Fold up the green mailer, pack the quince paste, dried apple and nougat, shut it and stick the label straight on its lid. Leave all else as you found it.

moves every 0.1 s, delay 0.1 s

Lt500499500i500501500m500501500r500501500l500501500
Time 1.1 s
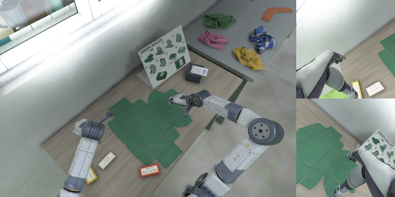C555 R545755412500600500425500566096t515488623i521606624m504606625r487607622l472604602e611675339 L434726361500600500575500434096t515512623i521394624m504394625r487393622l472396602e432712271

L511508497500503500500t500496501i500505501m500505500r500505500l500503502
L527522492500507500500i500506501
L539532487500510500500t500494501i500506501m500505500r500505500
L543535486500511500500i500502500m500500501r500504500l500504502
L543534486500511500500t500491502i500503501m500501500
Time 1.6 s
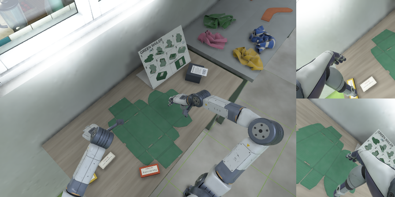C555 R545755412500600500425500566096t515488623i521606624m504606625r487607622l472604602e611675339 L447737357500600500567501425090t515505624i521402625m504399625r488400622l472399604e428719269

L544535487499511499500t500499500i500499500e494517498
L543535487499511499500t500495501i500503501m500502500
L543536486499511500500t500491501i500506501m500503500
L543535486500511500500t500486501i500508501m500504500
L544535486500512499500t500490501
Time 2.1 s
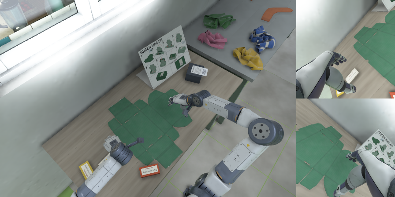C555 R545755412500600500425500566096t515488623i521606624m504606625r487607622l472604602e611675338 L469755350499600500551500414075t515495626i521407627m504402625r488401622l472402605e426728270

L543535487500511499500t500510499i500494499m500500499
L544535487500511500500t500514498m500499500
L543534487500511500500
L543534486499511500500e509514512
L543535486499511499500
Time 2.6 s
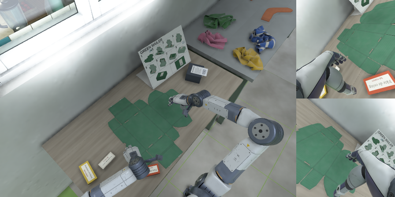C555 R545755412500600500425500566096t515488623i521606624m504606625r487607622l472604602e611675338 L489771344500600500535501406087t515504625i521402626m504402625r488401622l472402605e429736274

L543534487500511500500
L533527490500509500500
L516513495
L503503499
hold
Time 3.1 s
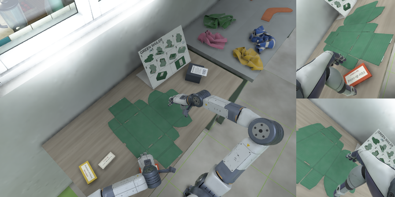C555 R545755412500600500425500566096t515488623i521606624m504606625r487607622l472604602e611675339 L504783339499600500522500402088t515505624i521402626m504402625r488401622l472402605e434743280

hold
L500511500t500494500i500503500m500505500r500505500
L501522500500499500500
L501528499i500503500m500505500r500505500
L502526500500499500500t500495500i500503500m500505500r500505500
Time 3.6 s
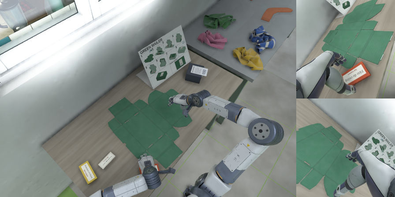C555 R545755412500600500425500566096t515488623i521606624m504606625r487607622l472604602e611675339 L505790339500600500523500403078t515499624i521405626m504407625r488406622l472402605e434747280

L501524500500499500500t500495500m500505500r500505500
L501520500t500495500i500503500m500505500r500505500
L500512500t499495500i500503500m500505500r500505500l500497498
Lt499495500m500505500r500505500
Lt500495500i500503500m500505500r500505500l500496498
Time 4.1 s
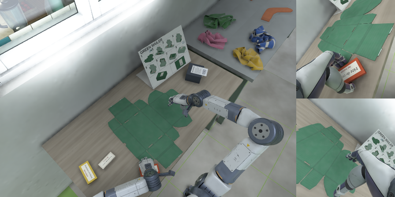C555 R545755412500600500425500566096t515488623i521606624m504606625r487607622l472604602e611675339 L505798339500600500524500403067t515493624i521409626m504414625r488413622l472401605e435752280

Lt500496500i500503500m500505500r500505500l500497499
Lt500496500m500505500r500505500l500497499
Lt500496500i500503500m500505500r500505500
Lm499500500r500505500
Lt500501500i500503500m500499500r499500500
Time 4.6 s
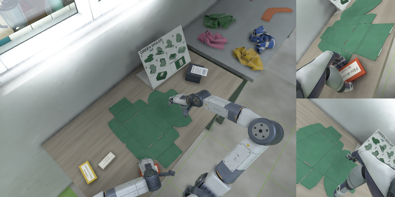C555 R545755412500600500425500566096t515488623i521606624m504606625r487607622l472604602e611675339 L505798339500600500524500403057t515488624i521413626m504420626r488420622l472396603e435752280

Li500503500r500499500
Li500503500
Li500503500
Li500504500
hold
Li500504500
Li500505500
Li500500499l500501500
Lt500493499i500502499m500502499r500501500
Lt501486499i500505499m500504499r500502500l500501501
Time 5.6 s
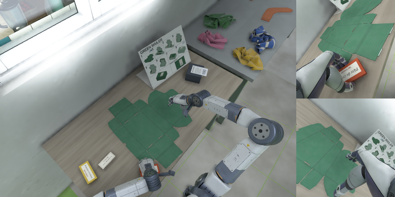C555 R545755412500600500425500566096t515488623i521606624m504606625r487607622l472604602e611675339 L505798339500600500524500403055t515490624i521420625m504418626r488419622l472398604e435752280

Lt501482498i500509499m500505499l500502501
Lr500503500
L500497500t501484498i500511499m500506499l500499500
L499484499e497487500
L496470498t500483498l500499500
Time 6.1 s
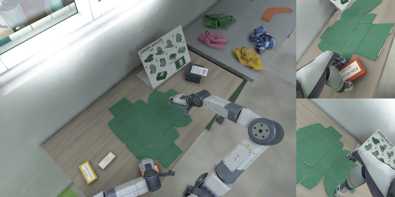C555 R545755412500600500425500566096t515488623i521606624m504606625r487607622l472604602e611675339 L505798339500600500524500403051t515487624i521420625m504420625r488420622l472400605e435752280

L485469492l500501501
L472479485
L459490478
L452496475l500501501
L449499473l500502501e465501445
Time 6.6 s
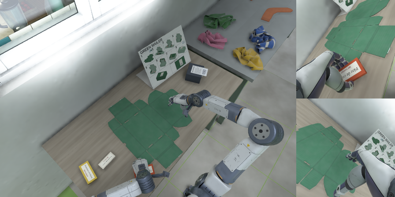C555 R545755412500600500425500566096t515488623i521606624m504606625r487607622l472604602e611675338 L495787334500600500524500403051t515487624i521421625m504420625r488420622l472402606e426745271

L449500472e469500441
L450500472l500499500e473499438
L450501472l500501500e477499435
L451502474e484498438
L455505476l500502501
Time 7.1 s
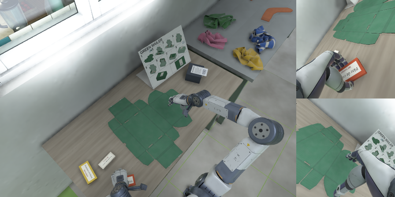C555 R545755412500600500425500566096t515488623i521606624m504606625r487607622l472604602e611675339 L469787320500600500524500403051t515487624i521421625m504420625r488420622l473404607e412746241

L469514484l499502501
L484524491
L495526497
L499521500
L500512501
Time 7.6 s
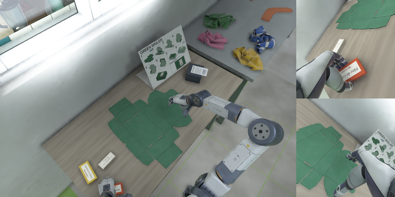C555 R545755412500600500425500566096t515488623i521606624m504606625r487607622l472604602e611676338 L456796312500600500524500403051t515487624i521421625m504421625r488420622l472408608e409751223

L500504500
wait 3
L500500500t500491500i500505500m500502500r500501500
Lt501500500i500501500m500501500r500501500
Lt500502500i500498500m500498500r500498500l500498499
Lt500504500i500496500m500496500r500495500l500496498
Lt500510500i500489500m500489500r500488500l500492497
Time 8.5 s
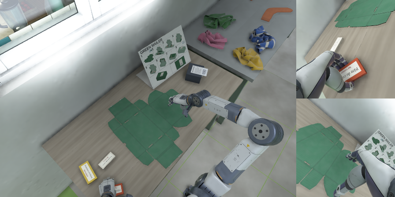C555 R545755412500600500425500566096t515488623i521606624m504606625r487607622l472604602e611676338 L456798312500600500524500403056t515490625i521419625m504419625r488419622l472408608e409752223

Lt500511500i500488500m500489500r500489500l500493497
Lt500507500i500492500l500496498
Lm500497500l500501501
Ll500503501
Lt500499500
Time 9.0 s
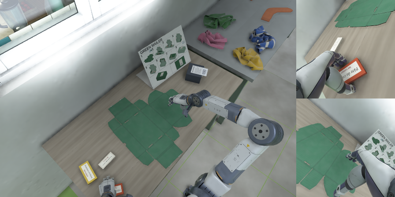C555 R545755412500600500425500566096t515488623i521606624m504606625r487607622l472604602e611676338 L456798312500600500524500403076t515499625i521408626m504408625r487408622l473405607e409752223

L500495500
L500484500
L500475500
L500471500
L500478500
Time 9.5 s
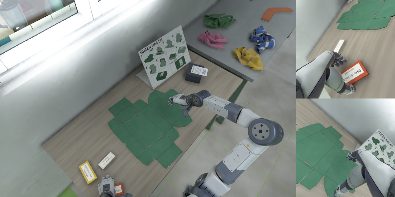C555 R545755412500600500425500566096t515488623i521606624m504606625r487607622l472604602e611676338 L456789312500600500524500403076t515498625i521408626m504408625r487408622l473407607e409748223

hold
hold
L500500500
hold
Le500495500
R500497500 L500497500
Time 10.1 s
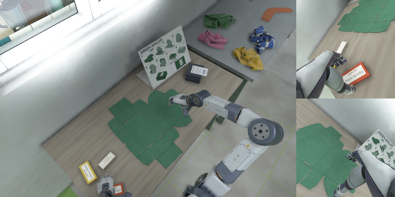C555 R545755412500600500425500566096t515488623i521606624m504606625r487607622l472604602e611675338 L456787312500600500524500403076t515498625i521408626m504408625r487408622l473407607e409746223

R500492500e500491500 L500492500e500490499
R500485500e500484500 L500486500e500486499
R500479500e500478500 L500479500e500479500
R500475500e500477499 L500475500e500477500
R500472500e500477498 L500472500e500475500
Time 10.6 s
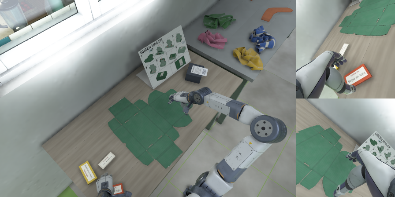C555 R545748412500600500425500566096t515488623i521606624m504606625r487607622l472604602e611670338 L456780312500600500524500403076t515498625i521408626m504408625r488408622l473407607e409740223

R500474500e500477498 L500474500e500476500
R500477500e500478500 L500477500e500477500
R500479500e500478500 L500478500e500478500
R500480500e500479501 L500479500e500479500
R500479500e500478500 L500478500e500479500
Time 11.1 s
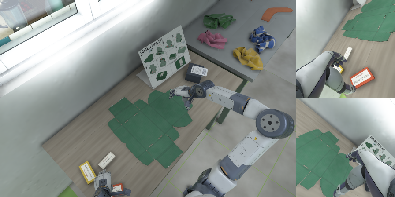C555 R545734412500600500425500566096t515488623i521606624m504606625r487607622l472604602e611656338 L456766312500600500524500403076t515498625i521408626m504408625r487408622l473407607e409725224

R500478500e501478500 L500478500e500478500
R500477500e500477500 L500477500e500477500
R500477500e500477500 L500478500e500477500
R500478500e500477500 L500478500e500478500
R500478500e500478500 L500478500e500478500
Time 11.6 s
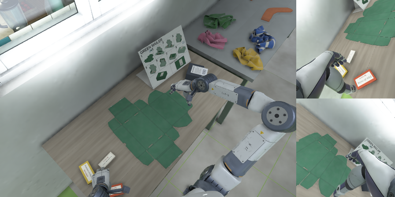C555 R545723412500600500425500566096t515488623i521606624m504606625r487607622l472604602e611645338 L456755312500600500524500403076t515498625i521408626m504408625r488408622l473407607e409714224

R500478500e500478500 L500478500e500478500
R500479500e500478500 L500479500e500478500
R500479500e500478500 L500479500e500478500
R500480500e500478501 L500479500e500479500
R500483500e500479502 L500483500e500481499
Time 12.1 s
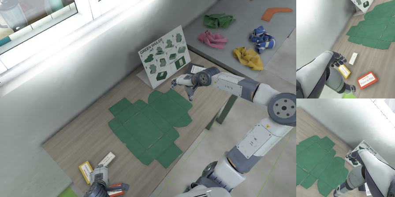C555 R545712412500600500425500566096t515488623i521606624m504606625r487607622l472604602e611634338 L456744312500600500524500403076t515498625i521408626m504408625r487408622l473407607e409703224

R500490500e500485502 L500490500e500487499
hold
hold
hold
hold
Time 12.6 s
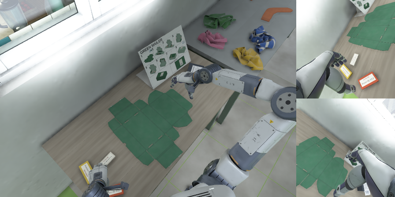C555 R545710412500600500425500566096t515488623i521606624m504606625r487607622l472604602e611630339 L456742312500600500524500403076t515498625i521408626m504408625r487408622l473407607e409700223

hold
hold
B500495496
B500484488
B500470477
B501457467
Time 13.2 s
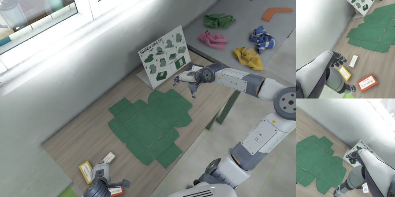C555 R550709414501600500427500568096t515488623i521606624m504606625r487607622l472604602e614630339 L459742316500600501522501402076t515498625i521408626m504408625r487408622l473407607e410700227

B502447458
B504441453
B506439451
B508440452
B509446456
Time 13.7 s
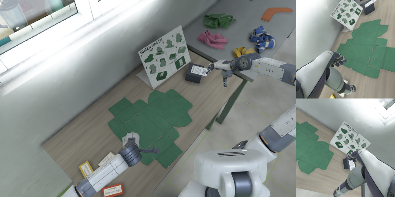C555 R597710435500600500439500579096t515488623i521606624m504606625r487607622l472604602e645630349 L491741353500600500505500400076t515498625i521408626m504408625r488408622l473407607e426700270

B510455462
B509465470
B505478481
hold
hold
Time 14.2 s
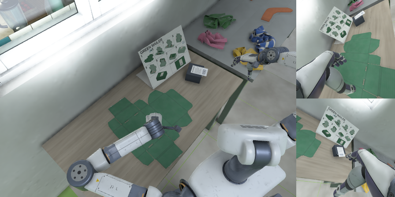C555 R629710446499600499448500586096t515488623i521606624m504606625r487607622l472604602e670630355 L514741377499600500494500400076t515498625i521408626m504408625r488408622l473407607e443700305

hold
hold
hold
hold
hold
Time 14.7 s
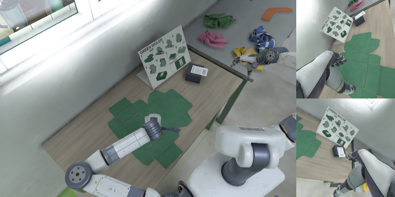C555 R627710445500600500448500585096t515488623i521606624m504606625r487607622l472604602e669630355 L513741375500600500494500400076t515498625i521408626m504408625r488408622l473407607e442700304

hold
hold
hold
hold
Ll500502501
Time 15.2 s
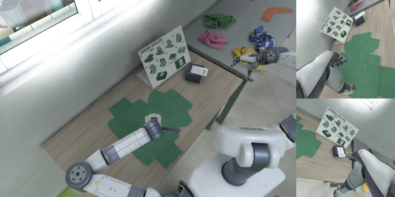C555 R627710445500600500448500585096t515488623i521606624m504606625r487607622l472604602e669630355 L513741375500600500494500400076t515498625i521408626m504408625r488408622l473407607e442700304

Lt516492501i501491498m500496500r500499500
Lt545467494i502475492m500485500r499490499l499498500
Lt556440478i504465485m500464495r498475495l496491496
Lt539423459i504463478m500447480r496457483l491479487
Lt500426455i503476483m500457478r496463482l489472479
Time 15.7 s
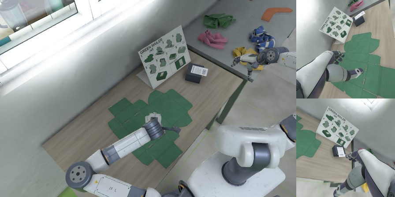C555 R627710445500600500448500585096t515488623i521606624m504606625r487607622l472604602e669630355 L513741375500600500494500400058t574445606i525373612m504372621r486382617l469400605e442700304

Lt484452468i502487489r497478486l492479483
Lt482477485i501493493m501496496r499490491l495488488
Lt491495499i501500500m501509508r500497496
Lt494506509i502507507m500550522r501522514l499505504
Lt490515516i502521517m500597501r505578514l506543518
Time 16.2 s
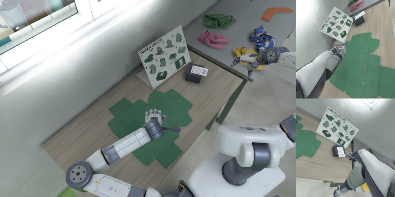C555 R627710445500600500448500585096t515488623i521606624m504606625r487607622l472604602e669630355 L513741375500600500494500400025t558398576i527360600m505355610r483359601l461379587e442700304

Lt481520517i502525518m501596458r507601475l515578499
Lt479517511i501519512m502561442r506576442l517575464
Lt485510504l519540452
Lt493503499i500506503m500502486l507506467
Lt499503501m500500493l499500488
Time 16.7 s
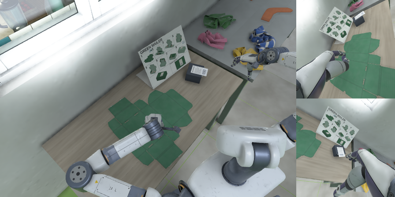C555 R627710445500600500448500585096t515488623i521606624m504606625r487607622l472604602e669630355 L513741375500600500494500400000t534420594i529386620m506461570r490463562l479464562e442700304

Lm500499495r500500498l499499497
Rt517509502i501507497m500503500r500501500 Lt500502501l500500498
Rt548539497i502520490m500516497r499508497l499502499 Lt500501500
Rt560569479i504529482m500529491r498521491l496506496 Lt499501500
Rt539589459i505531476m500538481r496526486l492512490
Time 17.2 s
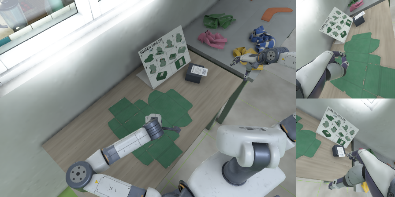C555 R627710445500600500448500585087t560520621i523622616m504622623r487615619l471606601e669630355 L513741375500600500494500400000t533422594i529390622m506460564r490463559l478463555e442700304

Rt500581455m500530481r496527481l490514487
Rt482552469m501516488r497517486l492514486
Rt480525485i501503496m501505495r499506495l495507493
Rt490506499i501501499m500492507r500498502l498503496
Rt494494509i502492507m500446522r501476516l500494505
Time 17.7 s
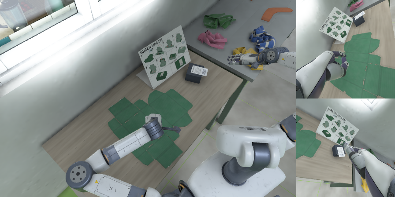C555 R627710445500600500448500585027t559602575i527639603m505649606r483640602l461620589e669630355 L513741375500600500494500400000t532422595i529390622m506460564r490463559l478463554e442700304

Rt489486516i503483513m500400499r504424513l506456517
Rt480480516i502480514m501402457r507401474l514424495
Rt479484510i501484510m502443439r506425441l515427461
Rt484492503i500492504l519462451
Rt493497501l507494467
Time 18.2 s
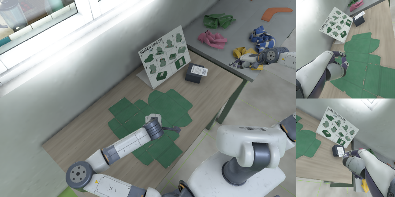C555 R627710445500600500448500585000t535581594i529612621m505540568r490537565l479537567e669630355 L513741375500600500494500400000t532422595i529390622m506460564r490463559l478463554e442700304

Rt498497501i500499500m500500496l499501488
Rm500500498r500500498
Rl500500498 L501499503
Rt500498500i501503498l501500499 L501498510502501500500
Ri501503498 L502495522504503500500e505510510
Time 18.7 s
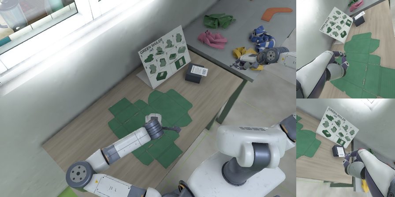C555 R627710445500600500448500585000t533578595i528607624m505540564r490537559l478537555e669630355 L513741377500600501494501400000t532422595i529390622m506460564r490463559l478463554e443700305

L503493533507504499500e507518513
L502491544509504498500e511522518
L501490552511505499500e513525520
L499489560512505499500e517530523
L496491564512503499500e522534525
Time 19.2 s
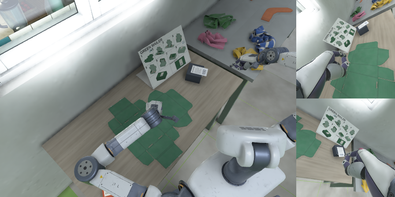C555 R627710445500600500448500585000t533578595i528607624m505540564r490537559l478537554e669630355 L514737397502599514487514402000t532422595i529390622m506460564r490463559l478463554e446708312

L491495565512502499500e526538524
L485502565512500499500e530542522
L479512561510498499500e533544518
L475524556508497499500e537546515
L473538548505496500500e540545512
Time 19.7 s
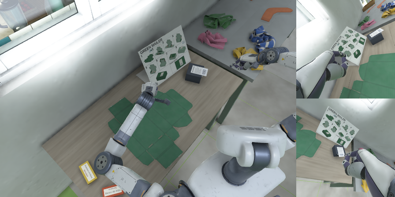C555 R627710445500600500448500585000t533578595i528607624m505540564r490537559l478537554e669630355 L507738429504595531486531406000t532422595i529390622m506460564r490463559l478463554e460726324

L473551539502495500500e541543508
L476560529499495501500e541538505
L481567518497496501500e540535502
L487570509495497501500e538531500
L493567502494497501500e533525498
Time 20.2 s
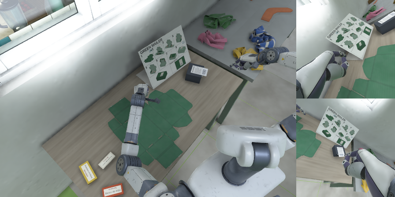C555 R627710445500600500448500585000t533578595i528607624m505540564r490537559l478537554e669630355 L495769445502596529493529404000t532422595i529390622m506460564r490463559l478463554e483749329

L498560498494498501500e529519498
L501548495495499500500e523514497
L502532495e515510497
L501517497e508506498
L501506499499500501500
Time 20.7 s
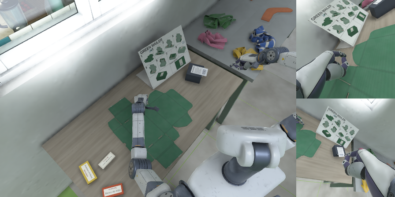C555 R627710445500600500448500585000t533578595i528607624m505540564r490537559l478537554e669630355 L495790443502598522494522403000t532422595i529390622m506460564r490463559l478463554e493755328

hold
L500499500500500500500
hold
hold
R499500500
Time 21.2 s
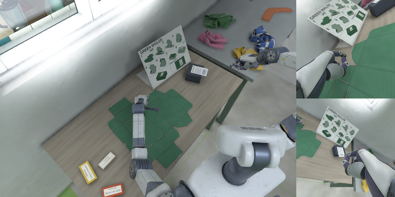C555 R627710445500600500448500585000t533578595i528607624m505540564r490537559l478537554e669630355 L495790443501598521494521402000t532422595i529390622m506460564r490463559l478463554e494755328

R497501501501498501500
R493503503503496502500
R489504504505494503500e505506505
R485505506506492503500e505507507
R481505507508490504500e508511509
R478506509510489505500e511515511
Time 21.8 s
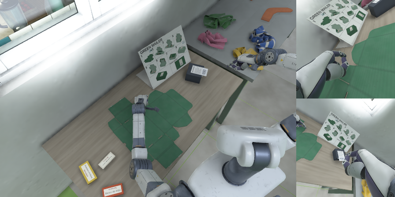C555 R622711447496600506440492580000t533578595i528607624m505540564r490537559l478537554e672634358 L495790443501598521494521402000t532422595i529390622m506460564r490463559l478463554e494755328

R476505510513489506500e512517513
R474505511514489506500e514520514
R473504512516489506500e515524516
R472504512518490506500e515527516
R473502513520492505500
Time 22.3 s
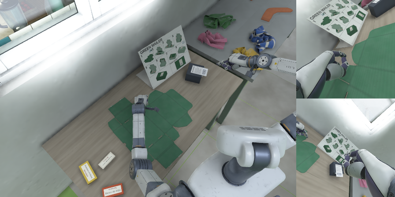C555 R610713452484596525429472564000t533578595i528606624m505540564r490537559l478537554e677641364 L495790443501598521494521402000t532422595i529390622m506460564r490463559l478463554e494755328

R475502514521495504500
R478500514521498504500e515536518
R482501513521500502500e514539518
R486502513520503500500e513541517
R490505512518506497500e511543516
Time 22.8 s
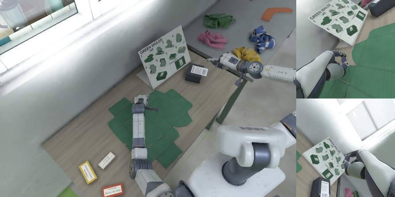C555 R598713460476580555427448544000t533578595i528606624m505540564r490537559l478537554e684657373 L495790443501598521494521402000t532422595i529390622m506460564r490463559l478463554e494755328

R495508511516509495500e509546515
R500512509513510492500e506546514
R504517506509511490500e505547512
R507525503504512488500e502550512
R510535501498512486500e500553510
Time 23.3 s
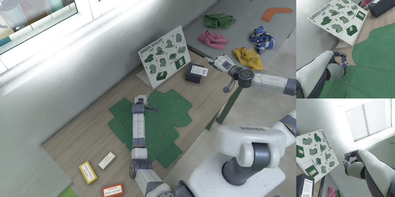C555 R597718466493565575428445541000t533578595i528606624m505540564r490537559l478537554e688680380 L495790443501598521494521402000t532422595i529390622m506460564r490463559l478463554e494755328

R510549497490510486500e495555510
R506564491482507486500e492560508
R498570484477502488500e487560507
R489572476474496489500e484558505
R479568468473491490500e480555505
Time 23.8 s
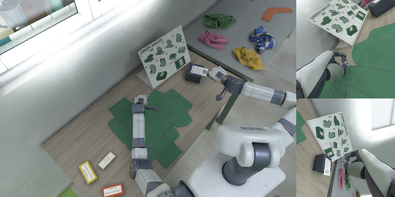C555 R601748461520580556424477560000t533578595i528606624m505540564r490537559l478537554e684714385 L495790443501598521494521402000t532422595i529390622m506460564r490463559l478463554e494755328

R471561461474486491500e476551504
R465553456475482493500e474547503
R463544454477479495500e473542502
R463534454480478498500e473537501
R464527454482477499500e473533500
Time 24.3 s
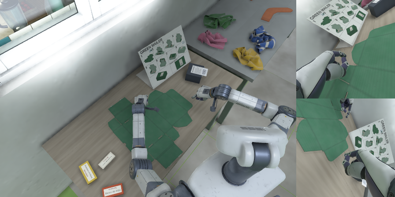C555 R587775442521594527410508542000t533578595i528606624m505540564r490537559l478537554e673733386 L495790443501598521494521402000t532422595i529390622m506460564r490463559l478463554e494755328

R465519456484477501500e474528500
R469513460486479502500e476523500
R473509466489482503500e479519500
R477506471491484503500e482516500
R482503477493487503500e485512500
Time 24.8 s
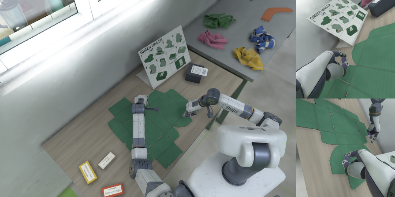C555 R570784419513599507401513503000t533578595i528606624m505540564r490537559l478537554e661747386 L495790443501598521494521402000t532422595i529390622m506460564r490463559l478463554e494755328

R487502483495490502500e489509499
R493501490497494501500
R497500495498497501500
hold
R500500500
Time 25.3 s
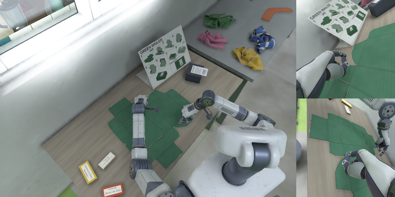C555 R564785411509600501401509486000t533578595i528606624m505540564r490537559l478537554e656751386 L495790443501598521494521402000t532422595i529390622m506460564r490463559l478463554e494755328

hold
hold
R501515501 L500515501
R501529502 L501529502
R501531501 L501531502
R500521501 L500521501
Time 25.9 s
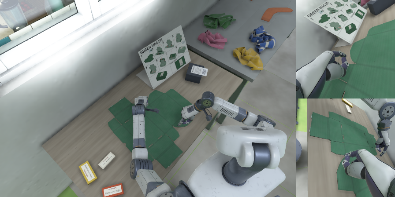C555 R564791412509600501401509486000t533578595i528606624m505540564r490537559l478537554e656752384 L495796443502598521494521402000t532422595i529390622m506460564r490463559l478463554e495756328

R500516500 L500516500e499499500
R499515500 L501514499e494498499
R496510502501501500500 L501508496500501500500e493500496
R492504504501502501500i500503498 L502504491499502500500i500499499e494504492
R494503503500502500500i500504498 L502502492
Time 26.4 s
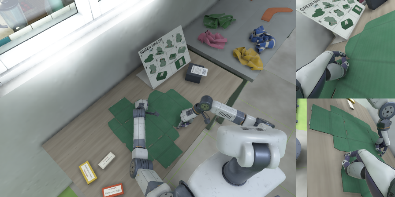C555 R563799412508600501401508487000t533578595i529606624m505540564r490537559l478537554e655755382 L496804443502598522494522403000t532422595i529389621m506460564r490463559l478463554e493756327

Ri499504497
Ri499505497 Li501504501
R500503501i499505496
Ri499505495 Li501504502
Ri499505495 Li500504502
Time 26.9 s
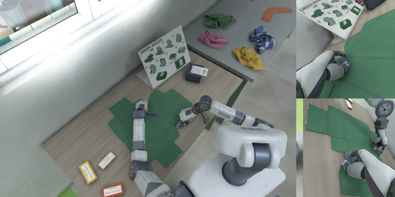C555 R562799413507600501401507488000t533578595i529608623m505540564r490537559l478537554e654755382 L496804441502598521493521403000t532422595i529389620m506460564r490463559l478463554e493757326

R506502502i499504495 L500502495499502500500i500504502
R517502504500499499500 L502502484498504500500
R526501507501498499500 L502502475497506501500
R529500509501498499500 L502501471496506501500i500505502
R528500511i499499501 L499501470496507501500i501506502
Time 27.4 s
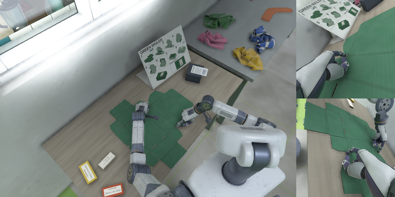C555 R568800414509600501401509487000t533578595i529614616m505540564r490537559l478537554e658753382 L497804436502598520489520403000t532422595i528387620m506460564r490463559l478463554e491759322

R527500514500500499500i499498502 L496501470496506500500i501507502
R524501517i499498503 L493502470496506500500
R519501521500502500500 L491502471496505501500i501507502
R511502524499504501500i499497503 L489502471496505501500
R500503524499506502500 L488502472496505501500
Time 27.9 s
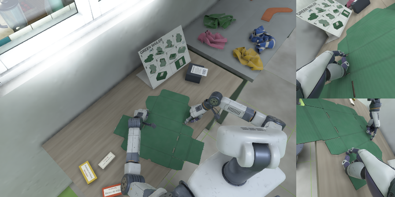C555 R580800422509600502401509487000t533578595i529615618m505540564r490537559l478537554e666747381 L494803422503599515479515403000t532422595i529389621m506460564r490463559l478463554e484762310

R490503523500506503500i499496502 L485502472496505501500i499506502
R483504521500507503500i499497502 L484502473496504501500
R478504517500507503500i499497502 L483502474496504500500i499507503
R476504514500506503500i498496502 L482502475497503500500
R474504513501506502500i498496502 L481503475497503501500
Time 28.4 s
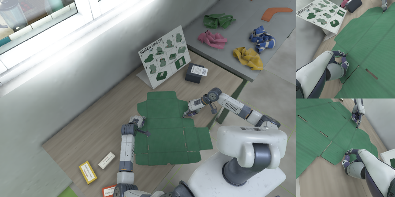C555 R574800433502600500400502498000t533578595i530610621m505540564r490537559l478537554e658751384 L487802407503599511472511405000t532422595i529390621m506460564r490463559l478463554e475762297

R473505512501506502500 L480503476497503501500i500506502
R472505510501506502500i498499501 L479503477497503501500
R471506509500506502500i497501500 L477504478497502501500i500505502
R471506509500506502500 L476504479
R471505508500506501500 L475504479497501500500
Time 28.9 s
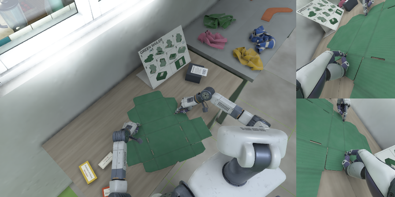C555 R561801438496600500400496507000t533578595i528607623m505540564r490537559l478537554e647755386 L477802396502600509468509406000t532422595i529390622m506460564r490463559l478463554e468760288

R476505506501505501500 L480504483
R486504503i499501500 L489504491498501501500i499505502
Ri500501499 L496504497
hold
Ri501501499 Li498505502
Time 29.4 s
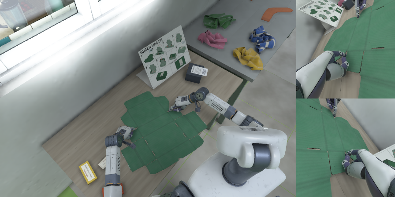C555 R554802440493600501401493512000t533578595i527609622m505540564r490537559l478537554e643757387 L471802390503600508467508406000t532422595i530389621m506460564r490463559l478463554e466758284

R499500499 L499501500
R500486501 L499487500
R502470504i501500500 L499471502
R504458506500501500500 L500459503500499500500i500503500
R505460505 L501460502i501498499
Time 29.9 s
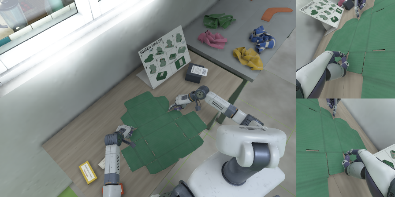C555 R554797441494600501401494513000t533578595i528610621m505540564r490537559l478537554e644755388 L470797390502600507467507406000t532422595i528393623m506460564r490463559l478463554e464757284

R504474503 L501473501i501496498
R501490501 L500489501
hold
hold
R500500500
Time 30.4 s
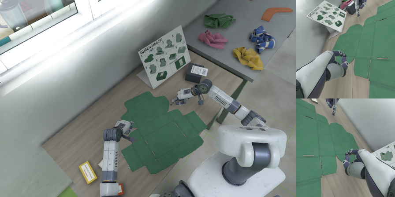C555 R556786442494600501401494513000t533578595i529610621m505540564r490537559l478537554e645752391 L471786391502600507468507406000t532422595i529390621m506460564r490463559l478463554e462754286

Lt500501502i499500500
Lt499515515i496501501m500499502
Lt494546530i491502502m500499505r500499502l501499501
Lt488574528i491504502m500497508r500499504l501499503
Lt486572515i492504502m501498507r500498506l501499504
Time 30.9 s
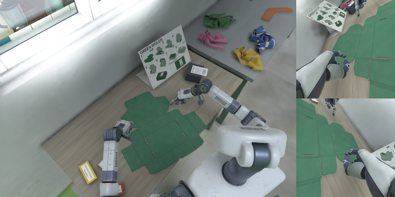C555 R556785442494600501401494513000t533578595i529610621m505540564r490537559l478537554e645752391 L471786391502600507468507406007t530448617i523391622m506459567r490462560l478462555e462754286

Lt487550500i494503501m501498505r500499504l501500502
Lt492525495m500499503l500500501
Lm500499502r500499501l500499501
Lt499504499
Rt500499502 Lr500499501
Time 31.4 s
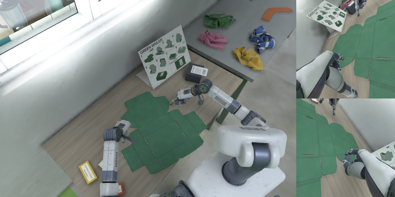C555 R556785442494600501401494513000t533578595i529610621m505540564r490537559l478537554e645752391 L471786391502600507468507406070t515511623i515394624m506457574r490461565l479462558e462754286

Rt499485515i496499501m500501502r500500501 Ll500500501
Rt494456530i491497502m501501505l500500501
Rt487429529i489496503m501502507r500502505l500501503
Rt487431516m501501506r500501504l501501503
Rt487449500i494497501m500502505l500501504
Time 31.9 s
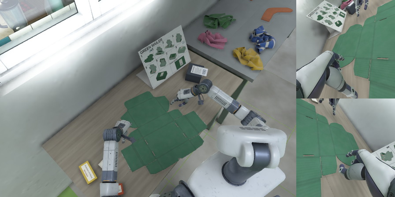C555 R556786442494600501401494513019t528540623i521608623m506541568r490538560l478537556e645752391 L471786391502600507468507406072t515513623i515394624m506457574r491460566l478461560e462754286

Rt492473495i497499500m500502504r500500502l500501503
Rl500500501
Rr500501501l501501501
Rr500501501
Rr500501501
Rr500501501
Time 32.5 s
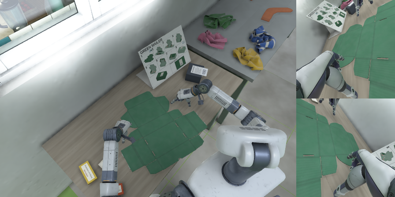C555 R556785442494600501401494513072t515488623i515606623m506544574r490540565l479539560e645752391 L471786391502600507468507406072t515512623i515394624m506457574r491460566l478461560e462754286

Rr500501501
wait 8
R501500479500499502500t500509502i500484502 L513503501499505500500t500491502i500509502
R503500458501498504500t500512501i500482498e522509478 L526506501499510501500t500488502i500511502
R505500446501497505500t500511501i500484496 L535507501499513501500t500489501i500513501
R505499446500497505500t500509498i500487484 L535506501499513501500t500490498i500511494
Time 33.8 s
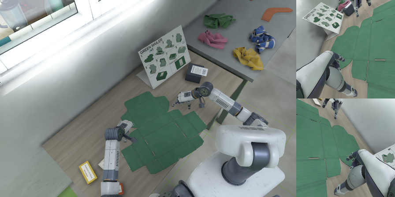C555 R556786435491600501401491512058t515495625i515592625m506544574r490540566l479539560e650753387 L475787391502600506462506408061t515505625i515402626m506457574r491460566l478461560e463755287

R504501446500498504500t500510493i501490485 L534506501499513501500t500491493i500510490
R503502447500498504500t500512486i500496493 L533507502499512501500t500489487i501512483
R503503449500499505500t501511484i501499496 L532507501499512500500t501489484i500504492
R503504449500500505500t501510496i501494497m500500499l500500499 L533507501499513500500t500495491i500503493
R501507450500502505500t500498503i501498497m501500500e517508464 L533507500499513501500i499500500
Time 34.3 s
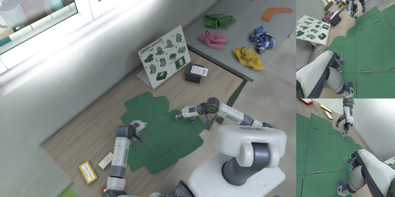C555 R558786405482598502402482509032t516514610i516579609m506544574r490540566l479539560e665756370 L494791392502600503440504420033t516487611i516420611m506457574r491460566l478461560e467757294

R500508452501503506500t500501497m500500501e512509460 L534507501499513501500t499496500i500505498m500500499l501499499
R499509453501503506500t500500495i499503501m500500501e511510456 L533507501499513501500t500498498i500502498m499500500l501500500
R500509453501503505500 L533507500499513501500t500496500i501504499m500500499l500500499
R500510453500503505500t500500497l500500501 L533507500499512501500t501492498i501508497m500500497r500500497l500500498
R499510454500504505500t500500499 L530506500499511500500t500500499i500500499m501500500r499500500l500500501
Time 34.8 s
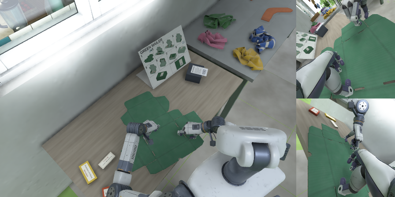C555 R558790381474596505405473513029t516516608i516578608m506544575r490540566l479539559e671760348 L511794392500600502424501435028t515483609i516424609m506457574r491460565l479461559e472759301

R499510454500504505500 L519504500499508500500i500496499m500500501l500500501
R499509456501503505500 Lt500505499i499494500r500500502
R500506471501502504500 L500500500
R500502488
hold
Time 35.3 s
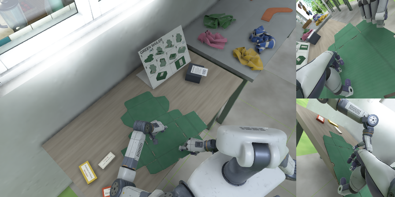C555 R557794362466594507408465518029t516516607i516578608m506544575r490540566l478539560e673759329 L517795392500600501418500443029t516484607i516422607m506457574r490460566l478461559e474759303

hold
hold
hold
hold
hold
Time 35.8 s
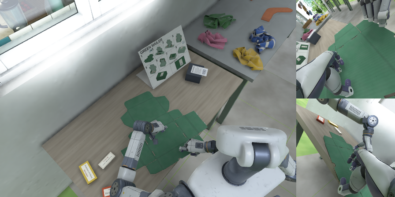C555 R557794362466594507408465518029t516516607i516578608m506544575r490540566l478539560e673759329 L517795392500600500418500442030t516484607i516422607m506457574r490460566l478461559e474759303

hold
R499510499 L499514499
R499520498 L499527498
R499525499 L500529498
R500523500 L500521500
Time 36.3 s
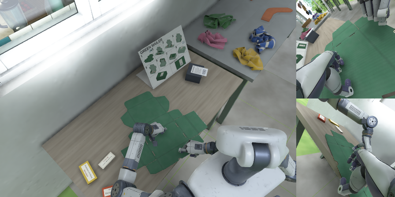C555 R557799362466594507408466518029t516516607i516578608m506544575r490540566l478539560e673760329 L517802392500600500418500442030t516484607i516422607m506457574r490460566l478461559e475760302

R500515501 L500515500
hold
R499502503
Li500500501
hold
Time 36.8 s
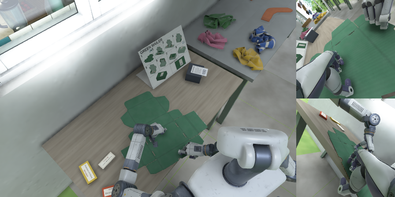C555 R557804361466594507408465518029t516516607i516578608m506544575r490540566l478539560e673760329 L517803392499600501418500442029t516483606i516422607m506457574r490460566l478461559e475761302

hold
Lt500501501
R498501504
Re497502498 Lt499502501
Li500500502
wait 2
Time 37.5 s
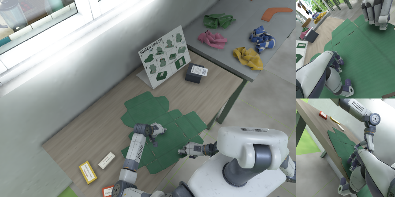C555 R557804362466594507408465518029t516516607i516578608m506544575r490540566l478539560e672760329 L517803392499600501418500442029t516484607i516423607m506457574r490460566l478461559e475761302

L500515499i499499502
R498500504
R495500510
R492498515
R492494515499502499500 Li499498501
R493488514499503499500
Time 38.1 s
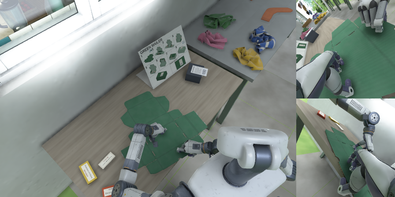C555 R555803366467594507408466519030t516516607i516578608m506544575r490540566l478539560e670762331 L517803392499600501418500442029t516484607i516423608m506457574r490460566l478461559e475761302

R492481514499505497500
R491476516499508495500t499501499
R489473521498511493500 Lt498501501
R487474526497513492500t497503498 Li499498502
R484478530497513491500
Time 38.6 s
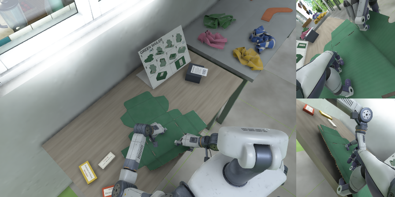C555 R552794372474596509409473531031t518514608i516578608m506544575r490540566l478539560e661768328 L517803392499600502419500442029t516484607i516422607m506457574r490460566l478461559e475761302

R483484534497513492500t497503498
R482492536498513495500
R483499536499513497500t497502498e466510519
R484506534499513499500t497502498e477506520
R486511531500512499500e486503522
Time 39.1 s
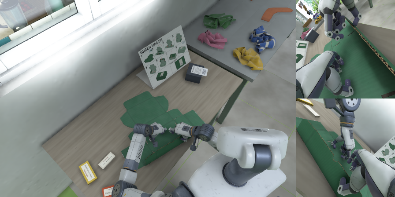C555 R545789387485598509416482552029t516516607i516578608m506544575r490540566l478539560e639777334 L517803392500600502419501442029t516484607i516422608m506457574r490460566l478461559e475761302

R489514524500510500500e493501517 Li499498501
R493513517500507500500e496500509
R496508510e498500502
Re499501500 Lt500502501
hold
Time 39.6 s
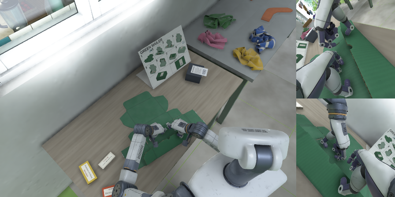C555 R541792395486598511424483562029t515517607i516578608m506544575r490540566l478539560e635778340 L517803392500600502419501442029t514483607i516422607m506457574r490460566l478461559e475761302

Rt499500499 Lt501503501
R498506505
R505499496 Lt502503501
R516489483500501500500
R522494472500502500500 Li499499502
R522507467500503500500t500499500 Lt502503501
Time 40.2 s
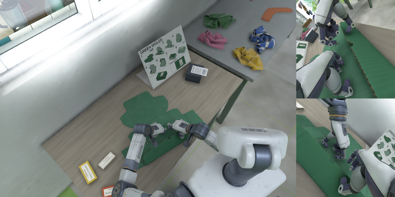C555 R544790392487598511424483562028t515517606i516578608m506544575r490540566l478539560e637778338 L517803392500600502418501442029t515484607i516422607m506457574r490460566l478461559e475761302

R505517469500503500500
R483515475500503500500t501499500e494500484 Lt503503501
R466512480500503499500e482505505 L497505498499499499500
R462511482t501499500e478507515 L495492497498498499500t503502500
R472507487500501500500e483505512 L489484496499498499500
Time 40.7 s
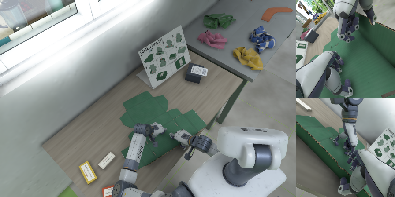C555 R541795377488598512428482567029t515517607i516578608m506544575r490540566l478539560e637777328 L517802392500600501419500442031t516485608i516421608m506457574r490460566l478461559e475760302

R487503493e492502506 L483479494500498499500t500499500i500501500
R497500497e499499502 L476484491t499495500i501504499m500500499r500500499l500500499
L472491490t498493500i501507498m500500497r500500497l501500497
R496501508e497500512 L474497500t499493499i501506498
R489501518e492502528 L481500515t499502499i500498499m500500501r500500501l500500501
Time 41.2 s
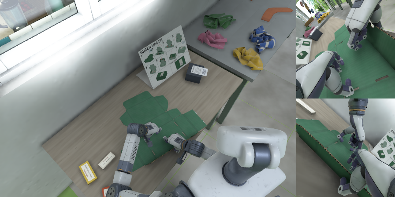C555 R536796374487598512428482567029t516516607i516578608m506544575r490540566l478539560e635778331 L506795388500600500420501440025t516481607i516426608m506456572r490460564l479461558e468757297

R485500525e489501540 L487501527l500500502
R484500527e487500537 L489501531
R484501526499500500500e485500527 L492500522t500502500m500500501l500500501
R484500525e483500520 L497499510
R498500517e496499509 L511501509
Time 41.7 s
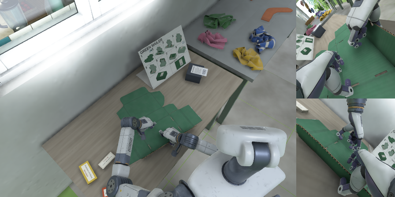C555 R529796385488598512428483567029t516516607i516578608m506544575r490540566l478539560e630778345 L501795399501600500420500440029t516484607i516423607m506457574r490460566l479461559e470754307

R517500507e515499495 L528505517
R533500503 L530504518
R538499506501499501500 L517502510
R539498513501498501500
R540497518501496501500
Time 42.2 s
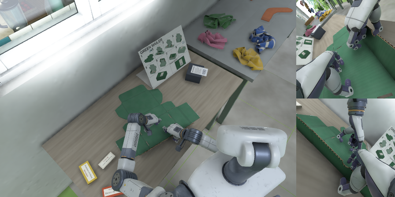C555 R538796390487598512428482567029t516516607i516578608m506544575r490540566l478539560e637777346 L509796405500600500420500440029t516484607i516422607m506457574r490460566l478461560e475755313

R542497522501496501500
R544497524501496501500
R544496524500496501500
R542496523500495501500
R531497516
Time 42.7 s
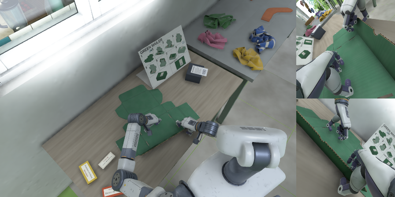C555 R558794401484598513424480562029t516516607i516578608m506544575r490540566l478539560e662765353 L509796405501600500420501440029t516484607i516422607m506457574r490460566l478461560e475755313

R515499508501499500500
hold
R499500500
hold
hold
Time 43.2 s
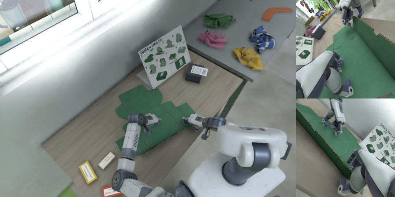C555 R566793405484598513422479559029t516516607i516578608m506544575r490540566l478539560e671758356 L509796405501600500420501440029t516484607i516422607m506457574r490460566l478461560e475755313

hold
R501501498
L500500501
R501501498
hold
R500500500
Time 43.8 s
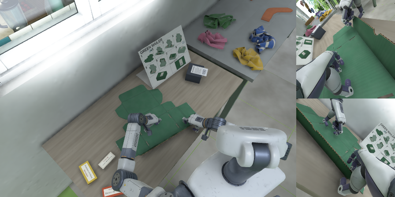C555 R567793405484598513422479559029t516516607i516578608m506544575r490540566l478539560e671758355 L509796405501600500420501440029t516484607i516422607m506457574r490460566l478461560e475755313

hold
L500502500
L497509505
L495517509
L496518508500501500500
R499500502 L498516503
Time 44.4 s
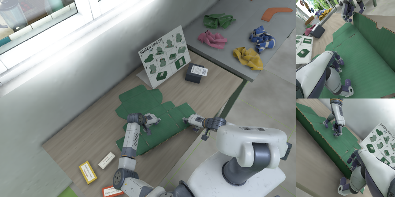C555 R567794405484598513422479559029t516516607i516578608m506544575r490540566l478539560e671758355 L508802408501600500420500440029t516484607i516422607m506457574r490460566l478461560e477755315

R494497511 L500513500
R488494522 L500514499
R483494529499495500500 L500515499
R480496528499489500500
R478497523500481500500
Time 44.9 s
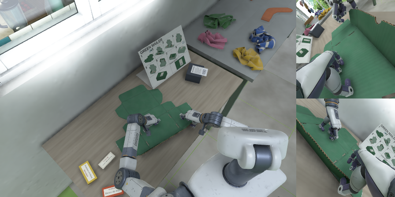C555 R561791414483598512418479554030t516516607i516578608m506544575r490540566l478539560e665757367 L508803408500600501420500441029t516483606i516422607m506457574r490460566l478461560e478755316

R477499516500476500500
R477500510500473500500
R477500506499471500500 Lt500502501i499500501
R478500502499470500500
R478500498499470500500
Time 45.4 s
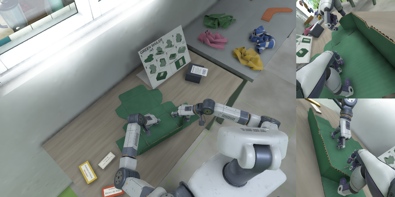C555 R551790417480598504404480517030t516516607i516578608m506544575r490540566l478539560e661749383 L508803408499600501420500441029t516483607i516423607m506457574r490460566l478461560e478755316

R477500492500470500500
R476498488500470500500
R476496482499471500500 Li499498502
R477496478499473500500
R481498473499478500500
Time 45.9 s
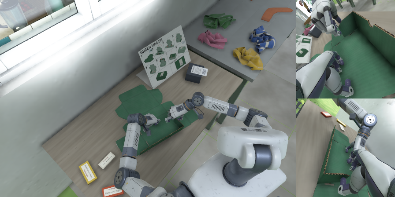C555 R540789410480598494408480468030t516516607i516578608m506544575r490540566l478539560e647748394 L508803408499600501419500441029t516484607i516423607m506457574r490460566l478461560e478755316

R486499472500484500500
R494499473500492500500
R499499477499497500500 Li499497501
R502501481 Lt499501501
R503502485
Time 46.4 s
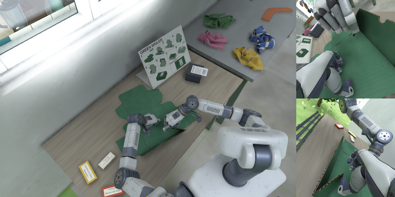C555 R536787396482598490416479450030t516516607i516578608m506544575r490540566l478539560e641750395 L508803408500600501419500441029t516484607i516423607m506457574r490460566l478461560e478755316

R502502491
Li499497501
hold
Lt499502501
Li499496502
hold
R499502503
R498502504 Li499496501
R498502505
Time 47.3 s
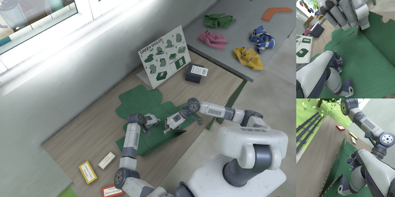C555 R537788393482598490416479451029t516516607i516578608m506544575r490540566l478539560e642751393 L508803408500600501420500441029t516484607i516423607m506457574r490460566l478461560e478755316

hold
hold
R498502504t501500500
R496502516
R495502530
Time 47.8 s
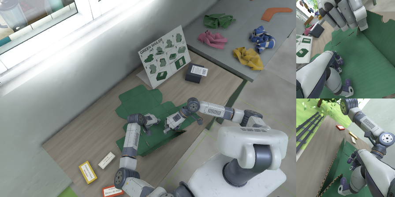C555 R536788394482598490416479451029t516516607i516578608m506544575r490540566l478539560e641751394 L508803408500600501420500441030t516484607i516422607m506457574r490460566l478461560e478755316

R500497535500500499500
R506491531
R508478523501500498500t499500500 Li499498502
R509468517501500498500 L500513499
R517472520501500498500 L499504499
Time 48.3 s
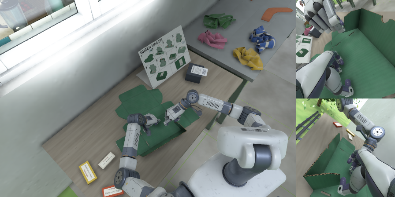C555 R538783407483598490415480450029t516516607i516578608m506544575r490540566l478539560e639747398 L508803408500600501420500441030t516484607i516422607m506457574r490460566l478461560e478755316

R529483528 L501495497
R539494535500500499500 L511491489t500502500
R545498537 L523491481t500500499i500500499
R548501537 L523501481t501499499i501502498
R546504536 L514511488
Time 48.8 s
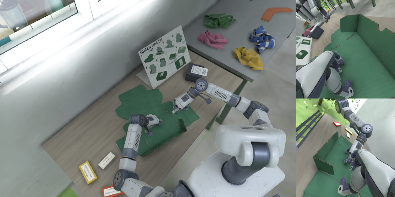C555 R555775423485598492415483450029t516516607i516578608m506544575r490540566l478539560e650739399 L513800403500600500419500441032t516485607i515420609m506457574r490460566l478461560e477758311

R536519532 L506518495t500499500
R525534525 L502517499500500500500i500501500
R519543519 L501515499
R517545518
R514541516
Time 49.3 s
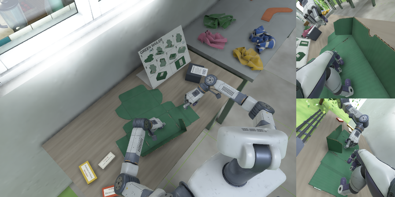C555 R571787435485598491415482450029t516516607i516578608m506544575r490540566l478539560e651741397 L516803401499600501420500440029t516484607i516422607m506457574r490460566l478461560e478759310

R509535512
R505527507
R501521504
R497513501
R494506499 Li500501501
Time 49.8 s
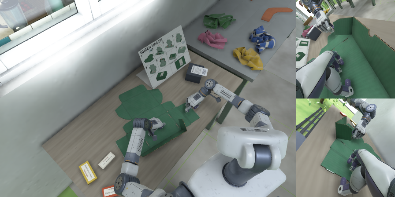C555 R574801439485598491415483450029t516516607i516578608m506544575r490540566l478539560e648744397 L516803401499600501420500440030t516484607i516422607m506457574r490460566l478461560e478759310

R492502498
R493501498
R495501499 Lt500501500
Rt500501500
hold
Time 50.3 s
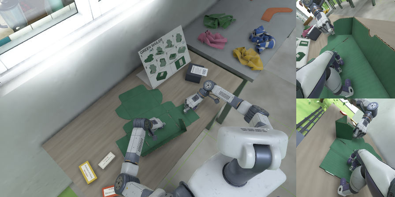C555 R572802438485599492415483450031t516515607i516578608m506544575r490540566l478539560e648745396 L516803401499600501420500440030t516484607i516422607m506457574r490460566l478461560e478759310

hold
R497497500t500502499e502496502
R496492500t500503499
R494485499 Lt501500500
R492481497t500503498
R488479494t500504498
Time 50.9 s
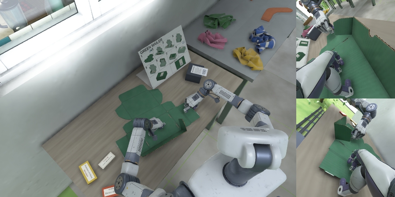C555 R572799438485599492415483450031t516514608i516578608m506544575r490540566l478539560e649743397 L516803401499600501420500440030t516485607i516423607m506457574r490460566l478461560e478759310

R485480492 Li499500501
R482482490t500505498
R481485489t500505498 Li499500502
R485493492
R491501496 Lt501499500
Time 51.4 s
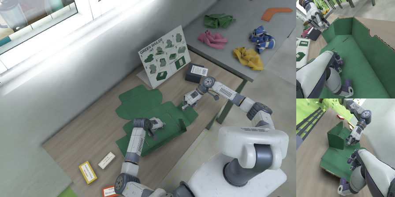C555 R566787434485599493415484450028t516517606i516578608m506544575r490540566l478539560e650741398 L516803401499600501420500440030t516484607i516423607m506457574r490460566l478461560e478759310

Rt500501499 Li500499501
hold
Rt500499500
R503508504 Li499499502
R514510510t499498500
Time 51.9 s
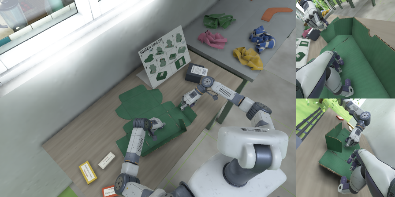C555 R565786434485599493415483450027t516519606i516578608m506544575r490540566l478539560e650741398 L516803401500600501420501440029t516483607i516422607m506457574r490460566l478461560e478759310

R521517515t499498500
R521525516
R515530512498500502500t500498501
R506531506497500505500
R498525501497500505500
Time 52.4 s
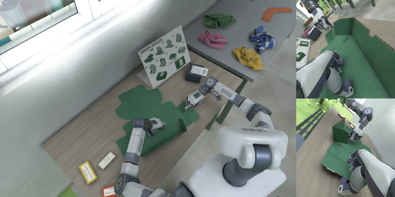C555 R573796439483598490415480450029t515517607i516578608m506544575r490540566l478539560e650742397 L516803401500600502420501441029t516483607i516423607m506457574r490460566l478461560e478759310

R491514496498500503500 Lt500501501
R487505494
R485501493 Li499498502
R488501495e499500501 Li499498501
hold
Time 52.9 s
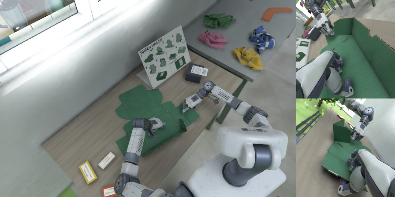C555 R568801436479597488416476451030t516516607i516578608m506544575r490540566l478539560e647746396 L516803401500600502420501440029t516484607i516423608m506457574r490460566l478461560e478759310

hold
R500502502 Lt501501501
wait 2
Lt501502501
R499499502t501504499i501496500 Li499498502
R497494501499500501500
R496489500t501506500i501495500 Li499497502
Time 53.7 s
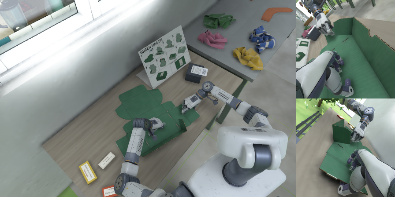C555 R568800435479597488416476451027t516517607i516576608m506544575r490540566l478539560e647745396 L516803401500600501420500440029t516484607i516423607m506457574r490460566l478461560e478759310

R496488500499500501500t500499500i500495500
R498490501499501502500t500499500i500495500
R499492502498501503500i501495500 Lt501502500
R501494502497501503500i501495500 Li499496501
R502495503497501503500i501495500
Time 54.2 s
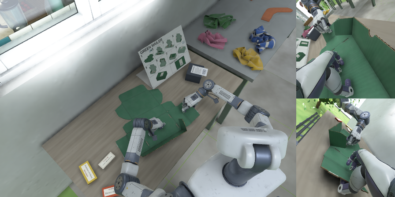C555 R567794434475596487417472452023t516518607i517569608m506544575r490540566l478539560e649745396 L516803401500600501420501440029t516484607i516423608m506457574r490460566l478461560e478759310

R503496503498502503500i500495500
R502495503498502503500i500495500
R501496503498501503500i500495500
Ri501495500
R500501502i501495500
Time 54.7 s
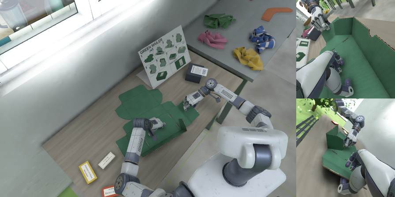C555 R568791435470594484417467455020t516518607i518562608m506544575r490540566l478539560e650745395 L516803401499600501420500440029t516484607i516422607m506457574r490460566l478461560e478759310

Ri501495500
Ri500495500 Lt501502501i499496502
Ri500495500
Rt500501500
Rt500506499i501496497m500500498r500500499l500500499
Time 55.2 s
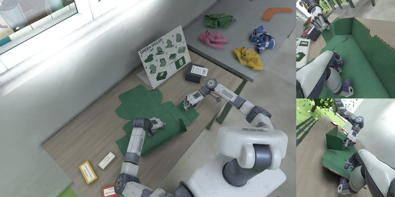C555 R568791435470594484417466455016t516518607i519555608m506543575r490540566l478539560e650745395 L516803401499600501420500440029t516484607i516422607m506457574r490460566l478461560e478759310

Rt501513497i502491493m500500497r500500497l501500497
Rt502520494i504486489m500500497
Rt502517494m500500497r500500497 Lt500502501
Rt502516494i503487493m500500497r500500497l501500498
Rt502517492i503485492m500500497l500500498
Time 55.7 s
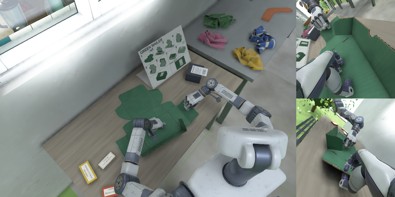C555 R568791435470594484417466455000t517531605i520547603m506544571r490540563l479539557e650745395 L516803401500600501420500440029t516484607i516422607m506457574r490460566l478461560e478759310

Rt502516491i503484490m500500497r500500497l500500498
Rt502516489i504483487m500500497r500500497l500500498
Rm500500497l500501498
Rm500500497r500501497l500501498 Lt499502501
R498498502500501499500
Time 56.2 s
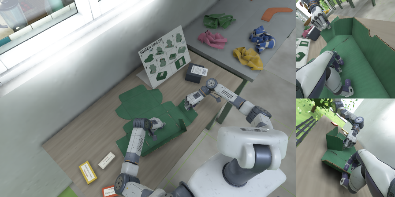C555 R568791435469594484418465455000t517533608i520547606m507544566r490540558l479540553e650745395 L516803401500600501420500440030t516484607i516422607m506457574r490460566l478461560e478759310

R495487500501501497500m500501497l500501498
R491478497503500495500
R486475495504500493500i504483485r499501499
R483476493504500492500
R481478492504500491500
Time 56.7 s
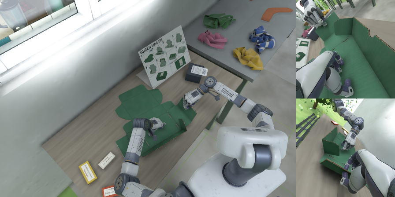C555 R564783432476596488415473454000t517534607i520548607m507545563r490541556l478541552e651742396 L516803401500600501420501440030t516484607i516422607m506457574r490460566l478461560e478759310

R479480490505500490500i504482484r500502499l500501499e494487512 Lt499502501
R478481489506501489500
R476484489506501489500
R474488487506500489500
R473491487505500489500t502514490i504482483 Lt498502501
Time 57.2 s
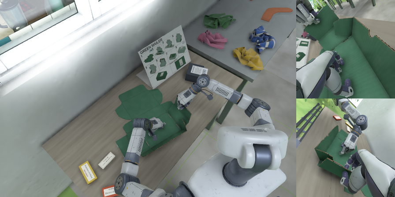C555 R554774426494600497412493453000t517534607i520548607m507545563r490543556l478542551e647737402 L516803401500600501420500440030t515484607i516422607m506457574r490460566l478461560e478759310

R472494486505500490500 Li499497502
R472497486505500491500
R472501486504500492500
R475503488503500493500t502513490i505481482
R485504494
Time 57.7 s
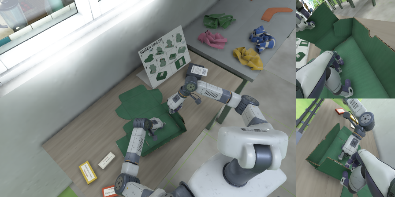C555 R542771418510599506412512453000t517534607i520548607m507545563r490543556l478542551e634736407 L516803401500600501420501440030t515484607i516422608m506457574r490460566l478461560e478759310

R494503500
hold
hold
hold
R504503506498499502500t502509496i503488490
R510502510496499505500t500502499i500497498 Lt498501501
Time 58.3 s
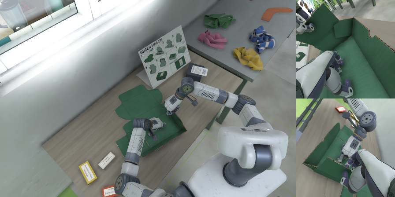C555 R540771417512599508413514454000t517534607i520548607m507545563r490543556l478542551e631736407 L516803401500600502420501440030t515484607i516422608m506457574r490460566l478461560e478759310

R515501513495500507500t500498500i500501501
R516501513495500507500t500496500i500504501 Lt499501501
R515500513496500507500t500492499i499511501m500500502r500499501l500499501
R516498513496500507500t499482499i497522500r500499502l501497503
R518496514496500506500t498476505i497523499m500498507r500498506l501497506 Li499497501
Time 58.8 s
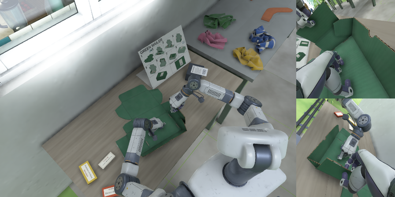C555 R546771421502600502412502453004t517530607i519552608m507545563r490543556l478542551e638736405 L516803401500600501420501440030t515484607i516422608m506457574r490460566l478461560e478759310

R519495516496499506500t498482506i497519499m500498508r500499504l501499504
R517492522496498505500t499493505m500499507r500498506l500500502
R513491529496498505500t500501502m500501505r500499505l500500502
R502492538497498505500t500504500 Li500498501
R490498544497498504500t501506495
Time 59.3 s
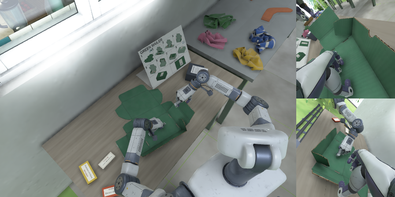C555 R554766430491600496413490452036t515509613i516578607m507543573r490540563l478540556e644735404 L516803401500600501420501440030t515484607i516421607m506457574r490460566l478461560e478759310

R476505547498498503500t501506494r500500501l501500502
R467514545498499502500r500500501 Lt498501501
R470527534499500501500
R480539523l500500501
R490551513501500500500
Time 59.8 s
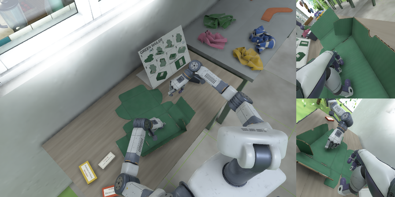C555 R544770449485599491415483450030t516516607i516578607m507544574r490540566l479539559e623733410 L516803401500600501420500440030t515484607i516421607m506457574r490460566l478461560e478759310

R496556507 Li499499501
R499539502
R499517502 Li500499502
hold
Li500500502
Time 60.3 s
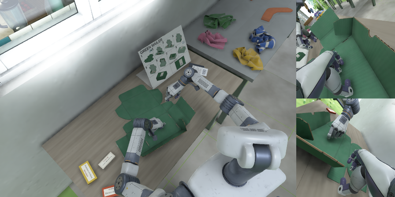C555 R542789452485599492415483450030t516516607i516578607m507544574r490540566l479539559e615737408 L516803401499600501420500440030t515484607i516421607m506457574r490460566l478461560e478759310

hold
R500512502
R500528501
R500537500499500500500
R499533501
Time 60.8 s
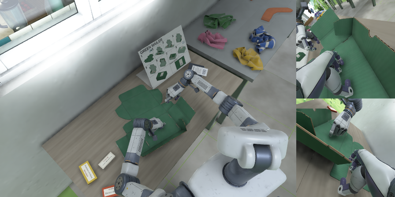C555 R542795452485599492415483450030t516516607i516578607m507544574r490540566l479539559e613738407 L516803401500600502420501440030t515484607i516422608m506457574r490460566l478461560e478759310

R498522501
R495511500
R493504499e500499500
R492502498 Li500500501
R494502499 Lt498500501
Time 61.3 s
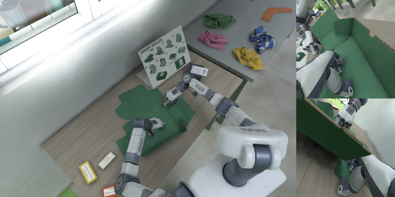C555 R540802451485599492415483450030t516516607i516578607m507544574r490540566l479539559e609739406 L516803401500600502420501440030t515484607i516422608m506457574r490460566l478461560e478759310

R496502500
hold
hold
R497498500t500502499
R497494500
R496489499
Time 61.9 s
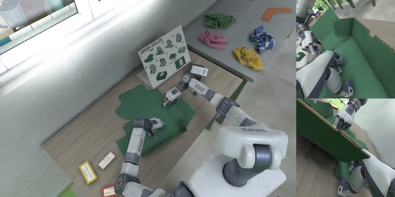C555 R540801450485599492415483450031t516515607i516578607m507544574r490540566l479539559e609739406 L516803401500600501420501440030t515484607i516422608m506457574r490460566l478461560e478759310

R494486499
R492484497t500503499
R490484496
R488484494
R487487494t500503498
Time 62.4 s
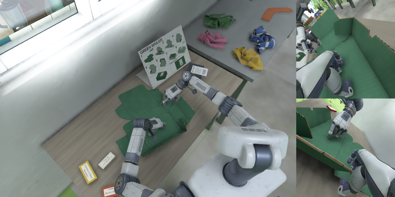C555 R538793449485599492415484450030t516515607i516578607m507544574r490540566l479539559e613739407 L516803401500600501420501440030t515484607i516422608m506457574r490460566l478461560e478759310

R489493496
hold
hold
hold
R508513507
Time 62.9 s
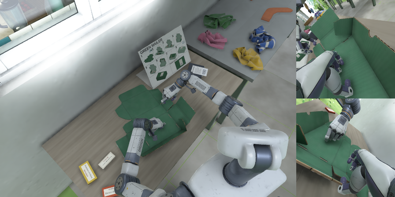C555 R535789448485599492415483450028t516518606i516578607m507544574r490540566l479539559e613738407 L516803401500600502420501440030t515484607i516422608m506457574r490460566l478461560e478759310

R518522513t499500500
R517532513
R508534508t500498501 Li500501501
R495525499
R485510493
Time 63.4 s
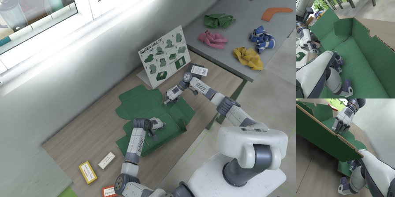C555 R541801451485598491415483450028t516517607i516578607m507544574r490540566l479539559e610739406 L516803401500600501420501440030t515484607i516422608m506457574r490460566l478461560e478759310

R482493491t500499500
R484483492
R484477492e508496503 Li500502501
R481477491
R477480489
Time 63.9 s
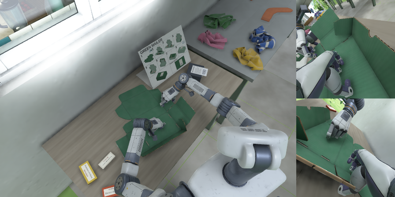C555 R533794446485599492415483450030t516516607i516578607m507544574r490540566l479539559e611740406 L516803401500600501420501440030t515484607i516422608m506457574r490460566l478461560e478759310

R474484487
R472491485
R471499484 Li500502500
R471508484
R473515485t500501500
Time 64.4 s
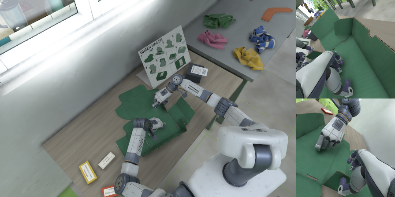C555 R520788438485599492415483450030t516516607i516578607m507544574r490540566l479539559e607740406 L516803401500600501420500440030t515484607i516422607m506457574r490460566l478461560e478759310

R478520489
R482523491 Li500501501
R487523495
R491521497 Lt499501502
R495514499
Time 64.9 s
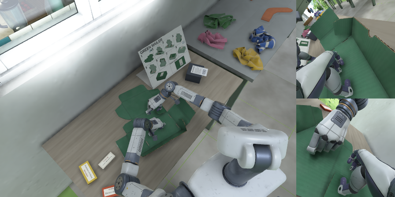C555 R510798432485599491415483450029t516517607i516578607m507544574r490540566l479539559e597743401 L516803401499600501420500440029t515484607i516423607m506457574r490460566l478461560e478759310

L499515500i500500501
R499503502
Rt500499500 Lt498501502
hold
R504494505
R512479511
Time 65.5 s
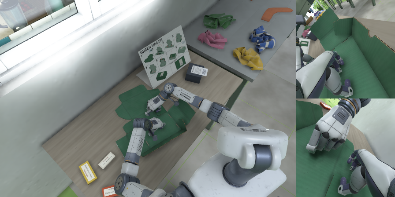C555 R510799432485599492415483450029t516516607i516578607m507544574r490540566l479539559e597743401 L516803401499600501420500440029t515484607i516423607m506457574r490460566l478461560e478759310

R517466514 L498502500500500498500
R516460513501500499500e522486514 L495479500501499497500i500499501
R512464503502500497500e521487512 L492455500502498495500
R510469489503501495500 L491440498504497495500t501500500
R510482472503502493500 L489447490504493495500t503500498i500500499
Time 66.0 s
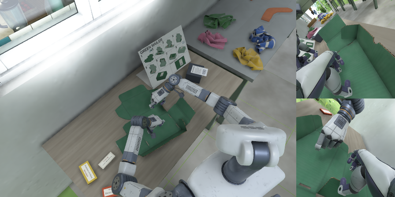C555 R517783435488599494414486450030t516516607i516578607m507544574r490540566l479539559e606739406 L514791401504600503421505439030t513485609i516422608m506457574r490460566l478461560e475757309

R511496460504502491500 L484461482504486496500
R511514460504502492500 L478476473504479496500
R508530469503502494500 L473486464504474496500
R504539482 L471491459504472497500
R502543491 L470492457504470497500
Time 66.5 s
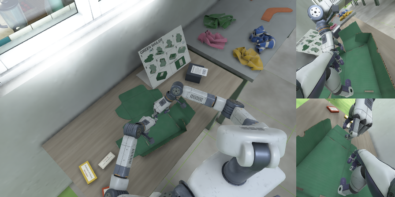C555 R522789418500600500412500453030t516516607i516578607m507544574r490540566l479539559e618744404 L503775387507599514449516415030t516484607i516422607m506457574r490460566l478461560e466758286

R501540497 L476496458504470497500
R500534499 L485502460503470498500e515511443
R500526500 L499511461502471499500e530518451
R500521501 L511519462500470500500
R500514501 L517525467500473500500
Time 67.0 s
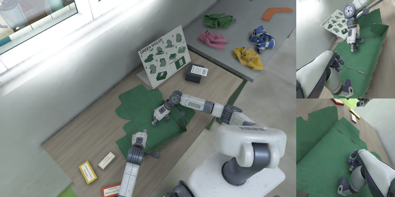C555 R522803418500600500412500453029t516516607i516578607m507544574r490540566l479539559e616749400 L498777367501598522499522402030t516484607i516422607m506457574r490460566l478461560e476764258

R501515500 L516531474499477500500
L510538484499485500500
L504544494499493501500
L500537500
Ri500500501 L499521502
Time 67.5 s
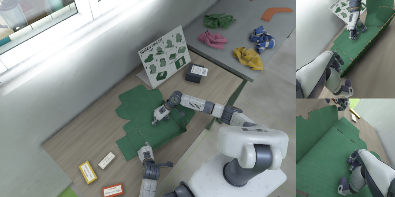C555 R523803418500600501412500453029t516516607i516578607m507544574r490540566l479539559e616749400 L502793358496598521521522405030t516484607i516422607m506457574r490460566l478461560e493769247

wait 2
Ri500499502
Rt499499501
Lm500500501
L499502503
L498502504
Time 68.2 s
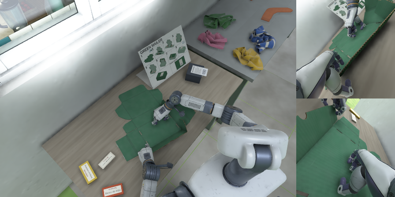C555 R522803418499600501412500453029t516516607i516578607m507544574r490540566l479539559e616749400 L502796358495598521521521405030t516484607i516422607m506457574r490460566l478461560e494770245

Ri500500502
hold
hold
L491497513
Rt498499501 L484493523
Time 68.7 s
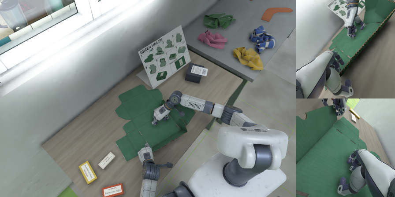C555 R522803418499600501412500453029t516516607i516577607m507544574r490540566l479539559e616749400 L502796359495598521521521405030t516484607i516422607m506457575r490460566l478461560e494770246

Ri499501502 L479491529
L480492528499501499500
Rt498499500 L482493529500507499500
L485496530500514500500
L492499529500521500500t500499500
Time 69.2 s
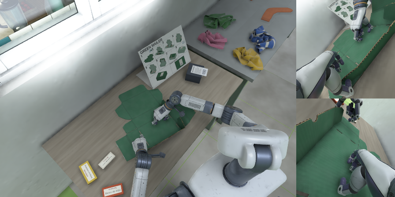C555 R522803418499600501412500453030t516516607i516577607m507544574r490540566l479539559e616749400 L493791372497598521515521403030t516485607i516422607m506457575r490460566l478461560e486770259

L499500526500525500500
L503500524500528500500t499499500
L506501522500529500500
Ri499502502 L510501520500529499500
Rt498500501 L513501518500529499500
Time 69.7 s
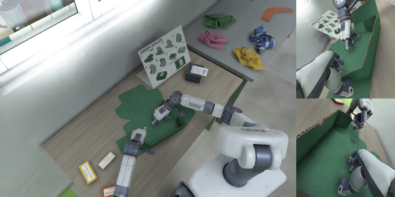C555 R522803418499600501412500453030t516516607i516577607m507544574r490540566l479539559e616749400 L496790384507598520467521408030t516484607i516422607m506457575r490460566l478461560e466759274

L517499517500530499500
L521498516500529499500
L527497514500528499500t500499499
L530497510500526500500
L532497504499521500500
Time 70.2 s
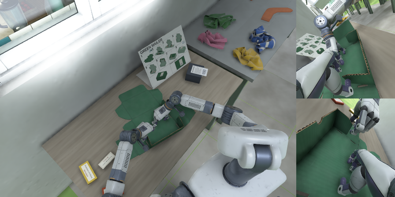C555 R522803418499600501412500453029t516516607i516578607m507544574r490540566l479539559e616749400 L508789390515598515427521435029t516483607i516422607m506457575r490460566l478461560e464755291

Ri500502501 L531498498499514500500
Ri499502501 L527500494499508499500
L520501492t500501500
Ri499502502 L516501491
L512502491500499500500
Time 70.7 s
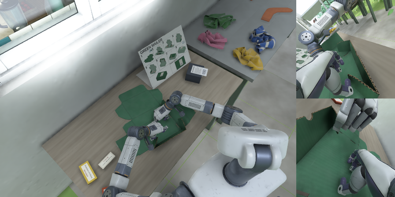C555 R523803418499600501412500453029t516516607i516578607m507544574r490540566l479539559e616749400 L521788387517598512419521446029t516484607i516422607m506457575r490460566l478461560e466756294

L506502495
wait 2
Rt497499500 L499502502
hold
Rt497498500 L492502506
L481503515
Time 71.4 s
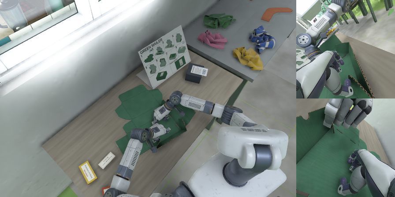C555 R522803418499600501412500453029t516516607i516578607m507544574r490540566l479539559e616749400 L523788385517598512419521445029t516484607i516422607m506457575r490460566l478461560e466756293

L471500518t501501500
Rt498498501 L468495514
L472485507499500501500
L481471502498500502500
R500509500 L480468497498500502500
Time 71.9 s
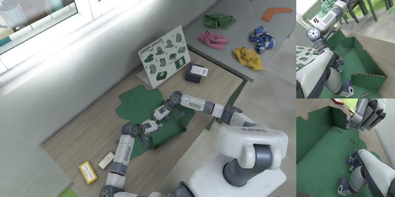C555 R522803418499600501411500453030t516516607i516577607m507544574r490540566l479539559e616749400 L510783390516598512419520445030t516484607i516422607m506457575r490460566l478461560e463753295

R500499500 L469478490
R501492492i499503502 L455490483
R504490477t499500500e515499500 L448497478t499500500
R506495470500500500500t501501499i500499499 L446500475
R506506476t502501499 L445501474
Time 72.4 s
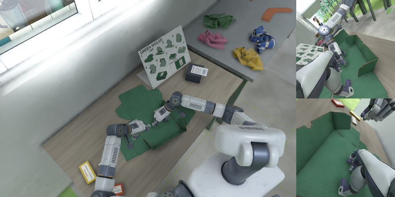C555 R524800411500600501412500453032t514515607i515580609m507544574r490540566l479539559e620749400 L488775381515598510419518445030t516484607i516422607m506457575r490460566l478461560e454745285

R504515488 L452511478
R501518496i500499499 L463528485
R500515499 L472541490
R501515499 L475545492
L478542494
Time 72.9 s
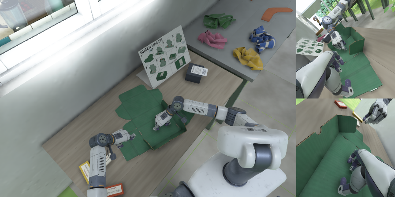C555 R525803408499600501412500453030t516516607i516579607m507544574r490540566l479539559e622750398 L471786373515598511419519445030t516484607i516422607m506457575r490460566l478461560e453744278

Ri500499501 L482537496
L489531498
L495525500
Ri500498501 L499517503
L502509504
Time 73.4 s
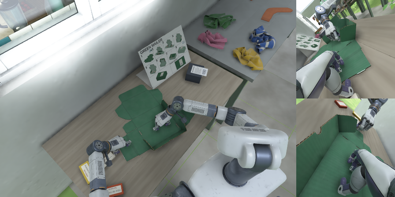C555 R525803408500600502412500453030t516516607i516579607m507544574r490540566l479539559e622750398 L465801371515598510419518445030t516484607i516422607m506457575r490460566l478461560e456748278

L505504505m500500499
Ri500498502 L507504506
Rt501500501 L506504506t501500500
hold
Lt501499500
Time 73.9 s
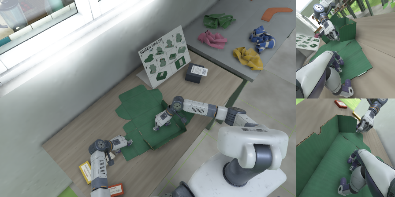C555 R524803408499600501412500453030t516516607i516578607m507544574r490540566l479539559e621750398 L467802372514598510419518445031t516485607i516422607m506457574r490460566l478461560e457749280

L502504502
hold
L502503502t500498499
L502500502
Rt501500500 L503495503
Ri500500501 L504490504
L505486504
L507484506
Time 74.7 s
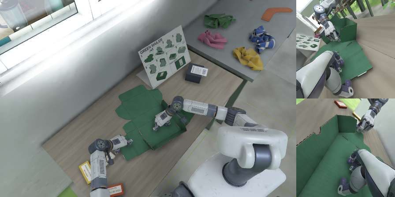C555 R524803408499600501412500453029t516516607i516577607m507544574r490540566l479539559e622751398 L467800372514598510419518445031t516485607i516422607m506457574r490460566l478461560e456749279

Ri500500502 L509482507t501497499
L512482509
L514484510t500496498
Ri499501502 L517486511e497496506
L517490511t500495498
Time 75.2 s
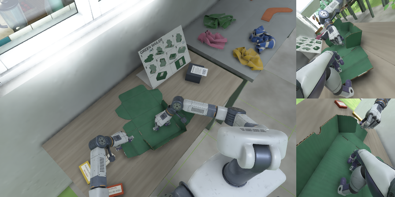C555 R524803408500600501412500453029t516516607i516577607m507544574r490540566l479539559e622750398 L470791374514598510419517444031t516486607i516422607m506457574r490460566l478461560e455747280

L514496509
hold
Lt500498499
hold
Lt500501500
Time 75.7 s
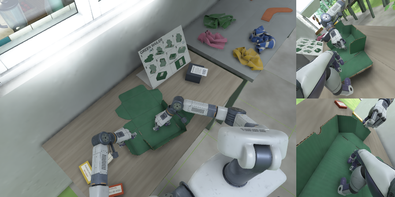C555 R524803408499600501412500453029t516516607i516578607m507544574r490540566l479539559e622751398 L474786377514598511419517445027t516481606i516422607m506457574r490460566l478461560e454745281

hold
L497508499t500502501
L486511492t500502501
Ri500501502 L479518488t500502501
L478525488
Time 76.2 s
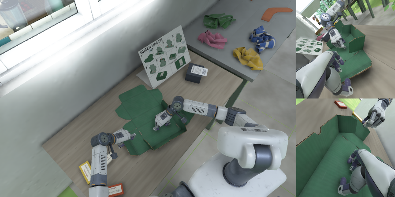C555 R524803408499600501412500453029t516516607i516578607m507544574r490540566l479539559e622751398 L472788375514598510419518445028t516483607i516422607m506457574r490460566l478461560e454745280

L484530492501500498500
L492531497503500495500
L501524503503500495500
L507513507502500497500
Rt500499501i499502503 L511505510
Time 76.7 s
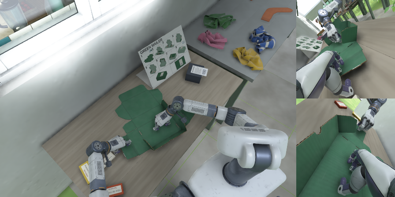C555 R524803408499600501412500453029t516516607i516578607m507544574r490540566l479539559e622751398 L466801371520597514420524445030t516484607i516422607m506457574r490460566l478461560e457749278

L513501510
L511501509
hold
Ri499502502
hold
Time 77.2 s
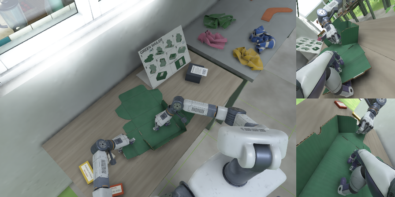C555 R524803408499600501412500453029t516516607i516578608m507544574r490540566l479539559e622751398 L471801375520597514420525446030t516484607i516422607m506457574r490460566l478461560e458751280

hold
hold
L499502501
hold
L499502501
Rt501499500i499503502
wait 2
L501496502t501496499i501505500
L502491503500500499500
L502488504501500498500t501494499
Rt501498501 L501489503t500501500i500505500
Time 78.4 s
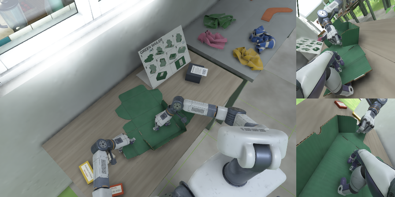C555 R524803408499600501412500453029t516516607i516578607m507544574r490540566l479539559e622751398 L472799375520597514420525446025t516482606i517426607m506457574r490460566l478461560e458750280

L500491502501499498500i500505500
L498493501502499497500i500505500
L497495500502499496500i501505500
L496495500502498496500i501505500
L496495500502498497500i501505500
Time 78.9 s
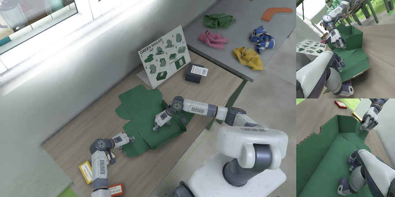C555 R524803408499600501412500453029t516516607i516578607m507544574r490540566l479539559e622751398 L473794375525595518422530446023t516483607i517432607m506457574r490460566l478461560e457750278

L497495500502499497500i500505500
Ri499504502 L498497500i500505500
Li500505500
Li501505500
Li501505500
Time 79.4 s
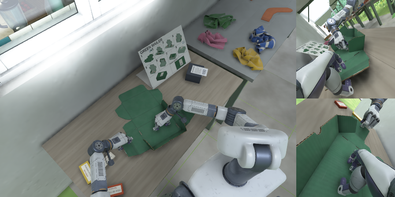C555 R524803408499600501412500453029t516516607i516578607m507544574r490540566l479539559e622751398 L472792374528594521424535445019t516483607i518440608m506457574r490460566l478461560e457750277

Li501505500
Li500505500
Li500505500
Lt500497500i500502499
Rt500498500 Lt500490498i501506495m500500498r500500498l501499498
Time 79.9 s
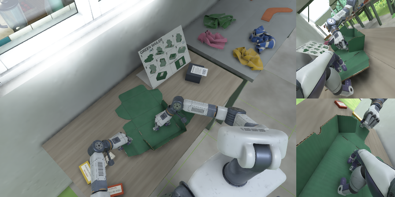C555 R524803408499600501412500453029t516516607i516578607m507544574r490540566l479539559e622751398 L472792374528594521424535445016t516483607i519447608m506457574r490460566l478461560e457750277

Ri499504503 Lt501483496i503511491m500500497r500500497l501500497
Lt502481494i503514490m500500497l501500497
Li502509494m500500497r500500497l500500497
Ri499505503 Lt503482493i503514493m500500497r500500497
Lt502483491i503515491m500500497l501499498
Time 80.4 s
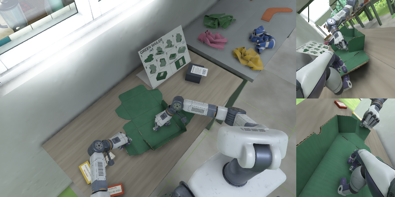C555 R524803408499600501412500453029t516516607i516577607m507544574r490540566l479539559e622751398 L472792374528594521424535445000t517469606i520453603m506457570r490460563l479461556e457750277

Li504517489m500500497r500500497l501499498
Rt500498501 Li504517486m500500497l500499498
hold
L499501503t503484488i504517486m500500497r499499498l500500498
L502492504498499502500
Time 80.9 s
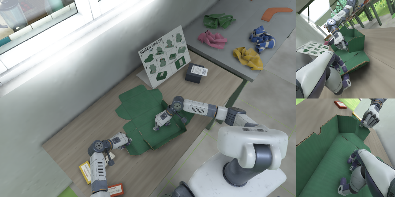C555 R524803408499600501412500453029t516516607i516577608m507544574r490540566l479539559e622751398 L472792374528594521424535445000t517467608i520453606m506457566r491460559l479460553e457750277

L505481506497499503500
Ri499506502 L509475509496500505500m500499499r500499499l500499499
L512475511495500507500e490486510
L515477513494500508500
L517479514493499509500t502486489i504518484m500499499r500499499
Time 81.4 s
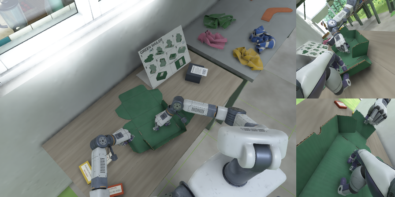C555 R524803408499600501412500453029t516516607i516578607m507544574r490540566l479539559e622751398 L476783377522596516422527444000t517466607i520452606m506456563r490459557l478459551e455747279

L519481515493499510500
L520483516493500510500
Rt499498501 L523487517492500510500
L524491518492500510500
L525494519493500509500
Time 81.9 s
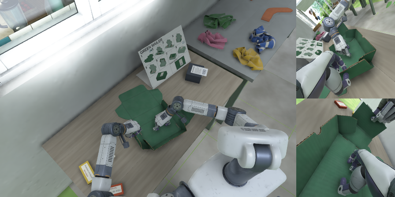C555 R524803408499600501412500453029t516516607i516578607m507544574r490540566l479539559e621750398 L485774383506600505420507441000t516466607i520452607m506455562r490458556l478459551e453742290

L525497519494500509500t503487490i505519483r500499500
L526501519494500508500
L525504518494500507500
Ri499506503 L517505513
L507505507498501501500
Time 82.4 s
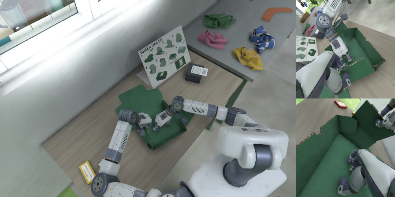C555 R524803407499600501411500454030t515516607i516578607m507544574r490540566l479539559e622750398 L498771391490599494420488441000t516466607i520452608m507455562r490457556l478459551e457739307

Rt499498501
hold
hold
L492504498502500496500t502492495i503512490
Rt498498501 L486503494503500494500t500499499i500502499
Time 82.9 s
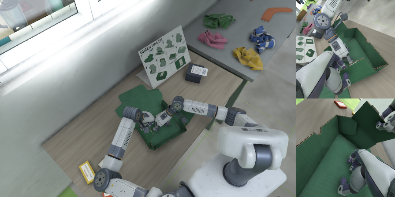C555 R524803407499600501411500454030t515516607i516578607m507544574r490540566l479539559e622751398 L500771392488599492420486441000t516466607i520452608m507455562r490457556l478459551e458739310

L482502491504501493500t500502500i500499501
L482502492504501492500t500505500i500496501
L482500492504500492500t500509500i498486501m500500502r500501502l500501501
L481498491504500493500t499520501i497476500m500500504l500501503
L480496490504500494500t499525506i497476499m500500507r500502506l500501503
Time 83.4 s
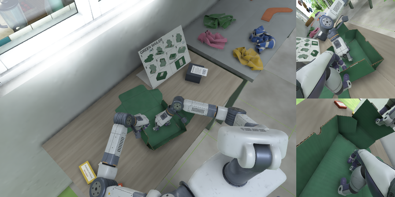C555 R524803407499600501411500454030t515516607i516578608m507544574r490540566l479539559e622751398 L493771388498600499419498441005t516471607i519447609m507455562r490457557l478459551e455741300

L478495490504500494500t498518506i498483499r500501504l501501505
L473492495504501494500t499505504m500500506l500500504
L468491502503502495500t500498502m500501505r500500502l500500503
L465494515503503495500t500496500l500500502
L465498528502503495500t501494495m500501503r500500502
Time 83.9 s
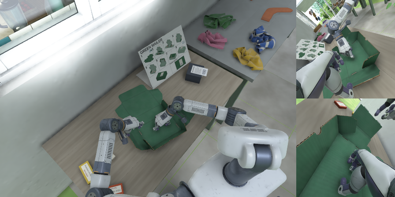C555 R524803407499600501411500454030t515516607i516578607m507544574r490540566l479539559e622751398 L482767384508599507419511442038t515492613i516422608m507455572r490459562l478460557e452740292

Rt498498501 L469505542502502496500t501493494r500500502
L475513549501500498500l500500501
L482527543501500499500t500498497r500500502
L489539529
L494551514t500500499r500501501l501501501
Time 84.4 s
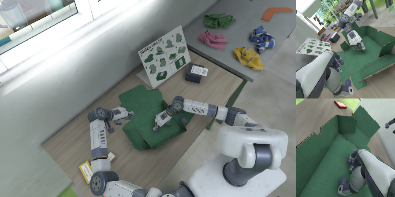C555 R524803407499600501411500454030t515516607i516578608m507544574r490540566l479539559e622751398 L469770402515598510418518445030t516484608i516422608m507456574r490459565l478460559e457737310

L497554506
Ri499505503 L498539502e507509502
L499518502e501502500
hold
hold
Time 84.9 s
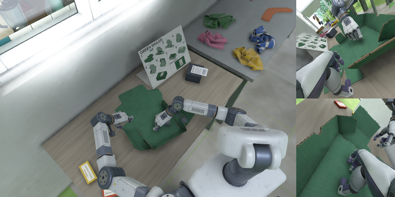C555 R524803407499600501411500454030t515516607i516578608m507544574r490540566l479539559e622751398 L467789406514598510418518445030t516484607i516422608m507456575r490460566l479461560e462740314

hold
Ri499505502 L499520501
L500536501
L501539501
L500527502
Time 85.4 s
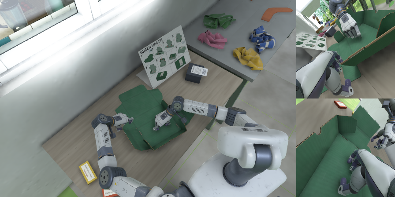C555 R524803407499600501411500454030t515516607i516578607m507544574r490540566l479539559e622751398 L468795405514598510418517445030t516484607i516422608m507456575r490460566l479461560e464742315

L501516503
L503507504
L505503506
L507503506
hold
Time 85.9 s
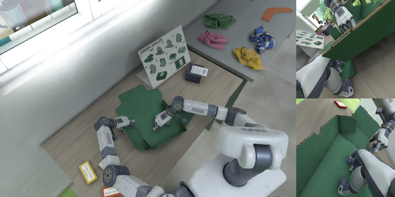C555 R524803407499600501411500454030t515516607i516578607m507544574r490540566l479539559e622751398 L469802406514598510418517445030t516484607i516422608m507456575r490460566l479461560e466744317

L502503503500500499500
hold
Rt498498501
hold
L501501503
L501498503t501498500
Ri499505503 L502492503
L503486504
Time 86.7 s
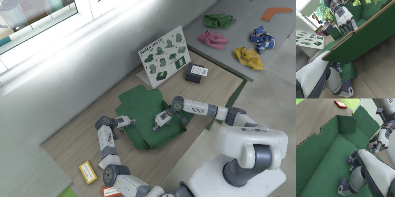C555 R524803407499600501411500454030t515516607i516578607m507544574r490540566l479539559e622751398 L470801407514598510418517445031t516485608i516422608m507456575r490460566l479461560e466744317

L505483505
Rt498499501 L507483506t500497499
L510483508t500497498
L512484509
L511489508t500496498
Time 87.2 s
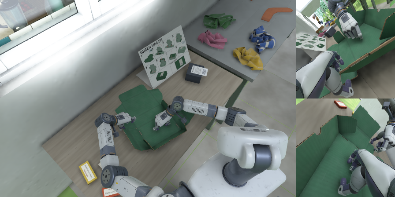C555 R524803407499600501411500454030t515516607i516578608m507544574r490540566l479539559e622751398 L471793408514598510418517445031t516485608i516422608m507456575r490460566l479461560e465743316

L508496506
hold
hold
hold
L492513497
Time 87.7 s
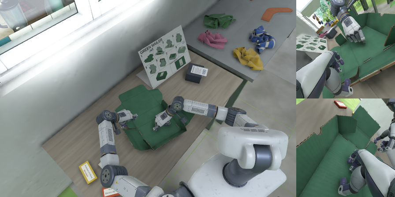C555 R524803407499600501411500454030t515516607i516578608m507544574r490540566l479539559e622751398 L474789409514599510418517445028t516483606i516422608m507456575r490460566l479461560e464742316

L482522491t501500500
L482532491
L490534496t500502501
L504525504
L512509511
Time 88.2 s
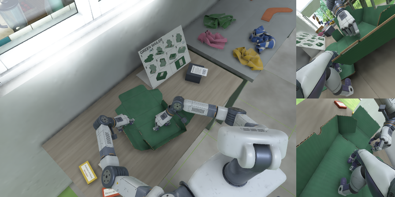C555 R524803407499600501411500454030t515516607i516578608m507544574r490540566l479539559e622751398 L469800406515598510418518445028t516483606i516422608m507456575r490460566l479461560e466744316

L516492513e501497504
L515482511
L514477511
L516477513
L521479516
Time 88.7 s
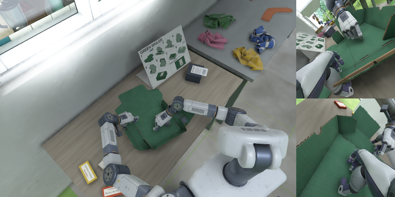C555 R524803407499600501411500454030t515516607i516578608m507544574r490540566l479539559e622751398 L476796410514598510418518445030t516484607i516422608m507456575r490460566l479461560e467743318

L525484518
L527492519
Ri500504502 L527499519
L527508519t500500499
L525515518
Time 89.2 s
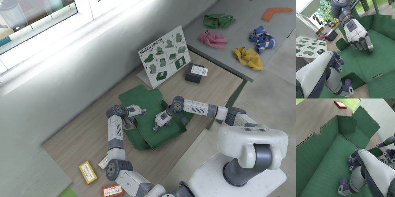C555 R524803407499600501411500454030t515516607i516578608m507544574r490540566l479539559e622751398 L488788418514598510418518445030t516484607i516422608m507456575r490460566l479461560e470742323

L521520515
L516522513
L511522510
L507521507
L503514504
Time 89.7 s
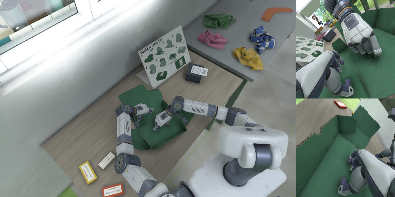C555 R524803407499600501411500454030t515516607i516578607m507544574r490540566l479539559e622751398 L499797425515598510418518445030t516484607i516422608m507456575r490460566l479461560e479743330

hold
Lt500501500
L499504502
Ri500503503
hold
L495497499t500495500i500505500
L489485495
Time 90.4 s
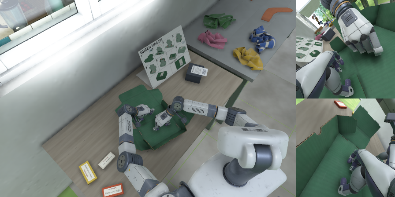C555 R524803407499600501411500454030t515516607i516578607m507544574r490540566l479539559e622751398 L500799425514598510418518445030t516484607i516422608m507456575r490460566l479461560e481743332

Rt498499502 L481476491i501505500e477496485
L475476487t501497500i501505500
L472484486499500500500i501505500
L471492488498500502500t501498500i501505500
L473499492496500504500i500505500
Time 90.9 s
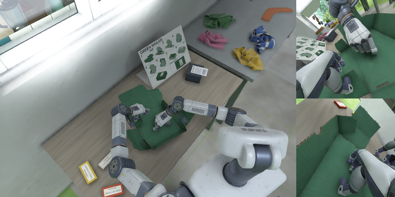C555 R524803407499600501411500454030t515516607i516578608m507544574r490540566l479539559e622751398 L491789420514598510418517445020t517478607i517430608m507456575r490460566l479461560e472742325

L476503495495500506500t500497500i500505500
L478506498494500508500t500497500i500505500
L479507498494500508500t500496500i500505500
Ri499503502 L482505500495500506500t501496500i501505500
L490504500497500503500t501496500i501505500
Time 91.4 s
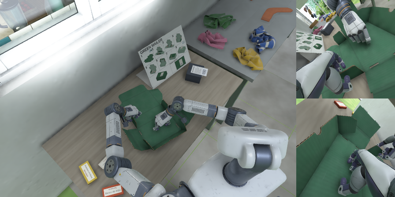C555 R524803407499600501411499454030t515516607i516578608m507544574r490540566l479539559e622751398 L478790416502600502417503444011t517474607i518438608m507456574r490460566l479461560e468737326

Lt501496500i501505500
Lt500496500i500505500
Lt500496500i500505500
L499502502500500500500t500496500i501505500
Lt500496499i501505499
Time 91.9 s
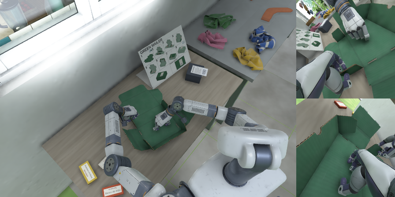C555 R524803407499600501411500454030t515516607i516578607m507544574r490540566l479539559e622751398 L477790415500600500417500444002t518467607i519445608m507456574r490460566l479461560e468737326

Lt500496499
Rt498498502 Lt500496500i500502500
Ri500502502 Lt500498498i500503498m500500499
Lt501490494i502510494m500500497r500499498l500500498
Lt502484489i504516488r500500497
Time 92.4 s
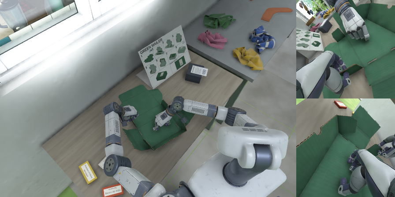C555 R524803407499600501411500454030t515516607i516578607m507544574r490540566l479539559e622751398 L477790415500600500417500444000t518464606i519449608m507456574r490460566l479461559e468737326

Lt502482488i504517487m500500497l501500497
Lt502481488i504518486m500500497r500500497l501499497
Lm500500497r500500497
L498501500501500501500m500500497l500500498
L501498495505500504500m500500497r499500497l500500498
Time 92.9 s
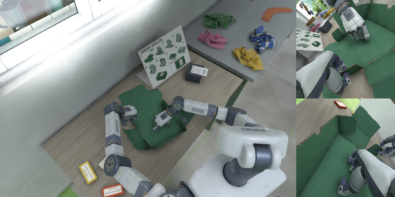C555 R524803407499600501411500454030t515516607i516578607m507544574r490540566l479539559e622751398 L477790416500600501417501444000t518464606i520449608m507456569r491460561l479460555e468737325

L505494489510500506500
L508493484512499508500m500500497r500499497l500499498
L509493482513499508500
Ri499502502 L511495482513500509500i504519485m500500497r500499498l500499498e484509460
L512497482513500508500
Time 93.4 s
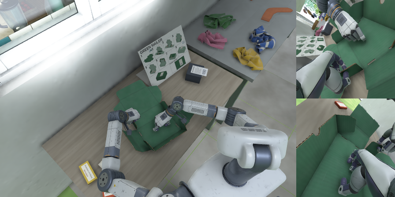C555 R524803407499600501412500453030t514516607i517578607m507544574r490540566l479539559e622751398 L480787409487597522417501444000t518463606i519449608m507455565r490459558l479460553e460744307

L513500482513500508500m500500497r499499499
L513504481513500508500
Ri498501502 L514508482513500508500t503482488r500499499l500499499
L514511482513500508500
L513515482512500508500
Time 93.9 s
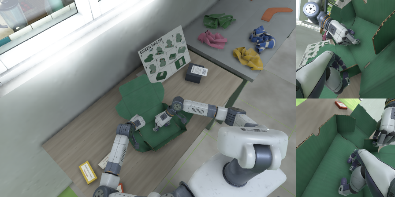C555 R524803406499600501412500453029t514516607i516578607m507544574r490540566l479539559e622751398 L486785402473585544417503444000t517463606i519449609m507455563r490458556l478458551e458748291

L511518483512500509500
L510521484512500509500
L508522487512500508500
L504519492507500505500
hold
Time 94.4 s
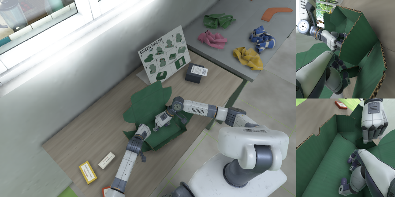C555 R524803406499600501412500453029t514516607i516578607m507544574r490540566l479539559e621751398 L491790394462570561417503445000t517463606i519449608m507456563r490458556l478458551e462755277

hold
Rt500497502
hold
L497509500498499500500
L498510497497496499500
L498509495497495498500t503482489i504519483m500499500r500499500
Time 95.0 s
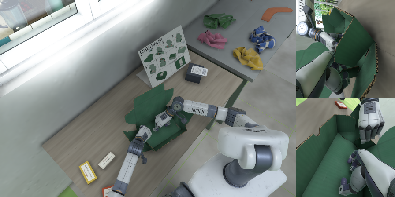C555 R524803406499600501412500453029t514516607i516578607m507544574r490540566l479539559e621751398 L491791394462570561417503444000t517463606i519449608m507456563r490458556l478458551e463756276

hold
hold
hold
R502497503499499499500
R501479503499498499500
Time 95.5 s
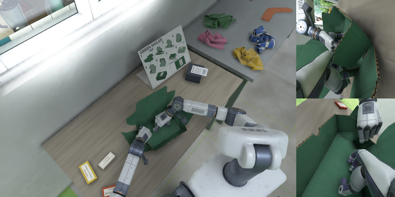C555 R524803407499600501412500453029t514516607i516578608m507544574r490540566l479539559e622751398 L491791393461571559419504441000t517463606i520449608m507455563r490457556l478458551e464757275

R500462503t501498501
R500455502500501501500t502501499i500499499
R506458504499509502500t502502498
R512465508498517504500i500499498
R517470510498522505500i500499499
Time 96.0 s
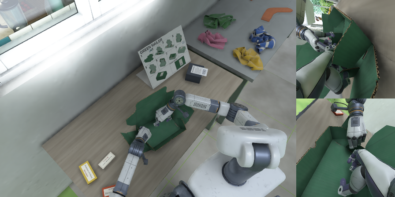C555 R525786408499600500410499455031t515515608i516579609m507544574r490540566l479539559e624746402 L491792393461571558419504441000t518463606i520449608m507455563r490457556l478458551e464757275

R521474509498524507500
R529481507498524511500
R536488504499522514500
R542495501500520518500e570492470
R543500499501519520500e571486464
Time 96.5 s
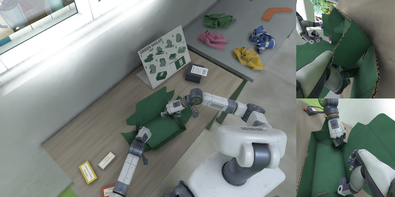C555 R537774412483599500402483494030t516516607i516578608m507544574r490540566l479539559e647744397 L491792393461571558419504441000t518463606i520449608m507455563r490457556l478458551e464757275

R542503498501518520500
R537502498501516519500
R524501499501510513500
hold
hold
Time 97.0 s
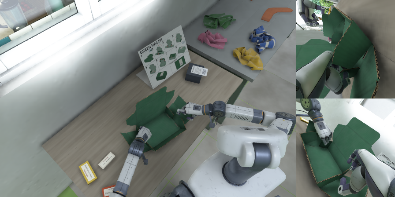C555 R555773411454588511414453520030t516516607i516578608m507544574r490540566l479539559e676736380 L491792393461571558419504441000t518463606i520449608m507455563r490457556l478458551e464757275

hold
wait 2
R500501500
R500501499
R500500498 Lt503483490i505519483
hold
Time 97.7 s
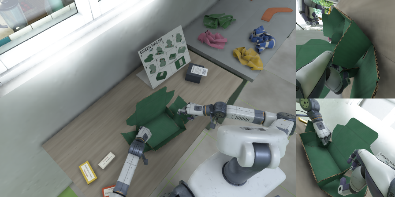C555 R555774411454588511414453520030t516516607i516578608m507544574r490540566l479539559e676736380 L491792393461571558419504441000t518463606i520449608m507455563r490457556l478458551e464757275

hold
hold
Rt503502501i500502501m500500501
Rt524514504i500517506m499501515r500500502l500500501
Rt545534498i501536507m497524543r498507531l500498511
Rt550553484i507554494m497575546r494546554l494518538
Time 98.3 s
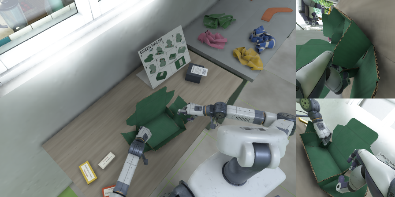C555 R555774411454588511414453520027t539528611i515595614m506545592r491539573l479538562e677736380 L491792393461571558419504441000t517463606i519449608m507455563r490457556l478458551e464757275

Rt530563470i510547484m499606512r490590538l482560540
Rt498559467i508525487m501587485r491593505l478582514
Rt484539478i505509492r499563479l485566489
Rt486518490i503505495r502524483l497531482
Rt491506498i502504496m500502497r502509491l502509492
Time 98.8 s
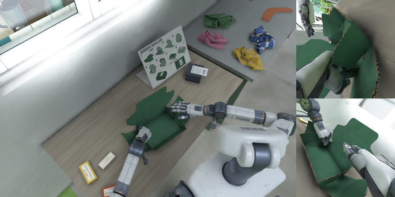C555 R555774411454588511414453520030t561601575i525640600m505652604r481639603l459618590e677736380 L491792393461571558419504441000t517463606i519449608m507455563r490457556l478458551e464757275

R499508500l501503497
R498523500500499500500
R497536500
R496541500500498500500
R497537500t501499500
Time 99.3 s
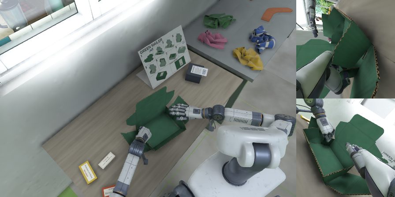C555 R554783411454588510414453519029t555604574i527644597m505653602r482645597l460623585e675738379 L491792393461571558419504441000t517463606i519449608m507455563r490457556l478458551e464757275

R498526501 L498504500499500500500
R498517501t500500501
R497510504
R495507507
R493505510
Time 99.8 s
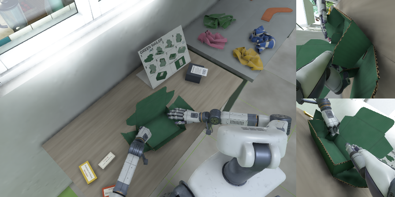C555 R553794412454588510414453518029t556604575i527643597m505653602r482645597l460623585e671741382 L491792393461571558419503441000t517463606i519449608m507455563r490457556l478458551e464757275

R492505510
R492504510
R491505509
R491506507
R492507506t500500499
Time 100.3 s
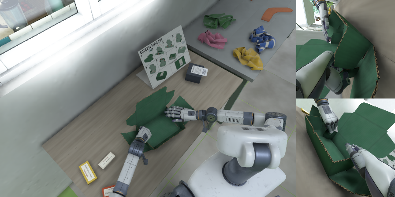C555 R549796416454588510414453518029t555604575i527643597m505653602r482645597l460623585e668742385 L491792393461571558419503441000t517463606i519449608m507455563r490457556l478458551e464757275

R492509505t501500499
R492509505e491508501 L499504500
R492510504t500501500
R492511503
R493513503t501499501
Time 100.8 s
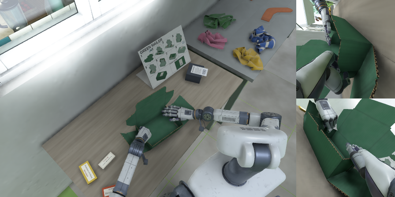C555 R545798419454588510414453519028t555605574i527643597m505653602r482645597l460623585e663744386 L491792393461571558419503441000t518463606i519449608m507455563r490457556l478458551e464757275

R495512502
R498511500
Rt504498500 Lt503483491i505519482
Rr499500501
Rt504498500
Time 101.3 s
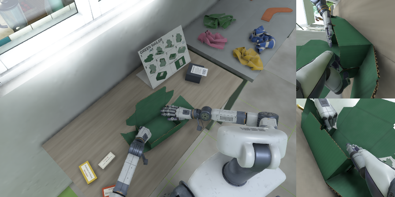C555 R543800420454588509414453519028t553605574i527643597m505653602r483645598l460623585e660746388 L491792393461571558419503441000t518463606i519449608m507455563r490457556l478458551e464757275

Rt503499500r499500500
Rt504498500r500498502l501497503
Rr501492508l503497504
Rl503497504
Rl503497504
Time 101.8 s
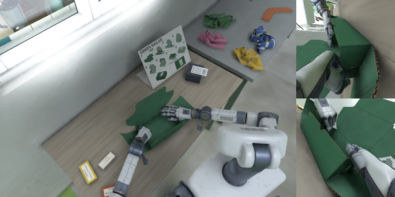C555 R543800420454588509414453519029t554604574i527643597m505653602r484639604l462620589e660746388 L491792393461571558419503441000t518463606i519449608m507455563r490457556l478458551e464757275

Rl504497504
Rl504497504
Rl504496504
Rl503493506
hold
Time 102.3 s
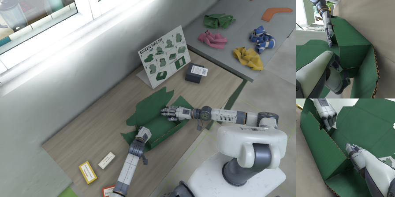C555 R543799420454588510414453519030t555604574i527643597m505653602r484637606l466617592e660746388 L491792393461571558419503441000t518463606i519449608m507455563r490457556l478458551e464757275

Rl502492507
hold
Rl502494505
hold
hold
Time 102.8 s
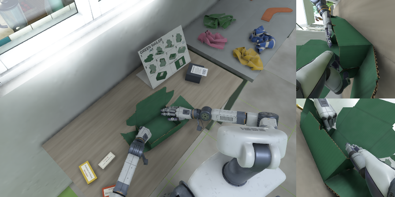C555 R543799420453588511414452518030t556603574i527643597m505653602r484637606l466615594e660746388 L491792393461571558419503441000t518463606i519449608m507455563r490457556l478458551e464757275

Rl501495504
Rl500498502
Rr500498502
Rr500497503
Rr500496503 Lt502490496i503512491
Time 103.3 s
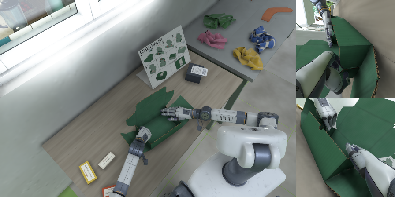C555 R543799420454588509414453519029t555604574i527643597m505653602r485637606l467609599e660746388 L491792393461571558419503441000t518463606i519449608m507455563r490457556l478458551e464757275

Rr500495503 L499503500t500499499i500501499
Rr500497502 Lt500502500i500498500
Lt500504500i500496500
L499502501t500509500i499487500m500500502r500501502l500501501
Lt498519501i497478499m500502506l500501504
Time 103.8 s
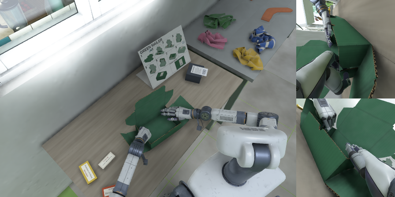C555 R543799420454588509414453519030t556604574i527643597m505653602r485635608l467609599e660746388 L490793392461572557419503441000t518466606i519447608m507455563r490457556l478458551e464757275

Lt497516501i497479500m500502507r500502506l500501503
Lt499510501m500501505r500501504l501501505
Lt500502499i499495500m499500504l500500503
Li500499500m499500505r500500502l500500503
Lm499500506l500500502
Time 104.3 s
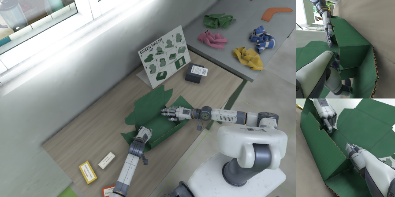C555 R543799420454588510414453519030t556603574i527643597m505653602r485635608l467609599e660746388 L491792392461572558419503441027t516482607i516424608m506456568r490459562l478460556e464757275

L499502502m500500507r500500502
L498502502m500499508r500500502
Lm500499508l501500501
L497503502m500498508r500500502
Lm500499507l500501501
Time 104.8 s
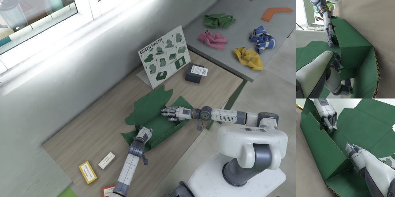C555 R543799420454588510414453519030t556604574i527643597m505653602r485634608l467609599e660746387 L491791392461571558419504441027t516482606i516424608m506457574r490459564l479460558e464757275

Ll500501501
hold
Lm500499504
L497504502498500500500m500499503
L497495501493499496500m500500503
L498485499488499492500m500500502
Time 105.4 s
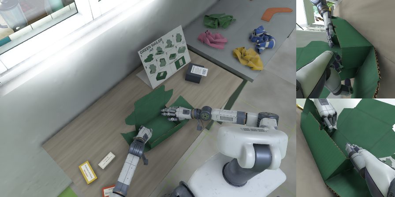C555 R543799420454588509414453519029t555604574i527643597m505653602r485634608l467609599e660746387 L491790392462574555420503441027t516482606i516424608m506456578r490459566l479461560e463756275

L500476498485499490500m500500499
L502473496484499489500m500500496
L501472496484498489500m500500496
L500473496484498488500
L498474494486499488500
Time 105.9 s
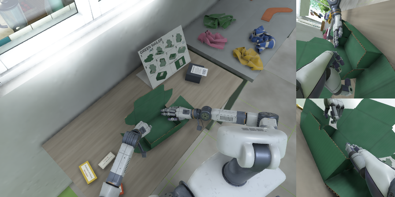C555 R543799420454588510414453519030t556603574i527643597m505653602r485635608l467609599e660746388 L492778389476591533422502438027t516482606i516424608m506456575r490459566l479461560e456748284

L493476491487500487500
L482477485489500485500
L472479480492500483500
L465481476495500482500
L463484474497500482500
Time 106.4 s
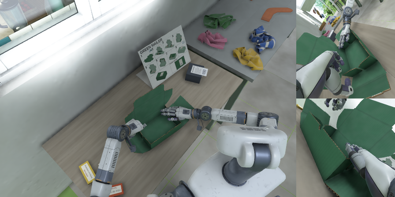C555 R543799420454588510414453519030t556603574i527643597m505653602r485635608l467609599e660746387 L485767381499598518423511437027t516482606i516424608m506456575r490459566l479461560e451742283

L462490473500501483500
L460497472503502483500
L458504470507502484500
L459508471509502485500
L472508481507502490500
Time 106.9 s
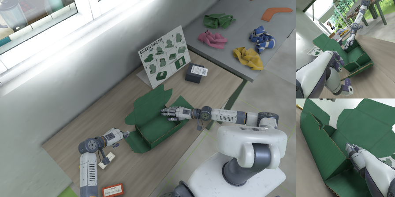C555 R543799420454588510414453519030t556603574i527643597m505653602r485635608l466609599e660746388 L466764366527593523428536441027t516482606i516424608m506456575r490459566l479461560e449738267

L488504493
hold
hold
hold
hold
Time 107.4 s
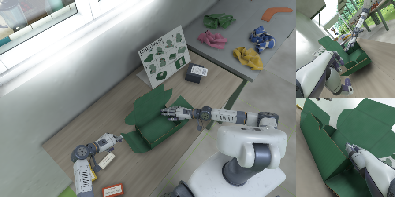C555 R543799420454588510414453519030t556603574i527643597m505653602r485635608l466609599e660746388 L461765363533590527430543444027t516482606i516424608m506456575r490459566l479461560e451739263

L500501501
L501500501
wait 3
Lt500500501i500500501
Lt501504508i500494509m499500509
Lt502512515i502483516m499489531
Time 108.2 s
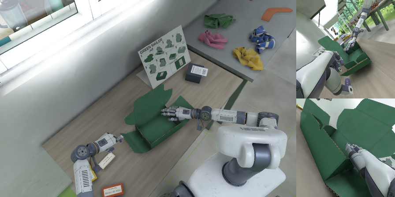C555 R543799420454588510414453519030t556603574i527643597m505653602r485635608l466609599e660746388 L461765363533590527430543444028t516483608i516422610m506456576r490459566l479461560e451739262

Lt498523516i503475514m499460547
Lt499525509i505481507m501447540
Li505488501m501451520
Lt500507499i505496500m501471503
Lt499503500i503498500m501486500
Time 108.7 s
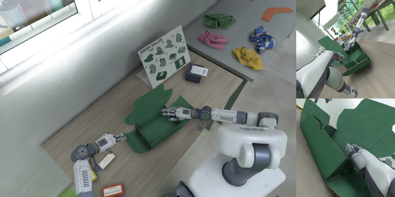C555 R543799420454588510414453519030t556603574i527643597m505653602r485635608l466609599e660746388 L461765363533590527430543444096t516510623i522395624m506400626r490459566l479461560e451739262

Lt499502500
Lm500498500
hold
L497508499t500495501i500505501m500505499
L493521494501500499500t500493502m500505500
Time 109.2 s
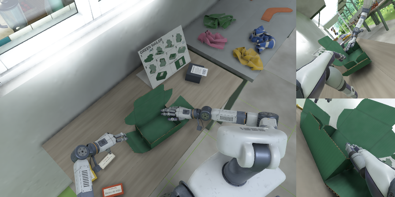C555 R543799420454588510414453519030t556603574i527643597m505653602r485635608l466609599e660746388 L461765363533590527430543444096t515512623i524394624m506394625r490459566l479461560e451739262

L489533490502500497500t500493501i500506501m500505500
L488537488502500497500m500501500
L492536492502500497500t500493502i500504501m500504500l500500499
L501532500t500499500i500502500l501500500
L509529508501500498500t500495502i500503501m500505501
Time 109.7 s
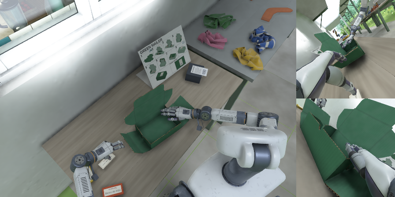C555 R543799420454588510414453519030t556603574i527643597m505653602r485635608l466609599e660746388 L458783358538588530432548445084t515501626i524403626m506402625r490459566l479461559e455746261

L514527512501500498500t501482501i499510501m500510500r500500497l500499498
L513522511t500501500i500499500m500502500r500501500l499500500
L507512506501500500500t500492500i500503500m500505499r500500499l500500499
Lt500512497i501494498m500494500r500500502l500500501
hold
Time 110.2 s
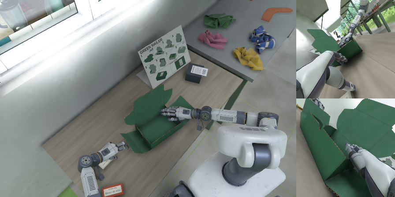C555 R543799420454588510414453519030t556603574i527643597m505653602r485635608l466609599e660746388 L462791362539586532432550446072t515495626i523407626m506408625r490460565l479461559e459751265

L500500501t500509498m500495500l500500501
Lt500499499i500504500m500505500
L504497504t500489500i500513500m500512500
L508494507t500488500i500513500m500512500
L511491510t500488500i500511500m500511500
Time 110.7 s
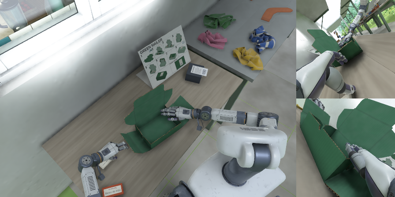C555 R543799420454588510414453519030t556603574i527643597m505653602r485635608l466609599e660746388 L463790363539586532433550446070t515496625i524412625m506411625r490459566l478461559e459751264

L512490510t500492500i500503500m500504499r500500499
L513488511t500499500i500502500m500503500r499500500
L515486513t500493500i499505500m500505500
L517484514t501481497i499511499m500510498r500500497l501500497
L517485514t501476495i499513498m500512497
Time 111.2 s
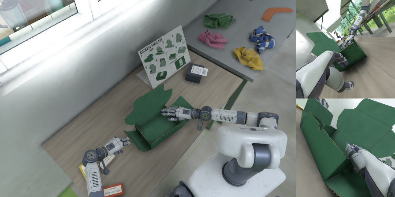C555 R543799420454588510414453519030t556603574i527643597m505653602r485635608l466609599e660746388 L471783369539586532432550446044t515482624i523423625m506423625r490460565l479461559e459751267

L517487514t500505500i501496500m500497500r500500501l500500501
L517488514t499515502m500492502r500500502l500500502e498499507
L518490515m500490502e499499508
L519493515m500494501r500500501
L520494516m500496501
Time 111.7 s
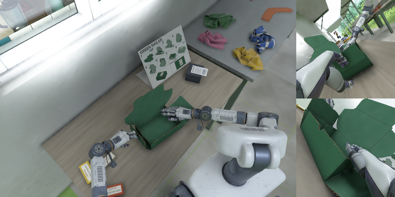C555 R543799420454588510414453519030t556603574i527643597m505653602r485635608l466609599e660746388 L479778375539586532432550446051t515486624i524419625m506420625r490460565l479461559e458751270

L520495516m500497501
L521498517
L520503517m500499500
L520506516
L520507516
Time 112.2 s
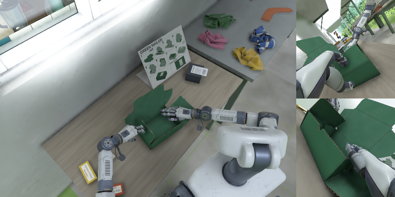C555 R543799420454588510414453519030t556603574i527643597m505653602r485635608l466609599e660745388 L489776382539586532432550446054t515487624i524419625m506417626r490460566l479461559e460753276

L519510515498500501500m500500499
L518513514497500503500m500499500
L513517511493500508500i499500500m500499500
L509518508490500512500m500499501
L504515506489499515500
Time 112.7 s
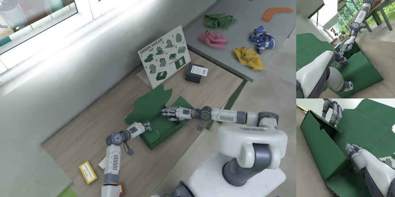C555 R543799420454588510414453519030t556603574i527643597m505653602r485635608l466609599e660745388 L498783388531592524428539442054t515487624i523419625m506418625r490460566l479461559e462754285

L503513505488499516500m500500501
L503511505487500516500i501500500
L504510506487500516500m500502500
L502507505491500511500
Lm500502500
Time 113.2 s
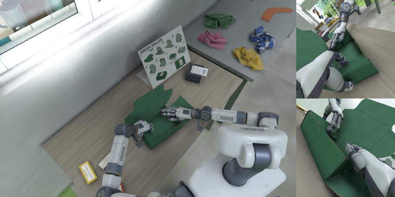C555 R543799420454588509414453519030t556603574i527643597m505653602r485635608l467609599e660745388 L499788390507600506423510437054t515487624i524419625m506418626r490460566l479461559e460750294

Lm500502500
hold
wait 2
Lt500495500i500505500m500501500
L498502500
L497502499i499500500
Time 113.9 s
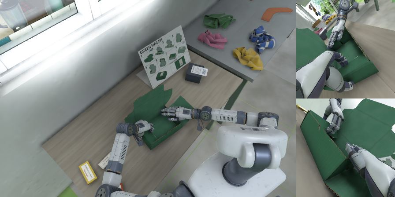C555 R543799420454588509414453519030t556603574i527643597m505653602r485635608l467609599e660745388 L498788390506600505422507437053t515487624i524420625m506418626r490460566l479461559e460749296

L496501498t500496500
L496501498t500496500
L496501499t500496500m500501500
L497501499t500496500
L497501499t500496500i501500500
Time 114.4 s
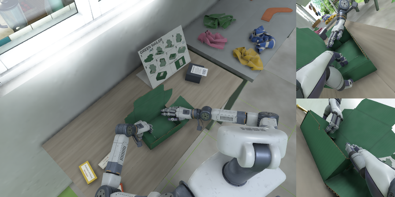C555 R543799420454588509414453519030t556603574i527643597m505653602r485635608l467609599e660745388 L497788389506600505422508437047t515480625i523419625m507417626r490460566l479461559e460749294

L497502498t500496500m500501499
L496502498t500497500
Lt500497500
L497501499500500499500t500497500i499501500m500501500
L497501499504500495500t500497500i499501500m499500500
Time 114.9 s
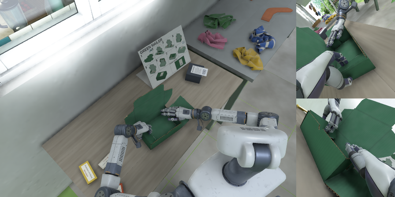C555 R543799420454588509414453519030t556603574i527643597m505653602r485635608l467609599e660745388 L496789388506600505423507437044t515475625i524417625m507416625r490460566l479461559e459749293

L496501499507500491500t500497500
L497501498509500488500t500497500i500501500
L497501499510500487500t500497500i500501500
L497501499510500487500t500497500m501500500e504508484
L497501499510500488500t500497500
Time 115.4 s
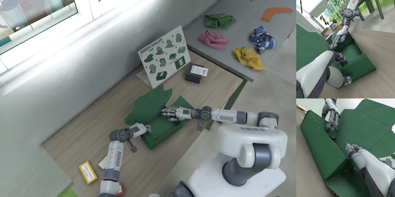C555 R543799420454588510414453519030t556603574i527643597m505653602r485635608l466609599e660745388 L495788387523596518426529440040t515471625i524416625m506415625r490460566l479461559e461753285

L497501499510500488500t500496499i500503500m500503500r500500499
L497502500510500487500t500495498i500504500m500504500r500500498l500500498
L498502500510500487500t500495498i500505500m500505499r500500497
L498502500509500488500r500500497l500500497
L499501501506500493500t500494499m500502500
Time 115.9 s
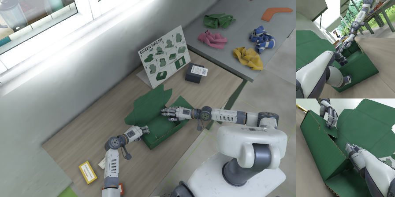C555 R543799420454588510414453519030t556603574i527643597m505653602r485635608l466609599e660746388 L495788387541585533434552446036t516469624i524418625m506418625r490460564l478461558e465758280

Lr500499498l501499498
hold
Lt500494498
hold
Lt500497499i500501500
Lt500500501i500501500m500501500
Lt500502500i500498500m500498500
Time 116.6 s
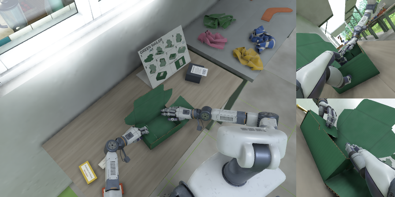C555 R543799420454588510414453519030t556603574i527643597m505653602r485635608l466609599e660746388 L494788387546581538437559450036t516470624i524419625m506419625r490459561l479460555e467760279

Lt500504500i500495500m500495500
Lt500513500i500493500m500493500r500500501l500501501
Lt499517500i500494500m500494500r500500502l500500502
Li500496500m500496500r500501503l500500502
Lt499506500i500499500m500499500r500501503l500500502
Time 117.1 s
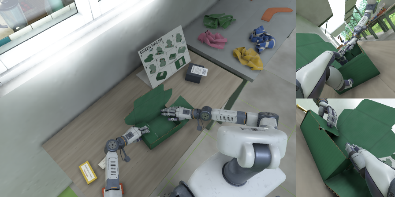C555 R543799420454588510414453519030t556603574i527643597m505653602r485635608l467609599e660746388 L495788387546581538437559450060t515486625i524411625m507411625r490459563l479460557e467760280

Li500501500m500501500r500500502
Lt500499500r500500502l500500501
Li500502500l500500501
hold
Lm500501500
Li499502500l500501501
Lm500502500
hold
Li500502500
hold
Li500502500
hold
Lm499502500
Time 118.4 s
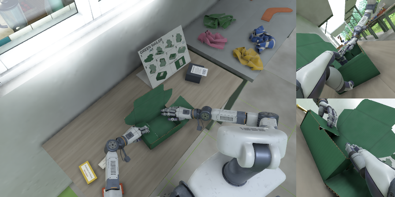C555 R543799420454588510414453519030t556603574i527643597m505653602r485635608l467609599e660746388 L495788387546581538437559450059t515486624i523413625m506412625r490460566l478461560e467760280

L499500501
L500487501496500505500
L500471501491500511500i500502501
L499459502487500515500m501500500
L499458503486500516500t500501500i500503500m501503500
L499457503487500516500m501505500
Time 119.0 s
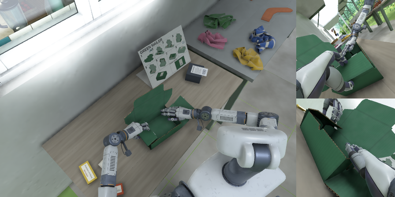C555 R543799420454588510414453519030t556603574i527643597m505653602r485635608l466609599e660746388 L494776386533591527429542443058t515487624i523415626m506414625r490460566l478461560e460753281

L499459502487500515500i500503499m500505500
L491467495491500511500t500496500i500501500m500502500
L479478487t501483498i500508500m500507499r500500498l501499498
L467489477501500498500t500497500i500502500m500502500r499500500l501500500
L459497471505500493500t500504500i500501500
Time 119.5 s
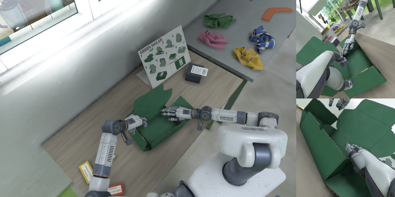C555 R543799420454588510414453519030t556603574i527643597m505653602r485635608l467609599e660746388 L488760383515598513424520439042t515479624i523421625m507421625r490460565l479461559e451739288

L455501468507500491500r500500501
L454502468507500490500t500505500e496493456
L455502468507500490500
L456502468506500491500
L469502478504500494500
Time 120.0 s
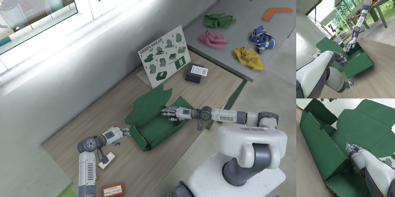C555 R543799420454588510414453519030t556603574i527643597m505653602r485635608l466609599e661746388 L467760367530592525428539442051t515486624i523420625m507420625r490460566l479461560e448736267

L486501492
hold
hold
L500501501
L500501501500500500500
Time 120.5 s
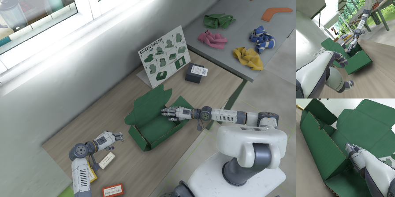C555 R543799420454588510414453519030t556603574i527643597m505653602r485635608l467609599e661746388 L461760362533590527430543443051t515486624i523420625m507420625r490460566l479461560e448735262

L500501501t500510500i500491500m500490500
Lt500521500i500479500m500478500
Lt501522500i500478500m500475500
Lt500518498
Lt500508498i500493498
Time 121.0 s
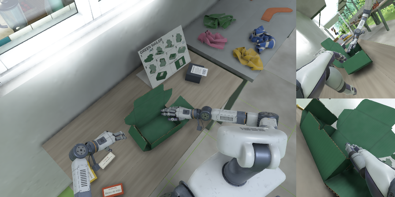C555 R543799420454588510414453519030t556603574i527643597m505653602r485635608l467609599e660746388 L461760362533590527430543443096t515509624i524397625m507396626r490460566l479461560e448735262

Li500497499
hold
hold
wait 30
L511508508502500497500t500486502i500512501m500508500
L522516514505500493500t500483502i500516501m500512500
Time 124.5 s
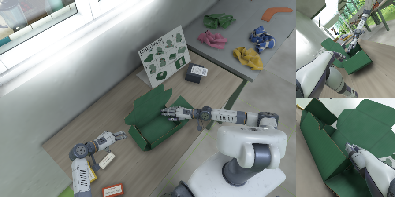C555 R543799420454588510414453519030t556603574i527643597m505653602r485635608l467609599e660746388 L461760363533590527430543443096t515512623i524395624m507394625r490460566l479461560e449736262

L530522518507500491500t500484501i500514501m500511500
L528521518507500492500t500489500i500512500m500512500
L521521514506500493500t500490500i500510500m500512500
L514521509505500494500t500493500i500504500m500512500
L506521505504500494500i500504500m500505500
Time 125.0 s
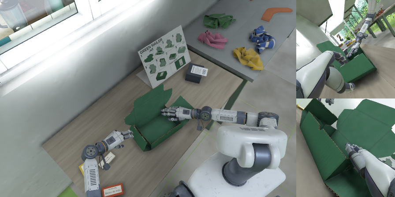C555 R543799420454588510414453519030t556603574i527643597m505653602r485635608l467609599e661746388 L474768370544582536436557448063t515491625i523416626m507411626r490460566l479461560e455746265

L502522502504500494500t500500499i500501500m500500499e510512502
L499522501504500495500t500494499i500505499m500502499r500500499l500500499
L499520500504500496500t500501500i501500500m500501500r499500500l500499500
L500513501503500497500t500494500i500503500m500505500r500500499l500500499
Lt500502500i500499500m500501500r500500501l500500501
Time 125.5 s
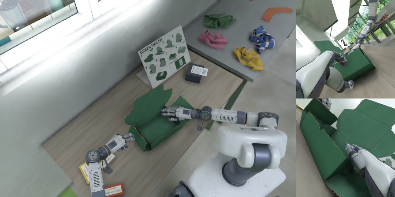C555 R543799420454588510414453519030t556603574i527643597m505653602r485635608l467609599e661746388 L476779371552574542442567453052t515486624i524420625m506418625r490460566l479461559e461754267

L499502501
Lm500499500
hold
L500500501r500500499
L501501502
L504504504
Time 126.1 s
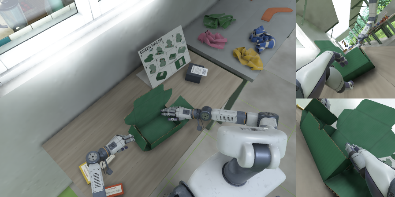C555 R543799420454588510414453519030t556603574i527643597m505653602r485635608l467609599e660746388 L476780371552574543442567454052t515487624i524419625m506419625r490460567l479461560e461754267

L508507508
L512507510
L514504512
L516500513
L517498514
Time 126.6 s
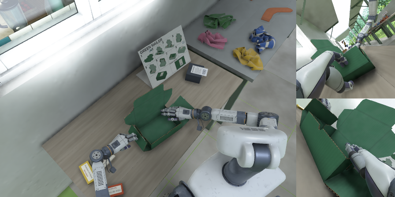C555 R543799420454588510414453519030t556603574i527643597m505653602r485635608l466609599e660746388 L480782374552574543442567454052t515487624i524419625m506419625r490460566l479461560e463756269

L518499515
L518501515
L518502515499500501500i500500501e502502509
L516502514498500501500
L515503513498499502500
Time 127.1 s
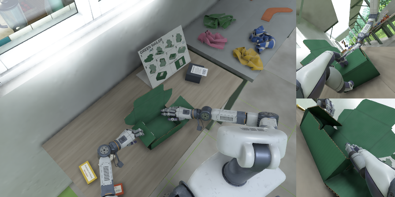C555 R543799420454588510414453519030t556603574i527643597m505653602r485635608l466609599e660746388 L490781382552575542442567453052t515487624i524419626m506419625r490460566l479461560e465758275

L514503512498499503500m500500501
L514503512498500503500
L512502512497500503500
L509503510495500506500i500500499
L506503507493500509500
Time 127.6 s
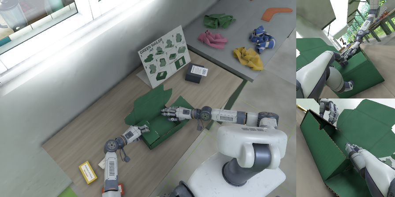C555 R543799420454588510414453519030t556603574i527643597m505653602r485635608l467609599e660746388 L496782387549578540440563451053t515487624i524419626m507419626r490460566l479461560e466758279

L504504504492500511500
L503504503491500511500
L503505504491500511500
L503505504491500511500
L502505504491500511500
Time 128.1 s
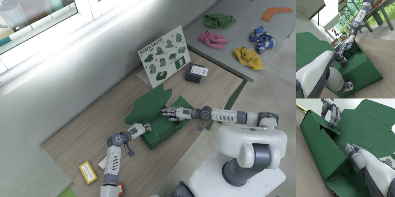C555 R543799420454588510414453519030t556603574i527643597m505653602r485635608l466609599e660746388 L498784389534590528430544444053t515487624i524419625m507419626r490460566l479461560e461754283

L502505503490500511500m499501499e491487514
L502506503490500511500
L502506503491500511500
L503505504491500511500
L503505503491500511500
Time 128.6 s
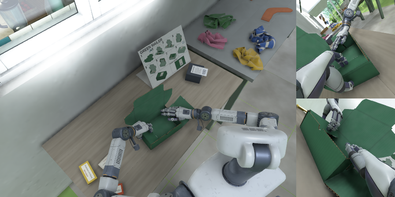C555 R543799420454588510414453519030t556603574i527643597m505653602r485635608l466609599e660746388 L498787389514598512424518438053t515487624i524419625m506419625r490460566l479461560e457747292

L501504502
L500503501498500503500m501500501
hold
hold
hold
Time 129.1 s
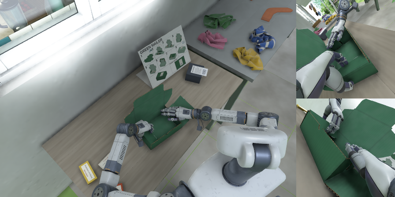C555 R543799420454588510414453519030t556603574i527643597m505653602r485635608l466609599e660746388 L499788389505600505423508437053t515487624i524419625m506419625r490460566l479461560e457746295

Lm500501500
L499501501t500495500i500505500
L498501500
L497501499m500500499
L497501498t500498500i500501500m500502499
L497502498t500494500i500503500m500504500r500500499l500500498
L496502499r500500497
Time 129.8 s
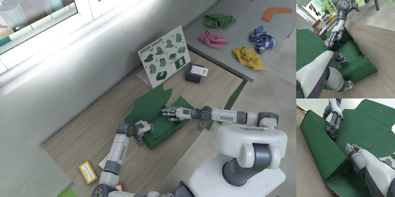C555 R543799420454588510414453519030t556603574i527643597m505653602r485635608l466609599e660746388 L498788389506600505423508437048t515483624i524421625m506419625r490460566l479461560e457746295

L496502499t500495500i499505500m500504500l501500497
L496501499t500496499i499505499m500505499
L497501498t500496499i499505499m500505499r500499498l501499498
L496501498i500505500
L496502498t500498500m500504500l500499499
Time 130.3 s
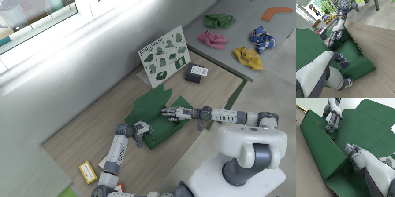C555 R543799420454588510414453519030t556603574i527643597m505653602r485635608l466609599e660746388 L497788388506600505423508437036t515475623i523425625m506423625r490460562l479460556e456746293

L497502499t500498500i500504500l500500499
L497502499501500498500t500498500i500505499m500504499
L498501499502500497500t500498500m500504499
Lt500498500i500505500
Lm500503500
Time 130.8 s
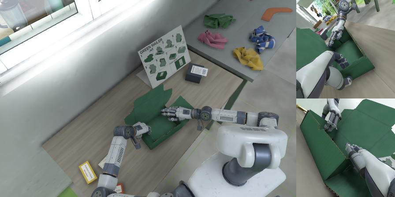C555 R543799420454588510414453519030t556603574i527643597m505653602r485635608l466609599e660746388 L496789387508599507423510437032t515473623i524427625m506426625r490459562l479460555e456746291

R500501501500500500500 Lt500498500m500503500
Lt500498500i500505499m500503500
Rr500498502 Lt500498500m500503500
R499502499r500497502 Lt500498500m500503500
Rt499500500r500496503 Lt500497500i499504500m500503500
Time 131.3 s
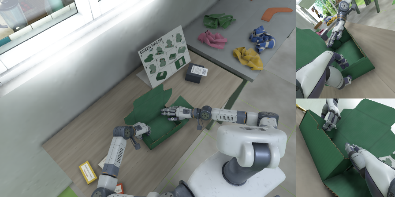C555 R543799421454588509414453519030t557603574i527643597m505653602r485634608l467609599e661745388 L496789387508599507423511437027t516471623i524430625m507429625r490459562l479460555e456746291

hold
R500506497 L500500500502500498500t500497499m500503499
R501512494501499499500t501500500r499498501 L499500499504500494500t500495499i500505499m500505499r500500499
R501513493 L499500498506500491500t500493498i500506499l500500499
Rr501494504 L498501499508500489500t500492498r500499498
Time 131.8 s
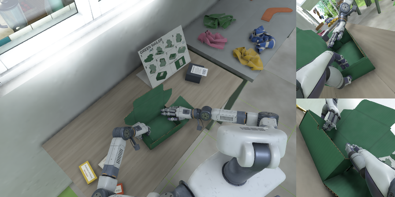C555 R543799420453588510414452519029t555604573i527643597m505653602r485631610l466609599e660746387 L496788386513599511423517438023t515470624i524432625m507432625r490459561l479460555e456747288

R501513495t501499501r501494504 L498501499510500488500t501490498i499506499m499504499l500499498
L498500500510500487500t501489498m499505499r499499498
L498501500510500487500t501488497i499506499
L498501500510500487500t502487496i500507498m500505498r500499498l500500499
L499501500510500488500t502485495i500507498m500506498r500499498l500499499
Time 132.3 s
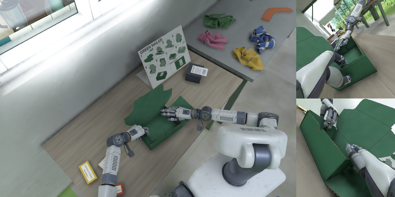C555 R543799420454588510414453519029t554604574i527643597m505653602r486629612l466609599e660746387 L495788386533590527430543443018t515468624i523435625m506435625r490458559l478459553e461753280

L499501501510500488500t502485495i499507498m500506498r500499498l500499498
L500501501507500490500
Lt501487496
Lt501487496r500500499
hold
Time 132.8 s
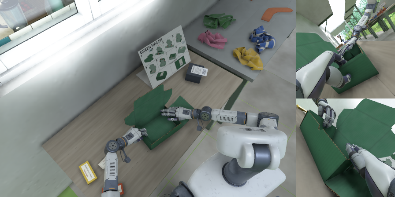C555 R543799420454588510414453519029t554604574i527643597m505653602r486629612l466609599e661746387 L495788385545581537437558448016t515466623i523436625m506435625r490457556l478458551e465758278

hold
L502503503500501501500t502483494i499509498m500508497
L502506503499501502500t502479492i499511497m500510496
L502509503498500502500t502478492r500500501l501500501
L502512502497500502500t502478491i498512496m499511495
L502514502497500503500t502478491
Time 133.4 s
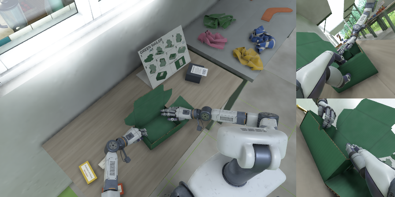C555 R543799420454588510414453519029t554604574i527643597m505653602r486628612l466609599e660746387 L494789385543583536436556448013t516463622i524436625m507435625r490457557l478458552e464757279

L503516503496501504500i498514495m499513494
L503516503493500507500t503479491m499513495
L505515504490500511500
L506514505488500513500t502480492i498516495m499514495r500500499
L506514505487501514500t502480492i498515495m500513495l500500499
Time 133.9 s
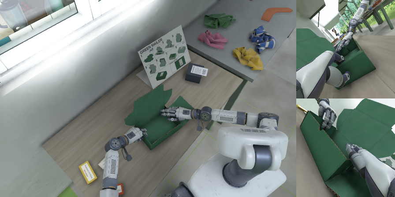C555 R543799420454588510414453519029t554604574i527643597m505653602r486628612l465609599e660746387 L494790385533590529430544443006t516458620i523438624m506437624r490458557l479458552e462755280

L507514505487501513500t502480491m500512495e491487518
L507515505487501513500
L507516505487501512500
L507516505487501512500
L507517505486501512500
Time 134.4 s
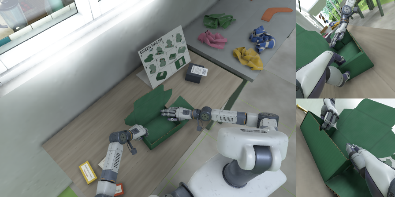C555 R543799419454588510414453519029t554604574i527643597m505653602r486628612l465609599e660746387 L494790385513598514424519438003t517458620i524440624m506439623r491459553l478458551e456748286

L507518505486501512500t502477489i497515494m499514494r499498503
L507518504489501509500
hold
hold
hold
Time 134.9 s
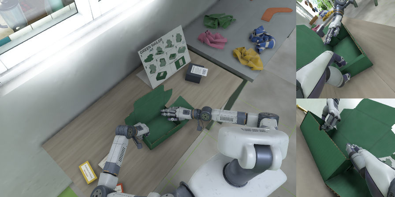C555 R543799420454588510414453519029t554604574i527643597m505653602r486628612l465609599e660746387 L495790386500600503423502437003t516462622i522444623m506444621r490457554l478458551e456745293

L500508501501501496500t503474489i499509497m500507498
L500501500505501491500t502480492i500506498m500505499
L500500500507500487500t502483494i500505499m500503500
L500500500509500486500t501486495i500504499m499503499
L500500500510500487500t501488496i499503499m499502499
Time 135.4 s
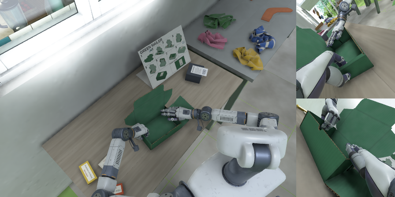C555 R543799420454588510414453519029t554604574i527643597m505653602r486628612l466609599e661746387 L495790386514598512423519438005t516463623i523443624m506443623r490457555l478458551e456747288

L500500500510500487500t501489496m500502499
L500499500510500486500t501490497i500502499
L499500501510500487500t501491497m500502499
L500500501506500491500m500502499
Lt501492498
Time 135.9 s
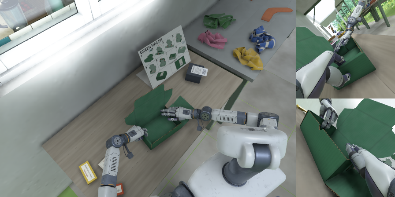C555 R543799420454588510414453519029t554604574i527643597m505653602r486628612l466609599e661746387 L495789385532591527429542443006t515463623i523442624m506441624r490457555l478458551e459752281

Lt501493498
L502501502500500500500
hold
hold
L501503502501500498500t503485495i498507498m499507497r500500501l500500501
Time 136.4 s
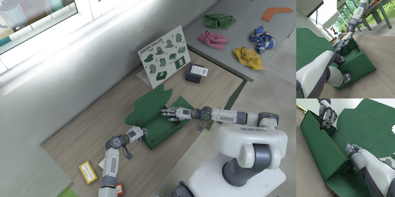C555 R543799420454588510414453519029t554604574i527643597m505653602r486628612l466609599e661746387 L495789385534590528430544443007t515463623i523442624m506441624r490457555l478458551e460753280

L501506502502500497500t504474488i498513495m499512493
L501508502503500496500t504471486i498514494m499513492
L501508502503500496500t505471486i498515494m499514493l501500499
L502510502503501496500t504472487
L502512502502501497500m500515492
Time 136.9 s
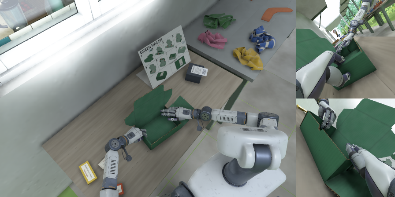C555 R543799420454588510414453519029t554604574i527643597m505653602r486628612l465609599e660746387 L494790385538587532433550445005t516461622i524442624m504441624r490457556l478458551e462755279

L503513503498501502500i496516493
R501513497 L504513504492500508500t503472486i497515494m501513494r500500499
L505513504489500512500
L505513504488500513500e489488514
L506514504488501512500e491489516
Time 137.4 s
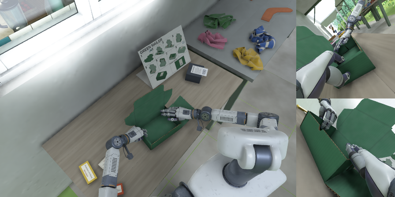C555 R543799419454588510414453519029t554604574i527643597m505653602r486628612l465609599e660746387 L494790385528593525428538442004t516460622i524441624m508441624r490458555l478458551e460752281

L506515504488501512500
L506515504487501512500
L506516504487501512500
L506517504486502512500
L506517504486502512500
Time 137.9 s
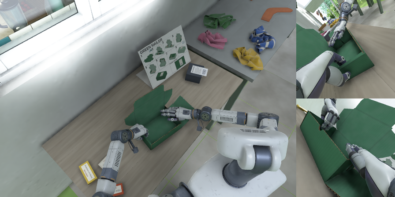C555 R543799419454588510414453519029t554604574i527643597m505653602r486628612l465609599e660746387 L494790386508599510424512436003t517459622i525441624m508441624r491459549l478458550e455745289

L506517503489502509500
hold
hold
hold
hold
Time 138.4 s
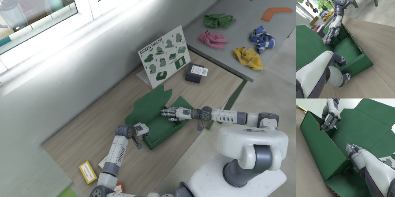C555 R543799420454588510414453519029t554604574i527643597m505653602r486628612l466609599e660746387 L495790386501600503422502437003t516463623i524445623m507444622r490457554l478458551e455744294

hold
L501508501501500496500t502476490i498508497m498507497
L500501500505500491500t501480492i498506498m498505498
L500500500507500488500t501483494i498505499m499503499
L499500500509500487500t501486495i499504499m500503499
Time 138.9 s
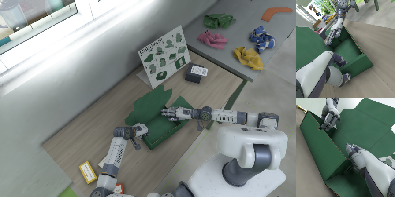C555 R543799420454588510414453519029t554604574i527643597m505653602r486628612l466609599e661746387 L495790386508599507423510437004t516463623i523444624m506443623r490457555l478458551e455745291

L499500500510500487500t501487496i500503499m500502499
L499500500510500486500t501488496
L499499500510500486500t501489497m500502499
L499500501510500487500t501490497i499503499
L500505501
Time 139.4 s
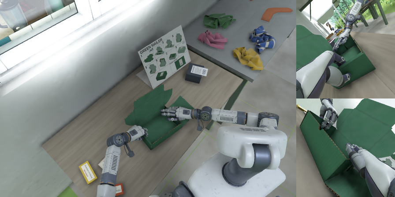C555 R543799420454588510414453519029t554604574i527643597m505653602r486628612l466609599e661746387 L495789385529593524428538442006t515463623i524443625m506442624r490457556l478458551e458750283

L501511502t501491497
L502514503499500501500
L503518503497500503500t501493498
L504518503493500507500t501492498i500503499m500502499
L504517504489501510500
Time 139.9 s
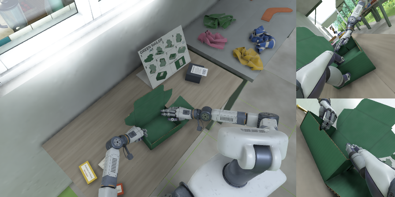C555 R543799419454588510414453519029t554604574i527643597m505653602r486628612l465609599e660746387 L494790385529592527428539442006t516462623i523442625m506441624r490458555l478458551e459752281

L505517504486501513500e492488519
L506518504485501513500
L506518504484500514500
L506517504485501512500
L505510503
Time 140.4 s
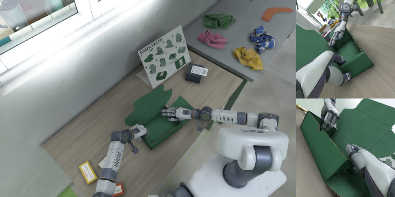C555 R543799419454588510414453519029t554604574i527643597m505653602r486628612l465609599e660746387 L494790386509599513424515437006t517461623i524441625m506440624r491459550l478458550e455746287

L504503502495502499500i499505499m500504499
L503501501501502493500
L501501501505501489500t501491497
L500500500508500487500i500502499m500501500
L500499500509500487500
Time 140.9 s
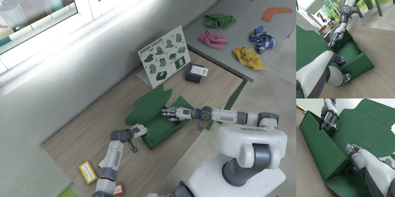C555 R543799420454588510414453519029t554604574i527643597m505653602r486627612l466609599e661746387 L495790386517598514424522439006t515464624i523443625m507442624r490457555l478458551e455746287

L500499500510501487500t502489496
L500501501509501487500
L501506501506500492500t502490497
L502511502501500498500m499503498
L503514503499500501500i499504499
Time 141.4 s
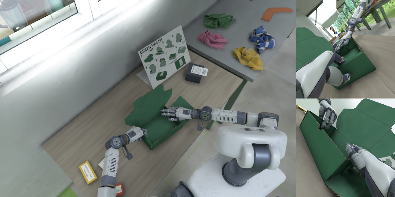C555 R543799420454588510414453519029t554604574i527643597m505653602r486627612l465609599e661746387 L494790385533590528430543443006t515463623i524442625m507441625r490457555l478458551e459752281

L503517503497500503500
L504517503494500506500t500492498
L505517504489501510500
L505517504486501513500e492488519
L506517504485501514500e493488522
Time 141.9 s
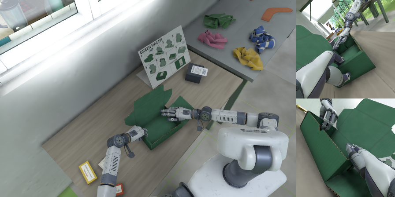C555 R543799419454588510414453519029t554604574i527643597m505653602r486627612l465609599e660746387 L494790386523595522426532440006t516462623i524441625m506440624r490458554l478458551e458750282

L506518504484501514500e496490524
L506518504485501513500
L506516503488501509500
L505514502
L505513502
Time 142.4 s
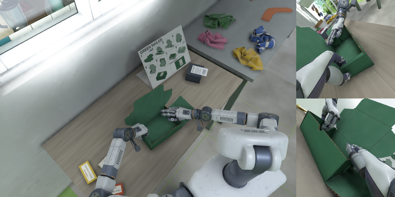C555 R543799419454588510414453519029t554604574i527643597m505653602r486627612l465609599e660746387 L494790386504600508424509436005t517461623i524441625m506440625r491459549l478458550e454744290

hold
hold
Lt500490496i499504498m500503499
hold
Lt501489497
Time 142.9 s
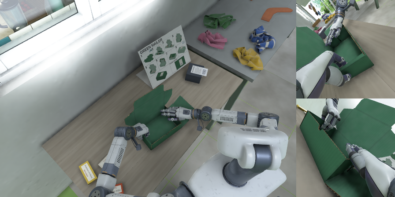C555 R543799420454588509414453519029t554604574i527643597m505653602r486627612l465609599e661746387 L495791386504600506423507437005t515464624i523444624m506443623r490457553l478458551e454744292

Lt501489497
hold
R501507496
R502496495
R504483495
R507469498r500497502
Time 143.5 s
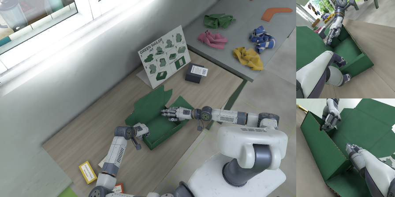C555 R544798418455589509413454519030t555603574i527643597m505653602r486626613l466609599e662746386 L495791386503600506422506437006t515464624i523444624m506443623r490457553l478458551e454743292

R512464505501497501500r500497501
R517469512500494500500r500498501e516468513
R520473517500491499500e513474509 Li500503500
R522478522500485498500e506491501
R524481528500478498500
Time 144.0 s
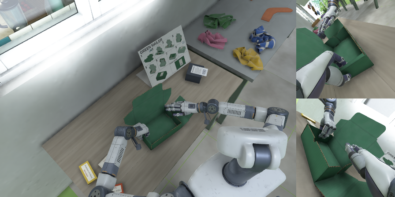C555 R552782422455589506412454510030t556603574i527643597m505653602r486623615l467609599e669735389 L495791386503600506422506437005t515464624i523444624m506443623r490457553l478458551e454743292

R526483533499473499500
R529482538499470499500
R532481541500467498500
R534480542500466497500
R530483538499469497500
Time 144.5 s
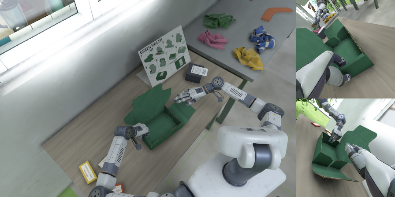C555 R565773437458590487415456471030t556603574i527643597m504653602r486623615l468609599e660736395 L495791386503600506422506437005t515464624i523444625m506443623r490457553l478458551e454743292

R517491523499481497500
R506498509
hold
hold
hold
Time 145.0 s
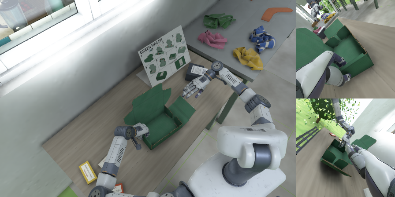C555 R574767446465591476426458448030t556603574i527643597m504653602r486623615l467609599e647733405 L495791386503600506422506437005t515464624i523445625m506443623r490457553l478458551e454743292

hold
hold
R499503502
hold
hold
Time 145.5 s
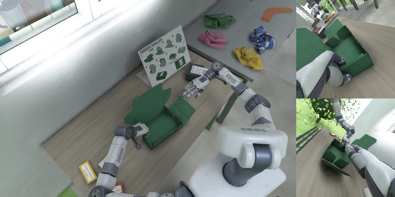C555 R574768446466591476426458448030t556603574i527643597m504653602r486623615l467609599e646733405 L495791386503600506422506437005t515464624i523445625m506443623r490457553l478458551e454743292

hold
R499501502t501499500i500499501
Rt513489507i499494507m500496503r500496502
Rt520461526i498481517m501484513r500473506l500487506
Rt505429543i498472522m502470519r503429490l504455506
Rt465408543i498473518m502467518r504425462l510433483
Rt443419525i499483510m501469511r504449446l510446459
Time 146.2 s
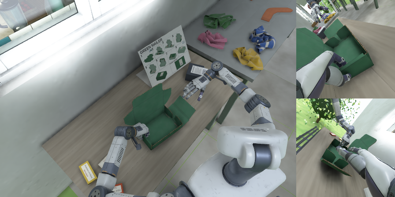C555 R574768446466591476426458448048t575569598i525627613m505638614r486591621l468593606e646733405 L495791386503600506422506437005t515464624i523445625m506443623r490457553l478458551e454743292

Rt454450508i499488506m500481505l512475456
Rt472477497r501498483
Rt491492498r500500495l499500492
Rt495497499l501501497
Rl501501499
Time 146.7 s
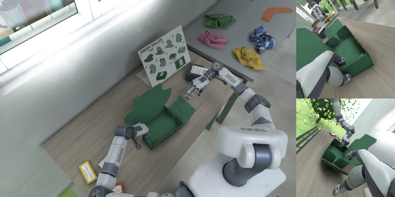C555 R574768446466591476426458448096t517489623i524606624m506607625r490540567l478538561e646733405 L495791386503600506422506437005t515464624i523445625m506443623r490457553l478458551e454743292

hold
R501506503t499504501i500493501m500495500
R508519507499499501500
R515532511498499502500i500493500m500495500
R518538514497499503500t500506500i500498500m500495500
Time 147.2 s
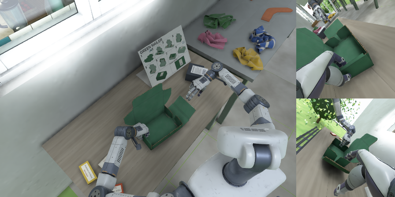C555 R576772447465590475426457448094t515491624i524599625m506602625r490541566l479539560e645733405 L495791386503600506422506437005t515464624i523445625m506443623r490457553l478458551e454743292

R514537511498499503500t500506501i500498500m500497500l500500499
R503532503498500502500t500502500i500500501
R492529494498500502500t500501500i500499500m500498500
R484527489i500501500
R483523489499500502500
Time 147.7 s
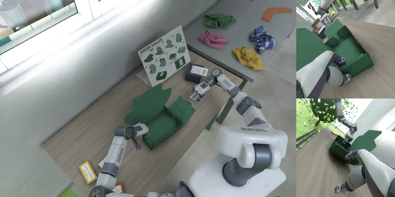C555 R577790447460587471429451449085t515497624i524596626m506598625r490540566l479539559e636739404 L495791386503600506422506437005t515464624i523445625m506443623r490457553l478458551e454743292

R489513494i500501500e497504498
Re500499501
hold
hold
hold
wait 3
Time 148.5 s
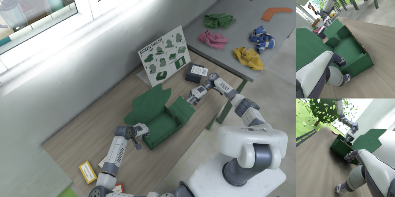C555 R575793446459587471430450449085t515497624i524598626m506597625r490540566l479539559e635740404 L495791386503600506422506437005t515464624i523445625m506443623r490457553l478458551e454743292

R500501501
hold
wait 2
R495497499t500508500i500493500m500491500
R491493495t500512500i500489500m500488500
R488490493t500511500i500489500m500488500
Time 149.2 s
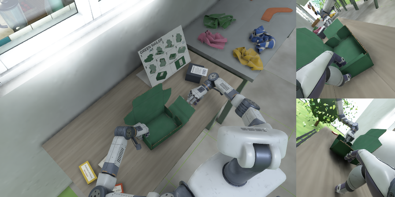C555 R574791445459587471430450449077t515501625i524594626m506593625r490540566l479539559e637740403 L495791386503600506422506437005t515464624i523445625m506443623r490457553l478458551e454743292

R488489492t500509500i500490500m500495500
R486487492t500504500i500496500m500495500
R484486490t500503500i500496500
R483485489t500503500i500499500
R483485489t500512499i500494499m500494499r500500498l500500498
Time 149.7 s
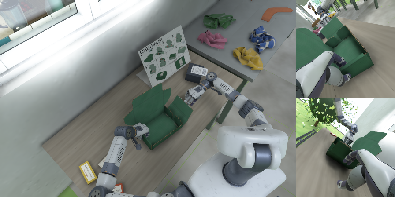C555 R568785440459587471430450449056t515511625i524583626m506582625r490540566l479539559e641741402 L495791386503600506422506437005t515464624i523445625m506443623r490457553l478458551e454743292

R482486489t501521497i499489499m500490498r500500497
R481488488t500498500i500499500m500501500r500500501l500500501
R480490487r500500502
R480493486t499487501i501506500m500508501
R479494486m500505501e500501500
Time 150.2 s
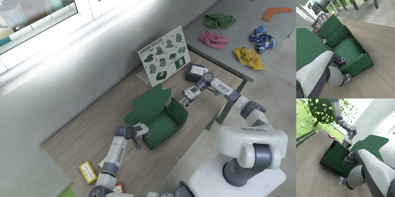C555 R558778433459587471430450449049t515515624i523579625m506579625r490540566l478539560e643742400 L495791386503600506422506437005t515464624i523445625m506443623r490457553l478458551e454743292

R478495485i500501500
R478498486
R478503485
R479506486m501501500
R479508486m501500500
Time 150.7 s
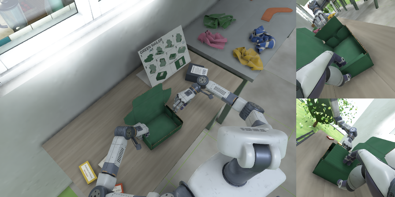C555 R549776425459587471430450449054t515513624i524580625m506583626r490540566l478539560e641743400 L495791386503600506422506437005t515464624i523445625m506443623r490457553l478458551e454743292

R479511486501500498500i500501500
R481514488503500496500
R486517492506500492500i500502500m500499500
R491519495509500487500i500502500
R494517498511500484500i500501500m499500500
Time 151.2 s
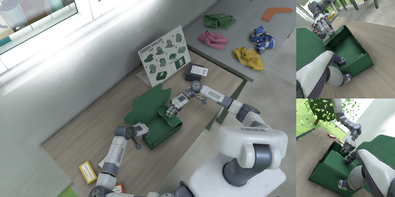C555 R540781419464590474427456447053t515513624i524581625m507582625r490540566l478539560e637746399 L495791386503600506422506437005t515464624i523445625m506443623r490457553l478458551e454743292

R495514499512500483500e494487511
R494511500512500483500i500499500m499499500
R493510500511500484500
R494506500507500490500
Rm500499501
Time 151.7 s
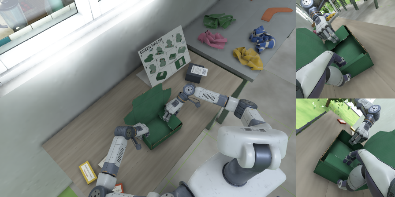C555 R538788418491599493420489442053t515513624i524581625m506582625r490540566l478539560e633741404 L495791386503600506422506437005t515464624i523445625m506443623r490457553l478458551e454743292

hold
R500502501500500500500
hold
hold
R500502502t500505500i500495500
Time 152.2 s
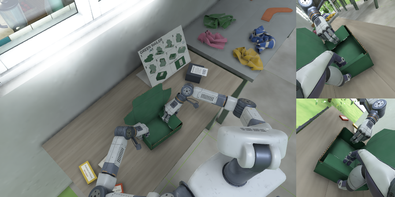C555 R538788418494600496419493442053t515512624i524581625m506581626r490540566l478539560e632740405 L495791386503600506422506437005t515464624i523445625m506443623r490457554l478458551e454743292

R501502503m500499499
R502502504t500501500i500495500
R502502504t500504500i500499500m500497499
R502502503t501507500i500498500m500496500r500500498l501500498
R502502503r500500497
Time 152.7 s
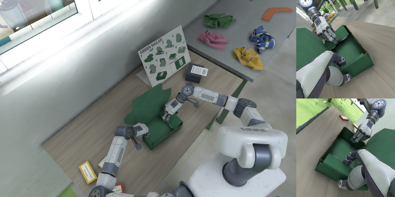C555 R539788418494600496419493441048t515516624i524578625m506579625r490540566l479539560e633740405 L495791386503600506422506437005t515464624i523445625m506443623r490457554l478458551e454743292

R503502503t500507499i500496499m500496499l501500497
R503502504i500495499m500495499r500500497
R502502504t500505499m500494499l500501498
R502502504i499495500r500501498
R503502504t501503500m500494499
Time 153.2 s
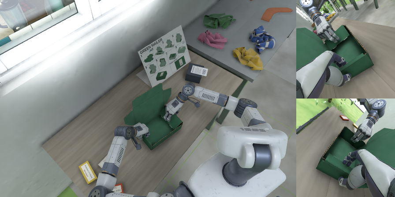C555 R540788419494600496419493441039t515521624i524575625m506577625r490541562l479540556e633740405 L495791386503600506422506437005t515464624i523444625m506443623r490457554l478458551e454743292

R503502505
R503502505497500504500t500503500i500497500m500496500
R503502505493500509500t500502500
R504502505491501512500t500503500i500496500m500496500
R503501504491500513500t500503499i500495499m500495499
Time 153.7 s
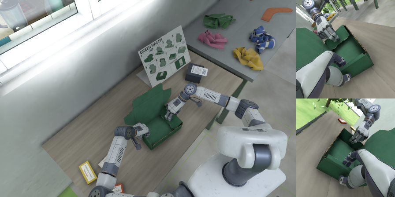C555 R541788420484598488421480443034t515525624i523574626m506575625r490541561l479540556e636742403 L495791386503600506422506437005t515464624i523444625m506443623r490457554l478458551e454743292

R503501504490500513500i500495499m500495499
R502502504490500513500t500503500i500495499m500495499
R502502504490500513500
R502502503491500513500
R501503503491500513500t500503500i500496500
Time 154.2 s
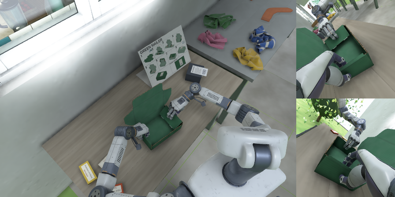C555 R542788420462589473428454448029t515527624i524571625m506571625r490541561l479540556e636748398 L495791386503600506422506437005t515464624i523444625m506443623r490457554l478458551e454743292

R501503503491500512500t500504499m500496499
R500503502494500508500
hold
Rt500504499i499496499
hold
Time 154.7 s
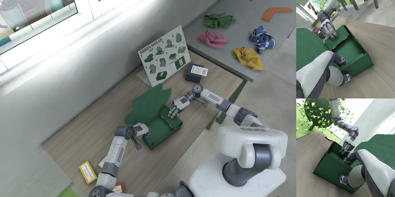C555 R542788421452581466434442452028t515527623i524570625m506570625r490541561l479540556e635751396 L495791386503600506422506437005t515464624i523444625m506443623r490457554l478458551e454743292

hold
R498505501500500499500m500497500
R498508501501500498500r500500501
R498511501501500497500t501504500
R498512501501500497500i500496500m500497499e498498502
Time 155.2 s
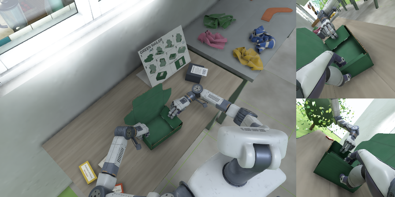C555 R542789421453582467433443452025t515529623i523569625m506570625r490541562l479540556e635751396 L495791386503600506422506437005t515464624i523444625m506443623r490457554l478458551e454743292

R499512501502499497500t501504500i500496500m500496499
R499514501502500495500t501505499i500495499m500495499
R498515500504500491500t500506499i499494499m500494499r500500499
R497515499507500487500t500507498i499493498m500494498
R497516499509500484500t500508498i499493499m500493498r500499499
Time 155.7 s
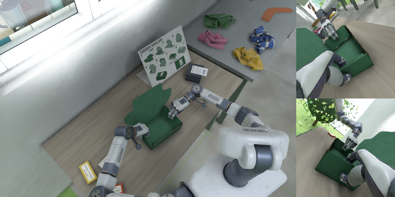C555 R542790421459587473430451448019t516533623i524566625m506567625r490542562l479540556e636749397 L495791386503600506422506437005t515464624i523444625m506443623r490457554l478458551e454743292

R497516499508500483500t500509497i499493498l500500499
R497516499507500483500t500509498i499494499m499494499r500499500
R497516499507500483500t500510497i500495499m499495499
R497515498507500484500t501511497i500495499m500496499
R496516498506500484500t501512496i500494498m500494498r500500501
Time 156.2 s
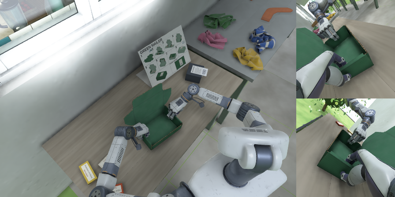C555 R542790421480597490421478443009t516537622i523560624m506561624r490541558l479540555e637744401 L495791386503600506422506437005t515464624i523444625m506443623r490457554l478458551e454743292

R496516498506500484500t501513495i499493498l500500499
R497517498506500485500t501515495i499493498m499493498r499501502
R498516499503500489500t501516494i499493498
Rt501518494i499493498m500493498r500501502
Rt501519493i499492498l501501499
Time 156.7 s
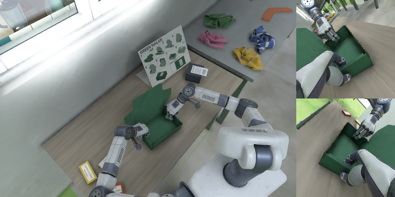C555 R542791421498600501419499442007t516536623i523558624m506559623r490542557l478540554e633740405 L495791386503600506422506437005t515464624i523444625m506443623r490457554l478458551e454743292

Rt501520492m500493497
Rt502521491i499492497m499492497r500500501
Rt502522491i498492497
Rt502523490i498491496m499492496l500500499
Rt502524490m500493497
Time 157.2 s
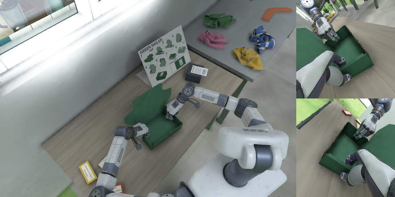C555 R542791421498600502419500442004t516537623i523555623m506556623r490543556l479541553e633740405 L495791386503600506422506437005t515464624i523444625m506443623r490457554l478458551e454743292

R500510500496500501500t502522490i499493497m500494497r499500501
R501503500493500505500t501518493i500496498m500496498r499500500l500500499e505502498
R501499501490500509500t501514495i500497499m500498499
R501499501489500512500t501512496i500498500m500499500l500501499
R501499501489501514500t501511497i500499500
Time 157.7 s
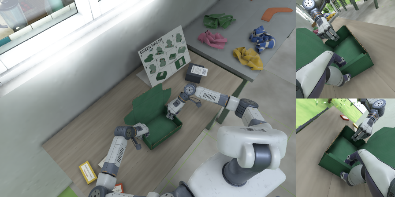C555 R542790421488599492420485442005t516536623i523556623m506557623r489543556l478541551e636741403 L495791386503600505422506437005t515464624i523444625m506443623r490457554l478458551e454743292

R501499502489501514500t501510497m500499500
R501499502489500514500t502509497i500499499m500499499
R500499502489500514500t502511497i499496499m500496499
R500500501492500511500
Rt502510497
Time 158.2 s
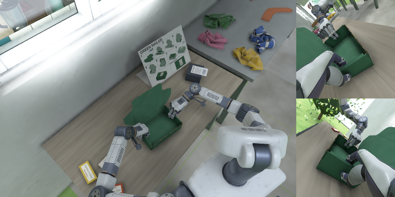C555 R542789421467591477426460447007t515536623i523557624m506558624r489543556l478542551e637746400 L495791386503600505422506437005t515464624i523444625m506443623r490457554l478458551e454743292

Rm500496498
R498501500499500500500t503510497
Ri500496499
Rt503513495i499495498m500495497
R498504500498500502500t504524491i498490496m499490495r500500501l501499501
R499506500497500503500t506531485i497486494m499486492
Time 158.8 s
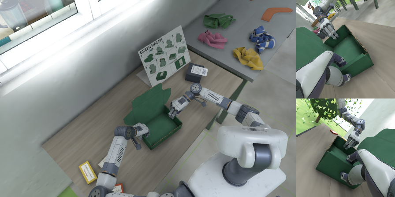C555 R543789421464590475427456448007t515535624i523557624m506558624r489543556l478542551e637747399 L495791386503600505422506437005t515465624i523445625m506443623r490457554l478458551e454743292

R499508500497500504500t506531485i498486494l501500500
R498508500497499504500t506531485i498485494m499486492r500500499
R498510500497499504500m499485492
R498512499497500503500i497484493
R497513499501500497500t506529486
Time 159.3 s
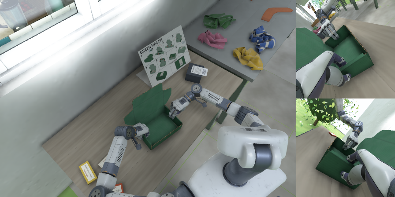C555 R543790421459587471430450449005t515537623i523557624m506558624r490543556l478542551e636749398 L495791386503600505422506437005t515465624i523445625m506444623r490457554l478458551e454743292

R496513498505500490500t504530486i498485494m498486493
R495513498508500486500e501491508
R495513497509500486500e500490509
R495514497509499485500
R495514497508499485500
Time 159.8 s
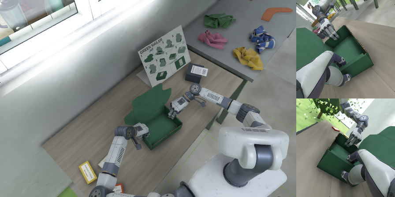C555 R543791422472595483423467445003t516540622i524558625m505559625r490542554l478542551e637744401 L495791386503600505422506437005t515465624i523445625m506444623r490457554l478458551e454743292

R494515496508499485500
R494516496508499485500
R494516496508499484500
R495516497507499484500
R495517497505499488500
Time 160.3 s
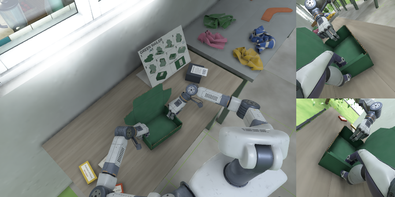C555 R543791422489599496419489443003t517540623i524558625m505559625r490541550l478542551e636740404 L495791386503600505422506437005t515465624i523445625m506444623r490457554l478458551e454743292

R497517499
hold
hold
R499507500496500502500t502524489i498490496m500491496
R500500501492500507500t502520491i499492497m500493497
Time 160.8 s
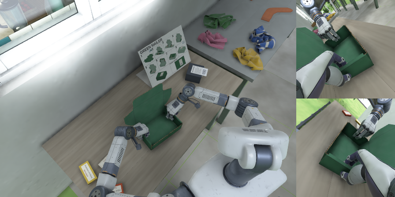C555 R542791421498600501419499442003t516537623i523555624m505556623r490543555l478542551e634739405 L495791386503600505422506437005t515464624i523444625m506443623r490457554l478458551e454743292

R500499502490500511500t502517493i499494498m501494498
R500499502490500513500t502515495i499495498m501495498
R500499501490500514500t501513496
R500499501490500514500t501512496i499496499m499496498
R500499501489499513500t501512496m499496498
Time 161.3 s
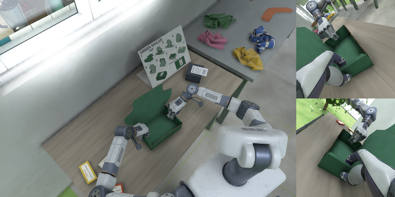C555 R542790421478596485422473444005t516536624i523556624m507557624r490543556l478542551e637744401 L495791386503600505422506437006t515465624i523445625m506443623r490457554l478458551e454743292

R500500501490499512500t501511496i500497499
R499505500494500508500t502510497
R498512500498500503500i499496498
R497515499500500499500t502509497
R497517499502500497500e497500501
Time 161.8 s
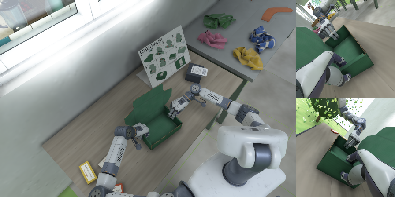C555 R543791421465590475427457447006t515536623i524557625m506558625r490543556l478542551e636747399 L495791386503600505422506437006t515465624i523445625m506444623r490457554l478458551e454743292

R497517498505500492500t501509497m500496498
R496516498507500487500
R495516497508500484500
R495517497509499483500
R495517496509499482500
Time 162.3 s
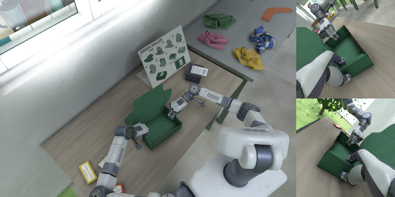C555 R543791422475596486422471444006t516538623i523558625m506559625r490542554l478542551e637743401 L495791386503600505422506437006t515465624i523445625m506443623r490457554l478458551e454743292

R495516496507499483500
R497509497
R499501499498499497500
R500497501493499505500
R501497502490500510500
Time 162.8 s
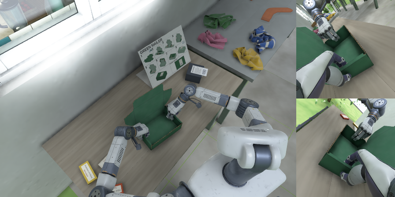C555 R542791421491600496419491442005t516536623i523556624m506557624r490543555l478542551e635740404 L495791386503600505422506437006t515465624i523445625m506444623r490457554l478458551e454743292

R501498501490500512500t501509498
R501499502490500513500
R501500502490500514500
R501501502490500513500
R499506501
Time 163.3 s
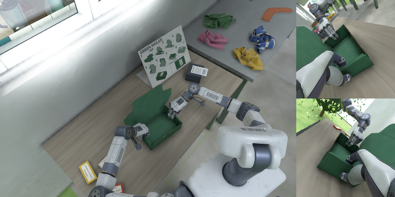C555 R542789421471594480424465445006t515536624i523557624m506558624r490543556l478542551e637745400 L495791386503600505422506437006t515465624i523445625m506444623r490457554l478458551e454743292

R498511500
R498514500501499499500e497500501
R498516499502500497500
R497516499505500492500
R496516498507500487500
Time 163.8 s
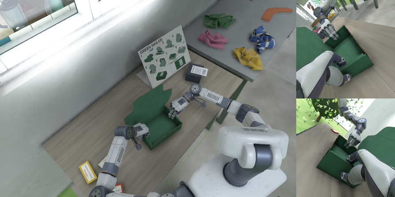C555 R543791421465591477427458446006t515536624i523558625m506558625r490543556l478542551e637746400 L495791386503600505422506437006t515465624i523445625m506444623r490457554l478458551e454743292

R496516498509500483500
R496516497509500482500
R496516497509500482500
R496516497508499483500
R498514498504499487500
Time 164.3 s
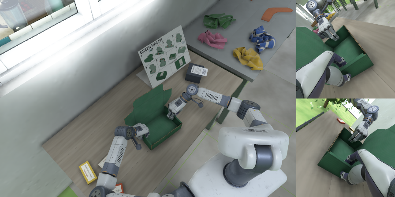C555 R542791421487599495419487442006t516536624i523556624m506557624r490543554l478542551e635740404 L495791386503600505422506437006t515465624i523445625m506444623r490457554l478458551e454743292

R499510500i500498500
R500509500
R500509500499500498500
hold
hold
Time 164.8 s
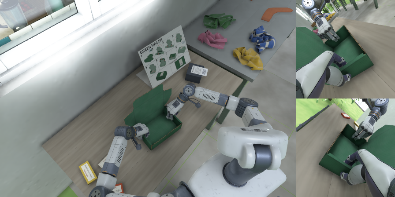C555 R542791421494600498419494442006t516536624i523556625m506557624r490543554l478542551e634739405 L495791386503600505422506437006t515465624i523445625m506444623r490457554l478458551e454743292

R500507500t501507498m500499500 L501507500t501491497i500502499
R500504500499500497500t500502499i500499500r500500501 L501505499497499500500t500497499i500501500r500500501
R500501500500500497500t500499500i500501500m500501500r500501500 L502502499t500501500i500499500m500499500r500499500
R500498500t500497500i500503500m500503500r500500499 L503499498497499500500t500503500i500497500m500497500r500499500
R500496500501500498500t500495500i500506500m500505500r500500499 L503497498498499501500t500505500i500495500m500494500r499500500
R500495500501500498500t500483500i500518501m500518501r500498504l501498502 L501495499t501517499i500482500m500482501r500501502l500502504
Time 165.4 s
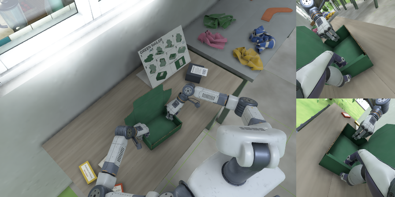C555 R542791421497600498419496441010t515533624i523558625m506559624r490543554l478542551e634738406 L496790385503600502423504436010t514467624i523443625m506442623r490456554l478458551e454743293

R500495500501500498500t500481500i500520501m500520501l500499503 L500495500498500502500t501521499i501483500m500483501r500502505l500501503
R500493500501500498500t500485500r500498508l501498506 L499493501498500502500t501516500i500480500m500484502r500503508l501502506
R500481500501501498500r500499505l500500504 L500482500499499501500t500507500i499484499r500502505l500500503
R502468500501503499500i501503500l500500502 L500468498499498500500t500500501i499490500l500500503
R505459502501505501500r500500502l500500502e511482507 L498460495500495500500i499500500r500500502l500500502
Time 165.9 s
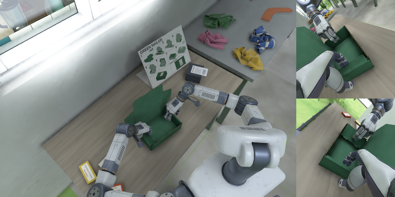C555 R542787421500600499419500442049t515514624i523578626m506579625r490540561l478540556e634736407 L496786385500600500423500436053t515488624i524419625m506421625r490459561l478460556e453741294

R509461503500507501500r500500502 L495461492501492500500i500505501
R513469505499511502500r500500502 L492470489502489499500r500500502
R516481506499513503500r500500502l501500501 L489480486502487499500r500500502l501500501
R521487509499516503500r500500502 L486488483503484499500r500500502
R523490510499518504500 L484490481503482498500r500500502
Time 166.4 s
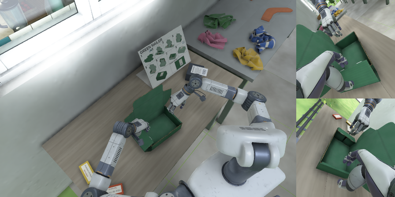C555 R547770423497600500411498455051t515514624i524580626m506580625r490540564l478540558e643729408 L493770381501600502434502425051t515486625i523420626m506420626r490460564l478460558e448735287

R525491510499519504500l500499501 L483491479503481498500l500501501
R525492510499519504500 L483491478504481498500
R525492511499520504500 L484491478504481498500
R525491511499520505500 L484492479504481498500
R525491511500520505500 L483491479504480499500
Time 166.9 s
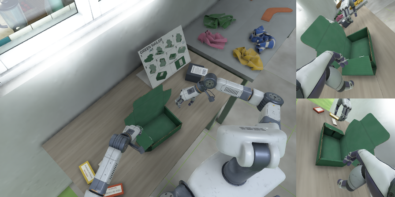C555 R560764429490599500401490490051t515514624i524580626m506580625r490540566l479539560e664723400 L484764370502599510465510407051t515486625i523420626m506420626r490460566l479461560e445729265

R525492511500519504500 L483491479504480499500
R525492511499519504500 L483491479503480498500
R523492509499518504500 L485492480503482498500
R515495506500512502500 L490495487502488499500
R506498502500505501500
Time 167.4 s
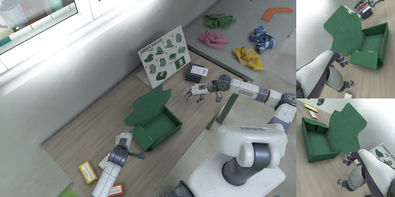C555 R572760434483599504404483522051t515514624i524580626m506580625r490540566l479539560e677713393 L476759360500599517498517402051t515486625i523420626m506420626r490460566l479461560e445720250

hold
hold
hold
R500500500
hold
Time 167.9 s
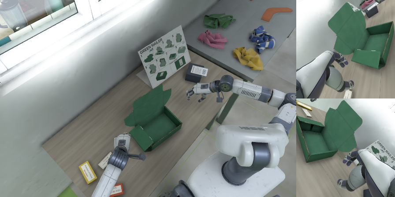C555 R572760434483598504405482524051t515514624i524580626m506580625r490540566l479539560e677713392 L475759359500599517500517401051t515486625i523420626m506420626r490460566l479461560e445720250

L500500499
L500500498
hold
hold
hold
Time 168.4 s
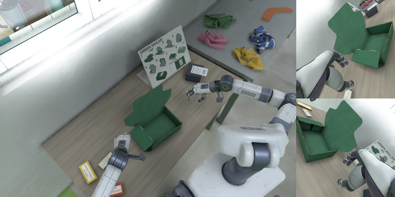C555 R572760434483598504405482524051t515514624i524580626m506580625r490540566l479539560e677713392 L475759359500599517499517401051t515486625i523420626m506420626r490460566l479461560e445720249

R500500500
R495501498500497499500t500510500i500490499m500491500
R484504491500490498500t500512500i500487499m500488500
R472507485500483496500t500512500i500487500m500488500
R467508483501480496500t500503500i500496500m500495500e468522519
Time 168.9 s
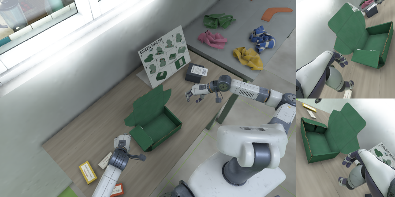C555 R569761432484599503403484516033t515522624i524570625m506570625r490540566l479539560e675715394 L476759359500599517499517401051t515486625i523420626m506420626r490460566l479461560e445719249

R466508483501480496500t500502500i500497500m500497500e466519519
R467508482501480496500t500503500
R467508481501480496500t500504499i499497499m500498499
R467508482501480495500t500502500i499500500m500499500
R467508483501480495500t500505499i499498500m500497499l500500499
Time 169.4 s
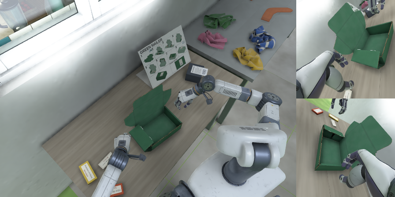C555 R552765423491600500402491480022t515528624i524565625m506566625r490540566l479539560e658726403 L475759359500599517499517401051t515486625i523420626m506420626r490460566l479461560e445720249

R467508483501480496500t501512497i499495499m500494498r500500497l501500498
R468509483500481496500t500501500i500501500m501500500r500500501l501500500
R471512483500482496500t500496501m500503501r500500501l500500501
R475515486501485497500t499493502i501504501m500504502
R483519490501490498500
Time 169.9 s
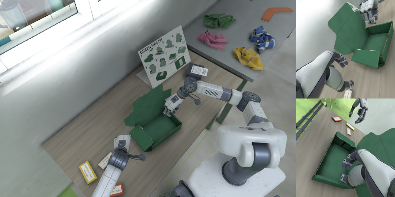C555 R535771414499600500415499447021t515529624i523566625m506565625r490540566l479539560e632732409 L475759359500599517499517401051t515486625i523420626m506420626r490460566l479461560e445720249

R489522494500495499500
R495525497500498500500
R497528498
R498530498
R498529498e498508496
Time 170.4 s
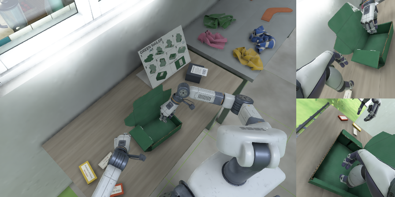C555 R532782412500600500418500443022t515528624i524566625m506566625r490540566l478539560e628736408 L475759359500599517499517401051t515486625i523420626m506420626r490460566l479461560e445719249

R498528499
R498529499
R498530498
R499525499
R499514499
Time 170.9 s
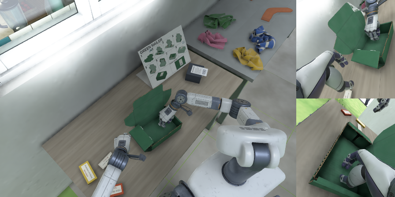C555 R531797411500600500418500443022t515528624i524566625m506566625r490540566l478539560e627741405 L475759359500599517499517401051t515486625i523420626m506420626r490460566l479461560e445720249

hold
hold
hold
L498501503500508500500
L497500504499516500500
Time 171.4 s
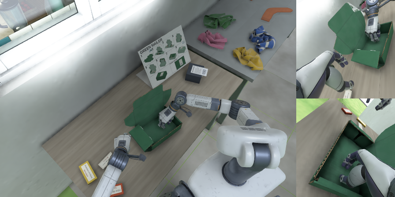C555 R531798411500600500418500443023t515528624i524566625m506565625r490540566l478539560e626742404 L476759359500599517499517402051t515486625i523420626m506420626r490460566l479461560e445720249

L495499506499520500500
L496499506500521500500
Rt499501500 L496500506500521500500
L496501505499520500500
L495501505499520500500
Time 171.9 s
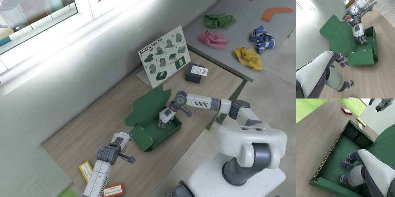C555 R531798411500600500418500443023t515528624i524566625m506565625r490540566l478539560e626742404 L474759361506599515462516409051t515486625i523420626m506420626r490460566l479461560e444719253

L495500505500519500500
Ri500500501 L495500504500518500500
L495500503501516499500
L495500502501514498500
L493500501502514498500
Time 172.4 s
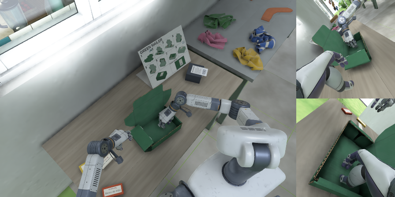C555 R531798411500600500418500443022t515528624i524565626m506565625r490540566l478539560e626742404 L472759362510599513439517423051t515486625i523420626m506420626r490460566l479461560e443722258

Ri500501500 L489501498505513495500
Rt499502500 L485501494509513491500
L481502488511508487500e504502486
Ri500501500 L481502487512503487500e504499481
L486501491508500491500e503499486
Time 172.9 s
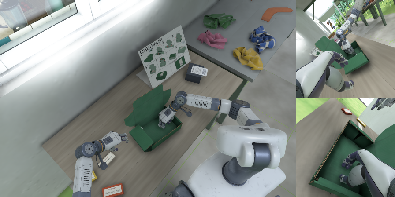C555 R531798411500600500418500443022t515528625i524565626m506565625r490540566l478539560e626742404 L466759359527594523429535439051t515486625i523420626m506420626r490460566l479461560e444725258

hold
hold
Ri500501500
hold
hold
Rt500500499
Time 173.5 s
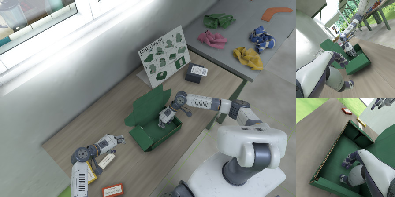C555 R531798411500600500418500443022t515529625i524566625m506565625r490540566l478539560e626742404 L464759358532591528431542441051t515486625i523420626m506420626r490460566l479461560e445725254

L500502501
hold
hold
R501503500 L499500501
hold
hold
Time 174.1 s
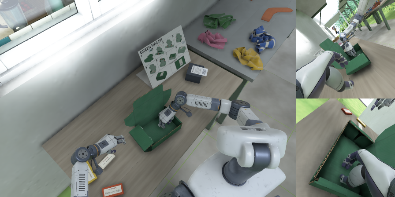C555 R531798411500600500418500443022t515528624i524565625m506565625r490540566l478539560e626743404 L464759358532591527431542441051t515486625i523420626m506420626r490460566l479461560e445725254

Rt500500501m500501500 Lt500512500i501488500m500488500
Lt500522500i501477500m500476500
Lt500524498i500479499m500475499
hold
Li500496498
hold
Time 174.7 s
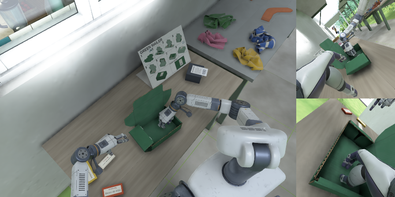C555 R531798411500600500418500443022t515529624i524566625m506566625r490540566l478539560e626742404 L464759358532591527431542441096t515510624i523400626m506395625r490460566l479461560e445725254

hold
Rt500499500
Rt500498500
hold
hold
hold
Ri501501501
Rt501498501
hold
hold
Ri500502500
hold
hold
hold
Rt500498500
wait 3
Rt500498501i500501500
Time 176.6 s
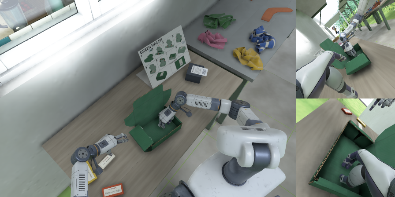C555 R531798411500600500418500443023t515528625i524567625m506566625r490540566l478539560e626743404 L464759358532591527431542441096t515512623i524399626m506393625r490460566l479461560e445725254

hold
hold
hold
Ri500499500
Rt500497500
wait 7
L512506509502500498500t500494501i500500499m500505500
L523512518503500496500t500483501i500509499m500513500
Ri499500500 L531516523504500495500i500508499m500513500
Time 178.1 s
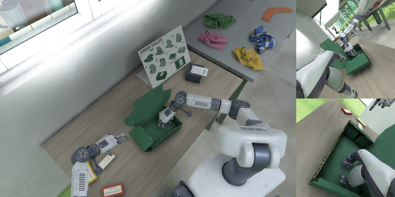C555 R531798411500600500418500443023t515528624i524565625m506566625r490540566l478539560e626743404 L465760359533590528431543441096t515511623i524400626m506394625r490460566l479461560e445726255

L530516523504500495500t500487500m500513500
L530516523505500495500t500494500i500509499m500513500
Rt501498501 L529516522505500494500t500492500i500511500m500512500
L524516519505500494500t500487499i500506500m500503500r500500499l500500499
Ri500501500 L517517513504500495500t500495500i500504500m500503500r500500501l501500500
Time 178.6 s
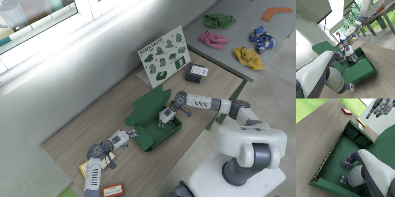C555 R531798411500600500418500443023t515528624i523565625m506566625r490540566l478539560e626742404 L482768372542584535436555446058t515490624i524416625m506417625r490460566l479461560e451741264

L507518505505500495500t500491500i500506500m500505500r500500499l500500499e509514503
Ri501500500 L498518499505500494500t501482497i499512499m500512498r500500497l501499498
L491519495505500494500t500503500i500501500m500501500r499500500l500499500
L491517494504500495500r500500501l500500501
L494511496503500497500r500500502
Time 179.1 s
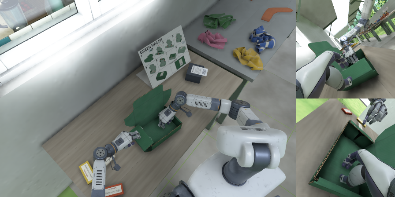C555 R531798411500600500418500443022t515528625i524566625m506566625r490540566l478539560e626742404 L483777373550576542442565451039t516478623i523423625m506423624r490460564l479460558e456747264

hold
hold
hold
L503506503
L505511505
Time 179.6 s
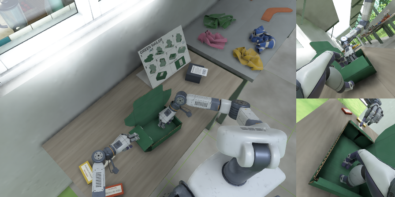C555 R531798411500600500418500443022t515528625i524565625m506566625r490540566l478539560e626742404 L482779372551574543443567452052t515487624i524420625m506419625r490460566l479461560e457748264

L509513507
L511510509
L514506512
L516503514
L517502514
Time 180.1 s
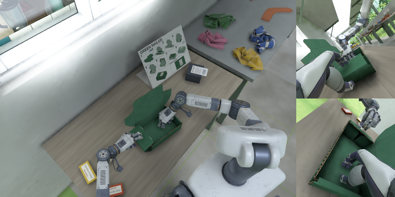C555 R531798411500600501418500443022t515528625i524565625m506566625r490540566l478539560e626742404 L488783377551574543443567452053t515487624i524420625m506419625r490460566l479461560e459752268

L517502513499500501500
L515500513498500502500
L514497512498500503500e496496510
L513495513498499503500
Rt500497500 L512497511497499504500
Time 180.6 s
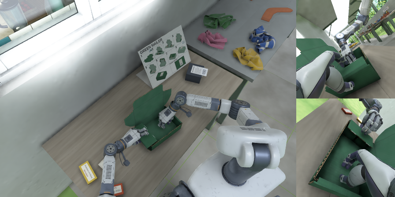C555 R531798411500600501418500443022t515528625i524565625m506566625r490540566l478539560e626742404 L495783383549577541441564451054t515488624i524420625m506419625r490460566l479461560e460753273

L509499509495500506500
L506501506492500509500t499498500
L504503504491500510500t499498501
L503504503491500510500t499497501
L503504503491500511500
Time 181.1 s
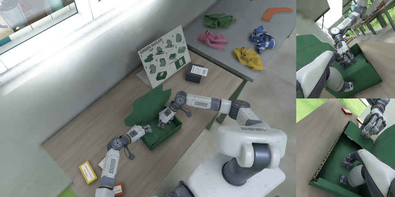C555 R531798411500600500418500443023t515528624i524565625m506566625r490540566l478539560e626742404 L499784386538587532434550444054t515488624i524420625m506419625r490460566l479461560e456748278

L504504503491500511500
Rt500498501 L504504503491500511500
L504505504491500511500
L503505504491500511500t500497499
L503505503491500511500
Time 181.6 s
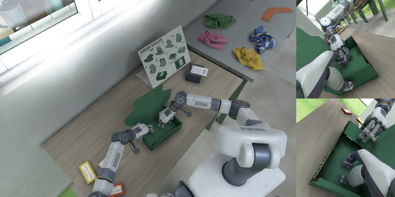C555 R531798411500600500418500443022t515528624i524565625m506566625r490540566l478539560e626742404 L500786387518597516426524437053t514488625i524420625m506419625r490460566l479461560e452741287

L502505503491500510500e497489520
L502504503491500510500
L501503502494500507500
hold
hold
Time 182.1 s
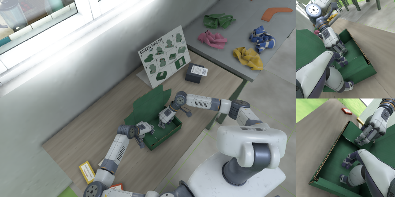C555 R531798411500600500418500443022t515528624i524565625m506566625r490540566l478539560e626742404 L500788387505600504424507435052t515486624i524420625m506419625r490460566l479461560e451737294

Lt501499500
Rt501498501
hold
Li500505500m500504500
L499501500t500499500
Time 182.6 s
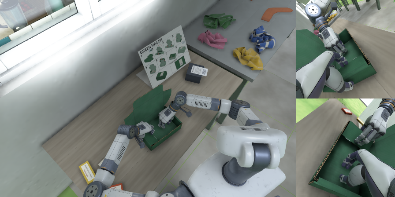C555 R531798411500600500418500443022t515528625i524565625m506566625r490540566l478539560e626742404 L500788387505600504424507435052t515487624i524420625m506420625r490460566l479461560e451737295

L498501499m500505500
L497501498t500499500i500505500m501504500
Rt500497500 L498500498i500505500m500504500
L498501498m500499500
L497501498t500495500i500501500m500501500
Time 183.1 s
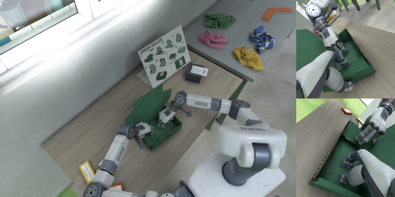C555 R531798411500600500418500443022t515528625i524565625m506566625r490540566l478539560e626742404 L499788386505600505424507435046t515487624i524427625m506425625r490460566l479461560e451737294

L496501498t501492500i500502500m500502500r500500498l500500498
L496501497i500502499m500503499r500500497
L496502497t500494499i500505499m500505499l501500497
L497502498t500495499i500505499m500506499r500499498l501499498
L497501498r500499498
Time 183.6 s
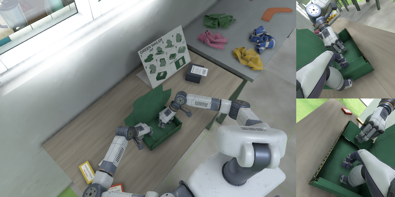C555 R531798411500600500418500443022t515528624i524565625m506566625r490540566l478539560e626743404 L498788385505600505424507435035t515477623i524428625m506427625r490460563l479461557e450737292

L497501498500500499500t500497500i499505500l500499499
L497501498504500495500m500504500
Ri499501500 L497501498508500491500t500498500i499504500
L496500498510500488500t500498500i500505500m500504500
L496500498510500488500t500497500i500505499m500504499
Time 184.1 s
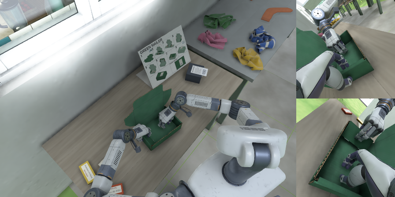C555 R531798411500600500418500443022t515528624i523566625m506566625r490540566l478539560e626743404 L497788384516598513425521437028t516474623i523431625m506431625r490459561l479460556e450739286

Ri500500501 L497500498510500488500t500497500i500505499m500504499
L497501498510500487500t500497500i500505499m500504499
L497501498510500487500t500496499i500505499m500504499l500500499
Ri501501500 L497501499511500488500t500495499i499506499m500505499r500500499
Rt501498500 L498501499511500488500t500493499i499506499m500505499r500500498l500500498
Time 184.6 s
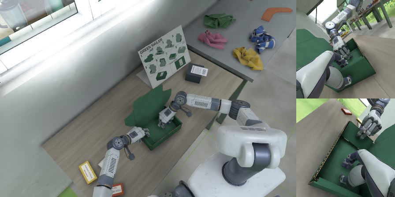C555 R531798411499600500418500443023t515527624i523565626m506566625r490540566l478539560e626743404 L496788384534590528432544442023t515472623i524434625m506433625r490459561l479460555e453745279

L498501499510500488500t501492499i499506499m500505499r500499498
L499500500506500492500t501491498i499506499m500505499
L500500501t501489497i500506499m499506499r499499498l500499499
Rt500499501 Lt501488496i499507498m499506498l500499498
Lt501487496i499507498m499506498r500499498
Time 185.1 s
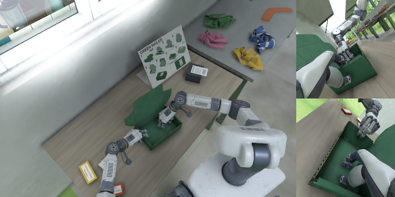C555 R531798411500600500418500443024t515527624i524565625m506566625r490540566l478539560e626743404 L496788383545581538438559448015t516469623i523439625m506438624r490458559l478459553e458751275

Rt500505499i500498499m500497499r500500499l501500499 Lt501487496m500505498r500499498
Rt500509498i499497499m500496499r500500497l501500497
Rt500507498m500497499 Lt501487497m500504499l500499499
Rt500504499i500499500m500499500r500500497 Li500505499r500500499
Rt500501500i500501501m500501501r500500497l500501498 L500502501500500500500t502482494i500507498m500506498l501500500
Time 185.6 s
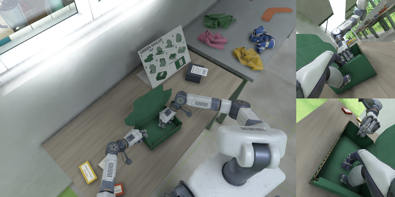C555 R531798411500600500418500443016t515531623i523562624m506563624r490540563l479539557e626742404 L496788384545581538438558447010t515466623i523442624m506441624r490457556l478458551e458751275

Rr500501498 L501505501499500501500t502482493i499508498m500507497r500500501
Rt500499501i500503501 L501507500498500502500t502479492i498510497m500509497l501501501
Rm500502500r500500501l500500501 L501509500498500502500t502479492i498511497
L501512501498500502500i498512496m499510496
Rt500498500i501502500r500500502l500500502 L501514501498500502500t503480492i498513495m499510495
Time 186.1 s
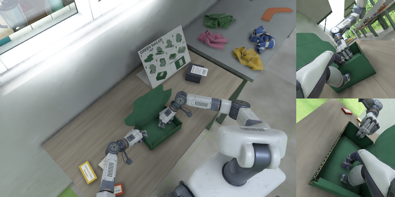C555 R531798411500600501418500443018t515531624i523563625m506565625r490540562l479540556e626743404 L496789383542583536436555446006t515463622i523441625m506442625r490457557l479459552e458751276

L502515501496500505500t502480492i498515494m499511494e496495505
L502515501492500509500t503479492m499512494
Rr500500501 L503514502489501512500
L504514502488501513500t503480491m499514493r500500499
Rl500499501 L504513502488500513500
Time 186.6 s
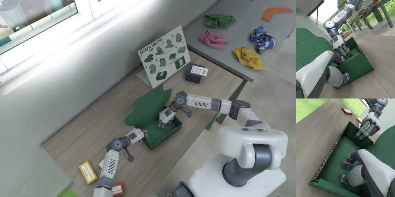C555 R531798410500600501418500443019t514530624i524564625m506565625r490541564l479540558e626743404 L495790383528593525429538440003t516459620i524441625m506440625r490457557l479459552e453744280

Rt501500500 L504514502488500512500t503479491i496516494l500499499
Rt501501500 L504515502488501512500t503479490i496517493m499516492
Rm500499500l501500499 L505515502488501512500
Rr500500499 L504516503487501512500
Rt501501500 L504517503487500512500
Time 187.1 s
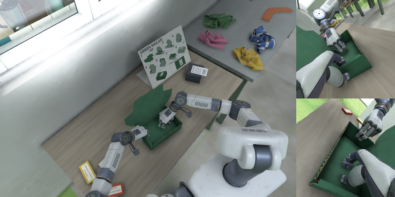C555 R531798410500600501418500443019t514530624i524564625m506565625r490541564l479539558e626743404 L496790383511599512425516436003t515459621i523442625m505441625r491458554l478458551e450739286

Rl500501499 L502517502488500510500
Rt501500500 L500516501493500506500
Rm500501500 L499515500
Rt501499500l500500501
Rr500500501
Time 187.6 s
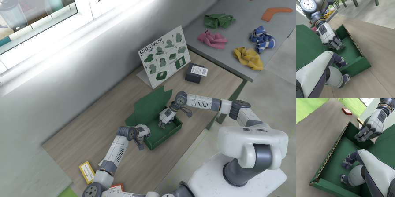C555 R531798410500600500418500443019t514531624i524564625m506564625r490541563l479540557e626743404 L496791384500600502424502435003t515463622i522445624m504444622r490457556l478458551e450736293

L498513499498500500500t504476490i498511496m501510496
Rt501500500m500499500 L498507498501500496500t503481493i499509497m501507497
Rt501502500i500499500r500500499l500500499 L497500498505500491500t502485495i499507498m501506498
Rr499500498 L497499498508500488500t502488496i500506498m500505498r500500499
Rm500499500r499500497l500500498 L498499498510500487500t502490497i499505498m500505498
L498498498511500487500t501492498m500504498
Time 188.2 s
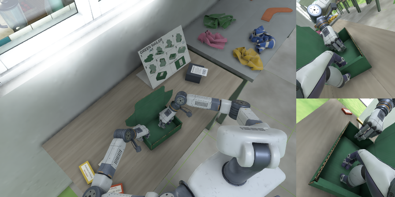C555 R531798411500600500418500443018t516531624i524564625m506564625r490541563l478540557e626743404 L496790384512599510425516436005t515463622i523444625m506443624r490457556l478458551e450739286

Rt499500500 L498498498511500487500t501493498i499505498
Ri500501500m500501500r500500501 L497498499510500487500i500504498m500504498
Rt500499500l501500501 L498499499510500488500t501494498
L498499499507499492500e504507491
Rr500500501 Lt501495499
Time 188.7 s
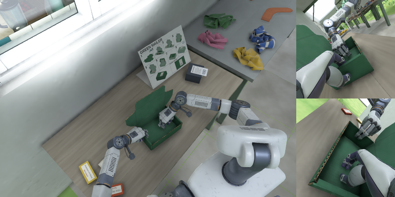C555 R531798411500600500418500443018t515531624i524564624m506564625r490540562l478540556e626742404 L496789383531591526430540441006t515463622i524443625m506442624r490457556l478458551e453744279

Rt500499501r500500501l500500501 Li499505499
hold
Rt500500501
Rt500499500
hold
Rt499498500 L500499500
hold
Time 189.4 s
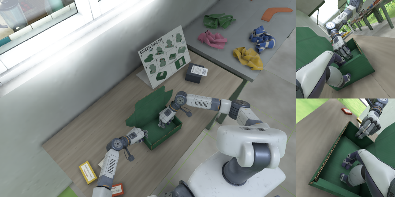C555 R531798411500600500418500443018t516531624i524564625m506564625r490540564l478540558e626743404 L496789383533590528432544441007t515465623i524443625m506442624r490457556l478458551e453744278

Rt499498501r500500501
Rl501500501
hold
Lt502493498i499504498
Rm500501500 L499501500501500499500t503485495i498508497m499508496r500500501l500501501
L499504500502500498500t504474488i497513494m499513493
L499506500503500496500t504472487i497515494m499515492
Rt499496501i500501501r500500502l500499501 L499507500503500496500t505471486i497517493m499516491
L499508500503500496500l500499499
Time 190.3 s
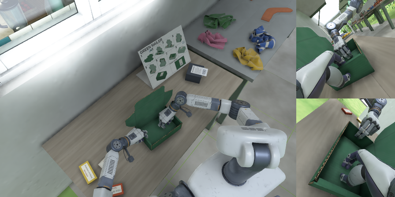C555 R531798411500600500418500443018t515531624i524565625m506565625r490540564l479540558e626742404 L496790383536588530433547443005t515463622i523443625m506442624r490457557l478459552e454746278

Rt500495500 L499510500503500496500t505473487r499499499
L500512501500500499500m501517491
Rt500495500i500501500 L500512502495500505500
L501512502491500510500t504473487m503515493
Rt500500501 L501512503489500513500
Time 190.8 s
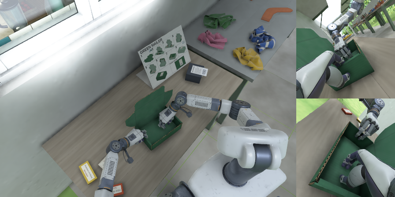C555 R531798410500600500418500443023t515527624i524565625m506565625r490540566l479539559e626743404 L496790383534589529432545442004t515461622i522443625m500442624r489457556l478458551e453745279

L502512502489500513500
Ri500502500 L502512502488500512500
Rt500501500i500501500 L503513502488500511500
L503514502487500511500
Ri500499500 L503514502487501512500e498490523
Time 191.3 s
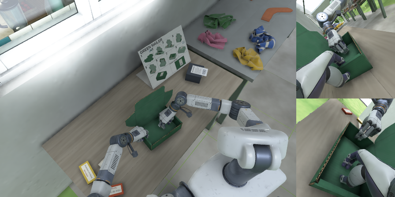C555 R531798410500600501418500443023t514527625i524566625m506565625r490540566l479539559e626743404 L496790384515598516426521436003t516460621i522442625m507441625r490457553l477458550e450738286

Rt501501500 L503515502486501512500
L502515501488501510500
hold
L499513499496500502500
hold
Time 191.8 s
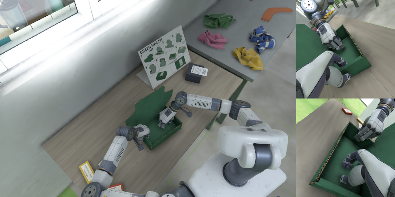C555 R531798410500600501418500443022t515528625i524565625m506565625r490540566l479539559e626742404 L496791384501600502424502435003t516462622i522445625m506444624r489456556l477458551e449734294

hold
L498506498502500496500t503475489i499514494m499512494
L498499497506500491500t502481493i499511496m499509496
L498498497508500488500t502484495i500509497m499508497
L498498497510500488500t501487496i499508497m499507497
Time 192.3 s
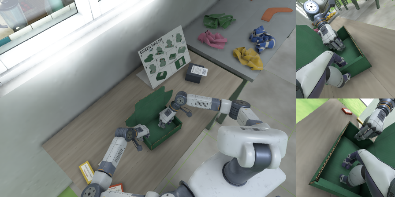C555 R531798411500600500418500443022t516528625i524565625m506565625r490540566l479539559e626742404 L496790384508599507424511436004t516463622i523444625m506443624r489456556l477458551e449736288

L498498498511500488500t501489497i499508497m500507497
L498498499511500487500t500491497i498507497m500506497
Rt499501499 L497498499510500487500t500492497
L497499499510500488500t500492497i499506497
Rt498501499 L498504500t500493498m499506497
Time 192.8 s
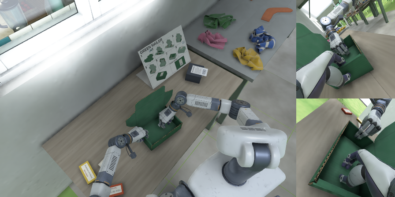C555 R531798411500600500418500443022t516528624i524565625m506565625r490540566l479539559e626742404 L496789383529593524429537440005t516463623i523443625m507442625r489456556l477458551e452743279

Rt499500500 L499510500
Ri500501501 L500513501499500501500
L501516500497500502500t500493498i499506498
Rt500499501 L502515501494500506500m500505497e496494509
Ri501502500 L502515501490500510500
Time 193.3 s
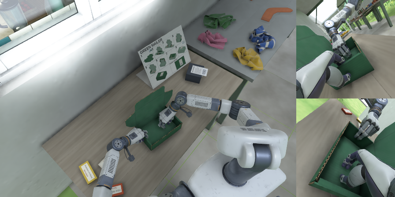C555 R531798410499600500418500443021t515529624i523565625m506565625r490540566l479539559e626743404 L496791383530591527430541441006t516463623i524443625m506442625r489456555l477458551e452743280

L503515502487500513500
L503515502485501514500
L504515501484501514500
Ri500499500 L503514501485501512500t500494498m499505498
L501507500491500506500
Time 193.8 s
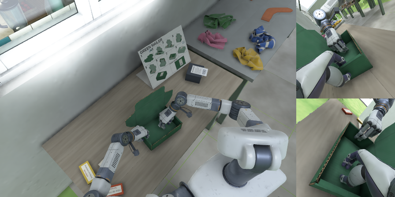C555 R531798410500600501418500443022t515528625i524566625m506565625r490540566l479539559e626743404 L496791384509599511424514436005t516464623i524444625m507443624r490457554l477458551e449735290

Ri499499500 L499498499498500499500i499504499
L498496498504500493500
Rt500498500 L498496498508500489500
L498497498509500487500m500504499
L497497498510500487500i499506498m500505498
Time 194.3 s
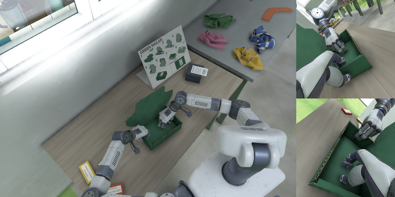C555 R531798411500600500418500443021t516529625i524565625m506565625r490540566l479539559e626743404 L496790384514598513425519436006t516464623i523444625m506443624r489456556l477458551e449736286

Rt499499500 L497498499511500487500
L497499499510500488500
L498504499
L499509500
L500513500499500501500e501501503
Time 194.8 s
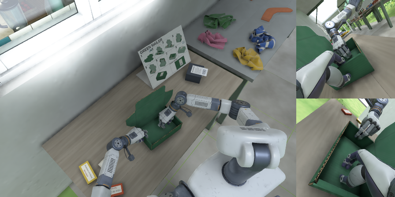C555 R531798411500600500418500443022t515528624i523565625m506565625r490540566l479539559e626743404 L496790383533590528431543441007t516465623i523443625m506443625r489456556l477458551e452744279

Rt499499500 L501514500498500503500
L502514501494500507500
Ri501501500 L502514501489500510500
L503514501486501512500
Ri501501501 L503514501486501513500
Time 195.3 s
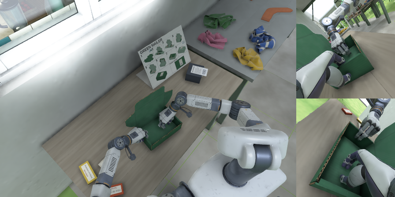C555 R531798410500600501418500443022t514528624i523565625m506565625r490540566l479539559e626743404 L496791384525594524428534439006t516464623i523443625m506442625r489457555l477458551e450740282

L503515501485501514500
Rt501499501 L503515501486500513500
Rt501500500 L501512500489500509500
Ri500501500 L500508499
hold
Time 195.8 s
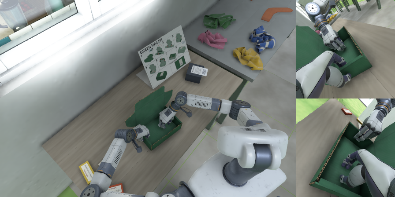C555 R531798410499600500418500443023t514527624i524565626m506565625r490540566l479539559e626743404 L496791384504600507424508435005t516465623i523445625m506444624r489457554l477458551e448734291

hold
Ri500501500
Rt501501500
Ri500501500
R500493501t501487501i500515500m500513501 L499506499t500496499i500502499m500502499
R500474501t501482500i500519499m500515500 L499503499498500500500t500499500i500501500m500501500r500500501
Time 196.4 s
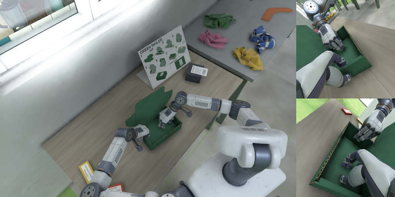C555 R531798410500600500418500443027t515526624i524569626m506568625r490540566l479539559e626742404 L496791384504600505424506436005t516465623i523445625m506444624r489456555l477458551e448734292

R499457501t500485500i499514499m500512500 L499500499t500502500i500498500m500498500r500500501
R499450501t499495500i499503500 L499498498498500501500t500504500i500496500m500496500r500500499
R501452501500501500500 L500496499t500511500i501487500m500487500r500501502l500501501
R504455502500502500500 L500494500498500502500t500521500i500479500m500478500r501504504l501502504
R510462505499505501500t500501500e513482507 L501494500t499517501i500480500m500481501r500502505l501501503
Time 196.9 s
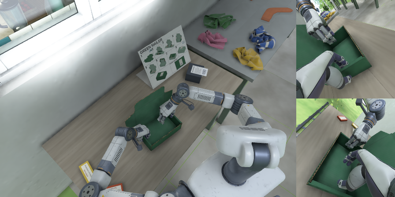C555 R531777411500600501417500444052t515513625i523581625m506579625r490540566l479539559e628736408 L496790384503600502424504435021t516472623i524436625m506436624r490457556l477458551e448733292

R518473510499510502500 L501495500498500502500t499510501m500489501r500501507l501502505
R525483514499515503500 L500488500499499502500r500500505l500500503
R531489517499518504500 L500474500499498501500r500501504l500500503e494486502
R535493518499519504500 L498462497500496500500r500500502l501500502e491481497
R535493519499520504500 L497459494500494500500r500500502l501500502
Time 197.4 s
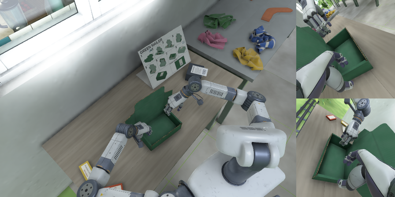C555 R544766418494600500406495467051t515514625i523580625m506579625r490540566l479539559e646729407 L496780383500600500425500433051t515486625i524420625m506420625r490460564l478460557e446727293

R534493519499520504500 L494465490501491499500
R534493519499520504500 L491475488502488499500l500500501
R535494519499520504500 L487485484503485499500l500501501
R534493518499520505500 L485489481503483498500
R535493518500520505500 L483491479503482498500
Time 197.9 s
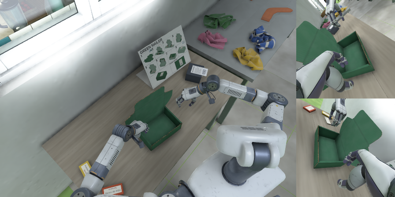C555 R560762427488599501401488498051t515514625i523580625m506579625r490540566l479539559e663723401 L492768378501600504439504421051t515486625i524420625m506420625r490460566l478461559e442722285

R535493518500520504500 L483491478504481498500
R527495514499516503500 L484491478504480498500
R514498508 L484491478504480498500
L483492479504481499500
L483492479503481499500
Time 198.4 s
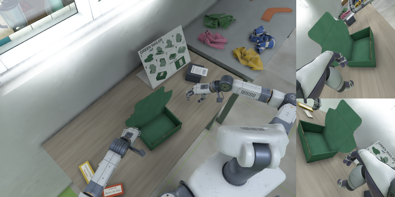C555 R572760434483598504404482523051t515514625i523580625m506579625r490540566l479539559e677714393 L482763366502599512473512404051t515486625i524420625m506420625r490460566l478461559e441716262

L483491479503480498500
R500500500 L484491479504480498500
L488493483503485499500
L494497491501492499500
hold
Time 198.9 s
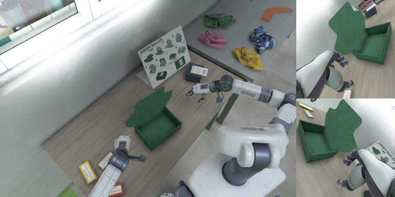C555 R572760434483598504404483523051t515514625i523580625m506579625r490540566l479539559e677714393 L476759357500598518500518402051t515486625i524420625m506420625r490460566l478461559e442710249

L499501501500500500500
hold
hold
hold
hold
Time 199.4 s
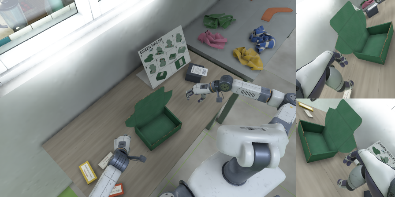C555 R572760434483599504404483523051t515514625i523580625m506579625r490540566l479539559e677714393 L476759357500598518501518402051t515486625i524420625m506420625r490460566l478461559e443709249

R500500499
hold
R501499499
hold
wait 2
L505509482497496500500t500512500i500489501m500488500
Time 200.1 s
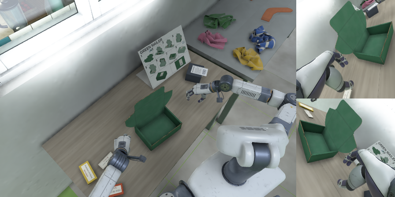C555 R572759433483598504404483523051t515514625i523580625m506579625r490540566l479539559e677713393 L476759357500598518500518402051t515486625i524420625m506420625r490460566l478461559e443709249

L508517464495493499500t500522500i500481501m500478500
L500523454494491499500
L486524455494492499500
L479525455494492499500i500495499
L478523455495493500500
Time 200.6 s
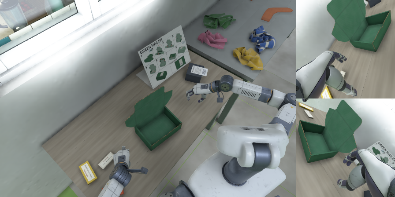C555 R572759433483598504404483523051t515514625i523580625m506579625r490540566l479539559e677713393 L473770337500600508514508401093t515507624i524400626m507399625r490460566l478461559e447698235

L479523452495494500500
L477523452496495500500e516466478
L468524456496495499500e514473483
L461523463496495499500e510481490
L471515477497496499500e505489495
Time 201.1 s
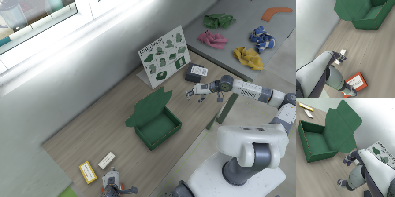C555 R572759433483598504404483523051t515514625i523580625m506579625r490540566l479539559e677713393 L458781314500600501523501403094t515508624i524398625m506399625r490460566l478461559e454682225

L488506491
hold
hold
hold
hold
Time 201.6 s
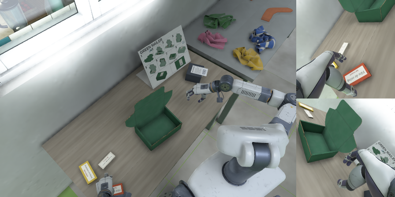C555 R572759433483598504404483523051t515514625i523580625m506579625r490540566l479539559e677713393 L456783312501600500525500403094t515508624i524398625m506399625r490460566l478461559e455681225

L500512500t500495500i500506500m500505500
L501523500
L501529499i500505500m500505500
L500527499t500496500i500505500m500505500
L500524499t500496500i500506500m500505500
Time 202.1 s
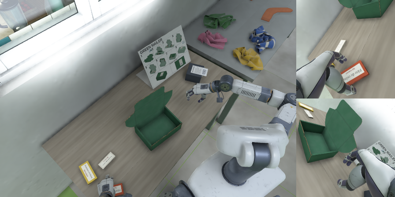C555 R572759433483599504404483523051t515514625i523580625m506579625r490540566l479539559e677713393 L456791311501600500525500403084t515503624i524404625m506404625r490460566l478461559e453687227

L501520500t500495500m500505500
L500513500t500496500i500505500m500505500
Lt500496500i500506500m500505500
Lt500496500m500505500
Lt500496500i500505500m500505500
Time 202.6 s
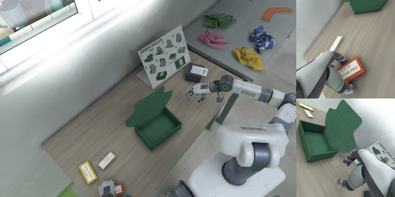C555 R572759433483599504404483523051t515514625i523580625m506579625r490540566l479539559e677713393 L456798311501600500525500403069t515496625i524413625m506412625r490460566l478461559e450693229

Lt500496500i500505500m500505500
Lt500496500i500505500m500505500
Lt500496500i500499500m500505500
Lt500496500i500498500m500505500
Lt500496500m500505500
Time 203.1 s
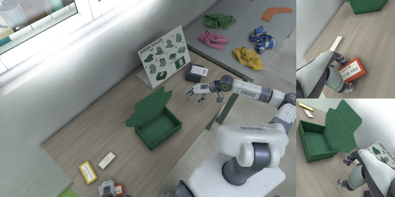C555 R572759433483599504404483523051t515514625i523580625m506579625r490540566l479539559e677713393 L456798311501600500525500403057t515490625i524417625m506419625r490460566l478461559e450693229

Lt500496500m500499500
Lt500498500i500502500m500501500
Lt500491499i500505500m500505499r500500498l501500499
Lt501485498i499508499m500509498r500500497l501500497
Lt501484498i499508500m500510498
Lt501483497i499509499m500512497r500500497l501500497
Lt501483498r500500497l501499497
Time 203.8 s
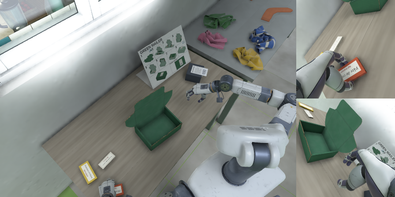C555 R572759433483599504404483523051t515514625i523580625m506579625r490540566l479539559e677713393 L456798311501600500525500403051t515487624i523420625m506420625r490460563l479461557e450693229

Li500508499
Lt500482498r500500497l500500498
Ll500500498
Lm499511498r500499497l500500498
L500496500
L500480500
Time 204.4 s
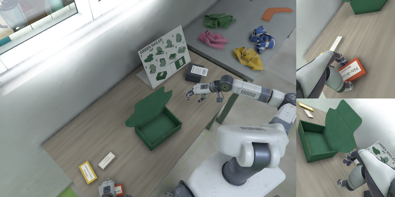C555 R572759433483599504404483523051t515514625i523580625m506579625r490540566l479539559e677713393 L456798311501600500525500403051t515487624i524421625m507421625r490460559l479460553e450693229

L500463500r499499499l500499499
L503454502
L507455506500499500500
L516461516500497500500r500499499l500499499
L523469528500494500500
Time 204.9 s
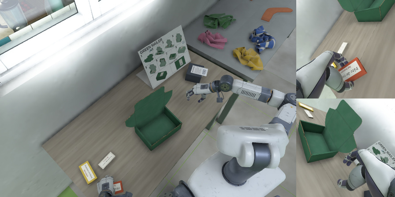C555 R572759433483598504404483523051t515514625i523580625m506579625r490540566l479539559e677713393 L457780313500600500526500403051t515487624i524421625m506421625r490458557l478459552e455681225

L523477546500491500500
L521482560500490500500
L529487567500491500500
L541489567500491500500e474577579
L550492556500492500500e485567588
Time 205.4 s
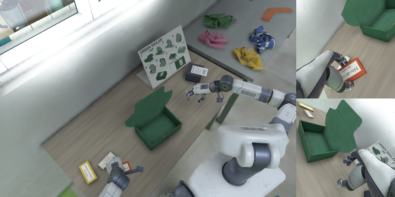C555 R572759433483599504404483523051t515514625i523580625m506579625r490540566l479539559e677713393 L468770336500600500539500408051t515487624i524421625m506421625r490458556l478458551e446702238

L553493545500493501500e496555588
L552496531500494501500e507547578
L548497524500494501500e513539570
L541500528500495500500e519531566
L534500539500495500500
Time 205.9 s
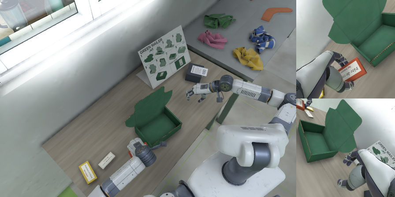C555 R572759433483599504404483523051t515514625i523580625m506579625r490540566l479539559e677713393 L495768358500600500551500414051t515487624i524421625m506421625r490458556l478458551e446732285

R500501500 L530500547499496500500
L528499551500496500500
L528499553500495500500
L528500552500495500500e533503555
L526503550500495500500e532500547
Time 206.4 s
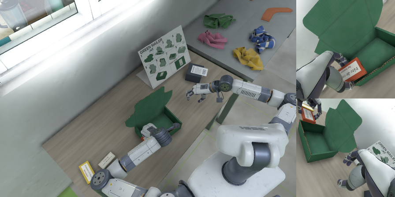C555 R572760433483599504404483523051t515514625i523580625m506579625r490540566l479539559e677713393 L510768383500600499557499418051t515487624i524421625m506421625r490458556l478458551e461739316

L523508545501496500500e530501537
L517518533501497500500e524505523
L511528521
L504538510
L501545503501500500500
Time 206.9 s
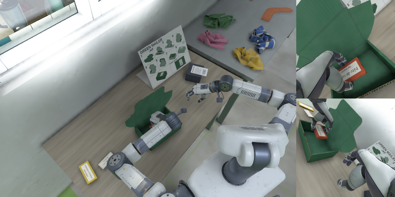C555 R572760433483599504404483523051t515514625i523580625m506579625r490540566l479539559e677714393 L520776400500600499562499421051t515487624i524421625m506421625r490458556l478458551e473742326

L499544500
L499538500
L499528500
L499522499
L500513499
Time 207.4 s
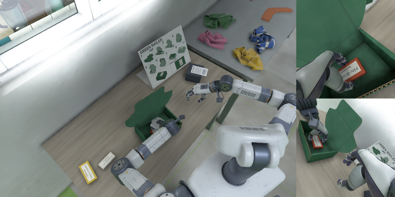C555 R572760433483599504404483523051t515514625i523580625m506579625r490540566l479539559e677714393 L519794401500600500562500421051t515487624i524421625m506421625r490458556l478458551e475748322

hold
L500500500
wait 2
Lt500490499i500504500m500506499
L500500500t500499500i500501500m500501500
Lt500502500i500498500m500498500
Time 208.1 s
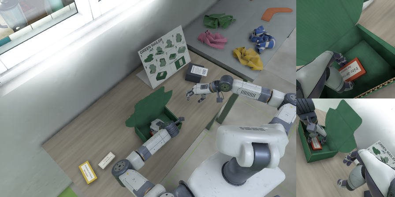C555 R572760433483599504404483523051t515514625i523580625m506579625r490540566l479539559e677714393 L519797401500600500562500421052t515487624i524421625m506421626r490458556l478458551e475749321

Lt500504500i500496500m500496500
Lt500508500i500490500m500490500r500501502l500501501
Lt500520499i500480500m500479499r500501504l500501504
Li500481500m500480499l500501503
Li500488500r500501507l501501505
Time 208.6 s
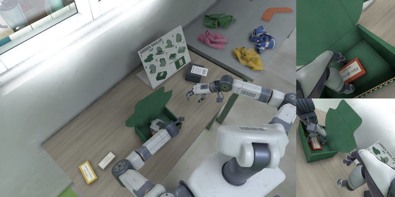C555 R572760433483599504404483523051t515514625i523580625m506579625r490540566l479539559e677714393 L519797401500600500562500421082t515502625i524405626m506405626r490459559l478459553e475749321

Li500496500m500495500r500501505
Lr500501505l500500503
Lr500500502l500500502
Ll500500502
L500491500r500500501
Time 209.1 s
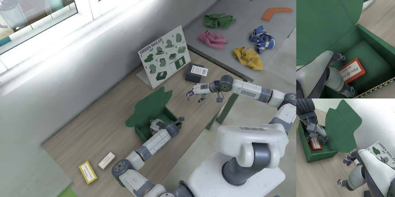C555 R572760433483599504404483523051t515514625i523580625m506579625r490540566l479539559e677714393 L519797401500600500562500421096t515510624i524399626m506396625r490460565l478460558e475749321

L500471500
L500455500l501501501
L500448499
L498451497500501500500
L493456493500503500500e486482503
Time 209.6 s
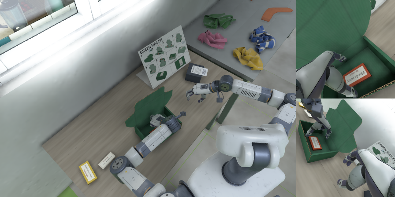C555 R572760433483598504404483523051t515514625i523580625m506579625r490540566l479539559e677714393 L519777400500600501561500421096t515510624i524399626m506396625r490460566l479461560e473744325

L482467484499508500500
L468481473499514500500
L456491464500519500500
L450498459500522500500e449482430
L449499458500523500500e454475423
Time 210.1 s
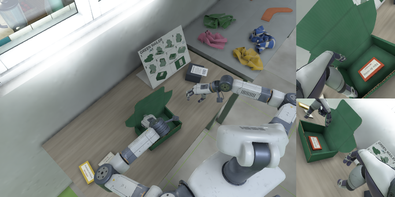C555 R572760433483598504404483523051t515514625i523580625m506579625r490540566l479539559e677713393 L505768388500600500543500410096t515510624i524399626m506396625r490460566l479461560e459738313

L449500458499523500500e462470419
L449500459500522499500e472466418
L448501458500523499500e481462420
L448503460500523499500e489460428
L447505462499524500500
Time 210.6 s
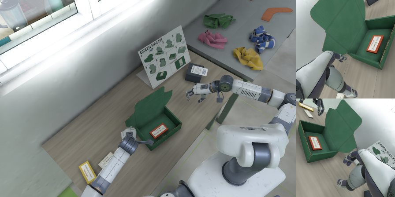C555 R572760433483598504404483523051t515514625i523580625m506579625r490540566l479539559e677714393 L477768365500600500500500400096t515510624i524399626m506396625r490460566l479461560e441718266

L446507465500524500500
L447509470500524499500
L446512473500524499500
L447514476500524500500
L447516477500525500500
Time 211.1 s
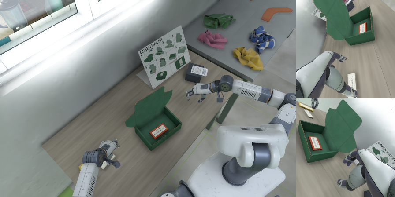C555 R572759433483598504404483523051t515514625i523580625m506579625r490540566l479539559e677714393 L453772351500600500464500407096t515510624i524399626m506396625r490460566l479461560e442708250

L445517476500527500500
L443517476500528500500
L442518476500528500500
L446517477500527500500
L465511485500518500500
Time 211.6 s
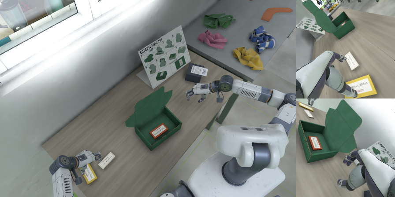C555 R572760433483599504404483523051t515514625i523580625m506579625r490540566l479539559e677714393 L424781338501600500426501433096t515510624i524399626m506396625r490460566l479461560e441713255

hold
L499501500
hold
L500500500
L499506500t500492501i500502500m500505500
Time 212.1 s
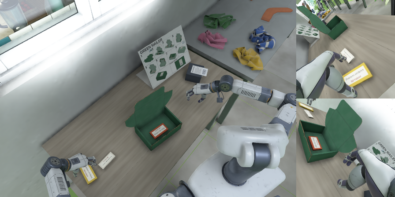C555 R572759433483598504404483523051t515514625i523580625m506579625r490540566l479539559e677714393 L418783336500600500419501441096t515510624i524399626m506396625r490460566l479461560e441716261

L499518500i500502500e500503505
L500526500500501500500i500501499m500505500
L500528500t500495500m500505500
L501526500t500496500i500496498m500505500
L500523499t500496500i500493498m500505500
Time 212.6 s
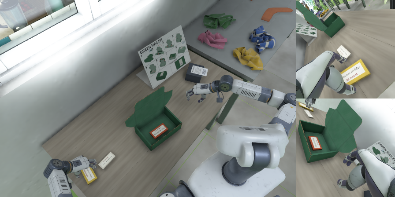C555 R572760433483599504404483523051t515514625i523580625m506579625r490540566l479539559e677714393 L418793336501600500419500442081t515500625i523405627m506403625r490460566l479461560e441719263

L500516500t500495500i500492498m500505500
Lm500505500
L501502500t500496500m500505500
Lt500496500m500505500
L500500500t500496500m500505500
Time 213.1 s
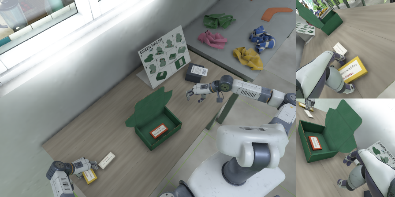C555 R572760433483599504404483523051t515514625i523580625m506579625r490540566l479539559e677714393 L418798336500600500419500442075t515494625i523397625m506411625r490460566l479461560e442722265

Lt500496500i500499500m500505500
Lt500496500m500505500
Lm500505500
Lt500497500m500505500
Lt500497500m501500500
Li500501500m500501500
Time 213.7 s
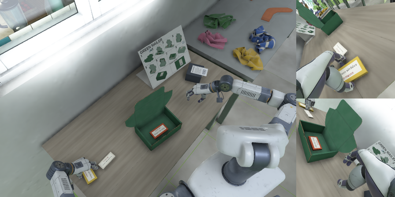C555 R572760433483599504404483523051t515514625i523580625m506579625r490540566l479539559e677714393 L418798336500600500419500442066t515489625i523397625m506419625r490460566l479461560e442722265

Lt500490499i500504501m500504499r500500497l500499498
Lt500485498i500507502m500509498l500500497
Lt501485498r500500497l501500497
Lt500486499i500503501m500512498r500500497l501500497
Lt500486498r500500497
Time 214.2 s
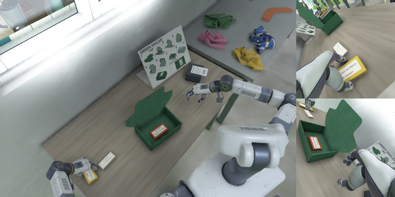C555 R572760433483599504404483523051t515514625i523580625m506579625r490540566l479539559e677714393 L418798336500600500419500442059t516485624i523405627m506417625r490460563l479461557e442722265

Li500502500r500500497l500500498
Lm500513497r500500497l500500498
Lm500514497l500500498
Lr500499497l500499498
hold
Lt499493499m500507499r500500499
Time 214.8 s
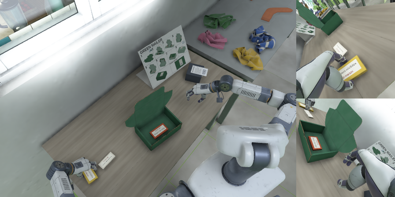C555 R572760433483599504404483523051t515514625i523580625m506579625r490540566l479539559e677714393 L418798336500600500419500442057t516484624i523408628m506417625r490460558l479460553e442722265

Lt500499500m500501500r500501501l500501501
Lt500502500i500498500m500498500
Lt500504500i500496499m500496500r500500501
Lt500517500i500494499m500486500r500500502l500500502
Lt500522500i500492498m500479499r500500503l500500503
Lt499519500i500492498m500484500l500500503
Li500494498m500493499r500500502l501500504
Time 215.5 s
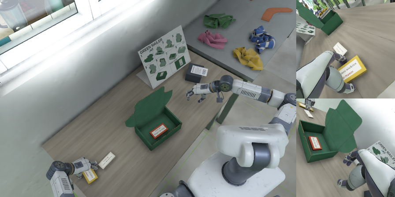C555 R572760433483599504404483523051t515514625i523580625m506579625r490540566l479539559e677714393 L418798336500600500419500442083t516500625i523401626m506404626r491461560l478461555e442722265

Lr500500502
Lr500500502
Li501500500r500500502l500500502
Ll500500501
Lr500500502
hold
L500495500r499499501
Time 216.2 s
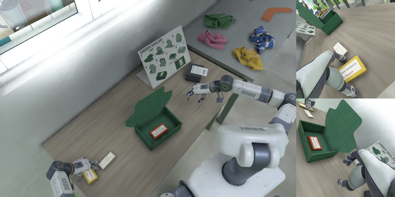C555 R572760433483599504404483523051t515514625i523580625m506579625r490540566l479539559e677714393 L418798336500600500419500442096t515509624i524398626m506397625r491461565l479461559e442722265

L500485500
L500477500
L500474500
L500474500
L500474500
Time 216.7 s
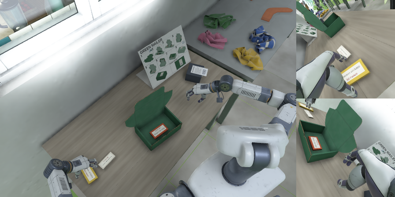C555 R572760433483598504404483523051t515514625i523580625m506579625r490540566l479539559e677714393 L418789336500600500419500442096t515509624i524398626m506397625r490460566l479461560e441719263

L499480499
hold
L500498500
hold
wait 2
L500511500500499500500t500493501i500503500m500506501
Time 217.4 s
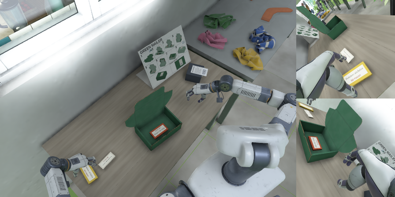C555 R572760433483599504404483523051t515514625i523580625m506579625r490540566l479539559e677714393 L418783336500600500419500442096t515509624i524398626m506397625r490460566l479461560e441716261

L501523500500498500500i500503500
L501530501500497500500i500501499m500506500
L501528501t500497500m500504500e501508507
L500524500t500497500i500496498m500504500
L500519500i500496498m500505500
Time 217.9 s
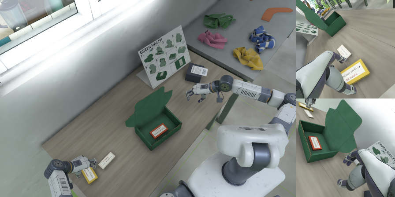C555 R572759433483599504404483523051t515514625i523580625m506579625r490540566l479539559e677713393 L418794336501600500420500439082t515502625i524405627m506404625r490460566l479461560e442720263

L501513500t500497500i500491498m500505500
Lm500505500
Lt500498500m500505500
Lt500498500m500505500
Lm500505500
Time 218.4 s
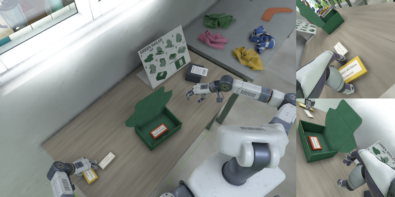C555 R572760433483599504404483523051t515514625i523580625m506579625r490540566l479539559e677713393 L419798336500600500420500439078t516498625i523398626m506412625r490460566l479461560e442721264

Lt499498500m500505500
Lt499498500m500505500
Lm500505500
Lt500498500m500505500
Lm500505500
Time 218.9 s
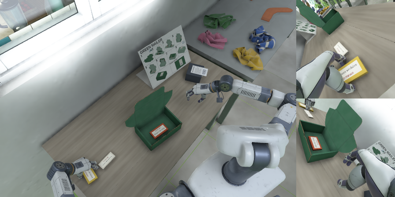C555 R572760433483599504404483523051t515514625i523580625m506579625r490540566l479539559e677713393 L419798336500600500420500439073t515496625i523398626m506418626r490460566l479461560e442721264

Lt500498500m500505500
Lm500505500
Lt500498500m500506500
Lt500499500i501500500m500502499
Lt500492500i500503501m500504498r500500498l500500498
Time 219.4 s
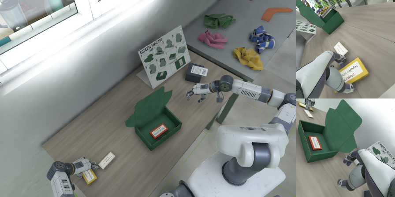C555 R572760433483599504404483523051t515514625i523580625m506579625r490540566l479539559e677713393 L419798336500600500420500439069t515495625i523398625m506425626r490460566l479461560e442721264

Lt501484500i500507502m500506498r500500497
Lt501483499m500507498l501500497
Li500505501m500509498r500500497
Lt499487499i500504501m500512497r500500497l501499497
Li500503500m500514497
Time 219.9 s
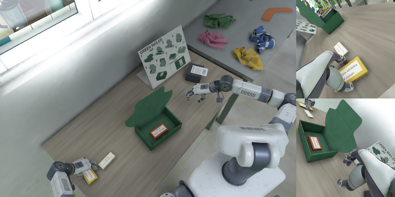C555 R572760433483599504404483523051t515514625i523580625m506579625r490540566l479539559e677713393 L419798336500600500420500439061t516490625i524406628m506422626r490460562l479461556e442721264

Lt499490499m500511498l500500499
Lt500497500i500499500m500503500r500500501l500501501
Lt500501500i500496500m500498500
Lt500503500i500496499m500496500
Lt500504500m500495499
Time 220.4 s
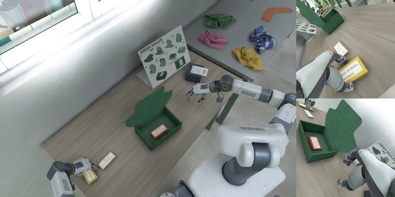C555 R572760433483599504404483523051t515514625i523580625m506579625r490540566l479539559e677713393 L419798336500600500420500439063t516492625i524405628m507421626r490460561l479461556e442721264

Lt500518499i500493498m500473499r500500502l500500502
Lt499517499i500490497m500477499
Lt499512499i501489497m500483499r500500502
Li501491497r500500502l501500502
hold
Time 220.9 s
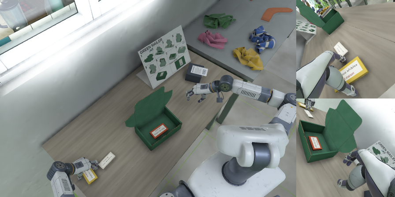C555 R572760433483599504404483523051t515514625i523580625m506579625r490540566l479539559e677713393 L419798336500600500420500439095t515509624i523402627m507397625r490460564l478461558e442721264

Li500497499r500500502
Lr500499501l500500501
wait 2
L500498500
L500490500
L500480500
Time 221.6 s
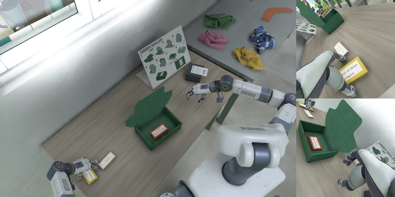C555 R572760433483599504404483523051t515514625i523580625m506579625r490540566l479539559e677713393 L419797336500600500420500439096t515509624i523399626m507397625r490460566l479461560e442721264

L500474500
L500474500
L500475500
L500476500
L500484500
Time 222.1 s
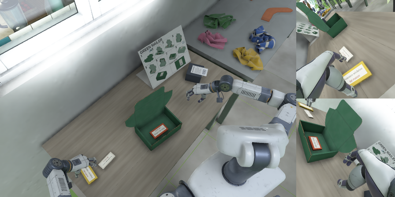C555 R572760433483599504404483523051t515514625i523580625m506579625r490540566l479539559e677713393 L419784336500600500420500439096t515509624i523399626m507397625r490460566l479461560e441716260

hold
hold
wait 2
L499512499500498500500t500494500i500502499m500506500
L499523498500497500500
L499529498t500495500m500506500
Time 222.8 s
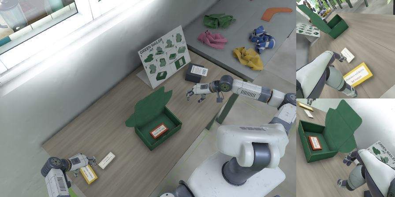C555 R572760433483598504404483523051t515514625i523580625m506579625r490540566l479539559e677713393 L418785336500600500421500438091t515506624i523400626m507399625r490460566l479461560e441717260

L498527499500498500500t500495500i500504500m500506500
L499524500t500494500i500506500m500506500
L500520500t500494500i500506500m500506500e501505506
L501512500t500494500i500505500m500505500
L500505500t500494500i500506500m500505500
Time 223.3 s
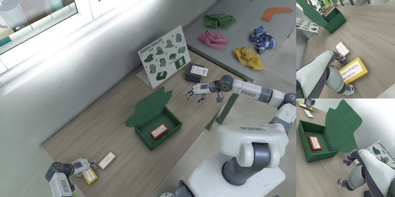C555 R572760433483599504404483523051t515514625i523580625m506579625r490540566l479539559e677713393 L418797335501600500423500436076t515498624i523407625m507408625r490460566l479461560e442721263

Lt500495500i500506500m500505500
Lt500495500i500506500m500505500
Lt500495500i500506500m500505500
Lt500495500i500506500m500505500
Lt500495500i500505500m500505500
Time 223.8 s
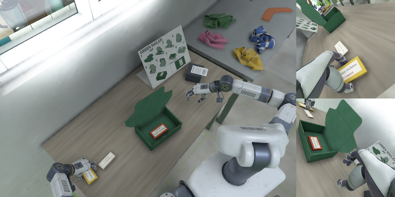C555 R572760433483599504404483523051t515514625i523580625m506579625r490540566l479539559e677713393 L418798335500600500423500436060t515491624i523415625m507415625r490460566l479461560e442721263

Lt500496500i500505500m500505500
Lt500498500i500501500m500501500
Lt500491500i500503500m500503500r500500499l500500498
Lt501484499i500506500m500506499r500500497l501500497
Lt501481498i500508500m500507499
Lt501482497i499510499m499509498r500500497l501499497
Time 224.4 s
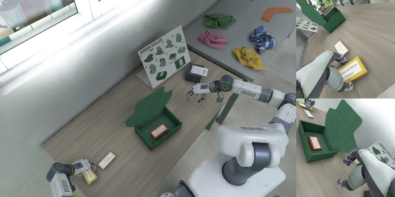C555 R572760433483599504404483523051t515514625i523580625m506579625r490540566l479539559e677713393 L418798335500600500423500436053t515487625i524419625m507419625r490460564l479461558e442721263

L500490500r500500497
L500472500m499510498l500500498
L500458501r500500497l500500498
L503455502500498500500
L512461505500495500500t501482498m500508499r500499497l500499498
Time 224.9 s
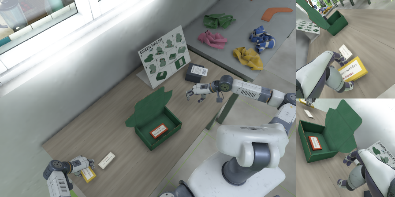C555 R572760433483598504404483523051t515514625i523580625m506579625r490540566l479539559e677713393 L419785336500600500423500436052t515487624i523420625m506420625r490460560l479460554e441715259

L524468511500489500500
L538475517500483500500
L550483521500478500500r499499498l500499498
L557487524500475499500
L560489525500474499500
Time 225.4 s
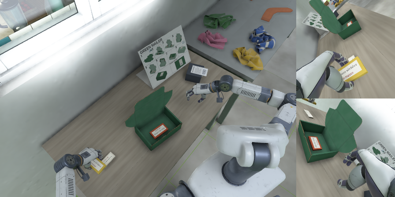C555 R572760433483598504404483523051t515514625i523580625m506579625r490540566l479539559e677713393 L438773344499600499446499416052t515487624i523420625m506419625r490458557l478459551e442708249

L558490526501474499500r500498499
L555492526501475500500e497500508
L554492527500476499500e495507518
L553493529500477499500
L551495531500477500500
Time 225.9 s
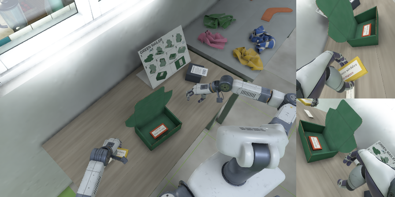C555 R572759433483599504404483523051t515514625i523580625m506579625r490540566l479539559e677714393 L466769357500600499485499401052t515487624i523420625m506419625r490457556l478459551e441710255

L547496533501478500500
L545497535501479500500
L544498536501480500500
L544500536500480500500
L543500536500481500500
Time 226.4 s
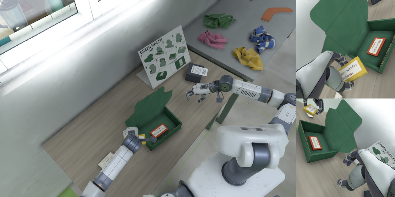C555 R572760433483599504404483523051t515514625i523580625m506579625r490540566l479539559e677714393 L489768375501600500521500402052t515487624i523420625m506419625r490457556l478459551e444727284

L544500536500481500500
L544500536500481501500e535519570
L544501535500482501500e539514566
L542502534500483500500e543511559
L538507531500484500500
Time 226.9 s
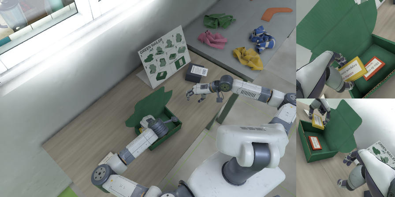C555 R572760433483599504404483523051t515514625i523580625m506579625r490540566l479539559e677714393 L511768393501600500551500414052t515487624i523420625m506419625r490457556l478459551e461737317

L528515524500487500500
L519526516500492500500
L509536508500496500500
L502541503e507514494
L499539500e503512492
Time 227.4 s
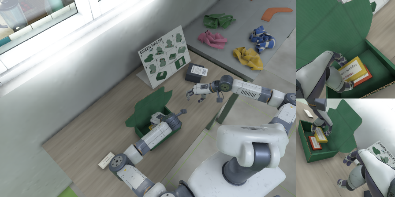C555 R572760433483599504404483523051t515514625i523580625m506579625r490540566l479539559e677713393 L520782401500600499562499422052t515487624i523420625m506419625r490457556l478459551e473744325

L499531500e502509493
L500524500
L500518500
L500509500
L500503500
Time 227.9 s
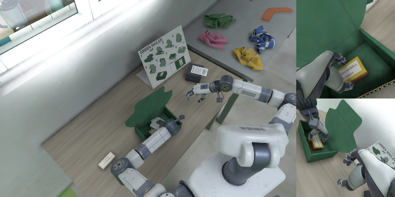C555 R572760433483598504404483523051t515514625i523580625m506579625r490540566l479539559e677713393 L519793401500600500562500422052t515487624i523420625m506419625r490457556l478459551e474747323

hold
hold
Lt500488499i500506500m500506499
Lt500497500i500501500m500501500
Lt500502500i500498500m500498500
Lt500503500i500496500m500496500
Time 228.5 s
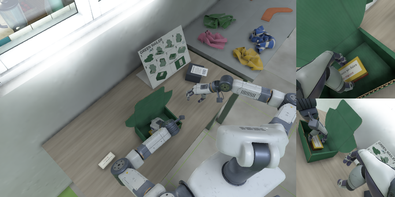C555 R572760433483599504404483523051t515514625i523580625m506579625r490540566l479539559e677713393 L519793401500600500562500422055t515488625i523418626m506418626r490457556l478459551e475747322

Lt500506500i500494500m500494500r500501501l500500501
Lt500514500i500487500m500487500r500502504l500500503
Lt500511500i500490500m500490500r500501503l500501503
Lr500502506l501502506
Lr500501504l500501503
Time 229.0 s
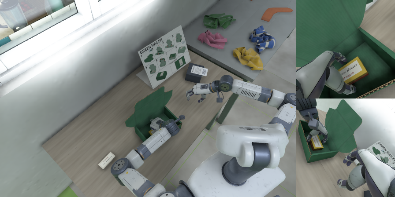C555 R572760433483599504404483523051t515514625i523580625m506579625r490540566l479539559e677713393 L519793401500600500562500422080t515501625i523406626m506406626r490458559l478459554e475747322

Lr500500504l500500503
L500494500r500500502l500500502
L500477500r500500502
L500460499r500500502
L500452498r500500502l501500501e494482511
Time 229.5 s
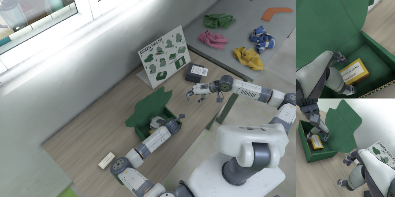C555 R572760433483599504404483523051t515514625i523580625m506579625r490540566l479539559e677713393 L519787401500600500562500422081t515502625i523406626m506406626r490459564l478460558e474746323

L497454496t500499500e492481510
L489461490r500501501
L478472482500499500500l500501501
L465485472500498500500
L456494464499497500500
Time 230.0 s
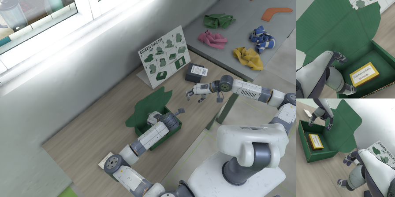C555 R572760433483598504404483523051t515514625i523580625m506579625r490540566l479539559e677713393 L511768394500600501563500422080t515501625i523406626m506406626r490460566l479461560e465739321

L452499460499497500500e464493451
L451500459500497500500e465489446
L450501459500497500500e467487441
L451501460499497500500e473486440
L452501461499497500500e477481440
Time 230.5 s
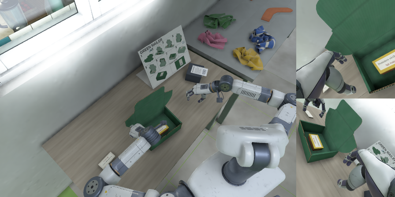C555 R572760433483598504404483523051t515514625i523580625m506579625r490540566l479539559e677713393 L489768375500600501567500425080t515501625i523406626m506406626r490460566l479461560e451735299

L452503463500497500500
L451507466500496500500
L450511472500495500500
L447519477500495500500
L445525482500494500500
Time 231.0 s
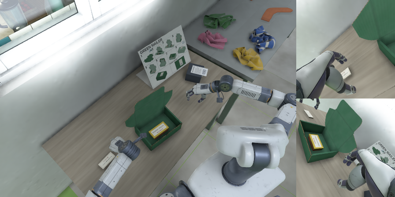C555 R572759433483598504404483523051t515514625i523580625m506579625r490540566l479539559e677714393 L462772357501600500572500431080t515501625i523406626m506406626r490460566l479461560e443723264

L445530486500493500500
L451528490500494501500e501492484
L471517495e500495493
L490506499500499500500e499496499
Le500500501
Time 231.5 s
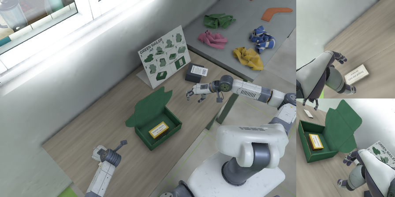C555 R572760433483599504404483523051t515514625i523580625m506579625r490540566l479539559e677714393 L443783353500600500577500436080t515501625i523406626m506406626r490460566l479461560e443719256

hold
hold
L500512500t500498500i500501500m500502500
L501523500t500496500i500504500m500505500
L501529500t500496500
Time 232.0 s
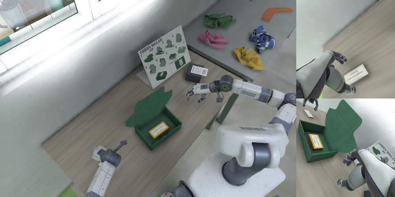C555 R572760433483599504404483523051t515514625i523580625m506579625r490540566l479539559e677713393 L443786353501600500577499436078t515500625i523406626m506406626r490460566l479461560e443720257

L500526500t500496500i500504500m500505500
L501525499t500496500i500504500m500505500
L500520499t500496500i500504500m500505500
L500513500t500496500i500504500m500505500
Lt500496500i500504500m500505500
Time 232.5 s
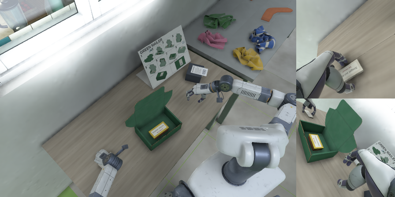C555 R572760433483599504404483523051t515514625i523580625m506579625r490540566l479539559e677713393 L443798353501600500577499436065t515494625i523413626m506415626r490460566l479461560e445726258

Lt500496500i500504500m500505500
Lt500496500i500504500m500505500
Lt500496500i500504500m500505500
Lt500496500i500505500m500505500
Lt500496500i500505500m500506500
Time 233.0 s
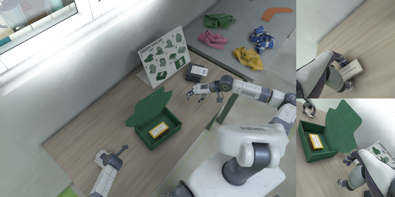C555 R572760433483599504404483523051t515514625i523580625m506579625r490540566l479539559e677713393 L443798353501600500577500436053t515488625i523419626m506422626r490460566l479461560e445726258

Lt500496500i500505500m500506500
Lt500496500i500505500m500506500
Lt500496500i500505500m500506500
Lt500495500i500505500m500506500
Lt499500500i500506500m500500499
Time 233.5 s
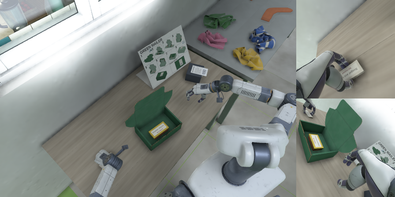C555 R572760433483599504404483523051t515514625i523580625m506579625r490540566l479539559e677713393 L443798353501600500577500436041t515483625i523427626m506429626r490460566l479461560e445726258

Li500506500
L500490500t500497500i500501500m500503499
L500471500t501489499i500502499m500507499r500500499l500499499
L501457501t502482497i500505498m500509498r500500497l501500497
L504454501t502479496i499508498m500510497
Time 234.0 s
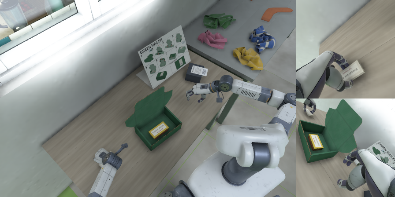C555 R572760433483599504404483523051t515514625i523580625m506579625r490540566l479539559e677713393 L443789353500600500577500436038t515483625i524430625m506430626r490460565l479461559e444723257

L514457502500502500500r500500497l501499497e495485501
L529462505500504500500i499509498m499511496r500500497l501499497
L544469510500505500500t501481496r500500497
L557476516499506500500r500500497l500500498
L560482522499506500500
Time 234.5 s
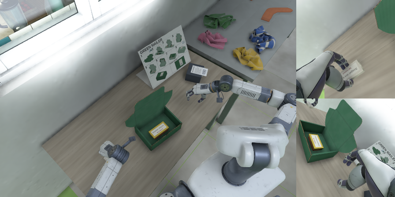C555 R572760433483599504404483523051t515514625i523580625m506579625r490540566l479539559e677714393 L457772356500600500574500432037t516482625i523430625m506431626r490460561l479460555e442720260

L554489525500506500500r500499497l500500498e506522550
L547494528500504500500e509521552
L544497531500503500500e513520555
L545499535500503499500r499499498l500499498e518520558
L545500536500503500500e522517557
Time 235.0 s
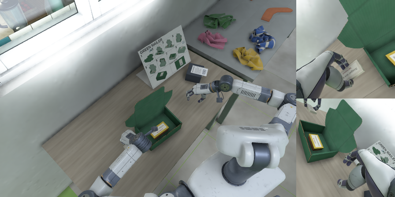C555 R572760433483599504404483523051t515514625i523580625m506579625r490540566l479539559e677713393 L485767371500600500568500426037t516482625i524430625m506431625r490459558l479460552e448733290

L545500537500503500500e525514556
L546500538500503500500t500481496r500498499l500499499e529511555
L545499538500503500500e531508552
L546499537500503500500e533505548
L543503534e533503542
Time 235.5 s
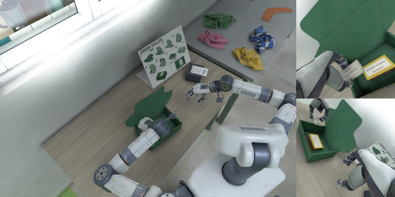C555 R572760433483599504404483523051t515514625i523580625m506579625r490540566l479539559e677714393 L505768389500600500564500423037t515482625i523430625m506431625r490457556l478458551e459738313

L537508530501502500500
L527519523501502500500
L516531514
L506537506
L501537502
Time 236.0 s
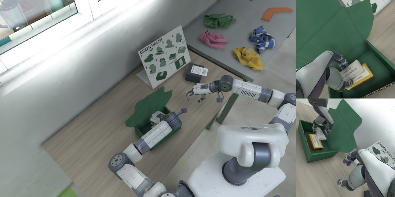C555 R572760433483599504404483523051t515514625i523580625m506579625r490540566l479539559e677713393 L519777401500600500562500422037t515482625i523430625m506431625r490457556l478458551e472741327

L499530500e501509493
L499525499
L499517500
hold
hold
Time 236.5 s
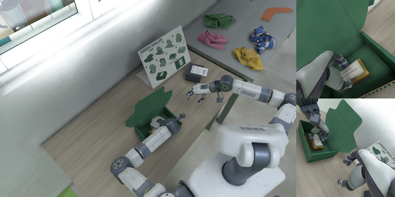C555 R572760433483599504404483523051t515514625i523580625m506579625r490540566l479539559e677714393 L519789401500600500562500422037t515482625i523430625m506431625r490457556l478458551e474746324

hold
Rt500504500i500498500m500499500 Lt500490498i500504499m500506498
Rt501515498i500493499m500493499r500500498l500501499 Lt501500500i500500501m500501500
Rt500506500i500497500m500497500r500500499l500501500 Lt500502500i500498500m500498500
Rt501517497i500491499m500491498r500500498l500501499 Lt500504500i500495500m500496500
Rt499495501i501500501m500501501r500500501l501500501 Lt500509500i500488500m500486500r500501502l500501501
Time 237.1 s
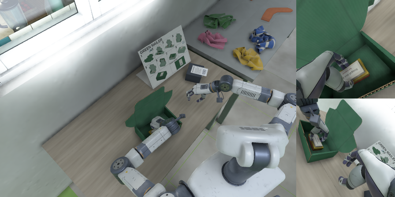C555 R572760433483599504404483523037t516523624i523575625m506575625r490540565l478539559e677714393 L519789401500600500562500422040t516484625i524429626m506430625r490457556l478458551e474746323

Lt500509500i500488500m500486500r500503503l501502505
L500501500t500504500m500490500r500502506l500501504
Rt500495500 Lt500499500r500501504l501502504
Ll500501504
Lr500499504l501501504
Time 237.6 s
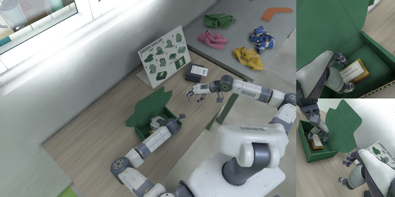C555 R572760433483599504404483523042t514519625i524575626m506576626r490540566l479539560e677714393 L519790401500600500562500422061t515492625i524416626m506416625r490460561l478460555e474746323

L500489500l500499503
L501471499r500500502l501500502
L500458498r500500502
L498455496500501500500r500501501e491482508
L491461491500504500500
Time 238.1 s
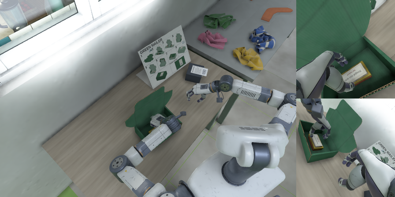C555 R572760433483598504404483523043t515518624i524575626m506576626r490540566l479539560e677714393 L519778400500600500562500422059t515490625i524416626m506416625r490459565l479461559e472742326

L483469483501507501500
R492491495501502501500 L475479475502511501500
R480475487502505503500 L468486468504514501500
R470461480502508505500 L464491463504516501500e456486443
R466456477502509506500 L462492461504516501500
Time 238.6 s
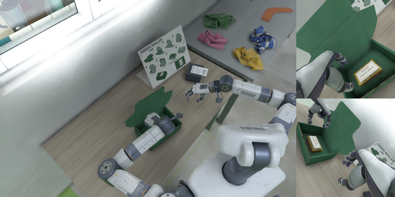C555 R569756431482598505405481525043t515518624i524575626m506576626r490540566l479539560e676714393 L510766391499600504550504414059t515490625i524416626m506416625r490460566l479461560e460737316

R466457477502509507500 L462493462504516501500
R466458478502508507500 L462493463504516501500
R465461479502508506500e465511522 L462493463504516501500
R462464481502509505500 L462493462504516501500
R459472485502509505500 L462493462504516501500
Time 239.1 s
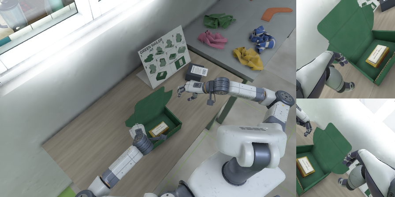C555 R551734420472595512413470538043t515518624i524575626m506576626r490540566l479539560e665718401 L491762372499599512524512404059t515490625i524416626m506416625r490460566l479461560e443726280

R457479489502509504500 L462493463504517501500
R455486493502508503500 L470494471503513501500
R453489495502508503500 L483497485
R452491496502509503500
R451492497502509503500
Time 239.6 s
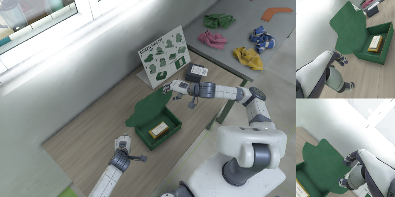C555 R527723415468592521423462551043t515518624i524575626m506576626r490540566l479539560e630726412 L476759357500598518501518402059t515490625i524416626m506416625r490460566l479461560e442708249

R455496498502508503500 L500500501
R465501499502506502500
R476508502502504501500
R485514506501502501500
R491518508
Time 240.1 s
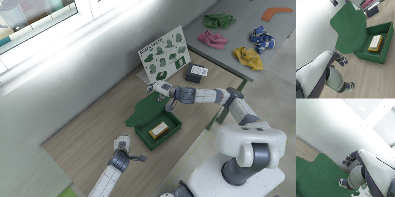C555 R508723415468591527430458558043t515518624i524575626m506576626r490540566l479539560e611729412 L476759357500599517501517401059t515490625i524416626m506416625r490460566l479461560e442708249

R494520508
R495516506
R497508503
hold
hold
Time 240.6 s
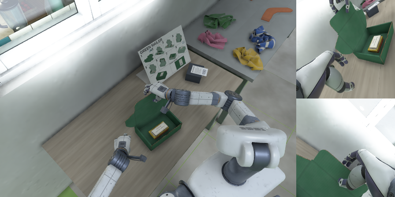C555 R506730418468591527430458558043t515518624i524575626m506576626r490540566l479539560e612732411 L476759357500599517501517401059t515490625i524416626m506416625r490460566l479461560e442708249

Rt500506500i500493500m500494500
hold
Ri500493500m500494500
Rt500505500i499492500m500494500
Rt500504500i500493500m500494500
Rt500504500i500492499m500494500
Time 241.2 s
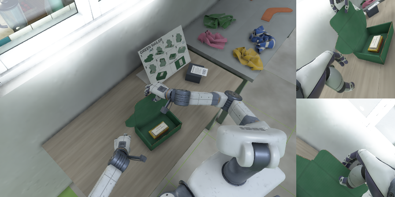C555 R506730418467591527430458558029t515524624i524567626m506569626r490540566l479539560e612732411 L476759357500599517501517401059t515490625i524416626m506416625r490460566l479461560e442708249

Rt500504500i500492499m500494500
Rt500505500i500493500m500494500
Rt500505500i500495500m500494500
Rt500505500i500494500m500494500
Rt500505500i500494500m500494500
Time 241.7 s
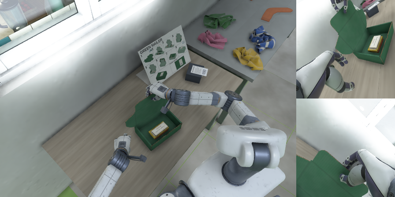C555 R506730418467591527430458558012t515530625i524556626m506559626r490540566l479539560e612732411 L476759357500599517501517401059t515490625i524416626m506416625r490460566l479461560e442708249

Rt500505500m500494500
Rt500501500i499497499m500497499
Rt501514495i497491496m500495496r500500499l500500499
Rt503526489i495485493m499490493r500500497l500500497
Rt504535483i495482492m499487492
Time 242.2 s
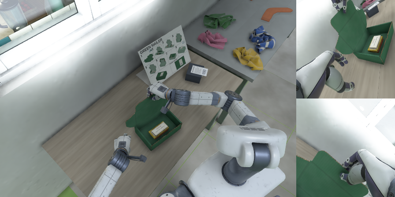C555 R506730418468591527430458558001t515535624i524552626m506550623r490540566l479539559e612732411 L476759357500599517501517401059t515490625i524416626m506416625r490460566l479461560e442708249

Rt504532484i495482491r500500497
Ri496481491r500500497l501501498
Rl501501498
Rt503532484r500500497l501501498
Rr500500497l500500498
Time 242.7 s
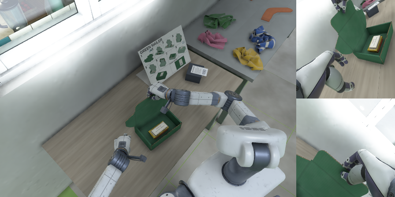C555 R506731418468591527430458558000t516537623i524551626m504548622r490540561l479540555e612732411 L476759357500599517501517401059t515490625i524416626m506416625r490460566l479461560e442708249

hold
Rt503531485m501490494r500501497l500500498
hold
R501499500
Rr500501499l500501499
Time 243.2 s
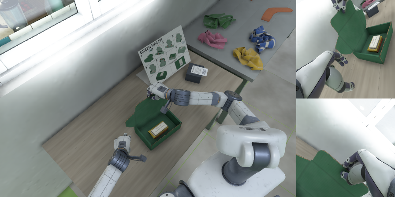C555 R506730418468591527430458558000t516537624i524551625m507549623r490541557l479540552e612732411 L476759357500599517501517401059t515490625i524416626m506416625r490460566l479461560e442708249

hold
R500499500
Rt501531484m497490494r499501499l500501499e501496502
hold
R503500496501500501500
R508501490503500503500
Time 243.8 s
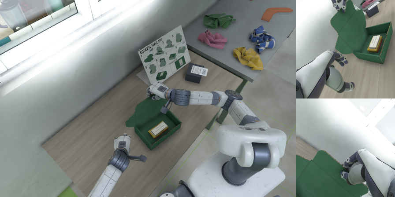C555 R506730418468591527430458558000t516537623i524551625m508548623r490542556l478542551e612731411 L476759357500599517501517401059t515490625i524416626m506416625r490460566l479461560e442708249

R512503485504500505500
R514504483505500505500
R513506485506500507500
R510510488509500511500
R508513491511499514500
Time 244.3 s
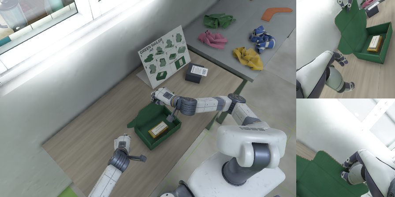C555 R511732411459585534435447554000t516537623i524551626m508549623r490542556l478542551e618736409 L476759357500599517501517402059t515490625i524416626m506416625r490460566l479461560e442708249

R506518494512499515500
R503523498512500514500t501530486r500501500
R500527501512500514500t501529486m497488492e523528474
R497530504512500513500t503529486i494481491m497488493e519527473
R495532507512500513500e515527472
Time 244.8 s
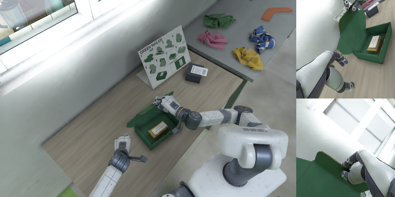C555 R513736409439561550453421539000t515540622i524553626m506551623r490543556l478542551e630748399 L476758357500598517501517402059t515490625i524416626m506416625r490460566l479461560e442708249

R494530508511500513500e510526471
R494529508511500513500e505524472
R496525506508500509500t504532483i494484492e502518478
R497518504503500504500
Rm503485492
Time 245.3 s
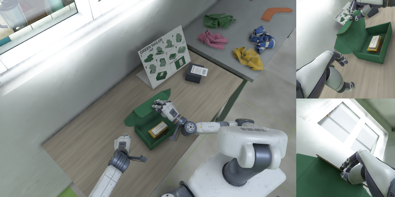C555 R511745411428536560472407522000t515538624i523552626m502553623r490543556l478542551e635761386 L476759357500598517501517402059t515490625i524416626m506416625r490460566l479461560e442708249

hold
hold
R500503501495500495500t502523490i498486494m501486493 L496500506502495494500t500496500i500505500m500505500
R501497499492500491500t501508497i500495498m500495498 L492499511505488489500
R502494498491500490500t500499500i500501500m498501500 L489499514506485486500i500505500m500505500
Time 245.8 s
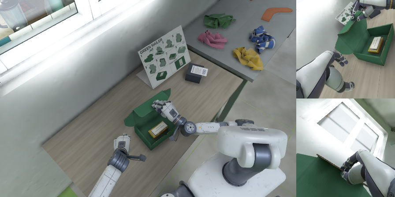C555 R511744411430541558469409526000t515538623i523553626m507553624r490543556l478542551e635760387 L475758359506598520510520402053t515488625i524420626m506419625r490460566l479461560e442708249

R502492497491500490500t500497500i500503500m496503500 L490499514506484486500t500496500i500505500m500505500
R503490497492500490500t500495500i500505500m498506500 L491499513506484486500t499496500
R504489496493500491500t500482500i500520499m499516500r500498503l501498503 L491499512506484486500
R505487494493500491500t500482501i500522499m501521501r500499503l500499503 L491499512506485486500i500502500m500502500
R506484492493500491500i499520497m502515501r500498507l500499504e493483517 L491499513506485486500t501493499i500504499m500504499r500500499l500499498e500505504
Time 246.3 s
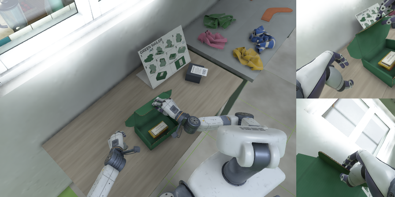C555 R513740409437557553456418536022t515527624i523566626m503564624r490542557l478541552e634755392 L471758365520592533538523411044t515484625i524424626m506424625r490460566l479461560e443711249

R509479489493500491500i500509499r500500504l500499502e491482518 L491499513506484486500t500499500i500499500m501500500r500500501l500499500
R513478488492500492500i501500500m502502500r500499503l501498504e493483516 L492500512506484487500i500499500r500500501
R523482494492502491500m501501500r500500502e502482514 L492500512506484486500l500500501
R533490505491505491500i501497501r500500502l501499503e514480512 L492499512506484486500t500501500m500499500
R541498516491506490500r500500502 L492499512506484486500
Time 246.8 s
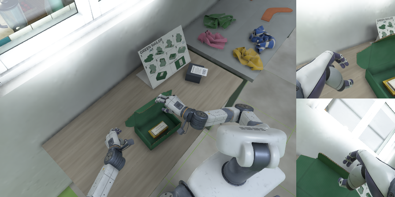C555 R523731405449574544445432549044t515518624i524577625m506576625r490541564l479539558e633744401 L467757373531580551568518429042t515482625i524425625m507424625r490460566l479460559e443716252

R544501523490507491500r500500502l500500502 L493500513506484487500
R545502527490508491500i500499500 L493500513506484486500
R544504528490508490500r500499501 L493500513506484486500
R545504527491508490500e541468499 L493500512506485486500
R544505526490508492500 L493500511505486487500
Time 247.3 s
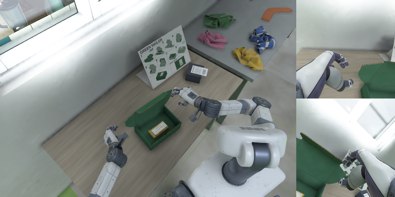C555 R544733416466586537443449564043t515518624i524576625m506576625r490540566l478539560e649735403 L463756379533567566586507450043t515482625i524425625m507424625r490460566l479460559e444723255

R530512529484508503500 L496500507503490492500
R513521535477508515500
R502528540474509522500 L500500501
R499529541474509523500
R498530542474509523500
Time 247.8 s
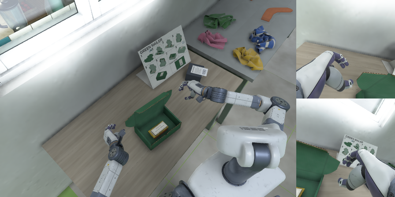C555 R553742432454588511460468586043t515518624i524576625m506576625r490540566l478539560e666727397 L462756382532562572592500460043t515482625i524425625m507424625r490460566l479460559e446728258

R498529542474509523500
R498531542474510524500
R498529538476509522500
R498519524485506514500
R499508510494503506500
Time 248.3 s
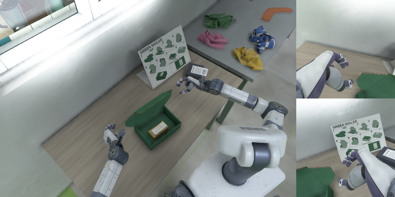C555 R551756452423562486481500598043t515518624i524576625m506576625r490540566l478539560e665734393 L462756382531562572592500460043t515482625i524425625m507424625r490460566l479460559e446728258

R499501501
R500500499500500500500
hold
hold
hold
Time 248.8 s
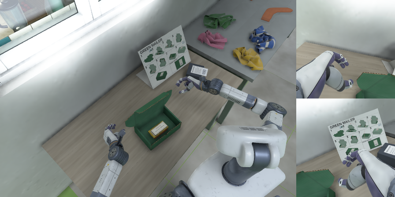C555 R551756452422561486482500598043t515518624i524576625m506576625r490540566l478539560e665735393 L462756382532562572592500460043t515482625i524425625m507424625r490460566l479460559e446728258

hold
hold
R499501499
hold
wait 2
R491500496500499501500e496501502 L509501507502501499500
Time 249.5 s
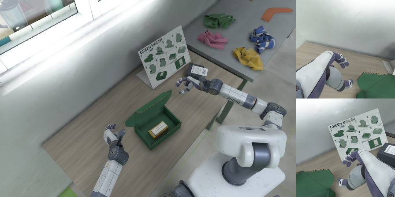C555 R551756452422561486482500598043t515518624i524576625m506576625r490540566l478539560e664735393 L462756382532562572592500460043t515482625i524425625m507424625r490460566l479460559e446728258

R483501493499498503500 L519501514504502498500
R480501490499498504500 L523502518505502498500
R482502490499498503500 L520501517505502498500e506517516
R483501488499498503500 L519500516504502498500e505514516
R485500488500498504500 L518500515504502498500e505513515
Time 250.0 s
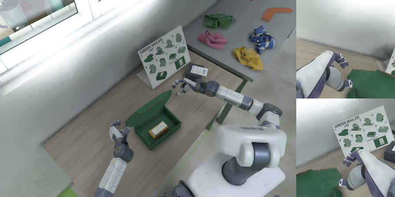C555 R543757448420558483479500598043t515518624i524576625m506576625r490540566l478539560e659739394 L471756389536556575590500457043t515482625i524425625m507424625r490460566l479460559e448736265

R485500487499498504500 L512500510e505510510
R486500488499498504500
R490500492
hold
L500500500
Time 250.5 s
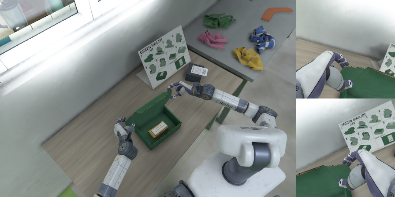C555 R537757442418553480476500597043t515518624i524576625m506576625r490540566l478539560e657742393 L475756392537553576590500456043t515482625i524425625m507424625r490460566l479460559e450739268

hold
hold
hold
Rt500505500i500495500m500495500 Lt500494500i500505500m500505500
hold
Ri500495500 Li500505500m500505500
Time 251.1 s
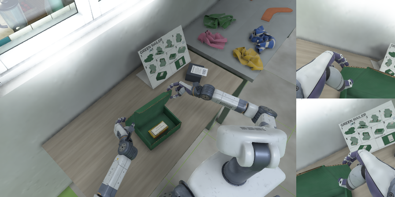C555 R537756443418553480476500597039t515520624i524573625m506574625r490540566l478539560e657742393 L475756392537553576590500456038t515480625i524427625m507426625r490460566l479460559e450739268

Rt500504500i500495500m500495500 Lt500495500i500505500m500505500
Rt500504500i500495500 Lt500496500i500505500m500505500
Rt500504500i500495500m500495500 Lt500495500i500505500m500505500
Rt500504500i500495500m500495500 Lt500495500i500505500m500505500
Rt500504500i500495500m500495500 Lt500495500i500505500m500505500
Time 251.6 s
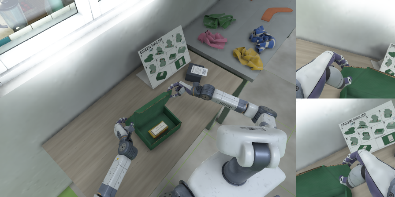C555 R537756443418553480476500597024t515526624i524565625m506566625r490540566l478539560e657742393 L475756392537553576590500456021t515472625i524435625m506435625r490460566l479460559e450739268

Rt500504500i500495500m500495500 Lt500495500i500505500m500505500
Rt500505500i500495500m500495500 Lt500495500i500505500m500505500
Rt500505500i500495500m500495500 Lt500495500i500505500m500505500
Rt500505500i500495500m500495500 Lt500495500i500505500m500505500
Rt500505500i500494500m500495500 Lt500495500i500506500m500506500
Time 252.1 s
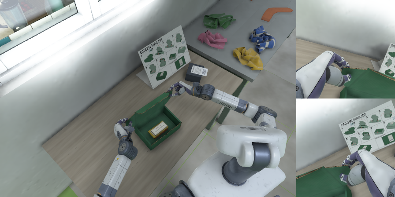C555 R537756443418553480476500597010t515533624i524557626m506559626r490540566l478539560e657742393 L475756392537553576590500456007t515464625i524443626m507442626r490460566l479460559e450739268

Rt500505500i500494500m500495500 Lt500495500i500506500m500506500
Rt500505500i500494500m500499500 Lt500497499m500502499
Rt500505500 Lt501489496i499504498m499505497r500500499l500500499
Rt500505498i499497498m500496498 Lt502479491i498508496m499510494r500500497l500500497
Rt502515494i497492496m500491496r500501498l501501498 Lt503472487i497511494m499514492l501500497
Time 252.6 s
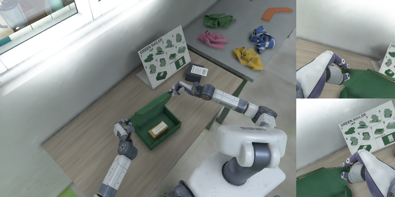C555 R537756443418553480476500597002t515537625i524552626m506556626r490540566l478539560e657742393 L475756392537553576590500456000t515461624i524448625m506444626r490460565l478460558e450739268

Rt503525489i496488494m499487494r500500497 Lm499514492r500500497
Rt503527487i496487494m499486493l501501497 Lt504474488i497512494m498515492r500500497l501499498
Rr500500497 Ll500500498
R501500500t504525488r500500497l500500498 Lr500500497l500500498
Ri498486494l500500498 Li496511495r500500497l500500498
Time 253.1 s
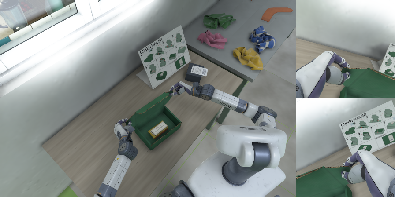C555 R537756442418553480476500597000t514540623i521551625m506554625r490540562l479540556e656742393 L475756392537553576590500456000t515460624i525449625m509445625r490460561l479460555e450739268

Rr500500497l500500498
Lr500499497l500499498
Rr500501497l500501498
R503501496500502500500 L503500497501498499500
R506502489500505502500 L509501492502494499500t504474488r499499499l500499499
R508502482499510503500r500501498l500501498 L516501488504490499500
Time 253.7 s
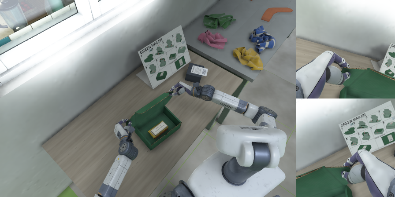C555 R537756441417552482479500598000t514540623i520551625m506554625r490541558l478541553e658744391 L476756391535552578591500459000t515459624i524449625m509445625r490459557l478459552e451741267

R507503478499514504500 L520501488505485499500
R504503477499517505500 L523502491505482498500m496515492r500499499l500500499
R500504476500518505500t505524489m499486492r499501499 L525503495505481498500e532539520
R497504474500519505500 L527503498505481498500
R495505474500519505500 L527504501504481499500t506476488i496513494m495516491r500499499
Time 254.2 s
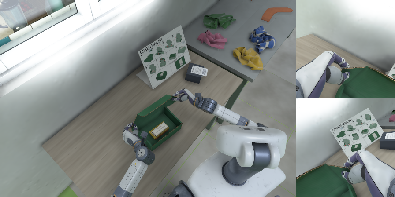C555 R540757431411546507507499600000t514540623i520552626m503552624r490542556l478542551e653763371 L484757387511545589599500488000t515458623i524447625m509446625r490458556l478458551e464757272

R493506476499519504500i500484492m502490495r500501500e461537450 L526504504503482499500
R490506477499519503500e458530453 L526505506502483500500t505475488m496514493r500499500
R487506478499518501500 L525505508501484500500
R484506479500516501500t502525489i502481491e457518463 L524505510500485500500
R486508478500511501500t501524489i503481492e472511471 L524508508501489499500e543517521
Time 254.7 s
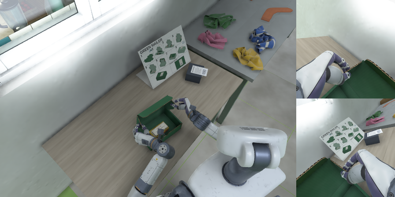C555 R538759423417543537540499591000t516540623i518555626m506554624r490543556l478542551e633777349 L493758388481542589598501520000t517460624i523445626m509445625r490457556l478458551e485770287

R493513479500504503500t502525488i501482493m499487494e495505476 L522514501502496499500t502473488m496513494e532514500
R499517479500499504500e512500477 L520519494502502500500e518509485
R502522481500497504500 L517523492502504500500e506505481
R503525484500496504500 L513525493502504500500
R503526486499496503500t502522490m500483491 L512526494502504499500
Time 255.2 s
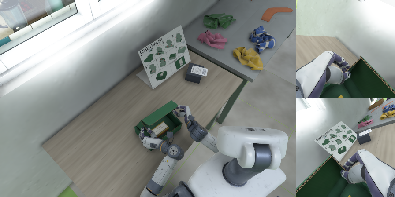C555 R540764416419538544547498588001t517542623i517558627m505557626r490543556l478542551e634778339 L499764384475537590596501527001t518458623i524441627m507443626r490457556l478458551e494774284

R503526489499496503500 L510525496501504499500t501477488m499516491
R502525493 L507524497
R502525495 L505523497500503499500
R502523496498497501500e510497494 L504520497e496499490
R503519497498499501500e508497497 L502516496500501499500
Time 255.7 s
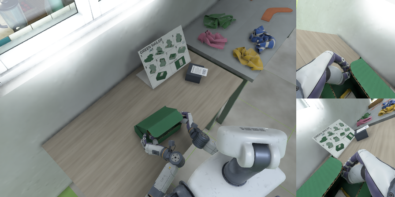C555 R544774413417535544546498589000t518542623i517557627m503555625r490543556l478542551e641777329 L502774380475534591596501526000t518458623i524443626m510443626r490457556l478458551e495775276

R504513501498502501500t500523490m502486493e505499500 L499511496500499499500
R503507502498503501500e502499502 L499506498499498499500
R502504501e502500503 Lt503474488m495514493
Rt500525488m501488493
hold
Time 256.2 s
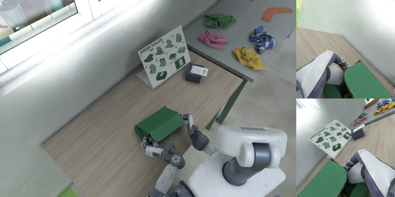C555 R546778413418534547550500587000t517540624i517554626m505553625r490543556l478542551e642776328 L501777378472534590596500530000t516460624i524445626m507446625r490457556l478458551e496776275

L500502500
Rt499523489i503485494m499489494 Lt503479491i498511496m500508496
Rt498520491i503487495m499491495 L500502498t501493498i499504499m501503499
Rt498518493i503488496m499492496 L501502496t500501500i500499500m500499500
R499501500t497516494i500489496m499493497 L502502492499502499500t499503500i500497500m500496500
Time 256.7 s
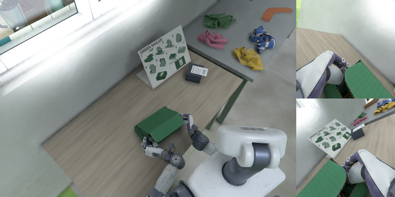C555 R546778413418534547550500587000t519539624i523554626m506553625r490543556l478542551e642776328 L501778378472534590596500529000t517461624i524445626m505447625r490457556l478458551e495776275

Rt496515494i499490496m499494497 L503501489499504499500t499504500i500495500m499494500
Ri497491496m499496498 L504500484499506500500t498517499i500483499m500483500r500502503l501501504
L503499480498509500500t498532499i500478500m501476501l500501503
Rt497514495i498492497m500497499 L492496475491511499500t499545496i499471500m501472501r500502507l501502506e470484472
L479492473484513498500t500526499i500476500m501475500r500500504l500501503e457475471
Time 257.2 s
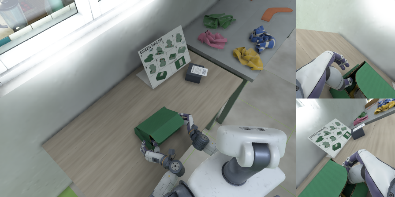C555 R545778413418534546549500587000t518539624i524554626m506552624r490543556l478542551e642776328 L502778369484540590598500518056t515492624i524421626m505421626r490459560l478460554e488772264

L470487474479515499500t500509500r500501503l500500503e448466473
Rt498514495i498491497m500497499 L469484479478518500500t500496501r500500502l500500502e446459478
L477480496482520502500t500496501r500500502e450461491
L486477513488522504500r500500502
L495474525493525505500r500500502l501500501
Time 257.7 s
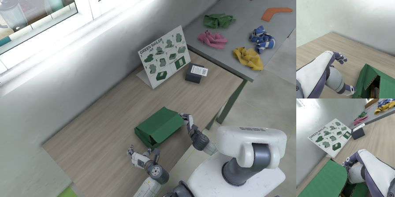C555 R545778413418534546549500587000t518539624i525554626m506553625r490543556l478542551e643776328 L491771361507565576599502489080t515501624i524406626m506406625r490459564l478460558e468757256

L500472527497528505500
L505470524498529506500l500500501
L509470519499529506500e472464508
Rt499514495i497490496m500498499 L515473514499527505500e477468508
L518479510499524504500
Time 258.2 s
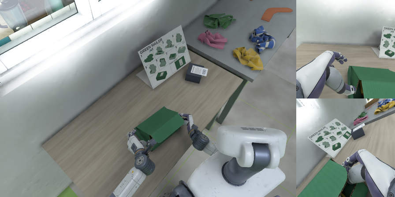C555 R545778413418534546549500587000t519539624i524554626m506553625r490543556l478542551e643776328 L495756372535571560580511441080t515500624i524406626m506406625r490459566l478461559e450738262

L522491506499516502500
L524502505499510501500
L525511505
L523515507499501499500
Rt500515494 L517516508499500499500
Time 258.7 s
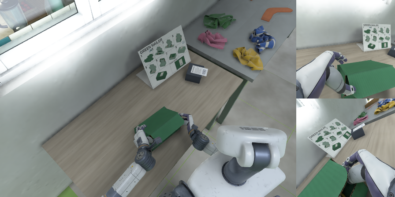C555 R545778413418534546549500587000t519539624i524554626m506553625r490543556l478542551e642776328 L506756375543573553568512428080t515500624i524406626m506406625r490459566l478461559e450739267

L511515508499500499500
L505514506498500499500
L501513503498500498500e501502502
L499509501
hold
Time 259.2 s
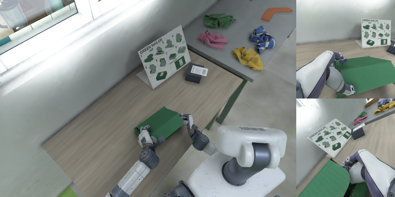C555 R545779413418534546549500587000t519539624i524554626m506553625r490543556l478542551e643776328 L510763377545573551569508428080t516501624i524406626m506406625r490459566l478461559e454746271

hold
Lt498500500
Rt501515494m500499500
R500500501
R500500502
Lt497500500
Lt497499500
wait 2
R502500499t500508497i499495498
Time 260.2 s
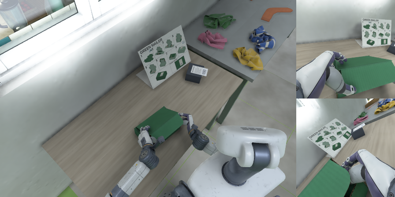C555 R545779413418534546549500587000t519539624i524554626m506553625r490543556l478542551e642776329 L510763377545573551569508428080t515501624i524406626m506406625r490459566l478461559e454745271

R504500498t500501500i500499500m500499500
R506500497500499499500t500498500i500502500m500502500
R509500495500497499500t500496500i500504500m500505500
R514500492500494499500t499490500i500512500m500513500r500499502l500499501
R520499492499491498500t497476499i500521499m500521500r500500504l500500503
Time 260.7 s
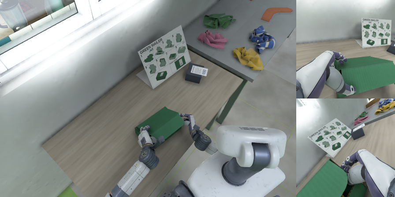C555 R549778411417535543546500589010t519533624i524559626m506558625r490543556l478542551e648774328 L510763377545573551569508428080t515501624i524406626m506406625r490459566l478461559e454745271

R526496501497489492500t496461498i500531499m500531500r500499504l500499503e549477533 Lt498498500
R531492513495487485500t497468499i499528500m500525501r500498506l501497504e556467558
R533489524494486479500t498484500i499519500m500520500r500498505l501498505e556453578 L500501501
R529487529493484477500t501498500r500499504l500500503
R516485530495480475500t500502500i500502499r500500502l500501503
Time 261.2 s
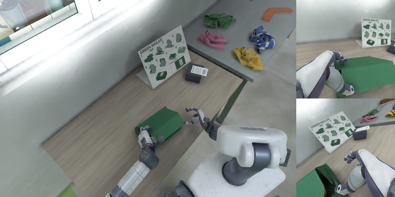C555 R564775417422559521524498597080t515498624i523593626m507593626r490540564l478539558e673756356 L510763377545573551569508428080t514501624i524406626m506406625r490459566l478461559e454745271

R502482531498476473500r500500502l501500502
R489481532500473472500l501500501e487465564
R479479532501471473500l501499501e467493548 Lt500499501
R471478528503467475500e455504543
R468480522505466477500e453497543
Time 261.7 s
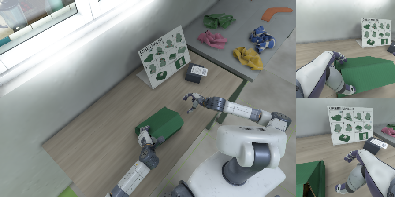C555 R559767431454589491476497597080t516499624i523594625m507594626r490540566l479539560e666741387 L510763377545573551569508428080t514501625i524406626m506406625r490459566l478461559e454745271

R466485513509464482500
R464489505513463487500
R464491501514462490500
R464491500515461490500 Lt500498500
R464492500514461490500
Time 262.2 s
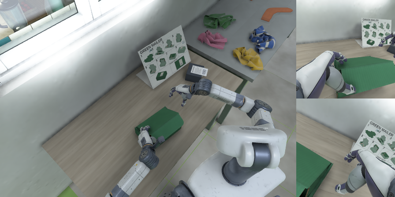C555 R543761435485598491422493562080t516499624i524594625m507594626r490540566l479539560e646737402 L510763377545573551569508428079t514500625i524406626m506406625r490459566l478461559e454745271

R463494499514462491500 Lt501499499
R460500494510462494500
R456507488505463496500
R452512485502463497500
R450513484501463498500
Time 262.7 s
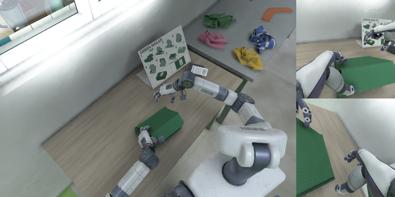C555 R525762432497600500400497506080t516499624i524594625m507594626r490540566l479539560e628734409 L510763377545573551569508428079t515500624i524406626m506406625r490459566l478461559e454745271

R450513484500463498500
R453514484500464498500
R462519486501471499500
R475526490501481500500
R489533495501491500500 Lt499499501
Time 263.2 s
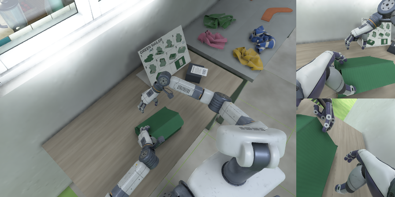C555 R503770424500600500413500451080t516499624i524594625m507594626r490540566l479539560e597731408 L510763377545573551569508428080t516501624i524406626m506406625r490459566l478461559e454745271

R498537498500496500500
R501539499
R502537498
R503525495 Lt499499500
R506512494 Lt498499500
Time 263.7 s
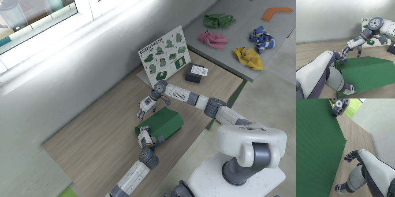C555 R502789422500600499416500446080t516499624i524594625m507594626r490540566l479539560e592738403 L510763377545573551569508428080t516501625i524406626m506406625r490459566l478461559e454745271

R505503495
hold
R500500500
hold
Lt499499499
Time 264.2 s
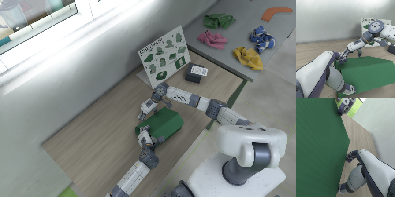C555 R503790421500600500416500446080t516499624i524594625m507594626r490540566l479539560e594739403 L510763377545573551569508428079t515500625i524406626m506406625r490459566l478461559e454745271

L500503501503500502500
L499507501507500506500
L499510502510500508500t499499500
L498511503511500509500
L497512504510500508500
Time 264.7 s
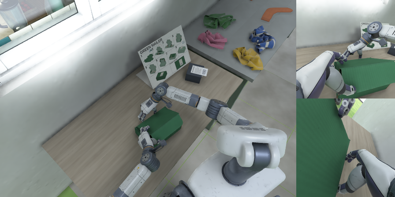C555 R503789421500600500416500446080t516499624i524594625m507594626r490540566l479539560e594739403 L509766378540571558568520429080t515501624i524406626m506406625r490459566l478461559e456748268

L495513506508500506500
L494512508505500504500t498498501
L493512509503500503500
L492511511501500501500
L491510512499499499500t498496501e497499508
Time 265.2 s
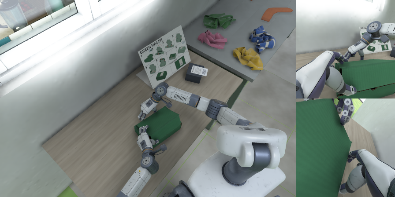C555 R503789421500600500416500446080t515499624i523594625m507594626r490540566l479539560e594739403 L507771382534569564565532431082t515503624i524406626m506406625r490459566l478461559e459751265

Rt500501501 L492508510496499496500e494495510
L495506507493500495500t499495501i500501500m500502500
L497506503492500494500t500491501i499503500m500504500r500500498l501500499
L499506501492500494500r500500497l501500498
L500507500493500495500t501491501
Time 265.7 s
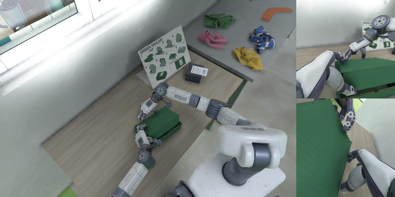C555 R503789421500600500416500446079t515500625i523594625m507594626r490540566l479539560e594739403 L504774385539571558567521429082t515503624i524408626m508403625r490459565l479461559e457749269

L501507499494500496500r500500497l500500498
L501507499495500496500l500500498
Ri501501501 L502506498496500497500r500499498
L502506498r500499498l500499498
Rt500500499i501500500 L503507497497500498500
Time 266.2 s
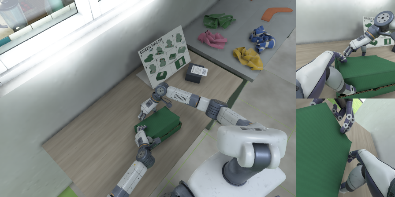C555 R503789421500600500416500446080t515500625i523595626m507594626r490540566l479539560e594739403 L505775384542572554568514428081t515501625i523409626m509402624r490459561l479460556e456748270

Rt500502500i500498500m500499500 L503507497
Rt500507501i500496500m500496500r500500498l500501498 L503507497
Rt500512501i500494500m500494500r500500497l501500497 Lt501492501i500501501m497510501l500500499
Rt500507501i500496500m500496500 L502506498t501491501m497511501r500500499
Rt500501500i500499500m500499500r500500497l501500497 Lt501490501i500502501m497512501r499499498l500500498
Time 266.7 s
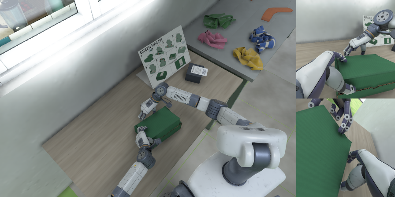C555 R503789421500600500416500446065t515509625i523590626m506589626r490540564l479539557e594739403 L505776383543573554568514428080t515499625i523409626m509399624r490458560l478459554e456748269

Rt500490499i500505500m500505500r500500502l500500502 Lt501489501i500503500
Ri501506500r500500502 Lt501489501m497514501
Ri501505499r500501503 L502504499t501488500i500502499
Ri501503499r500500502 L507504499497500498500t501487500i500502500m497515500
Rr500500501 L514503499496500497500t501486500m497516500
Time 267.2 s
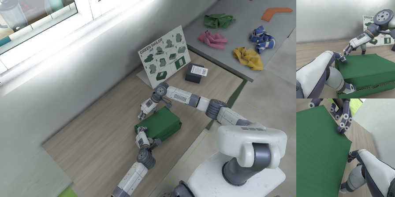C555 R503789421500600500416500446079t515500625i524595625m507594626r490540565l479539559e594739403 L506776383542573554568514428076t515497625i523413626m510399625r490458558l478459552e456748269

L518503498495500496500t501485500i500503500m497518500l501499500
R500499501 L518503497494500495500t501491500i500501500m497516501r500500499l500499499
R497495504i500499500 L515502494491500493500t501497500r500499498
R495489506 L512501492489501491500t501500499i500501499m498509500
R495478506i500498501 L509501491490501492500t500512499i501494499m498498500r501504506l501503505
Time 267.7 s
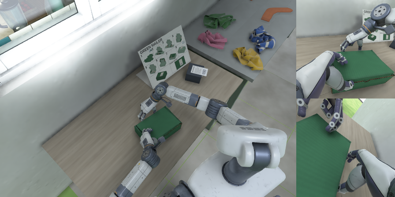C555 R502788422500600500416500446080t515499624i524596625m507594626r490540566l479539559e593738403 L513776381549574546569500428058t515487625i523415626m508412625r490457557l478458551e457750273

R497467504 L507504491492500494500t500514499i501491499m498493500r500503509l501502508
R499467502 L506504493494500496500m498491500r500502508
R500481501 L503503496m498493500
Lr500500502l500500501
R499501500 Lr500500501
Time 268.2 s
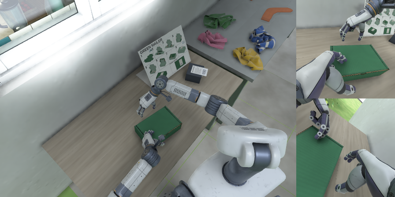C555 R501776423500600500416500446080t515499624i524594626m507594626r490540566l479539559e593734405 L516777378553575540568490428080t515500624i524406625m507403625r490460566l478461559e457750274

L500500500500500500500m498500500
R500500500 L500500500
hold
Lm499501501
Lm499502501
R500500500
R500492501 L501503499498500499500
R500481502 L503506498496500497500m499502500
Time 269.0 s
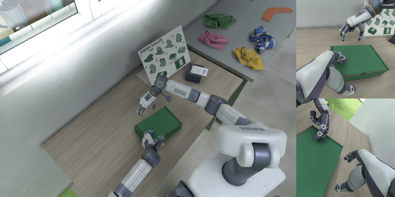C555 R501776423500600500416500446080t515499624i524594626m507594626r490540566l479539559e593734405 L515777378553575540569490428080t515501624i524406625m506404625r490460566l478461559e457750274

R499480502 L503507498m499503500
L502505498
hold
Lm498505501
Lm498506501
hold
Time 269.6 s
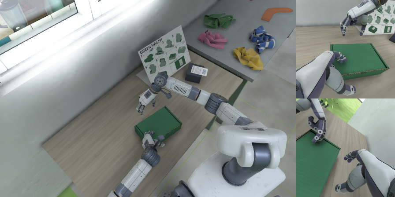C555 R501771424500600500416500446080t515499624i524594626m507594626r490540566l479539559e592731407 L516778377554575539569488428081t515501624i524406625m507403625r490460566l478461559e457750274

R500499501 L502503499498500498500m497507501
Re501503502 Le499504503
Re501506503 Lm497507501e498508504
R500500500e501509503 L501503500m497506501e497511505
Re500510503 Le497512506
Re500511503 Le496514507
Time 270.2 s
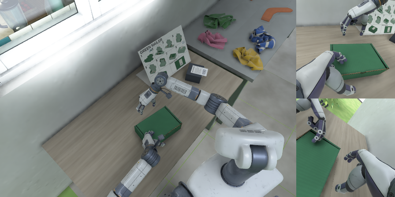C555 R501770424500600500416500446080t515499624i524594626m507594626r490540566l479539559e592734408 L516778377554574539569487428079t515501624i524406625m507406625r490460566l478461559e456754276

Re500512504 Le496515508
Re500512504 Le496516509
Re499513504 Lm497505500e496516509
Re499513503 Le496516510
R500500500e499512503 Le496515510
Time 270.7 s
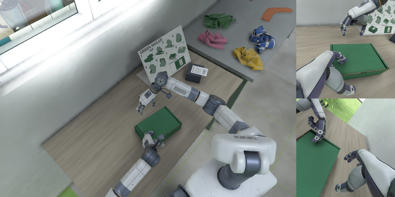C555 R501770424500600500416500446080t515499624i524594626m507594626r490540566l479539559e592739409 L516778377554574539569487428079t515501624i524406625m507406625r490460566l478461559e454760279

Re499511503 Le497514509
Re499509502 L501504499m496504500e497512508
R500500500e499507502 Le498510507
Re499506501 Lm496504501
hold
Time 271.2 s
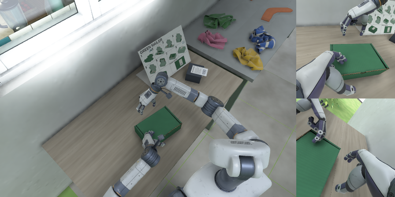C555 R501770424500600500416500446080t515499624i524594626m507594626r490540566l479539559e591744411 L516778377555574539568487428079t515501624i524406625m507407625r490460566l478461559e452766283

Lm496503501
hold
hold
hold
Le495493503
Le489483505
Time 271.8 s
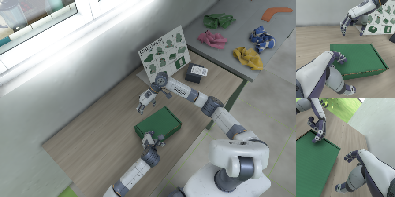C555 R501770424500600500416500446080t515499624i524594626m507594626r490540566l479539559e591745411 L516777377555574539568487428079t515501624i524406625m506407625r490460566l478461559e451766284

Lm497502501e486476506
Le486473505
Le487473505
Le491479505
hold
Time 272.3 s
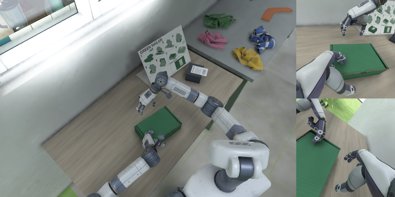C555 R501770424500600500416500446080t515499624i524594626m507594626r490540566l479539559e591745411 L516777377555574539568488428079t515501624i524406625m506407625r490460566l478461559e446756286

hold
L501505499498500499500m497501500
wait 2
R523497505499506505500t500505500i500497500m500496500 L499493498t500494500i500506500m498506500
R547492508497512510500t500512500i500490500m500488500 L496482496498501499500t500486500i500513500m500513500
R564489511496516513500 L494476499500505502500i500513500m501512500
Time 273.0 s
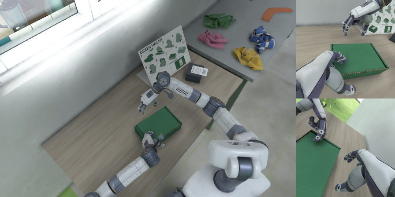C555 R509769425494600499412494452071t515504625i524591626m506590626r490540566l479539559e603750412 L515775376555574538568486428068t515495624i524412625m505412625r490460566l478461559e444751287

R564488510496516513500t500511500i500490500m500488500 L494479502501509505500t500487500i500513500m501512500
R561489509495516512500t500510500i500490500m500488500 L491486505501512506500t500494500i500507500
R559490510495515512500t500510500i500489500m500489500 L491492506502513506500t500496500i500502500m500502500r500500499e494483495
R560491511496515512500t500508500i500495500m500494500e574506479 L492496507502515507500i500504500m500504500r500499500
R561492513497515513500t500502500i500494500m500497500 L493497508502517508500t500497500m500504500
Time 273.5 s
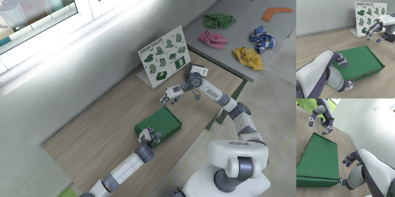C555 R539763430471596497407471479039t515520625i524575626m506572626r490540566l479539559e641758407 L511768378554579529553494416045t515483624i524424625m506423625r490460566l478461559e441743284

R558494516497515513500t500499500i500498500 L493497508502518508500t500496500
R555497520498515512500t500503499i499495499m500497499r500500499 L491498508503518509500t500499500i499500500m500501500
R552500525500515511500t500502500i500499500m500500499r499500500 L491499509503518509500t500493499i499504500m500503499r500500499l501500499
R550503530501514511500i500499500r499500500 L492499509502519509500t500498500i500501500m501500500r500501500l501500500
R547506534502514512500m500501500r500500501 L493498509502519509500t500495500i500502500m500503500r500500499
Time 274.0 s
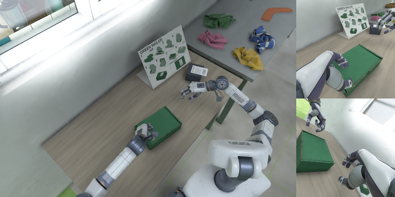C555 R564761440453588504412453501034t515522624i524571626m506571625r490540566l479539559e665757394 L508768381549585517528503404035t515479624i523428625m506428625r490459566l479461559e439738284

R546508538503515512500 L492498509502519510500t500502501i501498501m500499501r500500501
R545509540504515511500 L492498509503519510500i500499500
R543509540505515511500e505517480 L492498509503519509500t500502500
R543510540504515511500 L492499508503519509500
R543510540504515511500 L492498508502519509500
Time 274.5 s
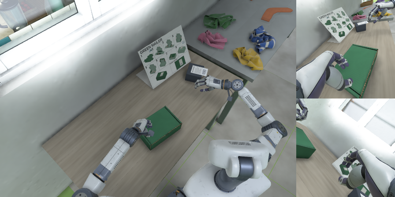C555 R586764460440576523426435519034t515522625i524572626m506571625r490540566l479539559e675761381 L503767385538592506494509401036t515479624i523428625m506428626r490460566l479461559e439734288

R543510541504515511500 L493499508502519509500
R542510540504514511500 L493498509502518509500
R542510540504515511500e483519500 L492499509503519510500
R541510540505515510500e482515504 L492498508503519510500
R539510539505514510500e479513508 L493498508503519509500
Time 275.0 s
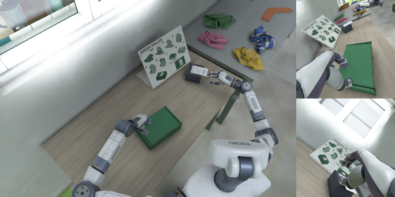C555 R610769483435560546449420531034t515522625i524572626m506571625r490540566l479539559e667774378 L499766390522598499457509410036t515479624i523428625m506428626r490460566l479461559e440732296

R534512537504513510500 L493498508502518509500
R521518532502510507500 L493499508502519509500
R507523527502507504500 L493499507502519509500
R494528522 L492499507502519509500
R486530517 L493499507502517509500e505492516
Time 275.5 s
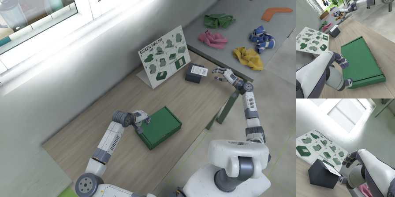C555 R619776498436550559463413534034t515522625i524572626m506571625r490540566l479539559e657778383 L495765393507600498432504427036t515479624i523428625m506428626r490460566l479461559e442732303

R488521510500500500500 L496499505502511506500
hold
hold
L500499499500500500500
hold
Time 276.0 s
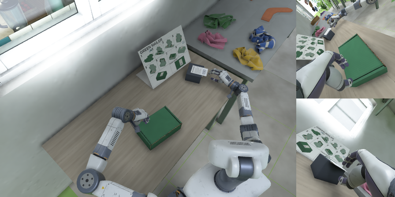C555 R616783502436550559463413534034t515522625i524572626m506571625r490540566l479539559e649778388 L493765394500600500423500436036t515479624i523428625m506428626r490460566l479461559e444730307

hold
hold
R489500510t500506500i500493500m500496501
R479500519
R476500521i500493500m500495500
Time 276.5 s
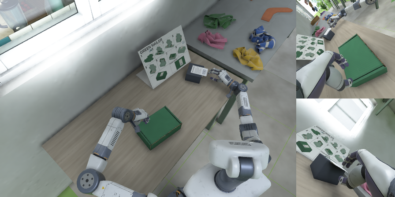C555 R612783505436550559463413533027t515526625i524567626m506569626r490540566l479539559e646776391 L493765394500600500423500437036t515479624i523428625m506428626r490460566l479461559e444730307

R483500516t500505500i500493500m500494500
R491500508t500505500i500493500m500494500
Ri500493500m500495500
Rt500505500i500493500m500494500
Rt500505500i500493500m500494500
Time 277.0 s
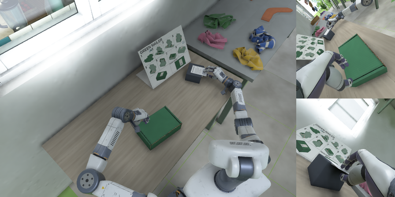C555 R607783509436550559463413534013t515532625i524558626m506561626r490540566l479539559e641774396 L493765394500600500423500437036t515479624i523428625m506428626r490460566l479461559e444730307

Rt500505500i500493499m500494500
Rt500505500i499498499m500494500
Rt500505500m500494500
Rt500502500i499498499m500497500
R500501500t500507497i499492498m499497497r500500499
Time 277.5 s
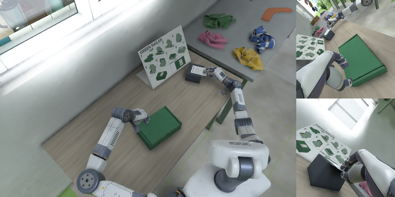C555 R607783509436550559463413534002t515537625i524555626m507554627r490540566l479539559e642774396 L493765394500600500423500437036t515479624i523428625m506428626r490460566l479461559e444730307

Rt501513495i498490497m499493495r500500497l500500498
Rt501518493i497489496m499491494
Rt501516494i497489496r500500497l501500497
Rr500500497
R500500500r500500497l501501497
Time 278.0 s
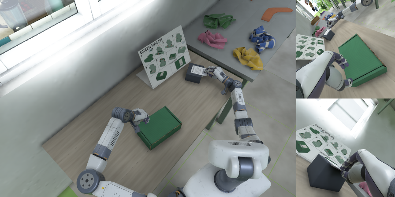C555 R607782509436549559464413533000t515541624i524553626m506554625r490540563l479539557e642774396 L493765394500600500423500436036t515479624i523428625m506428626r490460566l479461559e444730307

R500495500r500500497
R500489501r500500497l500500498
R499483501m499493497r500500497l500500498
R499477502e509496500
R498475503e509494501
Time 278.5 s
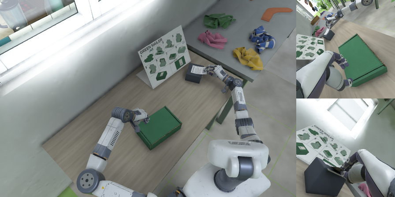C555 R607776510436550559463413534000t515541623i524550626m506553625r490540558l479540553e644773395 L493765394500600500423500436036t515479624i523428625m506428626r490460566l479461559e443730307

R498472503t503513495i498492497r500501498l500501499
R497469503
R499464500
R501460496r499501499l500501499
R498463487500501500500
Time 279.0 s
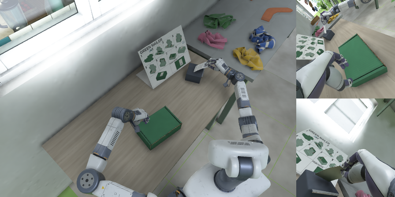C555 R606762511436550559463413534000t515541623i525550626m505553625r491541557l479541552e647770396 L493765395500600500423500436036t515479624i523428625m506428626r490460566l479461559e444730307

R490471476
R479484464500502500500r500502499e528509474
R470492456500502500500e531509469
R465497451500502500500e533503469
R464498450500502501500e537491475
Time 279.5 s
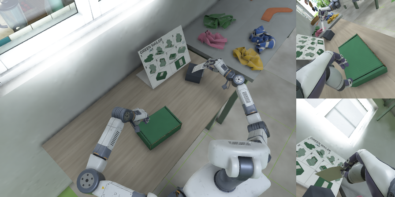C555 R597752495439551560464414535000t515541623i525550626m505553625r490543556l478542551e660772387 L493765395500600500423500437036t515479624i523428625m506428626r490460566l479461559e444730307

R468498455501502501500e541472484
R472497464e543448499
R477497471e537431510
R481499474e525436512
R478499470500501501500e513454509
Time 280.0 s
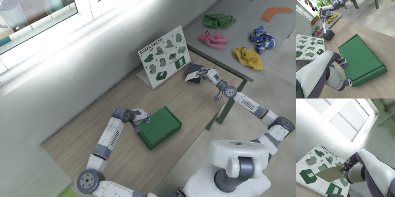C555 R583751475440550562465413536000t515541623i525550626m505553625r490543556l478542551e680753382 L493765394500600500423500436036t515479624i523428625m506428626r490460566l479461559e444730307

R472498461500502501500e504471508
R466499453500502500500
R465499451500502499500 L500500500
R464499450499502499500
R464499450499502500500
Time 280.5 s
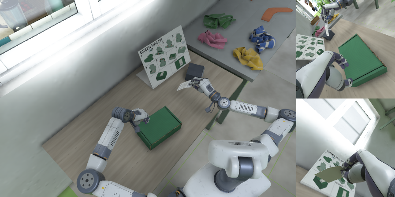C555 R568750454442550564467413537000t515541623i525550626m505553625r490543556l478542551e682740386 L493765394500600500423500437036t515479624i523428625m506428626r490460566l479461559e444730307

R463499450500503500500
R463500451500504501500
R463502453500506501500
R463504455500508501500
R463506457499510501500
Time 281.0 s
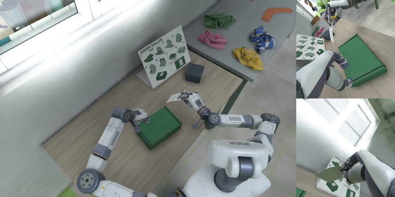C555 R550751430447550568470413540000t515541623i525550626m505553625r490543556l478542551e668758391 L493765395500600500423500436036t515479624i523428625m506428626r490460566l479461559e444730307

R463508459499513502500
R463511462499515503500
R462513463498516503500
R462514463498517503500
R463513463498517503500
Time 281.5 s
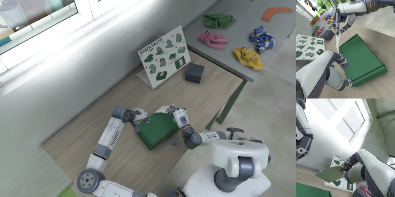C555 R532756410462550578484413548000t515541623i525550626m505553625r490543556l478542551e631787386 L493765395500600500423500437036t515479624i523428625m506428626r490460566l479461559e444730307

R470510469499514502500
R484505484
R496501496i497492496m500493496
hold
hold
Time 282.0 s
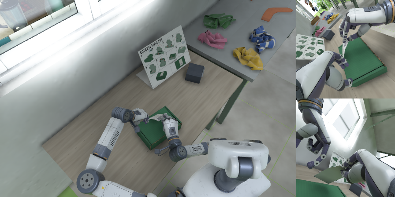C555 R523759400474550583494414550000t515541623i524550625m506553625r490543556l478542551e607795373 L493765395500600500423500437036t515479624i523428625m506428626r490460566l479461559e444730307

R498505501
R498510502
R500513500
R502511497
R502512493501500501500
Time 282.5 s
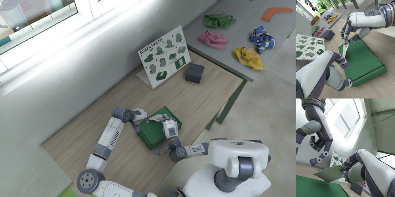C555 R523763400474550583494414550000t515541623i524550625m506553625r490543556l478542551e609795372 L493765395500600500423500436036t515479624i523428625m506428626r490460566l479461559e444730307

R502513491503500501500
R503515490505500501500
R503516490505500502500 L502501502
R502517490506500502500 L511505509
R502516491506500502500 L520509516
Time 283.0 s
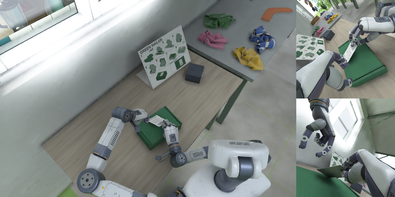C555 R524770396472544586496410544000t515541623i524550625m506553625r490543556l478542551e613797370 L494765395500600500423500436036t515479624i523428625m506428626r490460566l479461559e444730307

R502516494505500502500e506500499 L526512521
R501515495504500501500 L527513522
R501514496504500501500 L527513521
R501513496503500501500 L525512520
R500508498502500501500 L521513517
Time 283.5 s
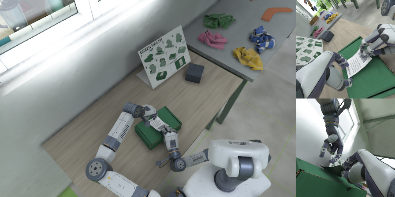C555 R525777393472535589498407537000t515541623i524550625m506553625r490543556l478542551e616797369 L506771405500600499423500437036t515479624i523428625m506428626r490460566l479461559e450732318

L517514513
L510515508
L505514503
L501515501e501504500
L500514500
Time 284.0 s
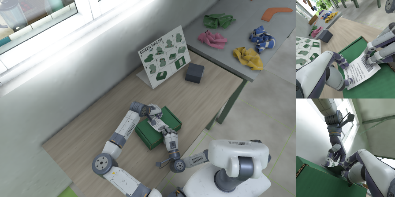C555 R525778393471534590499406535000t515541623i524550625m506553625r490543556l478542551e617798369 L512778410500600499423500437036t515479624i523428625m506428626r490460566l479461559e455736325

L499510500
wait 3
Lt499499500
Lm500499500
Lt499499501
L499508499t498499501m501499501
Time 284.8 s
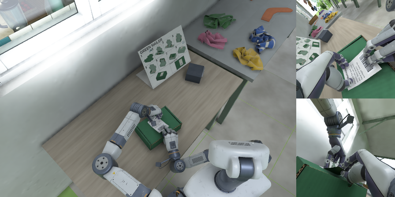C555 R525778393471534590499406535000t515541624i524550625m506553625r490543556l478542551e617797369 L513779410500600500423500436037t516479624i523428625m506428625r490460566l479461559e455736325

L501500497
L504493493t499495499i500502500m500502500r500500498l500500499
L511492485t501494499i500503500m500503500r500500497l500500497
L516495478t501501500i500499500m499500500r500501500l500500501
L514503481r500500501l500500501
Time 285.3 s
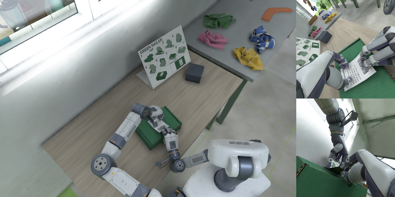C555 R525778393471534589499406535000t515541623i524550625m506553624r490543556l478542551e617798369 L516777405500600500423500436030t515474624i523430625m506429625r490460564l479461558e453735323

L507510489m500498500
L503514496
Ri498494498m500492496 L501515498t500501500
Lt500501500
Rt503516494i498495498 L500513499
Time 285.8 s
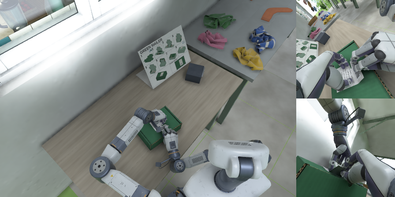C555 R524779393471534589499407536000t515539624i524549625m507553625r490543556l478542551e617797369 L519780402500600500423500436036t514478624i523427625m506428625r490460566l479461559e453737321

hold
hold
Lt502501501m500499501
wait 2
R501498501t501508497i499498499m499496498
R501496501t499500500i500499500m500499500 Lm500498501
R501495500t500498500i500502500m500502500 Lt503501501
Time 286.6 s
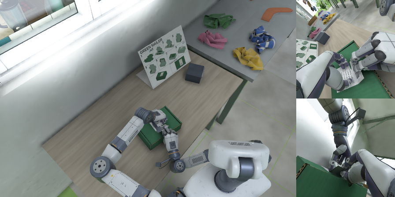C555 R524778393471534589499407536000t515539624i523549625m507553625r490543556l478542551e617797369 L519780402500600500423500436036t514479624i523427625m506428625r490460566l479461559e453737322

R501495500t500497500i501506501m500504500
R501496500t499492499i501514500m500512499r500499502l500499501
R501496500t499489499i500512500m500513500r500497503l500499504
R501497500t499489498i500513500r500498506l500499503 Lm500497502
R500497500t499492499m499505501r500499504l501499505
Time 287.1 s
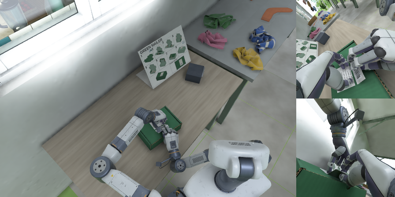C555 R525776392471534589499406535019t515527625i524559625m507563624r490542557l478541552e617797369 L519780402500600500423500437036t514479624i523427625m506428625r490460566l479461559e453737322

R500498499r500500503l500500503 Lt504501501
R501498497r500500502l500500503 Lm500496502
R502498496r500500502l500500502 Lt504500501
R503499495t499499499r500500502 Lm500495502
R504499493t499501499r500500502
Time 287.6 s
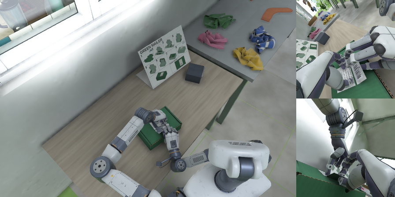C555 R525775392471534590499406535033t515519624i524567625m506568625r490540563l478540558e617797369 L519780402500600500423500437036t515479625i523427625m506429625r490460566l479461559e453737322

R504500492t498503499r500500502l501500501 Lt504500500
R504499492r500500502
R504499492t498505499 Lt501500500
R505499492l500499501 Lt500499500m500495502
R505499492t498507499e501501499 L498513499499500500500t499499500
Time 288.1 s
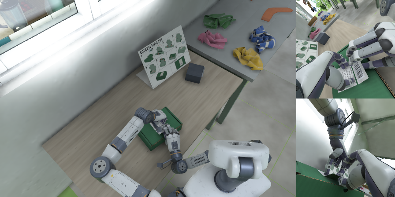C555 R527775390472534590499406535033t516519624i524567625m506568625r490540566l479540559e618798367 L519780402500600500423500437037t518480625i523427625m507428625r490460566l479461559e453737321

R505498491t497507499e501501499 Lt498499500
R505497492t496508499e501501498 Lt497499500
Rt498505500 L498513500t497499500
Rt501501501 Lt496499500
R499502502
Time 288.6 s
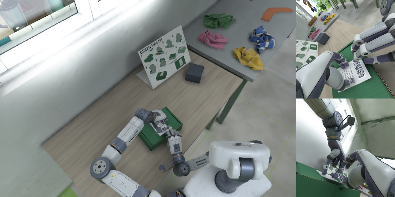C555 R529774387471534590499406535026t513527624i524567625m506568625r490540566l479539560e618798367 L519780402500600501423500437037t518479624i523427625m506427625r490460566l479461559e453737321

R500501501 Lt496499500
R502501498 Lt495499500
R505500495
R506499492 Lt494499500
R506499493
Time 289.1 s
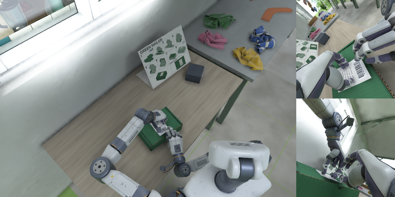C555 R530773385471534590499406535026t515526625i524567625m506568625r490540566l479539560e619799366 L519780402500600501423500437037t518479624i523427625m506427625r490460566l479461559e453737321

R504500496 Lt493498499
hold
hold
Lt493499500m501496503
hold
hold
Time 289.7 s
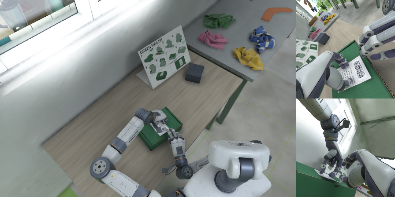C555 R532773383471534590499406535026t515526625i524567625m506568625r490540566l479539560e620799365 L519780402500600501423501436036t515479624i523427625m506428625r490460566l479461559e453737321

Lt494499500
R498502503
Lm501495502
R498502503 Lt495499500
hold
Lm501495502
Lt495500500
R505498507499499498500
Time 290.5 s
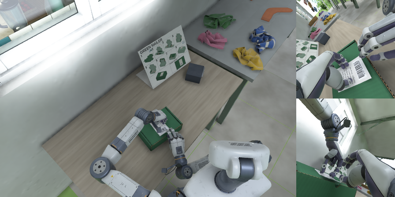C555 R532773383471534590499406535026t515526625i524567625m506568625r490540566l479539560e620799365 L519780402500600501423501436036t514478624i523427625m506427625r490460566l479461559e453737321

R518491516497495496500e526490518
R530486524495491493500e543482528 Lt496501500
R535483528494489493500e552475532
R529484532494490493500e549471531
R517485540495491494500e540466532 Lt496501500
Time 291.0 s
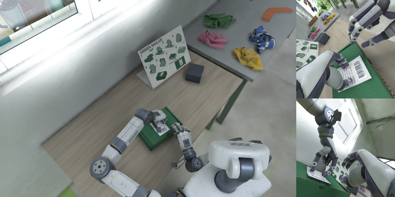C555 R542769391465541584488409540026t515526625i524567625m506568625r490540566l479539560e635793374 L519780402500600501423501436036t514478624i523427625m506427625r490460566l479461559e453737321

R510488550495493495500e536461533
R515491559495494496500
R526493562495495497500
R538494560496496498500
R545494551496496498500 Lt496502500
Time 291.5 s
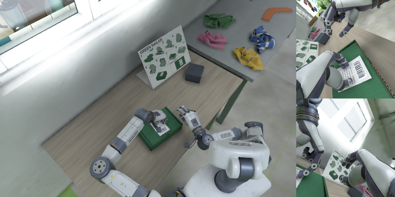C555 R551763415459552575475414545026t515526625i524567625m506568625r490540566l479539560e657771390 L519780402500600501423501436036t515478624i523427625m507427625r490460566l479461559e453737321

R550493542496496497500
R542494529496496498500
R523498515 Lm500494502
hold
Lt497502500
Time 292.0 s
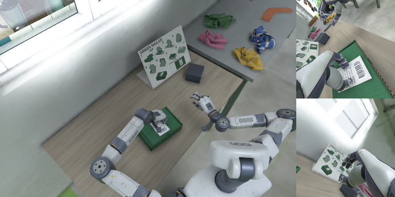C555 R571759432456557569470418548026t515526625i524567625m506568625r490540566l479539560e682738387 L519780402500600501423501436036t514479624i523427625m506428625r490460566l479461559e453737321

hold
hold
hold
L498504500m501494503
L499496499
L504493493t499502501e497493498
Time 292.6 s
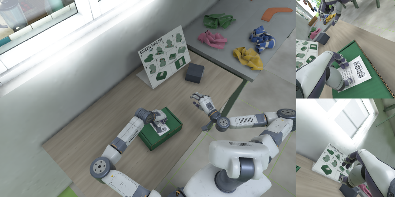C555 R571760432456557570470418548026t515526625i524567625m506568625r490540566l479539560e682739387 L519780402500600501423500437037t513479624i523427625m506427625r490460566l479461559e453737321

L511493486t502499500e496494496
R501499499 L514497482500501500500t503499500m499503498e496497495
L512504484t503498500m499505498e497501495
L507510490
L503513496m500503499
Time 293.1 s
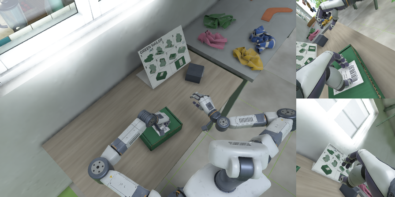C555 R571760433456557569470418548026t515526625i524567625m506568625r490540566l479539560e682738387 L524779395500600500422500437038t515479624i523427625m506425626r490460566l479461559e451736319

L501509499
L500507499
hold
hold
Lt501500500
L499504500
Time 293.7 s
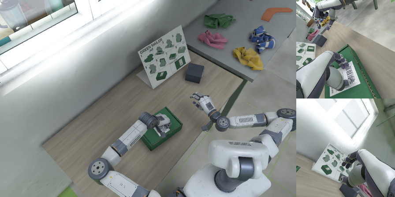C555 R571760433456557570470418548026t515526625i524567625m506568625r490540566l479539560e682738387 L524780395500600500422500437037t514479624i523427625m506428625r490460566l479461559e451736319

L499494500
L499481499
L495472497501498499500
L489472492501496499500
L476479484502493498500
L465485476503490498500
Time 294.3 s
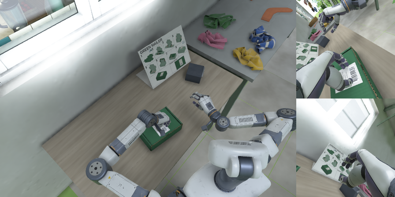C555 R571760433456557569470418548026t515526625i524567625m506568625r490540566l479539560e682738387 L522771393501600500424501435037t515479624i523427625m506427625r490460566l479461559e449732317

L458490471503488497500e476495445
L457490470504487497500e479493441
L457490470504487497500
L458491470503487497500
L457491470503487497500
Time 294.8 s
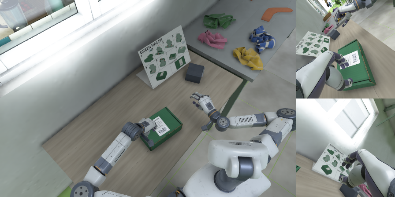C555 R571760433456557569470418548026t515526625i524567625m506568625r490540566l479539560e682738387 L501764378505600508441510420037t515479624i523427625m506427625r490460566l479461559e438729285

L457491470503487497500
L458490470503487497500
L460491472503487498500
L475495482502492499500
L489498493
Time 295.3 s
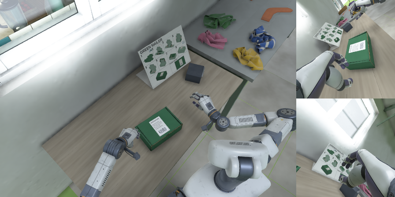C555 R571760433456557569470418548026t515526625i524567625m506568625r490540566l479539560e682738387 L482760365507599515459517410037t515479624i523427625m506427625r490460566l479461559e438726261

hold
hold
hold
hold
hold
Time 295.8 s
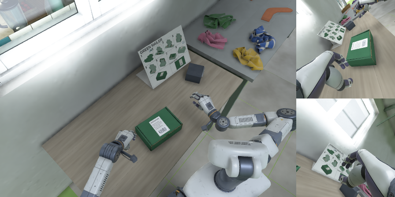C555 R571760433456557569470418548026t515526625i524567625m506568625r490540566l479539560e682738387 L479759363507599516461517409037t515479624i523427625m506428625r490460566l479461559e439725257

hold
hold
hold
hold
hold
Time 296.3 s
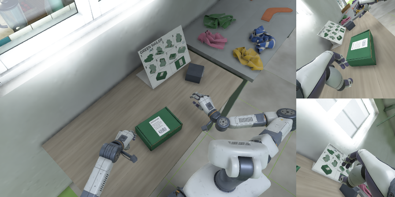C555 R571760433456557569470418548026t515526625i524567625m506568625r490540566l479539560e682738387 L479759363507599516461517409037t515479624i523427625m506428625r490460566l479461559e439725257

hold
hold
hold
hold
hold
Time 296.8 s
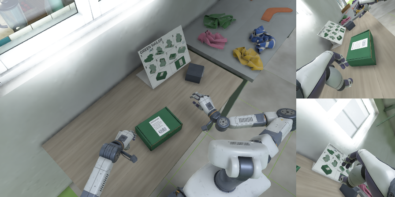C555 R571760433456557569470418548026t515526625i524567625m506568625r490540566l479539560e682738387 L479759363507599516461517409037t515479624i523427625m506428625r490460566l479461559e439725257

done
